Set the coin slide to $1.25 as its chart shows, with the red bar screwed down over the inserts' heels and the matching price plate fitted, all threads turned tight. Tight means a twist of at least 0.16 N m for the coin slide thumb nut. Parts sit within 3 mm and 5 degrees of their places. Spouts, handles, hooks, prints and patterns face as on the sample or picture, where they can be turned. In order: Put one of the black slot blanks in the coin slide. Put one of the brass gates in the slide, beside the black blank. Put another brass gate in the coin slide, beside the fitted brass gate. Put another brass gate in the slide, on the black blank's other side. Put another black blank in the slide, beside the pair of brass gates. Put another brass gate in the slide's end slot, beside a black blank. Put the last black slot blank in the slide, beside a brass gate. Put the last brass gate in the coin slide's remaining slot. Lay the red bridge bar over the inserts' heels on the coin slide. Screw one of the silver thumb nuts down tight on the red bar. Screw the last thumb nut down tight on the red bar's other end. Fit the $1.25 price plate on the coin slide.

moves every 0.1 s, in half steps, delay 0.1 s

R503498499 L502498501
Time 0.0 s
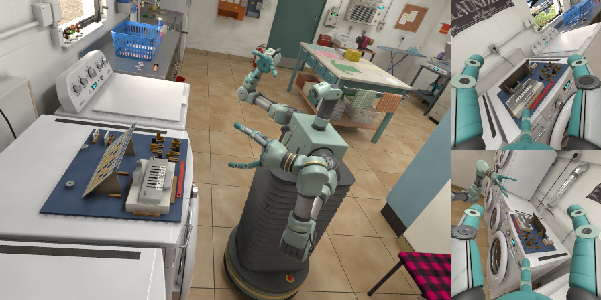C535 R553598569462507408408498538142t500418647i571541647m429541647e556658643 L531616431417507555556499583142t500582647i571459647m429459647e590680390

R503494499 L503494499
R503488499e498492499 L503486499e499490502
R502476501e498480499 L503474499e499478502
R503462502e500468500 L503462502e499466502
R503450502e500456500 L503450502e499454502
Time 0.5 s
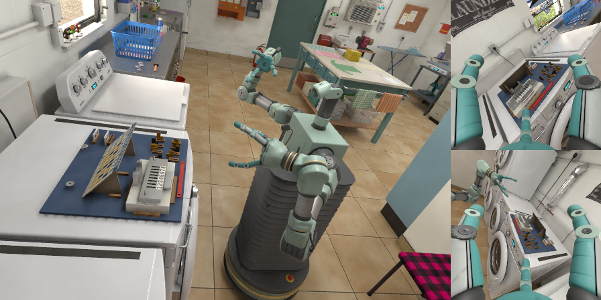C535 R553597569462507408408499538142t500418647i571541647m429541647e556656642 L531615431417507555556498583142t500582647i571459647m429459647e590679390

R504438501e498442499 L503438502e497442501
R503426499e498432499 L503426499e497430498
R503432499e498438499 L503432499e498436499
R502436501e498440499 L503436499e497440501
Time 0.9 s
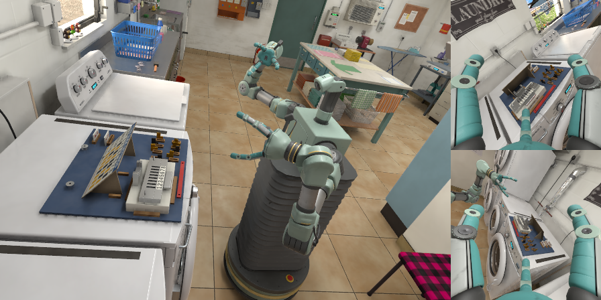C535 R553589569462507408408499538142t500418647i571541647m429541647e556647642 L531607431417507555556499583142t500582647i571459647m429459647e589670390

R502440501e498446499 L502440501e499444502
R502440501e498444499 L502440501e499444502
R503440499e498444499 L502438501e499442502
R504438501e498444499 L504438501e499442502
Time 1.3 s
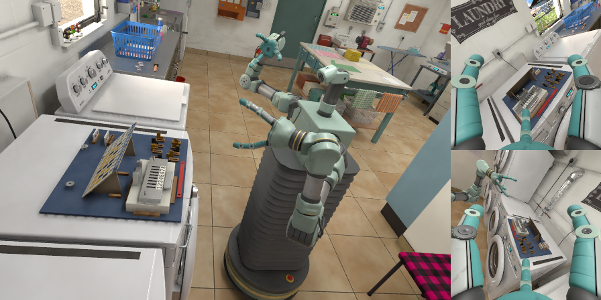C535 R553578569462507408408499538142t500418647i571541647m429541647e556637642 L531596431417507555556499583142t500582647i571459647m429459647e589660390

R504434501e498440499 L504434501e497438501
R504438501e498442499 L504438501e497442501
R502442501e498448499 L502444501e499446502
R502444501e498450499 L502444501e499448502
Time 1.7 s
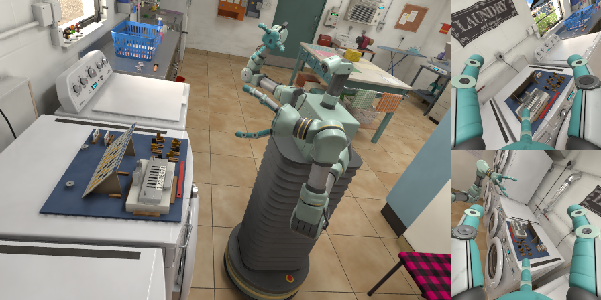C535 R553568569462507408408499538142t500418647i571541647m429541647e556627642 L531586431417507555556499583142t500582647i571459647m429459647e589650390

R502444501e500448500 L502444501e499448502
R504444501e498450499 L504444501e499448502
R504444501e498448499 L504444501e499448502
R504442501e498446499 L504440501e499444502
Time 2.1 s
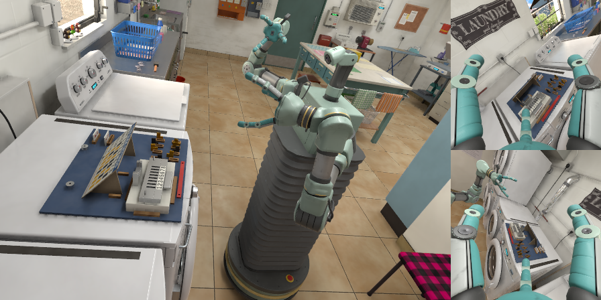C535 R553559569462507408408499538142t500418647i571541647m429541647e556619642 L531577431417507555555499583142t500582647i571459647m429459647e589641390

R503440499e498446499 L502440501e499442502
R503442499e498446499 L502440501e499444502
R502448501e500454500 L502448501e501452503
R503458502e500464500 L503458499e499462504
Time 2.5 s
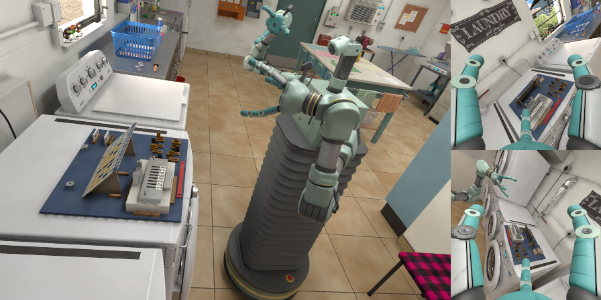C535 R553550569462507408408498538142t500418647i571541647m429541647e556610642 L531568431417507555555499583142t500582647i571459647m429459647e589632390

R503472502 L503472499e501476503
hold
R503494499
hold
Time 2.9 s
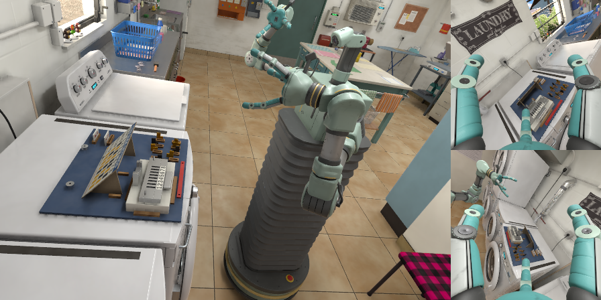C535 R553545569462507408408499538142t500418647i571541647m429541647e556605643 L531563431417507555555499583142t500582647i571459647m429459647e590627390

hold
hold
hold
B501501502
L503496502 B507505511
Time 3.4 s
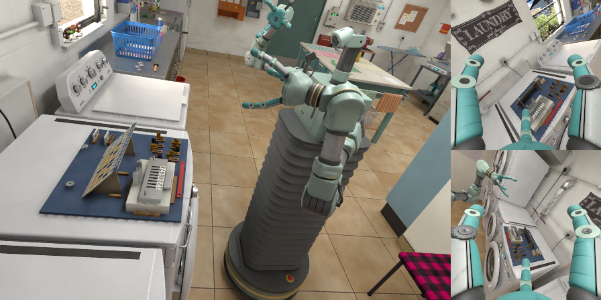C535 R553545569462507408408499538142t500418647i571541647m429541647e556604643 L531563431417507555555498583142t500582647i571459647m429459647e590627390

B515511525
L497500493 B524517540
B531523553
B537528564
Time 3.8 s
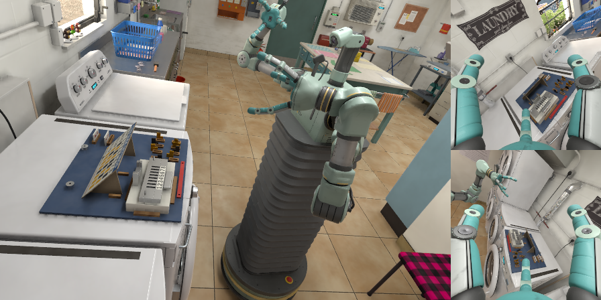C535 R544545558469506405405498530142t500418647i571541647m429541647e544605632 L534562418413507548548499588142t500582647i571459647m429459647e594627383

B541532571
B542533574
B542533574
B540532572
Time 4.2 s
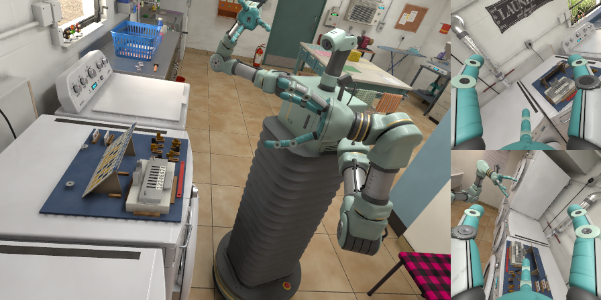C535 R524545524487507401401499513142t500418647i571541647m429541647e509604596 L539563385405507532532498595142t500582647i571459647m429459647e608627362

B537529566
B532525557
B526519544
B518513530
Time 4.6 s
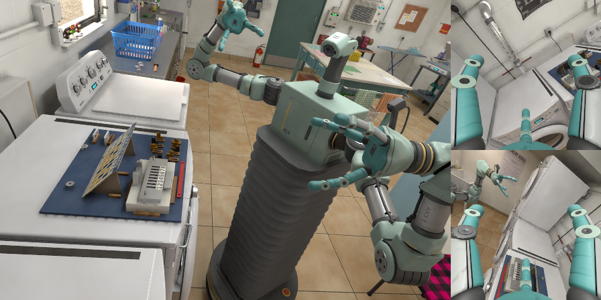C535 R513545485508507401400499492142t500418647i571541647m429541647e484604557 L557563352401507511511498599142t500582647i571459647m429459647e626627345

B509506515
hold
hold
hold
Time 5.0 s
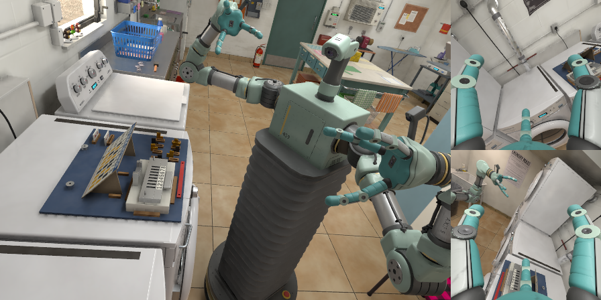C535 R511545477512507401401498487142t500418647i571541647m429541647e478604544 L561563346401507507507498600142t500582647i571459647m429459647e632627341

hold
hold
hold
hold
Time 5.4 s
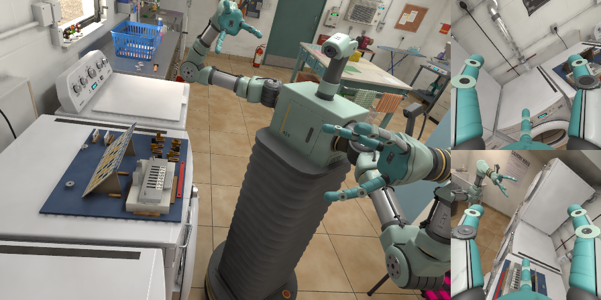C535 R511545478512507401401499488142t500418647i571541647m429541647e478604544 L560563348401507507507498600142t500582647i571459647m429459647e632627341

hold
hold
hold
hold
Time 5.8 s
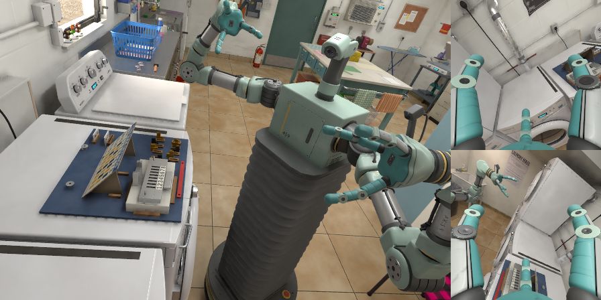C535 R511545478512507401401499488142t500418647i571541647m429541647e478604544 L560563347401507507507499600142t500582647i571459647m429459647e632627341

hold
hold
R502498501t500506500i495497500m505497500
R499502504t500512500i490494500m510494500
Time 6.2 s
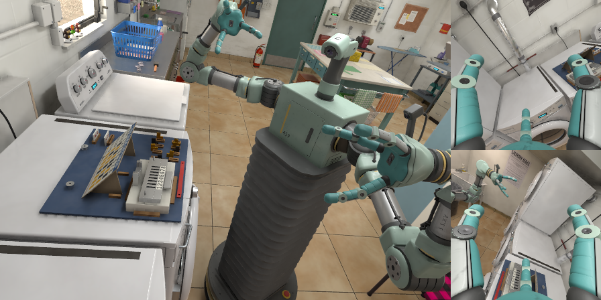C535 R511545478512507401401499488142t500418647i571541647m429541647e478604544 L560563347401507507507498600142t500582647i571459647m429459647e632627341

R497510508t500511500i490494500m510494500
R493524507t500509499i491495499m509495499
R487540508504500498500t500506500i491495500m509495500
R482554510506500494500t500505500i490495500m510495500
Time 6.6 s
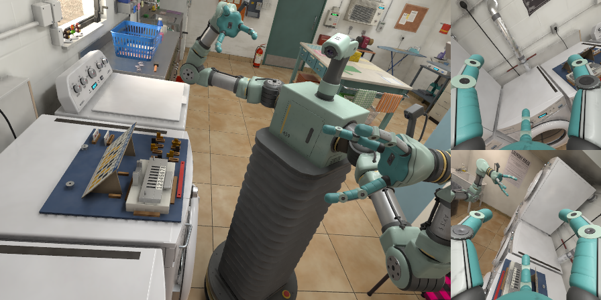C535 R510546479512507401401499488120t500431647i559534647m441534647e478606545 L560563347401507507507499600142t500582647i571459647m429459647e632627341

R478570512511502491500t500506500i490494500m510494500
R474582514516502487500t500507500i490494500m510494500e518570527
R473590516524504482500t500508500i490494500m510494500e523562534
R470594516531504475500t500508500i490494500m510494500e525552538
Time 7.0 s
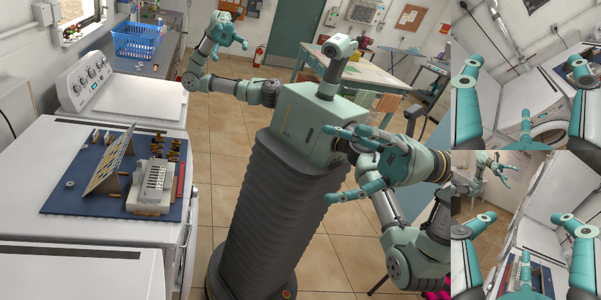C535 R507557480512511401401503488097t500439647i547527647m453527647e480616548 L560563347401507507507498600142t500582647i571459647m429459647e632627341

R470594516539508470500t500508500i490494500m510494500e527534546
R470594516544510466500t500508500i490494500m510494500
R470592513550514464500t500508500i489494500m511494500
R470594513551518462500t500511500i489494500m511494500
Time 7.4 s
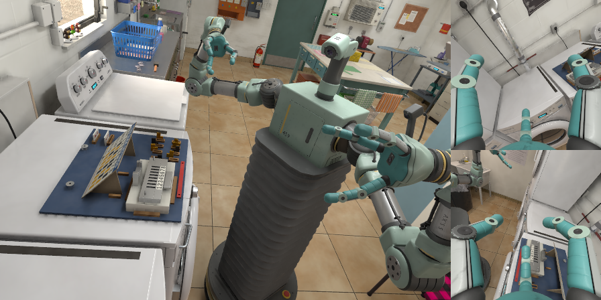C535 R501573482512527405402520494072t500449647i535520647m465520647e484623555 L560563348401507507507499600142t500582647i571459647m429459647e632627341

R470594513553522463500t500512500i489494500m511494500
R470594513553524463500t500512500i495497500m505497500e527482554
R470594513552528465500t500512500i495497500m505497500e524478544
R470594513551530466500t500513500i496498500m504498500e519478537
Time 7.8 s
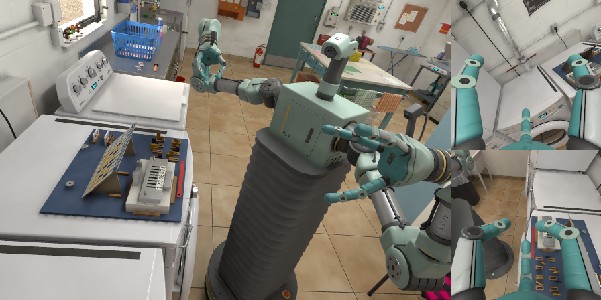C535 R496589485510551415409540513045t500463647i523514647m477514647e489622564 L560563348401507507507499600142t500582647i571459647m429459647e632627341

R470594513551532469500t500503499i494496498m506496498
R470594513552534472500t500512495i482490491m518490491
R470594513551538474500t500504499i496498499m504498499
R470594513551540476500t500511497i491494496m509494496
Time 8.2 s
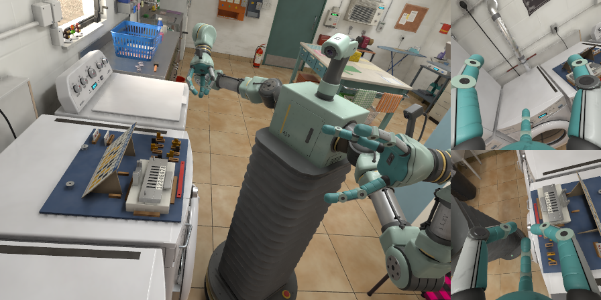C535 R490607487508574433424548544017t500477644i512507643m488507643e492618570 L560563348401507507507499600142t500582647i571459647m429459647e632627341

R471596512550542478500t500497502i509505504m491505504
R471596512551542481500t500497502
R471596512549544484500
R471596512548546489500
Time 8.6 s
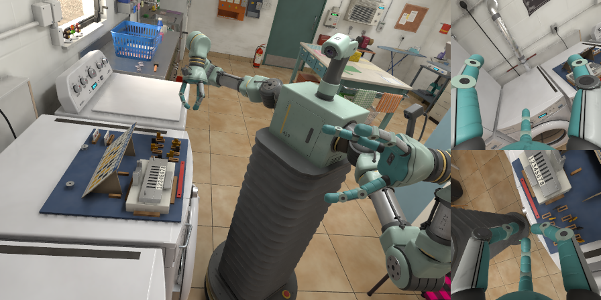C535 R485623489506589455443540572025t500477646i517510646m483510646e492614571 L560563348401507507507499600142t500582647i571459647m429459647e632627341

R471596512547546490500
R471596512547546495500
R471596512543542497500
R472596513539538499500
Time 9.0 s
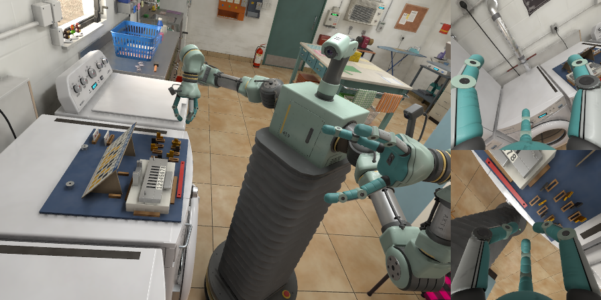C535 R479639492503598478466521592029t500477646i519511646m481511646e489615566 L560563347401507507507499600142t500582647i571459647m429459647e632627341

R475596512531532501500
R479598510525526502500
R485594509518520502500
R489586505513514502500
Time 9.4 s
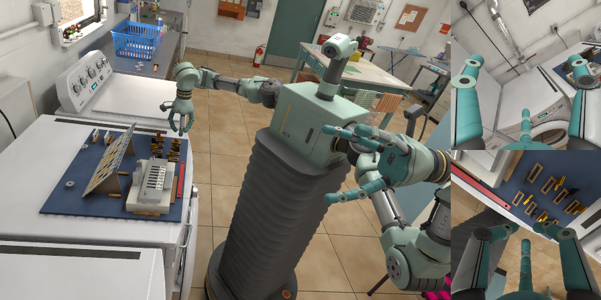C535 R475655494501600495483505598029t500477646i519511646m481511646e487618562 L560563347401507507507498600142t500582647i571459647m429459647e632627341

R495572504
R498558503
R501542503
R501528503
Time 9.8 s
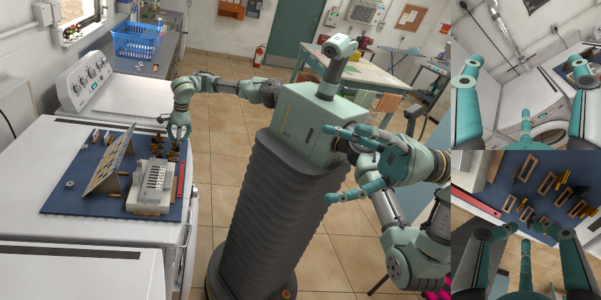C535 R474666494500600500487500599029t500477646i519511646m481511646e488623562 L560563347401507507507499600142t500582647i571459647m429459647e632627341

R502516501
hold
hold
hold
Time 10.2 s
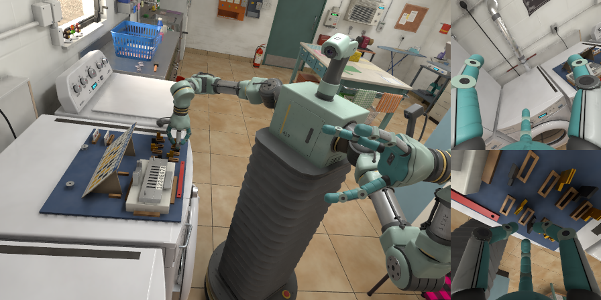C535 R474670494500600500488500599029t500477646i519511646m481511646e489625562 L560563347401507507507499600142t500582647i571459647m429459647e632627341

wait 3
R503496502
R503494502
hold
R502496504
hold
hold
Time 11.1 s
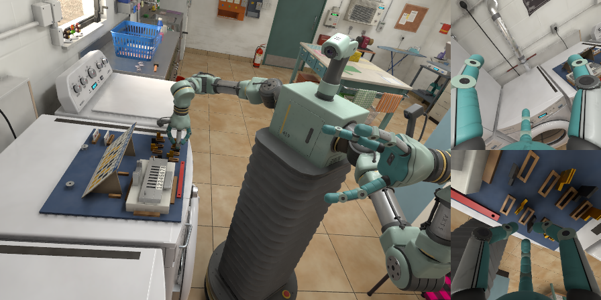C535 R474670494500600500487500599029t500477646i519511646m481511646e489625562 L560563347401507507507499600142t500582647i571459647m429459647e632627341

R502498501
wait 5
R502506504
R501514506
R501524506
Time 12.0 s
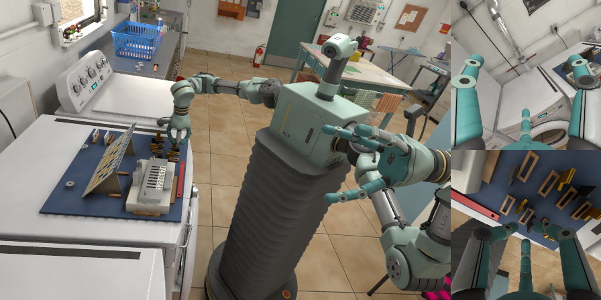C535 R474670494500600500487500599029t500477646i519511646m481511646e489625562 L560563347401507507507499600142t500582647i571459647m429459647e632627341

R501528506t500504500i497498500m503498500
R502528504
R502522501t500504500i496498500m504498500
R502514501t500504500i496498500m504498500
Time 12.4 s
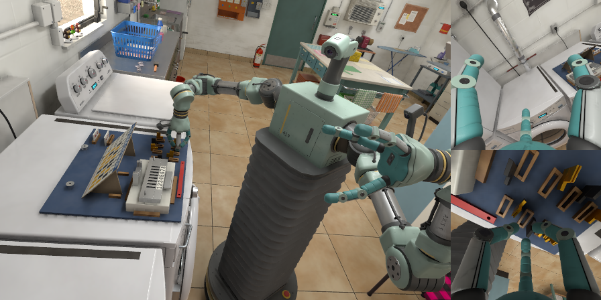C535 R474675495500600500487500599024t500479646i518510646m482510646e490627563 L560563347401507507507499600142t500582647i571459647m429459647e632627341

Rt500504500i496498500m504498500
Rt500504500i501500500m499501500
Rt500504500i501501500m499501500
Rt500504500
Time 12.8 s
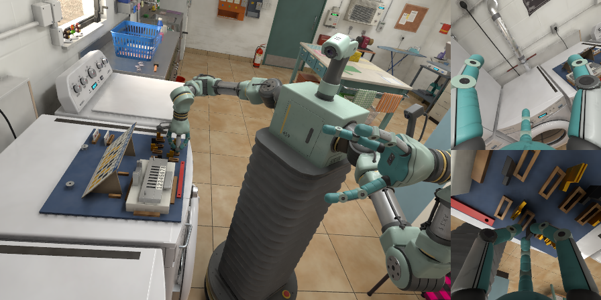C535 R474676495500600500487500599018t500484646i516508647m484509647e490627563 L560563347401507507507499600142t500582647i571459647m429459647e632627341

Rt500504500
Rt500504500
Rt500504500
Rt500504500
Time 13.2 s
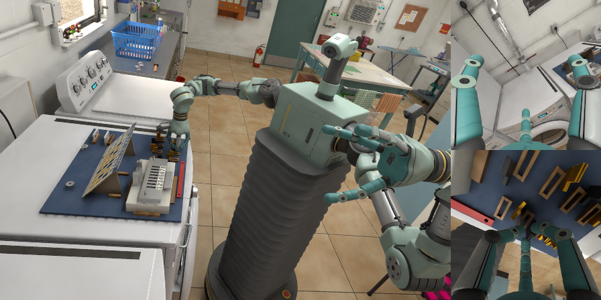C535 R474677495500600500487500599016t500489646i516509647m483509647e490628563 L560563347401507507507498600142t500582647i571459647m429459647e632627341

Rt500504500
Rt500501500i499500500m501500500
Rt500502499i495497498m506497498
Rt500505497i491495496m510495496
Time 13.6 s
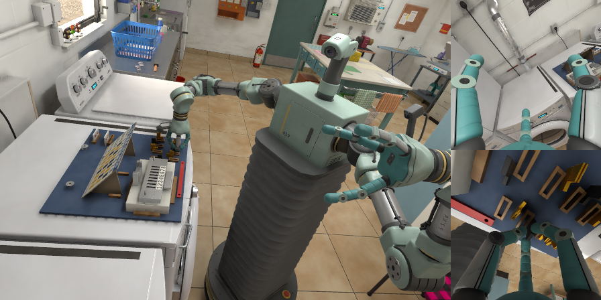C535 R474677495500600500487500599014t500494646i516509647m483509647e490628563 L560563347401507507507499600142t500582647i571459647m429459647e632627341

Rt500506496i489494494m511494494
R502490501
R502478501
R501458498501502503500
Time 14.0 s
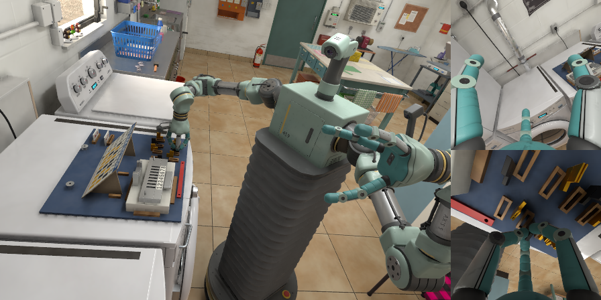C535 R474677495500600500487500599007t500497644i515506645m486506645e490628563 L560563347401507507507499600142t500582647i571459647m429459647e632627341

R502438494499502504500i490497496
R498422477493502514500m510498496
R494416455486500524500
R487426425481502536500
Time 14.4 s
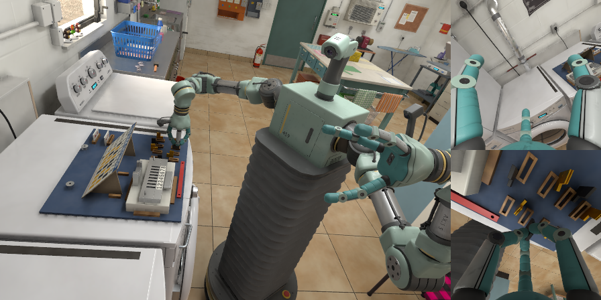C535 R473669494498600499488501599007t500497644i515506645m486506645e488624562 L560563348401507507507499600142t500582647i571459647m429459647e632627341

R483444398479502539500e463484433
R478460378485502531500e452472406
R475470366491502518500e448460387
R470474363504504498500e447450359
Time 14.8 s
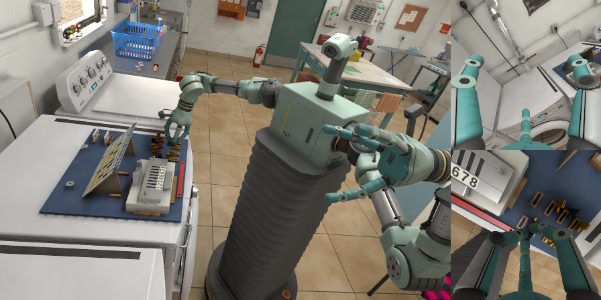C535 R471659482481598491488507599007t500497644i515506646m486506645e483621553 L560563348401507507507499600142t500582647i571459647m429459647e632627341

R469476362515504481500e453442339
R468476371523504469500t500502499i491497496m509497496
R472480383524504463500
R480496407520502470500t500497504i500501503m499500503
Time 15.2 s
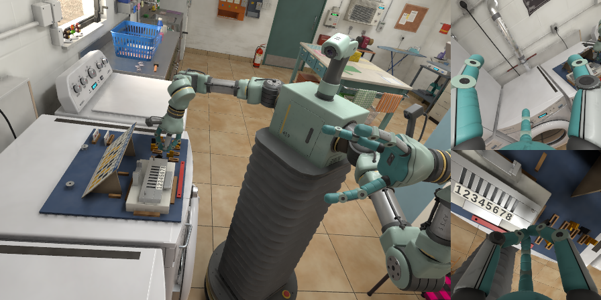C535 R465656460482598493490505599000t500499643i510505644m490506644e475613529 L560563347401507507507498600142t500582647i571459647m429459647e632627341

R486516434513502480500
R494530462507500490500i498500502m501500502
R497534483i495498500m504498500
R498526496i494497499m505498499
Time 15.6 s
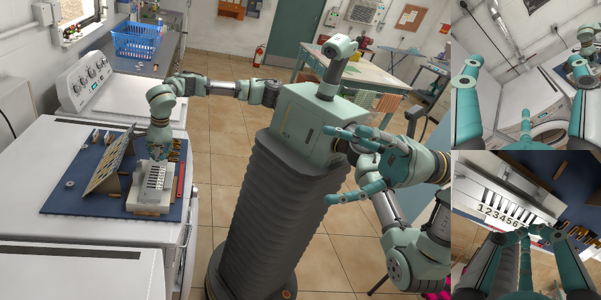C535 R462656445498600505492495600004t500496646i512506647m488506647e474609511 L560563347401507507507498600142t500582647i571459647m429459647e632627341

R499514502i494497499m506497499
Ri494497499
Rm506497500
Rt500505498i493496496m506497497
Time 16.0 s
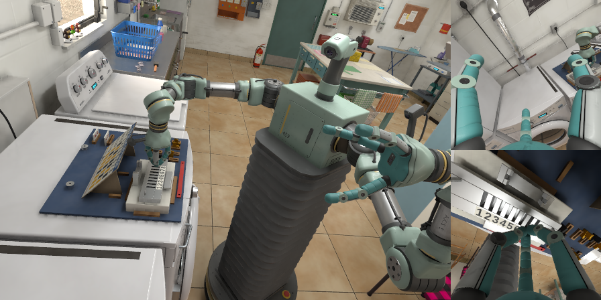C535 R462660444499600505491495599001t500495647i509504648m491505647e474611510 L560563347401507507507499600142t500582647i571459647m429459647e632627341

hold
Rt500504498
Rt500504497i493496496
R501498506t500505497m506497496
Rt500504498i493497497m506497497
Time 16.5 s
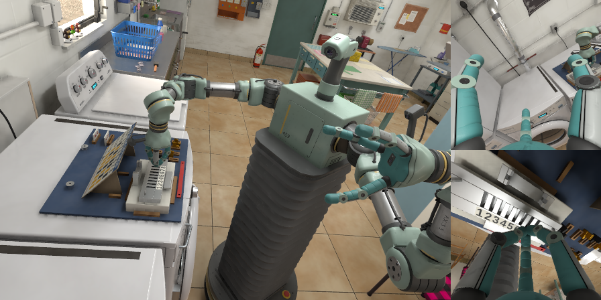C535 R462660443499600505491495600000t500495647i508504648m492504647e474611510 L560563347401507507507498600142t500582647i571459647m429459647e632627341

Rt500504498i493497496
Rm505497497
R501498503
Ri494497497
Rt500503498
hold
Rm505498497
Ri494498497
hold
Rt500503498
R501496506t500502498i495498497m504498498
R500492512t500496499i501501498m499501499
R498488525498502503500t500486500i509506499m492505500
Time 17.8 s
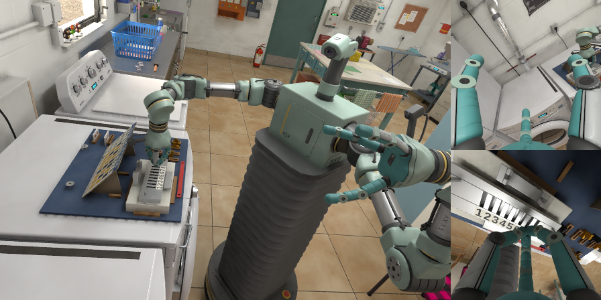C535 R462660444499600505491495600000t500495646i507505647m492505647e474611510 L560563347401507507507498600142t500582647i571459647m429459647e632627341

R496486550493502510500t500483501i513508500m488507500
R495488576486502517500
R492488607478504522500
R490492625475506517500i502501500e521528657
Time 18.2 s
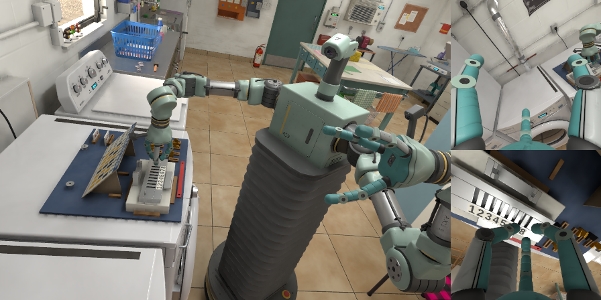C535 R461659449495600502492497600026t500478647i518511647m483510646e474611518 L560563347401507507507498600142t500582647i571459647m429459647e632627341

R487504628477506502500e530534647
R486524615484506487500e533534620
R489546586493504478500t500501500i500499500e526528577
R493560555498502477500i499499500m501499500e517528540
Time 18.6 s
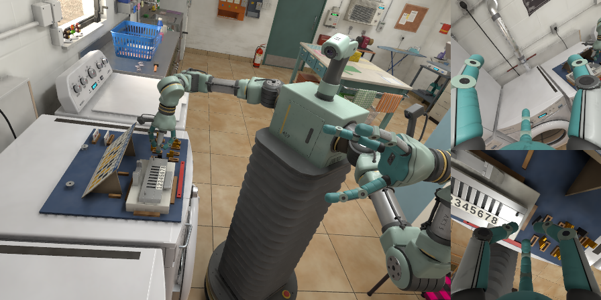C535 R459659468490599490495510599030t500477647i520512647m480512647e478616542 L561563348401507507507499600142t500582647i571459647m429459647e632627341

R497558527
R500544512501500491500
hold
hold
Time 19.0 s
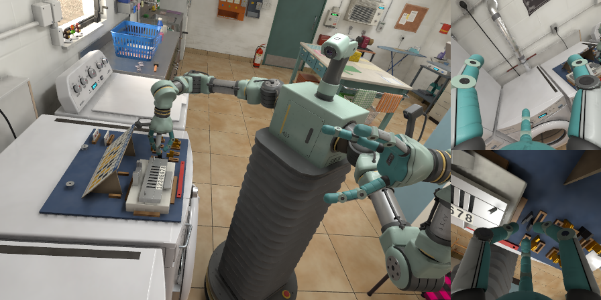C535 R458668475500599489497511599028t500478647i519511647m481511647e481620548 L560563347401507507507498600142t500582647i571459647m429459647e632627341

hold
R503498502
hold
hold
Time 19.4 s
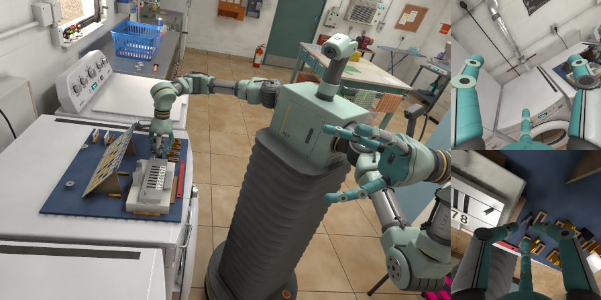C535 R458670475501599489497511599028t500478647i519511647m481511647e481621548 L560563348401507507507499600142t500582647i571459647m429459647e632627341

hold
hold
R501498498
hold
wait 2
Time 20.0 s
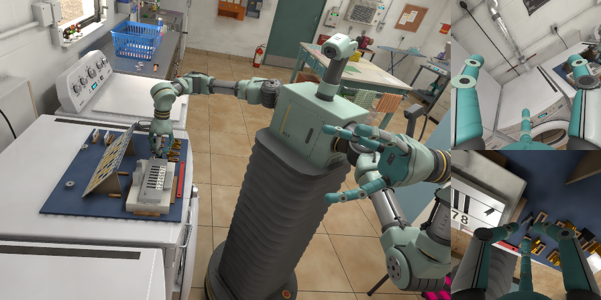C535 R458670475501599489497511599028t500478647i519511647m481511647e481621548 L560563347401507507507499600142t500582647i571459647m429459647e632627341

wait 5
R503498502
R503504502
R503512502
R503522502
R503528502500502500500t500504500i496497500m504498500
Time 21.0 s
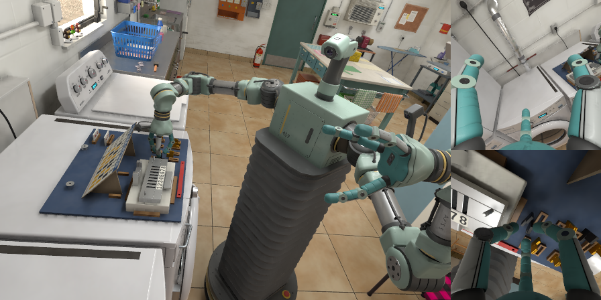C535 R458671475501599489497511599028t500478647i519511647m481511647e481621548 L560563347401507507507498600142t500582647i571459647m429459647e632627341

R503526502t500505500m504497500
R502522501t500505500i495497500m504497500
R502512501t500505500i499500500m505497500
Rt500505500m500501500
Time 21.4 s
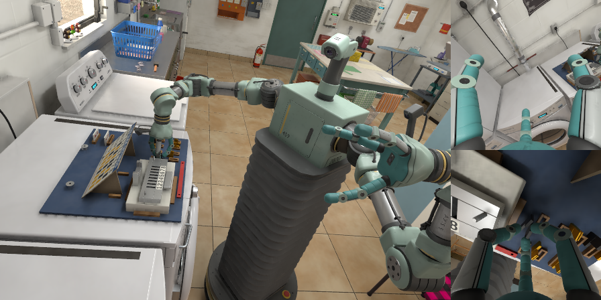C535 R458675475501599489498511599020t500482647i516509647m484509647e481623548 L560563347401507507507499600142t500582647i571459647m429459647e632627341

Rt500505500
Rt500505500m500501499
Rt500505500
Rt500505500
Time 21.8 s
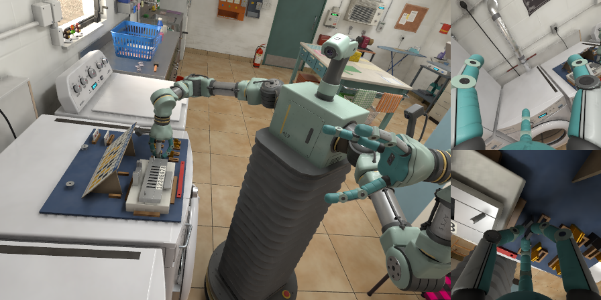C535 R458676475501599489498511599016t500489647i516509647m484509647e481624548 L560563347401507507507499600142t500582647i571459647m429459647e632627341

Rt500505500
Rt500501499i496498499m503499499
Rt500503497i492496496m507497497
Rt500506496i488493494m511494495
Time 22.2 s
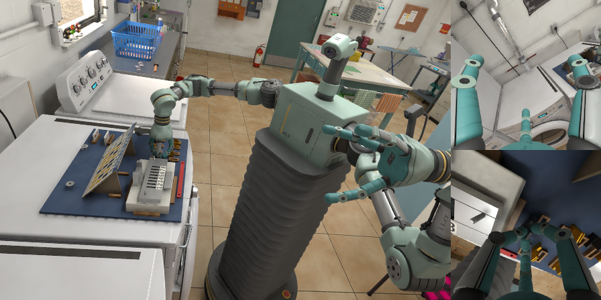C535 R458676475501599489498511599012t500494646i516509647m484508646e481624548 L560563347401507507507498600142t500582647i571459647m429459647e632627341

Rm511495495
hold
hold
R502486501i489496495
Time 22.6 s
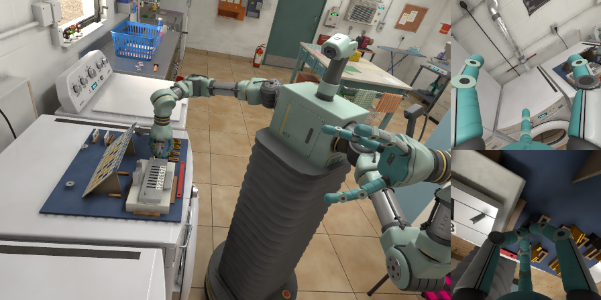C535 R458676475501599489498511599008t500496644i515507646m485506646e481624548 L560563347401507507507498600142t500582647i571459647m429459647e632627341

R502472501m511497495
R503450499501508503500
R504436498501522503500
R504426491498552506500
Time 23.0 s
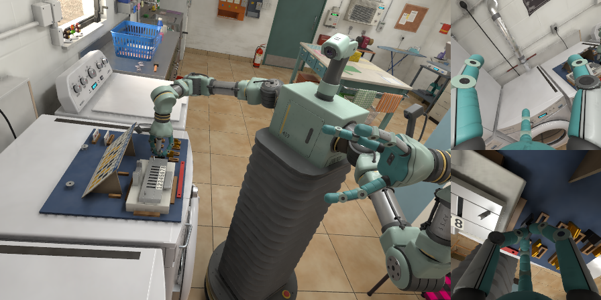C535 R458673475500599490499510599008t500496644i515507646m485506646e481622548 L560563347401507507507499600142t500582647i571459647m429459647e632627341

R507426483494584508500
R508434474492608509500
R508442469488622507500
R507454464486628503500e486496455
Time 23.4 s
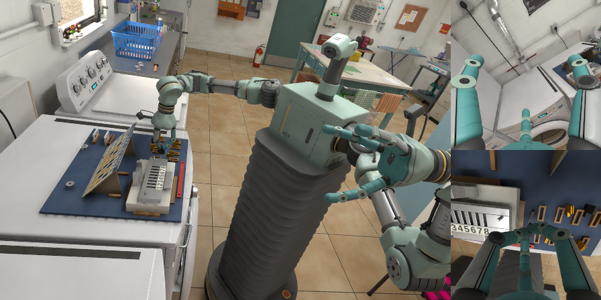C535 R459661472491599489542514589008t500496644i515507646m485506646e480619546 L560563347401507507507499600142t500582647i571459647m429459647e632627341

R508462459484630499500i489497495e485486454
R508470455482632495500e484478448
R509476451482632491500e483474446
R507484449481632490500m512498495e485478440
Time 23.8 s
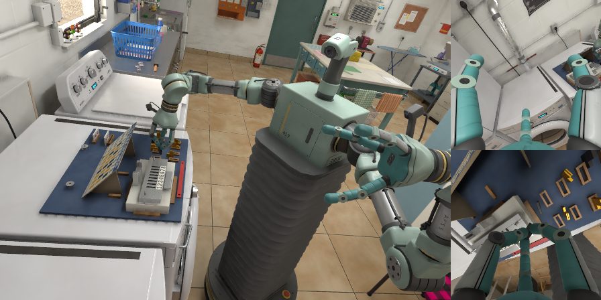C535 R460655465484598490590519538008t500496644i514507646m485506646e478617539 L560563347401507507507499600142t500582647i571459647m429459647e632627341

R508488448480630487500t500503498e487482443
R508492448481630485500e489482437
R508494448482630483500e490484438
R506494447484630480500e492488432
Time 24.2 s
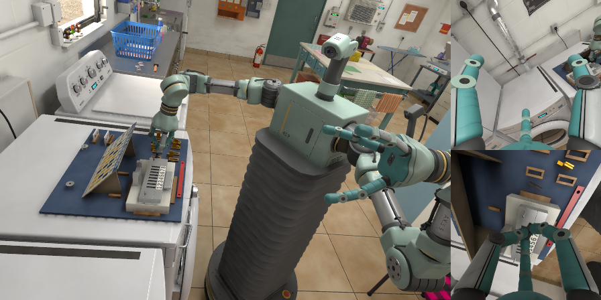C535 R460653457484598491596514475008t500496644i514507646m485507646e475614531 L560563347401507507507498600142t500582647i571459647m429459647e632627341

R506496447487630477500e494490433
R506496444492626473500i488497495e496494423
R506500440495620471500e498496422
R507514442498600474500
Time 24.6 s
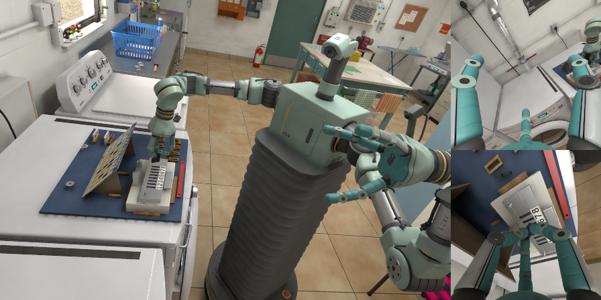C535 R461653447492599494550499413008t500496644i514507646m485507646e474612521 L560563347401507507507498600142t500582647i571459647m429459647e632627341

R506528451500576481500
R505538470500546488500
R503536485501524496500
R502524497
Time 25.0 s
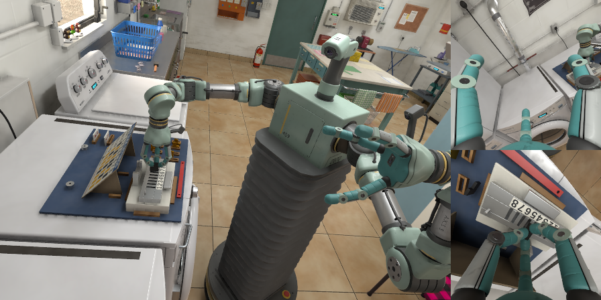C535 R462658439500600496511496401008t500497644i514507646m485507646e474614510 L560563347401507507507498600142t500582647i571459647m429459647e632627341

hold
hold
hold
hold
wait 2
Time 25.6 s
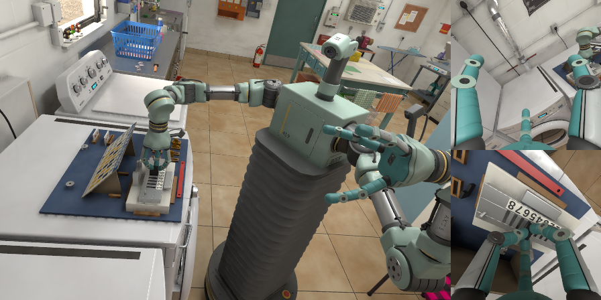C535 R462660439500600496508496400008t500497644i514507646m485507646e475616510 L560563347401507507507498600142t500582647i571459647m429459647e632627341

R499498504
Rt500502499
hold
hold
hold
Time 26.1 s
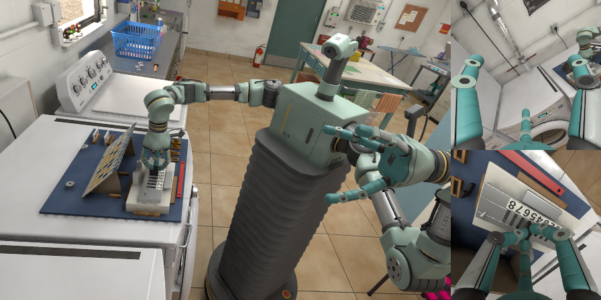C535 R462660439500600496509496400008t500496644i514507646m485507646e475616510 L560563347401507507507498600142t500582647i571459647m429459647e632627341

R502498504i488496494
hold
hold
Rm513498494
hold
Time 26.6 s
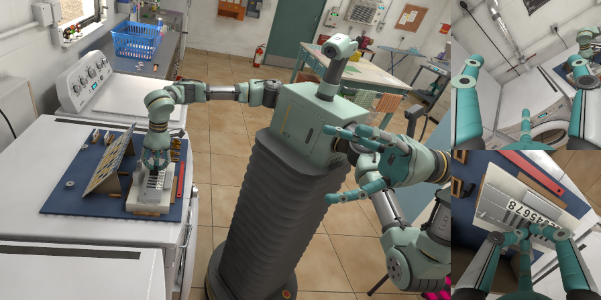C535 R462660439500600496509496400008t500496644i514507646m485507646e475617510 L560563347401507507507498600142t500582647i571459647m429459647e632627341

R502498501507502500500
R503498499513504502500m512498495e500474471
R503498499513504502500
R503500499
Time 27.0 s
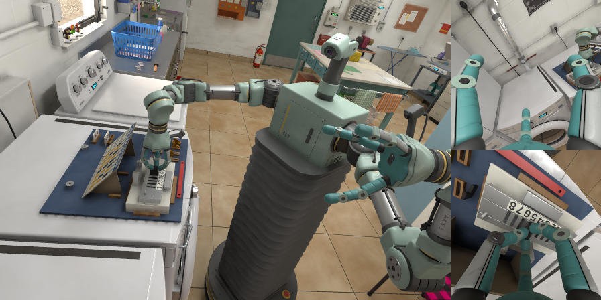C535 R462660439500600500507500400008t500496644i515507646m486507646e475615508 L560563347401507507507498600142t500582647i571459647m429459647e632627341

R501504503
R501510503
R499516504
R501520503i487497494
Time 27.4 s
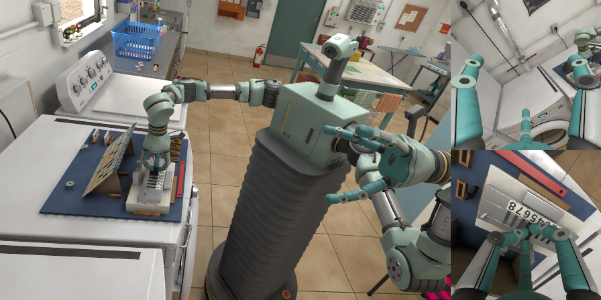C535 R462661439500600502506502400008t500496644i515507646m486507646e475613507 L561563347401507507507498600142t500582647i571459647m429459647e632627341

R501520503
R502518504
R502514504
R502508504
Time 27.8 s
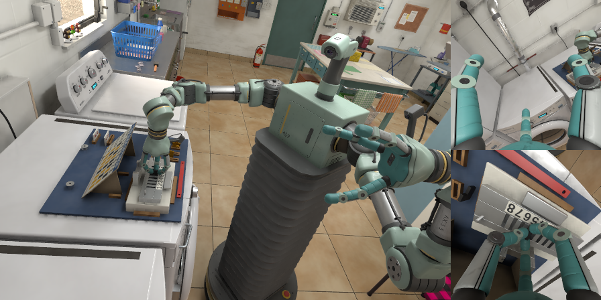C535 R462665439500600502507502400008t500496644i514507646m485507646e475616507 L560563347401507507507498600142t500582647i571459647m429459647e632627341

R501504503t500502499
hold
R501500503
hold
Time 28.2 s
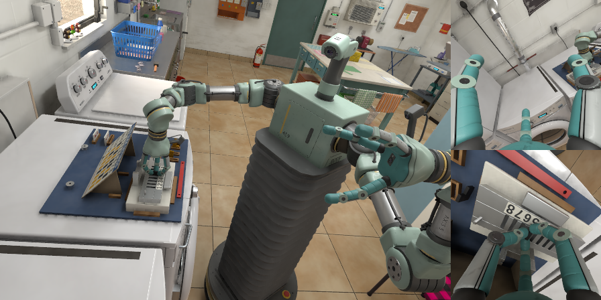C535 R462666439499600502507502400008t500496644i514507646m485507646e475617507 L560563347401507507507498600142t500582647i571459647m429459647e632627341

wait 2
Rt500501499i490498496m510498496
Ri496499499m504499499
Rt500499500i501500500m499500500
Rt500498500i502501500m498501500
Rt500497501i502502500m498502500
Rt500496500i503502500m497503500
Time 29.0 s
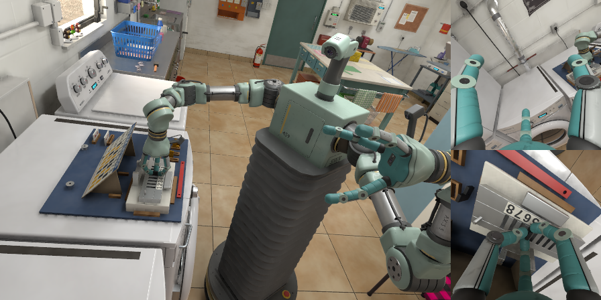C535 R462666439500600502507502400011t500495644i516508646m484507646e475617507 L560563347401507507507498600142t500582647i571459647m429459647e632627341

Rt500488501i505504500m495504500
Rt500488501i503503500m497503500
Rt500490501i500501500m500501500
Rt500495501i498499500
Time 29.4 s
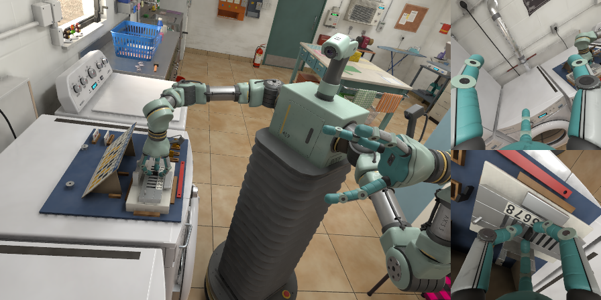C535 R462666439500600502507502400025t500484645i520511646m480510646e475617507 L560563347401507507507498600142t500582647i571459647m429459647e632627341

Ri498499500m502500501
hold
hold
R502496504
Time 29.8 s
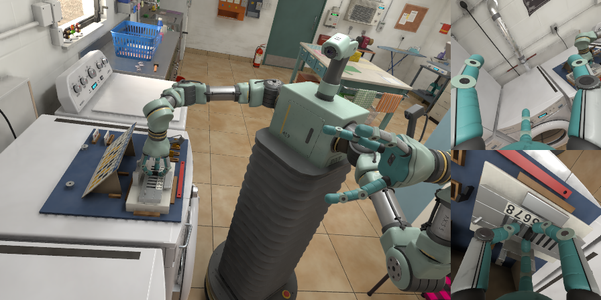C535 R462666439500600502507502400026t500480646i518510646m481511647e475617507 L560563347401507507507498600142t500582647i571459647m429459647e632627341

R502494504
R502484504
R501474503t500497500i502501500m498501499
R500456507
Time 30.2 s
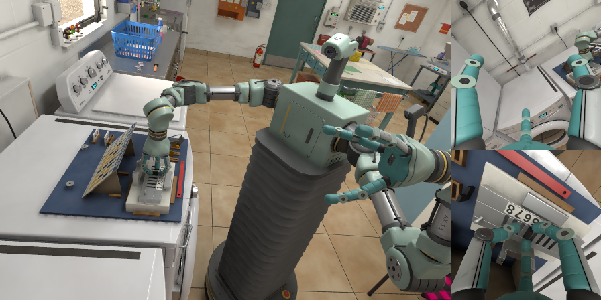C535 R462665439500600502507502400026t500480646i518510646m482511647e475616507 L560563347401507507507498600142t500582647i571459647m429459647e632627341

R498444513499500502500
R496446536498500506500m499500500
R493462562497500512500
R486482594491500525500
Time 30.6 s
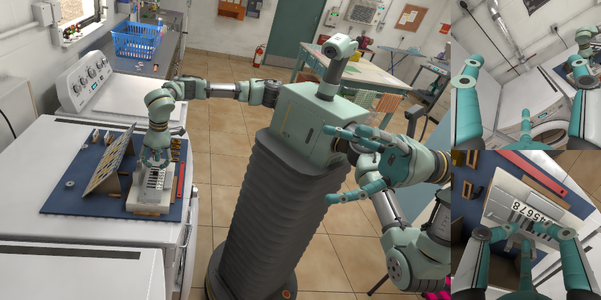C535 R462658440499600502507502400030t500477646i520511646m480512646e474612508 L560563347401507507507498600142t500582647i571459647m429459647e632627341

R483498620485498538500
R481508638480498544500
R480512647480498544500
R480512650485498533500
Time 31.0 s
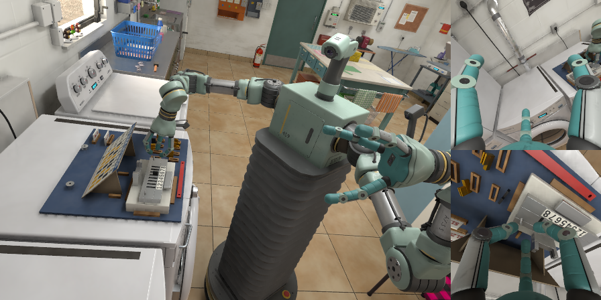C535 R458657460478597494508495400030t500477646i520511646m480511646e475613529 L560563347401507507507498600142t500582647i571459647m429459647e632627341

R479512649491498521500
R477510648497498508500
R475512647503498495500
R472512647507498478500
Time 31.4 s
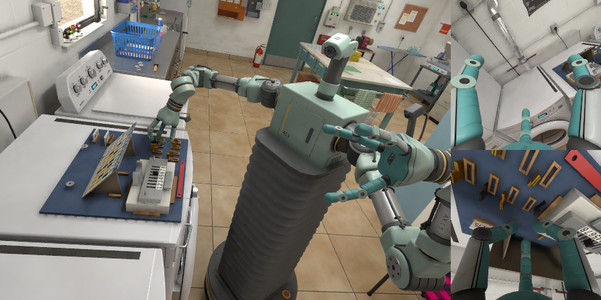C535 R454659483467594488509491401030t500477646i520511646m480511646e483615556 L560563348401507507507499600142t500582647i571459647m429459647e632627341

R471512646513498463500
R471510642515498455500
R473512635516500453500
R478522613514500464500
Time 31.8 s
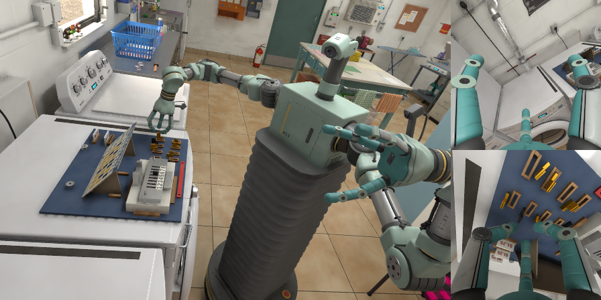C535 R450662507485599495509496401030t500477646i520511646m480511646e492611571 L560563348401507507507499600142t500582647i571459647m429459647e632627341

R484536586509500475500
R494542553
R498540528
R502526511
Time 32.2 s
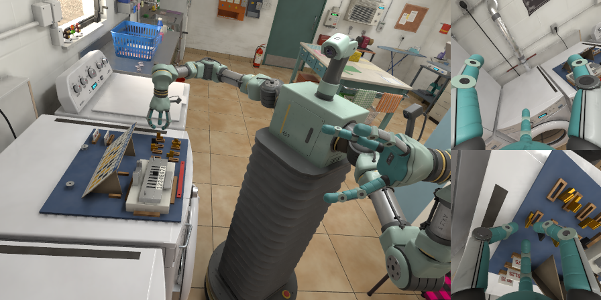C535 R448667520499600499509499400030t500477646i520511646m480511646e494610574 L560563348401507507507499600142t500582647i571459647m429459647e632627341

R502512504
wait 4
R503498499
R504498498
hold
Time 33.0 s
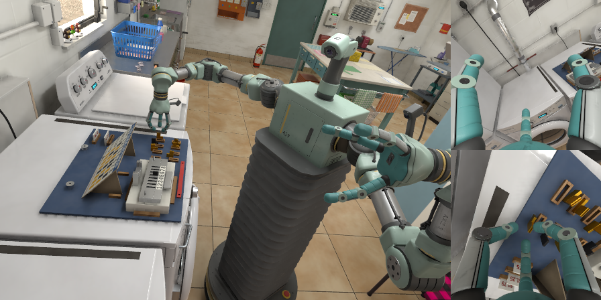C535 R448670521500600500509500400030t500477646i520511646m480511646e495611574 L560563348401507507507499600142t500582647i571459647m429459647e632627341

hold
hold
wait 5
R502504501
R503512499
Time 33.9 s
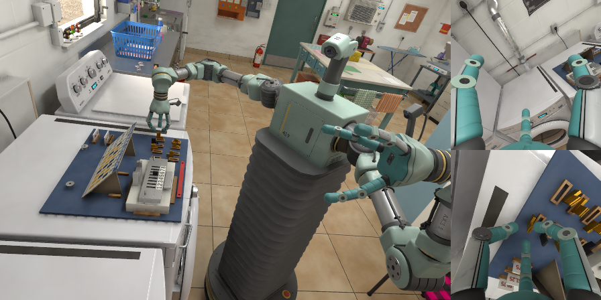C535 R448670521500600500509500400030t500477646i520511646m480511646e495611574 L560563348401507507507499600142t500582647i571459647m429459647e632627341

R503522499500498500500
R504528501t500503500i497498500m503499500
R503526499t500504500i496498500m503498500
R502520501t500504500m503498500
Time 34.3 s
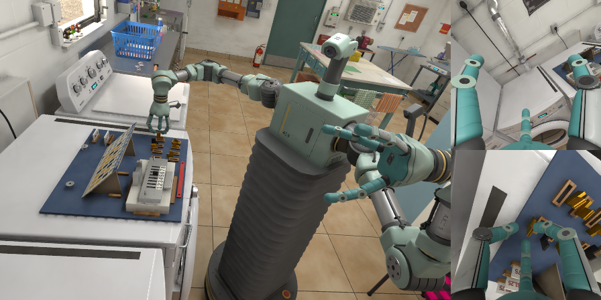C535 R448674521500600500510500400027t500478646i519511646m481511646e494612574 L560563348401507507507499600142t500582647i571459647m429459647e632627341

R502512501t500504500i496498500m504498500
Rt500504500i496498500
Rt500504500i496498500m504498500
Rt500504500i500501500m499501500
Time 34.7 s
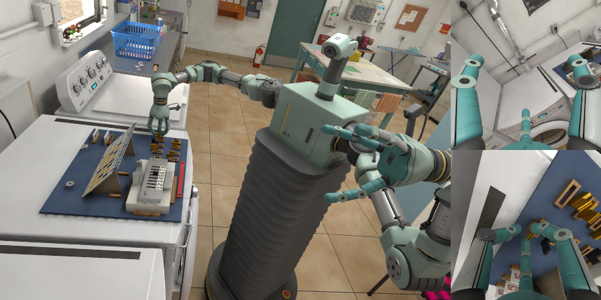C535 R448676521500600500510500400019t500483646i515508647m484509646e494613574 L560563348401507507507499600142t500582647i571459647m429459647e632627341

Rt500504500i501501500
Rt500504501
Rt500504500
Rt500505500
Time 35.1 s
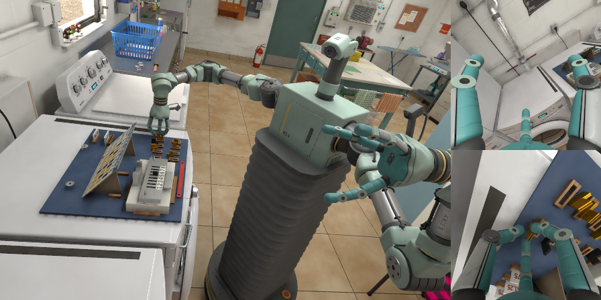C535 R448677521500600500510500400018t500488647i516509647m483510646e494613574 L560563348401507507507499600142t500582647i571459647m429459647e632627341

Rt500505500
Rt500505500
Rt500502499i496498498m503498499
Rt500504497i491495496m508496497
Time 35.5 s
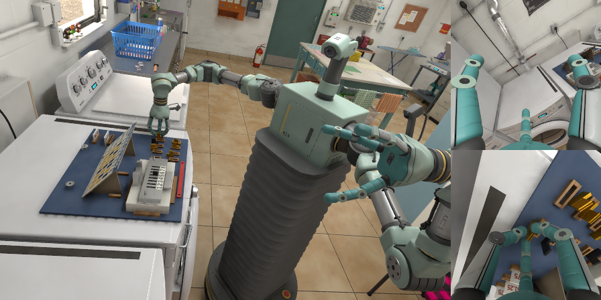C535 R448677521500600500510500400013t500494647i516509647m483510646e494613574 L560563348401507507507499600142t500582647i571459647m429459647e632627341

Rt500507496i487493494m512493495
hold
hold
R503488499m511496495
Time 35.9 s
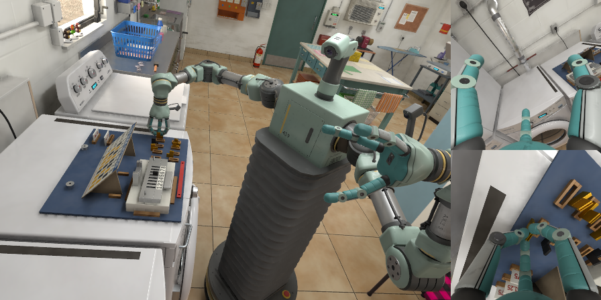C535 R448677521500600500510500400006t500498644i514506646m485507646e494613574 L560563348401507507507499600142t500582647i571459647m429459647e632627341

R503474499
R504454493500498500500
R505440484499494502500
R510438459497482508500
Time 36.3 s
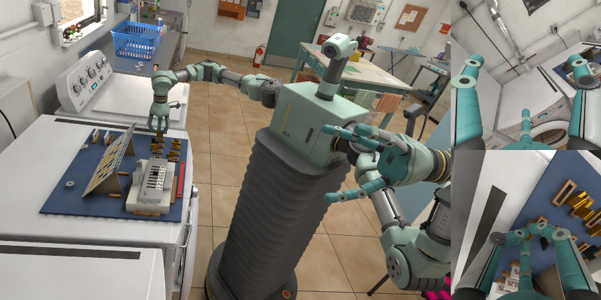C535 R448673520500600500510500401006t500498644i514506646m485507646e494612574 L560563348401507507507499600142t500582647i571459647m429459647e632627341

R516444432496466514500m512497495
R523456407495442526500e478496471
R526464395496418536500e480498472
R527470391500398543500i488497495e480498472
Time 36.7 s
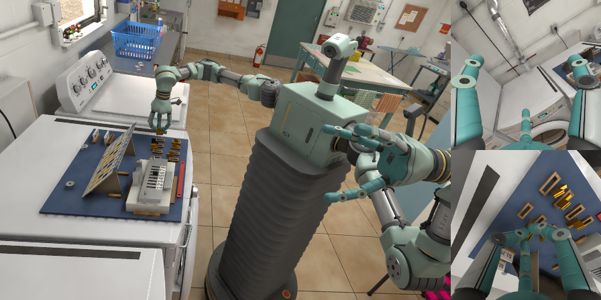C535 R450664509491600497531500405006t500498644i514506646m485507646e492611572 L560563348401507507507499600142t500582647i571459647m429459647e632627341

R526472392506386545500
R525474397516380542500
R524474398523378537500
R522474397531378530500
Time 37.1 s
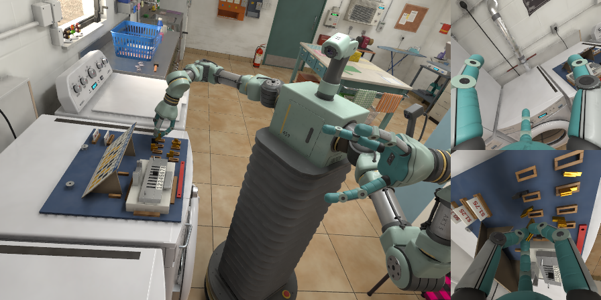C535 R453660492472595490579517441006t500498644i514506646m485507646e489611567 L560563348401507507507499600142t500582647i571459647m429459647e632627341

R522474397537378524500
R521472396542378520500t500503498
R522472394544378517500
R521472396544378513500
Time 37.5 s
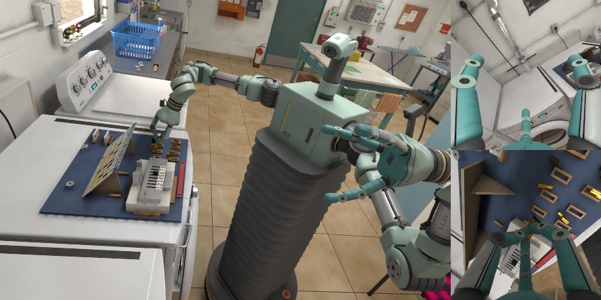C535 R455657477467594488594533499006t500498644i514506646m485507646e482609554 L560563347401507507507499600142t500582647i571459647m429459647e632627341

R521472396544378505500
R518472400545378496500
R517472398545378486500
R516472396541380477500
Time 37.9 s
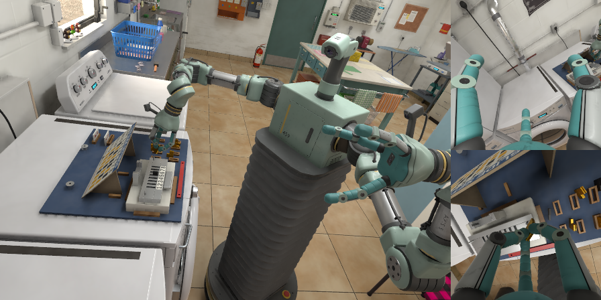C535 R459653458473596491565525572006t500498644i514506646m485507646e476603536 L560563347401507507507499600142t500582647i571459647m429459647e632627341

R517472394537386469500
R519484395530402469500
R517502401521420471500
R516530422514444478500
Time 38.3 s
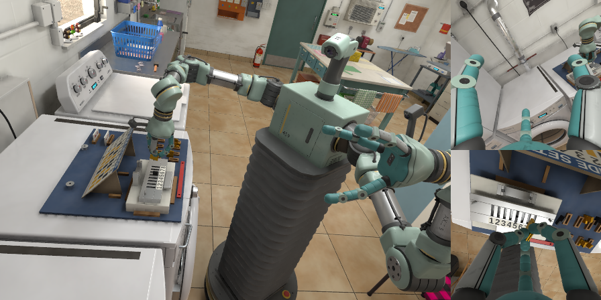C535 R461650443489599499519503598006t500498644i514506646m485507646e474594514 L560563347401507507507498600142t500582647i571459647m429459647e632627341

R511550447507462486500
R506556473
R504548491i487498494
R502530501
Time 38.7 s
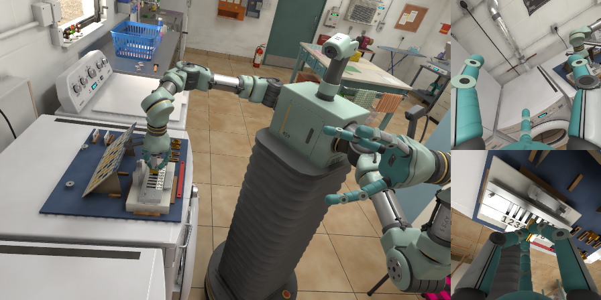C535 R463657432499600505492495600006t500498644i514506646m485507646e476595500 L561563347401507507507498600142t500582647i571459647m429459647e632627341

hold
R501504503500500500500
hold
R502498501m512497494
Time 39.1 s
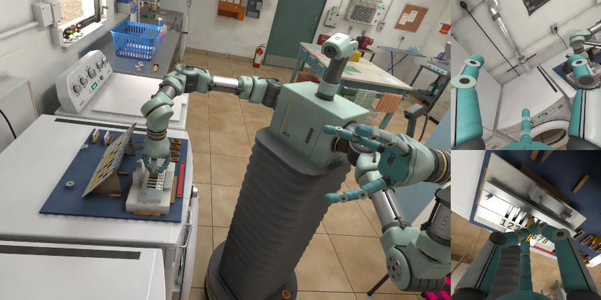C535 R463660432499600504492496600006t500498644i514506646m485507646e476598499 L560563347401507507507499600142t500582647i571459647m429459647e632627341

hold
hold
hold
R500496507
hold
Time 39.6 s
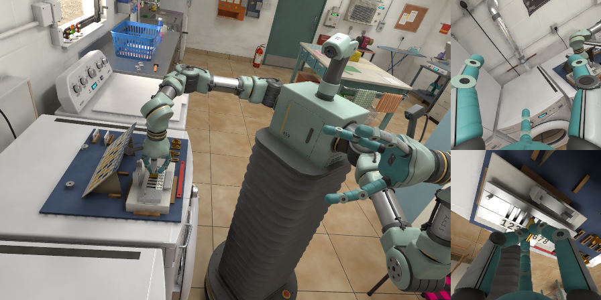C535 R463660431500600505492495600006t500498644i514506646m485507646e476598499 L560563347401507507507498600142t500582647i571459647m429459647e632627341

hold
R499498504m513498495
Rt500502499
Rm512498495
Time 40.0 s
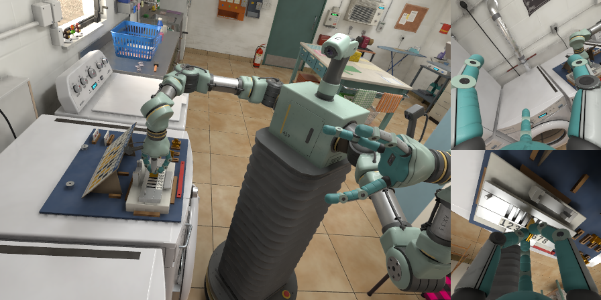C535 R463660432499600505492495600006t500498644i514506646m485507646e475598499 L560563347401507507507498600142t500582647i571459647m429459647e632627341

hold
Ri487497494m513497494
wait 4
R501498503503506499500
R499498502506514499500m512497495
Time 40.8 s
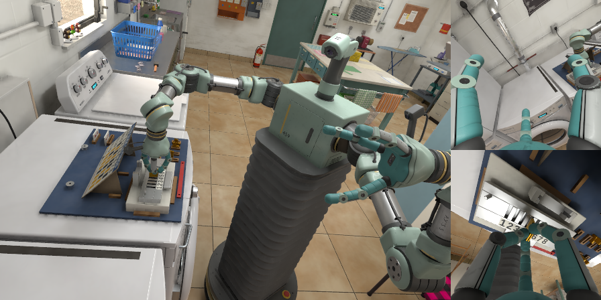C535 R463660432499600505492495600007t500498644i514506646m485508646e475598499 L560563347401507507507498600142t500582647i571459647m429459647e632627341

R499500502
R499504502
R501508503502504501500
R501514503m513497494
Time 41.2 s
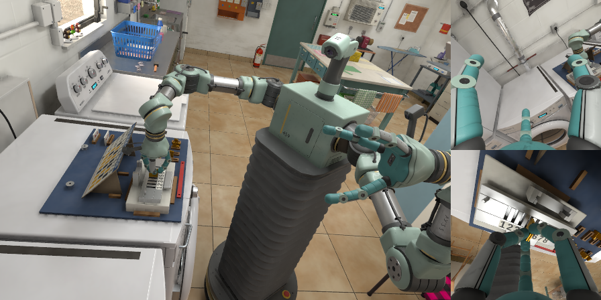C535 R463661432500600507498493600007t500498644i514506646m485508646e476598497 L560563347401507507507498600142t500582647i571459647m429459647e632627341

R502516504
R502518504
R502518504
R501518503
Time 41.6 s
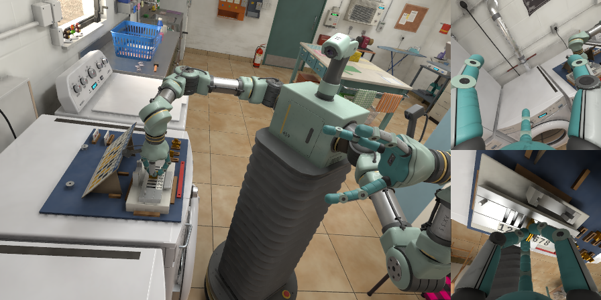C535 R463663432500600508499492600007t500498644i514506646m485508646e476599497 L560563347401507507507498600142t500582647i571459647m429459647e632627341

R501514503
R501510503i487498494
hold
Rm512497495
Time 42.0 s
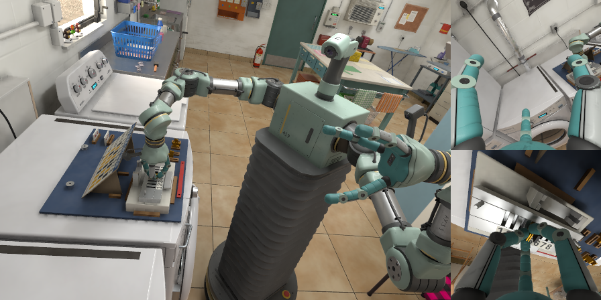C535 R463666432500600508499492600007t500498644i514506646m485508646e476601497 L560563347401507507507498600142t500582647i571459647m429459647e632627341

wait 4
R502500504
hold
hold
Rt500501499i493499497m506498497
Rt500499500i499500500m500500501
Rt500498500i501501500m499501500
Rt500497500i502502500m498502500
Rt500496500i503502499m497502499
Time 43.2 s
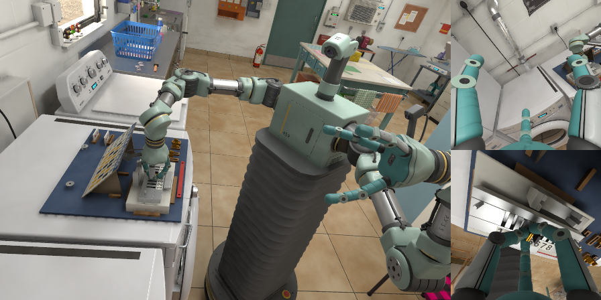C535 R463666432500600508499492600009t500497644i515506646m484508646e476601497 L560563347401507507507498600142t500582647i571459647m429459647e632627341

Rt500488501i506505500m493504500
Rt500486502i506505501m495503501
Rt500489502i503503501m499502501
Rt500492502i499500501m503500501
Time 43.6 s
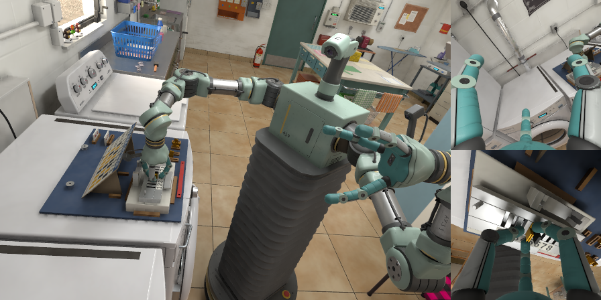C535 R463667432500600508499492600024t500487645i520510646m479511646e476601497 L560563347401507507507498600142t500582647i571459647m429459647e632627341

Rt500494502i497499500m504499500
Rt500494502
Rt500494502
Ri499500500
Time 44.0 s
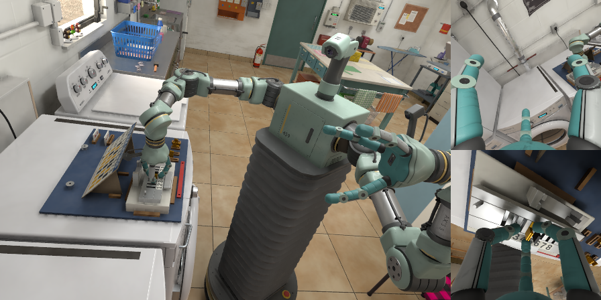C535 R463666432500600507499493600025t500480646i519510647m482511647e476601497 L561563347401507507507498600142t500582647i571459647m429459647e632627341

R501498503
R501492503t500495501
R501484503
R501466506i502501500m498501500
R502450508t500501500
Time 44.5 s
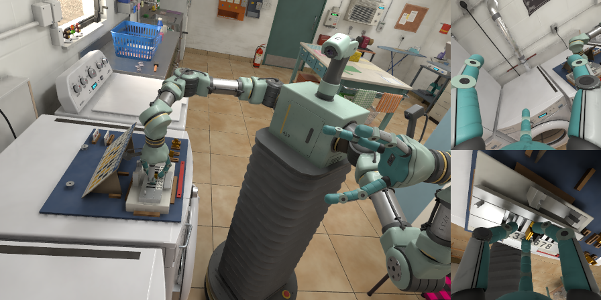C535 R463665432500600508499492600028t500475647i518510647m482511647e476601497 L560563347401507507507498600142t500582647i571459647m429459647e632627341

R503444524497500505500
R506454545491500511500
R509472570482502520500
R512492594473504530500
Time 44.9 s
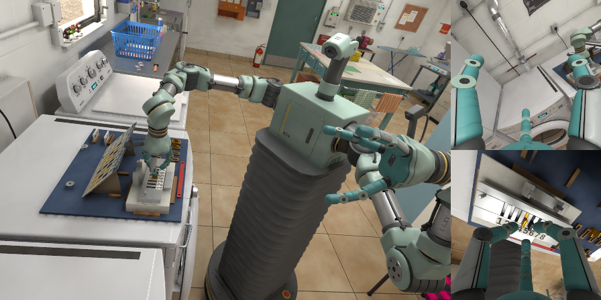C535 R463658435496600505499495600030t500476647i520511647m480512647e475596501 L561563347401507507507498600142t500582647i571459647m429459647e632627341

R516506611467506536500
R519514627469508530500
R521516636476510518500
R520516640488512500500
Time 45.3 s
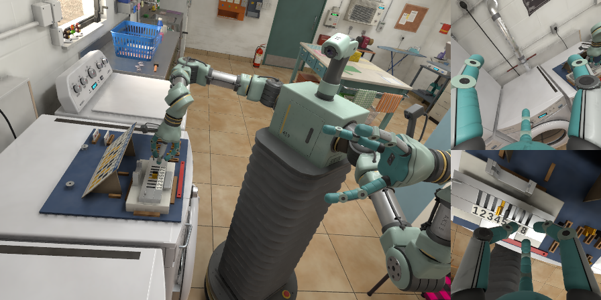C535 R465659452479597489502511599030t500477647i520511647m480512647e474599526 L560563348401507507507499600142t500582647i571459647m429459647e632627341

R517516638502512482500
R515518630516510468500
R511522615524508460500
R510534590522506467500
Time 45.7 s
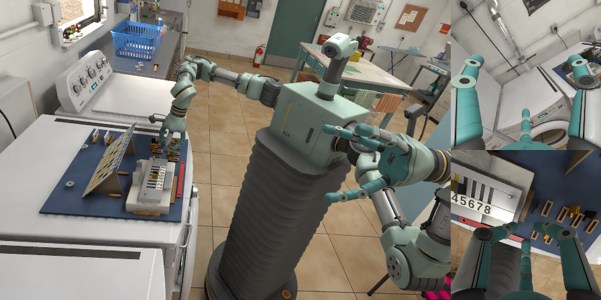C535 R467662474487599492509510599030t500477647i520511647m480512647e479602548 L560563348401507507507499600142t500582647i571459647m429459647e632627341

R506542564515504477500
R506544538
R504534519
R504520508501500498500
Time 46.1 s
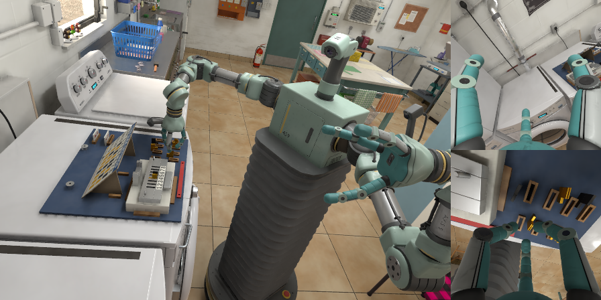C535 R469669484500600500512500599030t500477647i520511647m480512647e481603553 L560563347401507507507498600142t500582647i571459647m429459647e632627341

hold
hold
hold
hold
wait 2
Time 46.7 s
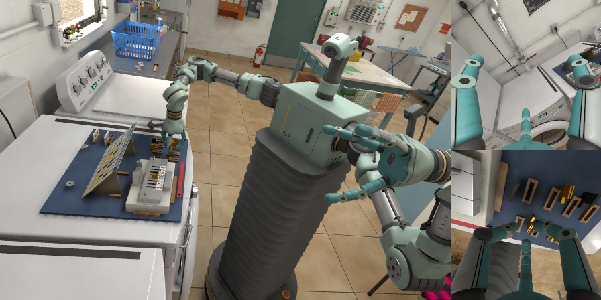C535 R469671485500600500512500599030t500477647i520511647m480512647e482605554 L560563347401507507507499600142t500582647i571459647m429459647e632627341

R503496499
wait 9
R501506503
R501514503
R501522503
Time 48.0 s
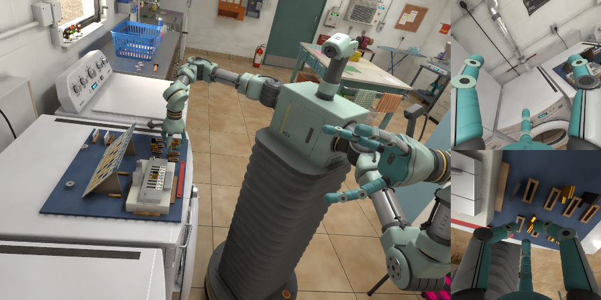C535 R469671484500600500512500599030t500477647i520511647m480512647e481605553 L560563347401507507507499600142t500582647i571459647m429459647e632627341

R501526503t500505500i496498500m504498500
R502526501t500506500m504497500
R502522501t500506500i496498500m504497500
R502514501t500506500i495497500m505497500
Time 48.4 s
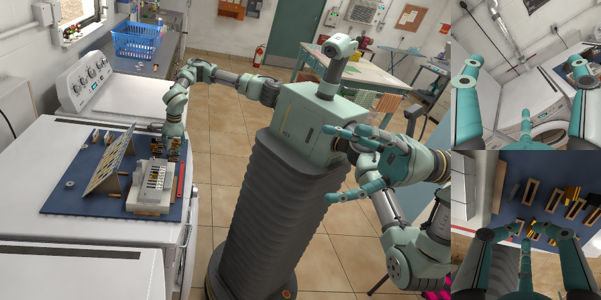C535 R469675484500600500512500599024t500480647i518510647m482511647e481606553 L560563347401507507507499600142t500582647i571459647m429459647e632627341

Rt500506500m505497500
Rt500506500i500500499m501500500
Rt500506499i500501499m500501499
Rt500506499
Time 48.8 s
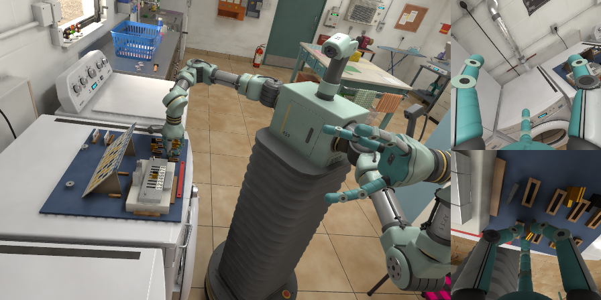C535 R469676484500600500512500599015t500488647i516508647m485508647e481607553 L560563347401507507507499600142t500582647i571459647m429459647e632627341

Rt500506499
Rt500501500m501500500
Rt500502498i495498498m506497498
Rt500504497i491495496m510495496
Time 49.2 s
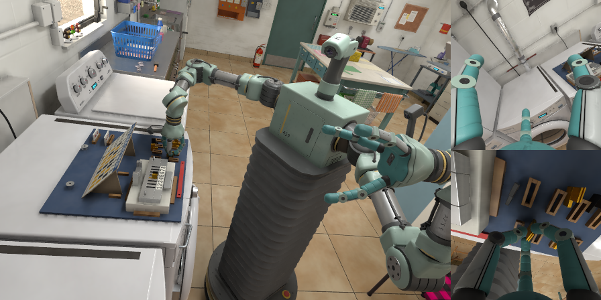C535 R469677484500600500512500599012t500494646i516509646m484509646e481607553 L560563347401507507507498600142t500582647i571459647m429459647e632627341

Rt500506496i489494495m512494494
hold
hold
R501486503
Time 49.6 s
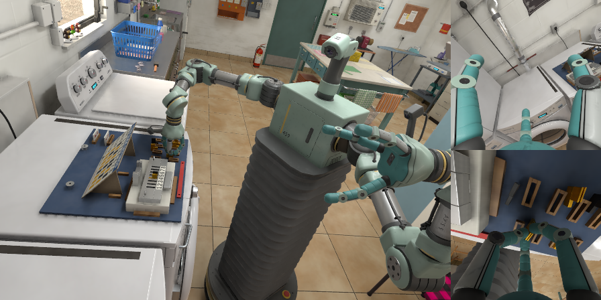C535 R469677484500600500512500599007t500497644i515506646m486506646e481607553 L560563347401507507507498600142t500582647i571459647m429459647e632627341

R502474501i490497495
R501454498499500502500
R502436494498498503500t500502499
R501420477492498512500
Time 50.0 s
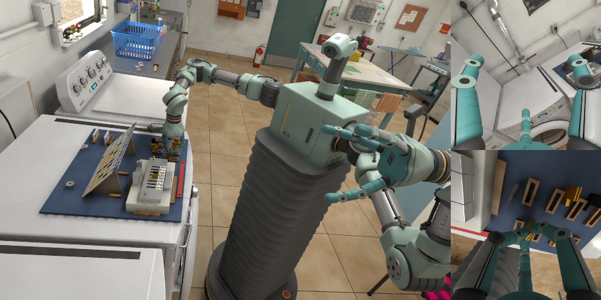C535 R469675484500600500512500599007t500497644i515506645m486506646e481606553 L560563347401507507507499600142t500582647i571459647m429459647e632627341

R499412454486494522500
R497420424478492533500
R497434400476490540500m511497495
R494450381481488536500
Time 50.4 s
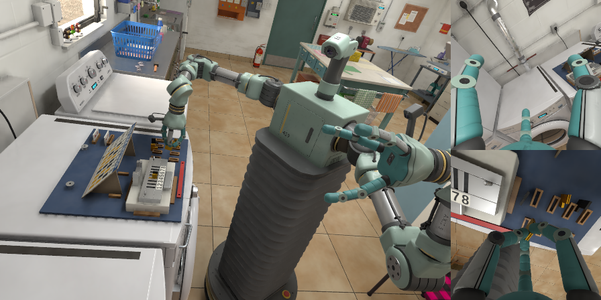C535 R468661478490599494509507599007t500497644i515506645m486506646e481602552 L560563348401507507507499600142t500582647i571459647m429459647e632627341

R494458371491486525500
R492462367500486512500i489498495
R490464366507486500500
R489466368518486483500
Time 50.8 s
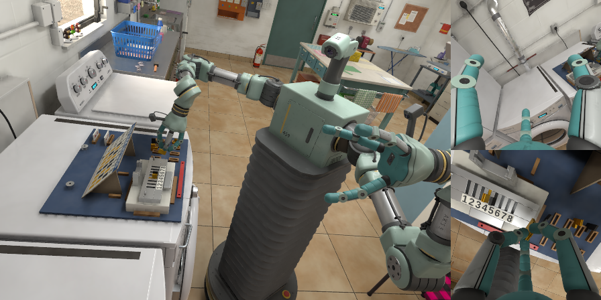C535 R466654458476596486500515599007t500497644i515506645m486506646e476599537 L560563347401507507507499600142t500582647i571459647m429459647e632627341

R488470372527488470500m511498495
R489486385529490467500
R493506402525492469500
R496532430517494478500
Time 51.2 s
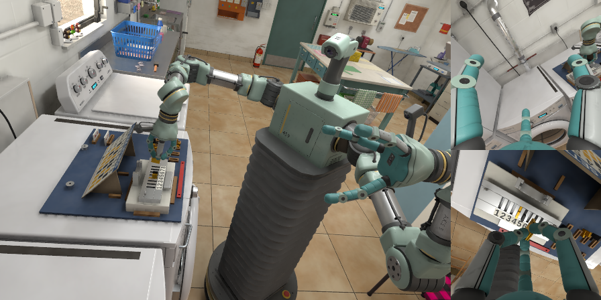C535 R464650440486599494495505600007t500497644i515506645m486506646e475593510 L560563347401507507507498600142t500582647i571459647m429459647e632627341

R497550457510496485500
R498554482
R498544496502500497500
R499526502
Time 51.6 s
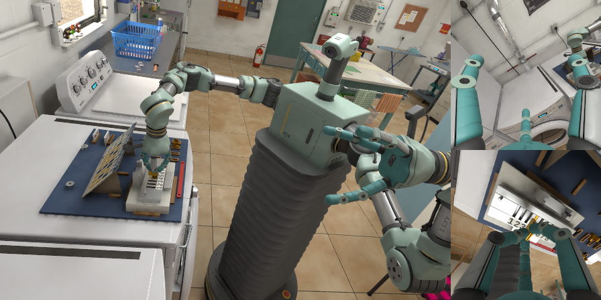C535 R463657428500600505491495599007t500497644i515506645m486506646e477595495 L561563347401507507507498600142t500582647i571459647m429459647e632627341

hold
hold
hold
hold
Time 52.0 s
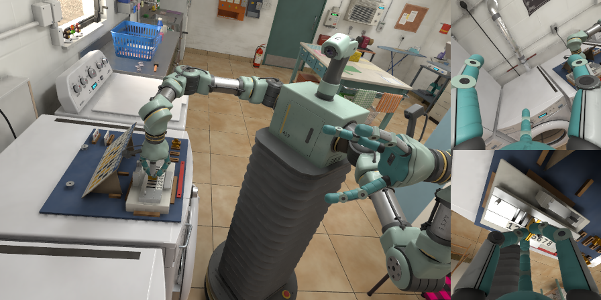C535 R463660428500600505491495599007t500497644i515506645m486506646e477597494 L560563347401507507507499600142t500582647i571459647m429459647e632627341

hold
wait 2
R500496507
hold
hold
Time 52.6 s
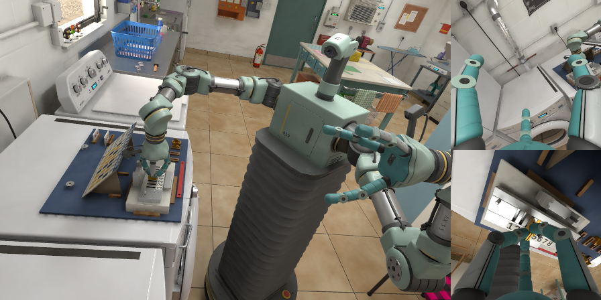C535 R463660428500600505491495599007t500497644i515506645m486506646e477597494 L560563347401507507507498600142t500582647i571459647m429459647e632627341

hold
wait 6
R501500503498498499500m511499495
R501504503
R499510504497498498500i489498495
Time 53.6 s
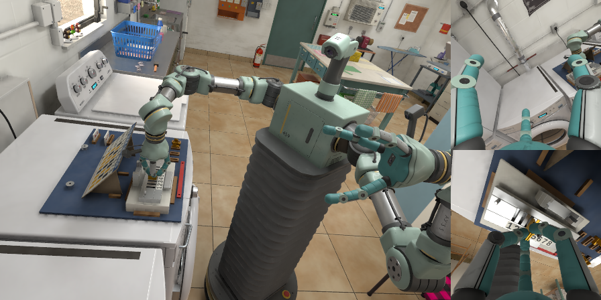C535 R463660428500600505491495599007t500497644i515506645m486506646e476597495 L560563347401507507507498600142t500582647i571459647m429459647e632627341

R499514504
R501516506m511498495
R502518504
R502518504
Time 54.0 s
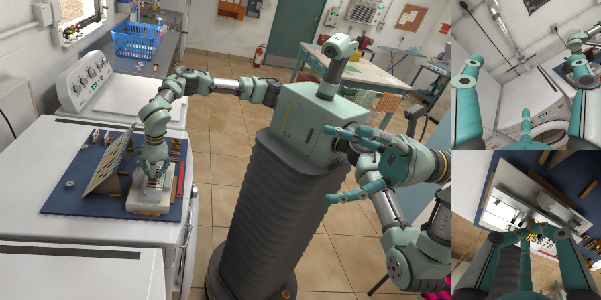C535 R463663428501600504490496599007t500497644i515506645m486506646e476599495 L560563347401507507507498600142t500582647i571459647m429459647e632627341

R501518503i489499495
R501514503
R501510503
hold
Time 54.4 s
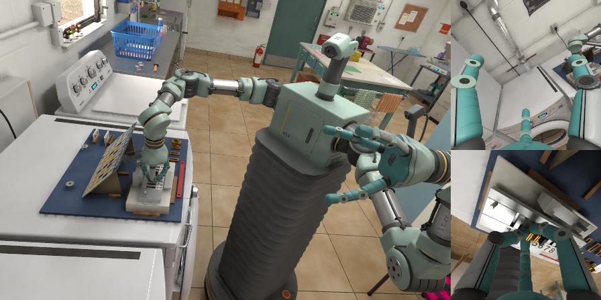C535 R463666428501600504490496599007t500497644i515507645m486506646e476601495 L560563347401507507507498600142t500582647i571459647m429459647e632627341

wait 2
Rt500501499i491498496m509498496
Rt500501500i497499499m503499499
Rt500499500i501500500m499500500
Rt500498500i502501500m498501500
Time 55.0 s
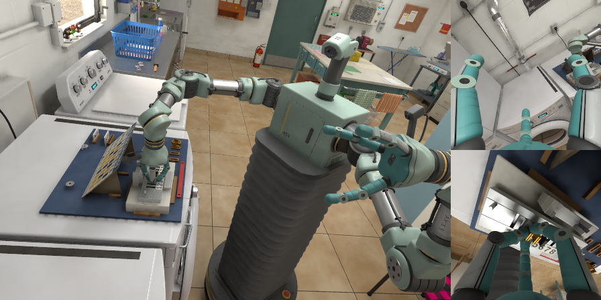C535 R463666428501600504490496599009t500497644i516507646m485506646e476602495 L560563347401507507507498600142t500582647i571459647m429459647e632627341

Rt500496500i503502500m498502500
Rt500495500i503503500m497503500
Rt500487502i505504501m495504501
Rt500488502i502503501m497503501
Rt500490502i499501501m500501501
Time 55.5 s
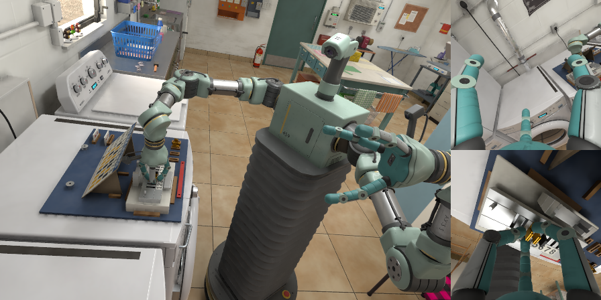C535 R463666428501600504490496599019t500489644i519510646m481509646e476602495 L560563347401507507507498600142t500582647i571459647m429459647e632627341

Rm502500500
Ri498499500
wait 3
R502494504
R502486504
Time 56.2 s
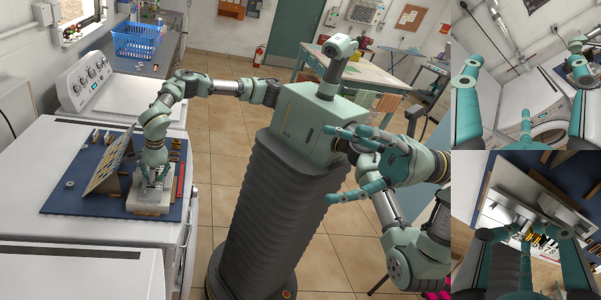C535 R463666428501600504490496599026t500480646i518511647m482510647e476602495 L560563347401507507507498600142t500582647i571459647m429459647e632627341

R501474506t500497500i502501500m498501500
R500458507499500502500
R501446513
R503448531497500505500
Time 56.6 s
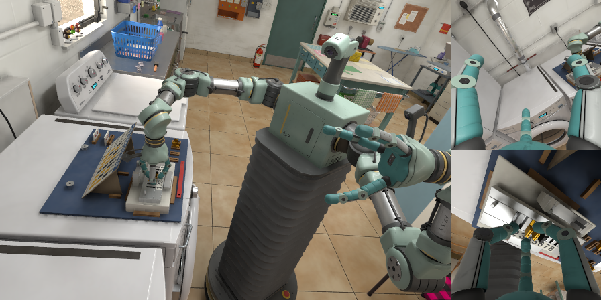C535 R463664428501600504490496599028t500478646i519511646m481511647e476600496 L560563347401507507507498600142t500582647i571459647m429459647e632627341

R505460554493500510500
R509478585486500524500
R511494608479500536500
R515506627472500542500
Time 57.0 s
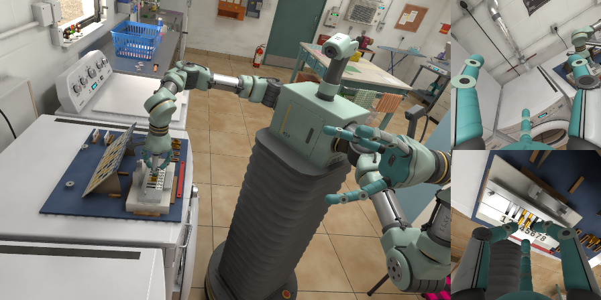C535 R463657433497600502491498600030t500477646i520512647m480511647e475596505 L561563347401507507507498600142t500582647i571459647m429459647e632627341

R517510638470500542500
R519512642476500532500
R519512642484502521500
R516512640494502506500
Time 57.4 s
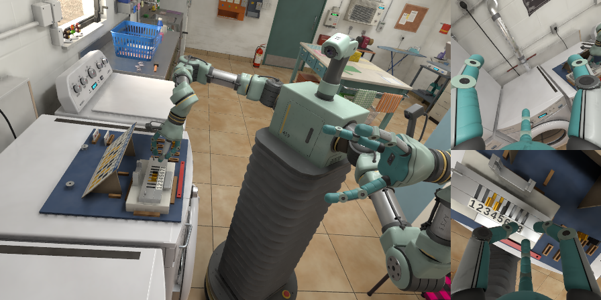C535 R465658455472595486490511599030t500477646i520512647m480511647e475599533 L560563348401507507507499600142t500582647i571459647m429459647e632627341

R514512639502502494500
R510512638511502476500
R511512636521502461500
R508512630524502453500
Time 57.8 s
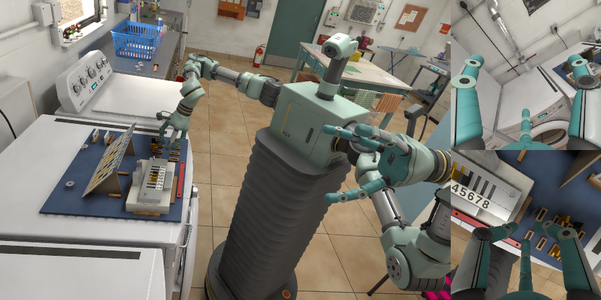C535 R467660477472595485491513599030t500477646i520512647m480511647e483601556 L560563347401507507507498600142t500582647i571459647m429459647e632627341

R507514620524500456500
R507526595518500466500
R506538571512500479500
R506542542
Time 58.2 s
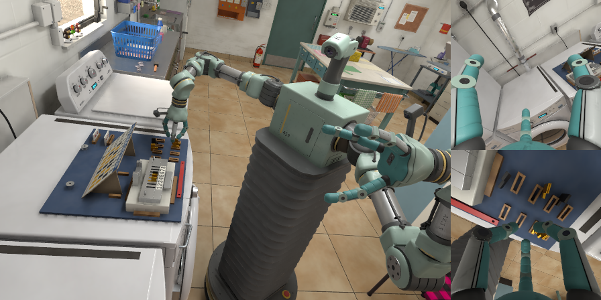C535 R468663497495600497493503600030t500477646i520512647m480511647e489601567 L560563348401507507507499600142t500582647i571459647m429459647e632627341

R505536522
R503522509
hold
R502502501
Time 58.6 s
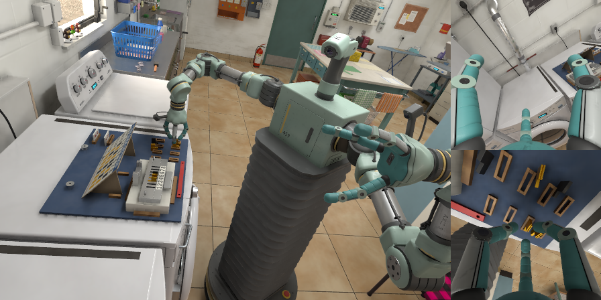C535 R469670502500600500493500600030t500477646i520512647m480511647e490603569 L560563348401507507507499600142t500582647i571459647m429459647e632627341

hold
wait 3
R504498498
hold
hold
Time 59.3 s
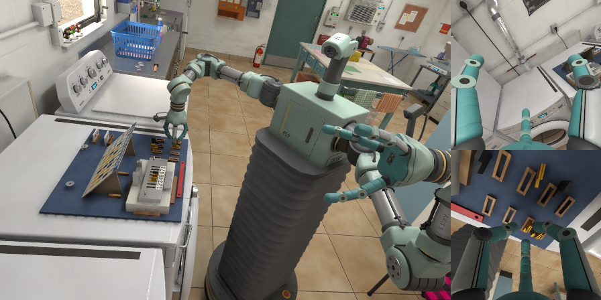C535 R469670502500600500494500600030t500477646i520512647m480511647e490604569 L560563348401507507507499600142t500582647i571459647m429459647e632627341

hold
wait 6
R502504501
R502512501500498500500
R502522501
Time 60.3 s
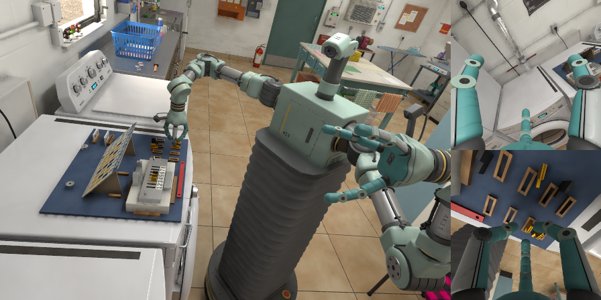C535 R469671502500600500493500600030t500477646i520512647m480511647e490604569 L560563347401507507507499600142t500582647i571459647m429459647e632627341

R502528501t500504500i496498500m504498500
R502526501500498500500m505498500
R503522499t500504500i496498500m505498500
Rt500504500i496497500m505497500
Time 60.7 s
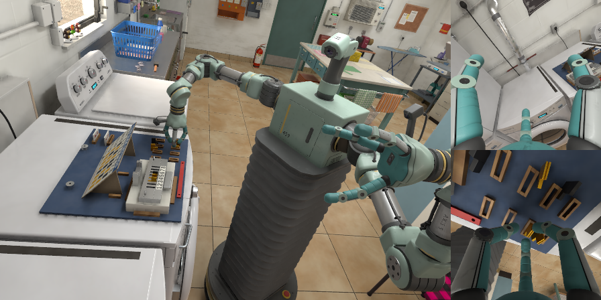C535 R469675502500600500492500600025t500480646i518510647m482510647e490605569 L560563347401507507507499600142t500582647i571459647m429459647e632627341

Rt500504500i496497500m505497500
R502500501t500504500i500500499m500500499
Rt500504500i500501499m499501499
Rt500504500
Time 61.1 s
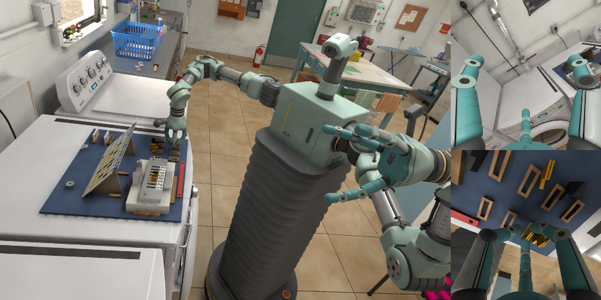C535 R469676502500600500492500600018t500484646i516508647m485508647e490605568 L560563347401507507507499600142t500582647i571459647m429459647e632627341

Rt500504500i500501500m500501500
Rt500504500
Rt500504500m500501500
Rt500504500
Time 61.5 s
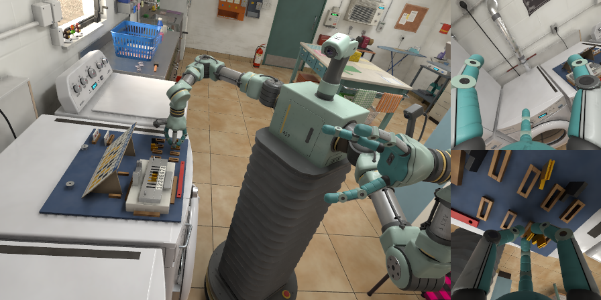C535 R469677502500600500492500600016t500489646i517509646m484509646e490606568 L560563347401507507507499600142t500582647i571459647m429459647e632627341

Rt500505500
Rt500500499i499500500m501500500
Rt500502498i495497498m505497498
Rt500505497i491495496m509495496
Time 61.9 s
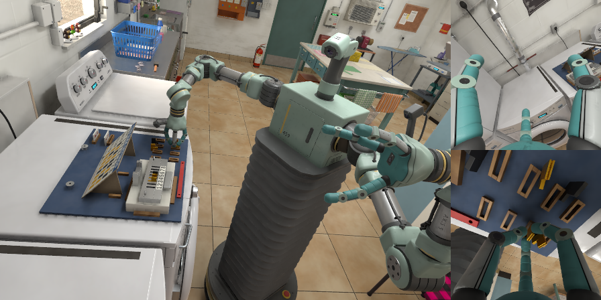C535 R469677502500600500492500600013t500494646i517509646m484509646e490606568 L560563347401507507507499600142t500582647i571459647m429459647e632627341

Rt500506497i489494495m511494495
R502488501i490496495
R502476501
R501456498499504502500
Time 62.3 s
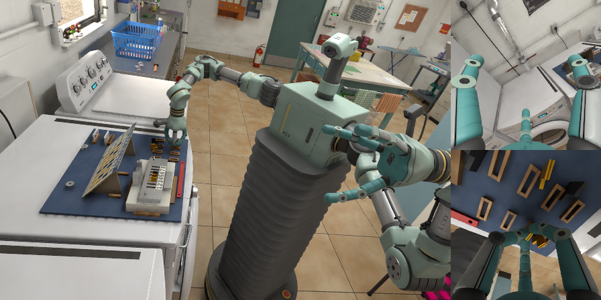C535 R469676502500600500492500600007t500497644i515506645m486506646e490605568 L560563348401507507507499600142t500582647i571459647m429459647e632627341

R502436494498510503500
R502424479493534510500
R500420460488562518500
R499434444481590526500
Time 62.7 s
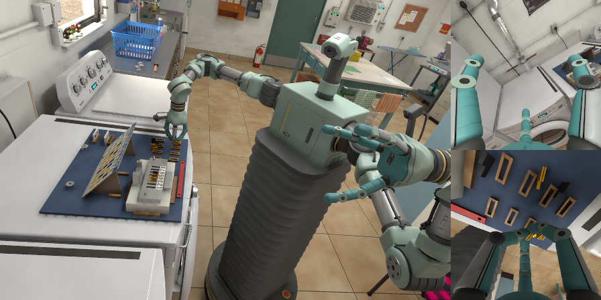C535 R469668500498600499498501600007t500497644i515506645m485506646e490603569 L560563348401507507507499600142t500582647i571459647m429459647e632627341

R498452434474606528500m510498495
R497470431467618524500e478498461
R496480430463622516500
R494484429460624507500
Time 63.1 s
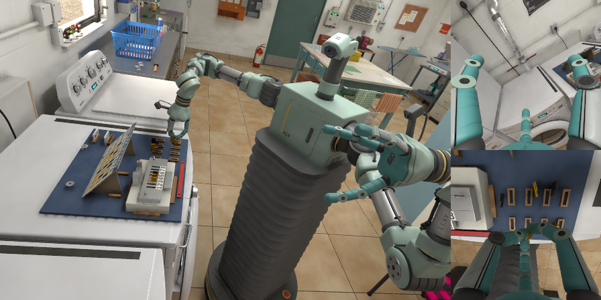C535 R468660491481598492547516587007t500497644i515506645m486506645e488602565 L560563347401507507507499600142t500582647i571459647m429459647e632627341

R494486429460626500500
R495488427459626492500
R495488427460626488500
R494488426461624484500
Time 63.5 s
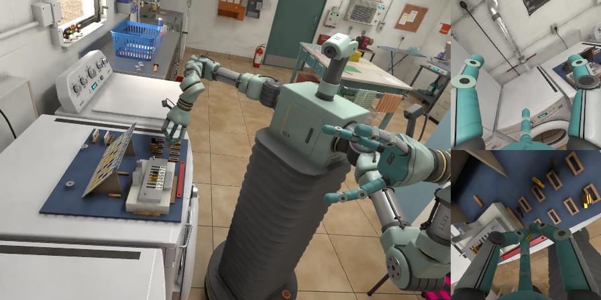C535 R466658480472595488586530540007t500497644i515506645m486506645e483604557 L560563347401507507507498600142t500582647i571459647m429459647e632627341

R492486428463624480500i490498496
R492486428467624474500
R492488428470626469500m510498496
R491488427478624464500
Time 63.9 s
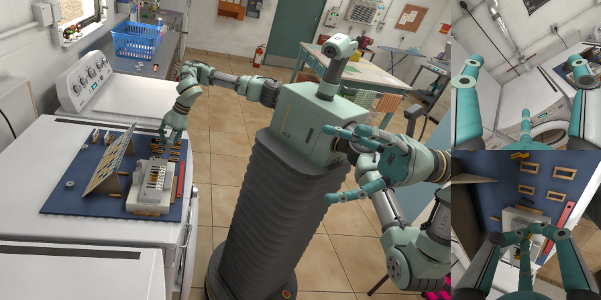C535 R465656467473595487590521462007t500497644i515506645m486506645e478608545 L560563347401507507507498600142t500582647i571459647m429459647e632627341

R491488427484624458500
R490488424491614458500
R491488420498604460500
R492502425502580468500
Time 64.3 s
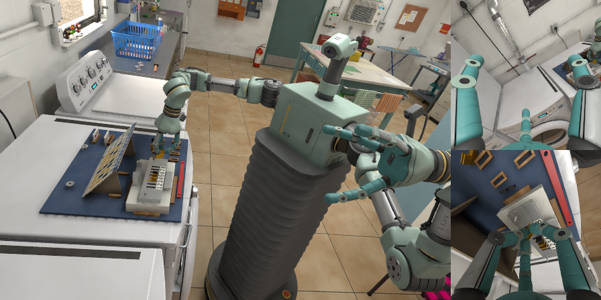C535 R463654455487599491547499412007t500497644i515506645m485506645e475611529 L560563347401507507507498600142t500582647i571459647m429459647e632627341

R493518438503556478500
R496532459503532488500
R499536480
R499526494
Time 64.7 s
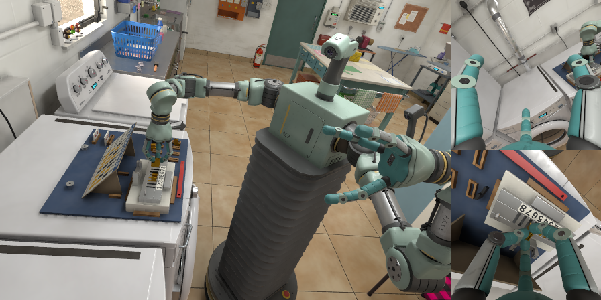C535 R462657444500600495511495401007t500497644i515506645m485506645e474613515 L560563347401507507507498600142t500582647i571459647m429459647e632627341

R502514501
hold
hold
hold
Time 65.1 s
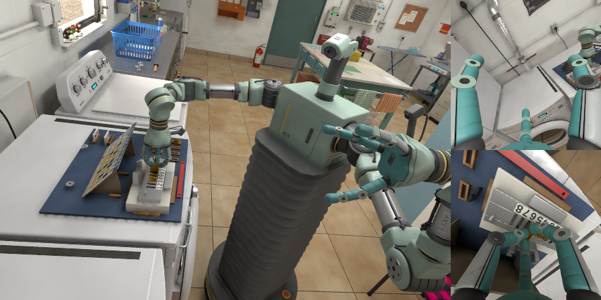C535 R462660443500600496508496400007t500497644i515506645m485506645e474615514 L560563347401507507507499600142t500582647i571459647m429459647e632627341

hold
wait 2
R501498506i490499496
hold
hold
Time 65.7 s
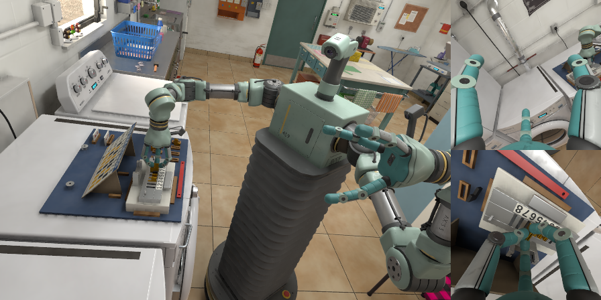C535 R462660443500600496508496400007t500497644i515506645m485506645e474616514 L560563347401507507507498600142t500582647i571459647m429459647e632627341

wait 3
Rm511498495
hold
hold
R501496503504500501500i490498495
R501498503509498501500
R500500500509498501500
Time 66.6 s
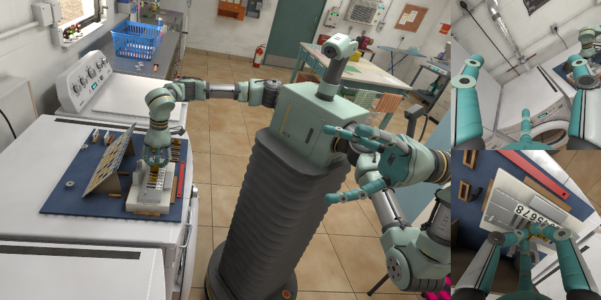C535 R462660443500600496508496400007t500498644i515507645m486506645e474615514 L560563347401507507507498600142t500582647i571459647m429459647e632627341

R502502501i490498496
R502506501
R501512503t500501499
R501516503
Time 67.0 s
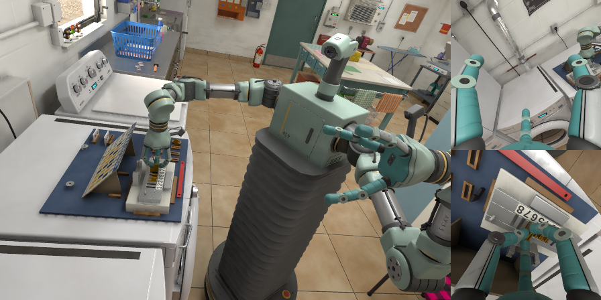C535 R462661443500600500509500400007t500498644i515507645m486506645e474614512 L560563347401507507507498600142t500582647i571459647m429459647e632627341

R501518503
R501518503m511499496
R501518503
R501514503
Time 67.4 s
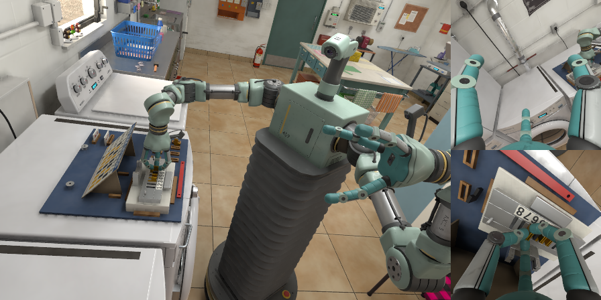C535 R462664443500600500509500400007t500497643i515507645m486506645e475616512 L560563347401507507507498600142t500582647i571459647m429459647e632627341

R501510503m511498495
hold
hold
hold
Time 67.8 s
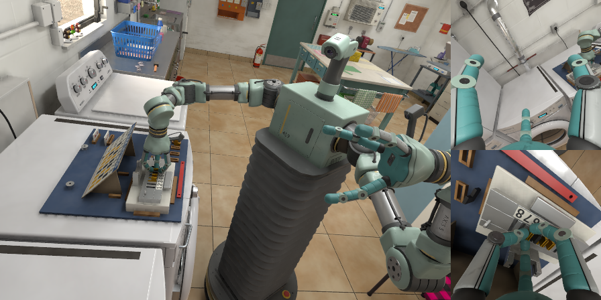C535 R462666443500600500509500400007t500497643i515507645m486507645e475618512 L560563347401507507507498600142t500582647i571459647m429459647e632627341

Rt500501500i492498497m508499497
Ri497499499m503500499
Rt500499500i501500500m499500500
Rt500498500i502501500m498501500
Rt500496500i503502500m498502500
Rt500495500i503503500m497503500
Rt500487502i505504501m495504501
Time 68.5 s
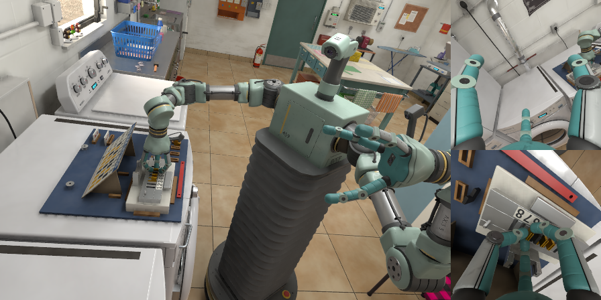C535 R462666443500600500509500400012t500495644i517507645m484507645e475618512 L560563347401507507507498600142t500582647i571459647m429459647e632627341

Rt500488502i502503501m497503501
Rt500490502i499501501m500501501
hold
Rt500497501
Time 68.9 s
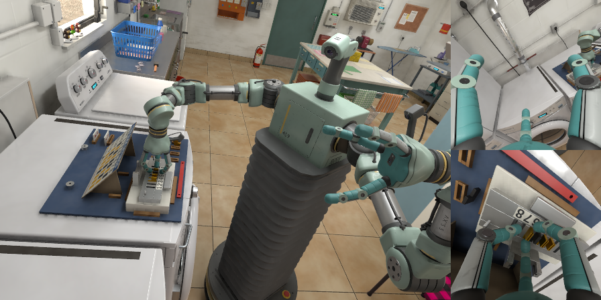C535 R462666443500600500509500400026t500482646i520511646m480511646e475618512 L560563347401507507507498600142t500582647i571459647m429459647e632627341

Rm501500500
hold
R502496504
R502494504
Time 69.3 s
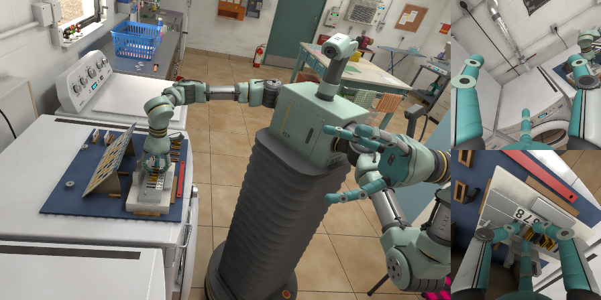C535 R462666443500600500509500400026t500479647i519511647m481511647e475618512 L560563347401507507507498600142t500582647i571459647m429459647e632627341

R502484504
R501472503t500498500i501501500m499501500
R501456506
R498446513499500502500
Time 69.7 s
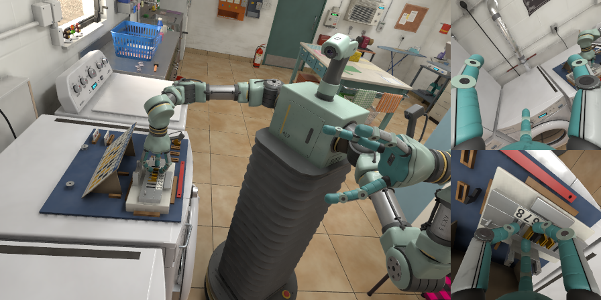C535 R462665443500600500509500400027t500479647i519511647m481511647e475617512 L560563347401507507507498600142t500582647i571459647m429459647e632627341

R495450533497500508500
R489462557495500516500
R482484589487502530500
R477498612483502544500
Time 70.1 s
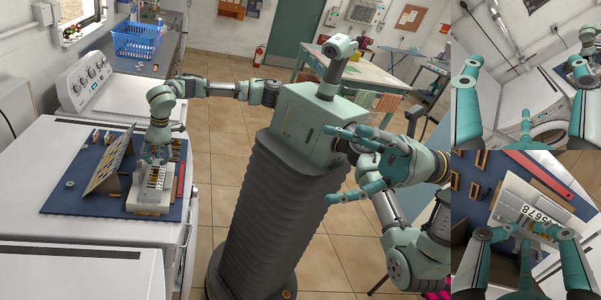C535 R461658445497600499509500400029t500477647i520511647m481511647e474612516 L560563347401507507507498600142t500582647i571459647m429459647e632627341

R474510631481502547500
R471512639482502541500
R469514642488502526500
R467514641495502511500
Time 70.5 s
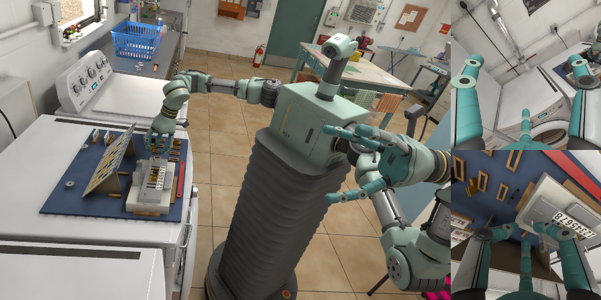C535 R456658465473596490509492401029t500477647i520511647m481511647e478615540 L560563347401507507507499600142t500582647i571459647m429459647e632627341

R464514639505502489500
R462512638511502469500
R461512632515502455500
R465514623519502450500
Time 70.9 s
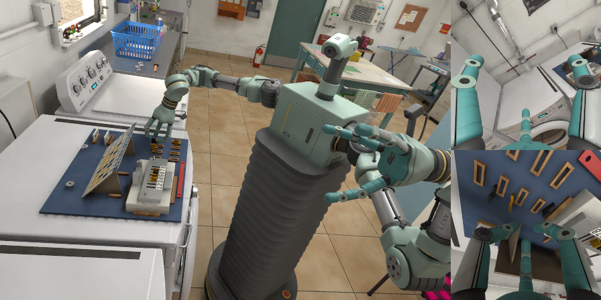C535 R451660485471595489508491401029t500477647i520511647m481511647e486615560 L560563348401507507507499600142t500582647i571459647m429459647e632627341

R473526599515500459500
R481538576512500472500
R491542547
R496538524
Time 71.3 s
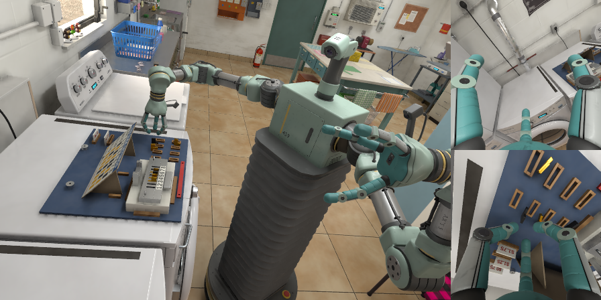C535 R446665505497600498506499400029t500477647i520511647m481511647e488613564 L560563347401507507507498600142t500582647i571459647m429459647e632627341

R501524510501500498500
hold
R503502499
R503500499
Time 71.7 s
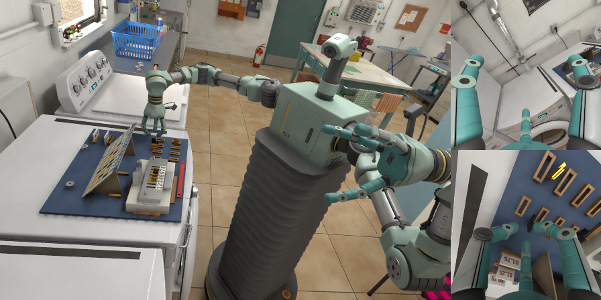C535 R445670508500600500506500400029t500477647i520511647m481511647e488614565 L560563348401507507507499600142t500582647i571459647m429459647e632627341

hold
hold
hold
hold
R503496499
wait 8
R503506499500498500500
R503514499
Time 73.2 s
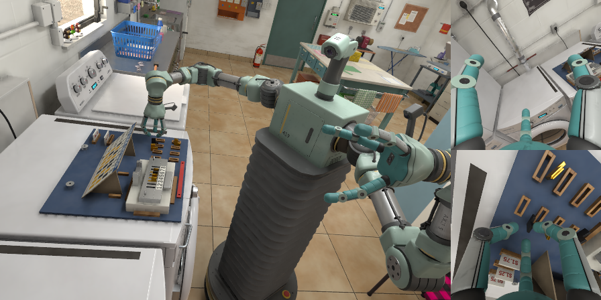C535 R445670508500600500506500400029t500477647i520511647m481511647e488614565 L560563348401507507507499600142t500582647i571459647m429459647e632627341

R503522499500496500500
R503526502500496500500t500504500i496498500m504498500
R502526501t500505500i495497500m504497500
R503522502t500505500m505497500
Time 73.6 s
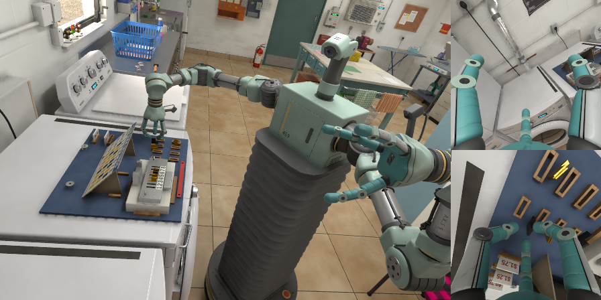C535 R445673508500600500508500400028t500478647i519511647m481511647e488615564 L560563348401507507507499600142t500582647i571459647m429459647e632627341

Rt500505500i495497500m505497500
Rt500505500i499500500m501500500
R502502501t500505500
Rt500505500i500501499m500501499
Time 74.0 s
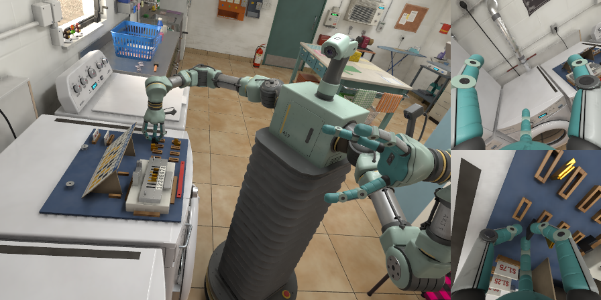C535 R445676508500600500509500400017t500485647i516508647m484508647e488616564 L560563348401507507507499600142t500582647i571459647m429459647e632627341

R502500501t500505500
Rt500505500
Rt500505500
Rt500502500i499500500m501500500
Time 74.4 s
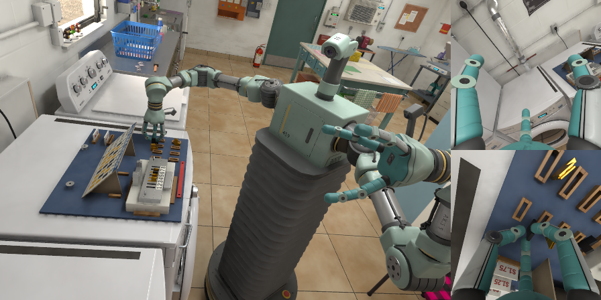C535 R445677508500600500509500400014t500491647i516509647m484509647e488616564 L560563348401507507507499600142t500582647i571459647m429459647e632627341

Rt500502498i495497498m505497498
Rt500505496i491495495m509495495
Rt500506496i489494495m511494495
Rm511496495
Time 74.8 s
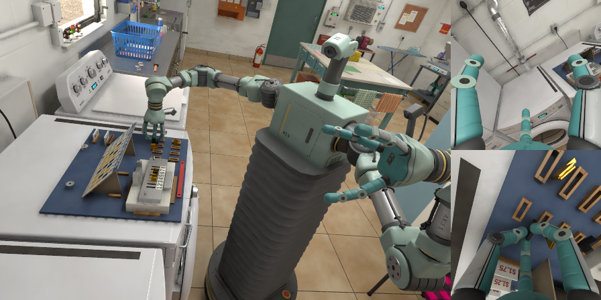C535 R445677508500600500509500400009t500495645i515507646m485507646e488616564 L560563348401507507507499600142t500582647i571459647m429459647e632627341

hold
R502490501
R502480501
R503462499500498500500
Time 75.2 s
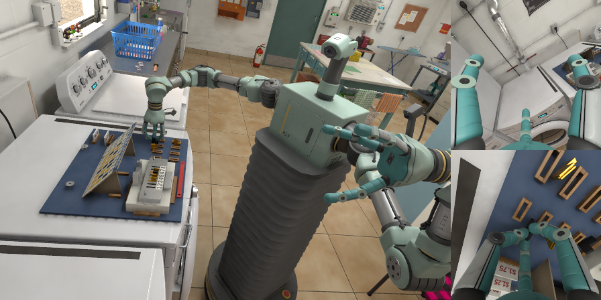C535 R445677508500600500509500400007t500497644i515506646m485506645e488616564 L560563348401507507507499600142t500582647i571459647m429459647e632627341

R503442495499496502500
R508426481498486506500i489498495
R513416458496468514500
R521422432493444524500
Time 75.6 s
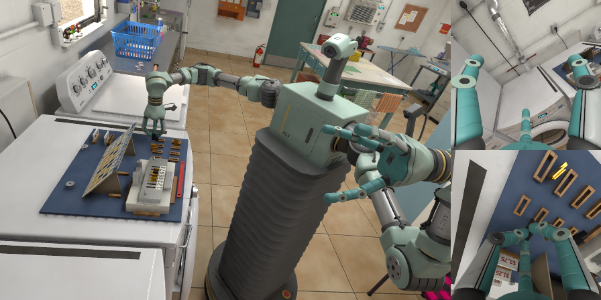C535 R445669507499600499511499401007t500497644i515506646m485506645e488614564 L560563348401507507507499600142t500582647i571459647m429459647e632627341

R526438409492420533500
R530458400497400541500
R528470399502388544500e484494473
R530478400510382543500e480490465
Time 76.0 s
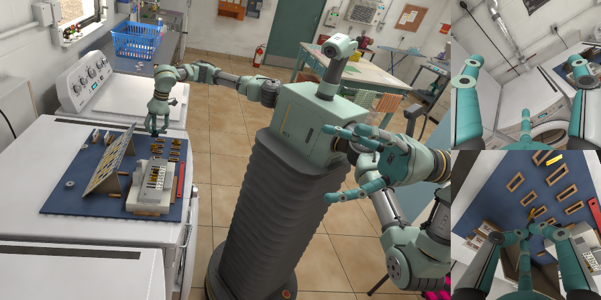C535 R448659494485599493547501412007t500497644i515506645m485506645e486611562 L560563348401507507507499600142t500582647i571459647m429459647e632627341

R528480399518380538500
R527480401526380534500
R527480398532380528500
R527480398537380524500
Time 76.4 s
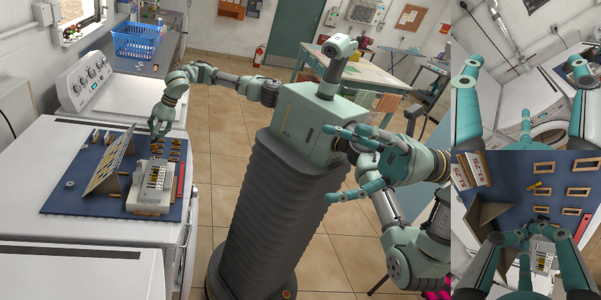C535 R452656478470594486589522460007t500497644i515506645m485506645e482609555 L560563348401507507507499600142t500582647i571459647m429459647e632627341

R527480398542380520500
R526480399542380516500t500502499
R526480399544380510500
R523480400544380503500
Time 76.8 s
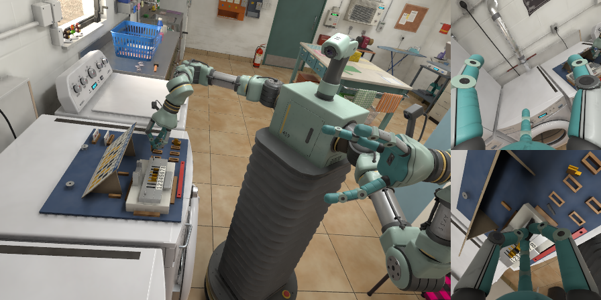C535 R455653461468594486589534528007t500497644i515506645m485506645e477605540 L560563347401507507507498600142t500582647i571459647m429459647e632627341

R523478400545380494500
R521478399543382485500
R521478396541384477500
R521488396536396471500
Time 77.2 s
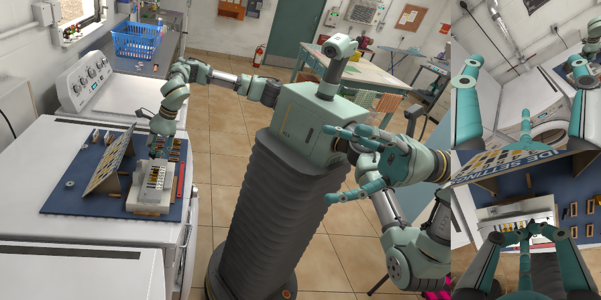C535 R458651447476597490558522579007t500497644i515506645m485506645e474596520 L560563347401507507507499600142t500582647i571459647m429459647e632627341

R521502399527412470500
R520524415518434476500
R516548439511456483500
R510558466504474491500
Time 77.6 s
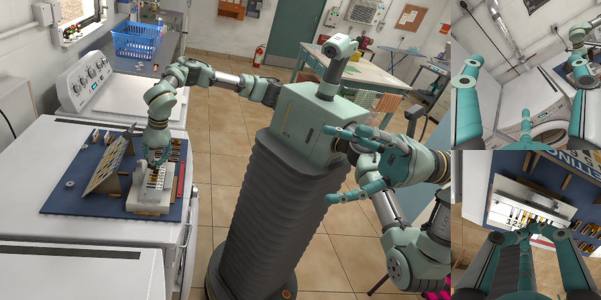C535 R462650430494600502508499600007t500497644i515506645m485506645e477591497 L560563347401507507507498600142t500582647i571459647m429459647e632627341

R504554486
R501536498
R502520501500498500500
Rm511498496
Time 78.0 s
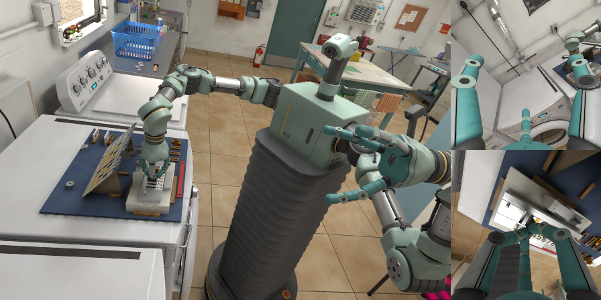C535 R463659424500600505492495600007t500497644i515506645m485506645e478596491 L560563347401507507507498600142t500582647i571459647m429459647e632627341

Ri489498495
Rm511498495
hold
hold
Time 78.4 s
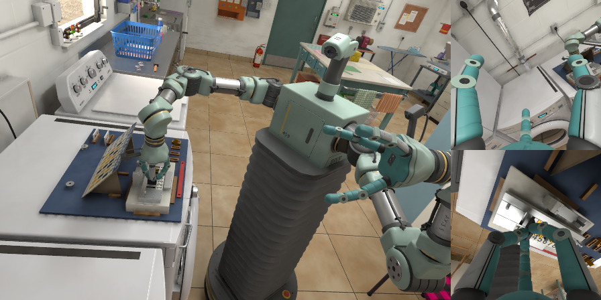C535 R464660423500600505492495600007t500497644i514506645m485506646e478596490 L561563347401507507507498600142t500582647i571459647m429459647e632627341

hold
R500498507
R499498509
hold
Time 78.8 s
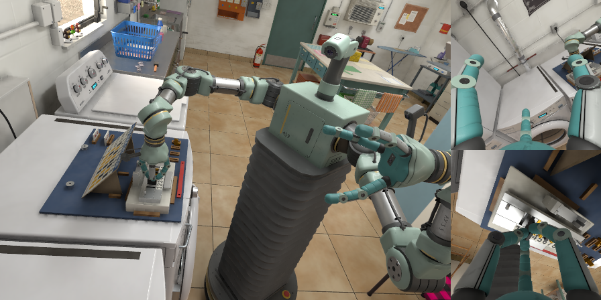C535 R464660423500600505492495600007t500497644i514506645m485506645e478596490 L560563347401507507507498600142t500582647i571459647m429459647e632627341

hold
hold
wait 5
R501500503502500501500
R502504501504500501500
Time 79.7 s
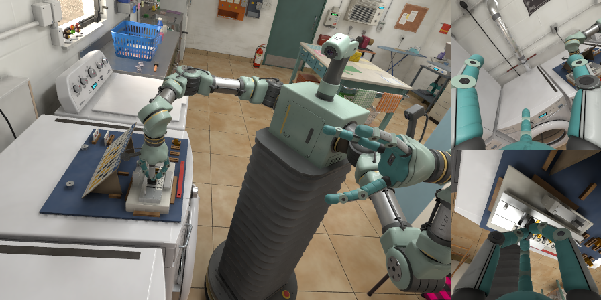C535 R463660424500600505492495600007t500497644i514506645m485506645e478596491 L560563347401507507507498600142t500582647i571459647m429459647e632627341

R502508501
R502512501
R501516503
R499520504
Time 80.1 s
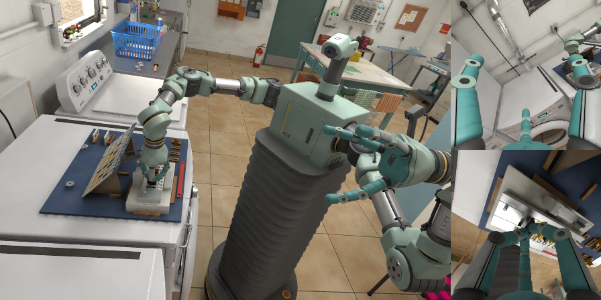C535 R463662424499600507492493599007t500497644i514506645m485506645e478597489 L561563347401507507507498600142t500582647i571459647m429459647e632627341

R501520506
R501518506
R502512504i488499495
R501508503
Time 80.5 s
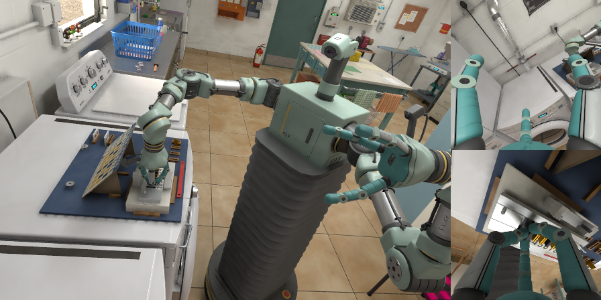C535 R463665424499600507492493599007t500497644i514506645m485506645e478599489 L560563347401507507507498600142t500582647i571459647m429459647e632627341

R501504503
Ri489498495
R502500504m512498495
hold
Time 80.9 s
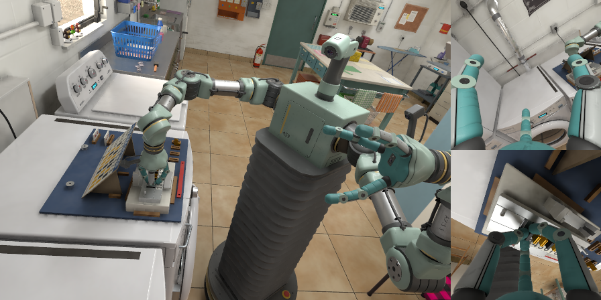C535 R463666424499600507492493599007t500497644i514506645m485506645e478600489 L561563347401507507507498600142t500582647i571459647m429459647e632627341

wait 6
Rt500501500i494499498m506499498
Rt500499500i499500500m501500500
Rt500498500i501501500m499501500
Rt500497500i502502500m498501500
Rt500496500i503502500m497502500
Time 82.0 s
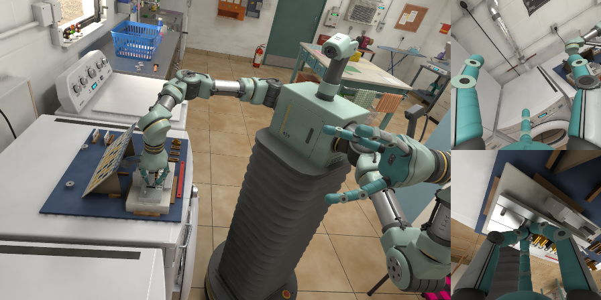C535 R463666424499600507492493599009t500496644i516507646m484506646e478600489 L561563347401507507507498600142t500582647i571459647m429459647e632627341

Rt500489501i506504500m494504500
R502498501t500487502i505504501m495505501
Ri501502501m499503501
Rt500494501i498500500m502500500
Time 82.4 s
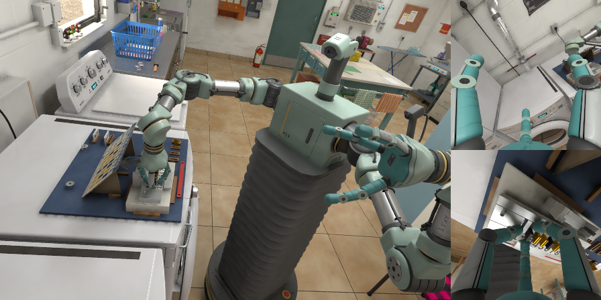C535 R463667424499600507492493599024t500486645i520510646m479510646e478600489 L560563347401507507507498600142t500582647i571459647m429459647e632627341

R502498504t500495501m503499500
Rt500496501i498500500
Rt500496501
hold
R501498503t500497502
R501490503
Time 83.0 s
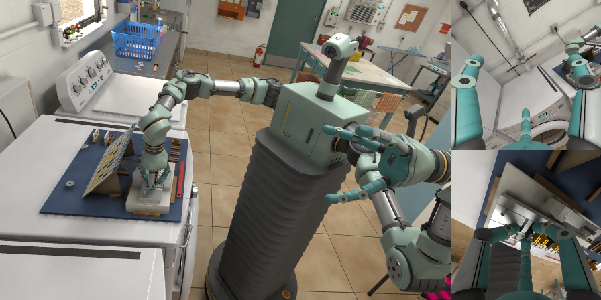C535 R463666424499600507492493599026t500479646i518511647m482510647e478600489 L561563347401507507507498600142t500582647i571459647m429459647e632627341

R501480503
R501464506t500496501i502501500m498501500
R501448510499502502500t500499499
R495442526497508505500t500500499
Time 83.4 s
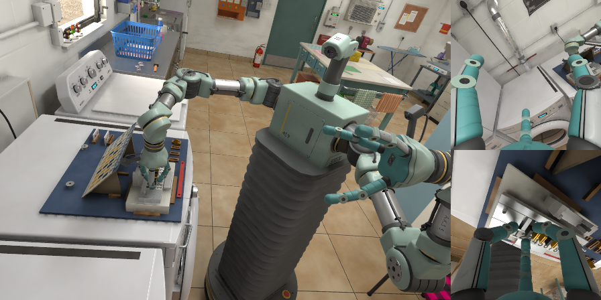C535 R463663424500600507492493599029t500476648i519511647m481511647e478598489 L560563347401507507507498600142t500582647i571459647m429459647e632627341

R490450548492520509500
R485466574486540517500t500501500
R483482594475562527500
R482494603466584530500
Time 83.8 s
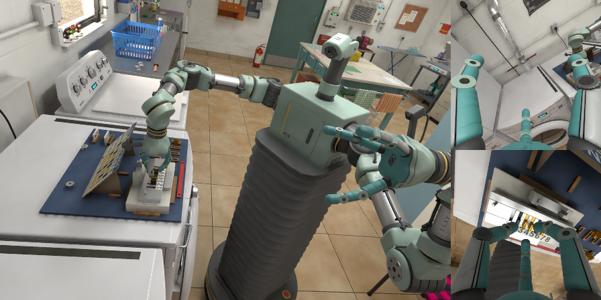C535 R462656431494600503505497600030t500477647i520512647m480511647e476594497 L561563347401507507507498600142t500582647i571459647m429459647e632627341

R481498605457602532500e487548650
R482500600453612524500e497554642
R481498598450618515500
R481500598450622503500
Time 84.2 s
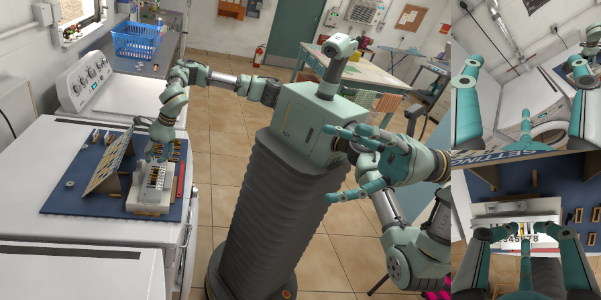C535 R458656447475596489555523581030t500477647i520512647m480511647e474599521 L560563348401507507507499600142t500582647i571459647m429459647e632627341

R480500599452622492500
R477500600455624485500
R476500602458622480500
R477500600463622473500
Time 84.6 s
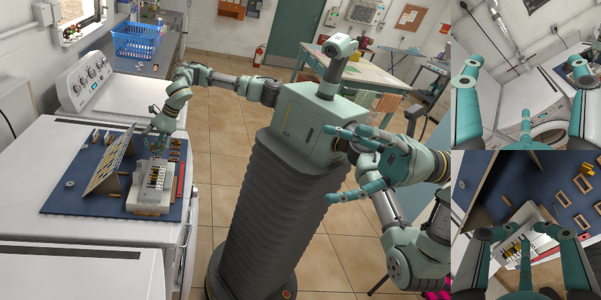C535 R454656462468593483591535521030t500477647i520512647m480511647e477607540 L560563347401507507507498600142t500582647i571459647m429459647e632627341

R476498599469622467500
R477498597478622461500
R475498596486622455500
R476508594496616455500
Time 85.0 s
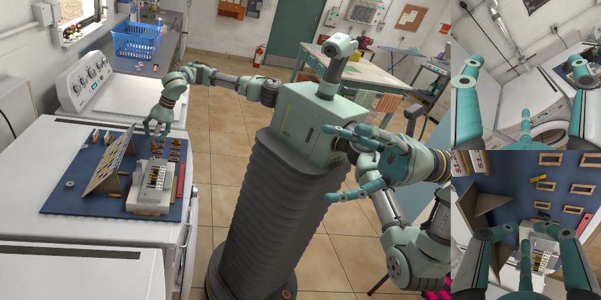C535 R450657478475596487587516453030t500477647i520512647m480511647e481610553 L560563348401507507507499600142t500582647i571459647m429459647e632627341

R476522594505608456500
R480542585509588461500
R486558565510562471500
R491564542507538483500
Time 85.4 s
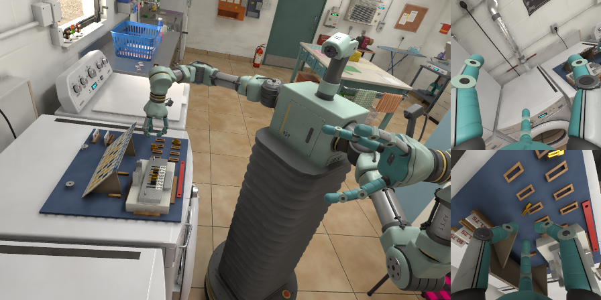C535 R447660491492600496553501415030t500477647i520512647m480511647e483611556 L560563347401507507507498600142t500582647i571459647m429459647e632627341

R497556522
R499538509
hold
R502506501
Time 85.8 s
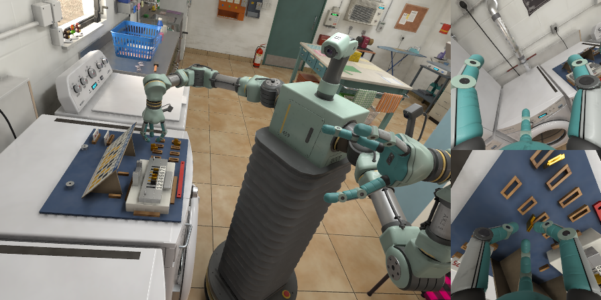C535 R446669496500600500538500408030t500477647i520512647m480511647e484614557 L560563348401507507507499600142t500582647i571459647m429459647e632627341

hold
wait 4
R503496499
R504496498
hold
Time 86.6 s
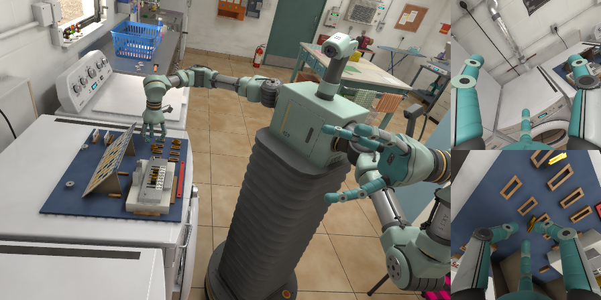C535 R446670496500600500538500408030t500477647i520512647m480511647e484615557 L560563348401507507507499600142t500582647i571459647m429459647e632627341

hold
hold
R502498501
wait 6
R502504501
R502512501
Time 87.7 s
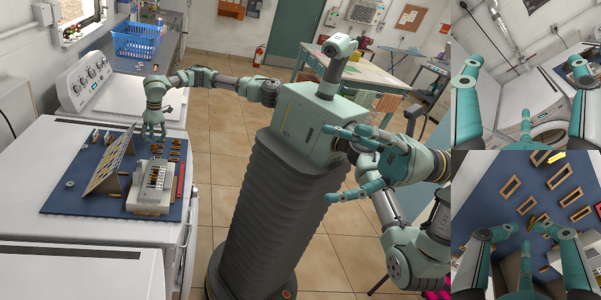C535 R446670496500600500538500408030t500477647i520512647m480511647e484615557 L560563348401507507507499600142t500582647i571459647m429459647e632627341

R502522501501500498500
R501528503t500505500i496498500m504498500
R501528503t500506500
R501522503500498500500t500506500i496497500m505498500
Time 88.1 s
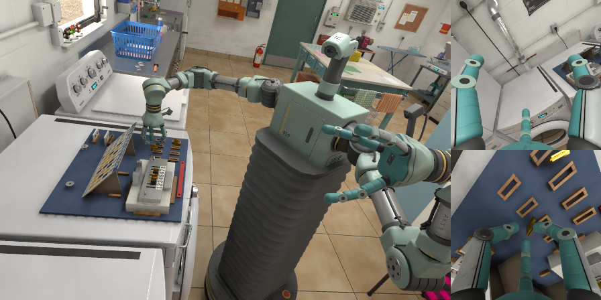C535 R446674496500600500538500408026t500480647i519511647m481510647e484616556 L560563348401507507507499600142t500582647i571459647m429459647e632627341

R502512501t500506500i496497500m505498500
Rt500506500i496497500m504498500
Rt500506500i500501500m500500499
Rt500506500m500501500
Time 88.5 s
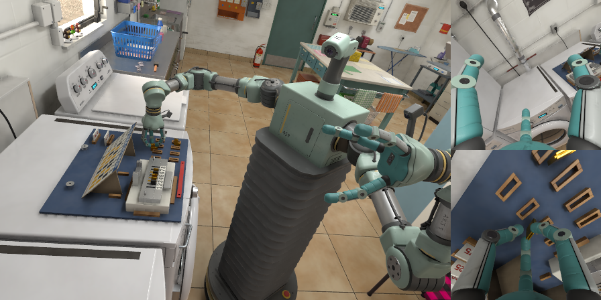C535 R446676496500600500539500408016t500487647i516508647m485508647e484617556 L560563348401507507507499600142t500582647i571459647m429459647e632627341

Rt500506500
Rt500506500
Rt500502498i495497498m504498498
Rt500504497i491495496m508495496
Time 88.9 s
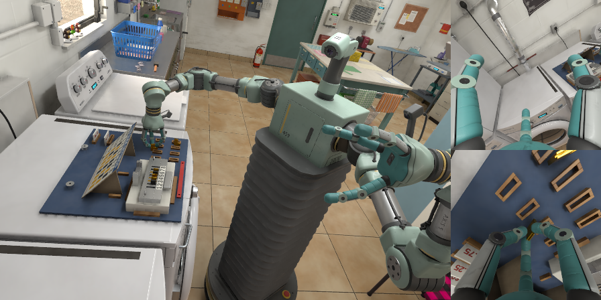C535 R446677496500600500539500408012t500495647i517509647m484509647e484618556 L560563347401507507507499600142t500582647i571459647m429459647e632627341

Rt500505495i487493494m511493494
hold
Rt500503498i489496495m511496495
Rm511497495
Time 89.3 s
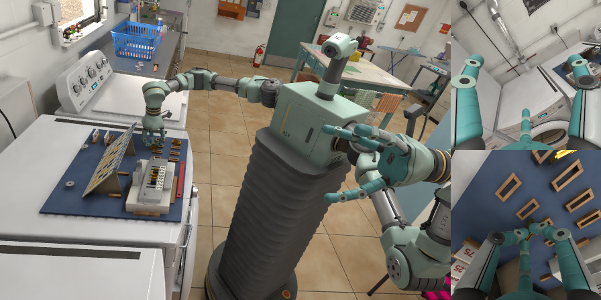C535 R446677496500600500539500408007t500497644i514506646m485505646e484618556 L560563348401507507507499600142t500582647i571459647m429459647e632627341

R502492501
R503480502m511498495
R503462499
R505440496499496502500
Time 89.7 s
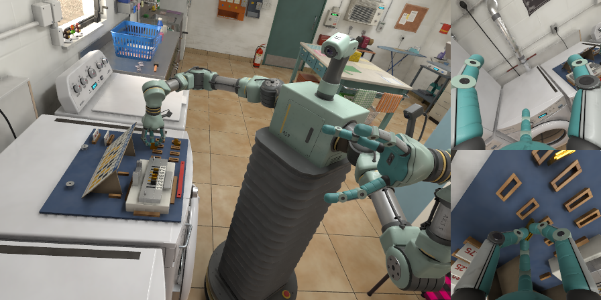C535 R446676496500600500539500408007t500497644i515506646m485506646e484617556 L560563348401507507507499600142t500582647i571459647m429459647e632627341

R508424481497484508500
R513414458492464516500
R521420432491440528500i489497495
R527438412489416538500
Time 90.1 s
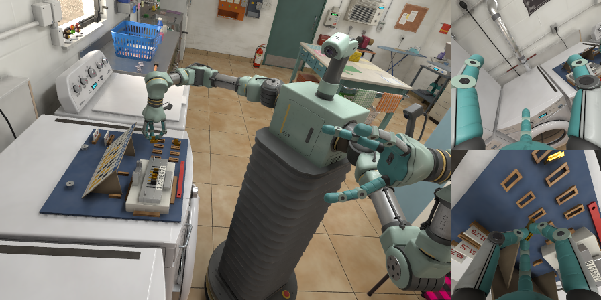C535 R447664492495600498549500413007t500497644i515506646m485506646e483613556 L560563348401507507507499600142t500582647i571459647m429459647e632627341

R532456401495398544500
R531470398501388546500
R531476398512382544500
R529478397520380539500
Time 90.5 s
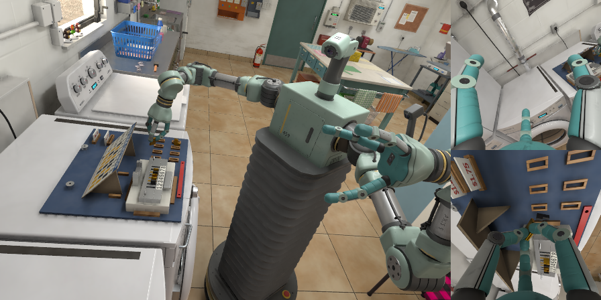C535 R450657479478597489582512444007t500497644i515506646m485506646e481611553 L560563347401507507507499600142t500582647i571459647m429459647e632627341

R529478397528380533500e471470421
R528478396535380528500
R528478396541380522500
R526476395542380516500
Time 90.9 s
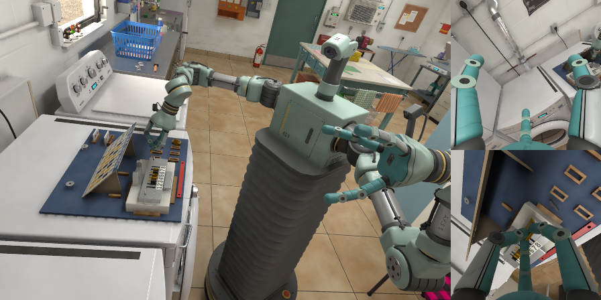C535 R454654459469593483592534518007t500497644i515506646m485506646e477607541 L560563347401507507507498600142t500582647i571459647m429459647e632627341

R525474397544380510500
R526476399546380499500
R524476398545382489500i488498495
R525478397544384476500t500502499
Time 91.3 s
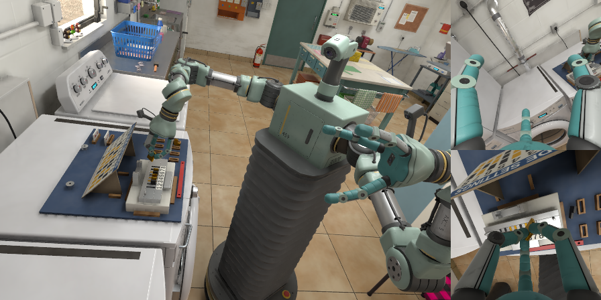C535 R458651443475596488558525578007t500497644i515506646m485506646e474599523 L560563347401507507507498600142t500582647i571459647m429459647e632627341

R523486396539394470500
R523500400531410470500
R520524415521432475500m512498495
R515546441514454483500
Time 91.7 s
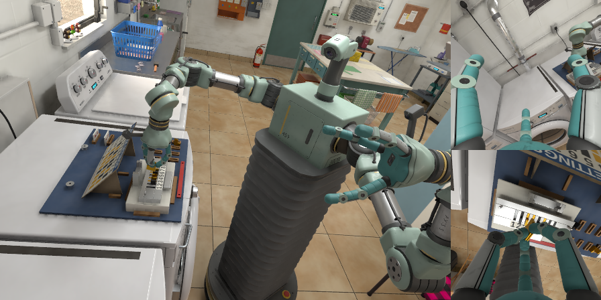C535 R462650426494600501508500600007t500497644i514506646m485506646e476591499 L560563347401507507507498600142t500582647i571459647m429459647e632627341

R510556466507474490500
R504552486
R501538498
hold
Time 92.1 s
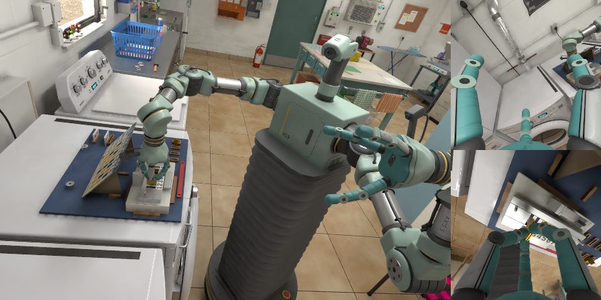C535 R464658419499600505493495600007t500497644i514506646m485506646e479594487 L561563347401507507507498600142t500582647i571459647m429459647e632627341

hold
hold
hold
hold
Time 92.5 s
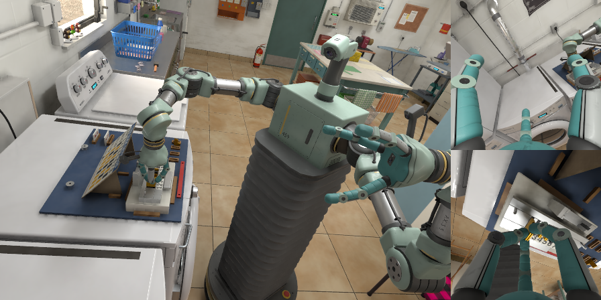C535 R464660419499600504492496600007t500497644i514506646m485506646e479596486 L560563347401507507507498600142t500582647i571459647m429459647e632627341

hold
hold
R500498507
R500498507m512499495
Ri488497494
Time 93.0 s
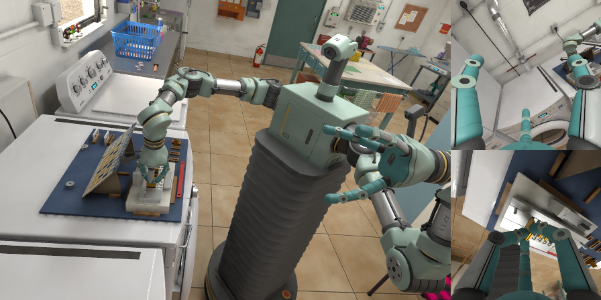C535 R464660420499600504492496600007t500497644i514506646m485506646e479596486 L560563347401507507507498600142t500582647i571459647m429459647e632627341

hold
Rm512498495
hold
hold
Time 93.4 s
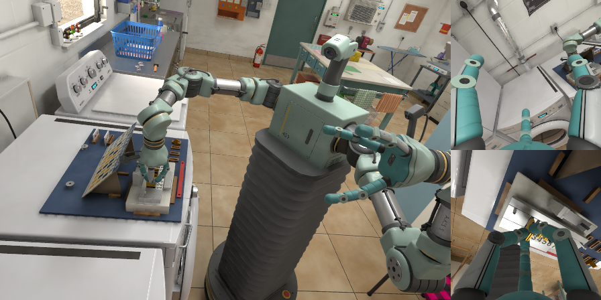C535 R464660420499600504492496600007t500497644i514506646m486506646e479596487 L560563347401507507507498600142t500582647i571459647m429459647e632627341

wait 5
R501498503503500499500
R501498503506500499500
R501500503507500500500
R502504504
R502508504
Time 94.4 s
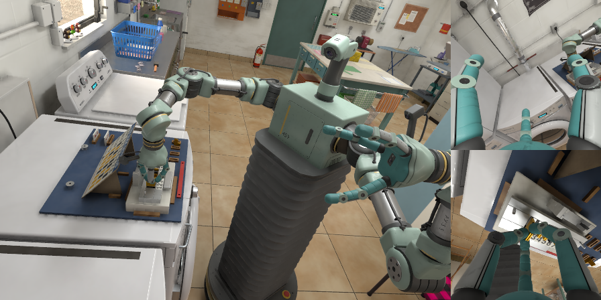C535 R463660420500600507493493599007t500497644i514506646m486506646e480596485 L560563347401507507507498600142t500582647i571459647m429459647e632627341

R501512506
R501516506
R501518506
R502520504
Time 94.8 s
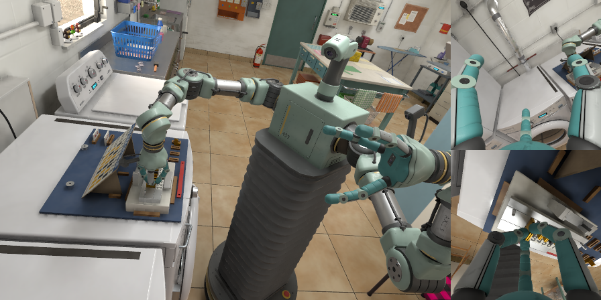C535 R464662420499600508492492599007t500497644i514506646m486506646e480597484 L561563347401507507507498600142t500582647i571459647m429459647e632627341

R501518503
R501514503t500501499
R501508503
R502504504i488498494
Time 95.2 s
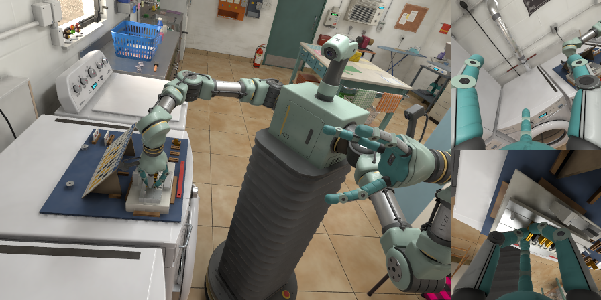C535 R463666420499600508492492599007t500497644i514506646m486506646e480599484 L560563347401507507507498600142t500582647i571459647m429459647e632627341

hold
hold
Ri488498495
hold
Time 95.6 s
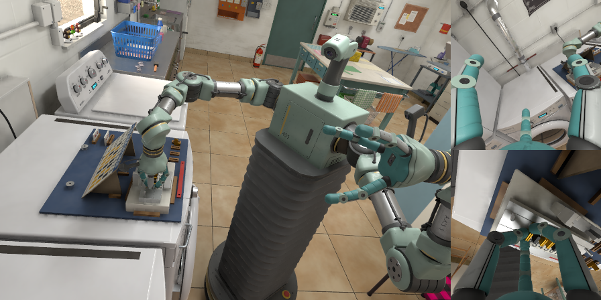C535 R464667420499600508492492599007t500496644i515506645m486506646e480599484 L560563347401507507507498600142t500582647i571459647m429459647e632627341

Rm512497495
Rt500501500i494499498m506499498
Rt500499500i499500500m501500500
Rt500498500i501501500m499501500
Rt500497500i502501500m498502500
Rt500496500i503502500m497502500
Rt500489501i505504500m495504500
Rt500488501i504504500m496504500
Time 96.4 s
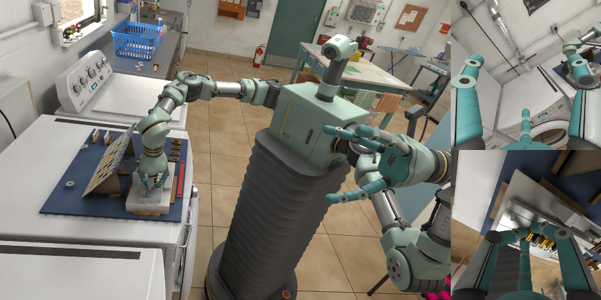C535 R464667420499600508492492599013t500493644i517507646m483507646e480599484 L560563347401507507507498600142t500582647i571459647m429459647e632627341

Rt500490502i501503501m499502501
Ri498500501m502500501
Rt500496501i498500500m502500500
Rt500496502
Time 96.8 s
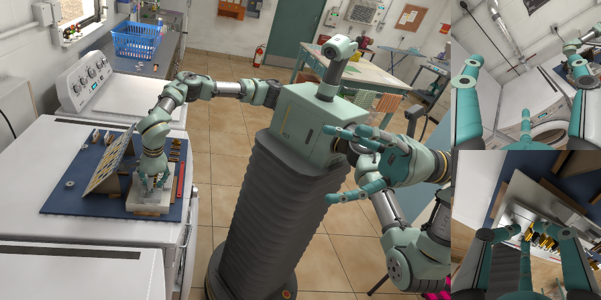C535 R464667420499600508492492599026t500482645i520511646m480511647e480599484 L560563347401507507507498600142t500582647i571459647m429459647e632627341

Ri499500500
R499498504
R499498504t500496501
R501492503
R501480503
R501464506t500504500i496498500m504498500
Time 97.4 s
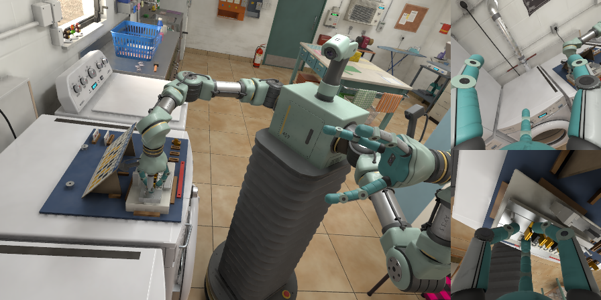C535 R463666420499600508492492599026t500478647i518510647m482510646e480599484 L561563347401507507507498600142t500582647i571459647m429459647e632627341

R501446510t500506500
R501444527496494502500t500506500i495497500m504498500
R500452550491484506500t500502499i497499499m502499499
R498470580484466513500t500505498i493496497m506496498
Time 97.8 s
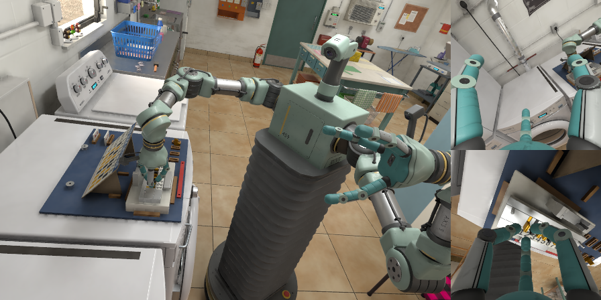C535 R463661420499600508492492599019t500482647i515509647m485509646e479595486 L560563347401507507507498600142t500582647i571459647m429459647e632627341

R497486603478446522500t500502499i498499499m501499499
R496498622477426531500t500504499i496497498m504498498
R496504636480408537500t500506498i494496497m506496497
R497506646489398543500t500507497i492495496m508496496
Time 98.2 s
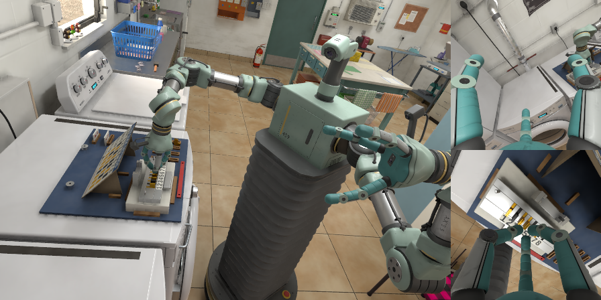C535 R462656434488599496468500595010t500486645i510506645m489506645e475593508 L560563347401507507507498600142t500582647i571459647m429459647e632627341

R499506650499392545500t500497502i504503503m497502503
R500514646510396543500
R498528633519406537500
R499546610520426528500
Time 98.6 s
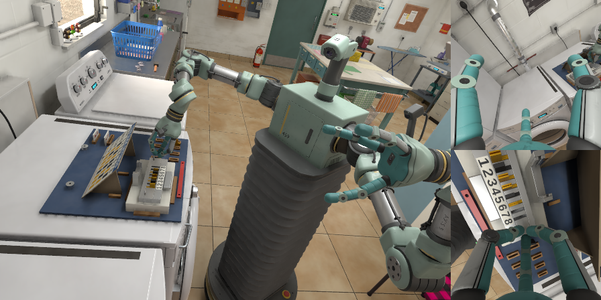C535 R461657455473594482427492568005t500488645i508505645m491505645e477594539 L560563348401507507507499600142t500582647i571459647m429459647e632627341

R499562578518448519500
R499568549512468510500i501500500
R501560524
R502542511
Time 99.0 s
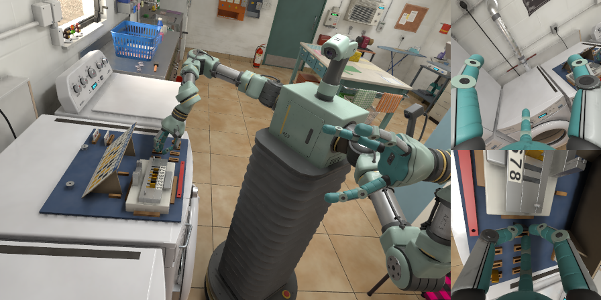C535 R460665471466592479409474532012t500485647i512507647m488507647e482598553 L560563348401507507507499600142t500582647i571459647m429459647e632627341

R504522505502498501500
hold
hold
hold
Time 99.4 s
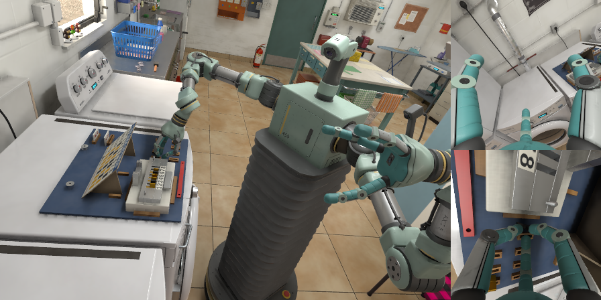C535 R460672473466592479408472527013t500485647i513507647m488507647e482600554 L560563347401507507507498600142t500582647i571459647m429459647e632627341

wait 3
R500498500
R501498498
hold
hold
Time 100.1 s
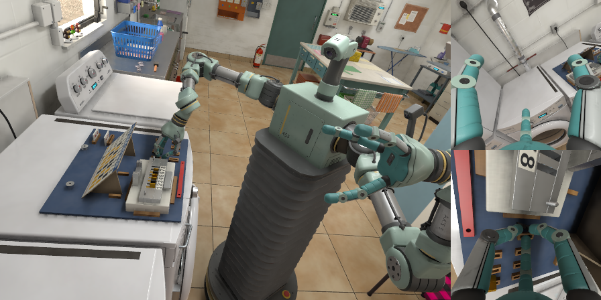C535 R460672473466592479408472527013t500485647i513507647m488507647e482600554 L560563347401507507507498600142t500582647i571459647m429459647e632627341

hold
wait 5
R502508501
R502518501
R502528501
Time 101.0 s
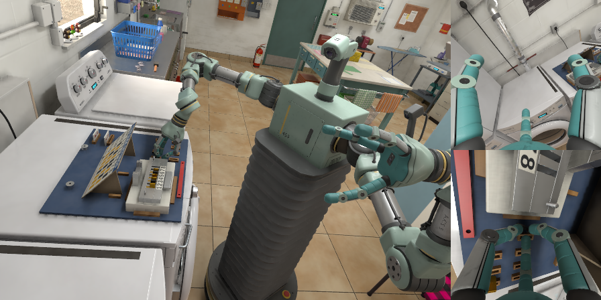C535 R460673473466592479408472527013t500485647i513507647m488507647e482600553 L560563347401507507507499600142t500582647i571459647m429459647e632627341

R502532501
R502530501
R503524502
R501514503
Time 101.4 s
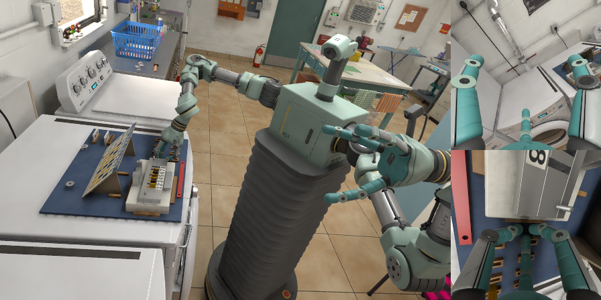C535 R460678473466592480408472527013t500485647i513507647m488507647e481603552 L560563347401507507507498600142t500582647i571459647m429459647e632627341

hold
hold
hold
Rt500505500i496498500m504498500
Rt500506500i495497500m505497500
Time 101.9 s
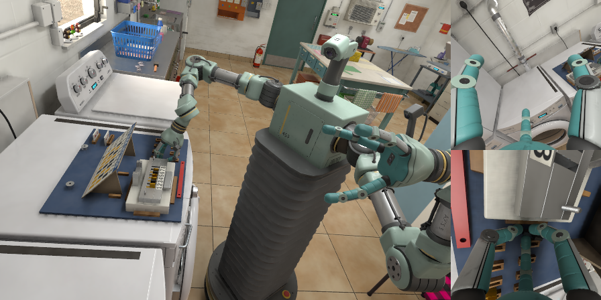C535 R460680473466592479408472527013t500485647i513507647m488507647e481604552 L560563347401507507507499600142t500582647i571459647m429459647e632627341

Rt500506500
Rt500501499m501499499
Rt500504498i495497497m505497497
R502498501t500507496i491495494m509494494
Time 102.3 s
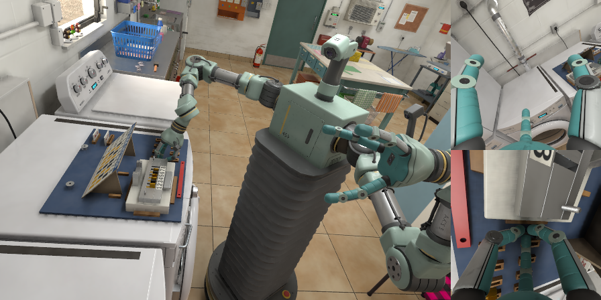C535 R460680473466592479408472527006t500490648i510506648m490506648e481604552 L560563347401507507507499600142t500582647i571459647m429459647e632627341

Rt500510495i488493493m512493493
Ri490494493
Ri490494494
Rt500508496
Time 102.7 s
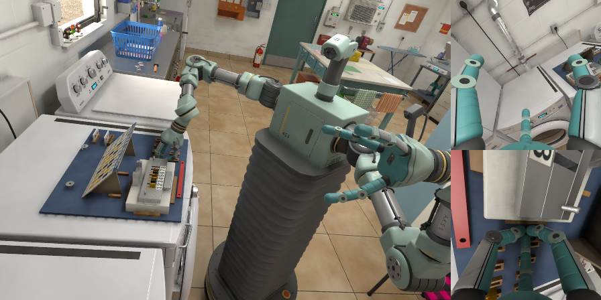C535 R460680473466592479408472527003t500491646i508505646m491505647e481604552 L560563347401507507507498600142t500582647i571459647m429459647e632627341

Rm512494493
hold
hold
R502490501
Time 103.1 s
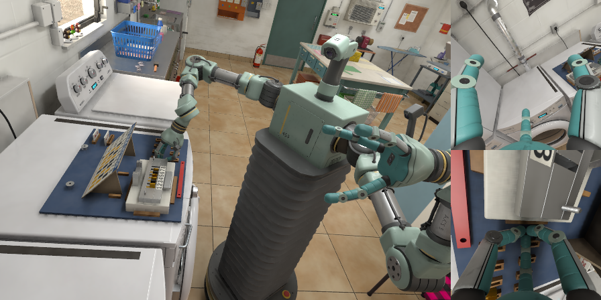C535 R460680473466592479408472527003t500491646i508505646m491505646e481604552 L560563347401507507507499600142t500582647i571459647m429459647e632627341

R502484501
R502474501
R502470504
R502468504
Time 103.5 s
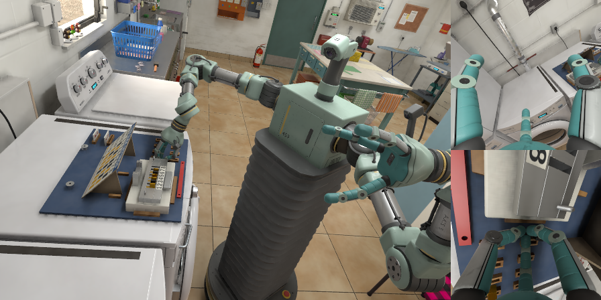C535 R460677473466592479408472527003t500491646i508505646m491505646e481603552 L560563347401507507507498600142t500582647i571459647m429459647e632627341

R502472501
R502480501
hold
hold
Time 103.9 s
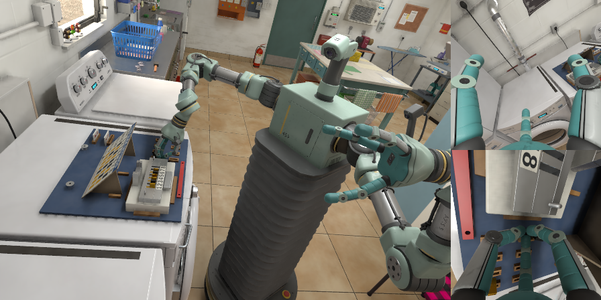C535 R460674473466592479408472527003t500491646i508505646m491505646e481601553 L560563347401507507507499600142t500582647i571459647m429459647e632627341

hold
hold
R501486503
R498476506503502499500
R486464517508512496500
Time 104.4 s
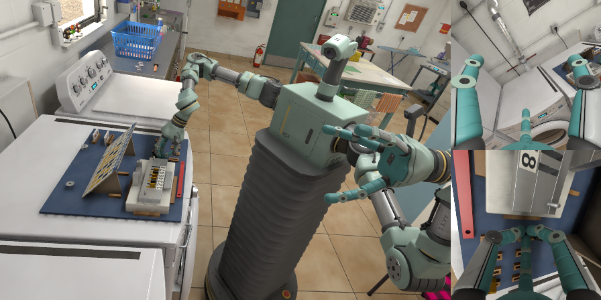C535 R460673473466592480408472527003t500491646i508505646m491505646e482601553 L560563347401507507507498600142t500582647i571459647m429459647e632627341

R475460531514528493500
R459468547524552489500
R448480561526576486500
R440488573502592482500
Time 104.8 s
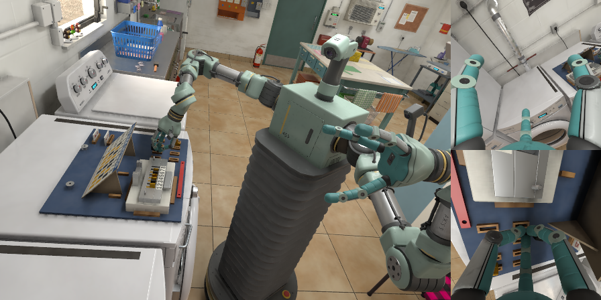C535 R456668478467594493413473541003t500491646i508505646m491505646e481597552 L560563348401507507507499600142t500582647i571459647m429459647e632627341

R437492581472600481500
R439494585441596478500
R444498585420588476500
R451498578408572473500
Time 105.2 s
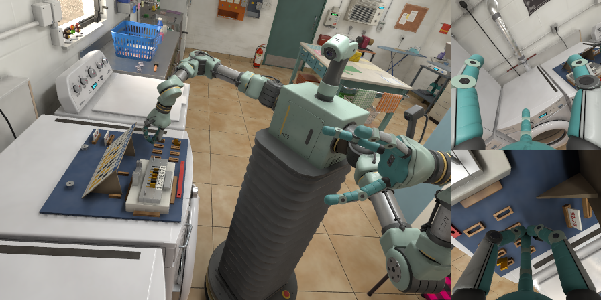C535 R446667490477597494444492582003t500491646i508505646m491505646e484599557 L560563347401507507507498600142t500582647i571459647m429459647e632627341

R456498567402560471500
R463496552408544473500i490495494
R469496540417532477500
R476496530427524480500
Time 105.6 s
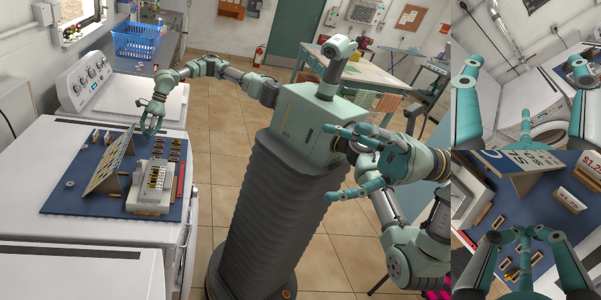C535 R440667500484586452475544586003t500491646i508505646m491505646e497606577 L560563348401507507507499600142t500582647i571459647m429459647e632627341

R480498527431518481500
R480500530434516480500
R479500532435512479500
R479500532435510479500
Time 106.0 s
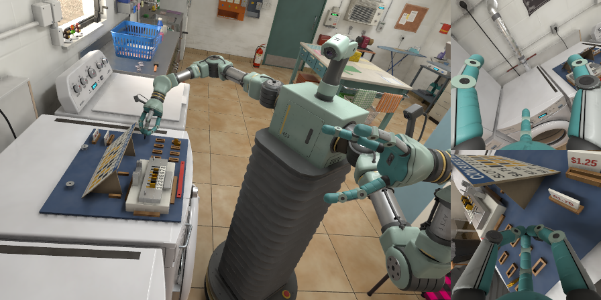C535 R436667503486564425490575565003t500491646i508505646m491505646e502608583 L560563347401507507507498600142t500582647i571459647m429459647e632627341

R476508530437508480500e480542475 Le496500502
R475522531440506482500e472564462
R478534526449506486500e468572457
R485544523463504490500
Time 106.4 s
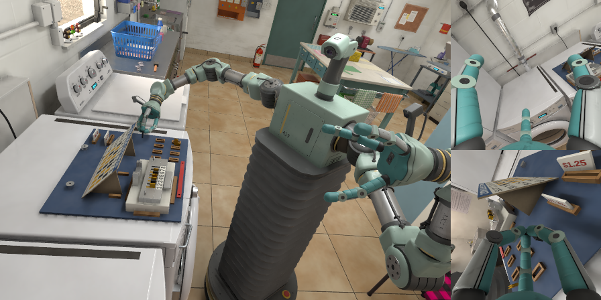C535 R433668507489539409501592539003t500491646i508505646m491505646e500612580 L560563348401507507507499600142t500582647i571459647m429459647e632627341

R494534513
hold
hold
hold
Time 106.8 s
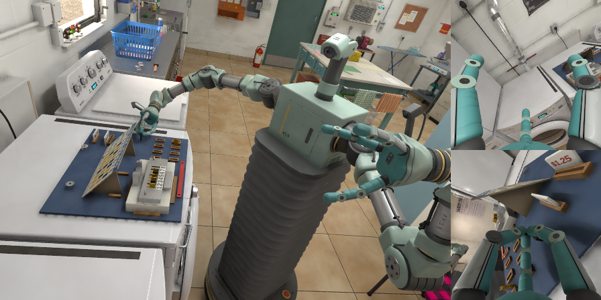C535 R431674510489528405504596527003t500491646i508505646m491505646e497620576 L560563348401507507507499600142t500582647i571459647m429459647e632627341

hold
hold
hold
hold
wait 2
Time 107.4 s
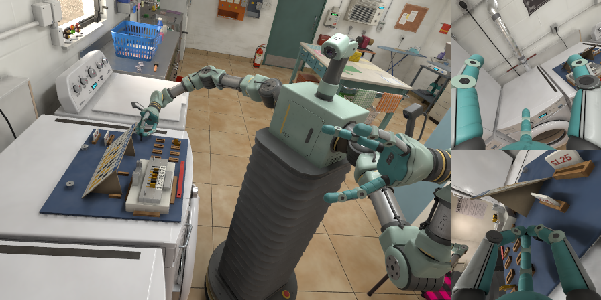C535 R431674509489528405504596528003t500491646i508505646m491505646e497620576 L560563348401507507507499600142t500582647i571459647m429459647e632627341

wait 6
R503500499499500497500
R502504501498500496500 L504498501
R502508501
R502512501498500496500
R502512501
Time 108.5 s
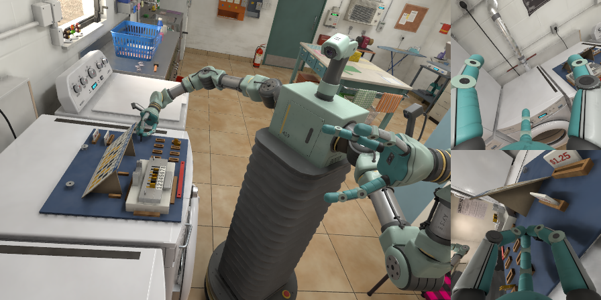C535 R431674510489528404506596527003t500491646i508505646m491505646e497621575 L560563348401507507507499600142t500582647i571459647m429459647e632627341

R502510501
R503506499t499508496i490496495m513495493
hold
hold
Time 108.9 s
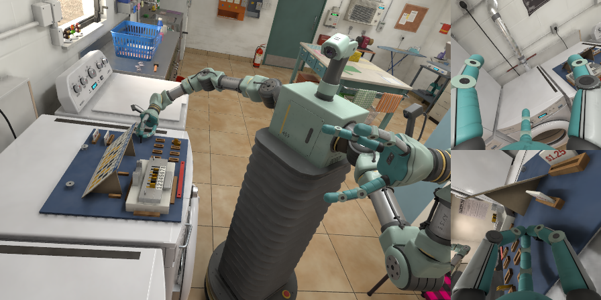C535 R431677510490527404507596526003t500491646i508505646m491505646e496623574 L560563348401507507507499600142t500582647i571459647m429459647e632627341

hold
Rt500504498i495498497m506497497
Rt500501500i499500500m500499500
Rt500498500i501501500m499501500
Rt500497500i502502500m498502500
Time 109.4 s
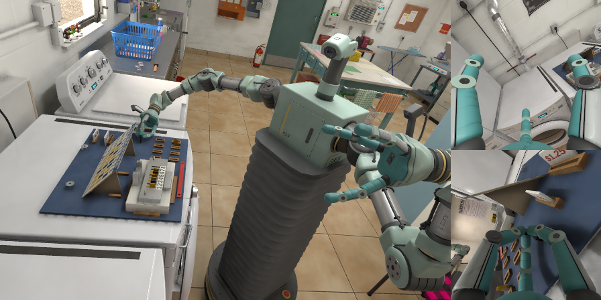C535 R431677510489527404507596526004t500491647i509505646m491505647e496623574 L560563348401507507507499600142t500582647i571459647m429459647e632627341

Rt500497499i503502499m497502499
Rt500493500i507504500m494504500
Ri506503500
hold
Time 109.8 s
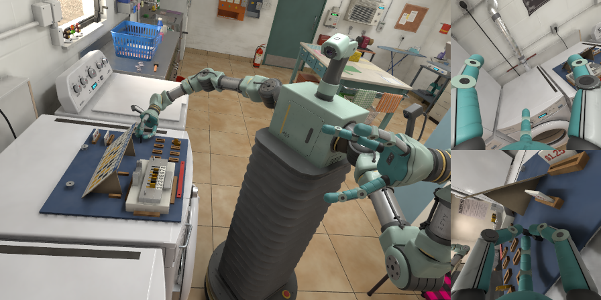C535 R431677510490527404507596526016t500484647i514508646m486508646e496623574 L560563348401507507507499600142t500582647i571459647m429459647e632627341

hold
hold
hold
hold
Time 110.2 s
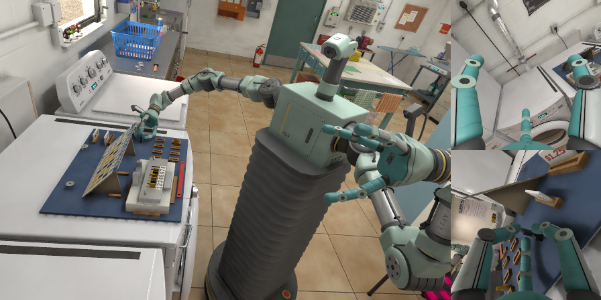C535 R431677510490527404507596526022t500481647i517509646m483509647e496623574 L560563348401507507507499600142t500582647i571459647m429459647e632627341

hold
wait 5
R502486504
R504476508501500498500
R505464511503504485500
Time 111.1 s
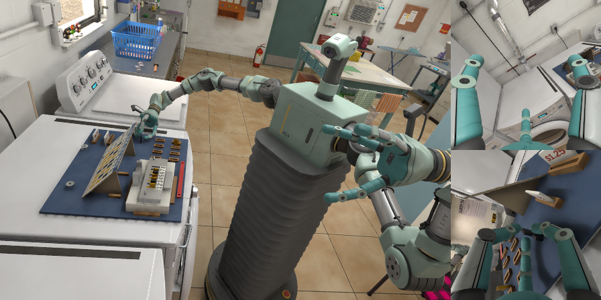C535 R431676510490527404507596526022t500481647i517509646m483510647e496623574 L560563348401507507507499600142t500582647i571459647m429459647e632627341

R505462511505510470500t500496500i503502501m497502500
R504466508511520440500
R504474505517530416500i503502500
R503480502520540401500
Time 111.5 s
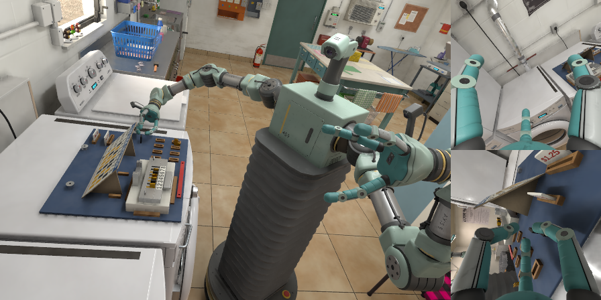C535 R431672511489531406522593528026t500479647i518510647m482511647e498618577 L560563348401507507507499600142t500582647i571459647m429459647e632627341

R503484499521546396500t500499500
R503486499522552397500
R504488498522556397500
R503488499523562400500
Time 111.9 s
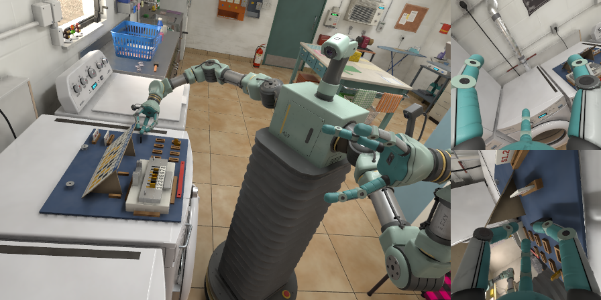C535 R431670512490547412573563526029t500477647i520511646m481511647e499613579 L560563348401507507507499600142t500582647i571459647m429459647e632627341

R503488499523566403500
R504488498523570407500
R504488498523574410500
R505488496524578413500
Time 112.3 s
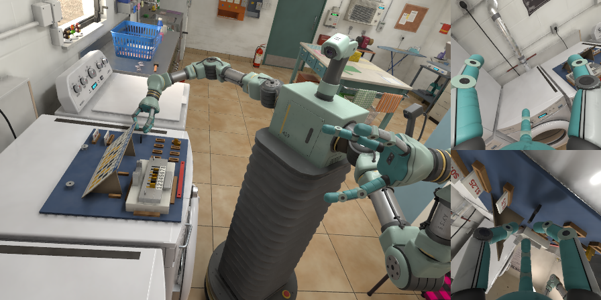C535 R431669512491564424600507495030t500477647i520511646m480511647e500610580 L560563348401507507507499600142t500582647i571459647m429459647e632627341

R503488495525584416500
R504490493525588418500e482488483
R504490493526594421500e478488478
R504492493526600424500e475486476
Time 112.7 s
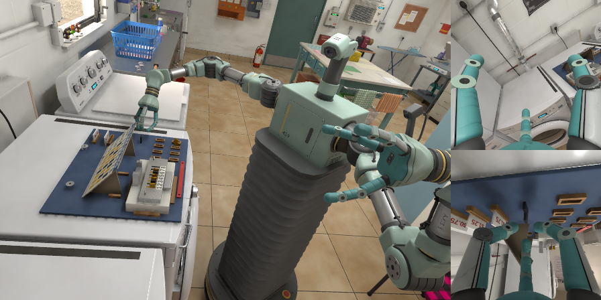C535 R432668511493577437581467451030t500477647i520511646m480511647e499608579 L560563348401507507507499600142t500582647i571459647m429459647e632627341

R503492492528606428500
R504494491530608433500
R504494491531612439500
R506496492530614443500
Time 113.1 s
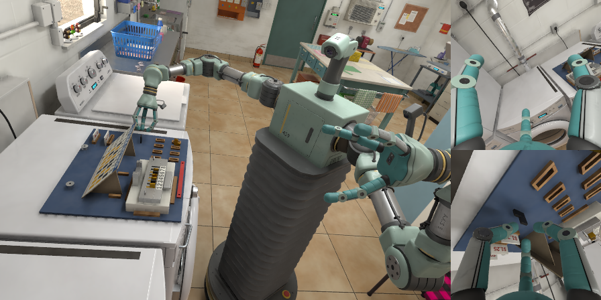C535 R432668510495588454524456414030t500477647i520511646m480511647e495606576 L560563348401507507507499600142t500582647i571459647m429459647e632627341

R506496492530618450500
R504496491531620456500
R504496491531622463500
R504496491530616469500
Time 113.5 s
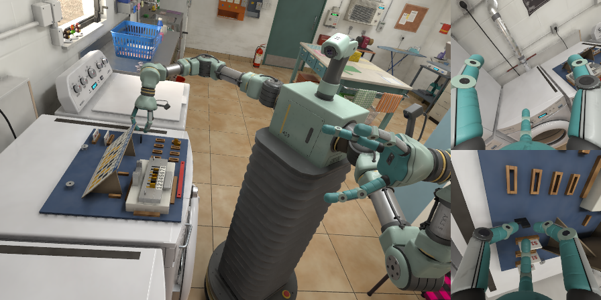C535 R433668510497595470464471412030t500477647i520511646m480511647e491605570 L560563348401507507507499600142t500582647i571459647m429459647e632627341

R504496493523588479500e474488459 Le497504501
R503496495516558487500
R504496498511536495500
R503498499507526497500
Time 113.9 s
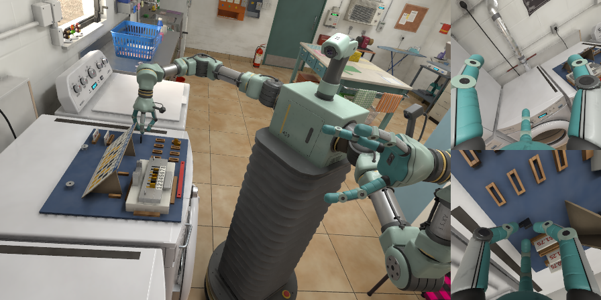C535 R433668508498599486419491442030t500477647i520511646m480511647e487603564 L560563347401507507507499600142t500582647i571459647m429459647e632627341

R504498498507522497500
R503498499507520497500e491510485 Le496502499
R502498497507520497500e491524485 Le496500499
R503498495507520497500e492548483 Le496500499
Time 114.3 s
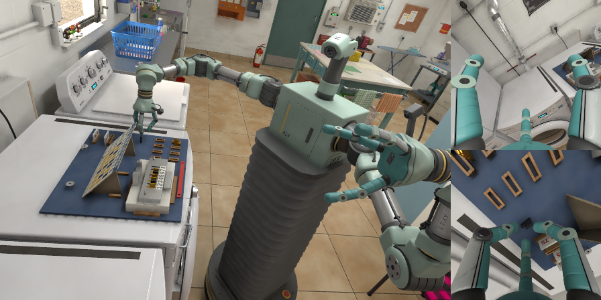C535 R433668508498599489413494452030t500477647i520511646m480511647e486603562 L560563348401507507507499600142t500582647i571459647m429459647e632627341

R504498498505520496500e495560485
R503498499504522498500e493562481
R503498502506522499500e494558480
R504498498508530498500e494566470
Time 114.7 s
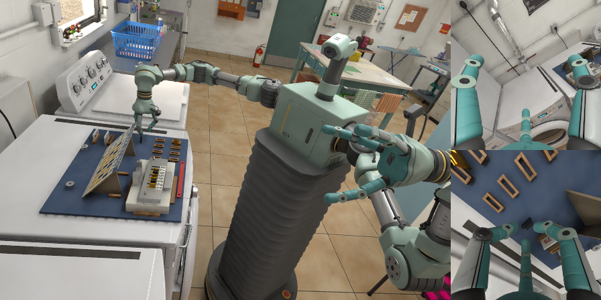C535 R433668508499600493407497463030t500477647i520511646m480511647e485611561 L560563347401507507507498600142t500582647i571459647m429459647e632627341

R505498496511540498500e491574458
R506502492511540498500e492572454
R504510493508530498500e495556463
R503512495e498536474
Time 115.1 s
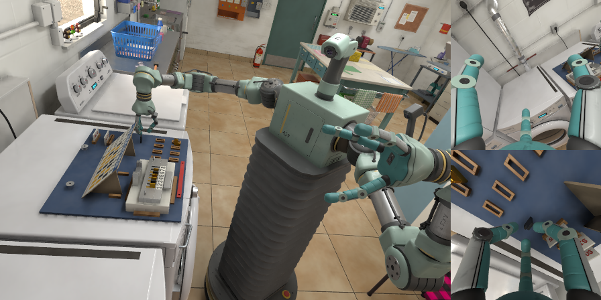C535 R433669507500600499402500482030t500477647i520511646m480511647e484622556 L560563348401507507507499600142t500582647i571459647m429459647e632627341

R504510498
R504504501500502500500
hold
hold
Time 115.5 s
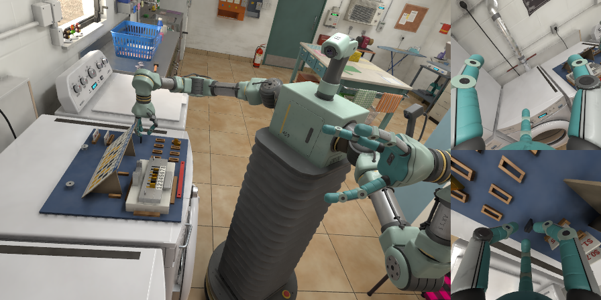C535 R434670507500600500401500486030t500477647i520511646m480511647e485626554 L560563348401507507507499600142t500582647i571459647m429459647e632627341

hold
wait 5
R502504501
R502512501500498500500
R503522499
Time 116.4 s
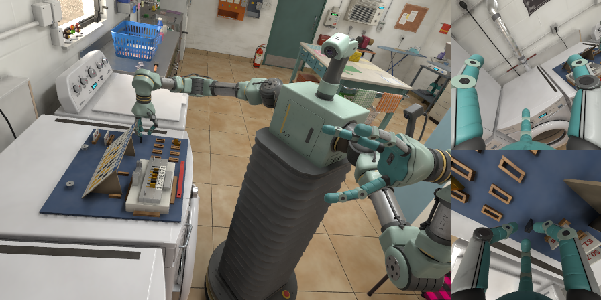C535 R434670507500600500401500486030t500477647i520511646m480511647e485626554 L560563348401507507507499600142t500582647i571459647m429459647e632627341

R503526499500496500500t500505500i497498500m504497500
R503526499t500506500i496498500m505497500
R502522501t500506500i496498500m505497500
Rt500506500i496498500m505497500
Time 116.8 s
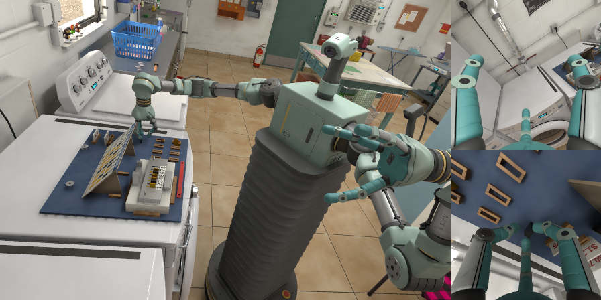C535 R434674507500600500401500485026t500479647i519511647m482510647e485628553 L560563348401507507507499600142t500582647i571459647m429459647e632627341

Rt500506500i496498500m501500500
Rt500506500i500501500
Rt500506500i501501500
Rt500506500
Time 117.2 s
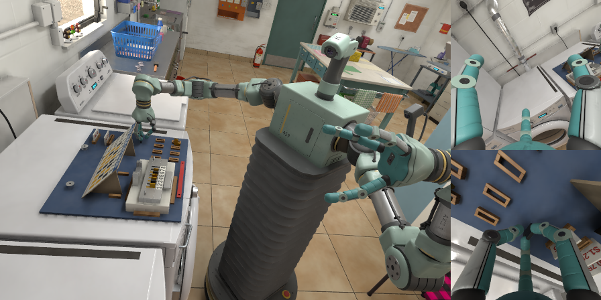C535 R433676507500600500401500484016t500488647i516509647m484508647e485629553 L560563348401507507507499600142t500582647i571459647m429459647e632627341

Rt500506500
Rt500502498i496498498m505498498
Rt500504497i491495496m509495496
Rt500505495i488493494m512493493
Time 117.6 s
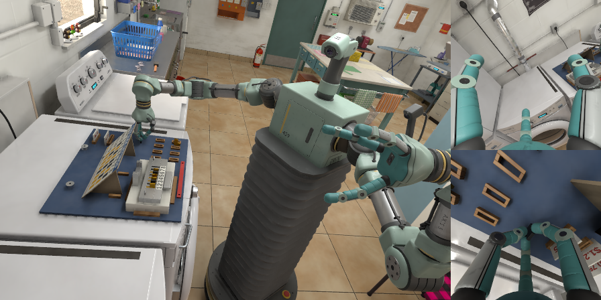C535 R433676507500600500401500484012t500495647i517509647m485508647e485629553 L560563348401507507507499600142t500582647i571459647m429459647e632627341

Rt500505497m512495494
hold
hold
hold
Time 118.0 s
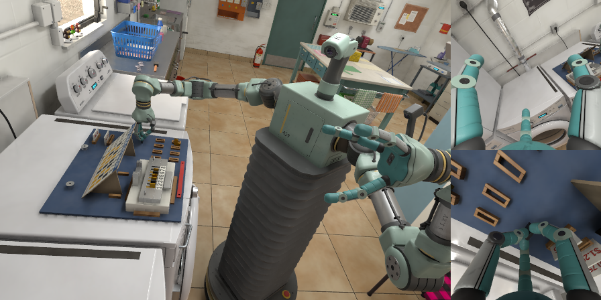C535 R433677507500600500401500484007t500497644i516506646m486505645e485629553 L560563348401507507507499600142t500582647i571459647m429459647e632627341

hold
R503498502i488497495
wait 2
Rm511498495
hold
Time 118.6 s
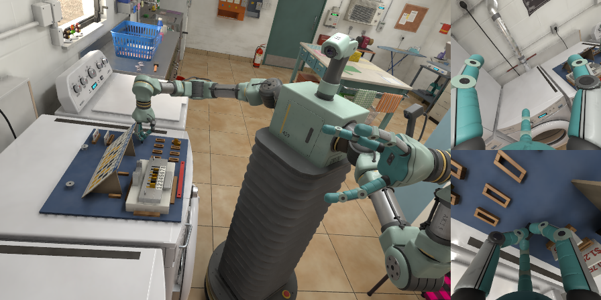C535 R434677507500600500401500484007t500497644i515506646m486505646e485629553 L560563348401507507507499600142t500582647i571459647m429459647e632627341

hold
R503486502
R503474502t500502498
R504454501499500502500
R509440497499496504500
R523424484497488512500
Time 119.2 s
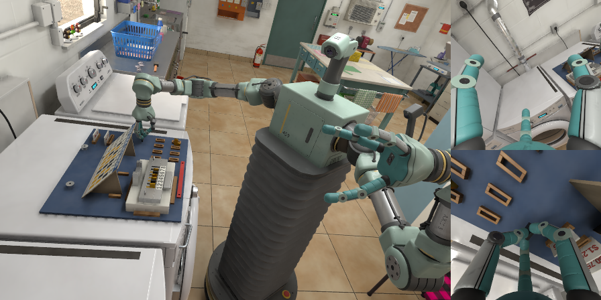C535 R434674507500600500401500484007t500497644i515506646m486505645e485628554 L560563348401507507507499600142t500582647i571459647m429459647e632627341

R540420471496476521500
R564432454494456534500
R584450438495438547500e522526529
R598466423500422548500t500502499
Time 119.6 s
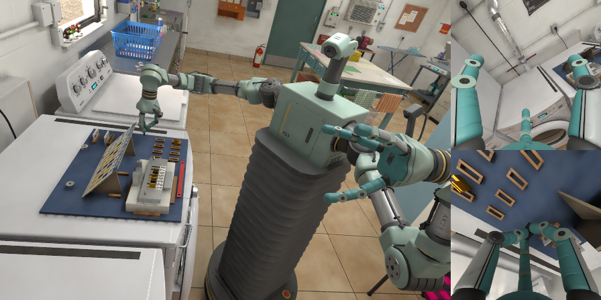C535 R438662503490599498404490473007t500497643i515506646m486505645e486624558 L560563348401507507507499600142t500582647i571459647m429459647e632627341

R601476413507412543500
R594480401515408532500
R582482391521406519500
R562482380526406505500e450470402
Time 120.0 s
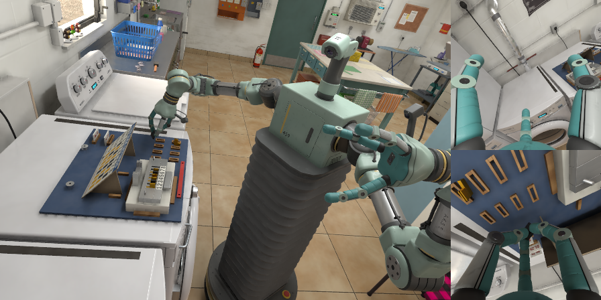C535 R453658489469594491431470434007t500497644i515506646m486505645e487627558 L561563348401507507507499600142t500582647i571459647m429459647e632627341

R545480374527406492500e445452387
R525480371527408477500e446436371
R513480375526416464500m512499495e454432359
R505484383521432461500e465438360
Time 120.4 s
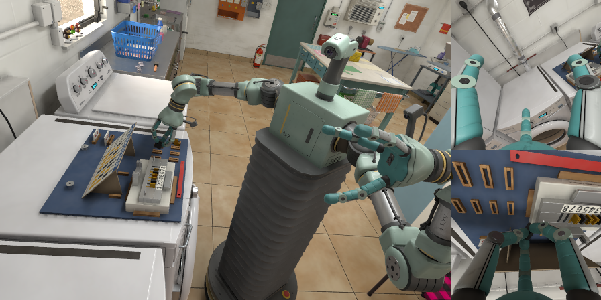C535 R461655469475596489474483405007t500497644i515506646m486505645e479621542 L560563347401507507507498600142t500582647i571459647m429459647e632627341

R502490396515448467500
R501506419508466477500
R501524443504480486500
R501534469i487497494
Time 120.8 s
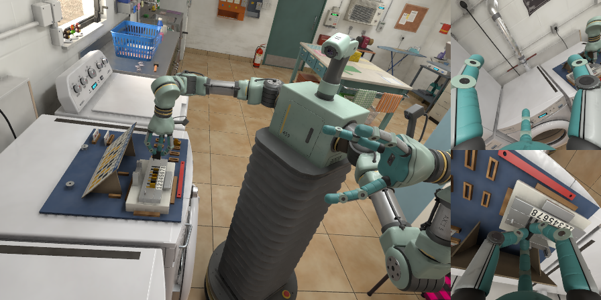C535 R462654451497600495504495400007t500497644i515506646m486505646e474613522 L560563347401507507507498600142t500582647i571459647m429459647e632627341

R502534487
R501522498
R502512501497500501500
hold
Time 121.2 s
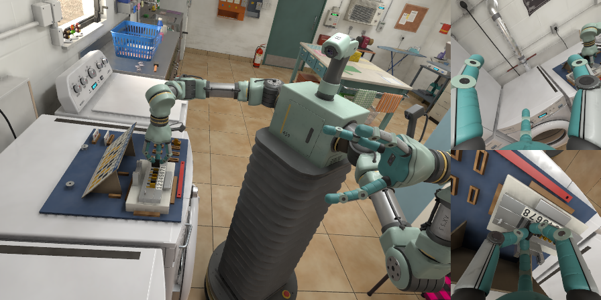C535 R462660447501600496508496400007t500497644i515506646m486505646e474616517 L561563347401507507507498600142t500582647i571459647m429459647e632627341

hold
hold
hold
Ri487498494
hold
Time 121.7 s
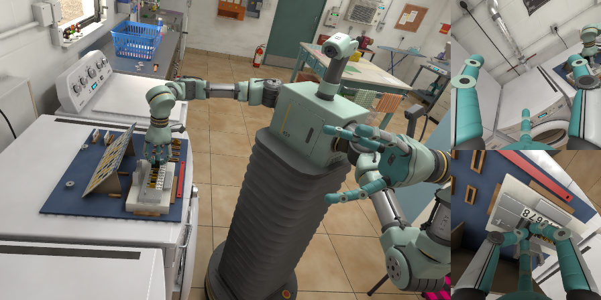C535 R462660447500600495508495400007t500497644i515506646m486505646e475616518 L560563347401507507507498600142t500582647i571459647m429459647e632627341

R501498506
Rm512498495
hold
hold
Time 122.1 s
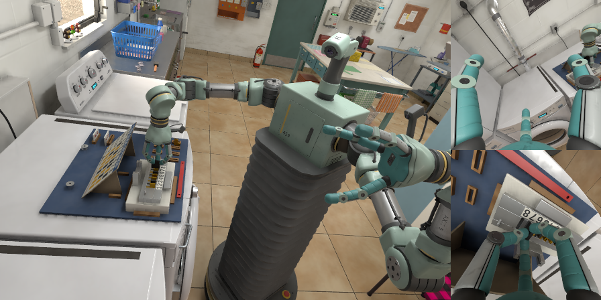C535 R462660447500600495508495400007t500497644i515507646m486505646e475616518 L560563347401507507507498600142t500582647i571459647m429459647e632627341

Rt500502500
hold
hold
hold
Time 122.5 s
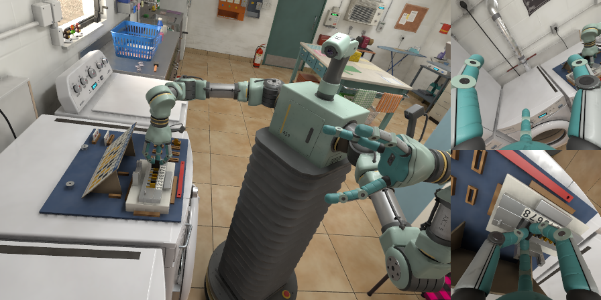C535 R462660447500600495508495400007t500497644i515507646m486505646e475616518 L560563347401507507507498600142t500582647i571459647m429459647e632627341

hold
R499498502500494500500
R497498501502490501500
R498500499502490501500
R500504500
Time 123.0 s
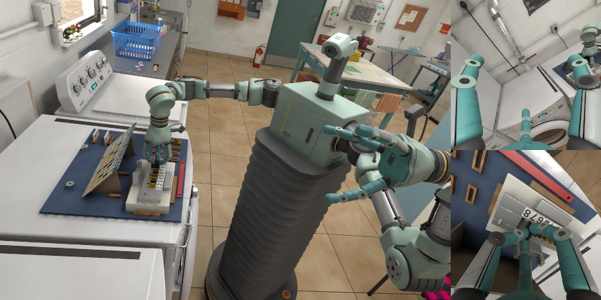C535 R461660447500600495509495401007t500497644i515507646m486505646e475616518 L560563347401507507507498600142t500582647i571459647m429459647e632627341

R502508501
R502512504
R502516504
R502518504
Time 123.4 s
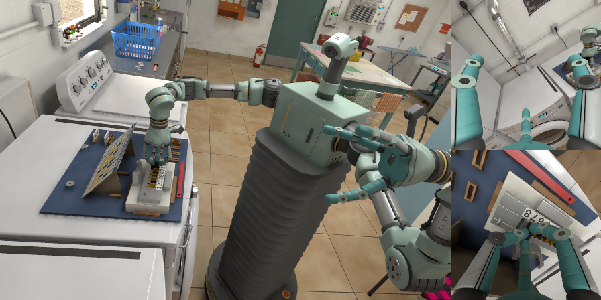C535 R461662447500600496513496401007t500497644i515507646m486505646e475616517 L560563347401507507507498600142t500582647i571459647m429459647e632627341

R501520503
R501518503
R501514503
R501510503
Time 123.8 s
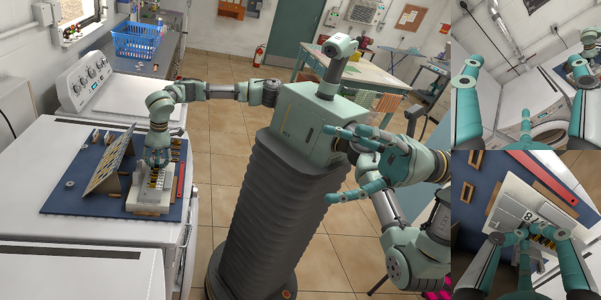C535 R461665447500600496513496401007t500497644i515507646m486505646e475619518 L560563347401507507507498600142t500582647i571459647m429459647e632627341

hold
hold
hold
Rt500501499i493499497m507499497
Rt500499500i499500500m501500500
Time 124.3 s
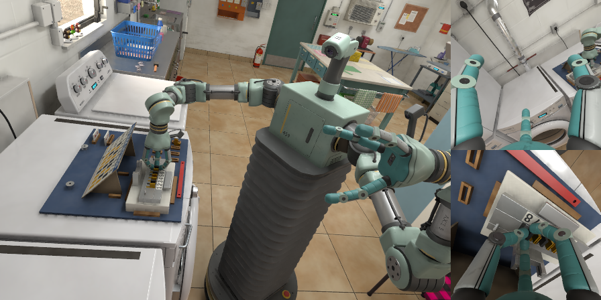C535 R461666447500600496513496401007t500497644i515507646m486505646e475619518 L561563347401507507507498600142t500582647i571459647m429459647e632627341

Rt500498500i501501500m499501500
Rt500497500i502501500m498501500
Rt500496500i503502500m497502500
Rt500488501i506504500m494505500
Rt500487502i506505501
Rt500489502i502503501m498503501
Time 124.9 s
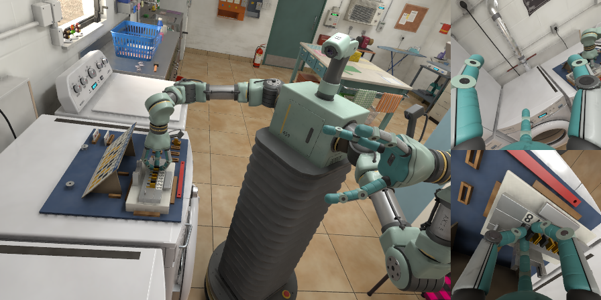C535 R461667447500600496513496401017t500491644i519509646m482507646e475620518 L560563347401507507507498600142t500582647i571459647m429459647e632627341

Ri498500500m501501500
Rt500497501i496498500m502500500
Rt500498501m502500500
Rt500498500i498499500
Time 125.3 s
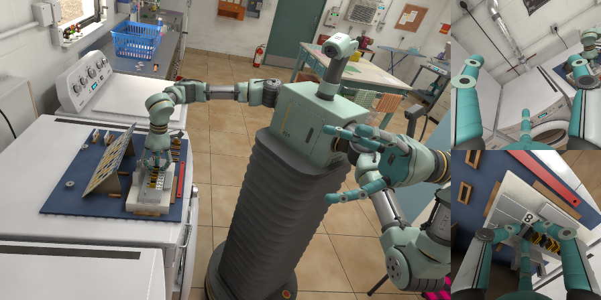C535 R461666447500600496513496401027t500480646i520511646m481510646e475620518 L561563347401507507507498600142t500582647i571459647m429459647e632627341

R501496503t500498500i499500500
Rt500498500
R502490501t500499500
R503480502t500501500
R502466504t500499500i502501500m498501500
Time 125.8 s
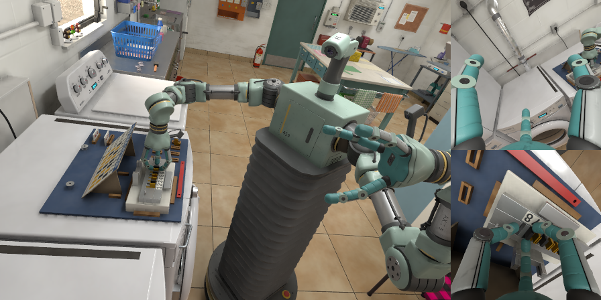C535 R461666447500600496513496401027t500478646i518510646m482510646e475619518 L560563347401507507507498600142t500582647i571459647m429459647e632627341

R503450507500498500500
R503446521498490503500
R508452539496478509500
R510470562497460519500
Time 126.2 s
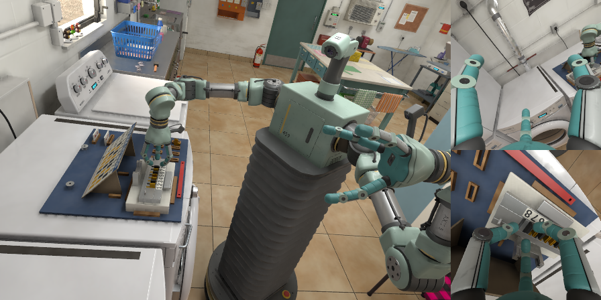C535 R461661447500600496513496401029t500477647i520511646m480511646e474615518 L560563347401507507507498600142t500582647i571459647m429459647e632627341

R513488578496436531500
R513500585501416539500
R516506585506400545500
R515508582515390543500
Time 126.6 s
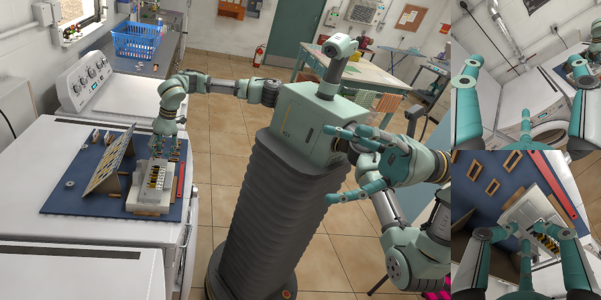C535 R462657458487599492543498410030t500477647i520512646m480511646e475613532 L560563347401507507507498600142t500582647i571459647m429459647e632627341

R515508579520386539500
R513508578527384532500
R512508580534382525500
R511508581537382520500
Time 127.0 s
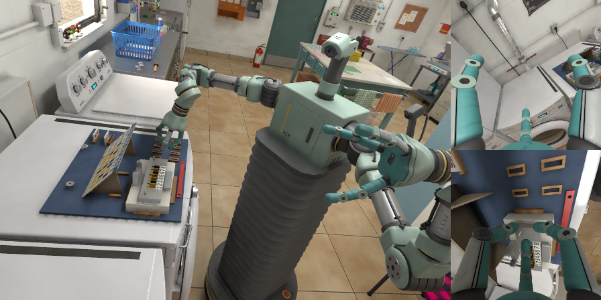C535 R464658471471595488585520452030t500477647i520512646m480511646e479610548 L560563347401507507507499600142t500582647i571459647m429459647e632627341

R511508581541382515500
R511506581539382509500
R512506580541380503500
R510506579540382493500
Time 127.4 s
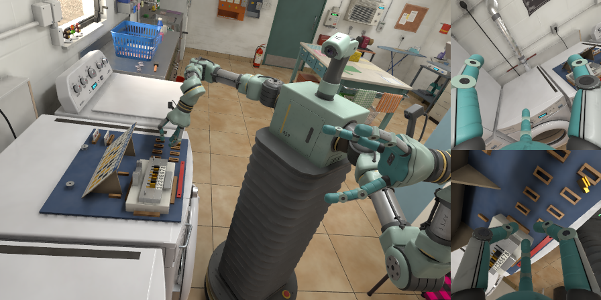C535 R466660483470595488593532518030t500477647i520512646m480511646e485606561 L560563347401507507507499600142t500582647i571459647m429459647e632627341

R509506578538382482500
R508508579534386474500
R509510585528394468500
R509518580521412471500
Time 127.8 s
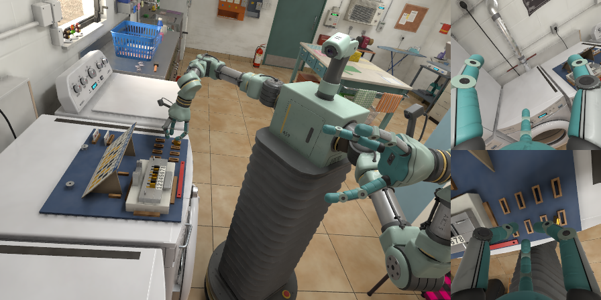C535 R467661496483598493563516576030t500477647i520512646m480511646e490604569 L560563348401507507507499600142t500582647i571459647m429459647e632627341

R509532570514436476500
R507540550508460484500
R505542529
R504530512
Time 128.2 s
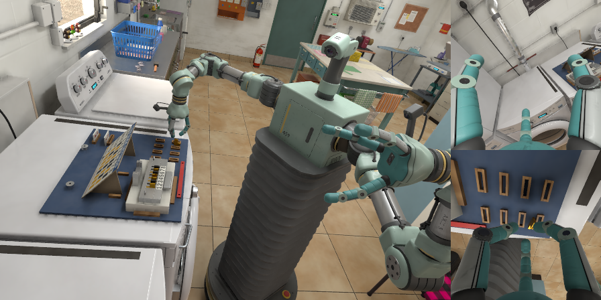C535 R469666508499600499528501596030t500477647i520512646m480511646e494604574 L560563348401507507507499600142t500582647i571459647m429459647e632627341

R502518504
hold
hold
hold
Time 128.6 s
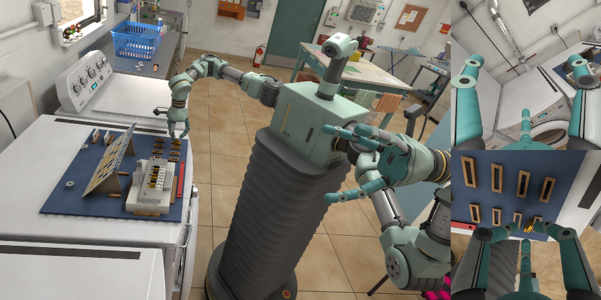C535 R469670509500600500525500597030t500477647i520512646m480511646e495605575 L560563348401507507507499600142t500582647i571459647m429459647e632627341

hold
hold
hold
R503496499
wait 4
R502498501500498500500
hold
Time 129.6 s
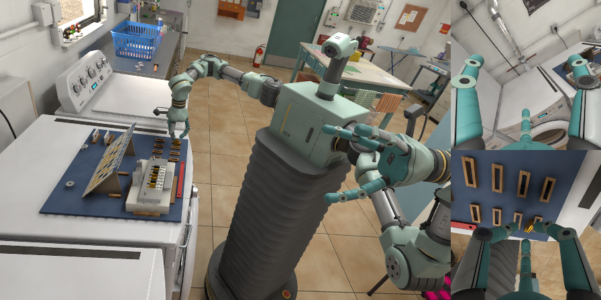C535 R469670509500600500525500597030t500477647i520512646m480511646e495605575 L560563348401507507507499600142t500582647i571459647m429459647e632627341

hold
R502506501
R502514501
R503522499
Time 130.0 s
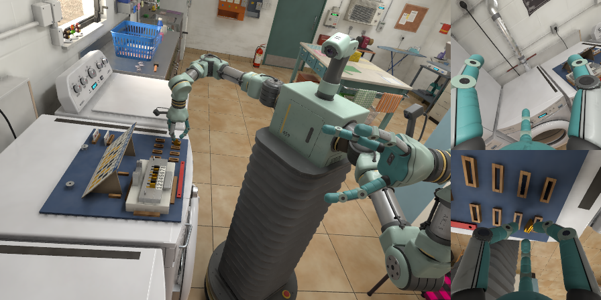C535 R469670509500600500524500597030t500477647i520512646m480511646e495605575 L560563348401507507507499600142t500582647i571459647m429459647e632627341

R503528499t500504500i497498500m503498500
R502526501t500505500i496498500m504498500
R502522501t500505500i496498500m504498500
Rt500505500i496498500m504498500
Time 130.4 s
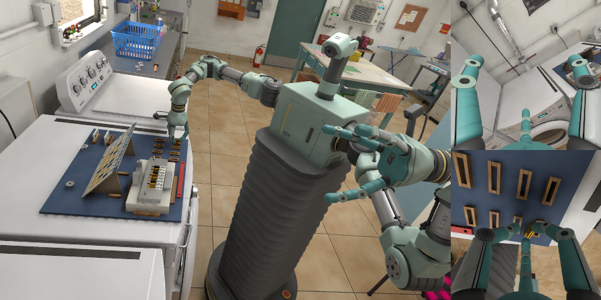C535 R469675509500600500524500597023t500481647i518510647m483510647e494606574 L560563348401507507507499600142t500582647i571459647m429459647e632627341

Rt500505500i496498500m504498500
R503500502t500505500i499500500m501500500
Rt500505500i500501500m500501500
Rt500505500
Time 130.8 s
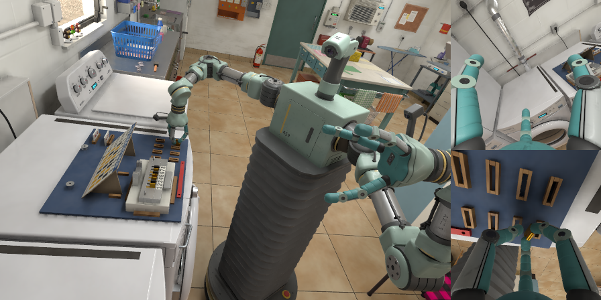C535 R469676509500600500524500597017t500487647i516509647m484509647e494607574 L560563348401507507507499600142t500582647i571459647m429459647e632627341

Rt500505500
Rt500505500
Rt500505500
Rt500502499i495497498m505497498
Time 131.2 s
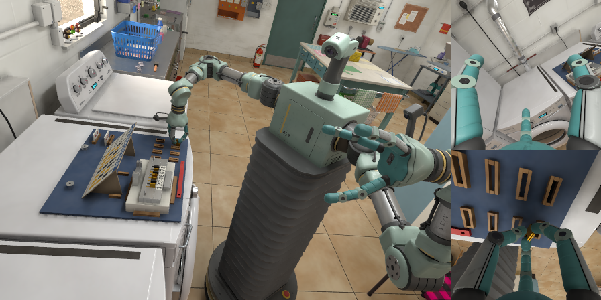C535 R469677509500600500524500597013t500493647i516509647m484509647e494607574 L560563348401507507507499600142t500582647i571459647m429459647e632627341

Rt500503497i491495496m509495496
Rt500505496i488493494m512493494
hold
hold
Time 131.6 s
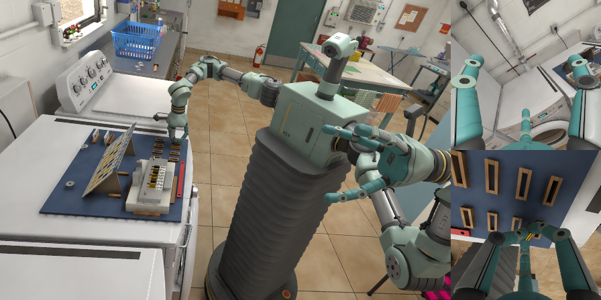C535 R469677509500600500524500597007t500497644i515506646m485506646e494607574 L560563348401507507507499600142t500582647i571459647m429459647e632627341

R502488501i489497495m511497495
R502474501
R501454498499502502500
R502438494499510504500
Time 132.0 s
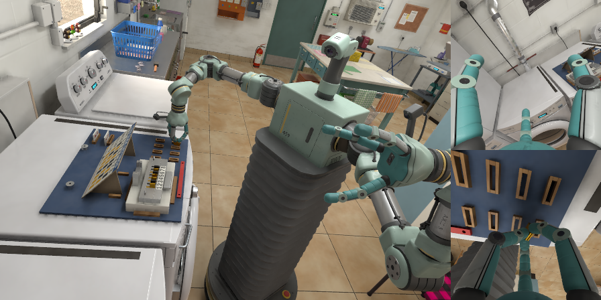C535 R469675509500600500524500597007t500497644i515506646m485506646e494606574 L560563348401507507507499600142t500582647i571459647m429459647e632627341

R500426478495530511500
R499422461490554519500
R499434444482578527500
R497450436476596530500e480490472 Le496502499
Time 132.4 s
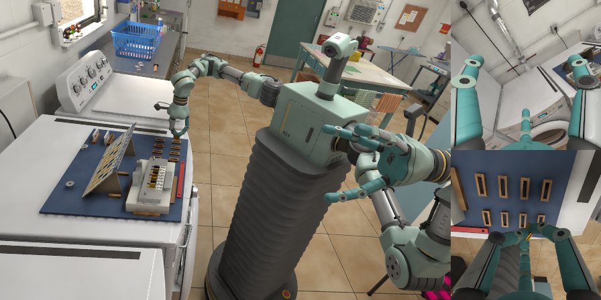C535 R469664505493600497541505591007t500497644i515506646m485506646e494604574 L560563348401507507507499600142t500582647i571459647m429459647e632627341

R496468430471608526500
R495478427467614521500i489498495
R494484426463618512500
R495486425462618504500
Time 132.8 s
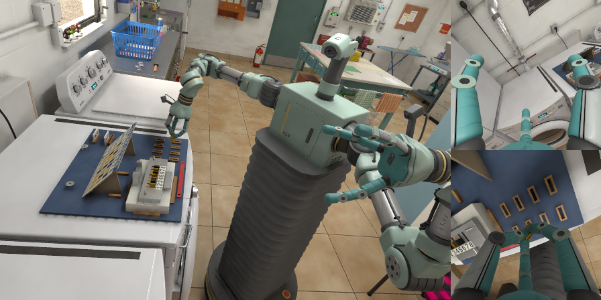C535 R467659494475597492582525552007t500497644i515506646m485506646e491604570 L560563348401507507507498600142t500582647i571459647m429459647e631627341

R493488423460618495500
R493488423462618489500m511498495
R492488425462618485500
R492486425464618481500
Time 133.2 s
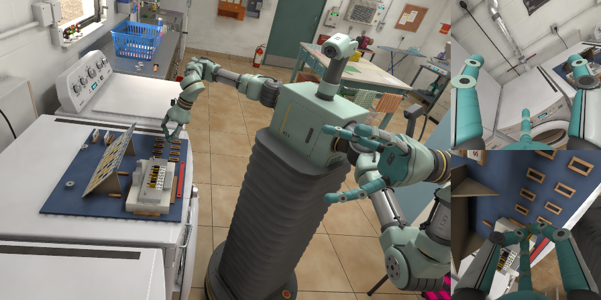C535 R465657481471595489595527486007t500497644i515506646m485506646e484606559 L560563347401507507507498600142t500582647i571459647m429459647e631627341

R491486427470616476500
R491486427475616469500
R489486426481614463500
R489486423487612458500
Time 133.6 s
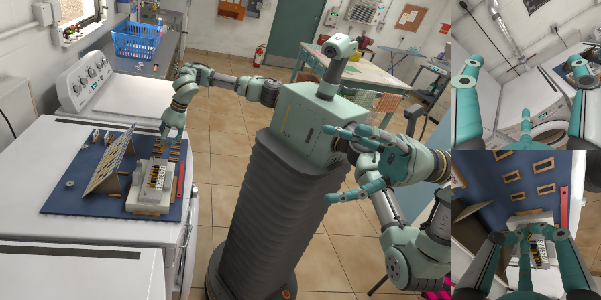C535 R464655471476597490574512434007t500497644i515506646m485506646e479609546 L560563347401507507507499600142t500582647i571459647m429459647e631627341

R490488421493600460500
R490494421500584464500
R492510432502560475500
R494524448502538482500m512498495
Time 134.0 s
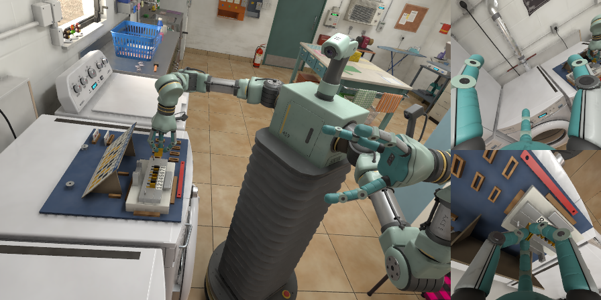C535 R462654456495600494522496402007t500497644i515506646m485506646e475611530 L560563347401507507507498600142t500582647i571459647m429459647e632627341

R498534470501520491500
R499532487
R501520498
R501510503
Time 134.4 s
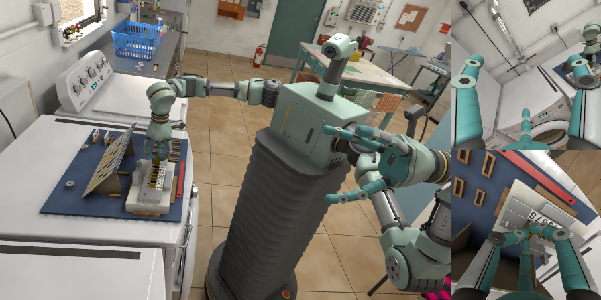C535 R461659451501600496509496400007t500497644i515506646m486506646e474615522 L560563347401507507507498600142t500582647i571459647m429459647e632627341

hold
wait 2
Ri488498495
Rt500502499
hold
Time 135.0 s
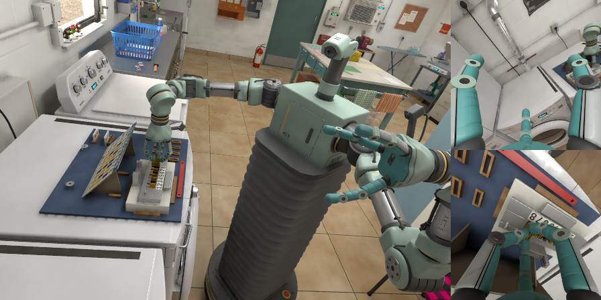C535 R461660451500600496509496401007t500497644i515506646m486506646e475616521 L560563347401507507507498600142t500582647i571459647m429459647e632627341

hold
hold
R501500503497504501500
R501504503496506499500
R501510503
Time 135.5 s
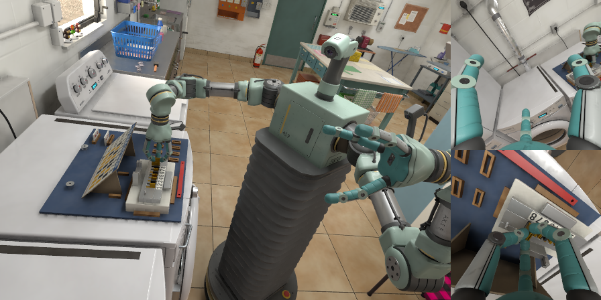C535 R461660451500600495509495400007t500497644i515506646m486506646e475616522 L560563347401507507507498600142t500582647i571459647m429459647e632627341

R502514504
R502516504
R501518503
R501518503
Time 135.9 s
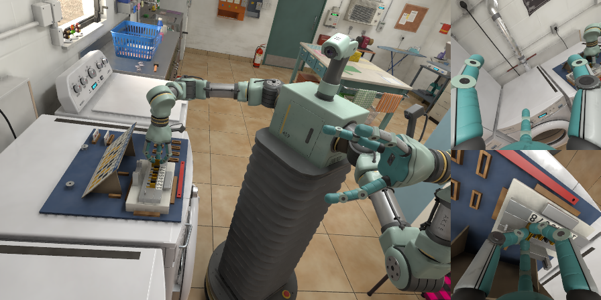C535 R461662451501600494506494400007t500497644i515506646m486506646e475618523 L560563347401507507507498600142t500582647i571459647m429459647e632627341

R502518501
R502514501
R502510501
hold
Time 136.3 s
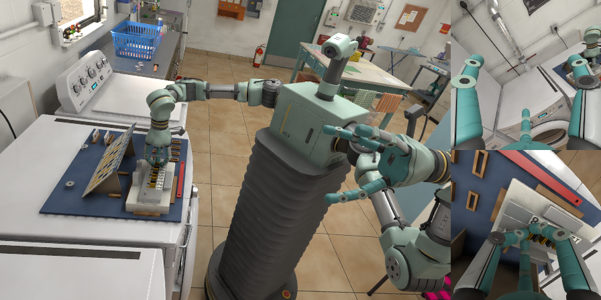C535 R461666451501600494506494400007t500497644i515506646m486506646e475620523 L560563347401507507507498600142t500582647i571459647m429459647e632627341

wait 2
Rt500501500i494499498m506499498
Rt500499500i500499500m501500500
Rt500498500i501501500m499501500
Rt500497500i502502500m498502500
Rt500496500i503502500m497502500
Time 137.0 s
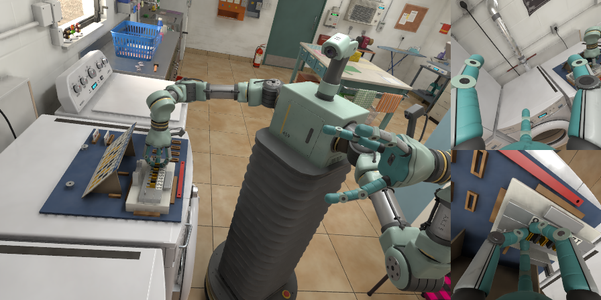C535 R461666451500600494506494400008t500497644i516506646m485506646e475620523 L560563347401507507507498600142t500582647i571459647m429459647e632627341

Rt500488501i506505500m494505500
Rt500487501i505505500
Rt500489501i501503500m499502500
Rt500494501i497500500m502500500
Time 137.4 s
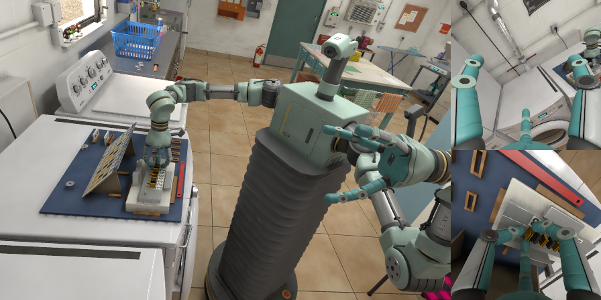C535 R461667451501600494506494400021t500488645i520509646m481510646e475620523 L560563347401507507507498600142t500582647i571459647m429459647e632627341

Rt500497501
hold
Rt500498501
R501496503
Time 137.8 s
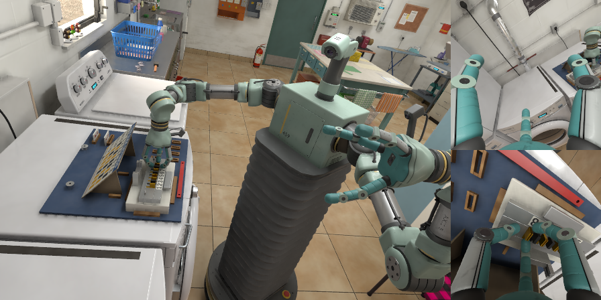C535 R461666451500600494506494400025t500480646i518510646m481510646e475620523 L560563347401507507507498600142t500582647i571459647m429459647e632627341

Rt500498501
R502490504
R502480504
R503466502t500505500i497498500m503498500
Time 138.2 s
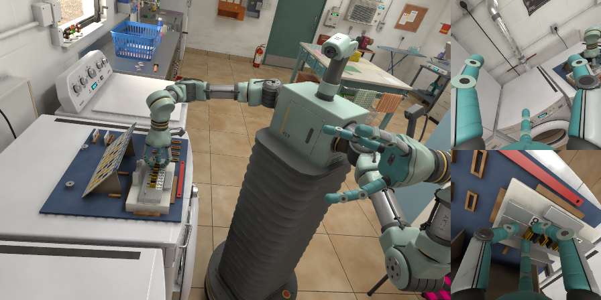C535 R461666451501600494506494400026t500478647i518510646m481510646e475620523 L560563347401507507507498600142t500582647i571459647m429459647e632627341

R506450499499498502500i497498501
R515446488498496503500t500505500i497498501m504498501
R529456474497494508500t500505500i496498500m504498500
R547474454495486516500t500505500i495497500m504498500
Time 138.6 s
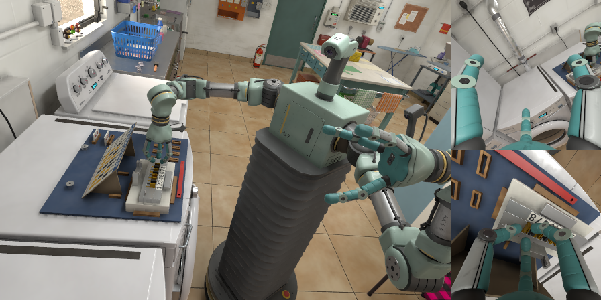C535 R462660450500600493507493400019t500483647i516509647m484509646e475616522 L560563347401507507507498600142t500582647i571459647m429459647e632627341

R566496436492478523500t500505500i495497500m505498500
R584510419490468529500t500505500i495497500m504498500
R595520410490462529500t500505500i495497500m504498500
R597530408492460526500t500505500i495497500m505497500
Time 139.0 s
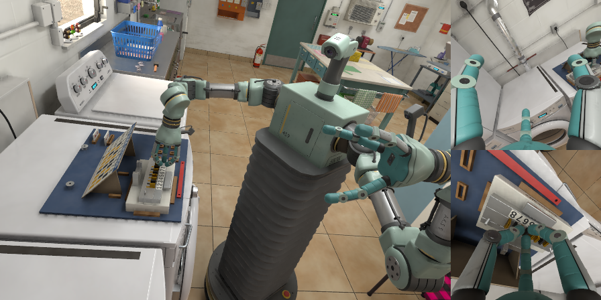C535 R469658443492599490516492402009t500488647i511506647m488507647e474616516 L560563347401507507507499600142t500582647i571459647m429459647e632627341

R589544415494460520500t500505500i495497500e512516417
R572560430497466512500m505497500e512520434
R550572454498474506500t500504498i494497497m504497498e513530456
R529570474499484502500t500506497i493496496m506496497e512538474
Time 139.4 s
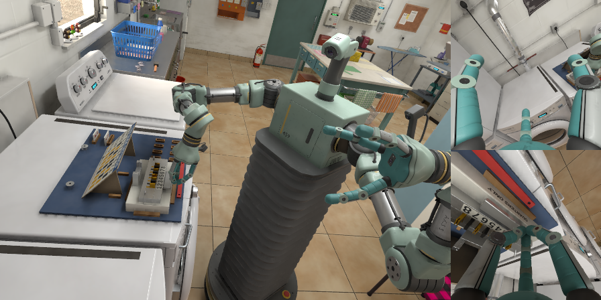C535 R483663428481597484538492408000t500493648i507504648m492505648e476619503 L561563347401507507507498600142t500582647i571459647m429459647e632627341

R515558491
R506538499t500506497i493495496m506496496
hold
hold
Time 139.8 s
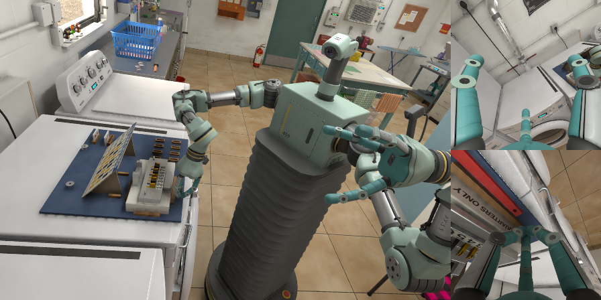C535 R488674423481596482546492412000t500493647i506504648m493504648e477624500 L560563347401507507507498600142t500582647i571459647m429459647e631627341

hold
Ri493496496m506497497
Rt500505497
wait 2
Ri494496496
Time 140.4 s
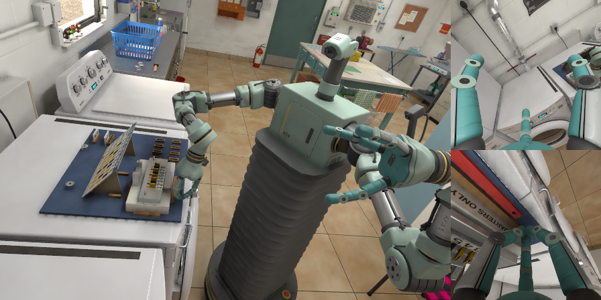C535 R488676423481596482546492412000t500493647i506504648m493504647e478625500 L561563347401507507507498600142t500582647i571459647m429459647e632627341

Ri494497496
R501498506
hold
Rt500504498
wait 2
R501504503
R501512503
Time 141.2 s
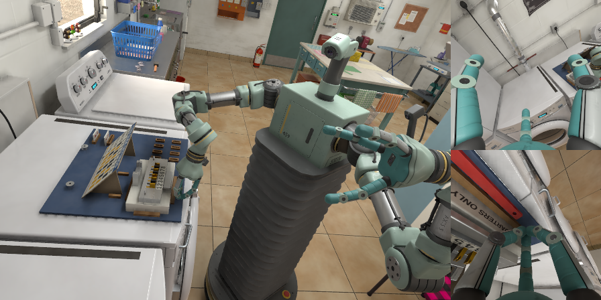C535 R488676423481596482546492412000t500493647i506504647m493504647e478625501 L561563347401507507507498600142t500582647i571459647m429459647e632627341

R501520503
R501524506i494497497
R501520513m505497497
R498514521
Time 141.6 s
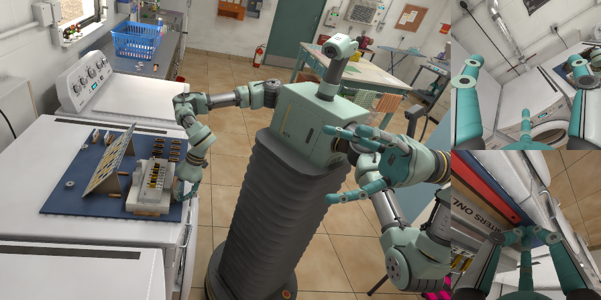C535 R488679423481596482546492412000t500493647i506504648m493504647e478627501 L561563347401507507507498600142t500582647i571459647m429459647e632627341

R499506531
R497502537
R499500542
R496500546t500503498i494497497
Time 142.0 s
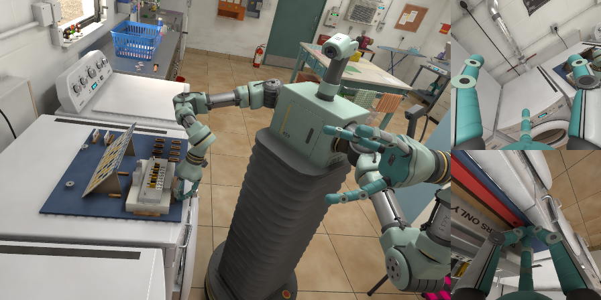C535 R488681427481596481546492412000t500494647i506505648m493505647e478629504 L561563347401507507507498600142t500582647i571459647m429459647e632627341

R497500548
R497500548
R497498548
R497498548
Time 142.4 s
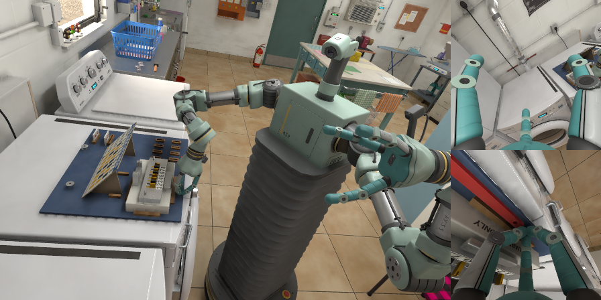C535 R487681434481596481546492412000t500494646i506505648m493505647e477629511 L561563347401507507507498600142t500582647i571459647m429459647e631627341

R497498548
R496498546i495498497
R498498539m505497497
R498498532
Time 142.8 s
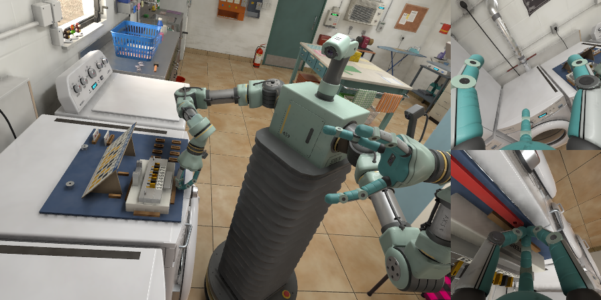C535 R487681440481596481546492412000t500494646i506505648m493505647e477628518 L561563347401507507507498600142t500582647i571459647m429459647e631627341

hold
hold
hold
hold
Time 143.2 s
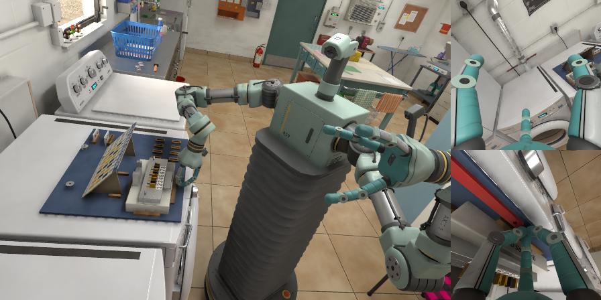C535 R486681444481596481546492412000t500494646i506505647m493505647e477628522 L560563347401507507507498600142t500582647i571459647m429459647e631627341

R500490500t500503498
R500480500t500502498
R500474507499498502500t500497499i500501498m500500498
R501472520502492501500t500486500i511507500m490506500
R498474539507476500500t500480500i517511500m484510500
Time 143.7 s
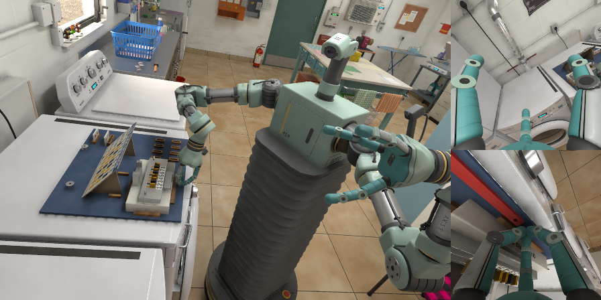C535 R486679444481596481546492412000t500492646i507505647m493504646e477627522 L560563347401507507507498600142t500582647i571459647m429459647e631627341

R496476557514458500500
R494476570522430500500i509505500
R493474579527408499500m496502500
R491472583529394495500i501500500m499500500
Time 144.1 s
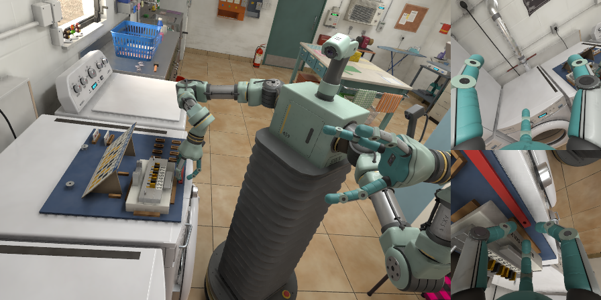C535 R486675451484597484563498422036t500473646i522515647m478513646e476622528 L561563347401507507507498600142t500582647i571459647m429459647e632627341

R493472584529388493500t500501500i500499500
R493474579525392490500
R495480573522402488500
R495498562517424489500
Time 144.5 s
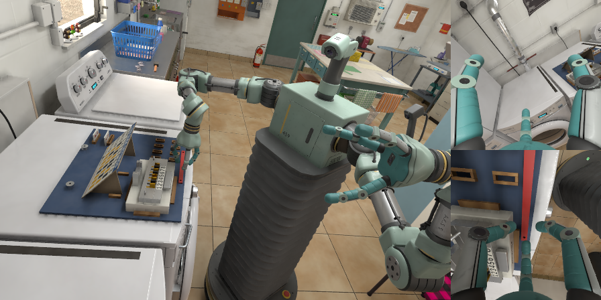C535 R485671464494600493596504471037t500473646i523514647m477514646e477613538 L560563347401507507507499600142t500582647i571459647m429459647e631627341

R497516551510446492500t500501501i500499500
R499528535505468496500
R500530519
R501522510
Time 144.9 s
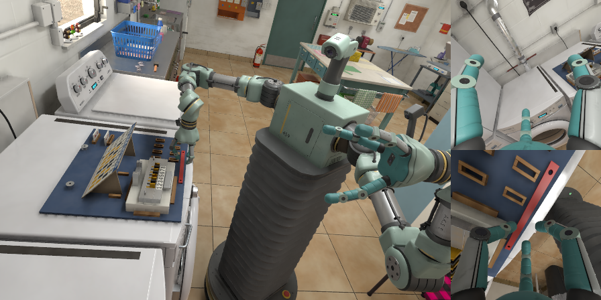C535 R484672473500600499600500506037t500474647i523513647m477514646e478610544 L560563347401507507507498600142t500582647i571459647m429459647e631627341

hold
hold
R502498501
hold
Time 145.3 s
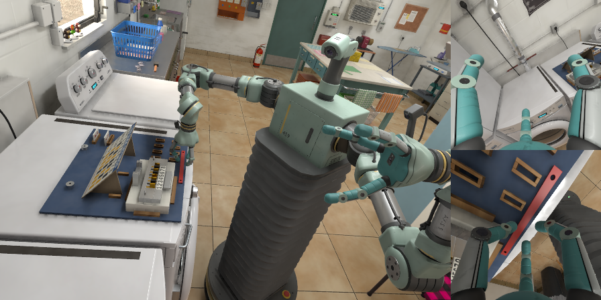C535 R484676474500600500600500509036t500474647i523513647m477514646e478611545 L560563347401507507507498600142t500582647i571459647m429459647e631627341

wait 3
R503498499
hold
hold
R502498501
hold
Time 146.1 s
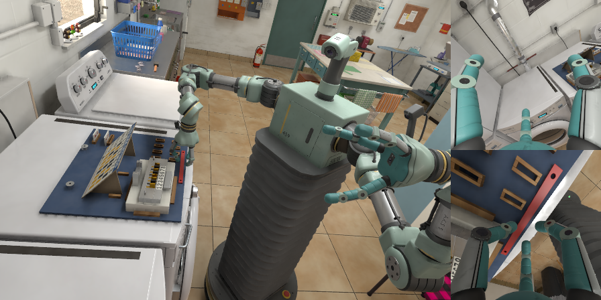C535 R484675474500600500600500509036t500474647i523513647m477514646e478611544 L560563347401507507507498600142t500582647i571459647m429459647e631627341

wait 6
R501504503
R501512503
R501522503
R501528503t500505500i496498500m503498500
R501528503t500506500m504497500
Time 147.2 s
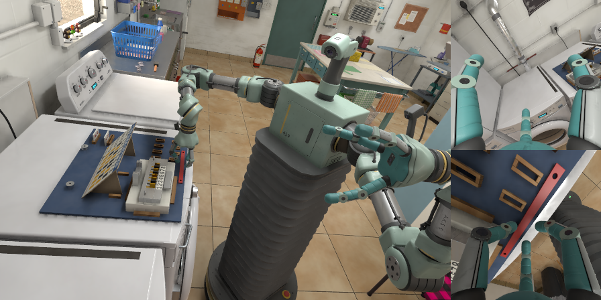C535 R484677474500600500600500509036t500474647i523513647m477514646e478612544 L560563347401507507507498600142t500582647i571459647m429459647e631627341

R501522503t500506500i496497500
R502512501t500506500i496497500m504497500
Rt500506500i496497500m504498500
Rt500500499i495498500m504498500
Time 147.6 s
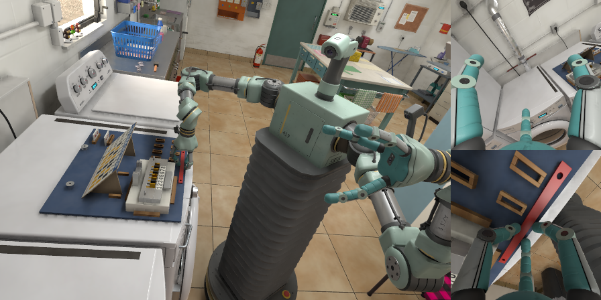C535 R484681474500600500600500509024t500482647i518510647m482510647e478614544 L560563347401507507507498600142t500582647i571459647m429459647e631627341

Rt500499499i495497500m504498500
Ri495497499m504497500
Ri494497499m505497500
Ri494497499m505497500
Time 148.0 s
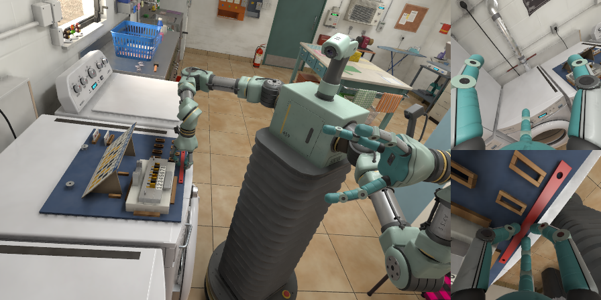C535 R484681474500600500600500509019t500480647i514508647m486509647e478614544 L560563347401507507507499600142t500582647i571459647m429459647e631627341

Ri495497499m506497499
Ri495496499m506496499
Ri495496499m506496499
Rt500501500i494496499m506495499
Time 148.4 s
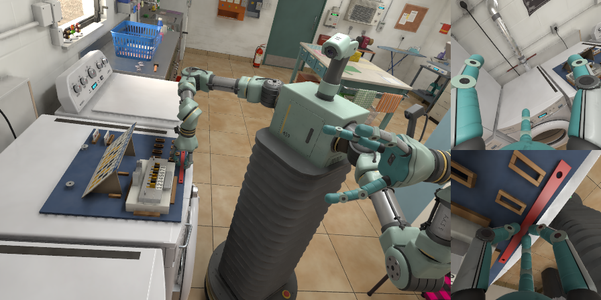C535 R484681474500600500600500509015t500480647i511507648m489507648e478614544 L561563347401507507507498600142t500582647i571459647m429459647e631627341

Ri494495499m507495499
Rt500502499i496497498m505497497
Rt500507497i491494494m510493493
R498498503
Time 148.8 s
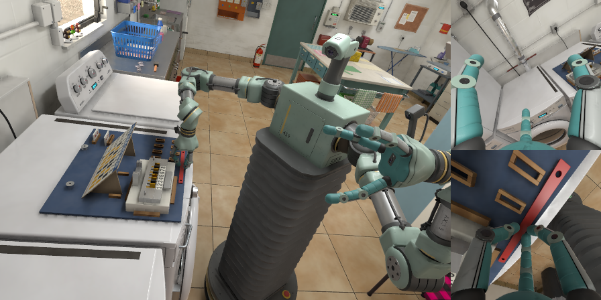C535 R484681474500600500600500509012t500479647i509506648m491506649e478614544 L561563347401507507507498600142t500582647i571459647m429459647e631627341

R498486503t500507498i492494495m508494495
R497464501499500502500t500507498
R496440495496500507500
R490416482489500517500t500505498i492496496m508496496e496456499
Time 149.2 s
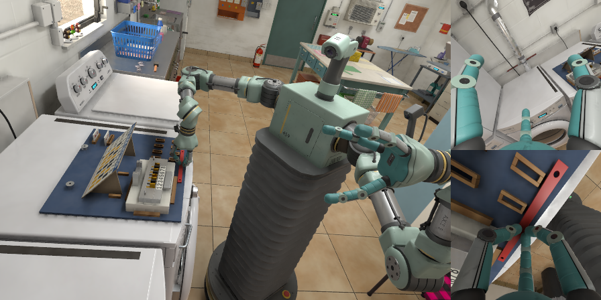C535 R484679474500600500600500509004t500483646i506503646m494503646e478614544 L560563347401507507507498600142t500582647i571459647m429459647e631627341

R481402463479500529500t500506497i491495495m509495495
R468406440476500532500t500507497i490495494m510495494
R454422417480502527500i489494493m511494493
R440444398491502513500t500509496i488494492m512493492
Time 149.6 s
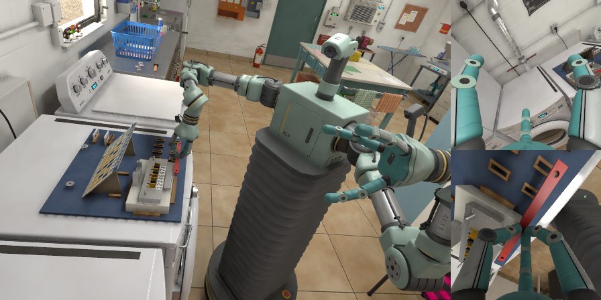C535 R480665467486598490599515508004t500483646i506503646m494503646e478607544 L561563348401507507507499600142t500582647i571459647m429459647e631627341

R432460386502502497500i487493492m513493492
R430472384512502482500t500510495i486493491m514492491
R432478388519500472500t500511494i485492490m515492490
R441482404520500470500t500512494i484491489m516491489
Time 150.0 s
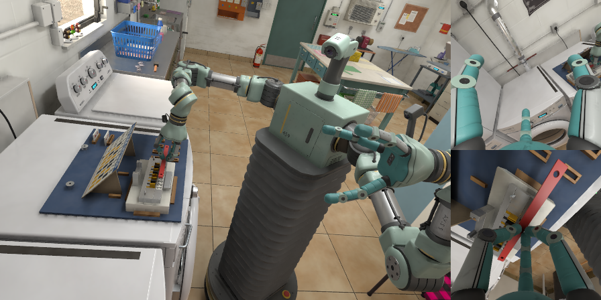C535 R469658449488599491599513507003t500483646i506503646m494503646e474603528 L560563347401507507507498600142t500582647i571459647m429459647e631627341

R452484420514500478500t500513493i484491488m517491488
R465492444508500488500t500514493i483490487m518490487
R479502467503500495500i482490487
R490510486t500515492i481490486m519489486
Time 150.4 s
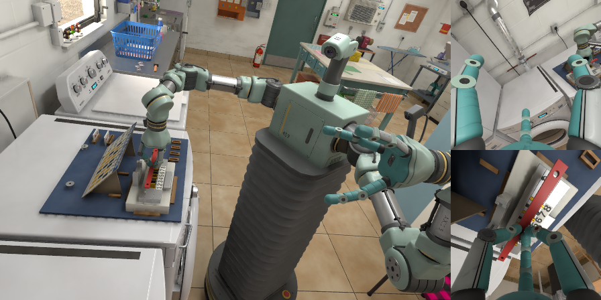C535 R461657436500600500600500508003t500483646i505503646m495503646e474599508 L560563347401507507507498600142t500582647i571459647m429459647e632627341

hold
hold
hold
hold
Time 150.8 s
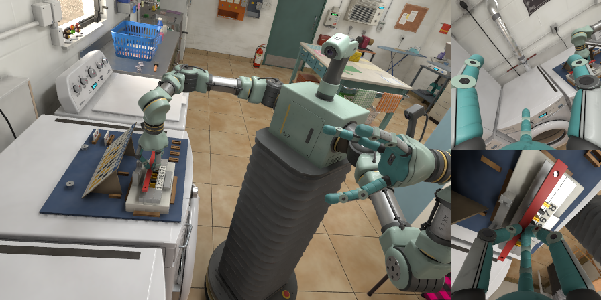C535 R460658435501600500600499508003t500483646i505503646m495503646e474600505 L561563347401507507507499600142t500582647i571459647m429459647e632627341

R501498503
hold
hold
hold
R501498506
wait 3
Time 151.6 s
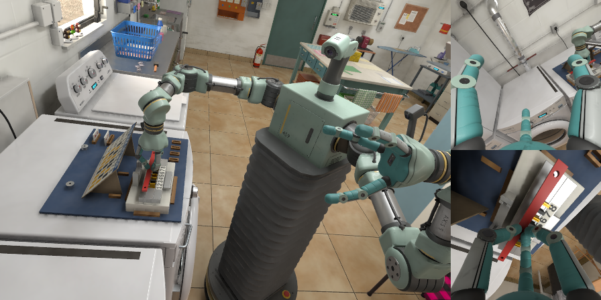C535 R460659435501600500600499508003t500483646i505503646m495503646e474600505 L560563347401507507507498600142t500582647i571459647m429459647e632627341

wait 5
R501500503
R501502503499502502500
R501504503
R501506503
R502510504
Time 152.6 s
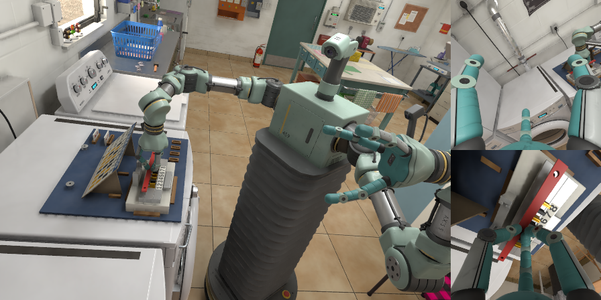C535 R460659435500600500600500507003t500483646i505503646m495503646e474601505 L560563347401507507507498600142t500582647i571459647m429459647e632627341

R502512504
R502514504
R501512503
R501508503
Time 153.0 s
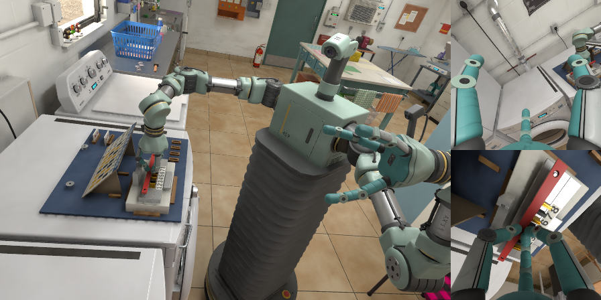C535 R460662435500600500600500507003t500483646i505503646m495503646e474602505 L560563347401507507507498600142t500582647i571459647m429459647e632627341

hold
hold
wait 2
Rt500513493i484491488m516491488
Rt500506497i495498495m505497495
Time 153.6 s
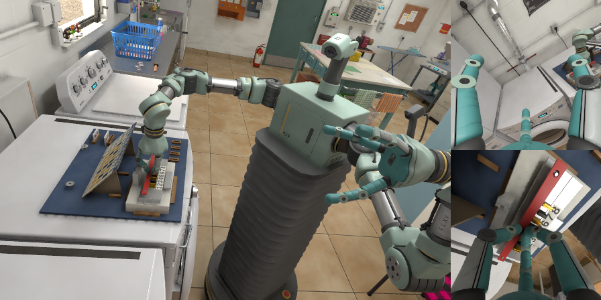C535 R460662435500600500600500507003t500483646i505503646m495503646e474603505 L561563347401507507507498600142t500582647i571459647m429459647e632627341

Rt500499500i508505500m492505500
Rt500496500i513508501m487508501
Rt500495501
Ri509505502m490506502
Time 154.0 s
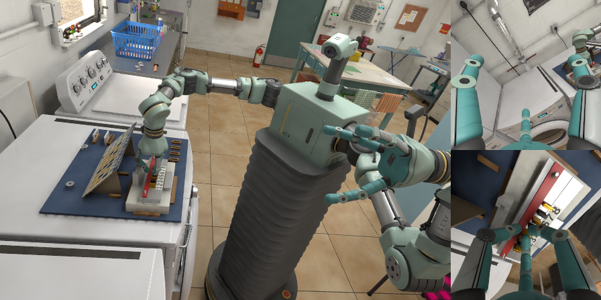C535 R460663435500600500600500507016t500481646i513507645m488507645e474603505 L560563347401507507507498600142t500582647i571459647m429459647e632627341

Ri506504502m493504502
Ri503502501
Ri501500501m499500501
hold
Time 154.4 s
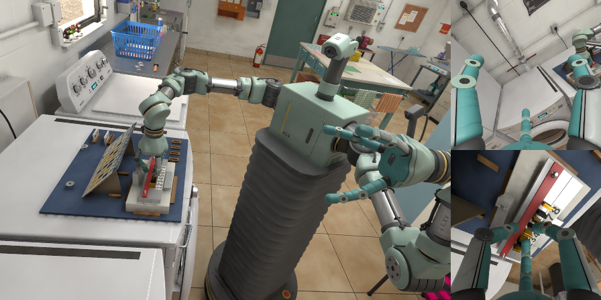C535 R460662435500600500600500507027t500479647i518511646m481511646e474603505 L561563347401507507507498600142t500582647i571459647m429459647e632627341

hold
R502498504
R501492503m500501500
R501486503m500501500
R501470503m501500500
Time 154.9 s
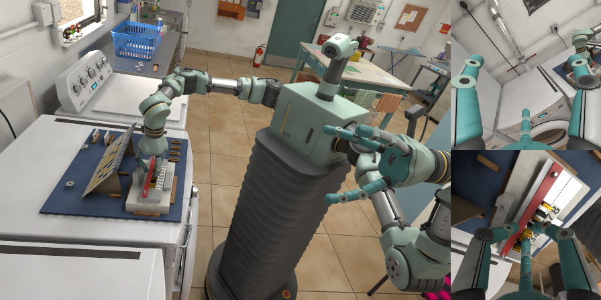C535 R460662435500600500600500507027t500478647i518510647m481511647e474603505 L561563347401507507507498600142t500582647i571459647m429459647e632627341

R502454504i500500499
R502436504
R502422504
R501420503
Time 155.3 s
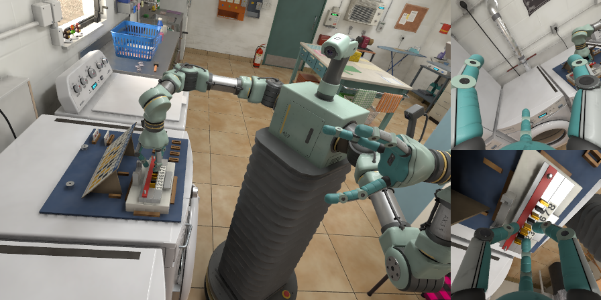C535 R460657435500600500600500507026t500478647i518510646m482511647e474599505 L560563347401507507507498600142t500582647i571459647m429459647e632627341

R502430501
R501450503
R501470503
hold
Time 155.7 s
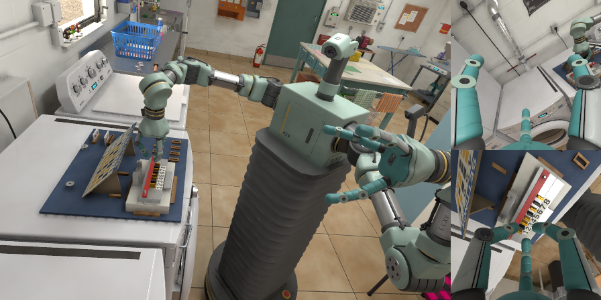C535 R460645435500600499600500507026t500478647i519510646m482511647e475592505 L561563347401507507507498600142t500582647i571459647m429459647e632627341

Ri500500501
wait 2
R502498504
R503498507 B501500501
R505498511 B503501501
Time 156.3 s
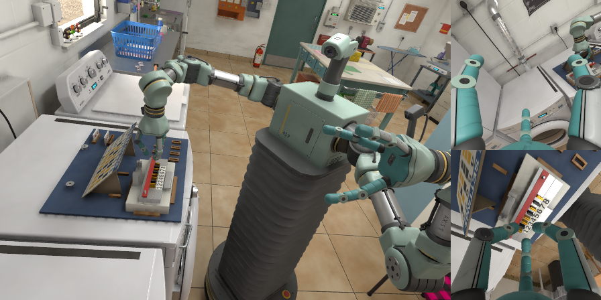C535 R460644435500600500600500507026t500478647i519510647m482511647e475591505 L560563347401507507507498600142t500582647i571459647m429459647e632627341

R506498516 B504501502
R507500519 B506501502
R509500523500502500500 B507501503
R510498528 B508502504
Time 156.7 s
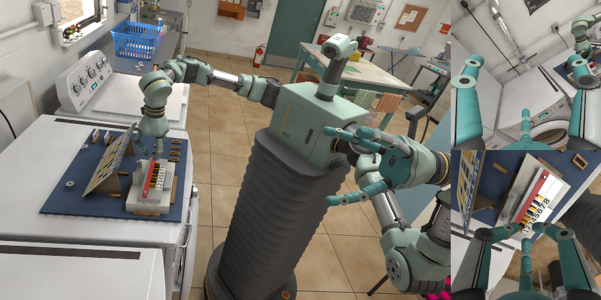C535 R460644435500600500600500508026t500478647i519510647m482511647e474591505 L560563346400507507507498600142t500582647i571459647m429459647e631627340

R512498532 B509502505
R517496535500502500500 B511502505
R518496538 B512502505
R517498543500504500500 B513503506
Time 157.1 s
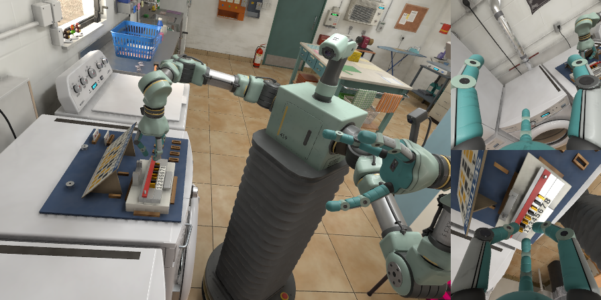C535 R460644435500600500600500508026t500478647i519510647m482511647e470591505 L559563342400507505505498600142t500582647i571459647m429459647e630627337

R518498545 B514503507
R521498548500504500500 B514503507
R522498550501504498500 B515503507
R524498554501504498500 B516504507
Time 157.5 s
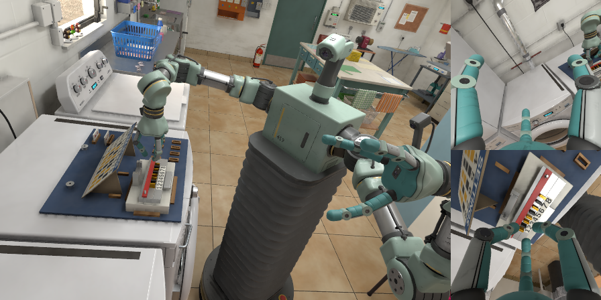C535 R459644434499600500600501508026t500478647i519510647m482511647e466592505 L558563336400507503503498600142t500582647i571459647m429459647e629627333

R523498556500504500500 B516504507
R524498554500504500500 B516504508
R524498554500504500500 B517503508
R525496557500504500500 B517503508
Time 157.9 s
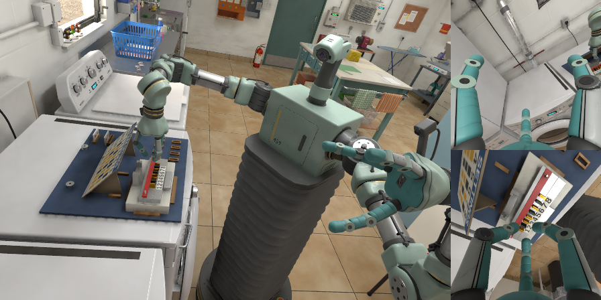C535 R460644434500600500600500508026t500478647i519510647m482511647e461592505 L556563330400507501501498600142t500582647i571459647m429459647e628627329

R523498556500504500500 B517503508
R524498559498504499500 B517504508
R525498557501504498500 B517504508
R526498555501504498500 B516504507
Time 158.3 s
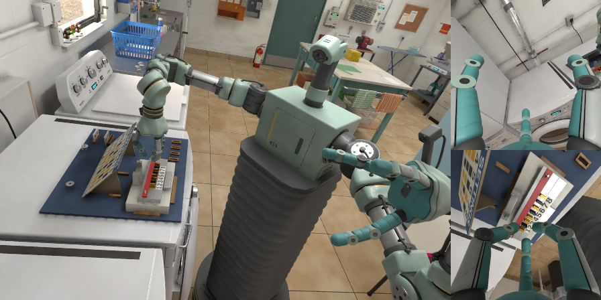C535 R459644434499600499600501508026t500478647i519510647m482511647e456593504 L555563324400507499499499600142t500582647i571459647m429459647e626627324

R525498553501504498500 B515503507
R524496551500504500500 B515503507
R522498550500504500500 B515503507
R521498548 B514503506
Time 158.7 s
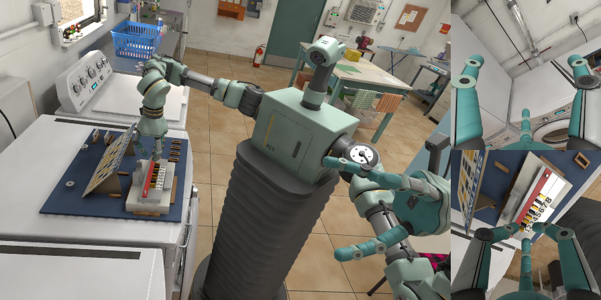C535 R459644434500600500600500508026t500478647i519510647m482511647e452594504 L554563317400507497497498600142t500582647i571459647m429459647e625627319

R519498544500504500500 B512503506
R519498541 B511503506
R518496538 B511502505
R516496534500502500500 B510502504
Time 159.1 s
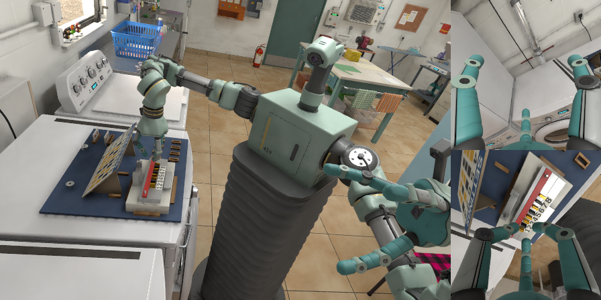C535 R460644434500600499600500508026t500478647i519510647m482511647e449595503 L553563312400507495495498600142t500582647i571459647m429459647e625627315

R512498529 B508502504
R510500525 B506501503
R510498521500502500500 B505501502
R508498520 B504501502
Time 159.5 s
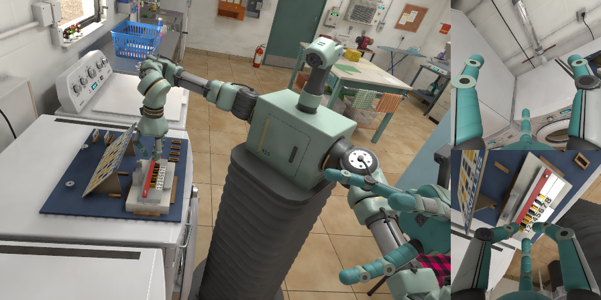C535 R460644434500600500600500508026t500478647i519510647m482511647e448595503 L553563310400507494494498600142t500582647i571459647m429459647e624627313

B503501502
R504498508
hold
hold
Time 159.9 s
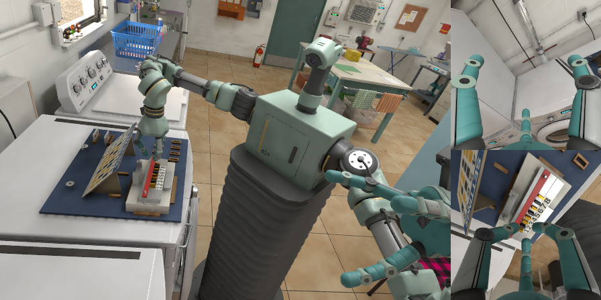C535 R460644435500600500600500508026t500478647i519510647m482511647e447595503 L553563308400507493493498600142t500582647i571459647m429459647e624627312

hold
hold
hold
R502488501t500498500i502501500m498501500
R499474502t500494500i505503500m495503500
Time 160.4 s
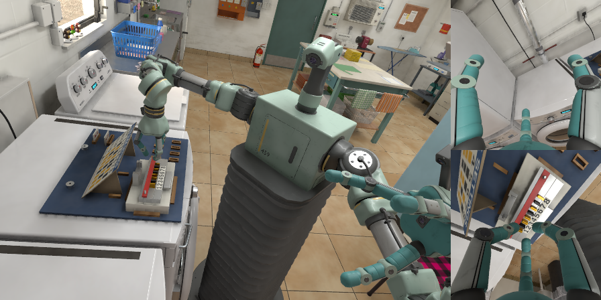C535 R460644435500600500600500507026t500478647i519510647m482511647e447595504 L553563309400507493493499600142t500582647i571459647m429459647e624627312

R488454500498498503500t500495500
R475442498497496508500
R449448493493490517500
R427464488491484525500m499500500
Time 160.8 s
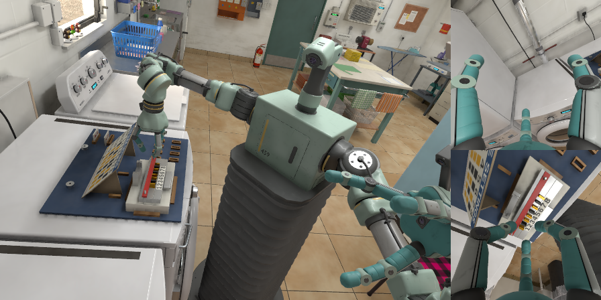C535 R458639434499600499600502508037t500473647i523513647m478513647e447593503 L553563309400507494493498600142t500582647i571459647m429459647e624627312

R403490484487476537500
R385512482487468544500
R375524480490460544500
R370530479496458538500
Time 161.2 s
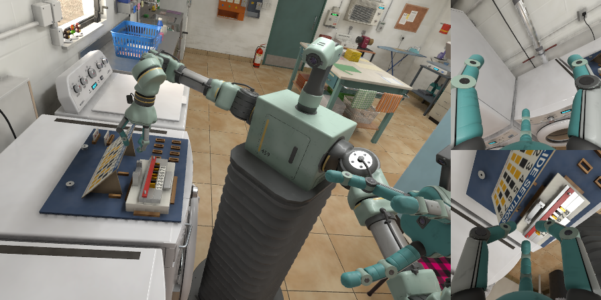C535 R444635432482598492596519519038t500473647i524513647m477513647e448591505 L553563309400507493493498600142t500582647i571459647m429459647e624627312

R367530480503456528500
R366532479510456518500
R367538477514456507500
R372546476518456495500
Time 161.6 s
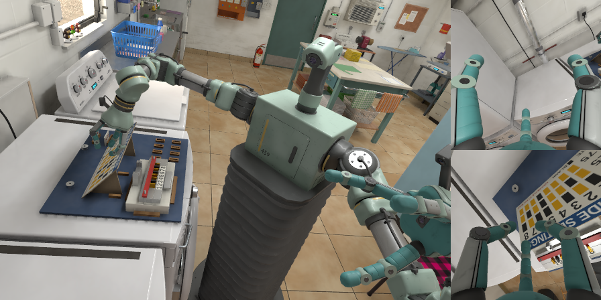C535 R422640428468594486585535541038t500473647i524513647m477513647e448595506 L553563309400507493493499600142t500582647i571459647m429459647e624627312

R383560478521458483500
R398572481523460472500
R414588484523464465500
R432600486520470463500
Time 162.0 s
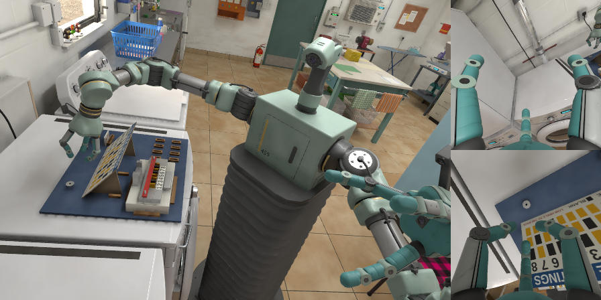C535 R403649425478597491574523563038t500473647i524513647m477513647e445596495 L553563309400507493493499600142t500582647i571459647m429459647e624627312

R453604491516476468500
R473600494510484478500
R487582498
R496560502502496497500
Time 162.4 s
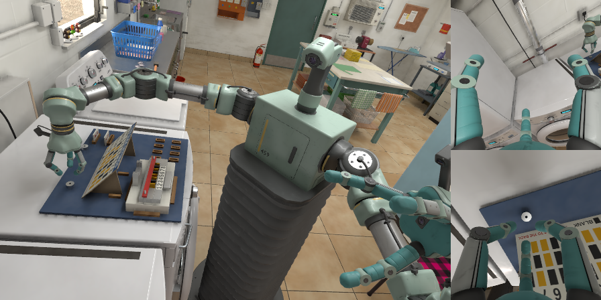C535 R394666423498600499566502575038t500473647i524513647m477513647e443602476 L552563308400507493493498600142t500582647i571459647m429459647e624627312

R501536503
hold
R502506501500500500500
hold
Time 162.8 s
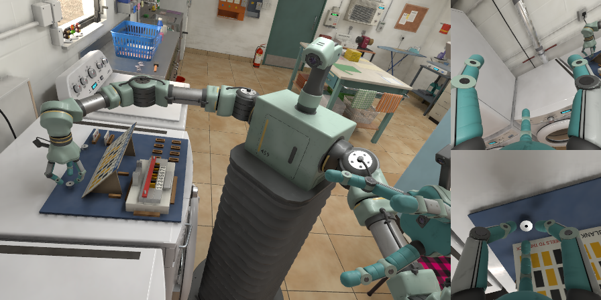C535 R393674423500600500565500576038t500473647i524513647m477513647e443606473 L553563309400507493493499600142t500582647i571459647m429459647e624627312

hold
hold
R503496502
hold
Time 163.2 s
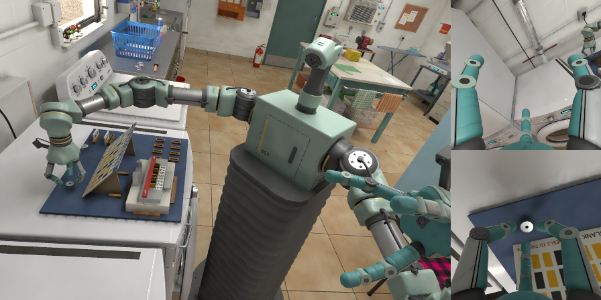C535 R393675422500600500565500576038t500473647i524513647m477513647e443606472 L553563309400507493493498600142t500582647i571459647m429459647e624627312

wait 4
R504496501
hold
R504496501
hold
hold
R503504502
R504512505
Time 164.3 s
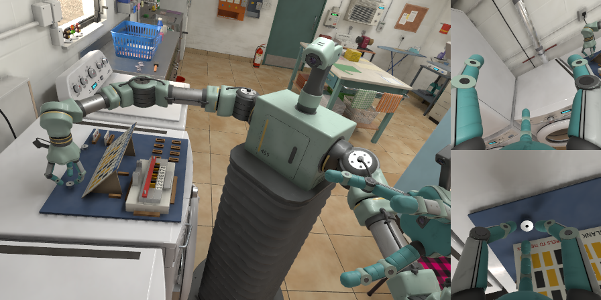C535 R393674422500600500565500576038t500473647i524513647m477513647e443606472 L553563309400507494493499600142t500582647i571459647m429459647e624627312

R503522507
R503528507t500505500i495498500m504497500
R502528504i494497500m505497500
R502522501t500505500m505497500
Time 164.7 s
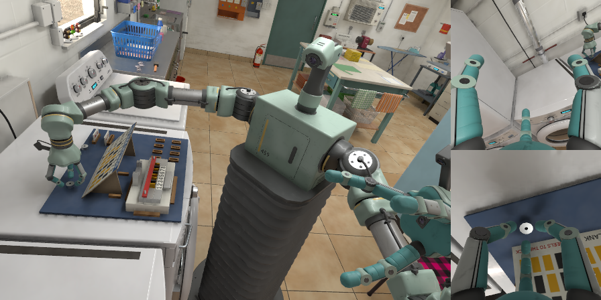C535 R393677423500600500565500576036t500474647i523513647m477513647e443608473 L553563309400507493493499600142t500582647i571459647m429459647e624627312

R502512501t500505500i495497500m505497500
Rt500505500i495497500m505497500
R503500502t500505500i494497500m505497500
Rt500503498i495497497m505497497
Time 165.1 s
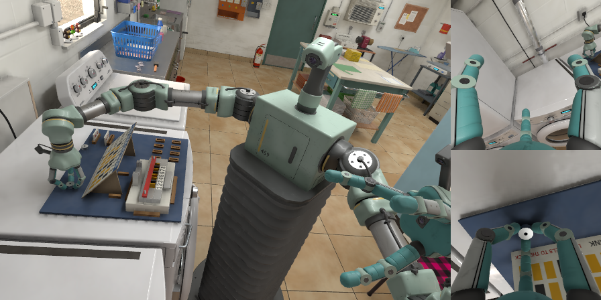C535 R393680423500600500565500576024t500480647i517510647m483510647e443610472 L553563309400507494493499600142t500582647i571459647m429459647e624627312

Rt500509495i488492492m513493492
Rt500515492i481488488m520489488
Rt500516492i480488488m521489488
Rm520489488
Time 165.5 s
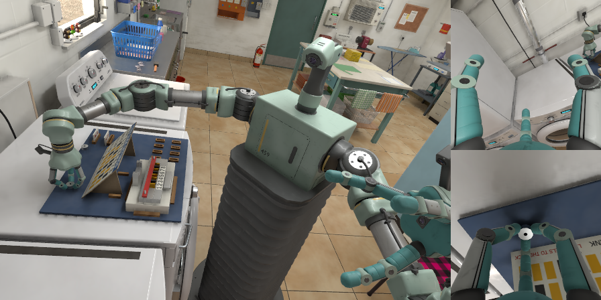C535 R393681423500600500565500576020t500482646i515509646m484508646e443610472 L553563309400507493493499600142t500582647i571459647m429459647e624627312

hold
hold
R503486502
R503470502
R506444502498494503500
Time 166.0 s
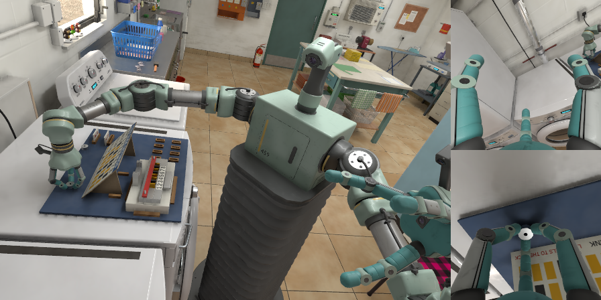C535 R393680423500600500565500576019t500482646i515509646m485508646e443610472 L553563309400507494493498600142t500582647i571459647m429459647e624627312

R513418502496482507500
R529396500493458517500
R544384498491434528500
R560388496492410538500
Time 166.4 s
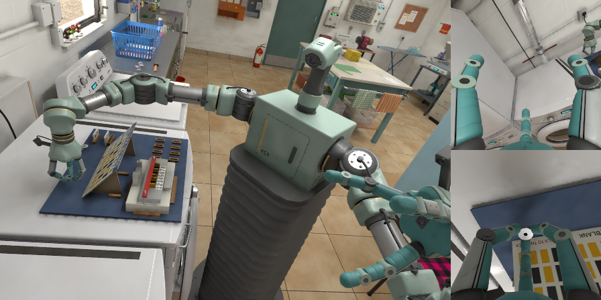C535 R394670422497600498558504581019t500482646i515509646m485508646e443604477 L552563309400507494493498600142t500582647i571459647m429459647e624627312

R571400494495394544500
R582416492504384545500
R590430487513380542500
R598442486522378536500
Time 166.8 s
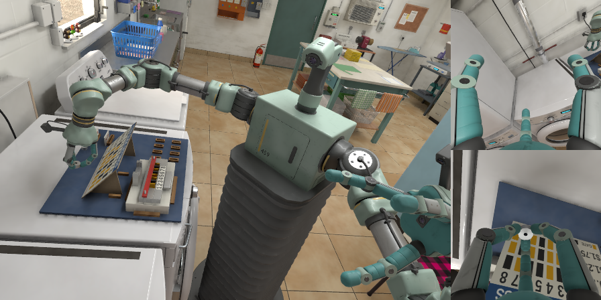C535 R404653421478597488506514599019t500482646i515509646m485508646e445596493 L553563309400507494493499600142t500582647i571459647m429459647e624627312

R601450485530378531500
R605456486535378528500i481487488m520490488e508454503
R607460487538378523500
R608462485541378518500
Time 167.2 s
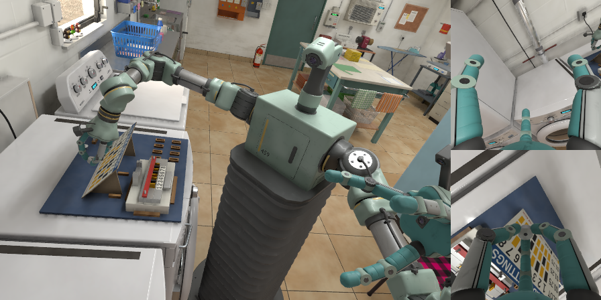C535 R419645418469593483442495581019t500482646i515509646m485508646e446590499 L553563309400507494493498600142t500582647i571459647m429459647e624627312

R608464485542378513500
R606468484543378507500
R605476486544378498500
R605492483543380485500
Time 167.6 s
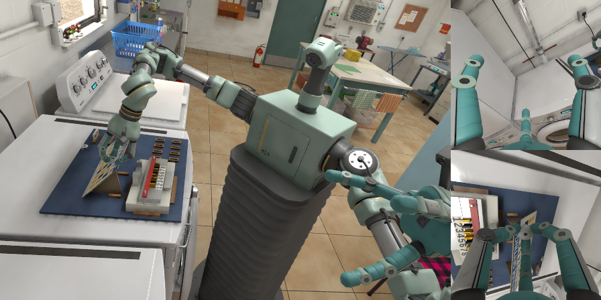C535 R436639415472595484406476524019t500482646i515508646m485508646e447582495 L553563309400507494493499600142t500582647i571459647m429459647e624627312

R602512483541384477500
R591546486535394473500
R575574487528410473500
R550590493517434478500
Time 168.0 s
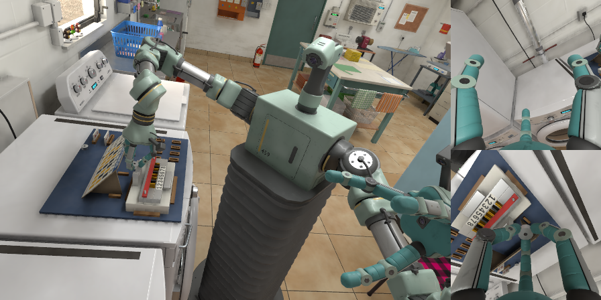C535 R451640413486599492408484464019t500482646i515508646m485508646e447576486 L553563309400507493493498600142t500582647i571459647m429459647e624627312

R531588497510458485500
R515572503504478491500
R508552503
R503530502
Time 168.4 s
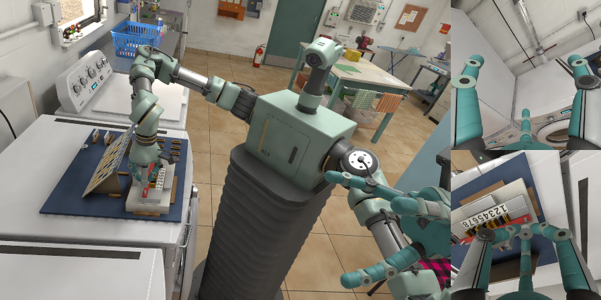C535 R459653411499600500426499433019t500482646i515508646m485508646e445583479 L553563308400507493493498600142t500582647i571459647m429459647e624627312

Rm519489489
hold
R501498503
hold
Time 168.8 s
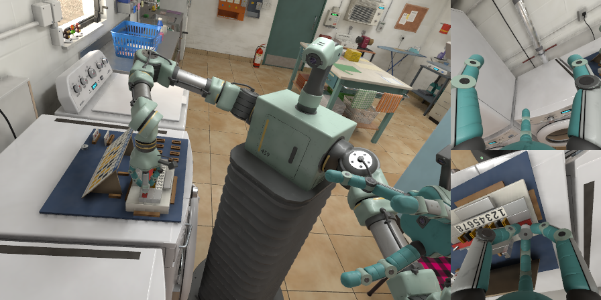C535 R460659411500600500428500431019t500482646i515508646m485508646e445585479 L553563309400507493493499600142t500582647i571459647m429459647e624627312

hold
hold
hold
R499498504
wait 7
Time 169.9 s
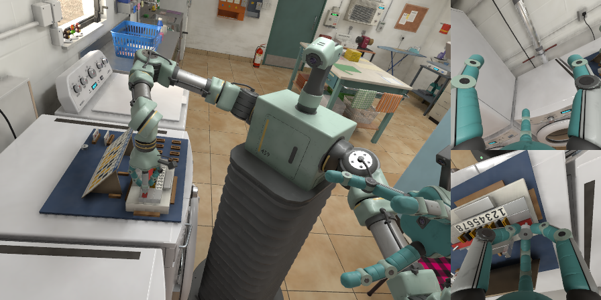C535 R460659412500600500428500431019t500482646i515508646m485508646e445585479 L553563308400507494493498600142t500582647i571459647m429459647e624627312

hold
R500498500
hold
R500500500
R502502501
R502506501
R501508503
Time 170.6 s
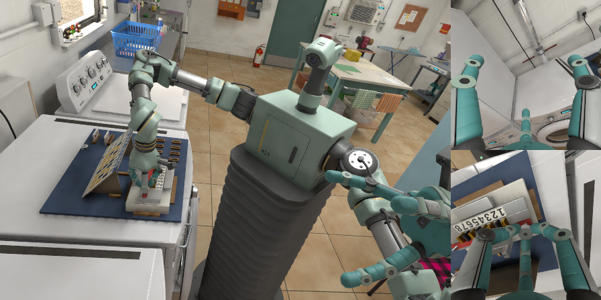C535 R459659411500600500428500431019t500482646i515508646m485508646e445585479 L553563308400507494493498600142t500582647i571459647m429459647e624627312

R501510503
R501512503
R501512503
R501512503
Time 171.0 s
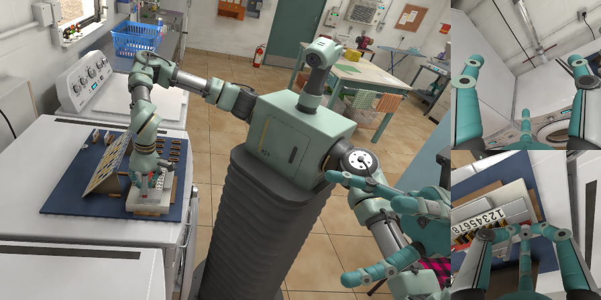C535 R459661411500600500428500431019t500482646i515508646m485508646e444586478 L553563309400507494493498600142t500582647i571459647m429459647e624627312

R501508503
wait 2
R501500503
hold
Rt500516492i480488488m518489489
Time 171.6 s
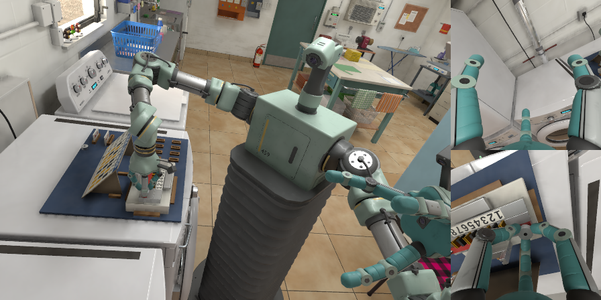C535 R459663411500600500428500431019t500482646i515508646m485508646e444587478 L553563309400507493493498600142t500582647i571459647m429459647e624627312

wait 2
R501500503500524500500
R501500503500550500500
R501500503502588501500
R501500503502618501500
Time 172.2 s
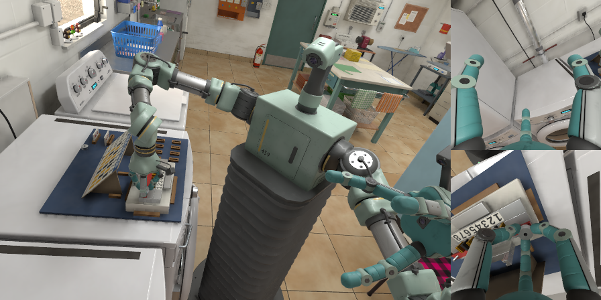C535 R459663411500600500421500438019t500482646i515508646m485508646e444588478 L553563308400507493493498600142t500582647i571459647m429459647e624627312

R501500503500638500500
R501500503500648500500
R502500504500650500500
R502500504500652500500e497522501
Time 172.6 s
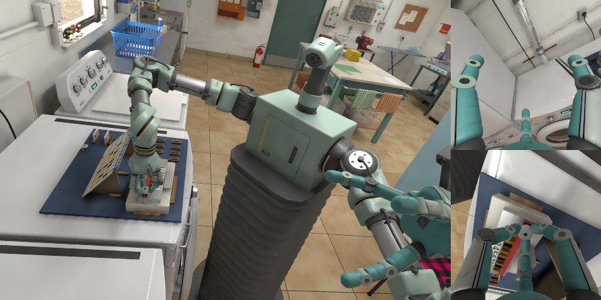C535 R459663411500600500401500512019t500482646i515509646m485508646e444591479 L553563309400507494493498600142t500582647i571459647m429459647e624627312

R502498504500652500500
R501498503500652500500
R501498503500650500500
R501498503502650501500
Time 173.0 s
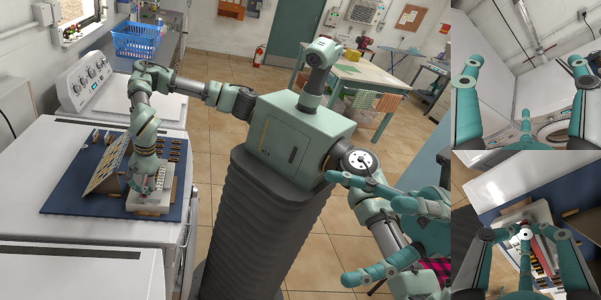C535 R459663411501600500434500575019t500482646i515509646m485508646e443594480 L553563308400507493493498600142t500582647i571459647m429459647e624627312

R501498503502650501500
R501498503502652501500
R502498501500652500500
R502498501499652502500
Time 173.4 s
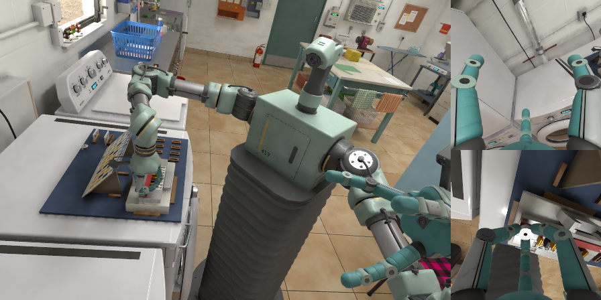C535 R460663411500600500522500598019t500482646i515509646m484508646e443599480 L553563308400507493493498600142t500582647i571459647m429459647e624627312

R501498503499650502500
R501498503500650500500
R501498503500650500500
R501498503500652500500
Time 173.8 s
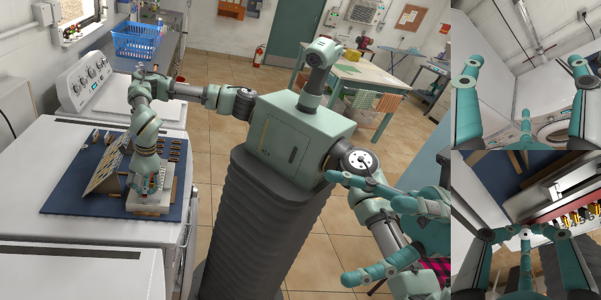C535 R460663411500600500587500550019t500482646i515509646m484508646e443603480 L553563309400507494493498600142t500582647i571459647m429459647e624627312

R501498503500652500500
R501498503500650500500
R501498503500650500500
R501498503500650500500e502524489
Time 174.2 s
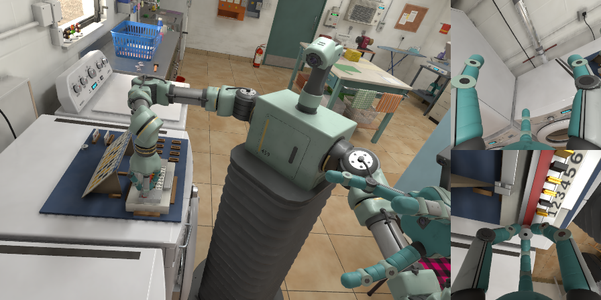C535 R460663411500600500598500479019t500482646i515509646m484508646e443609480 L553563308400507494493498600142t500582647i571459647m429459647e624627312

R501498503500652500500
R501498503500648500500
R501498503500628500500
R501498503500602500500
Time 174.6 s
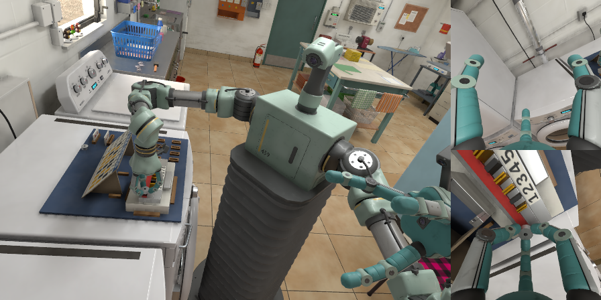C535 R460663411500600500551500414019t500482646i515509646m484508646e443613479 L553563308400507494493498600142t500582647i571459647m429459647e624627312

R501498503500564500500
hold
hold
Ri482487488
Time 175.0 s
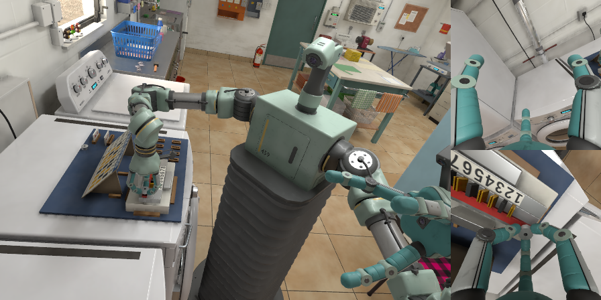C535 R460663411500600500508500400019t500482646i515509646m484508646e444616479 L553563308400507494493498600142t500582647i571459647m429459647e624627312

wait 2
Rt500508496i490493495m510494495
Rt500501500i499500500m501500500
Rt500499500i501501500m499501500
Rt500498500i502501500m498501500
R501498503t500496499i503501499m497501499
Rt500497500
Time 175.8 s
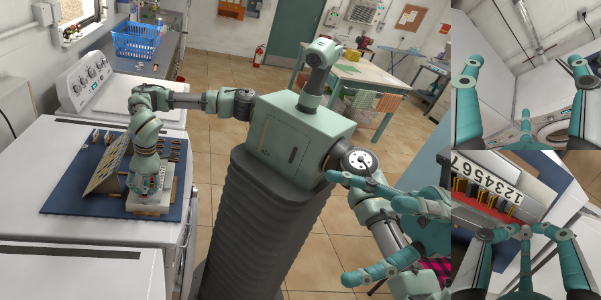C535 R460663411500600500507500400024t500479646i517510647m482510647e444616479 L553563309400507493493498600142t500582647i571459647m429459647e624627312

Rt500499500i502501500m498501500
Rt500500501i502501500m498502500
R501498503500488500500t500499500
R501496503500466500500t500499500
R501496503500432500500t500499500
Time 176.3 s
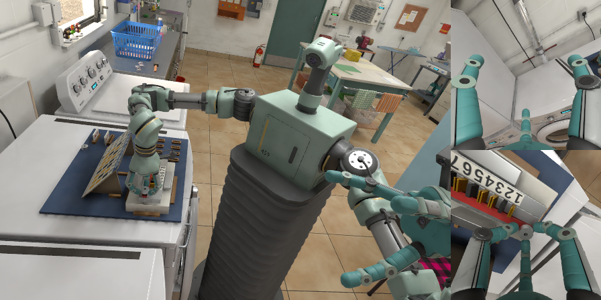C535 R460663411500600500507500400029t500477646i520511646m480511646e444616479 L553563308400507494493498600142t500582647i571459647m429459647e624627312

R501496503500398500500
R501498503500372500500
R502498501498358499500
R502498501498352499500
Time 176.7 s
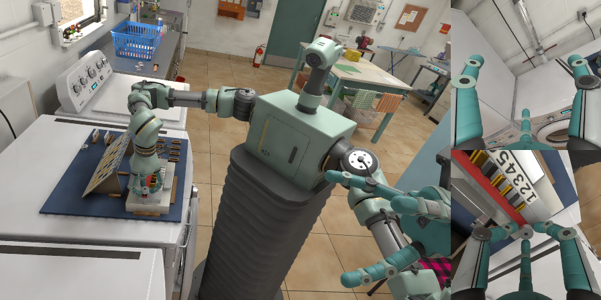C535 R459663411500600500544500410031t500476646i520511646m479512646e443612479 L553563309400507494493498600142t500582647i571459647m429459647e624627312

R502498504498350499500
R502498504500350500500
R501498503500350500500
R501496503500350500500
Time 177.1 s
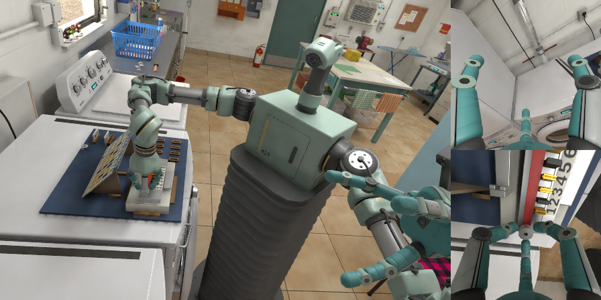C535 R460663411500600500598500480031t500476646i520511646m479512646e443607480 L553563309400507494493498600142t500582647i571459647m429459647e624627312

R501496503500348500500
R501498503498348499500
R501498503498348499500
R501498503498350499500
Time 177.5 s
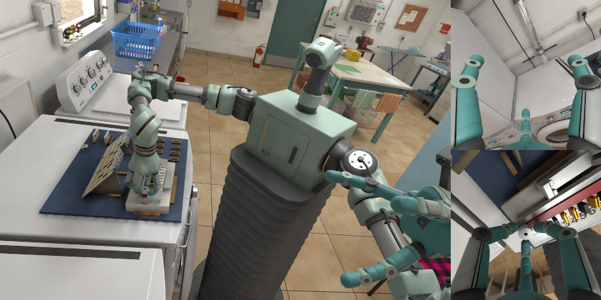C535 R460663411500600500586500551031t500476646i520511646m479512646e443602480 L553563308400507493493498600142t500582647i571459647m429459647e624627312

R501498503500350500500
R501498503500350500500
R501496503500350500500
R501496503498348499500
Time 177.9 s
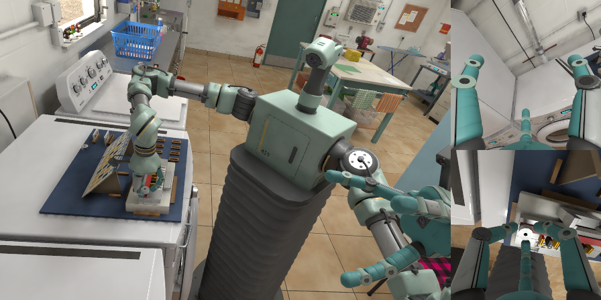C535 R460663411500600500510500599031t500476646i520511646m479512646e443598480 L553563309400507494493498600142t500582647i571459647m429459647e624627312

R501496503498348499500
R501498503498348499500
R501498503500350500500
R501498503500350500500
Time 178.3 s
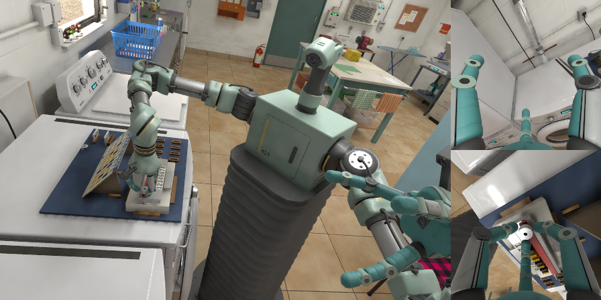C535 R459663411500600500433500574031t500476646i520511646m479512646e443594479 L553563308400507494493498600142t500582647i571459647m429459647e624627312

R502498501500350500500
R502498501500350500500
R502498501498350499500
R501498503498348499500
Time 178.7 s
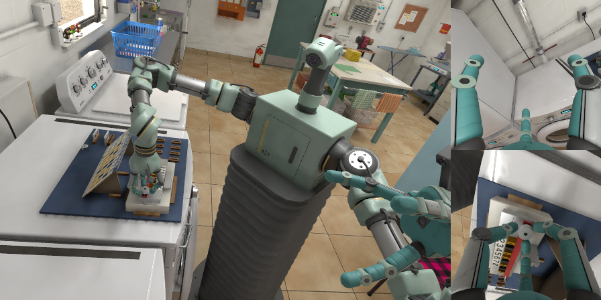C535 R459663411500600501401500511031t500476646i520511646m479512646e444590479 L553563309400507493493498600142t500582647i571459647m429459647e624627312

R501498503500348500500
R501496503500360500500t500504500i496498500m503499500
R502498504500384500500
R502498501500418500500t500505500
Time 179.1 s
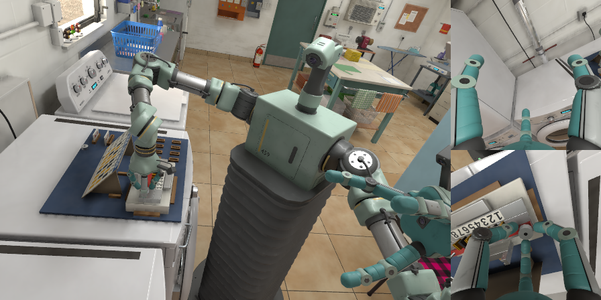C535 R459663411500600500425500434031t500476646i520511646m479512646e444587478 L553563309400507494493498600142t500582647i571459647m429459647e624627312

R501498503500452500500t500505500i496498500m503498500
R501500503500490500500t500499500i501500500m503498501
R501500503500528500500t500499500m503498501e499500497
R501502503500568500500t500504499i497497499m502499499
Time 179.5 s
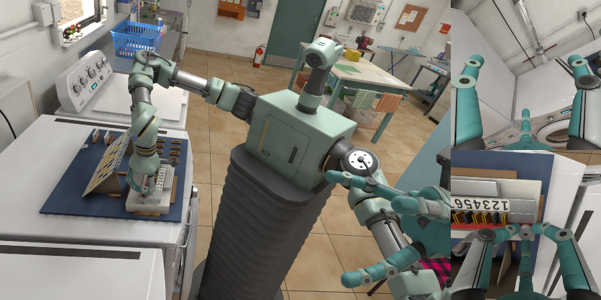C535 R460663411500600500461500408023t500481647i516510647m482510646e445586478 L553563308400507493493498600142t500582647i571459647m429459647e624627312

R501502503500604500500t500511496i489493495m509495495
R501500503500628500500t500511496i487493494m510493494
R501500503500642500500t500512495i486493493m511492493
R501500503500648500500t500513494i485492492m513491492
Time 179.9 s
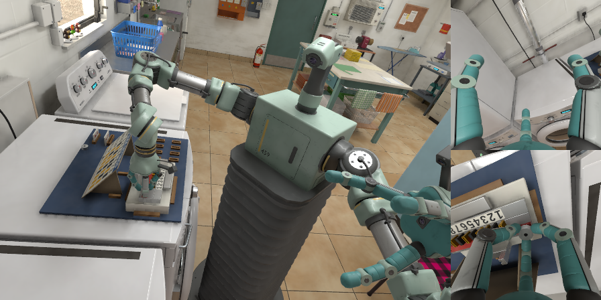C535 R460663411500600500430500429021t500482647i516509646m485510646e444587478 L553563308400507494493498600142t500582647i571459647m429459647e624627312

R501500503500650500500t500514493i483490490m515490491
R499498504500652500500t500516492i482489489m517489490
R499498504500652500500i481489489
R499498504500652500500
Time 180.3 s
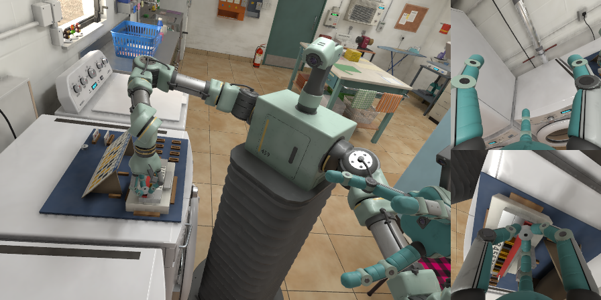C535 R460663411501600500401500512019t500482646i515509646m485510646e444591479 L553563308400507494493498600142t500582647i571459647m429459647e624627312

R501498503502652501500
R501496503502650501500
R501496503502650501500
R502498504499650502500
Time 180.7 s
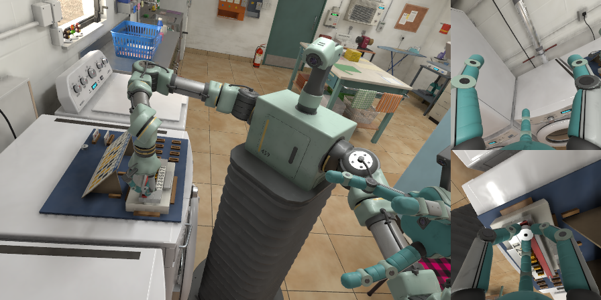C535 R460663411501600500442500582019t500483646i515509646m485510646e443595479 L553563308400507494493498600142t500582647i571459647m429459647e624627312

R502498504499652502500
R502498504499652502500e499520497
R502496504500652500500
R502496504500650500500
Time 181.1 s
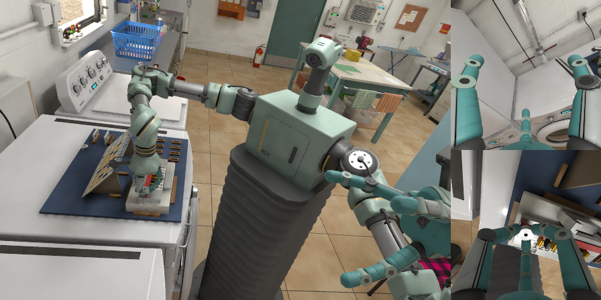C535 R460664411500600500521500598019t500482646i515509646m485509646e443600480 L553563309400507494493498600142t500582647i571459647m429459647e624627312

R502496504500650500500
R502498501500650500500
R502498501500652500500
R502498501500652500500
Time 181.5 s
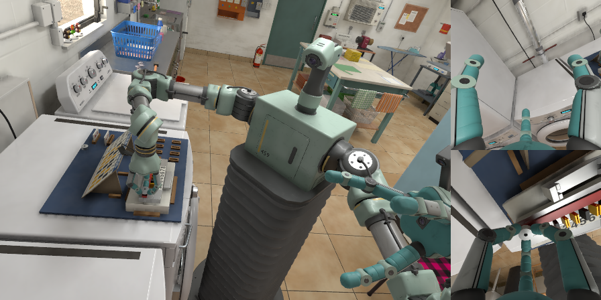C535 R459664411500600500586500550019t500482646i515509646m485509646e443603480 L553563308400507494493498600142t500582647i571459647m429459647e624627312

R502498501500652500500
R502498501500652500500
R502496501500650500500
R502496501500650500500
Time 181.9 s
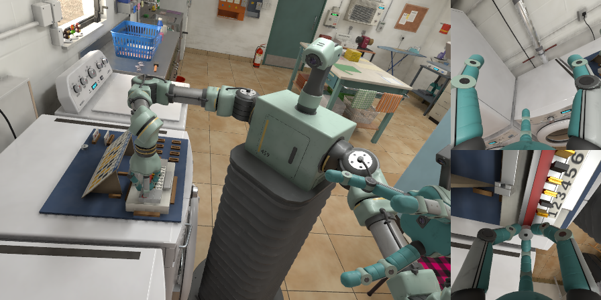C535 R460664411500600500595500469019t500483646i515509646m485509646e443608480 L553563309400507493493499600142t500582647i571459647m429459647e624627312

R502498501500650500500
R501498503500638500500
R501496503500616500500
R501496503500584500500
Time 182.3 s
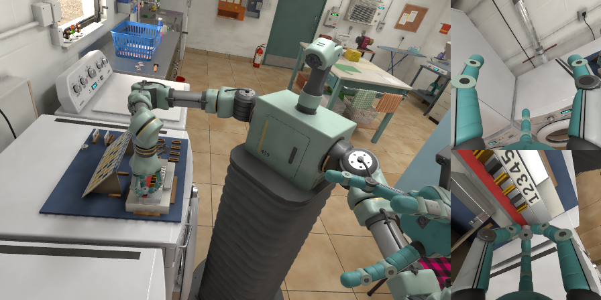C535 R460664411500600500543500410019t500483646i515509646m485509646e443614479 L553563309400507494493498600142t500582647i571459647m429459647e624627312

hold
R499498502500522500500
hold
hold
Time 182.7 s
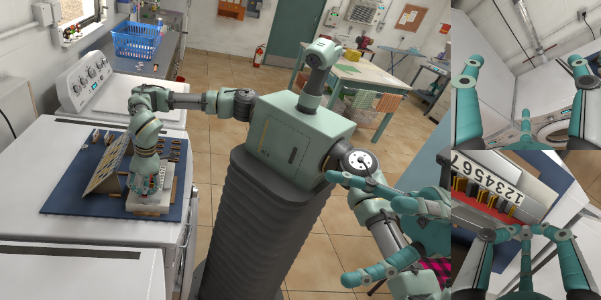C535 R460664411500600501508501400019t500483646i515509646m485509646e444616479 L553563308400507494493498600142t500582647i571459647m429459647e624627312

Rt499517491i480489488
Rt500513494i485492492m512492494
R501496503t500504498i495497498m504497498
Rt500499500i501500500m499500500
Rt500498500i502501500m498501500
Rt500497500i502501500m498502500
Rt500497500i502501500m497502500
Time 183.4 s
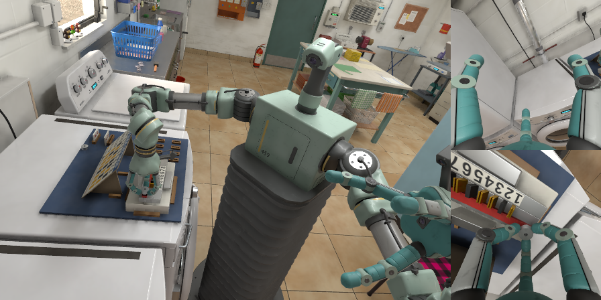C535 R460663411500600501507501400023t500480647i517510646m483510646e444616479 L553563308400507493493498600142t500582647i571459647m429459647e624627312

Rm499501500
Rt500498500m499500500
R501498503500496500500i502501500m499500500
R502498501500476500500
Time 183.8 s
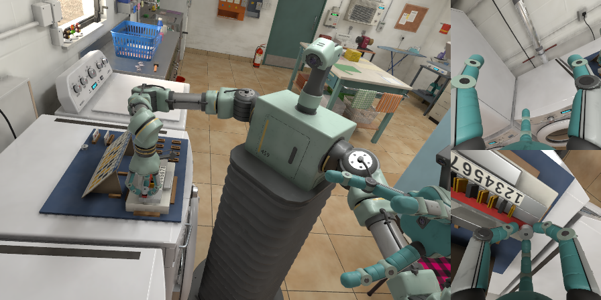C535 R460663411500600501507501400029t500477647i519511646m481512646e444616479 L553563309400507494493498600142t500582647i571459647m429459647e624627312

R502498501500450500500
R502496501498414499500m499500501
R501496503498384499500
R502496504498364499500
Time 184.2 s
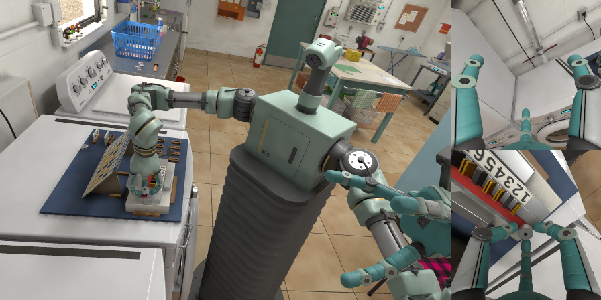C535 R460663411500600500536500407031t500477647i520512646m480512647e443615479 L553563308400507493493498600142t500582647i571459647m429459647e624627312

R502498504500354500500
R502498504500350500500
R501498503500350500500
R501498503498350499500
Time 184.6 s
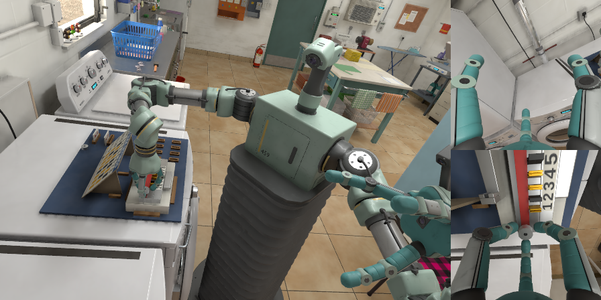C535 R460663411500600500587500451031t500477647i520512646m479512647e443610479 L553563309400507493493498600142t500582647i571459647m429459647e624627312

R501498503498350499500
R501498503498350499500
R501498503499348502500
R501498503500348500500
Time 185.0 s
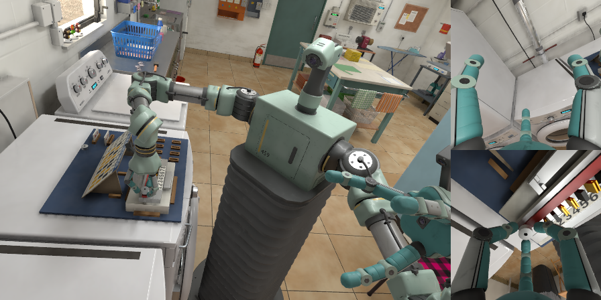C535 R460663411500600500591500541031t500477647i520512646m479512647e443605480 L553563308400507493493498600142t500582647i571459647m429459647e624627312

R501498503500348500500
R501496503500350500500
R501496503498350499500
R501498503498350499500
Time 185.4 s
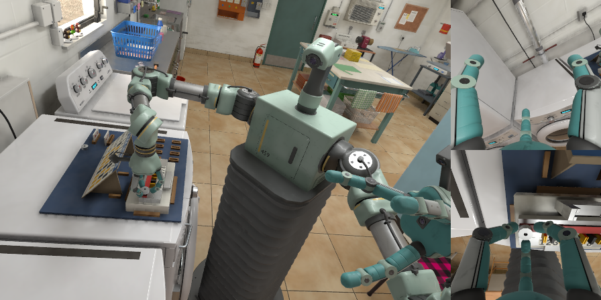C535 R460663411500600500531500595031t500477647i520512646m479512647e443600480 L553563308400507493493498600142t500582647i571459647m429459647e624627312

R501498503500350500500
R501498503500350500500
R501498503500348500500
R501498503500348500500
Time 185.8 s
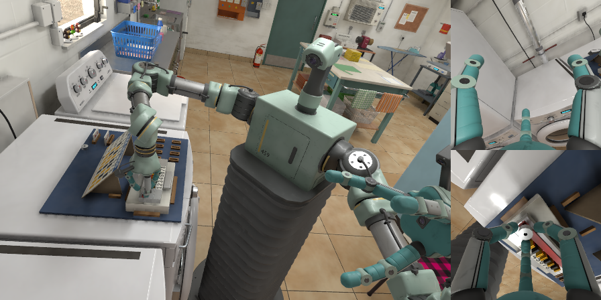C535 R459663411500600500460500592031t500477647i520512646m479512647e443596479 L553563309400507494493498600142t500582647i571459647m429459647e624627312

R501498503498348499500e504472491
R502496501498350499500
R502496501500350500500
R501498503500350500500
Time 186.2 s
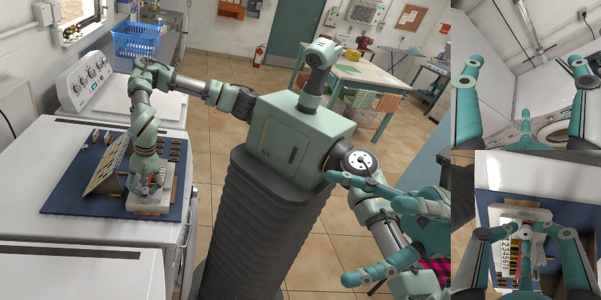C535 R460663411500600500402500521031t500477647i520512646m479512647e444592479 L553563308400507493493498600142t500582647i571459647m429459647e624627312

R501498503500348500500
R501498503500348500500
R501498503500352500500t500504500i497498500m504498500
R502498501500372500500t500505500i496497500m505497500
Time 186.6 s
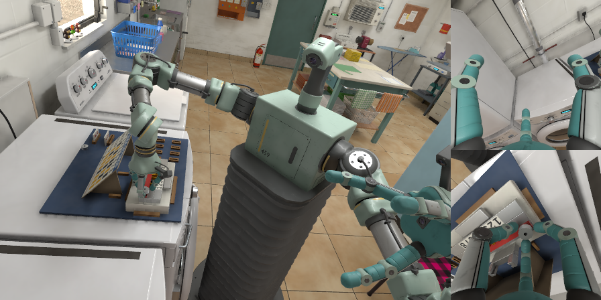C535 R459663411500600500419500442031t500477647i520512646m480512647e444588478 L553563308400507493493498600142t500582647i571459647m429459647e624627312

R501498503500400500500t500505500m505497500
R501498503500436500500t500501500i496497500m505497500
R501498503500470500500t500501500i499500500m502499499
R501498503500510500500t500507497i492495496m509495495
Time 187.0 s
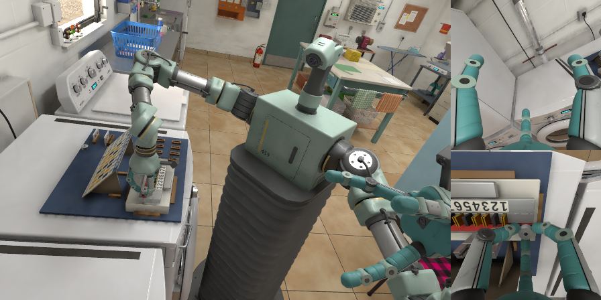C535 R459663411499600500457500410023t500480647i517510647m483509648e445585478 L553563309400507494493498600142t500582647i571459647m429459647e624627312

R501500503500546500500t500514493i485491491m517492490
R501500503500586500500t500518491i480488487m521489487
R501498503500618500500t500514493i483490490m517490490
R501498503500638500500t500511495i487492493m514492493
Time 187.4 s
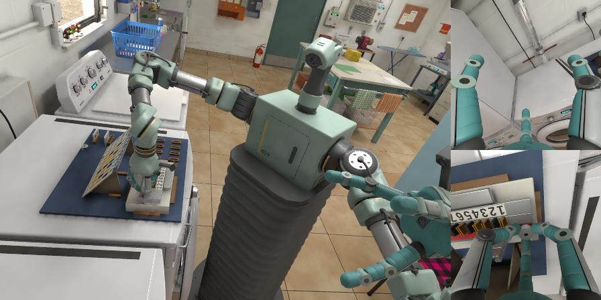C535 R459664411500600501437500422020t500482646i516509646m485509646e444586478 L553563308400507494493498600142t500582647i571459647m429459647e624627312

R501498503500646500500
R501498503500650500500t500513494i485491492m516491491
R501498503499650502500t500514493i483490490m518490489
R501498503499652502500t500516492i481489489m520489488e497518501
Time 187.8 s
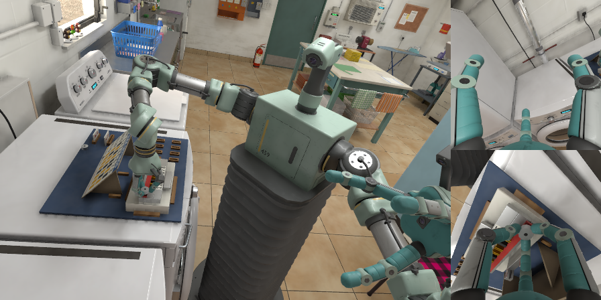C535 R459664411500600501400500491020t500482646i516509646m485508646e444590478 L553563309400507494493498600142t500582647i571459647m429459647e624627312

R501498503499652502500
R501498503500652500500
R501498503500650500500
R501498503500650500500
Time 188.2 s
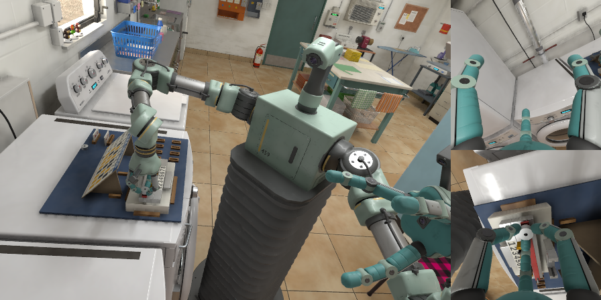C535 R460664411500600500427500568019t500482646i516509646m485508646e443593479 L553563308400507493493498600142t500582647i571459647m429459647e624627312

R501498503500650500500
R501496503500652500500
R501496503500652500500
R501498503500652500500
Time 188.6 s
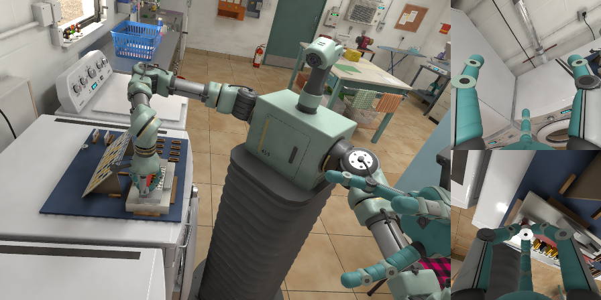C535 R460664411501600500501500600019t500482646i516509646m485508646e443597480 L553563308400507494493498600142t500582647i571459647m429459647e624627312

R501498503500652500500
R501498503500650500500
R501498503502650501500
R501498503502650501500
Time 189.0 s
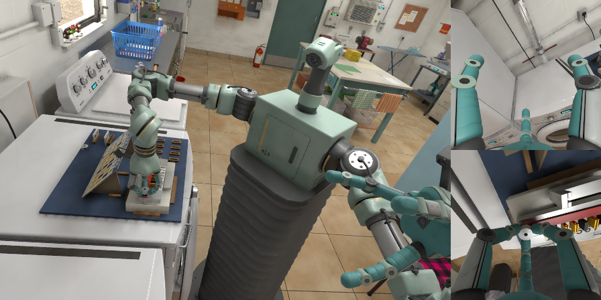C535 R460664411501600499574500567019t500482646i516509646m485508646e443602480 L553563308400507494493498600142t500582647i571459647m429459647e624627312

R501496503502652501500
R501498503500652500500
R501498503500652500500
R501498503500650500500
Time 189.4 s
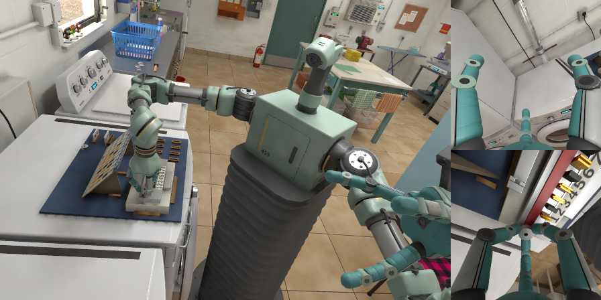C535 R460664411500600500599500490019t500482646i516509646m485509646e443607480 L553563308400507494493498600142t500582647i571459647m429459647e624627312

R501496503500650500500
R501496503500650500500
R501498503500648500500e503526492
R501498503500628500500
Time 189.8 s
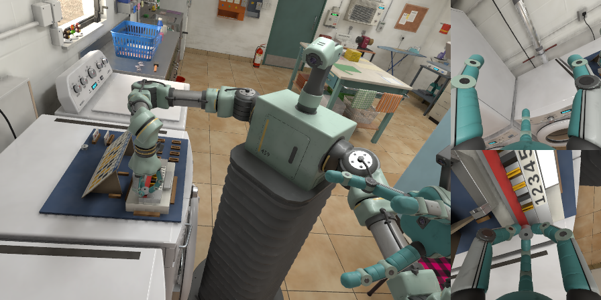C535 R459664411500600500568500426019t500482646i516509646m485509646e443612480 L553563308400507494493498600142t500582647i571459647m429459647e624627312

R501496503500602500500
R501496503500564500500
R502496501500534500500t500510496i487491493m513492493
hold
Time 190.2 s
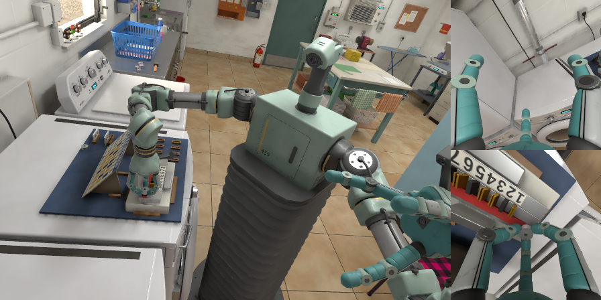C535 R459664411500600500512500401019t500482646i516509646m485509646e443615479 L553563309400507493493498600142t500582647i571459647m429459647e624627312

Rt500511495
R502498504
hold
Rt500506498i493496497m507496497
R501496503t500499500i500499500m501500500
Rt500498500i501500500m499501500
Rt500497500i502501500m498501500
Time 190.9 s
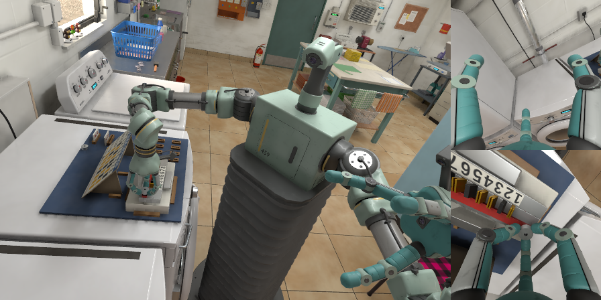C535 R459664411500600500507500400022t500481647i517509646m484509647e444616479 L553563308400507494493498600142t500582647i571459647m429459647e624627312

Rt500497500i503502500m497502500
hold
Rm498501500
Rt500499500m498501500
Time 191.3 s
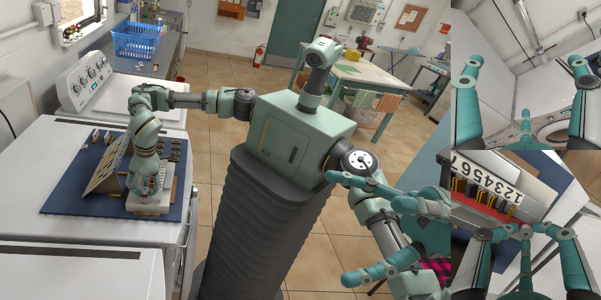C535 R459664411500600500507500400029t500477647i520511647m481511647e444616479 L553563309400507494493498600142t500582647i571459647m429459647e624627312

R502498501500488500500
R503498502500466500500
R502498504500432500500
R502496504500396500500
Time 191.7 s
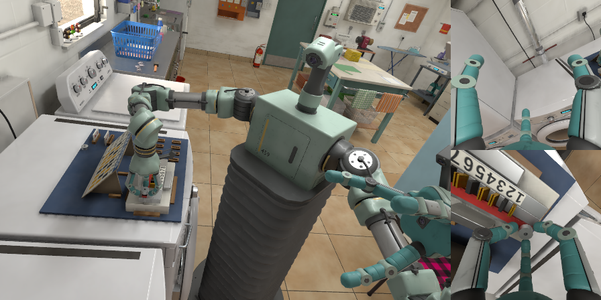C535 R459664411500600500512500401031t500476647i520512647m479512647e443615479 L553563308400507494493498600142t500582647i571459647m429459647e624627312

R501496503500370500500
R501496503500358500500
R501498503500352500500
R501498503498350499500
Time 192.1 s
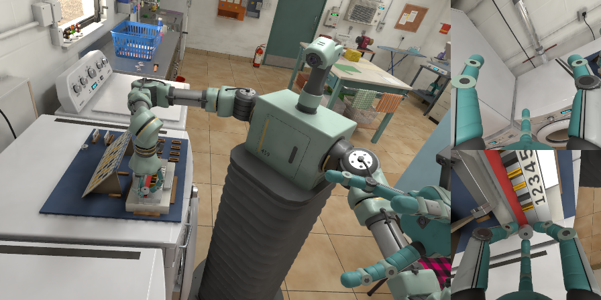C535 R460663411500600500568500427031t500476647i520512647m479512647e443611479 L553563309400507494493498600142t500582647i571459647m429459647e624627312

R502498504498350499500
R502498504498350499500
R501498503500350500500
R501498503500348500500
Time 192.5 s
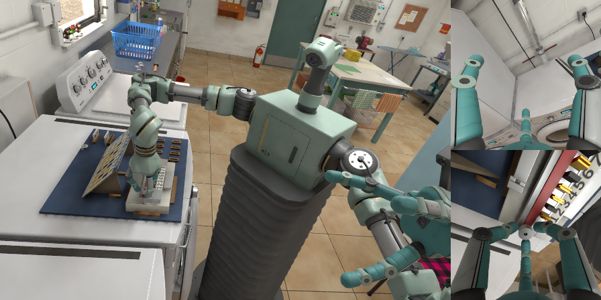C535 R460664411500600500599500511031t500476647i520512647m479512647e443606480 L553563309400507494493498600142t500582647i571459647m429459647e624627312

R501498503500348500500
R501498503500350500500
R501496503498350499500
R501498503498350499500
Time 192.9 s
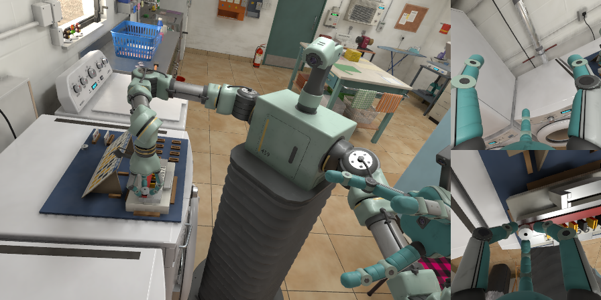C535 R460664411500600500558500581031t500476647i520512647m479512647e443601480 L553563308400507493493498600142t500582647i571459647m429459647e624627312

R501498503498348499500
R501498503500350500500
R501498503500350500500
R501496503500350500500
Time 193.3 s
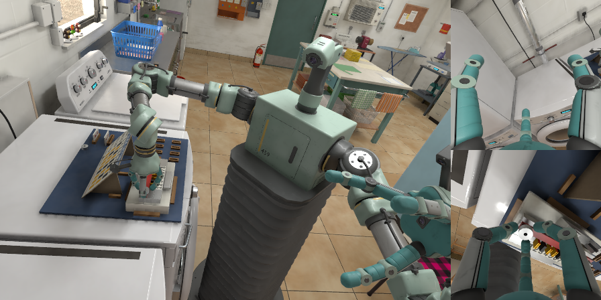C535 R459664411500600500479500598031t500476647i520512647m479512647e443597480 L553563309400507494493498600142t500582647i571459647m429459647e624627312

R501496503498348499500
R501498503498348499500
R502498501498348499500
R501498503500350500500
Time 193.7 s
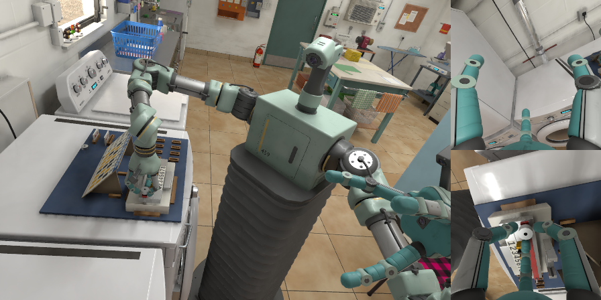C535 R459663411500600500414500550031t500476647i520512647m479512647e443593479 L553563308400507494493498600142t500582647i571459647m429459647e624627312

R502498501500350500500
R501498503500350500500
R502498501500348500500
R501498503500348500500
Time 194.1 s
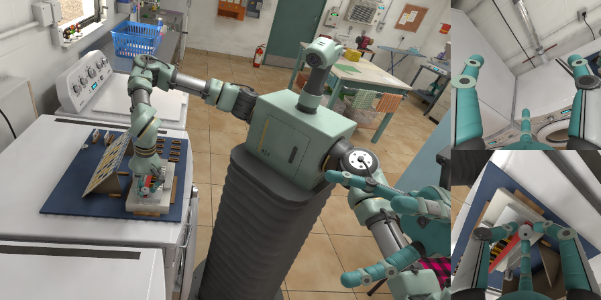C535 R459664411500600501405500470031t500476647i520512647m479512647e444589478 L553563308400507493493498600142t500582647i571459647m429459647e624627312

R501496503500362500500t500505500i495498500m505497500
R501498503498384499500
R501498503500418500500t500505500i495497500m505497500
R501498503500452500500t500501500i500499500m505497500
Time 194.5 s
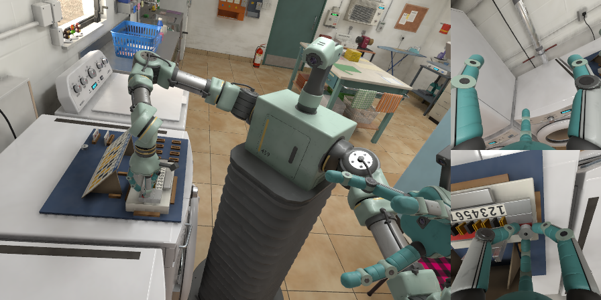C535 R459663411500600500449500414024t500480647i517511647m483509647e444586478 L553563308400507494493498600142t500582647i571459647m429459647e624627312

R501498503500490500500t500505498i495496497m506497497e502494494
R501500503500528500500t500511495i487492493m513493493e501498496
R501500503500566500500t500513494i485490492m515492491
R501498503500602500500
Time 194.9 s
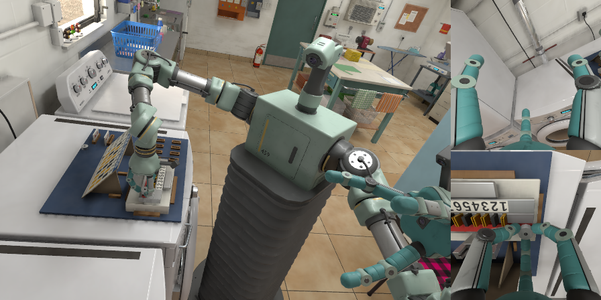C535 R459664411500600500457500410021t500481647i516510646m484509647e445585477 L553563308400507494493498600142t500582647i571459647m429459647e624627312

R502498504500628500500
R502498504500644500500
R502498501500650500500t500513494i483493491m514490491
R502498501500650500500t500514493i481492490m515489490
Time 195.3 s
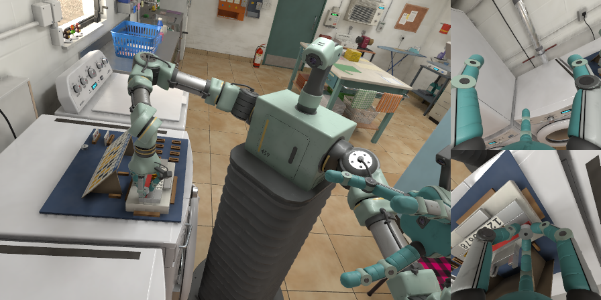C535 R459664411500600501408500461020t500481646i517508646m486510646e444588478 L553563309400507494493498600142t500582647i571459647m429459647e624627312

R502498501499650502500t500516493i479491489m517487489
R501498503499650502500t500516492i480490488m518487488
R501498503500652500500
R501498503500652500500
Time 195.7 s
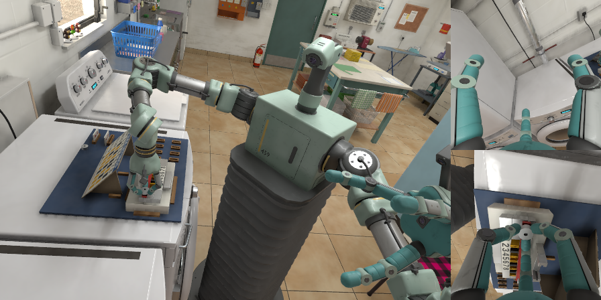C535 R460664411500600500405500532020t500482646i516509646m485509646e444592479 L553563309400507493493499600142t500582647i571459647m429459647e624627312

R501498503500652500500
R501498503500652500500
R501498503500652500500
R501498503500650500500
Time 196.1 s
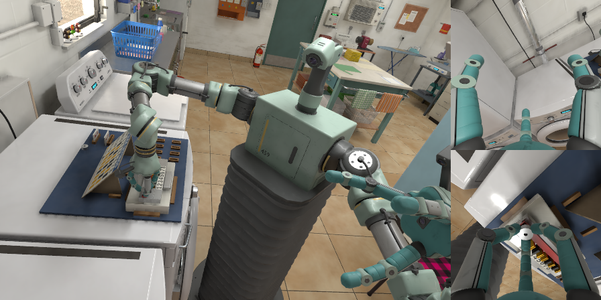C535 R460664411501600500460500592019t500482646i515509646m485509646e443596480 L553563308400507493493498600142t500582647i571459647m429459647e624627312

R501498503502650501500
R501498503502650501500
R501498503500652500500
R501498503500652500500e499522497
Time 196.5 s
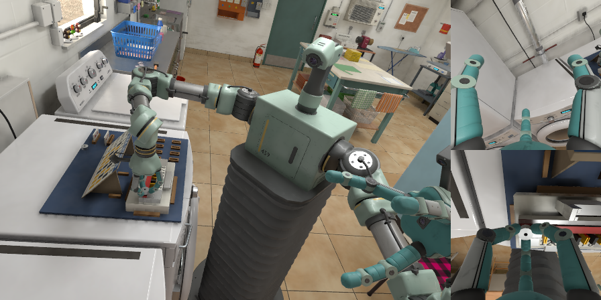C535 R460664411500600500550500587019t500482646i515509646m485509646e443600480 L553563308400507493493498600142t500582647i571459647m429459647e624627312

R501498503500652500500
R501498503500650500500
R501498503500650500500
R501498503500650500500
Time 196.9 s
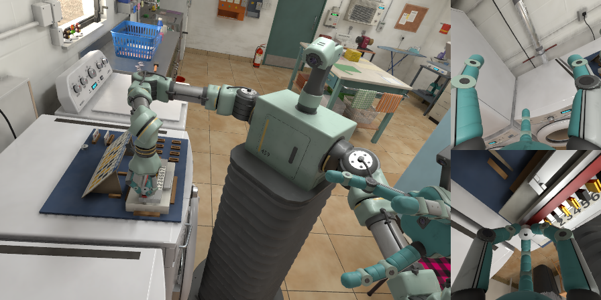C535 R460664411500600500598500521019t500482646i515509646m485509646e443604480 L553563308400507493493498600142t500582647i571459647m429459647e624627312

R501498503500652500500
R501498503500652500500
R501498503500652500500
R501498503500650500500
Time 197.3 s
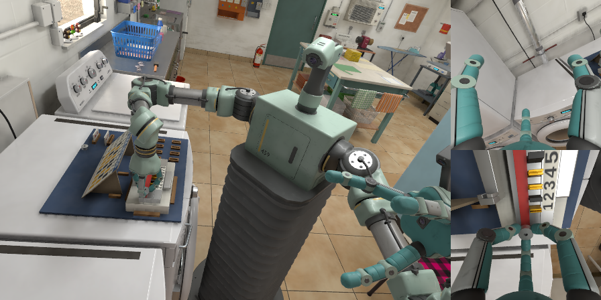C535 R460664411500600500581500442019t500482646i515509646m485509646e443609480 L553563308400507494493498600142t500582647i571459647m429459647e624627312

R501498503500638500500
R501498503500616500500
R501498503500584500500i480491489m518486488
R501496503500548500500
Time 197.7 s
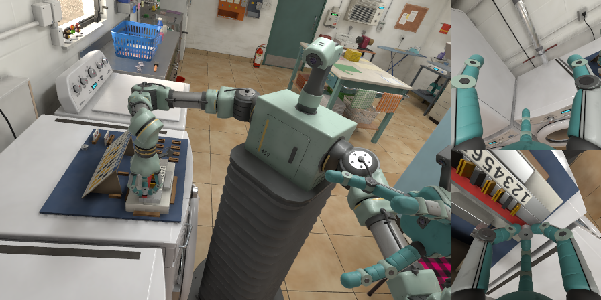C535 R459664411500600500528500404019t500482646i516509646m485509646e443615479 L553563308400507494493498600142t500582647i571459647m429459647e624627312

hold
hold
hold
hold
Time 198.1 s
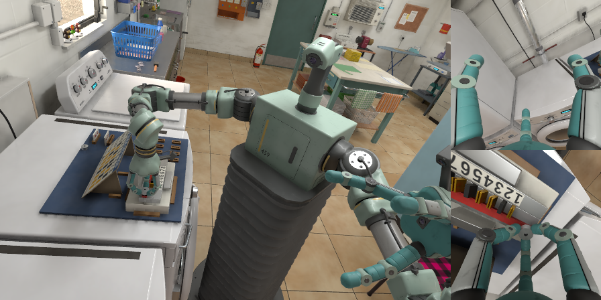C535 R459664411500600500507500400019t500482646i515510646m485508646e444616479 L553563308400507494493498600142t500582647i571459647m429459647e624627312

Rt500512495i485492493m514490492
Rt500504499i495497498m505496498
Rt500499500i501500500m499500500
Rt500498500i501501500m498501500
Rt500497499i502502499m497501499
Rt500497499i502502499m498501499
Rm498501500
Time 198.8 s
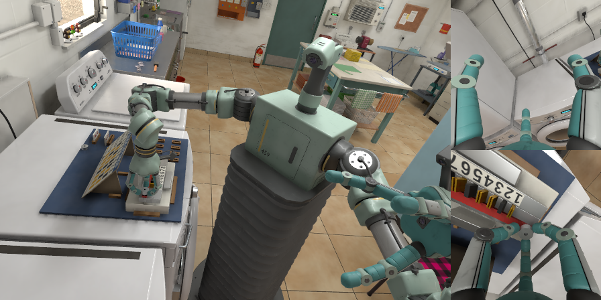C535 R459664411500600500507500400025t500479647i518511646m482510647e444616479 L553563308400507493493498600142t500582647i571459647m429459647e624627312

Rt500499500m498502500
R501498503500496500500i501500501
R502498501500478500500t500499501i501500501
R502496501500452500500i501500501
R502496504500414500500i501500500
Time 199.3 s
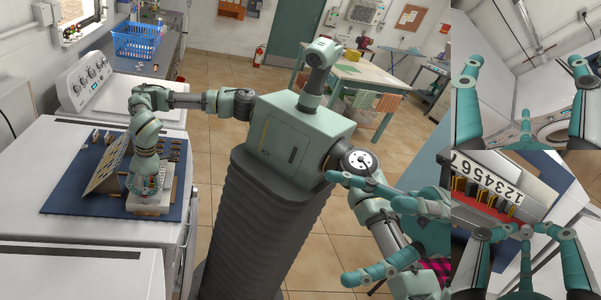C535 R459664411500600500510500400030t500477646i520512646m480511646e444616479 L553563309400507494493498600142t500582647i571459647m429459647e624627312

R502498504500382500500
R502498504500362500500
R501498503500354500500
R501498503500352500500
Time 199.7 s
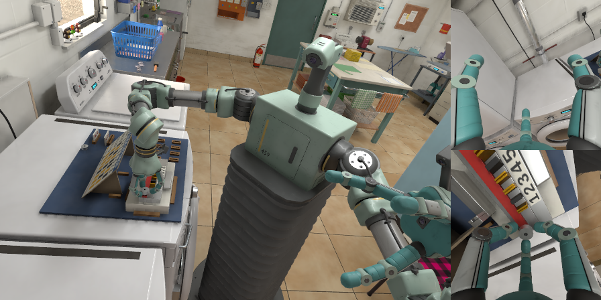C535 R460664411499600500561500421031t500476647i521512647m480512646e443612479 L553563309400507494493498600142t500582647i571459647m429459647e624627312

R501496503500350500500
R501498503500350500500
R501498503500348500500
R501498503500350500500
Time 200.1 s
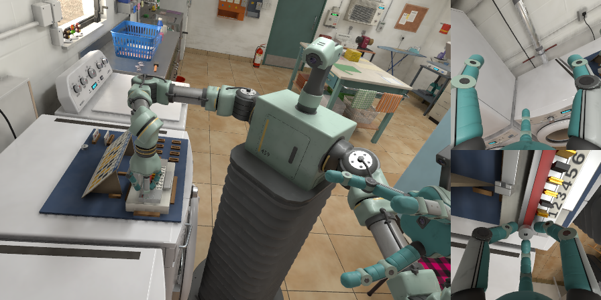C535 R460664411500600500598500480031t500476647i521512647m480512646e443607480 L553563309400507493493498600142t500582647i571459647m429459647e624627312

R501496503500350500500
R502496504500350500500
R501498503500348500500
R501498503501348498500
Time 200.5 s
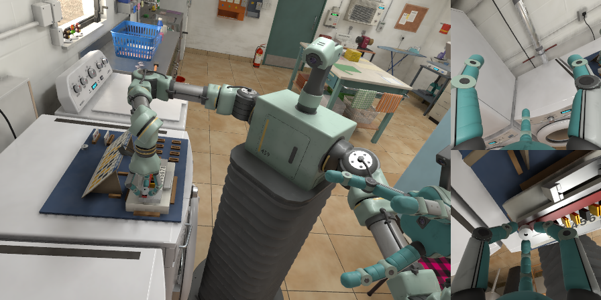C535 R459664411500600500574500567031t500476647i521512647m480512646e443602480 L553563309400507494493498600142t500582647i571459647m429459647e624627312

R501498503501350498500
R501498503500350500500
R501498503498350499500
R501498503498348499500
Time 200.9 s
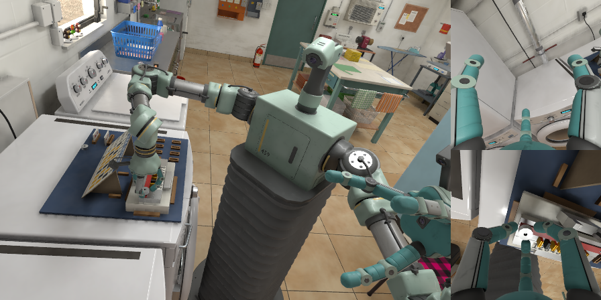C535 R459664411500600500500500600031t500476647i521512647m480512646e443598480 L553563308400507493493498600142t500582647i571459647m429459647e624627312

R501498503500348500500
R502496501500348500500
R502498501500350500500
R502498501500350500500
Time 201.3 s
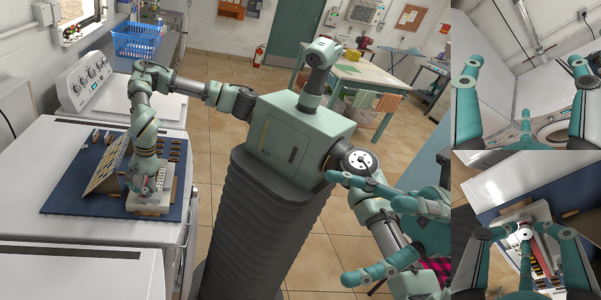C535 R459664411500600500426500567031t500476647i521512647m480512646e443594479 L553563309400507494493498600142t500582647i571459647m429459647e624627312

R501498503500350500500
R501496503500350500500e505470489
R501496503500348500500
R501498503500348500500
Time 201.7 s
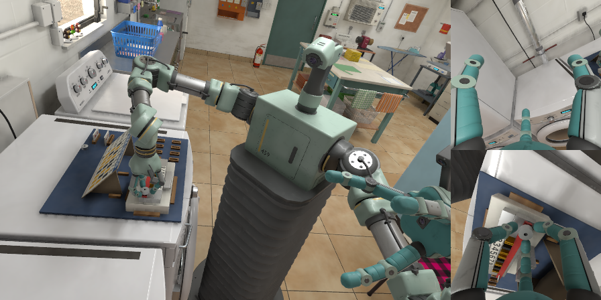C535 R459664411500600500400500491031t500476647i521512647m480512646e444590478 L553563308400507494493498600142t500582647i571459647m429459647e624627312

R501498503500352500500t500505500i497498500m503499501
R501498503501372498500t500506500i496497500m503498501
R502498501501398498500t500506500m504498500
R501498503500436500500t500506500i496497500m505497500
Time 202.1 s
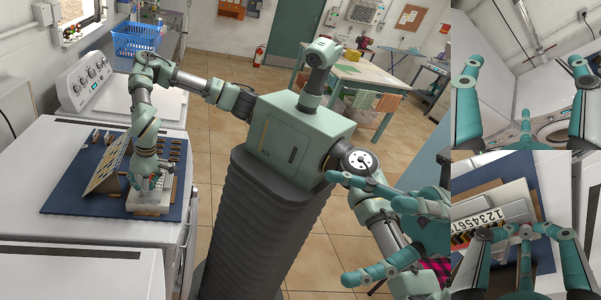C535 R459664411499600500432500427028t500478647i519511647m481511647e445586478 L553563309400507494493498600142t500582647i571459647m429459647e624627312

R501498503500472500500t500500499i496497500m505497500
R501500503500512500500t500503498i498499499m502499499
R501500503500548500500t500512494i488493493m513493492
R501500503500588500500t500521490i477487485m523487485
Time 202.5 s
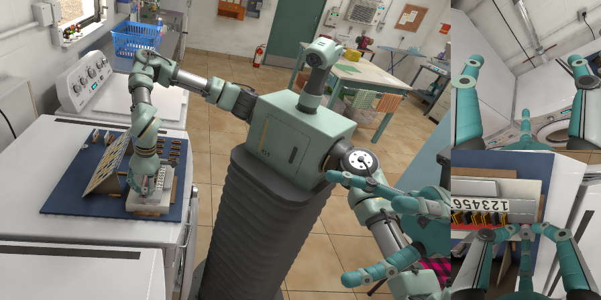C535 R460664411500600500459500409022t500480647i517509647m484510648e445585477 L553563309400507493493498600142t500582647i571459647m429459647e624627312

R501498503500620500500t500526486i471484479m529482479
R501498503499642502500m527482480
R501498503499652502500
R501498503499654502500
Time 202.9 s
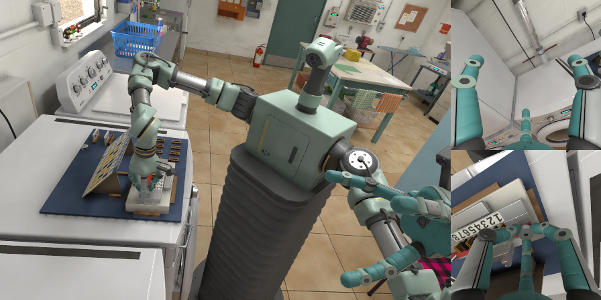C535 R460664411500600501417501445018t500483646i516508646m486510646e444587478 L553563309400507494493498600142t500582647i571459647m429459647e624627312

R501498503500656500500
R499498502500656500500
R501498503500656500500
R501498503499656502500
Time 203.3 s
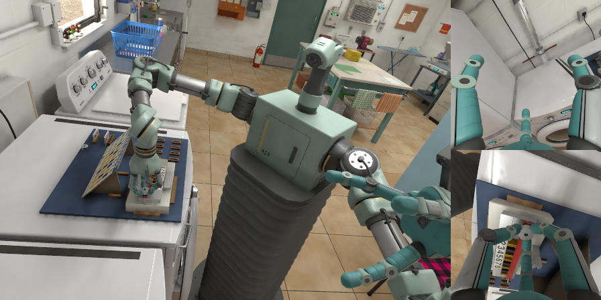C535 R460664411500600501404500527018t500483646i516508646m486510646e444592479 L553563308400507493493498600142t500582647i571459647m429459647e624627312

R501498503499656502500i471485480m526481480
R501498503500656500500e498520499
R501498503500656500500
R501498503500656500500
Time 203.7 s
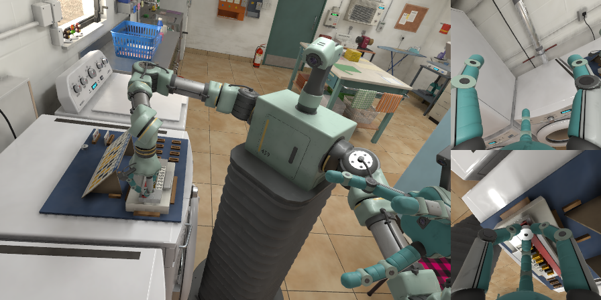C535 R460664411500600500457500590018t500483646i515508646m485509646e443596479 L553563308400507494493498600142t500582647i571459647m429459647e624627312

R501498503500656500500
R502496504500656500500
R502496504500656500500
R502498504500656500500
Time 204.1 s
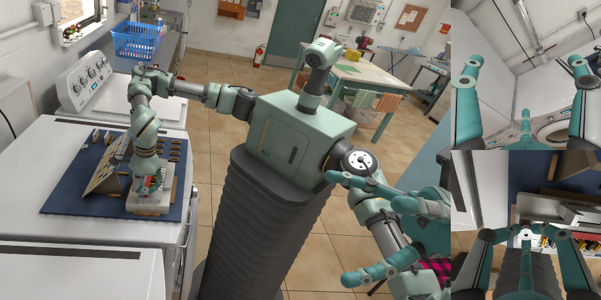C535 R460664411500600500540500591018t500483646i515508646m485509646e443600480 L553563308400507494493498600142t500582647i571459647m429459647e624627312

R502498504500652500500
R501496503500632500500
R501496503500606500500
R501498503500568500500i470487479m525479479
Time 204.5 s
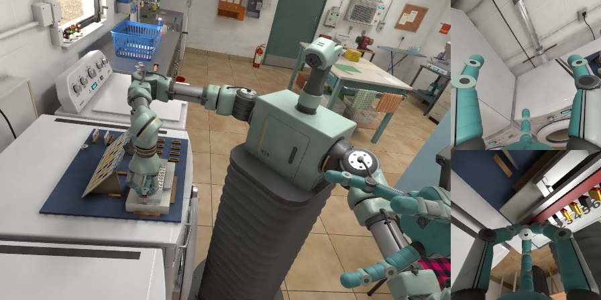C535 R460664411500600499595500532018t500483646i516507646m486510646e443604480 L553563308400507494493498600142t500582647i571459647m429459647e624627312

hold
R502496504i468489479m523477480
hold
hold
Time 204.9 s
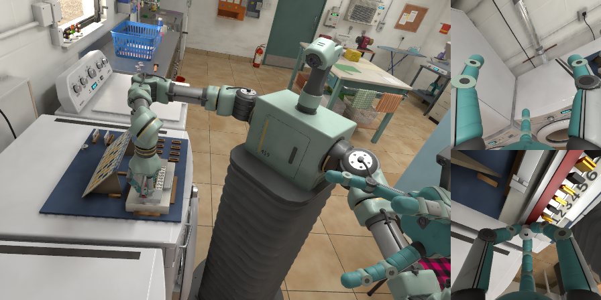C535 R460664411500600499600500504018t500483646i517506646m487511646e443606480 L553563308400507493493498600142t500582647i571459647m429459647e624627312

R502496504501502498500
hold
Rt501524486i468490479m522476480
hold
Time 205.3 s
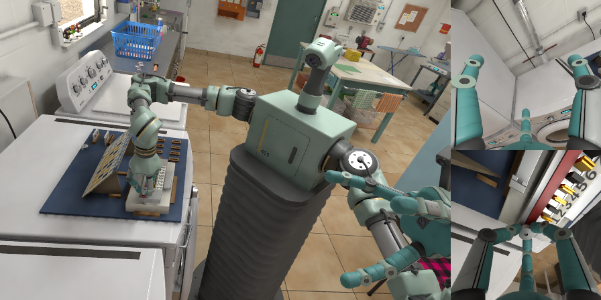C535 R460664411500600500600500503018t500483646i517507646m487511646e443606480 L553563308400507493493498600142t500582647i571459647m429459647e624627312

R502496504500522500500
R502496504500562500500
R502496504500578500500
R502496504500562500500t501524486i467491479m522475480
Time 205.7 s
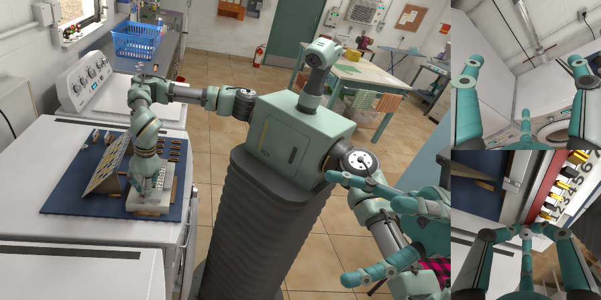C535 R460664411500600500599500487018t500483646i516507646m487510646e443607480 L553563308400507494493498600142t500582647i571459647m429459647e624627312

hold
hold
hold
hold
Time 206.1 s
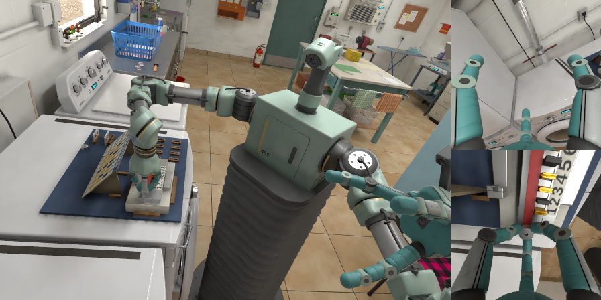C535 R459664411500600500595500467018t500483646i517507646m487511646e443608480 L553563308400507494493498600142t500582647i571459647m429459647e624627312

R502496504500542500500t501524487i466492479m521473480
R502496504500576500500t501524487i466493479
R502496504500576500500t501524486
R502498504500550500500
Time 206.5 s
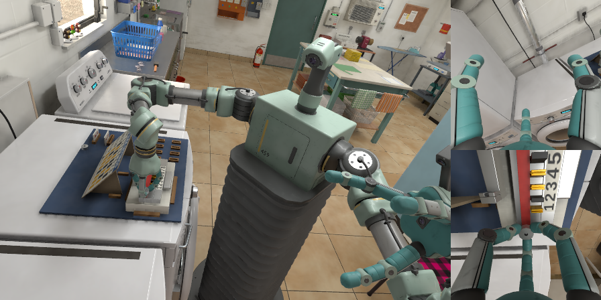C535 R459664411500600500585500448019t500483647i517506646m487511646e443609480 L553563308400507493493498600142t500582647i571459647m429459647e624627312

Rt501525486i465495479m520470479
Rt501524486i466497479m519469478
Rt501524486m519468478
Rt501524486i466498480
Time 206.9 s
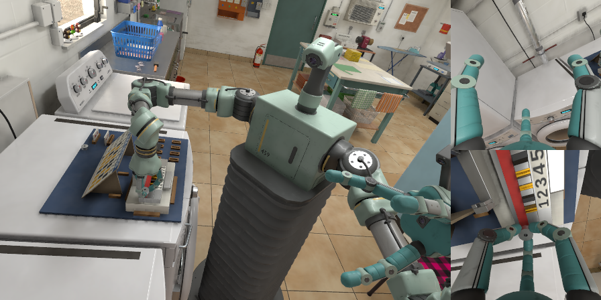C535 R460664411500600500577500436018t500483646i516504645m487513646e443611480 L553563309400507494493498600142t500582647i571459647m429459647e624627312

Rt501513494i481498491m514484490
R500496500t500501500i499500500m501500500
Rt500498500i501501500m499500500
Rt500497500i501502500m497500500
Rt500497499i501503499m496500500
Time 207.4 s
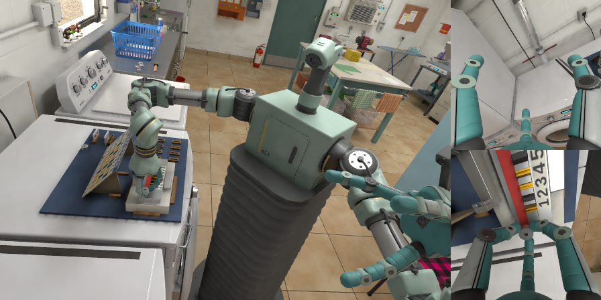C535 R459664411500600500576500436023t500481647i519504646m487515646e443611480 L553563309400507494493498600142t500582647i571459647m429459647e624627312

Rt500495500i503505500m493500500
Ri503507500m493499500
Ri502506501
Rm497499501
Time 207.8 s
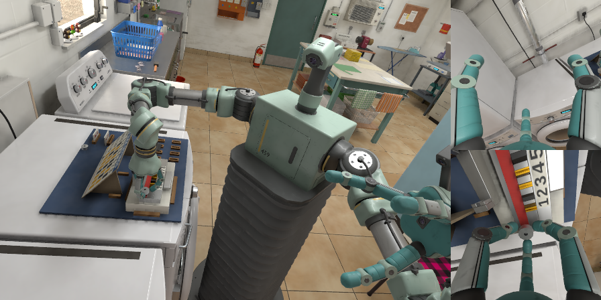C535 R460664411500600500576500435032t500476647i522510646m480514646e443611479 L553563308400507494493498600142t500582647i571459647m429459647e624627312

hold
Ri500501500m499499500
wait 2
R501496503
R501490503
R501482503
R501470503
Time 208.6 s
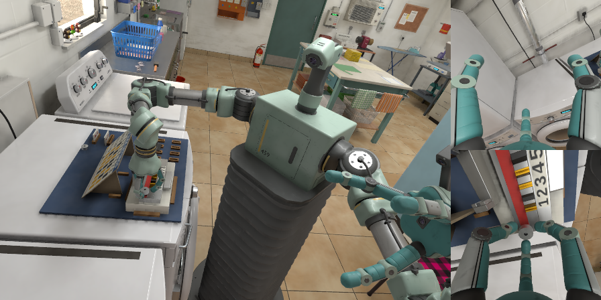C535 R460664411500600500576500435034t500475647i522513646m478513646e443610479 L553563308400507494493498600142t500582647i571459647m429459647e624627312

R502458504
R502440504
R502426504
R501420503
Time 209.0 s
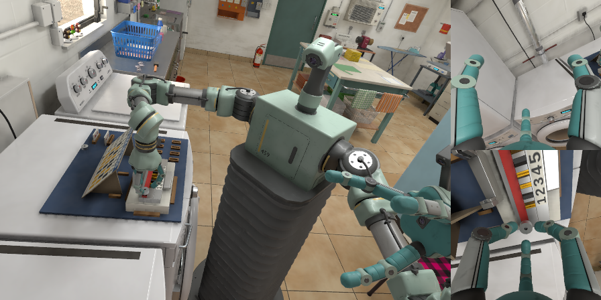C535 R460658411500600500576500435034t500475647i522513646m478513646e443607479 L553563309400507494493498600142t500582647i571459647m429459647e624627312

R502428501
R502446501
hold
hold
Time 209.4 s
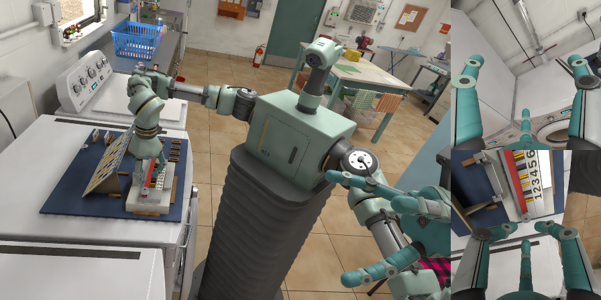C535 R460647411500600500576500435034t500475647i522513646m478513646e443600479 L553563309400507493493498600142t500582647i571459647m429459647e624627312

hold
hold
hold
B499499502
R499498502500502500500 B497496505
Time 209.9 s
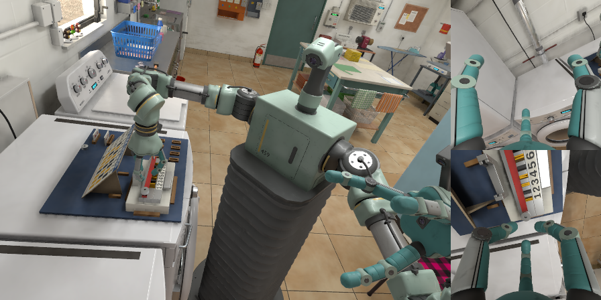C535 R460645411500600500576500435034t500475647i522513646m478513646e443600478 L553563308400507494493498600142t500582647i571459647m429459647e624627312

R497498501500504500500 B495493508
R497496501500506500500 B493491511
R494498501498506499500 B492490512
R497498498498506499500 B491489513
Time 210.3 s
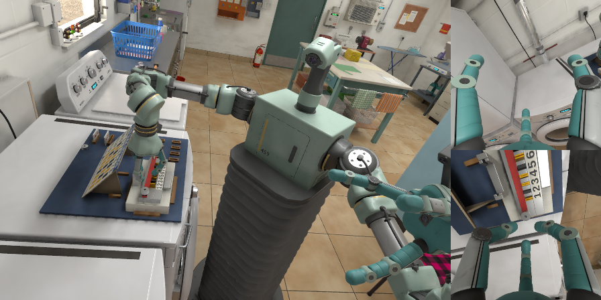C535 R460645411500600500576500436034t500475647i522513646m478513646e442600478 L555563311401507491491498600142t500582647i571459647m429459647e627627316

R496498495500506500500 B492489512
R496498495500506500500 B493491511
R496498495500506500500 B495493509
B497496506
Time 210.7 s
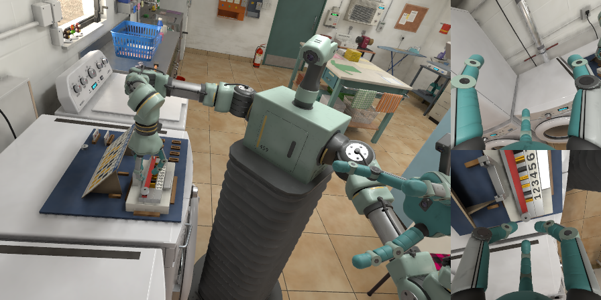C535 R460645412500600500577500436034t500475647i522513646m478513646e440600478 L559563316401507488488499599142t500582647i571459647m429459647e630627323

hold
hold
hold
hold
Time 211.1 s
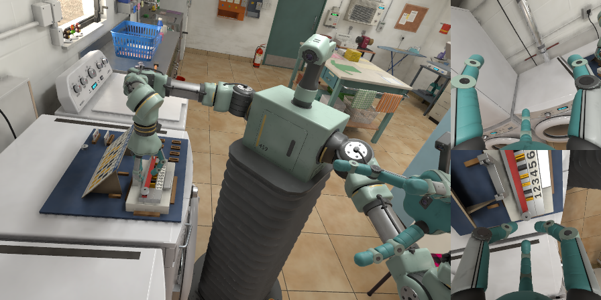C535 R459645411500600500576500435034t500475647i522513646m478513646e440600477 L560563317401507487487498599142t500582647i571459647m429459647e631627325

hold
hold
hold
hold
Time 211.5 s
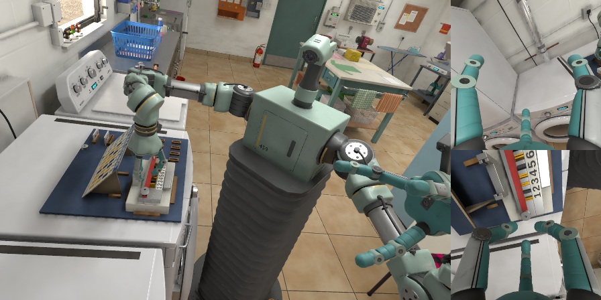C535 R460645411500600500576500435034t500475647i522513646m478513646e440600477 L561563317401507487487498599142t500582647i571459647m429459647e631627325

hold
R501488503t500498500i501501500m498501500
R499474504
R494448508499498502500
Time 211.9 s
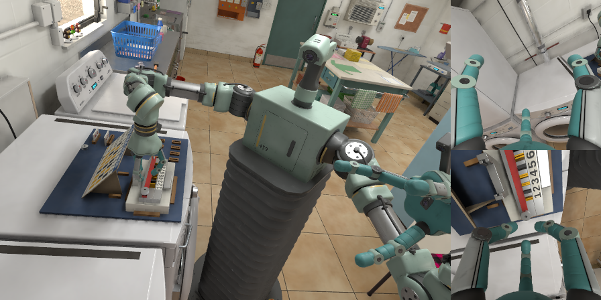C535 R459645411500600500576500435035t500475647i522513646m478513646e440600477 L560563317401507487487498599142t500582647i571459647m429459647e631627325

R486428517498496506500
R469424532496490509500
R451434549495484516500
R430462566493476524500
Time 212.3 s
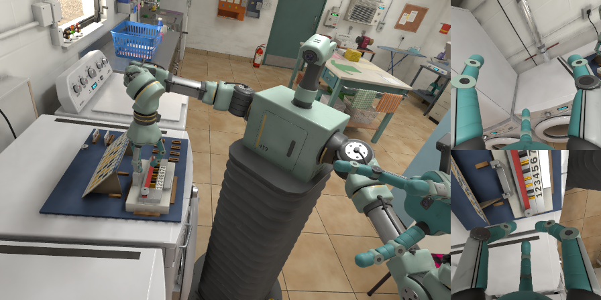C535 R457636413498600499578501437038t500473647i523514646m476514647e440593479 L561563317401507487487498599142t500582647i571459647m429459647e631627325

R414488580492468533500
R404514588495458537500
R401526593498452539500
R401534593502448537500
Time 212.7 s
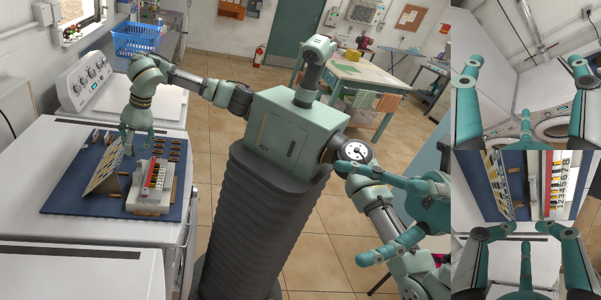C535 R447632422485599495584510447038t500473647i523514646m476514647e441590495 L561563317401507487487498599142t500582647i571459647m429459647e631627325

R401536593506448530500
R399536591511448524500
R397534590515448517500
R397534590517448511500
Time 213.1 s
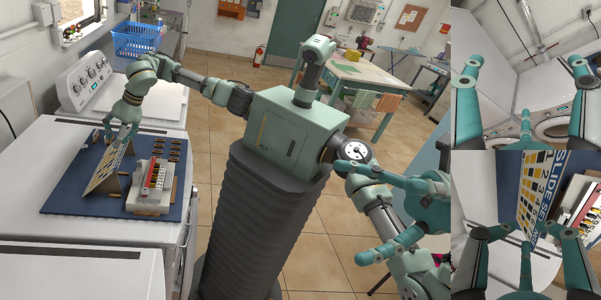C535 R428638438468594489593528476038t500473647i523514646m476514647e445595514 L560563317401507487487499599142t500582647i571459647m429459647e631627325

R397534590519448508500
R397536590521448502500
R397534590522446495500
R395534591523446484500
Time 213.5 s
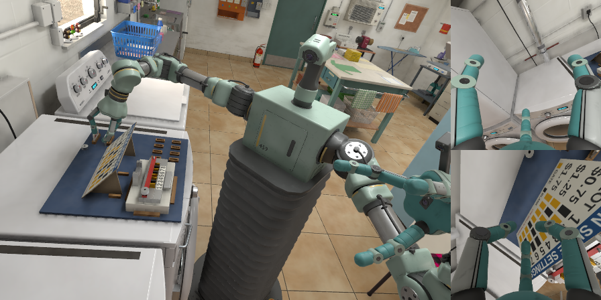C535 R411644452467594489594533507038t500473647i523514646m476514647e450600526 L560563317401507487487499599142t500582647i571459647m429459647e631627325

R396536589523446477500
R398544586523450469500
R404554580521454468500
R416574569517462471500e466498420
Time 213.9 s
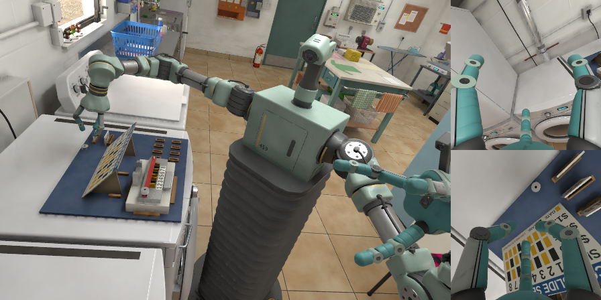C535 R394650467482598493591520537038t500473647i523514646m476514647e450600525 L560563317401507487487499599142t500582647i571459647m429459647e631627325

R431590557512470474500
R454594541508480484500
R472588527506488492500
R490568515502494497500
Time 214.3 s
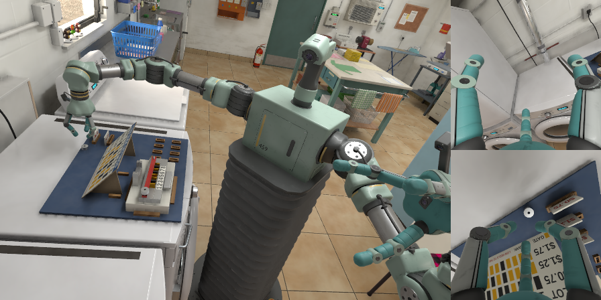C535 R383662476497600498585503553038t500473647i523514646m476514647e444601513 L560563317401507487487499599142t500582647i571459647m429459647e631627325

R497548508
R502526504
hold
hold
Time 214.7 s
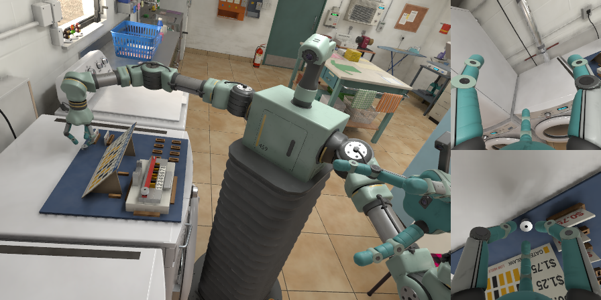C535 R381674479500600500582500557038t500473647i523514646m476514647e443605510 L560563317401507487487499599142t500582647i571459647m429459647e631627325

hold
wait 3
R504496501
R506496499
hold
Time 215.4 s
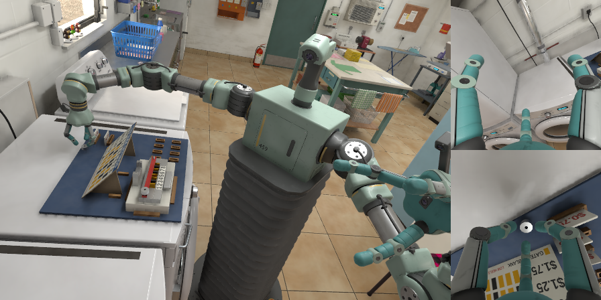C535 R381675478500600500582500557038t500473647i523514646m476514647e443605510 L560563317401507487487499599142t500582647i571459647m429459647e631627325

hold
hold
R504502501
R504510501
R504520501
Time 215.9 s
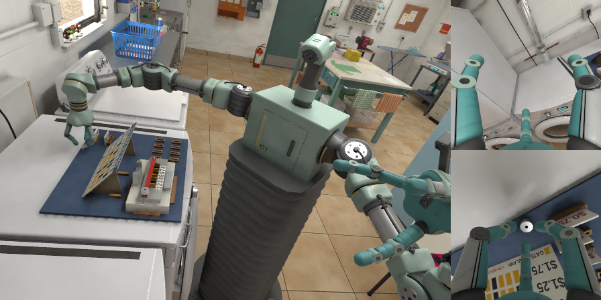C535 R381675478500600500582500557038t500473647i523514646m476514647e443605511 L560563317401507487487499599142t500582647i571459647m429459647e631627325

R504526501t500505500i497498500m503498500
R504524501t500506500i496497500m504498500
R504520501t500506500m504498500
Rt500506500i496498500m504498500
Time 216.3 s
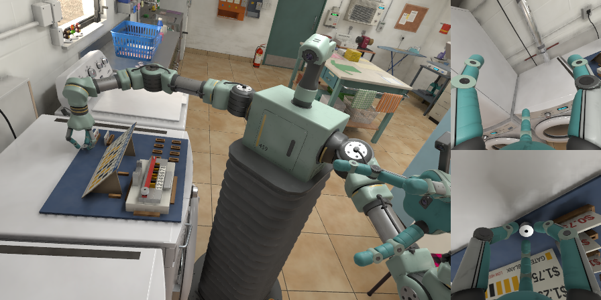C535 R381679478500600500582500557030t500478647i520512647m479512647e443607510 L560563317401507487487499599142t500582647i571459647m429459647e631627325

R503504502t500506500i496498500m504497500
R503500502t500506500i496498500m504497500
Rt500500499i501500500m504497500
Rt500502499i499498499m501500499
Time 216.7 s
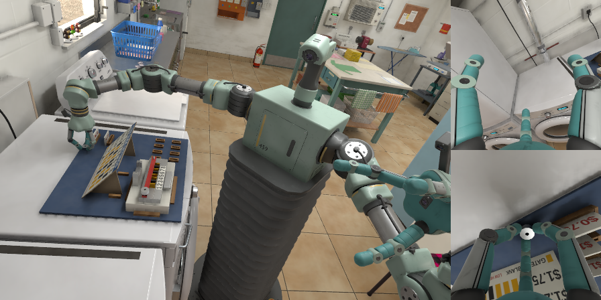C535 R381680478500600500582500557022t500483648i518511647m483510647e443608510 L560563317401507487487499599142t500582647i571459647m429459647e631627325

Rt500508496i491493495m508496496
Rt500515494i483490492m514492492
Rt500513494i484490492
hold
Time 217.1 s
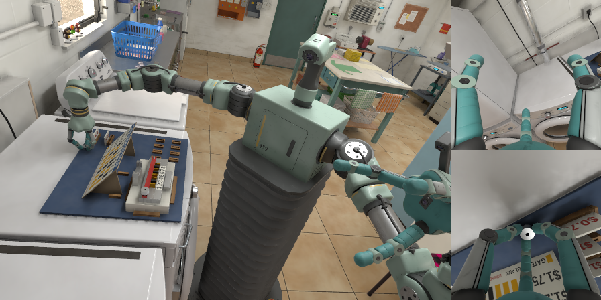C535 R381680478500600500582500557020t500484646i517511646m484510646e443608510 L560563317401507487487499599142t500582647i571459647m429459647e631627325

hold
R503486499
R504474501500498500500
R506448499501494503500
R510424499500486507500
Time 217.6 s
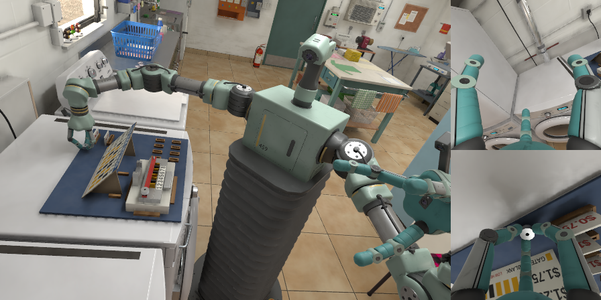C535 R381679478500600500582500557020t500485646i516511646m484509646e443607510 L560563317401507487487499599142t500582647i571459647m429459647e631627325

R521396497500466514500
R535382494501446524500
R552380491504422534500t500512494i485489492m515491492
R564390487510404540500t500514493i483488490m517490490
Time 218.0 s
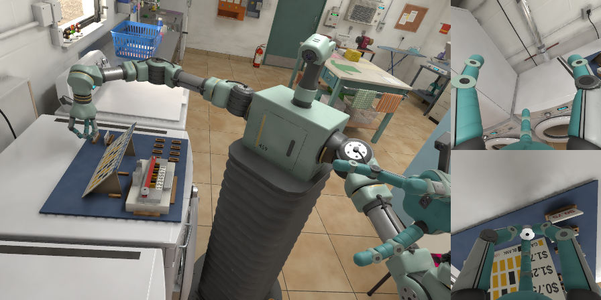C535 R384663477491600499569506572020t500485646i516511646m484509646e446602518 L560563317401507487487499599142t500582647i571459647m429459647e631627325

R576406483515392539500t500515492i481487489m519489489
R585420480522386536500t500516492i480487488
R594436478529384529500
R600448475535382523500
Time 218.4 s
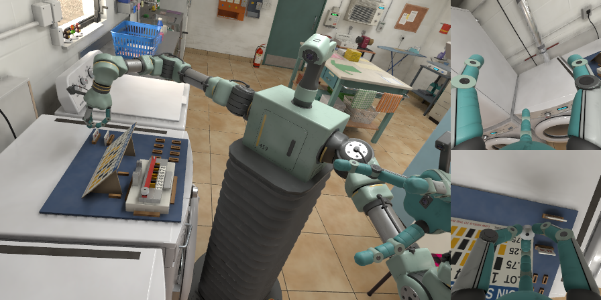C535 R395648475471596497515508598019t500485646i516511646m484509646e453601532 L560563317401507487487499599142t500582647i571459647m429459647e631627325

R606462474539382516500
R610472474541382510500
R610480474543384507500
R612484476544384503500
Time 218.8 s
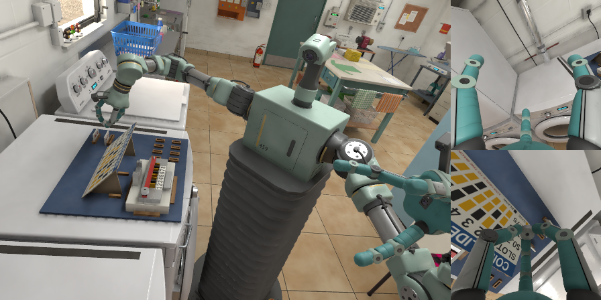C535 R411642470464593496452486587019t500485646i516511646m484509646e457602537 L560563317401507487487499599142t500582647i571459647m429459647e631627325

R610488474543384497500
R611488473542382491500
R609490473538382482500
R607490472535382475500
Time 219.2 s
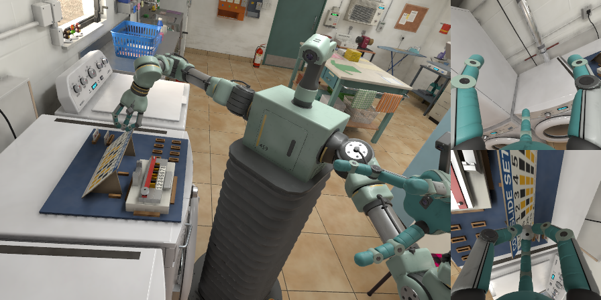C535 R429641466468595496411472536019t500485646i516511646m484509646e456601537 L560563317401507487487499599142t500582647i571459647m429459647e631627325

R607500472531386468500e480478465
R607514472526392464500e478476461
R599540477519406464500
R584562481511426469500
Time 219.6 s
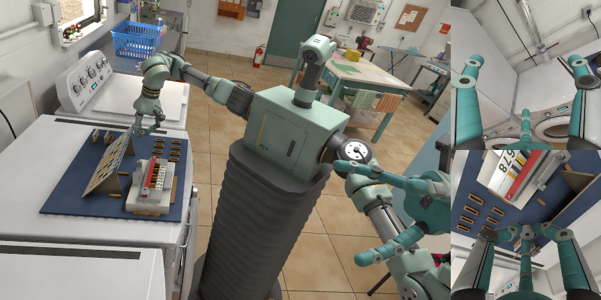C535 R444641461484599498404484479019t500485646i516511646m484509646e453598532 L560563317401507487487499599142t500582647i571459647m429459647e631627325

R558576488505450477500
R538578494503470485500
R520564499
R509546501499494497500
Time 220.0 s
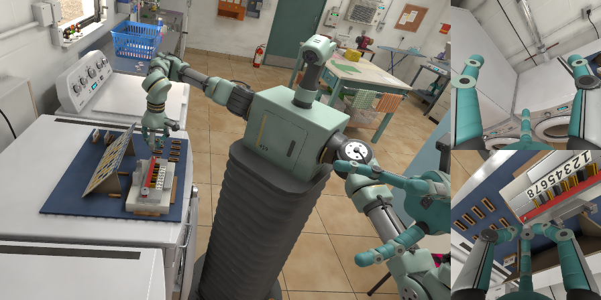C535 R456654458499600500416500446019t500485646i516511646m484509646e451599529 L560563317401507487487498599142t500582647i571459647m429459647e631627325

R503526502t500514493i483488490m516491491
Rt500511495i486489492m513493493
hold
hold
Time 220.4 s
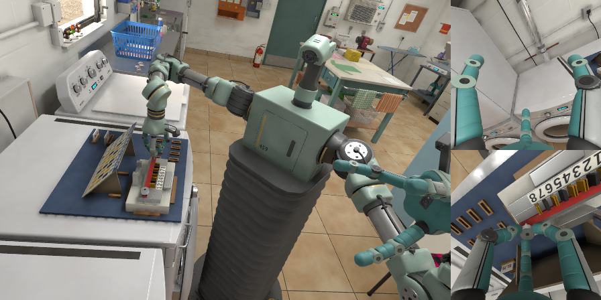C535 R457659459500600500417500444019t500485647i517510646m484509646e451600529 L560563317401507487487499599142t500582647i571459647m429459647e631627325

R502498501i485490492m513492493
hold
hold
hold
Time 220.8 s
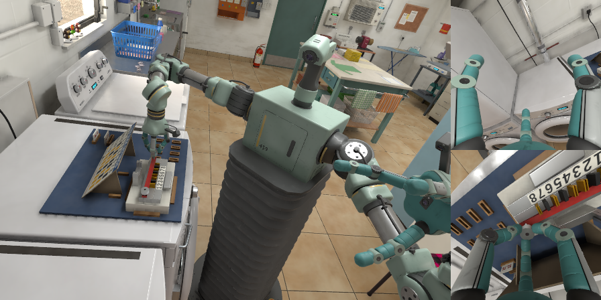C535 R457659458500600500417500444019t500484647i517510646m484509646e451601529 L560563317401507487487499599142t500582647i571459647m429459647e631627325

R499498502
hold
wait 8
R502498504
R501500506
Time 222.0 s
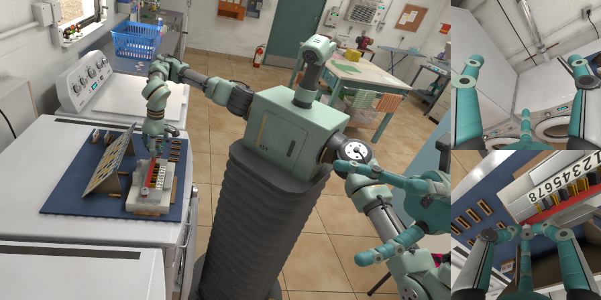C535 R456659458500600500417500445019t500484647i517510646m484509646e451601529 L560563317401507487487499599142t500582647i571459647m429459647e631627325

R501502506
R501504506
R502506504
R501508503
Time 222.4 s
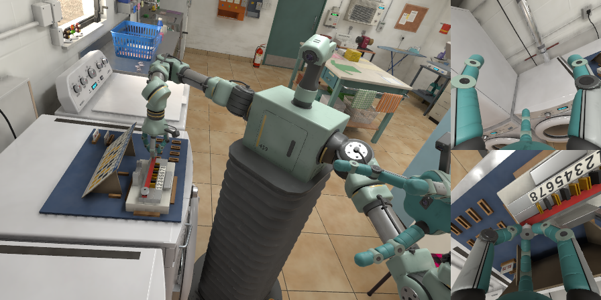C535 R456660459500600500417500444019t500484647i517510646m484509646e452601529 L560563317401507487487499599142t500582647i571459647m429459647e631627325

R502510501
R502512501
R502512501
R502510501
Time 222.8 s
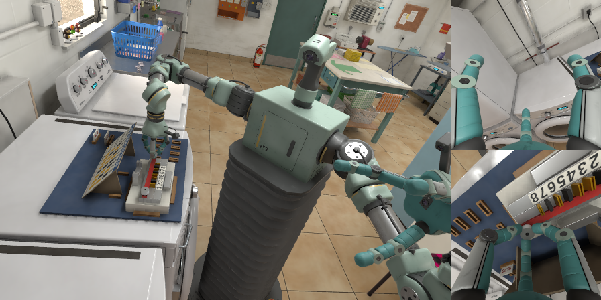C535 R456662459500600500417500445019t500484647i517510646m484509646e452601529 L560563317401507487487499599142t500582647i571459647m429459647e631627325

R501508503
hold
R501502503
Rt501514493i483490491m515491492
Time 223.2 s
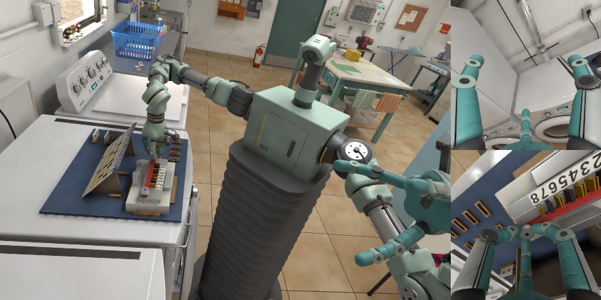C535 R456663459500600500417500444019t500484647i517510646m484509646e452602529 L560563317401507487487499599142t500582647i571459647m429459647e631627325

Rt501515493i481489490m517490491
Rt501517491i480487488m518489489
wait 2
R500502500500524500500
R500502500500550500500
R500502500500590500500
R500500500500620500500
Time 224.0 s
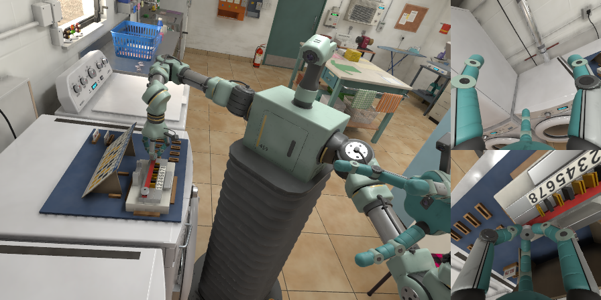C535 R456663459500600500412500453019t500485646i516510646m484509646e452602529 L561563317401507487487498599142t500582647i571459647m429459647e631627325

R500502500500642500500
R500502500500652500500
R500502500500654500500
R500500500502656501500
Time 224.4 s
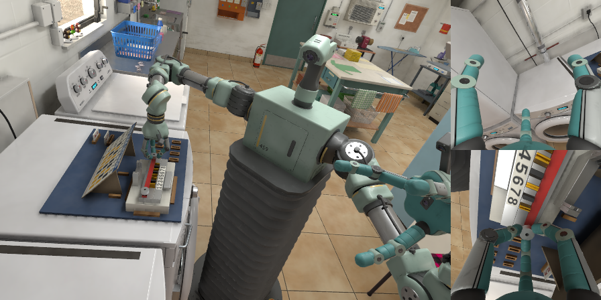C535 R457663459500600500402500520019t500485646i516510646m484509646e452603529 L561563317401507487487498599142t500582647i571459647m429459647e631627325

R500500500502656501500e497498493
R500500500502656501500
R499500502500656500500
R501500503500656500500
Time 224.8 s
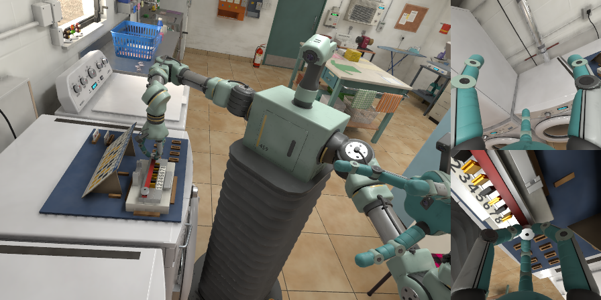C535 R456663458500600500451500587019t500485646i516510646m484509646e451603528 L560563317401507487487498599142t500582647i571459647m429459647e631627325

R501500503500654500500
R501500503500654500500
R501500503500654500500
R501500503500656500500
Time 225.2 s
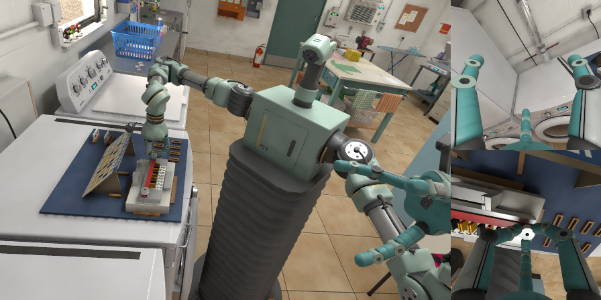C535 R456663458500600500533500594019t500485646i517510646m484509646e451603529 L560563317401507487487499599142t500582647i571459647m429459647e631627325

R501500503500656500500
R502500504500654500500e498498496 Le498498499
R502500504501654498500
R502500504501654498500
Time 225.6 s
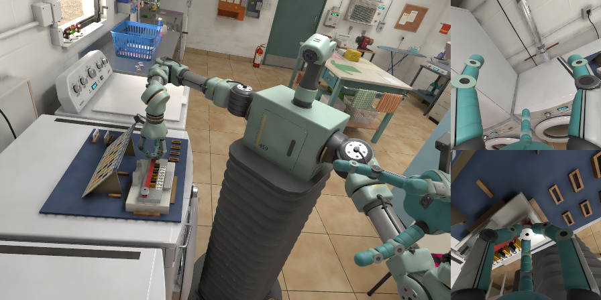C535 R456663458500600500588500547019t500485646i517510646m484509646e451604529 L560563317401507487487499599142t500582647i571459647m429459647e631627325

R502500504501654498500
R502500504500654500500t501517492i479489489
R503500502500654500500
R503500502500654500500
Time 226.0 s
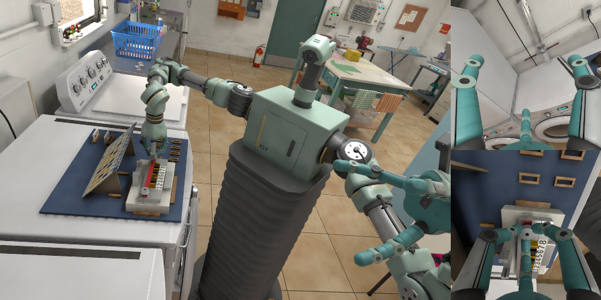C535 R455663459500600500594500465019t500485646i517510646m485509646e452604529 L560563317401507487487499599142t500582647i571459647m429459647e631627325

R503500502500654500500
R503500502500652500500
R504500501500632500500
R503500499500604500500
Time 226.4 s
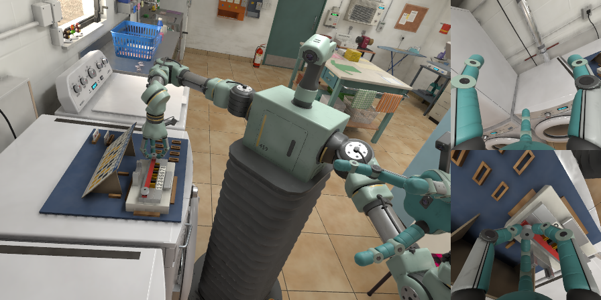C535 R456663459500600500535500406019t500485647i516511646m484509646e452605529 L560563317401507487487499599142t500582647i571459647m429459647e631627325

R503500499500566500500t501517491i480487488
hold
hold
hold
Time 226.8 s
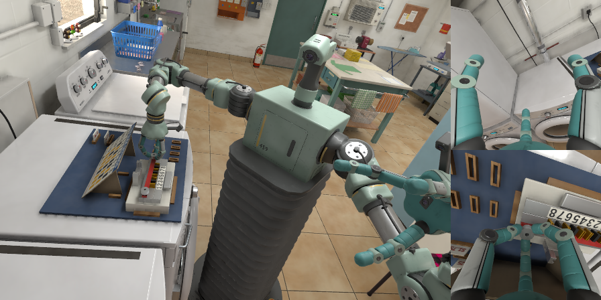C535 R456663459500600500479500402019t500484647i516510646m484508646e452605529 L560563317401507487487499599142t500582647i571459647m429459647e631627325

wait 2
Rt500509496i490494495m510495496
Rt500499500i499500500m501500500
Rt500499500i501501500m499501500
Rt500498500i502501500m498501500
Rt500497500i503502500m497502500
R502498501t500494499i504502500m496503500
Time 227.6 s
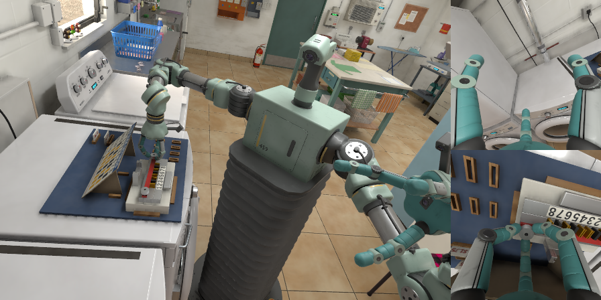C535 R456663459500600500478500403023t500482647i518511646m482509646e452605529 L560563317401507487487498599142t500582647i571459647m429459647e631627325

Rt500494499
Rt500497499i501500500m499501500
R501496503500488500500t500499500
R501496503500466500500e498492499 Le500500500
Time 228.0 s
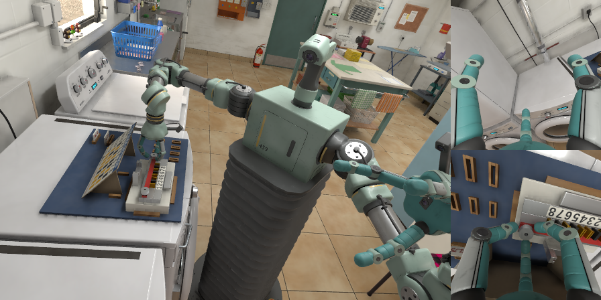C535 R456663459500600500478500402032t500476646i521513646m479512646e452605529 L560563317401507487487498599142t500582647i571459647m429459647e631627325

R501498503500432500500
R502498501498398499500
R500498500498372499500
R500498500500358500500
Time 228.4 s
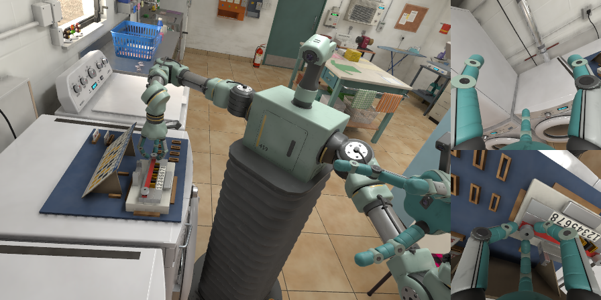C535 R456663459500600500508500400032t500476646i521512646m479512646e452604529 L560563317401507487487499599142t500582647i571459647m429459647e632627325

R500498500500352500500
R503498499500350500500
R503498499500348500500
R503498499500348500500
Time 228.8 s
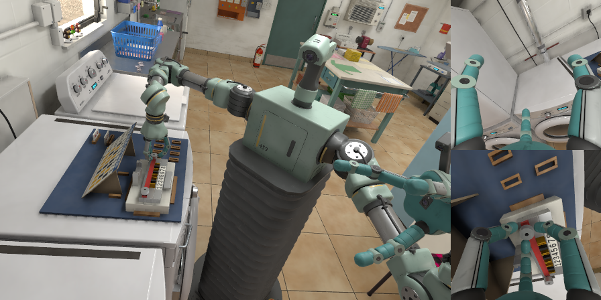C535 R456663459500600500569500428032t500476646i521512646m479512646e451604529 L560563317401507487487499599142t500582647i571459647m429459647e632627325

R503498499499348502500
R503496499498348499500e498492496 Le500500500
R503496499498350499500
R503496502500350500500
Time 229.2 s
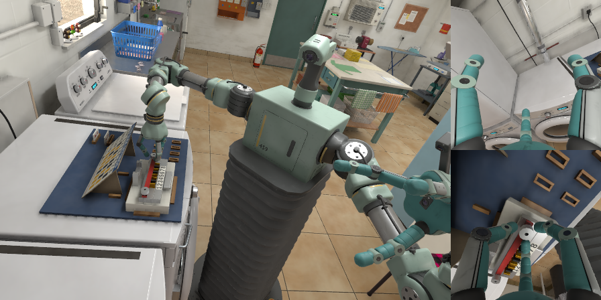C535 R456663458500600500599500514032t500476646i521512646m479512646e451604529 L560563317401507487487499599142t500582647i571459647m429459647e632627325

R503498502500350500500
R503498502500348500500
R503498502500348500500
R503498502500348500500
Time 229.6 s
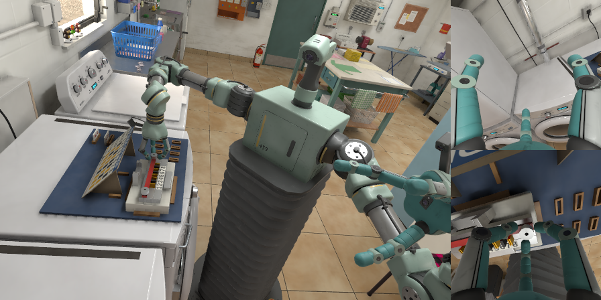C535 R456663458500600500557500582032t500476646i521512646m479512646e451603528 L560563317401507487487499599142t500582647i571459647m429459647e632627325

R503498502500350500500
R503498502498350499500
R502498504498350499500e500492500 Le500500500
R502498504498348499500
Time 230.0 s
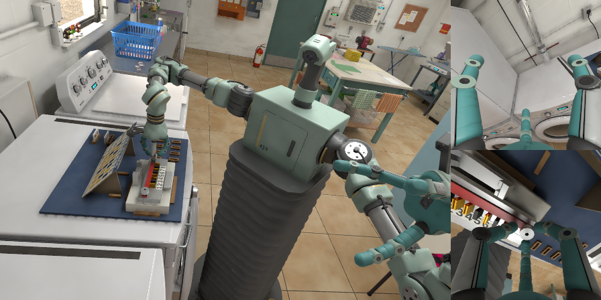C535 R456663458500600500477499597032t500476646i521512646m479512646e451603528 L560563317401507487487499599142t500582647i571459647m429459647e632627325

R502498504500348500500
R502498504500348500500
R501498503500350500500
R501498503500350500500
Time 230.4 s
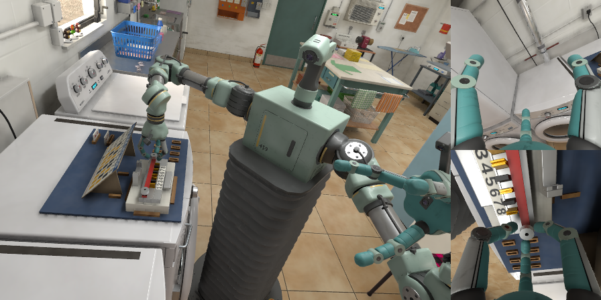C535 R456663459500600500418500557032t500476646i521512646m479512646e451602529 L560563317401507487487499599142t500582647i571459647m429459647e632627325

R501498503500350500500
R501498503500348500500
R501498503500360500500t500504500i496498500m503498500
R501498503500384500500
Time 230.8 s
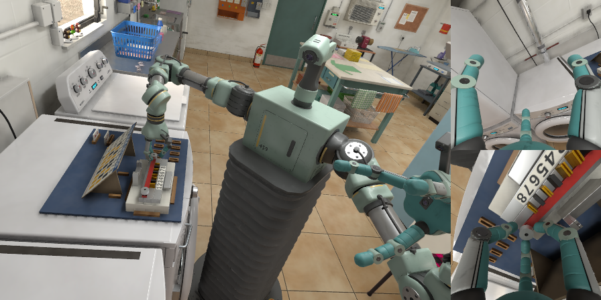C535 R456663459500600500405500468032t500476646i521512646m479512646e452602529 L560563317401507487487499599142t500582647i571459647m429459647e632627325

R501498503500418500500t500504500i496497500m504498500
R501498503500452500500t500504500i496497500m504498500
R501498503500490500500t500504500i500499500
R502500501500528500500t500504500m500501500
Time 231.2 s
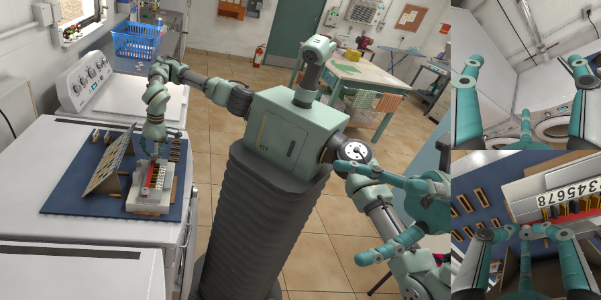C535 R456663459500600500433500426024t500480646i517511647m482510646e452602529 L560563317401507487487499599142t500582647i571459647m429459647e632627325

R503500502500566500500t500503498i494496497m505498498e501494496
R503500502500604500500t500508496i486491493m512493494
R503500499500628500500t500510495i483490492m514491493
R503500499500644500500i484491492
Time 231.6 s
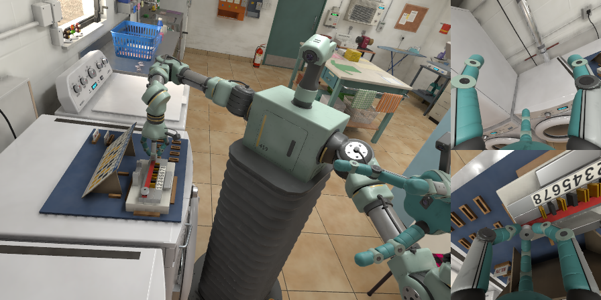C535 R456663459500600500417500444021t500483646i517510647m484509646e452602529 L560563317401507487487499599142t500582647i571459647m429459647e632627325

R504498501500648500500t500511495i483491491m515491492
R504498501500650500500t500513494i482490490m517491490
R504498501500650500500t500514493i480489488m519490489
R503498499500652500500
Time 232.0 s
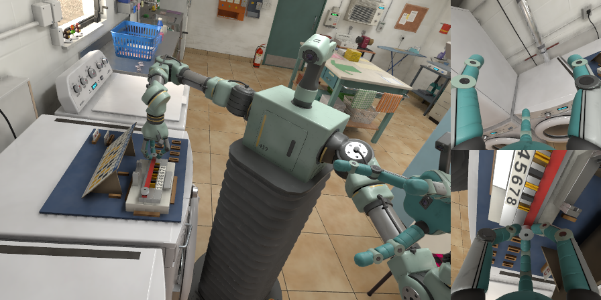C535 R456664459500600500400500510020t500483646i516510646m484508646e451602529 L560563317401507487487499599142t500582647i571459647m429459647e632627325

R503498499500652500500m519489489
R503498499500652500500
R502496501500650500500e496496495 Le500500500
R502496501502650501500 Le491502499
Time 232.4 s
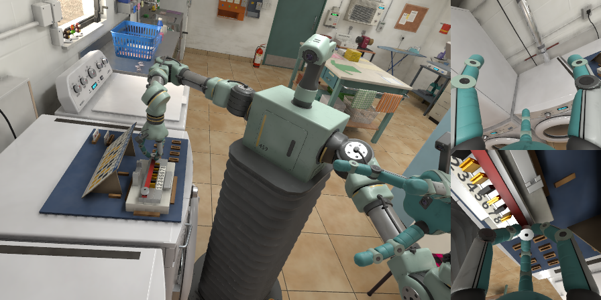C535 R456664458500600500449500586019t500483646i516510646m485509646e451603529 L560563317401507487487499599142t500582647i571459647m429459647e632627325

R500496500502650501500
R500498500502652501500
R500498500499652502500
R500498500499652502500
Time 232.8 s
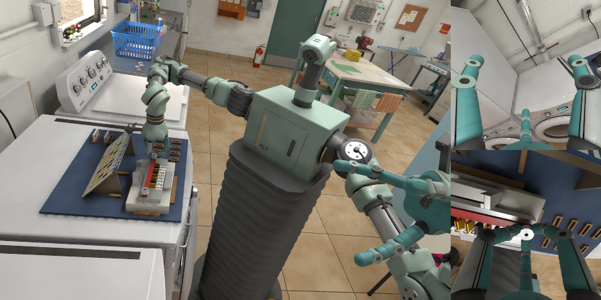C535 R456664458500600501519499598019t500483646i516510646m485509646e451603528 L560563317401507487487498599142t500582647i571459647m429459647e632627325

R500496500499652502500
R499496502500652500500
R501498503500650500500
R501498503500650500500
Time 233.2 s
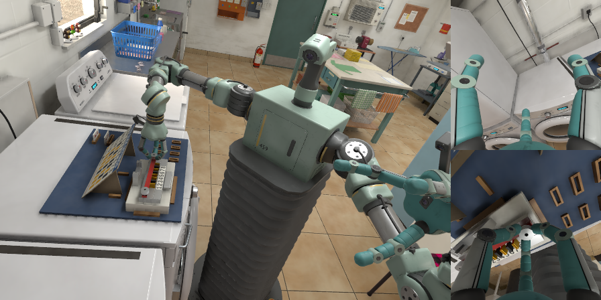C535 R456664458500600500591500542019t500483646i516510646m485509646e451604529 L560563317401507487487499599142t500582647i571459647m429459647e631627325

R501496503500650500500
R501498503500652500500
R501498503500652500500
R501496503500652500500
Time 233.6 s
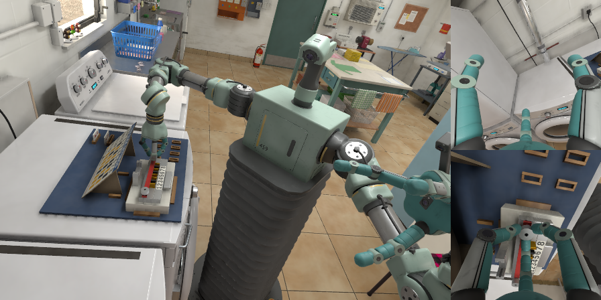C535 R456664459500600500593500462019t500483646i516510646m485508646e452604529 L560563317401507487487499599142t500582647i571459647m429459647e631627325

R502496504500652500500e497498498
R502498504500652500500
R502498504500638500500
R503498502500616500500
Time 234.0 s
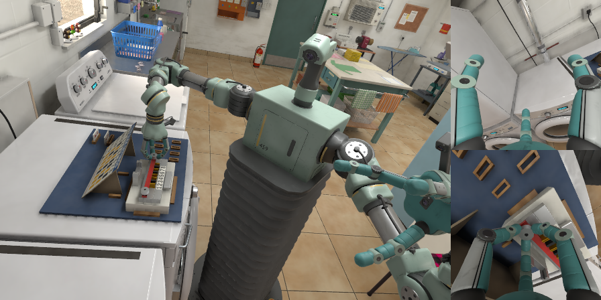C535 R456664459500600500534500406019t500483646i516510646m485508646e452605529 L560563317401507487487499599142t500582647i571459647m429459647e631627325

R503496502500582500500
R502496501500548500500t500511494i482491490m516491491
Rt500509496i485493493m513493493
hold
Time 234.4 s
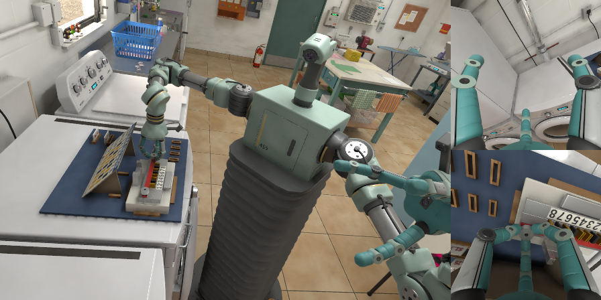C535 R456664459500600500481500402019t500483646i516510646m485508646e452605529 L560563317401507487487499599142t500582647i571459647m429459647e631627325

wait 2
Rt500507497i488494495m510495495
Rt500502499i496498498m503498498
Rt500499500i501500500m499500500
Rt500498500i502501500m498501500
Rt500497500i503502500m498502500
Rt500497500m498502500
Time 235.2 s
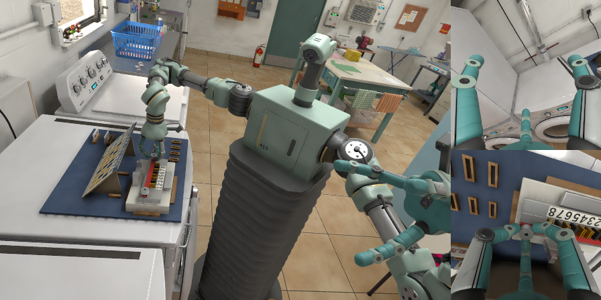C535 R456663459500600500478500402024t500480646i518511647m483509646e452605529 L560563317401507487487499599142t500582647i571459647m429459647e631627325

hold
Rt500498500i501501500m498501500
R503498502500496500500i501500500
R502498501500478500500t500499500
R501496503500452500500
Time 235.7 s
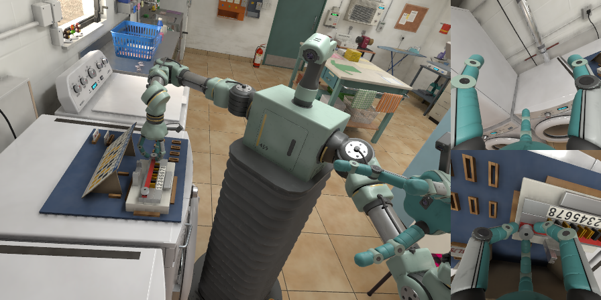C535 R456663459500600500478500402030t500477646i520512647m480511646e452605529 L560563317401507487487499599142t500582647i571459647m429459647e631627325

R501496503500414500500
R502496501500382500500
R502498501500362500500
R501498498500354500500
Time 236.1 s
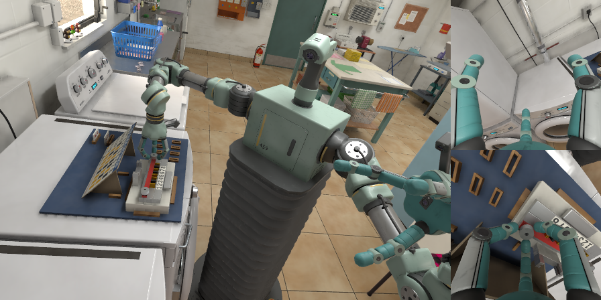C535 R456663459500600500516500401031t500477646i520512647m480511646e452605529 L560563317401507487487499599142t500582647i571459647m429459647e631627325

R500498500500350500500
R501498498500350500500e497492493 Le497500498
R503498499500350500500
R503498499500350500500
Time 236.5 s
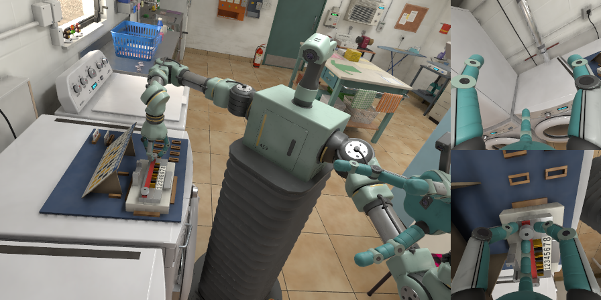C535 R456663458500600500588500453031t500477646i520512647m480511646e451605529 L560563317401507487487499599142t500582647i571459647m429459647e631627325

R503498502500348500500
R503498502500348500500
R503498502498348499500
R502496501498350499500
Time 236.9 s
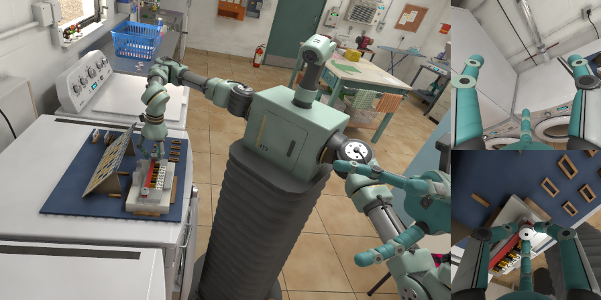C535 R456663458500600501594500534031t500477646i520512647m480511646e451604528 L560563317401507487487498599142t500582647i571459647m429459647e631627325

R502496501498350499500
R503498502500350500500
R503498502499348502500
R503498502499348502500e498490496 Le496502499
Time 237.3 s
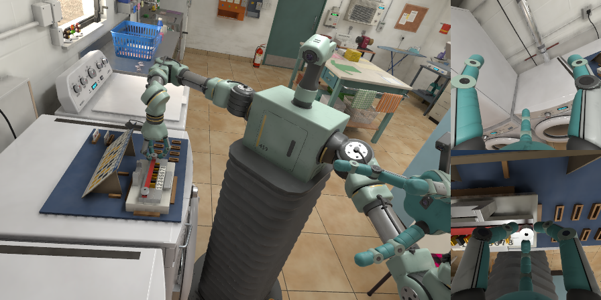C535 R456663458500600500539499592031t500477646i520512647m480511646e451604529 L560563317401507487487499599142t500582647i571459647m429459647e631627325

R503498502500348500500
R503498502500350500500
R503498502500350500500
R502498504500350500500
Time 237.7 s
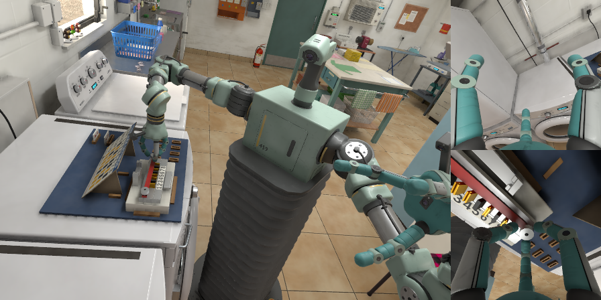C535 R456663458500600500458500591031t500477646i520512647m480511646e451602529 L560563317401507487487499599142t500582647i571459647m429459647e631627325

R502498504500348500500
R502498504500348500500
R501498503500348500500
R501496503500350500500
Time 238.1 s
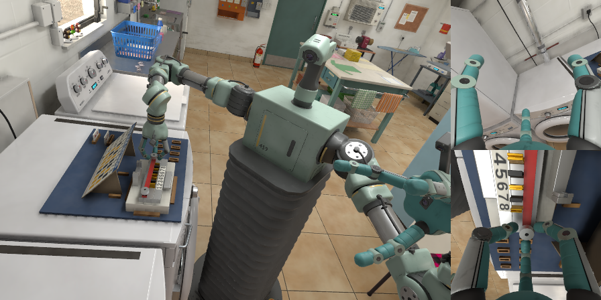C535 R456663459499600500404500529031t500477646i520512647m480511646e451602529 L560563317401507487487499599142t500582647i571459647m429459647e631627325

R501496503500350500500
R501498503500354500500t500503501i496497500m503499501
R501498503501372498500t500504501i495497500m503498501
R501498503500398500500t500505500i495497500m504498500
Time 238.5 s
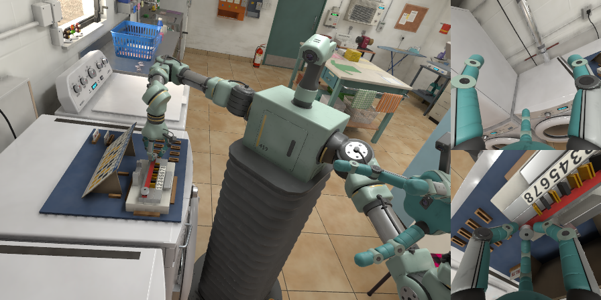C535 R456663459500600500409499459030t500477647i520512647m480511646e452602529 L560563317401507487487499599142t500582647i571459647m429459647e631627325

R501498503500434500500t500506500i499499500m505497500
R501498503500470500500t500506499i500499499m505497499e501492496
R502500501500510500500t500504498i494495497m505498498
R502500501500546500500t500508495i486491493m511494493
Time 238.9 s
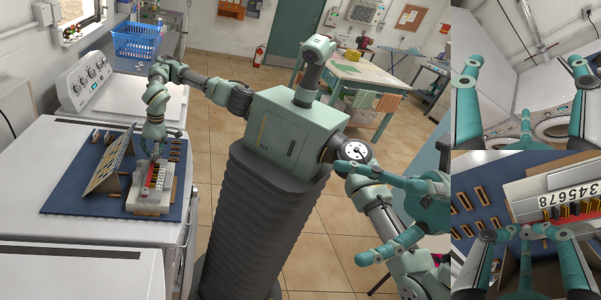C535 R456663459500600500436500423022t500482647i518511647m484509647e452602530 L560563317401507487487498599142t500582647i571459647m429459647e631627325

R503500499500586500500t500511494i482489491m515491491
R503498502500618500500i483490491m514491492
R503498502500638500500i484491492
R503498502500646500500t500512494i484490491m515492492
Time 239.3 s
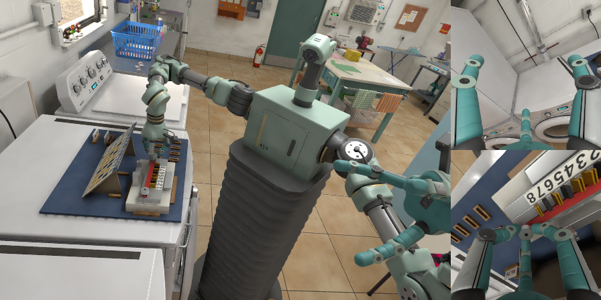C535 R456664459500600500412500452020t500483646i516510647m485509646e452602529 L560563317401507487487499599142t500582647i571459647m429459647e631627325

R504498501500650500500t500514494i482489490m517491491
R504498501500650500500t500515493i480488488m518489489
R503498499500650500500t500516492i479487487m519489488
R503498499500650500500t500515492
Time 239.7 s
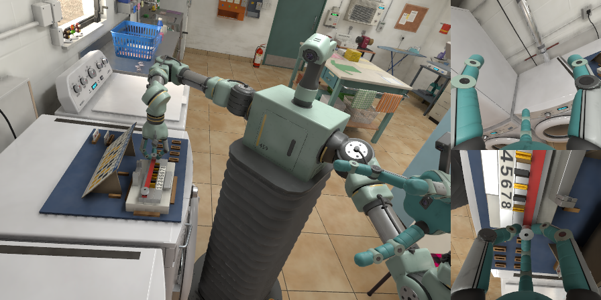C535 R456664459500600500408500540019t500483646i516510647m485509646e452603529 L560563317401507487487499599142t500582647i571459647m429459647e631627325

R503498499500652500500e497498493 Le498502499
R503498499500652500500
R502498501500652500500
R500498500500652500500
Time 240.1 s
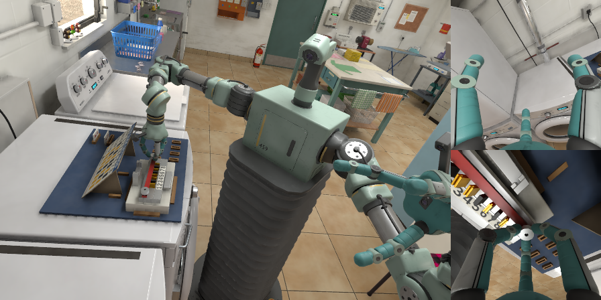C535 R456664458500600500468500595019t500483646i516510647m485509646e451603529 L560563317401507487487499599142t500582647i571459647m429459647e631627325

R500498500500650500500
R500498500500650500500
R500498500500650500500
R500498500500652500500
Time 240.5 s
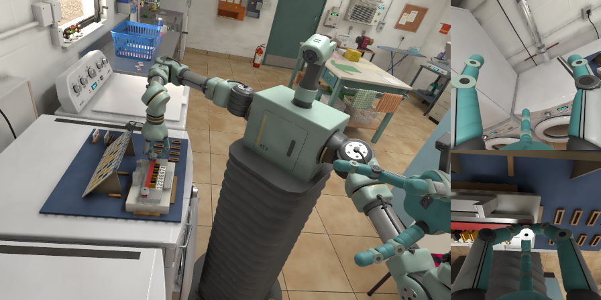C535 R456664458500600500539500592019t500483646i516510647m485509646e451603529 L560563317401507487487498599142t500582647i571459647m429459647e631627325

R500496500500652500500
R501498503500652500500
R501498503500652500500e498496496 Le496502499
R501498503500652500500
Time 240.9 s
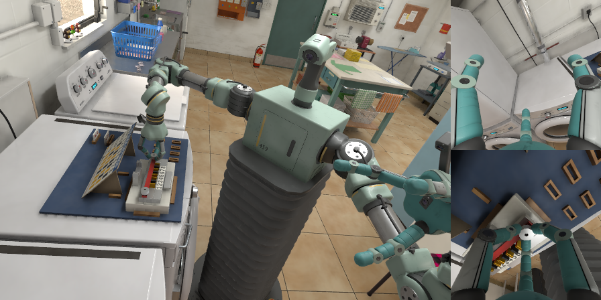C535 R456664458500600500594500533019t500483646i516510647m485509646e451604529 L560563317401507487487499599142t500582647i571459647m429459647e631627325

R501496503500650500500
R501498503500650500500i478488487
R501498503500650500500
R501498503500652500500
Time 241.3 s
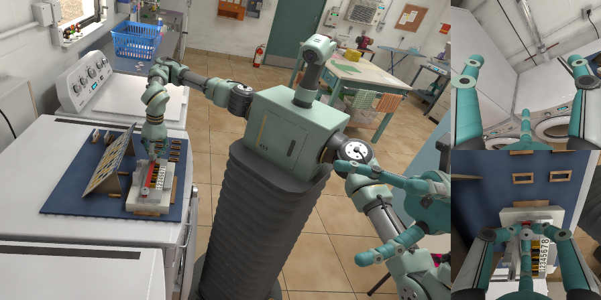C535 R456664459500600500583500444019t500483646i516510647m485509646e452604529 L560563317401507487487499599142t500582647i571459647m429459647e631627325

R501498503500652500500
R502498504500648500500
R503496502500628500500
R503498502500602500500
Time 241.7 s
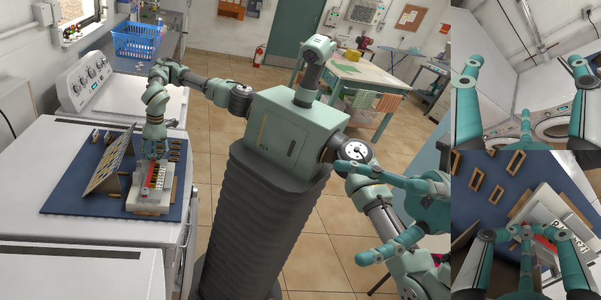C535 R456664459500600500515500401019t500483646i515510647m485509646e452605529 L560563317401507487487499599142t500582647i571459647m429459647e631627325

R502498501500564500500
R502498501500534500500t500510495i485491492m513492493
hold
hold
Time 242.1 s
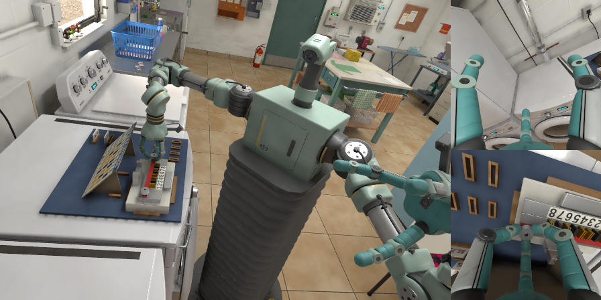C535 R456664459500600500479500402020t500483646i516510647m485509646e452605529 L560563317401507487487498599142t500582647i571459647m429459647e631627325

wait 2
R501496503t500506498i492496497m507496497
Rt500500501i499500500m501500500
Rt500498500i501501500m499501500
Rt500497499i502501499m498501499
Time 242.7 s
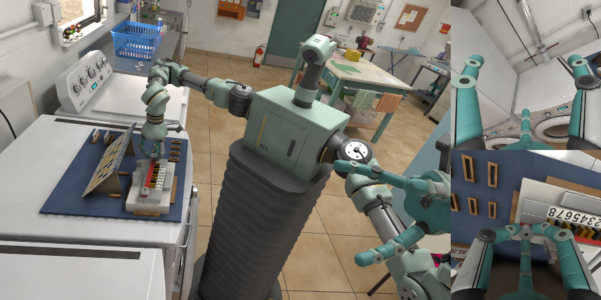C535 R456664459500600500478500402022t500481647i517511647m484509647e452605529 L560563317401507487487498599142t500582647i571459647m429459647e631627325

Rt500496499i503501499m497502499
Ri503501500
Ri502501500
hold
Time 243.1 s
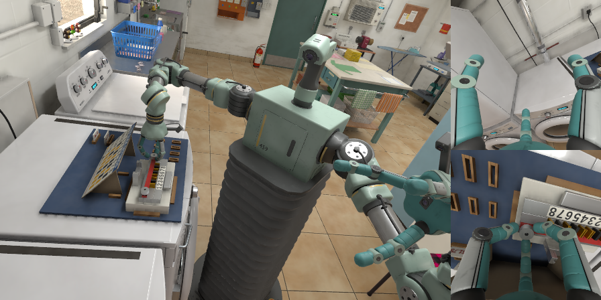C535 R456664459500600500478500403029t500477646i520512647m481511646e452605529 L560563317401507487487499599142t500582647i571459647m429459647e631627325

R503498502500488500500t500499500i501500500m499501501
R502498501500466500500
R502496501500432500500
R502496501500396500500
R500496500500370500500
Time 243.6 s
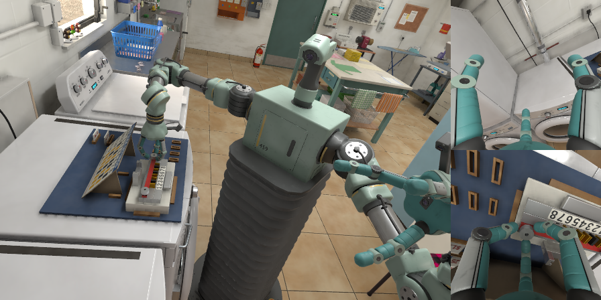C535 R456664459500600500487500401031t500476646i521512647m480512647e452605529 L560563317401507487487499599142t500582647i571459647m429459647e631627325

R500498500500356500500e497492493 Le496500499
R501498498500352500500
R503498499500350500500
R503498499500350500500
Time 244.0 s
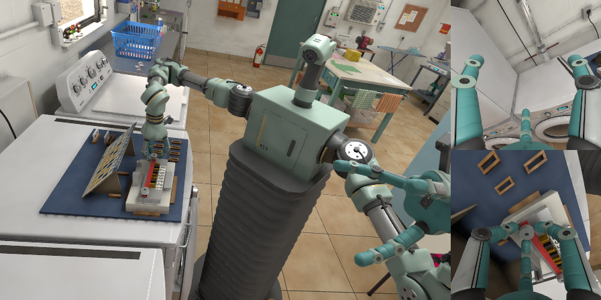C535 R456664459500600500554500416031t500476646i521512647m479512647e451604529 L560563317401507487487499599142t500582647i571459647m429459647e631627325

R502498501500350500500
R502498501498350499500
R502498501498348499500
R504498501500348500500
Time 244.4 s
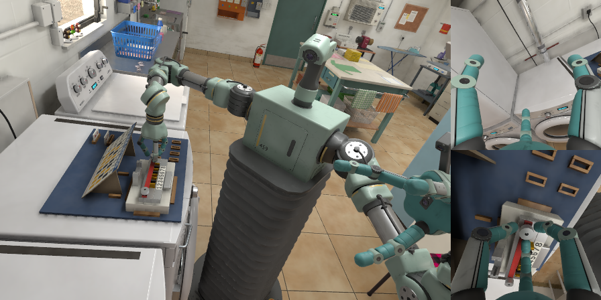C535 R456664458500600500598500482031t500476646i521512647m479512647e451604529 L560563317401507487487499599142t500582647i571459647m429459647e631627325

R504498501499348502500
R504498501499350502500
R503498502500350500500e499492497 Le500500500
R503498502500350500500
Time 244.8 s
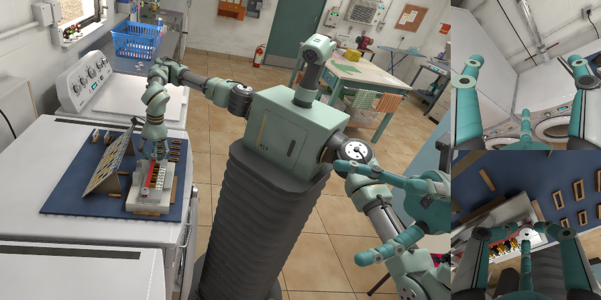C535 R456664458500600500579500561031t500476646i521512647m479512647e451604528 L560563317401507487487499599142t500582647i571459647m429459647e631627325

R503496502500348500500
R503496502500348500500
R502498504500348500500
R502498504500350500500
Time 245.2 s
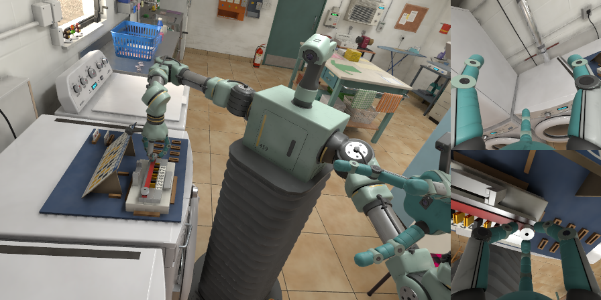C535 R456664458500600500508500600031t500476646i521512647m479512647e451603528 L560563317401507487487498599142t500582647i571459647m429459647e631627325

R502498504500350500500
R502498504500350500500
R501498503500348500500
R501498503500348500500
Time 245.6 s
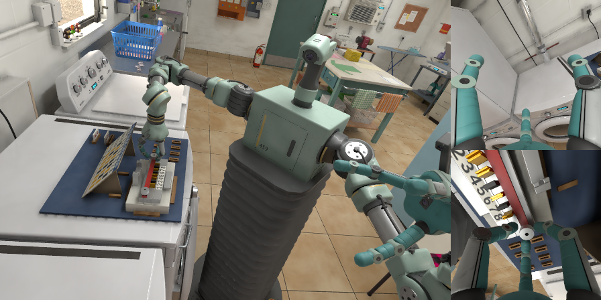C535 R456664459500600500425499566031t500476646i521512647m479512647e451603529 L560563317401507487487499599142t500582647i571459647m429459647e631627325

R501498503500348500500e499492497 Le496500499
R501498503501350498500
R501496503501350498500
R501498503500362500500t500504501i496497500m504497500
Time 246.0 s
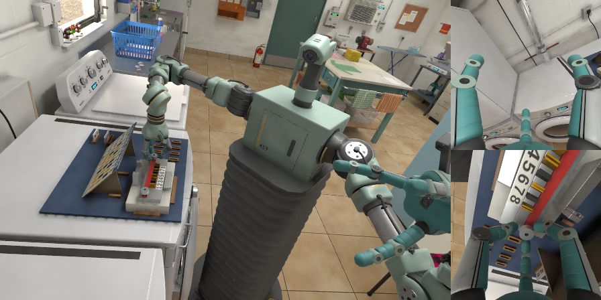C535 R456664459499600500401499488031t500476646i521512647m479512647e452602529 L560563317401507487487499599142t500582647i571459647m429459647e631627325

R501498503500384500500
R501498503500416500500t500505500i495497500m505497500
R502498501500452500500t500506500i499500500m505497500
R502498501500490500500t500506500m505498500
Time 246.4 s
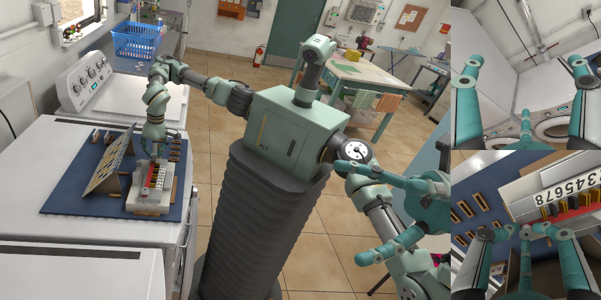C535 R456664459500600500430500428024t500480647i518511647m483509647e452602529 L560563317401507487487499599142t500582647i571459647m429459647e631627325

R503500502500528500500t500503499i495496498m505498498
R503500502500566500500t500508496i488491494m512494494
R503500499500602500500t500513492i481487489m518490488
R503498499500628500500t500514492i480488488m519489488
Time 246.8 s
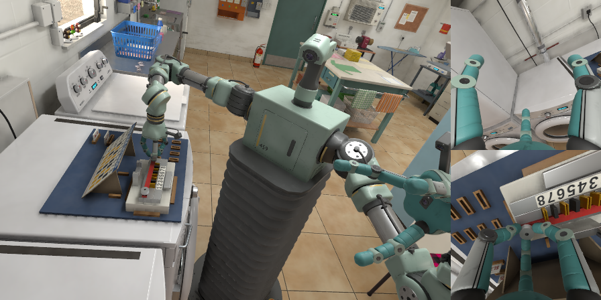C535 R456664459500600500426500432021t500483647i517510647m485509647e452602529 L560563317401507487487499599142t500582647i571459647m429459647e631627325

R504498501500644500500t500512493i482490490m516490490
R504498501500650500500t500514493i481489489m518490489
R504498501500650500500t500515492i479488488m520489488e498496496 Le500500500
R503498499500650500500
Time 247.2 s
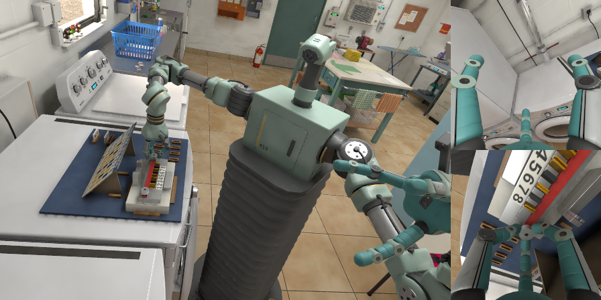C535 R456664459500600500401500489019t500483646i516510646m485508646e452603529 L560563317401507487487499599142t500582647i571459647m429459647e631627325

R503496499500650500500
R503496499500652500500
R501496498500652500500
R501498498500652500500
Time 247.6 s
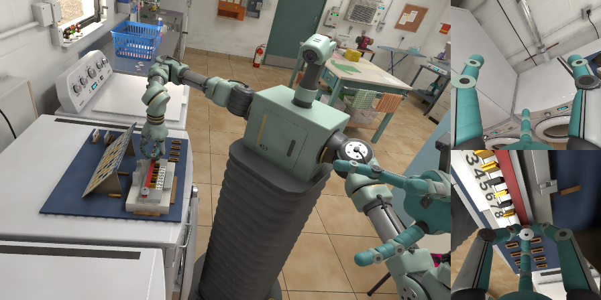C535 R456664459500600500432500573019t500483646i516510646m485508646e451603529 L560563317401507487487499599142t500582647i571459647m429459647e631627325

R501498498502652501500
R500498500501652503500
R500496500502650501500
R500496500499650502500
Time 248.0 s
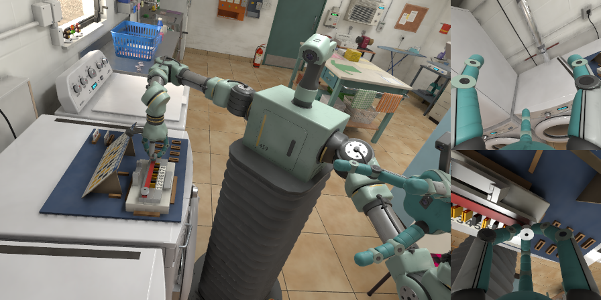C535 R456664458500600500509499600019t500483646i516510646m485508646e451603528 L560563317401507487487499599142t500582647i571459647m429459647e631627325

R500498500500650500500
R499498502499652502500e498498499 Le498500499
R499498502500652500500
R501496503500652500500
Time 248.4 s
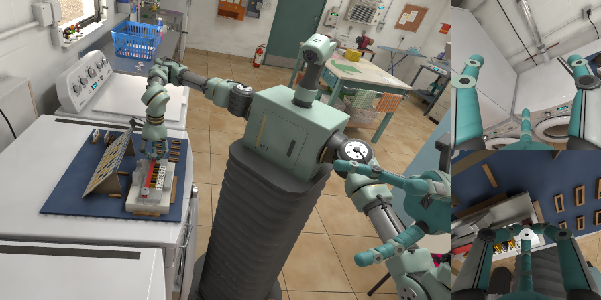C535 R456664458500600500580500561019t500483646i516510646m485508646e451604528 L560563317401507487487499599142t500582647i571459647m429459647e631627325

R501496503500652500500
R501498503500650500500
R501498503500650500500
R501496503500650500500
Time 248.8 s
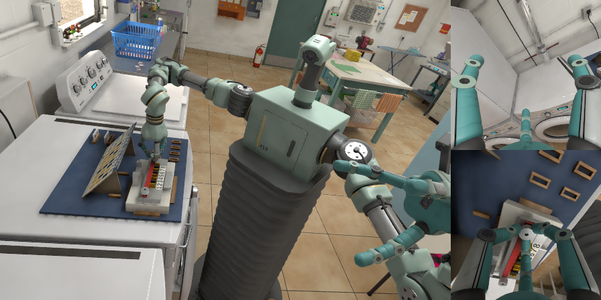C535 R456664458500600500598500482019t500483646i516510646m485508646e451604529 L560563317401507487487498599142t500582647i571459647m429459647e631627325

R502498504502652501500
R502498504502652501500
R502498504500652500500e498500496
R502498504500638500500
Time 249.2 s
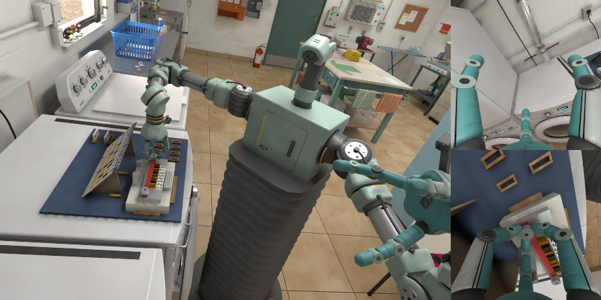C535 R456664459500600500553500415019t500483646i516510646m485508646e451605529 L560563317401507487487499599142t500582647i571459647m429459647e631627325

R502496504500616500500
R503496502500584500500
Rt500512494i482490490m517490489
R503498502500522500500t500510496i485492493m514492492
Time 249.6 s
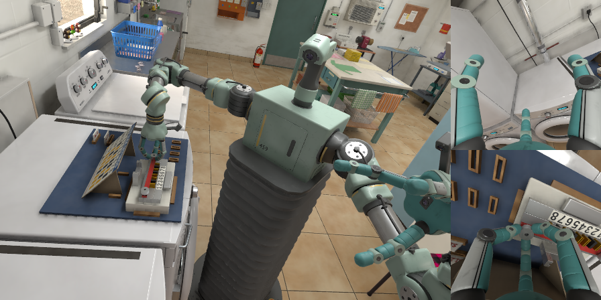C535 R456664459500600500487500401019t500483646i516510646m485508646e452605529 L560563317401507487487499599142t500582647i571459647m429459647e631627325

hold
Ri485492492
hold
Rt500508496i488494494m511494494
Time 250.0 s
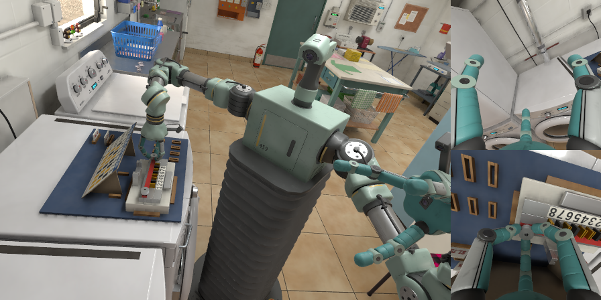C535 R456664459500600500478500402020t500483646i516510647m485508646e452605529 L560563317401507487487499599142t500582647i571459647m429459647e631627325

R502496501t500503499i496498498m504498498
Rt500499500i501500500m499500500
Rt500498500i502501500m499501500
Rt500497500i503501500m498501500
Rt500496500i503502500m497502500
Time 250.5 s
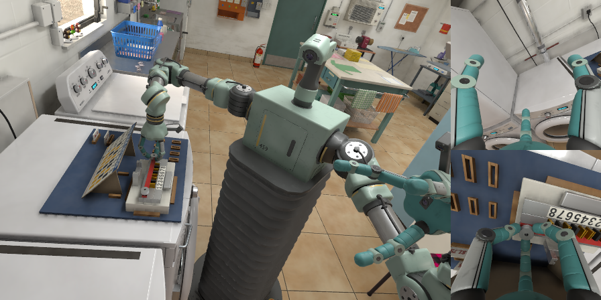C535 R456664459500600500478500402024t500481647i518512647m482509647e452605529 L560563317401507487487499599142t500582647i571459647m429459647e631627325

Ri502501500
hold
R502498501500496500500t500499500m499501500
R501498503500478500500t500499500i501499500
R501498503500452500500
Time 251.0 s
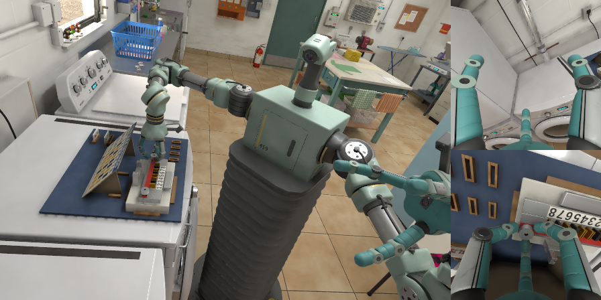C535 R456664459500600500478500402030t500477647i520513647m480511647e452605529 L560563317401507487487499599142t500582647i571459647m429459647e631627325

R502496501500416500500
R502496501500386500500m500501500
R502498501500364500500
R502498501500356500500
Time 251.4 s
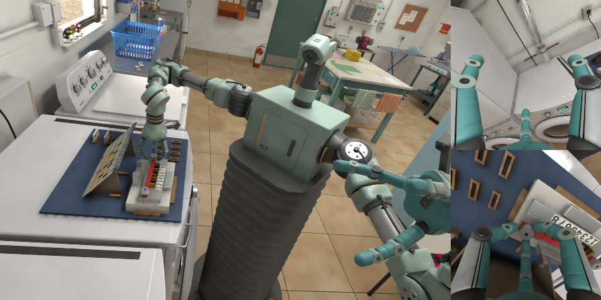C535 R456664459500600500515500401031t500476647i521512647m480511647e452605529 L560563317401507487487499599142t500582647i571459647m429459647e631627325

R500498500500352500500e498492496 Le500500500
R501498498500352500500
R501498498498352499500
R503498499500352500500
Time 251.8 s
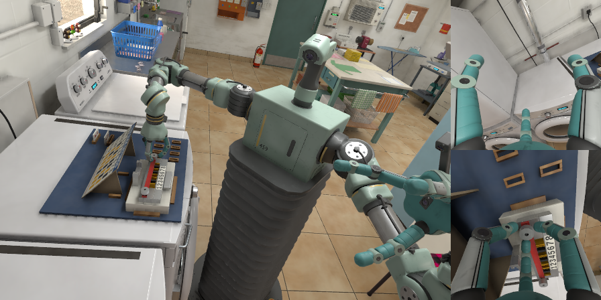C535 R456664459500600500582500442031t500476647i521512647m480512647e451604529 L560563317401507487487499599142t500582647i571459647m429459647e631627325

R504498501500352500500
R504496501500352500500
R503496502498352499500
R502498501498352499500
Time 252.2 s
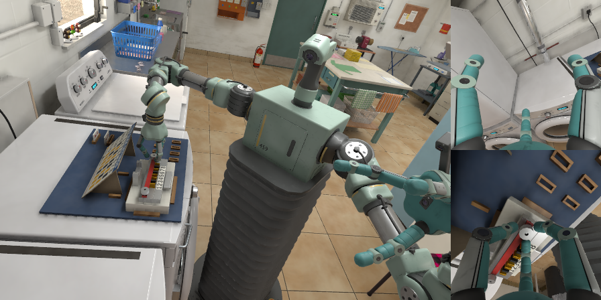C535 R456664458500600501598500520031t500476647i521512647m480512647e451604528 L560563317401507487487499599142t500582647i571459647m429459647e631627325

R502498501498352499500
R502498501499352502500
R503498502499352502500e498492496 Le500500500
R503498502500352500500
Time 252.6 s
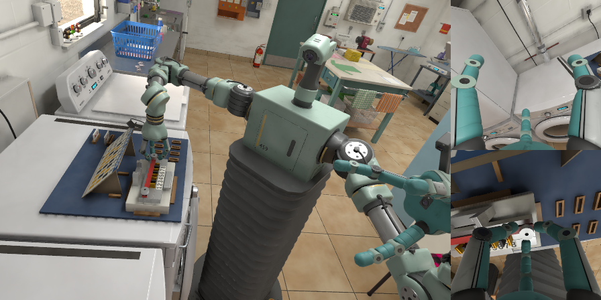C535 R456664458500600500552500585031t500476647i521512647m480512647e451604529 L560563317401507487487499599142t500582647i571459647m429459647e631627325

R503498502500352500500
R503498502500352500500
R502498504500352500500
R502498504500352500500
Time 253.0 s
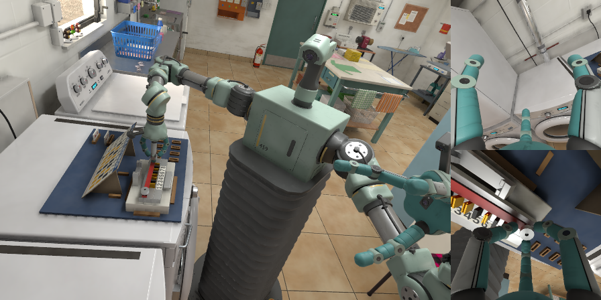C535 R456664458500600500474500597031t500476647i521512647m480512647e451603528 L560563317401507487487499599142t500582647i571459647m429459647e631627325

R502496504500352500500
R502496504500352500500
R502498504500352500500
R501498503500352500500
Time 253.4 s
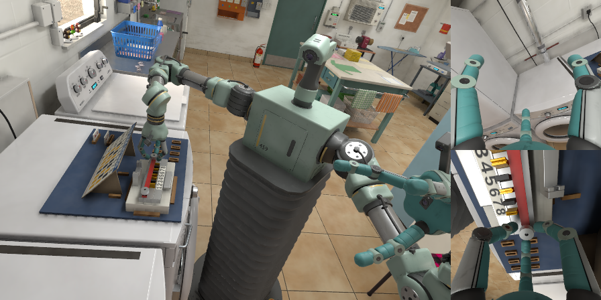C535 R456664459500600500412500547031t500476647i521512647m480512647e451603529 L560563317401507487487499599142t500582647i571459647m429459647e632627325

R501498503500352500500
R501498503500356500500t500504500i496498500m504497500e499492497 Le500500500
R501498503500374500500t500505500i495497500m505497500
R501498503500400500500t500505500i495497500m505497500
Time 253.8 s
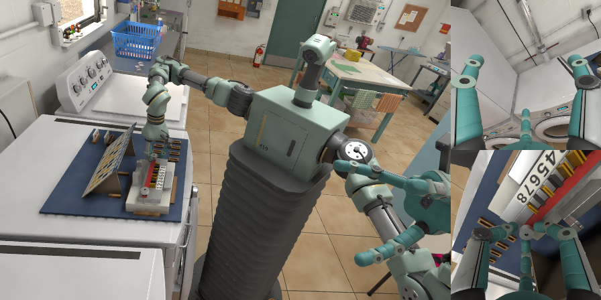C535 R456664459500600500405500468030t500477647i520511647m480512647e452603529 L560563317401507487487499599142t500582647i571459647m429459647e632627325

R501498503500436500500t500505500i499500500m505497500
R502498501501470498500t500501500i498498499m502499499
R502500501500510500500t500509496i486491493m513493493
R502500501500544500500t500516491i477486486m522488486
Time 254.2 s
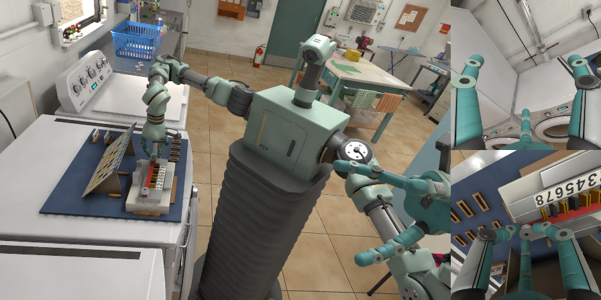C535 R456664459500600500427500432023t500481647i518511648m483509648e452602529 L560563317401507487487499599142t500582647i571459647m429459647e632627325

R503500502500582500500t500517491i477486486m523488486
R503498502500612500500i477487486
R504498501500632500500m521487486
R504498501500640500500t500518491i474487484m522485485
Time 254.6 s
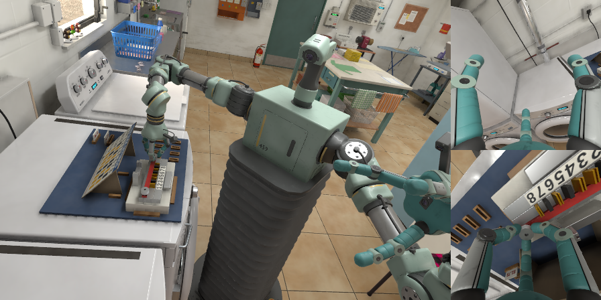C535 R456664459500600500408500460019t500483646i517509647m486510646e452602529 L560563317401507487487499599142t500582647i571459647m429459647e632627325

R503498499500642500500t500520489i472486481m525484482
R503498499500644500500t500522487i469484478m527482479
R503498499500644500500
R503496499500644500500e497496493 Le500500500
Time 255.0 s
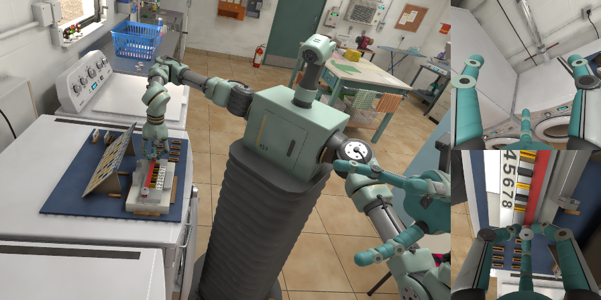C535 R456664459500600500403500526019t500483646i517509646m486509646e452603529 L560563317401507487487499599142t500582647i571459647m429459647e632627325

R503496499500644500500i469485479
R501496498500644500500
R501496498500644500500
R500496500500644500500
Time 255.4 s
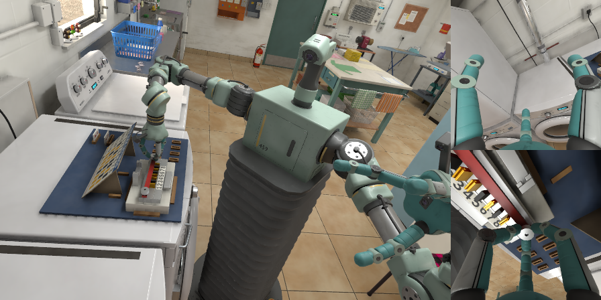C535 R456664458500600500460500592019t500483646i516509646m486509646e451603529 L560563317401507487487499599142t500582647i571459647m429459647e632627325

R500496500502644501500
R500496500502644501500
R500496500502644501500
R500496500499644502500
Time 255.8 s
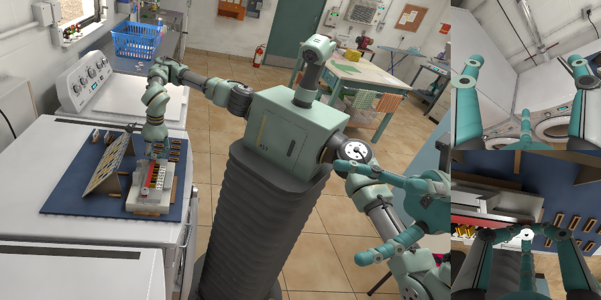C535 R456664458500600500537499593019t500483646i516509646m486509646e451604528 L560563317401507487487499599142t500582647i571459647m429459647e632627325

R501496503499644502500
R501496503499642502500
R501496503500622500500e497498498
R501496503500598500500
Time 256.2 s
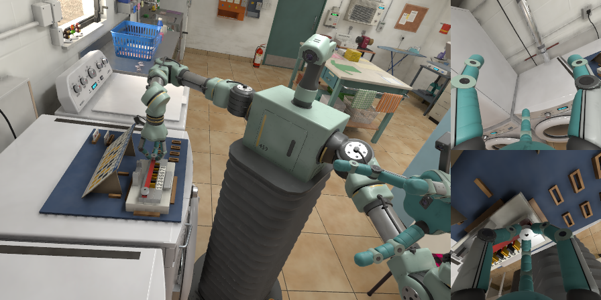C535 R456664458500600500592500539019t500483646i516509646m486509646e451604529 L560563317401507487487499599142t500582647i571459647m429459647e632627325

R501496503500562500500m526480480
Ri467487478
hold
Ri467489478m524479480
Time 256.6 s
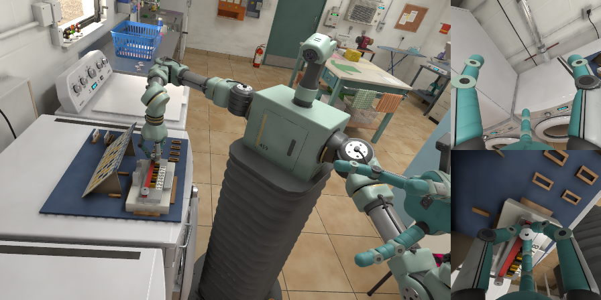C535 R456664458500600500600500499018t500484645i518507646m487511646e451604529 L560563317401507487487499599142t500582647i571459647m429459647e632627325

hold
hold
R501496503500542500500
R501496503500576500500t501521488i466490478m524478480
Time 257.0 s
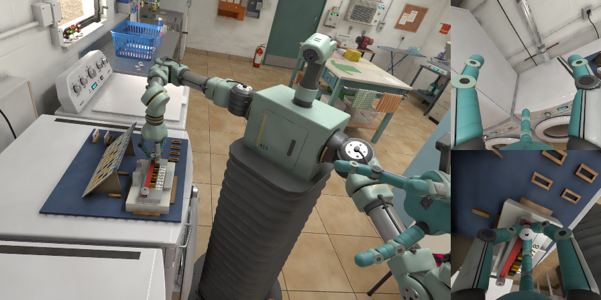C535 R456664458500600500600500496018t500484645i517507646m487510646e451604529 L560563317401507487487498599142t500582647i571459647m429459647e632627325

R501496503500576500500
hold
Rt501521488m523477480
R502496504500508500500
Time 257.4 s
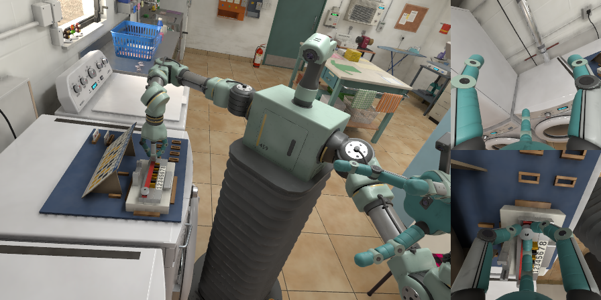C535 R456664458500600500593500463018t500484645i518507646m488511646e451604529 L560563317401507487487499599142t500582647i571459647m429459647e632627325

Rt501521488i465492478m522475480
hold
hold
R502496504500530500500t501521488i464493478m522475480
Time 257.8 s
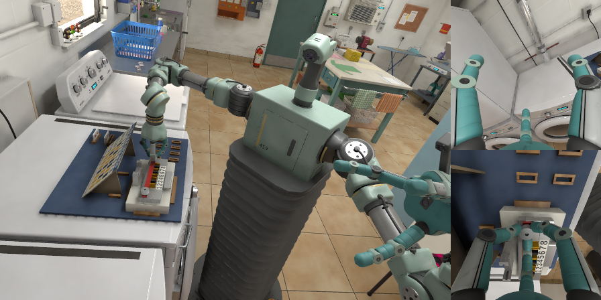C535 R456664458500600500592500460018t500484645i518507646m487511646e451604529 L560563317401507487487498599142t500582647i571459647m429459647e632627325

R502496504500554500500
R502496504500556500500t501521488m521474480
Rt501521488i463494478
Rt501521488m521473480
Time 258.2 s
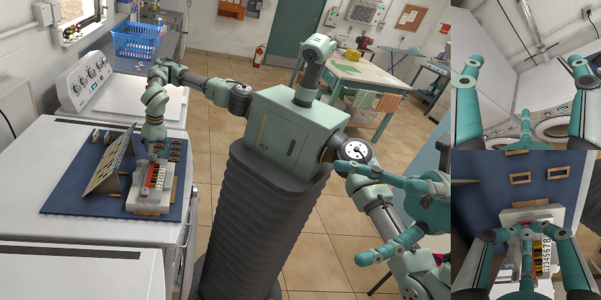C535 R456664458500600500582500443018t500484646i518507646m487511646e451605529 L560563317401507487487499599142t500582647i571459647m429459647e632627325

Rt501521488
Rt501521488i463495478m520473480
Rt502521488i463496477m520472480
R502496504500518500500t502521488i462496477
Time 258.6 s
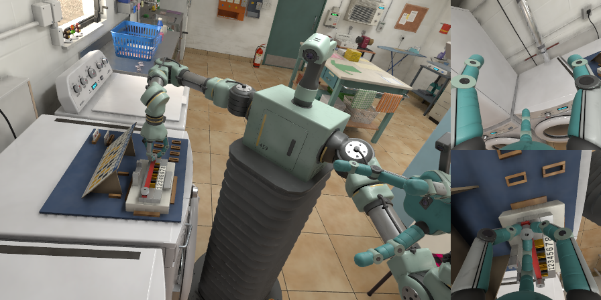C535 R456664458500600500579500438018t500484646i518507646m487511646e451605529 L560563317401507487487499599142t500582647i571459647m429459647e632627325

R502496504500546500500t502521488
R502496504500558500500t502521488m520471480
R502496504500546500500t502521488i462497477
Rt502521488
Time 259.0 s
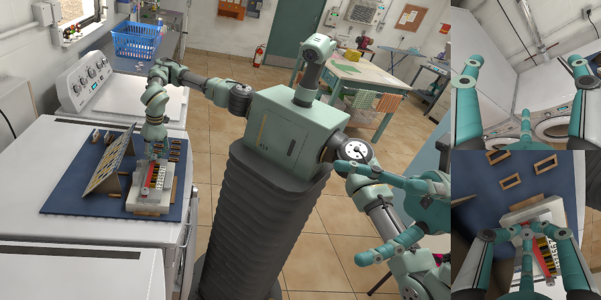C535 R456664459501600500565500424018t500484645i518507646m487511646e452605529 L560563317401507487487499599142t500582647i571459647m429459647e632627325

Rt502521488m519470479
Rt502521488i461498477m519469479
Rt502521488
R503496502500510500500t502521487i461499476
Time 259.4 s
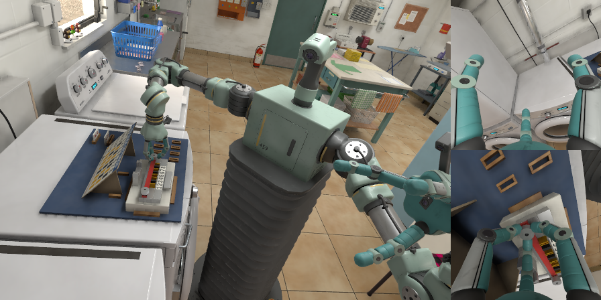C535 R456664459501600500561500420019t500484645i517507646m487511646e452605529 L560563317401507487487499599142t500582647i571459647m429459647e632627325

R503496502500534500500t502521487m519468478
R503496502500556500500t502521488
R503496502499554502500t502521488m518468478
Rt502521488m518467478
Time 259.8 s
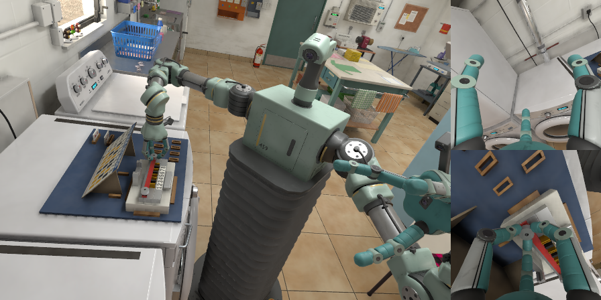C535 R456664459501600500547500412019t500484645i517507646m487511646e452605529 L560563317401507487487499599142t500582647i571459647m429459647e632627325

Rt502521488
Rt502521488i463501478
R497496501500506500500t502521488i464501479m520466477
Rt502521488
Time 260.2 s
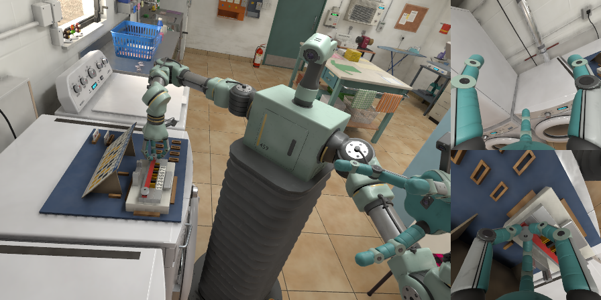C535 R456664459500600500538500408018t500484645i515505645m485512646e452605530 L561563317401507487487499599142t500582647i571459647m429459647e632627325

Rt502521488
Rt501511494i480497490m515482489
Rt500501500i499500500m501500500
Rt500499500i501501500m498500500
Rt500498500i501503500m496500500
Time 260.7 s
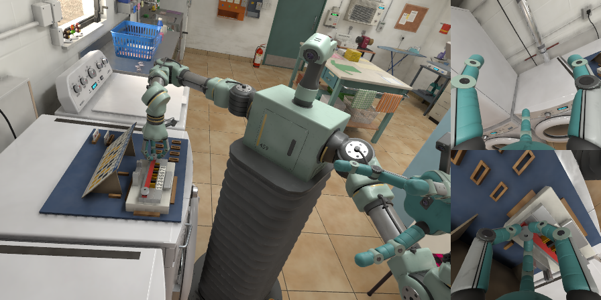C535 R456664459500600500537500407019t500483645i516504646m486514646e452605530 L560563317401507487487498599142t500582647i571459647m429459647e632627325

Rt500497499i501504499m495500500
Rt500495500i502505499m494500500
Ri503506500m495499500
Rt500497501i502507501
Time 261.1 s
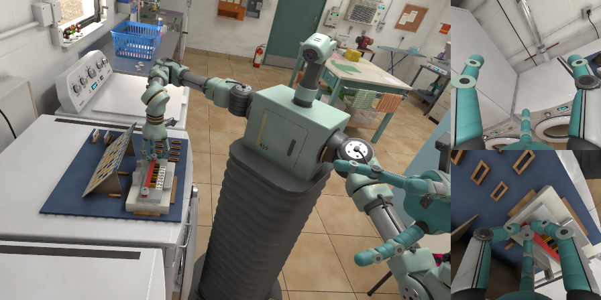C535 R456664459500600500536500407026t500480645i520506646m483515647e452605530 L560563317401507487487499599142t500582647i571459647m429459647e632627325

Rt500498501i501504501
Rm499499500
R502496501
hold
R502490501
R502482501
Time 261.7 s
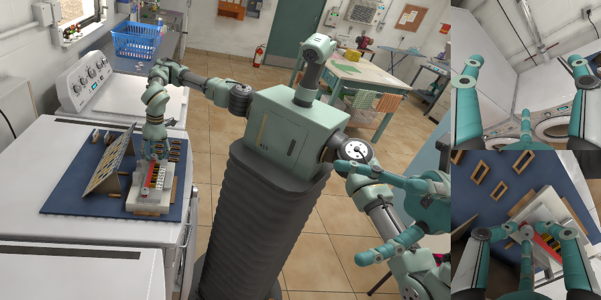C535 R456664459500600500536500407034t500476647i522513646m478513647e452605529 L560563317401507487487499599142t500582647i571459647m429459647e632627325

R502466501t500504500i496497500m504497500
R502448501
R499426504501496506500t500501500i499499500m501499500
R493404507500488512500t500506498i492496497m508496497
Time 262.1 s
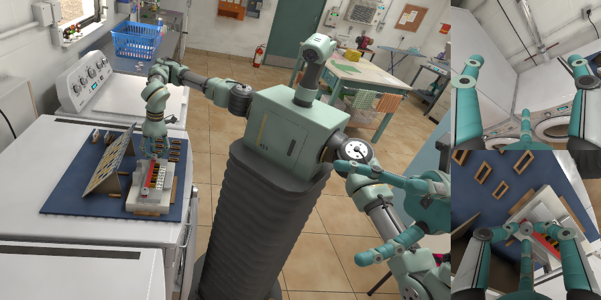C535 R456660459500600500536500407028t500478647i519511647m481511647e452604529 L560563317401507487487499599142t500582647i571459647m429459647e632627325

R482390517502478523500t500501500i499500500m501500500
R466386526501466534500t500505498i494497497m506496497
R446402541505454544500t500498501i502501501m498501501
R426430554508446546500
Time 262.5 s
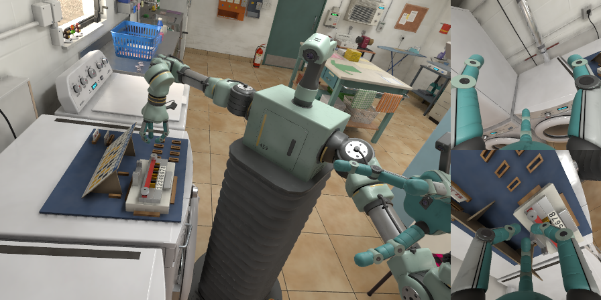C535 R453644461490599499545504411020t500482646i515509645m485509645e452601529 L560563317401507487487499599142t500582647i571459647m429459647e632627325

R408464566514440540500
R398496572519436529500
R391520574523434520500
R391538574524432511500
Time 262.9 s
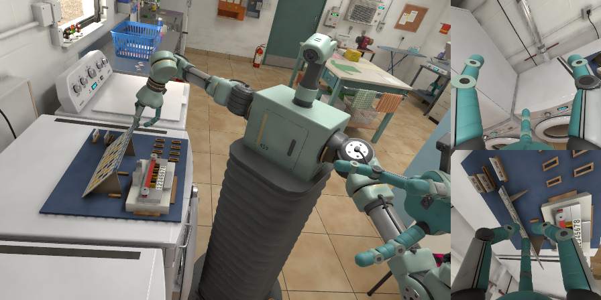C535 R439636469468595498568521429023t500480647i517510646m483510646e458600538 L561563317401507487487499599142t500582647i571459647m429459647e632627325

R389548573523432501500
R391552572523432491500
R392554570522434478500
R391554572519434464500
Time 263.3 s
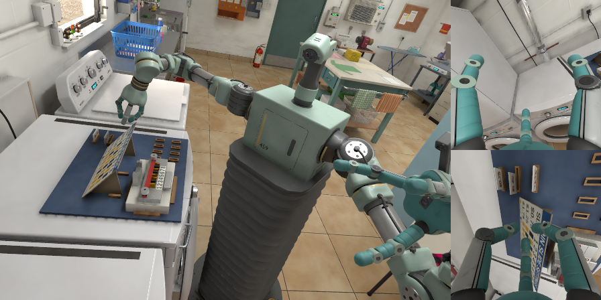C535 R421643481467595498588529462024t500480647i517510646m483510646e465602547 L560563317401507487487499599142t500582647i571459647m429459647e632627325

R397562566516438458500
R405574560511446457500
R426582547507460464500
R449586534504474476500
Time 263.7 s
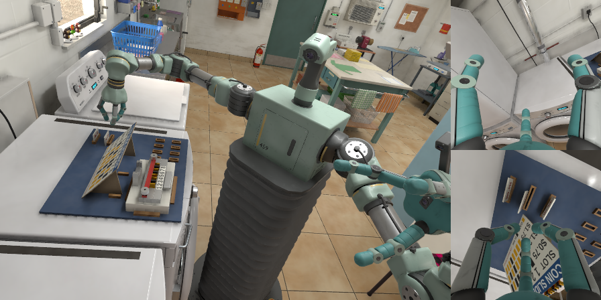C535 R404653492489599499599511497024t500480647i517510646m483510646e460602542 L560563317401507487487499599142t500582647i571459647m429459647e632627325

R472574520502486487500
R491558511
R499534504
R503518502
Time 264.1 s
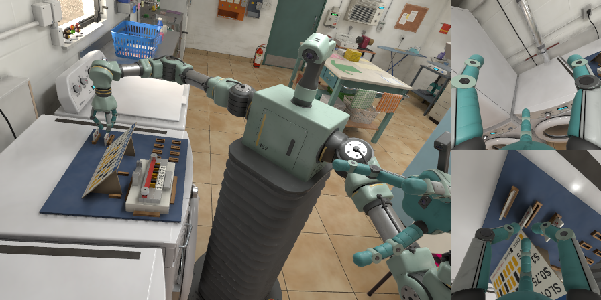C535 R397666496501600500600499508024t500480647i517510646m483510646e456604536 L560563317401507487487499599142t500582647i571459647m429459647e632627325

hold
hold
hold
R503496499
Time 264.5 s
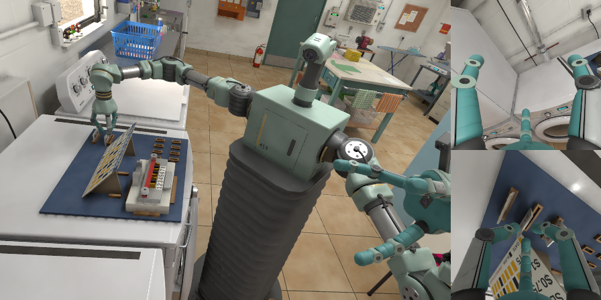C535 R398669497500600500600500509024t500480647i517510646m483510646e456605536 L560563317401507487487499599142t500582647i571459647m429459647e632627325

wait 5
R504496501
hold
hold
hold
R503504499
R503512499
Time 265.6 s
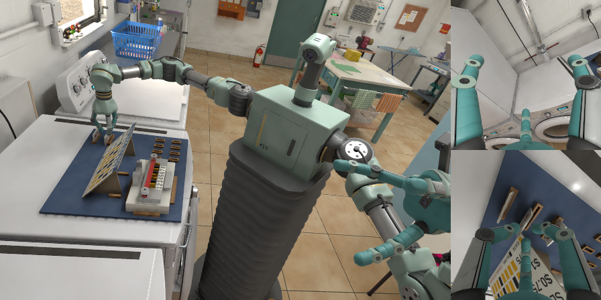C535 R398668496500600500600500509024t500480647i517510646m483510646e456604536 L560563317401507487487499599142t500582647i571459647m429459647e632627325

R503522499
R504526501499498502500t500504500i497498500m503498500
R504524501t500505500m504498500
R504520501t500505500i496498500
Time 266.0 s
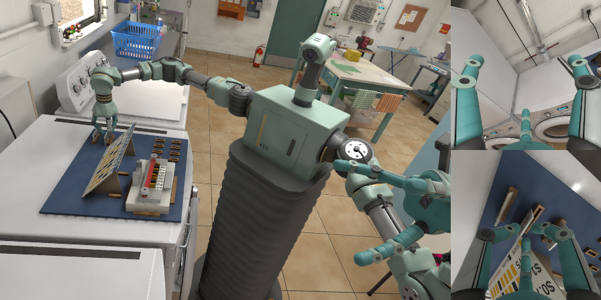C535 R398672496500600500600500509021t500482647i516509646m484509646e456605536 L560563317401507487487499599142t500582647i571459647m429459647e632627325

R503512502500500500500t500505500i496498500m504498500
Rt500505500i496498500m504498500
Rt500505500i496498500m504498500
Rt500505500i496498500m504498500
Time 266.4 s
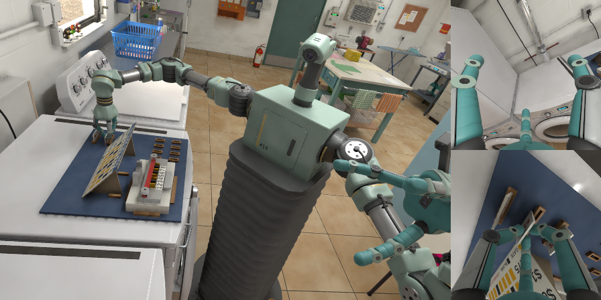C535 R398675496500600500600500509010t500488647i512507646m488507647e456605536 L560563317401507487487499599142t500582647i571459647m429459647e632627325

Rt500500499i496497500m500499500
Ri495497500
Rt500499499i495496499m500500499
Rt500502499i498498498m503499498
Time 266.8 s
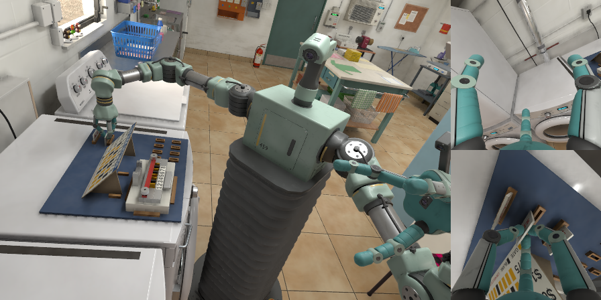C535 R398675496500600500600500509008t500488647i509506648m489506647e456605536 L560563317401507487487499599142t500582647i571459647m429459647e632627325

Rt500507498i495497497m507496497
Rt500510496i492495494m510494495
Rt500510496i490493494m510494495
Rm508494495
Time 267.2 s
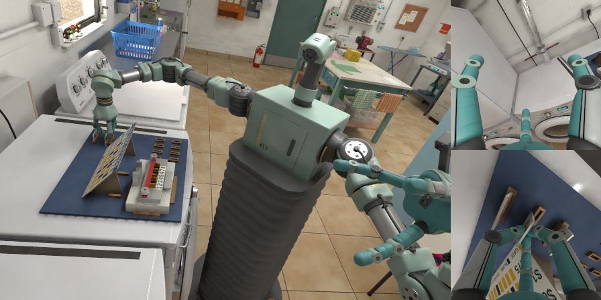C535 R398675496500600500600500509003t500490646i507505646m492505645e456605536 L560563317401507487487499599142t500582647i571459647m429459647e632627325

R503490499
R503480499
R503462499t500509495i492492494m508493495
R504444501
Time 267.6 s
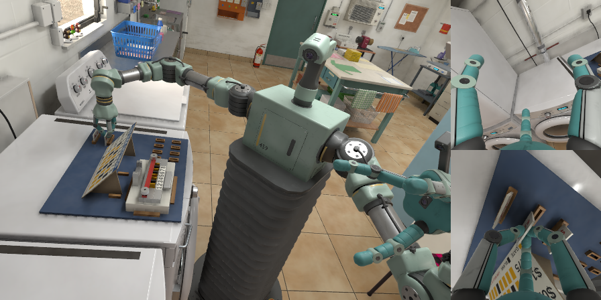C535 R398673496500600500600500509002t500490647i506505646m492505645e456605536 L560563317401507487487499599142t500582647i571459647m429459647e632627325

R509422494499490504500
R518400483499476509500
R534388467499452516500
R549388451501428527500
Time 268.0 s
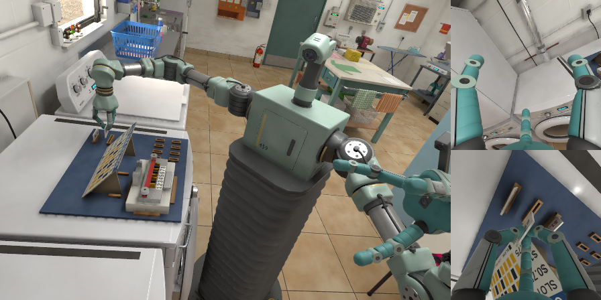C535 R399663495498600500599502514002t500490646i507505646m493505645e457604537 L560563317401507487487499599142t500582647i571459647m429459647e632627325

R561402437504404534500
R569422428511390538500
R572440423517382535500i493492495m507493496
R574452420524380533500
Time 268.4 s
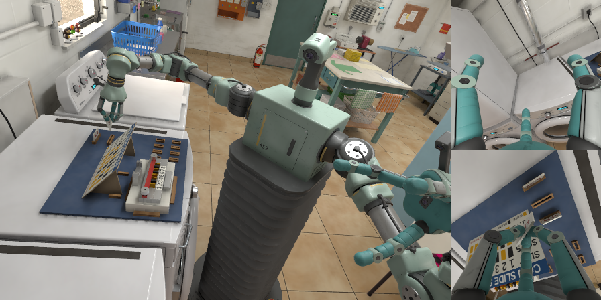C535 R407646484480598497576518563002t500490646i507505646m493505645e460602542 L560563317401507487487499599142t500582647i571459647m429459647e632627325

R574456417529378529500
R574458417534378525500
R574458417539378521500
R574458417543380519500
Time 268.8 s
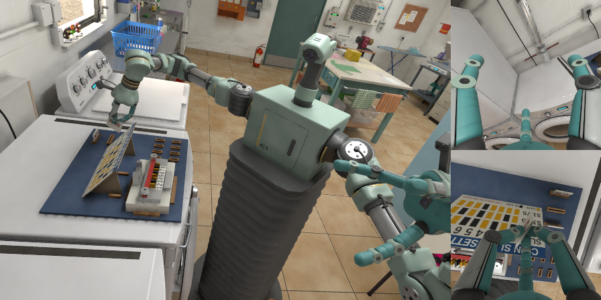C535 R419639471467594495516511598002t500489646i507504646m493505646e459601540 L560563317401507487487499599142t500582647i571459647m429459647e632627325

R574456417545380515500e451488422 Le500500500
R574456417547380512500
R574458417548380508500
R572462416548380503500i494492495m506492495
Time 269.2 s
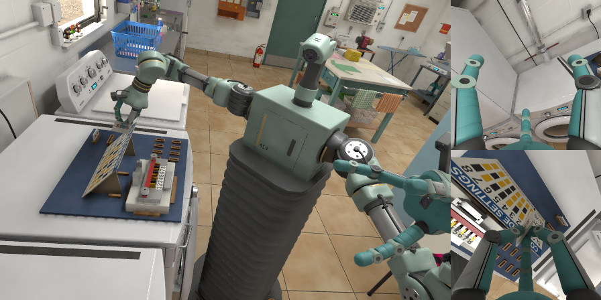C535 R430633457463593494452486587002t500489646i507504646m493505646e452600529 L560563317401507487487499599142t500582647i571459647m429459647e632627325

R573474414547382498500e461452393
R574492413546386492500e466450391
R570522419541398489500e472468398
R560556431532412488500e478498414
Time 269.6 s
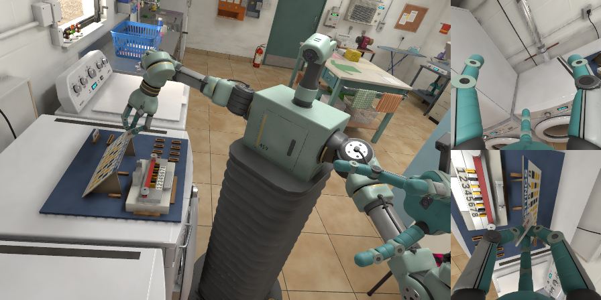C535 R441630443467594496411470534002t500489647i507504646m492504646e445593513 L560563317401507487487499599142t500582647i571459647m429459647e632627325

R545580450524434489500e481526437
R530590469514456493500
R516582487508474496500
R508564496
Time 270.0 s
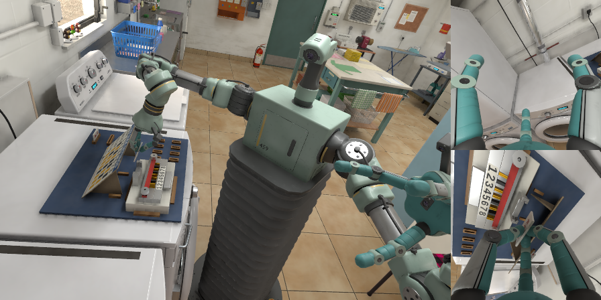C535 R448642434473596499404473496002t500489647i507504646m492504646e442594502 L561563317401507487487498599142t500582647i571459647m429459647e632627325

R504542501i495492496
hold
hold
hold
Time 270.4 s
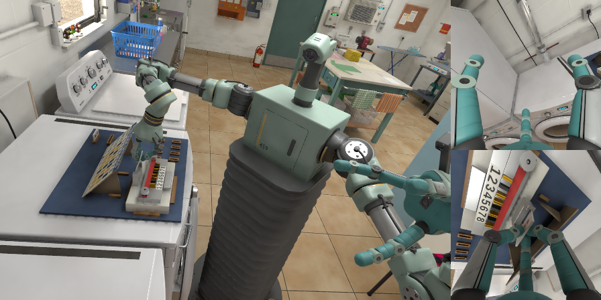C535 R449649434474597498404474492002t500489647i507504646m493504646e441599501 L560563317401507487487499599142t500582647i571459647m429459647e632627325

R501498503
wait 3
R501498503
R499498504
hold
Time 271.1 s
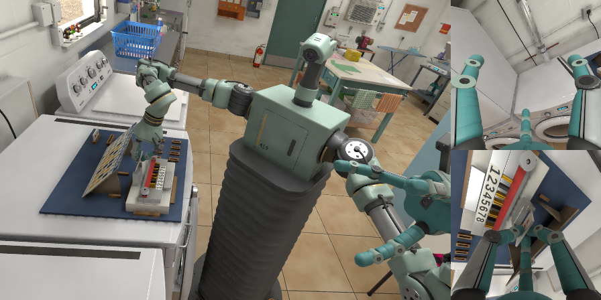C535 R449649434474597498404474493002t500489647i507504646m493504646e441599501 L560563317401507487487498599142t500582647i571459647m429459647e632627325

hold
hold
Rm505492496
hold
hold
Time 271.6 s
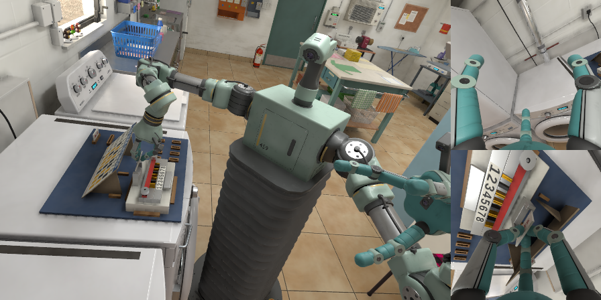C535 R449649434474597498404474493002t500489647i507504646m493504646e441599502 L560563317401507487487499599142t500582647i571459647m429459647e632627325

hold
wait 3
R501498503500500493500
R500498500502502487500
R499500502502502487500
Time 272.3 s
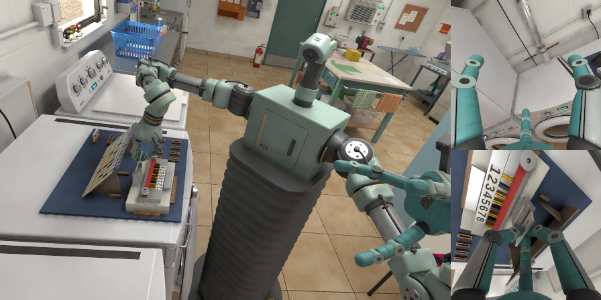C535 R449649434475597498404475493002t500489647i507504646m492504646e441599502 L560563317401507487487498599142t500582647i571459647m429459647e632627325

R500502500
R499506502
R499508502
R499508502
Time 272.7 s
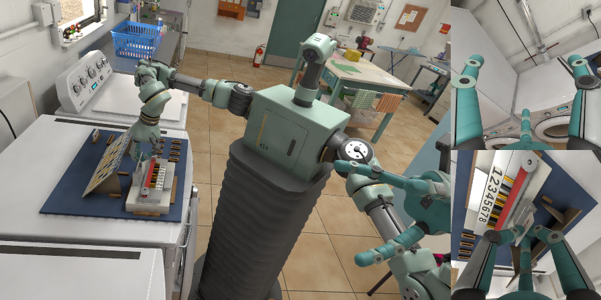C535 R449650434480598499402480493002t500489647i507504646m492504646e441600502 L560563317401507487487498599142t500582647i571459647m429459647e632627325

R496508502
R494508501
R494508501
R494508501
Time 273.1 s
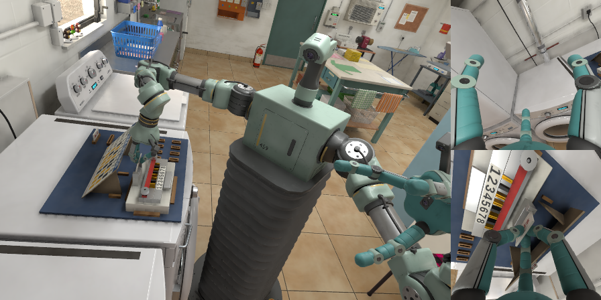C535 R448652434480598499402480493003t500489647i507504646m492504646e441601502 L560563317401507487487499599142t500582647i571459647m429459647e632627325

R496510502
R496510502
R498512503
R498512503
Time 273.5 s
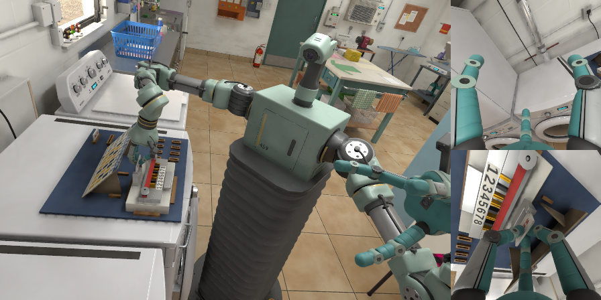C535 R447653434480598499402480493003t500489647i507504646m492504646e441602502 L561563317401507487487499599142t500582647i571459647m429459647e632627325

R499512502
R499508502
R499506502
hold
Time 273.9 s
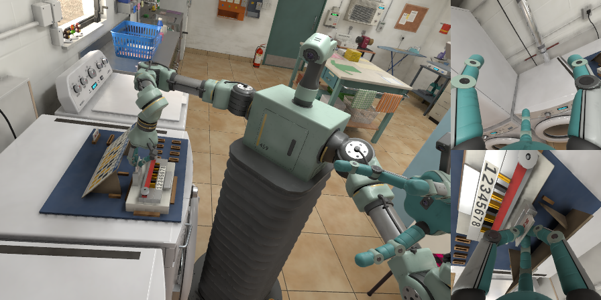C535 R447655434480598499402480493003t500489647i507504646m492504646e441603503 L560563317401507487487498599142t500582647i571459647m429459647e632627325

R501500503
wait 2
Rt500506498i497496498m503496498
Rt500499500i500499500m501500500
Rt500498500i501501500m499501500
Rt500497500i503501500m497501500
Rt500497500i504502500m496501500
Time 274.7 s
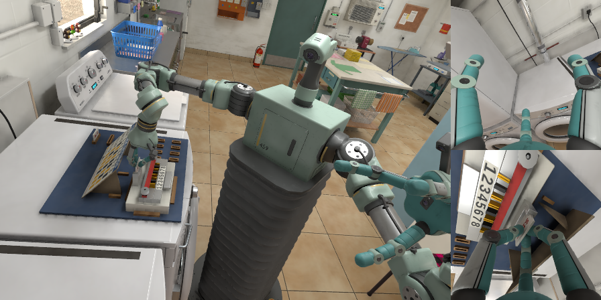C535 R447656434480598499402480493005t500487647i508505647m492505646e441603503 L560563317401507487487498599142t500582647i571459647m429459647e632627325

Rt500497500m496501500
Ri504502500m497501500
Rt500500499m498502500
hold
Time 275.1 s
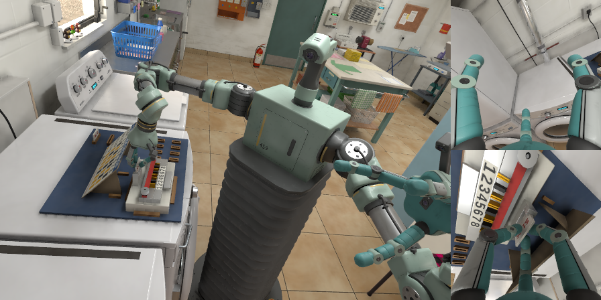C535 R447656434480598499402480493012t500484647i511506647m488506646e441603503 L560563317401507487487498599142t500582647i571459647m429459647e632627325

hold
hold
R502496501t500500501
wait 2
R503490502
R505484503
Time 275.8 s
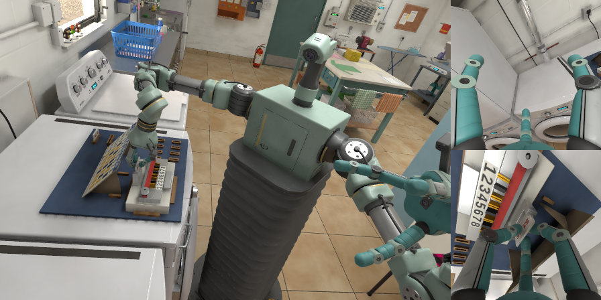C535 R447656434480598499402480493015t500484647i513508647m487508646e441603503 L560563317401507487487499599142t500582647i571459647m429459647e632627325

R508472503
R508460503
R512444503t500492500i507504500m493504501
R518426505t500484500i515509500m485508501
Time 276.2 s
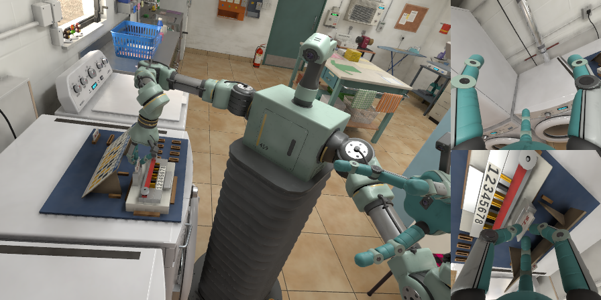C535 R447652434480598499402480493015t500484647i513508647m487508646e441601502 L560563317401507487487499599142t500582647i571459647m429459647e632627325

R530414513t500485500m486508500
R542406523
R550414533
R550430537
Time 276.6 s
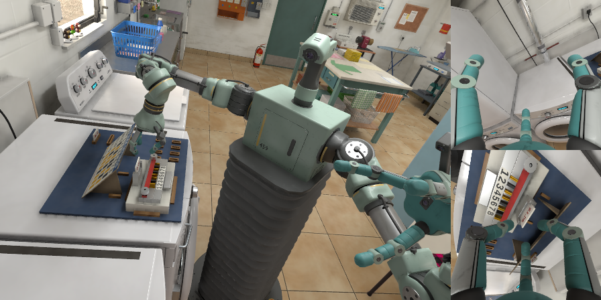C535 R452638436480598499402480493047t500468647i527516647m472516647e442595502 L560563317401507487487498599142t500582647i571459647m429459647e632627325

R542452535
R530474527
R518490517
R509496508
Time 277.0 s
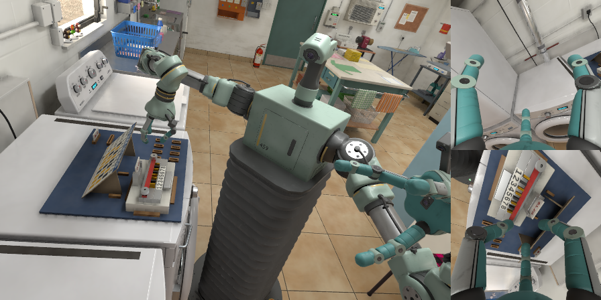C535 R459631441480598499402480493049t500468647i528516647m472516646e443590504 L561563317401507487487499599142t500582647i571459647m429459647e632627325

hold
hold
hold
hold
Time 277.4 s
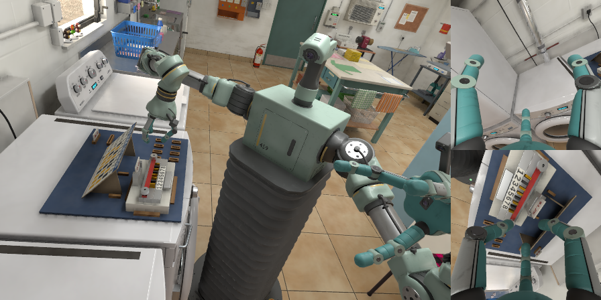C535 R459631441480598499402480493049t500468647i528516647m472516646e443590504 L560563317401507487487498599142t500582647i571459647m429459647e632627325

hold
hold
hold
hold
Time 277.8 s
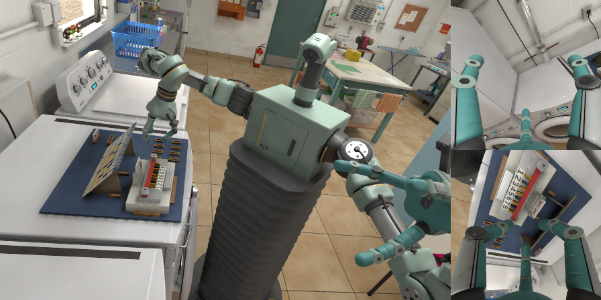C535 R459631441480598499402480493049t500468647i528516647m472516646e443590504 L560563317401507487487499599142t500582647i571459647m429459647e632627325

hold
hold
hold
hold
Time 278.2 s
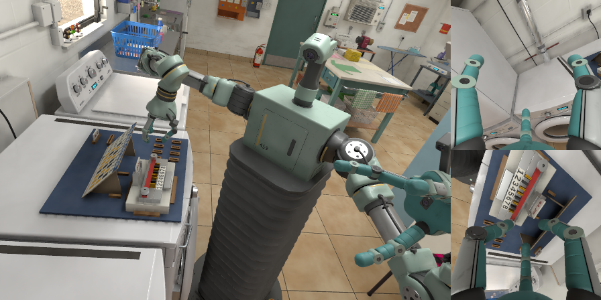C535 R459631441480598499402480493049t500468647i528516647m472516646e443590504 L560563317401507487487498599142t500582647i571459647m429459647e632627325

hold
hold
hold
hold
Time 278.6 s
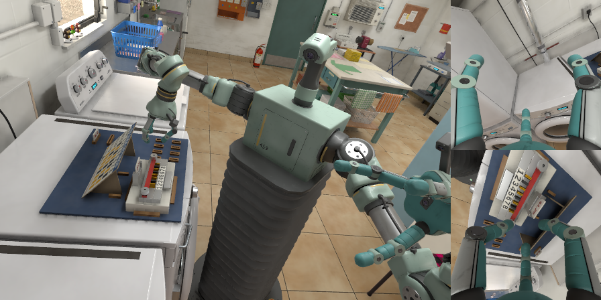C535 R459631441480598499402480493049t500468647i528516647m472516646e443590504 L560563317401507487487498599142t500582647i571459647m429459647e632627325

done
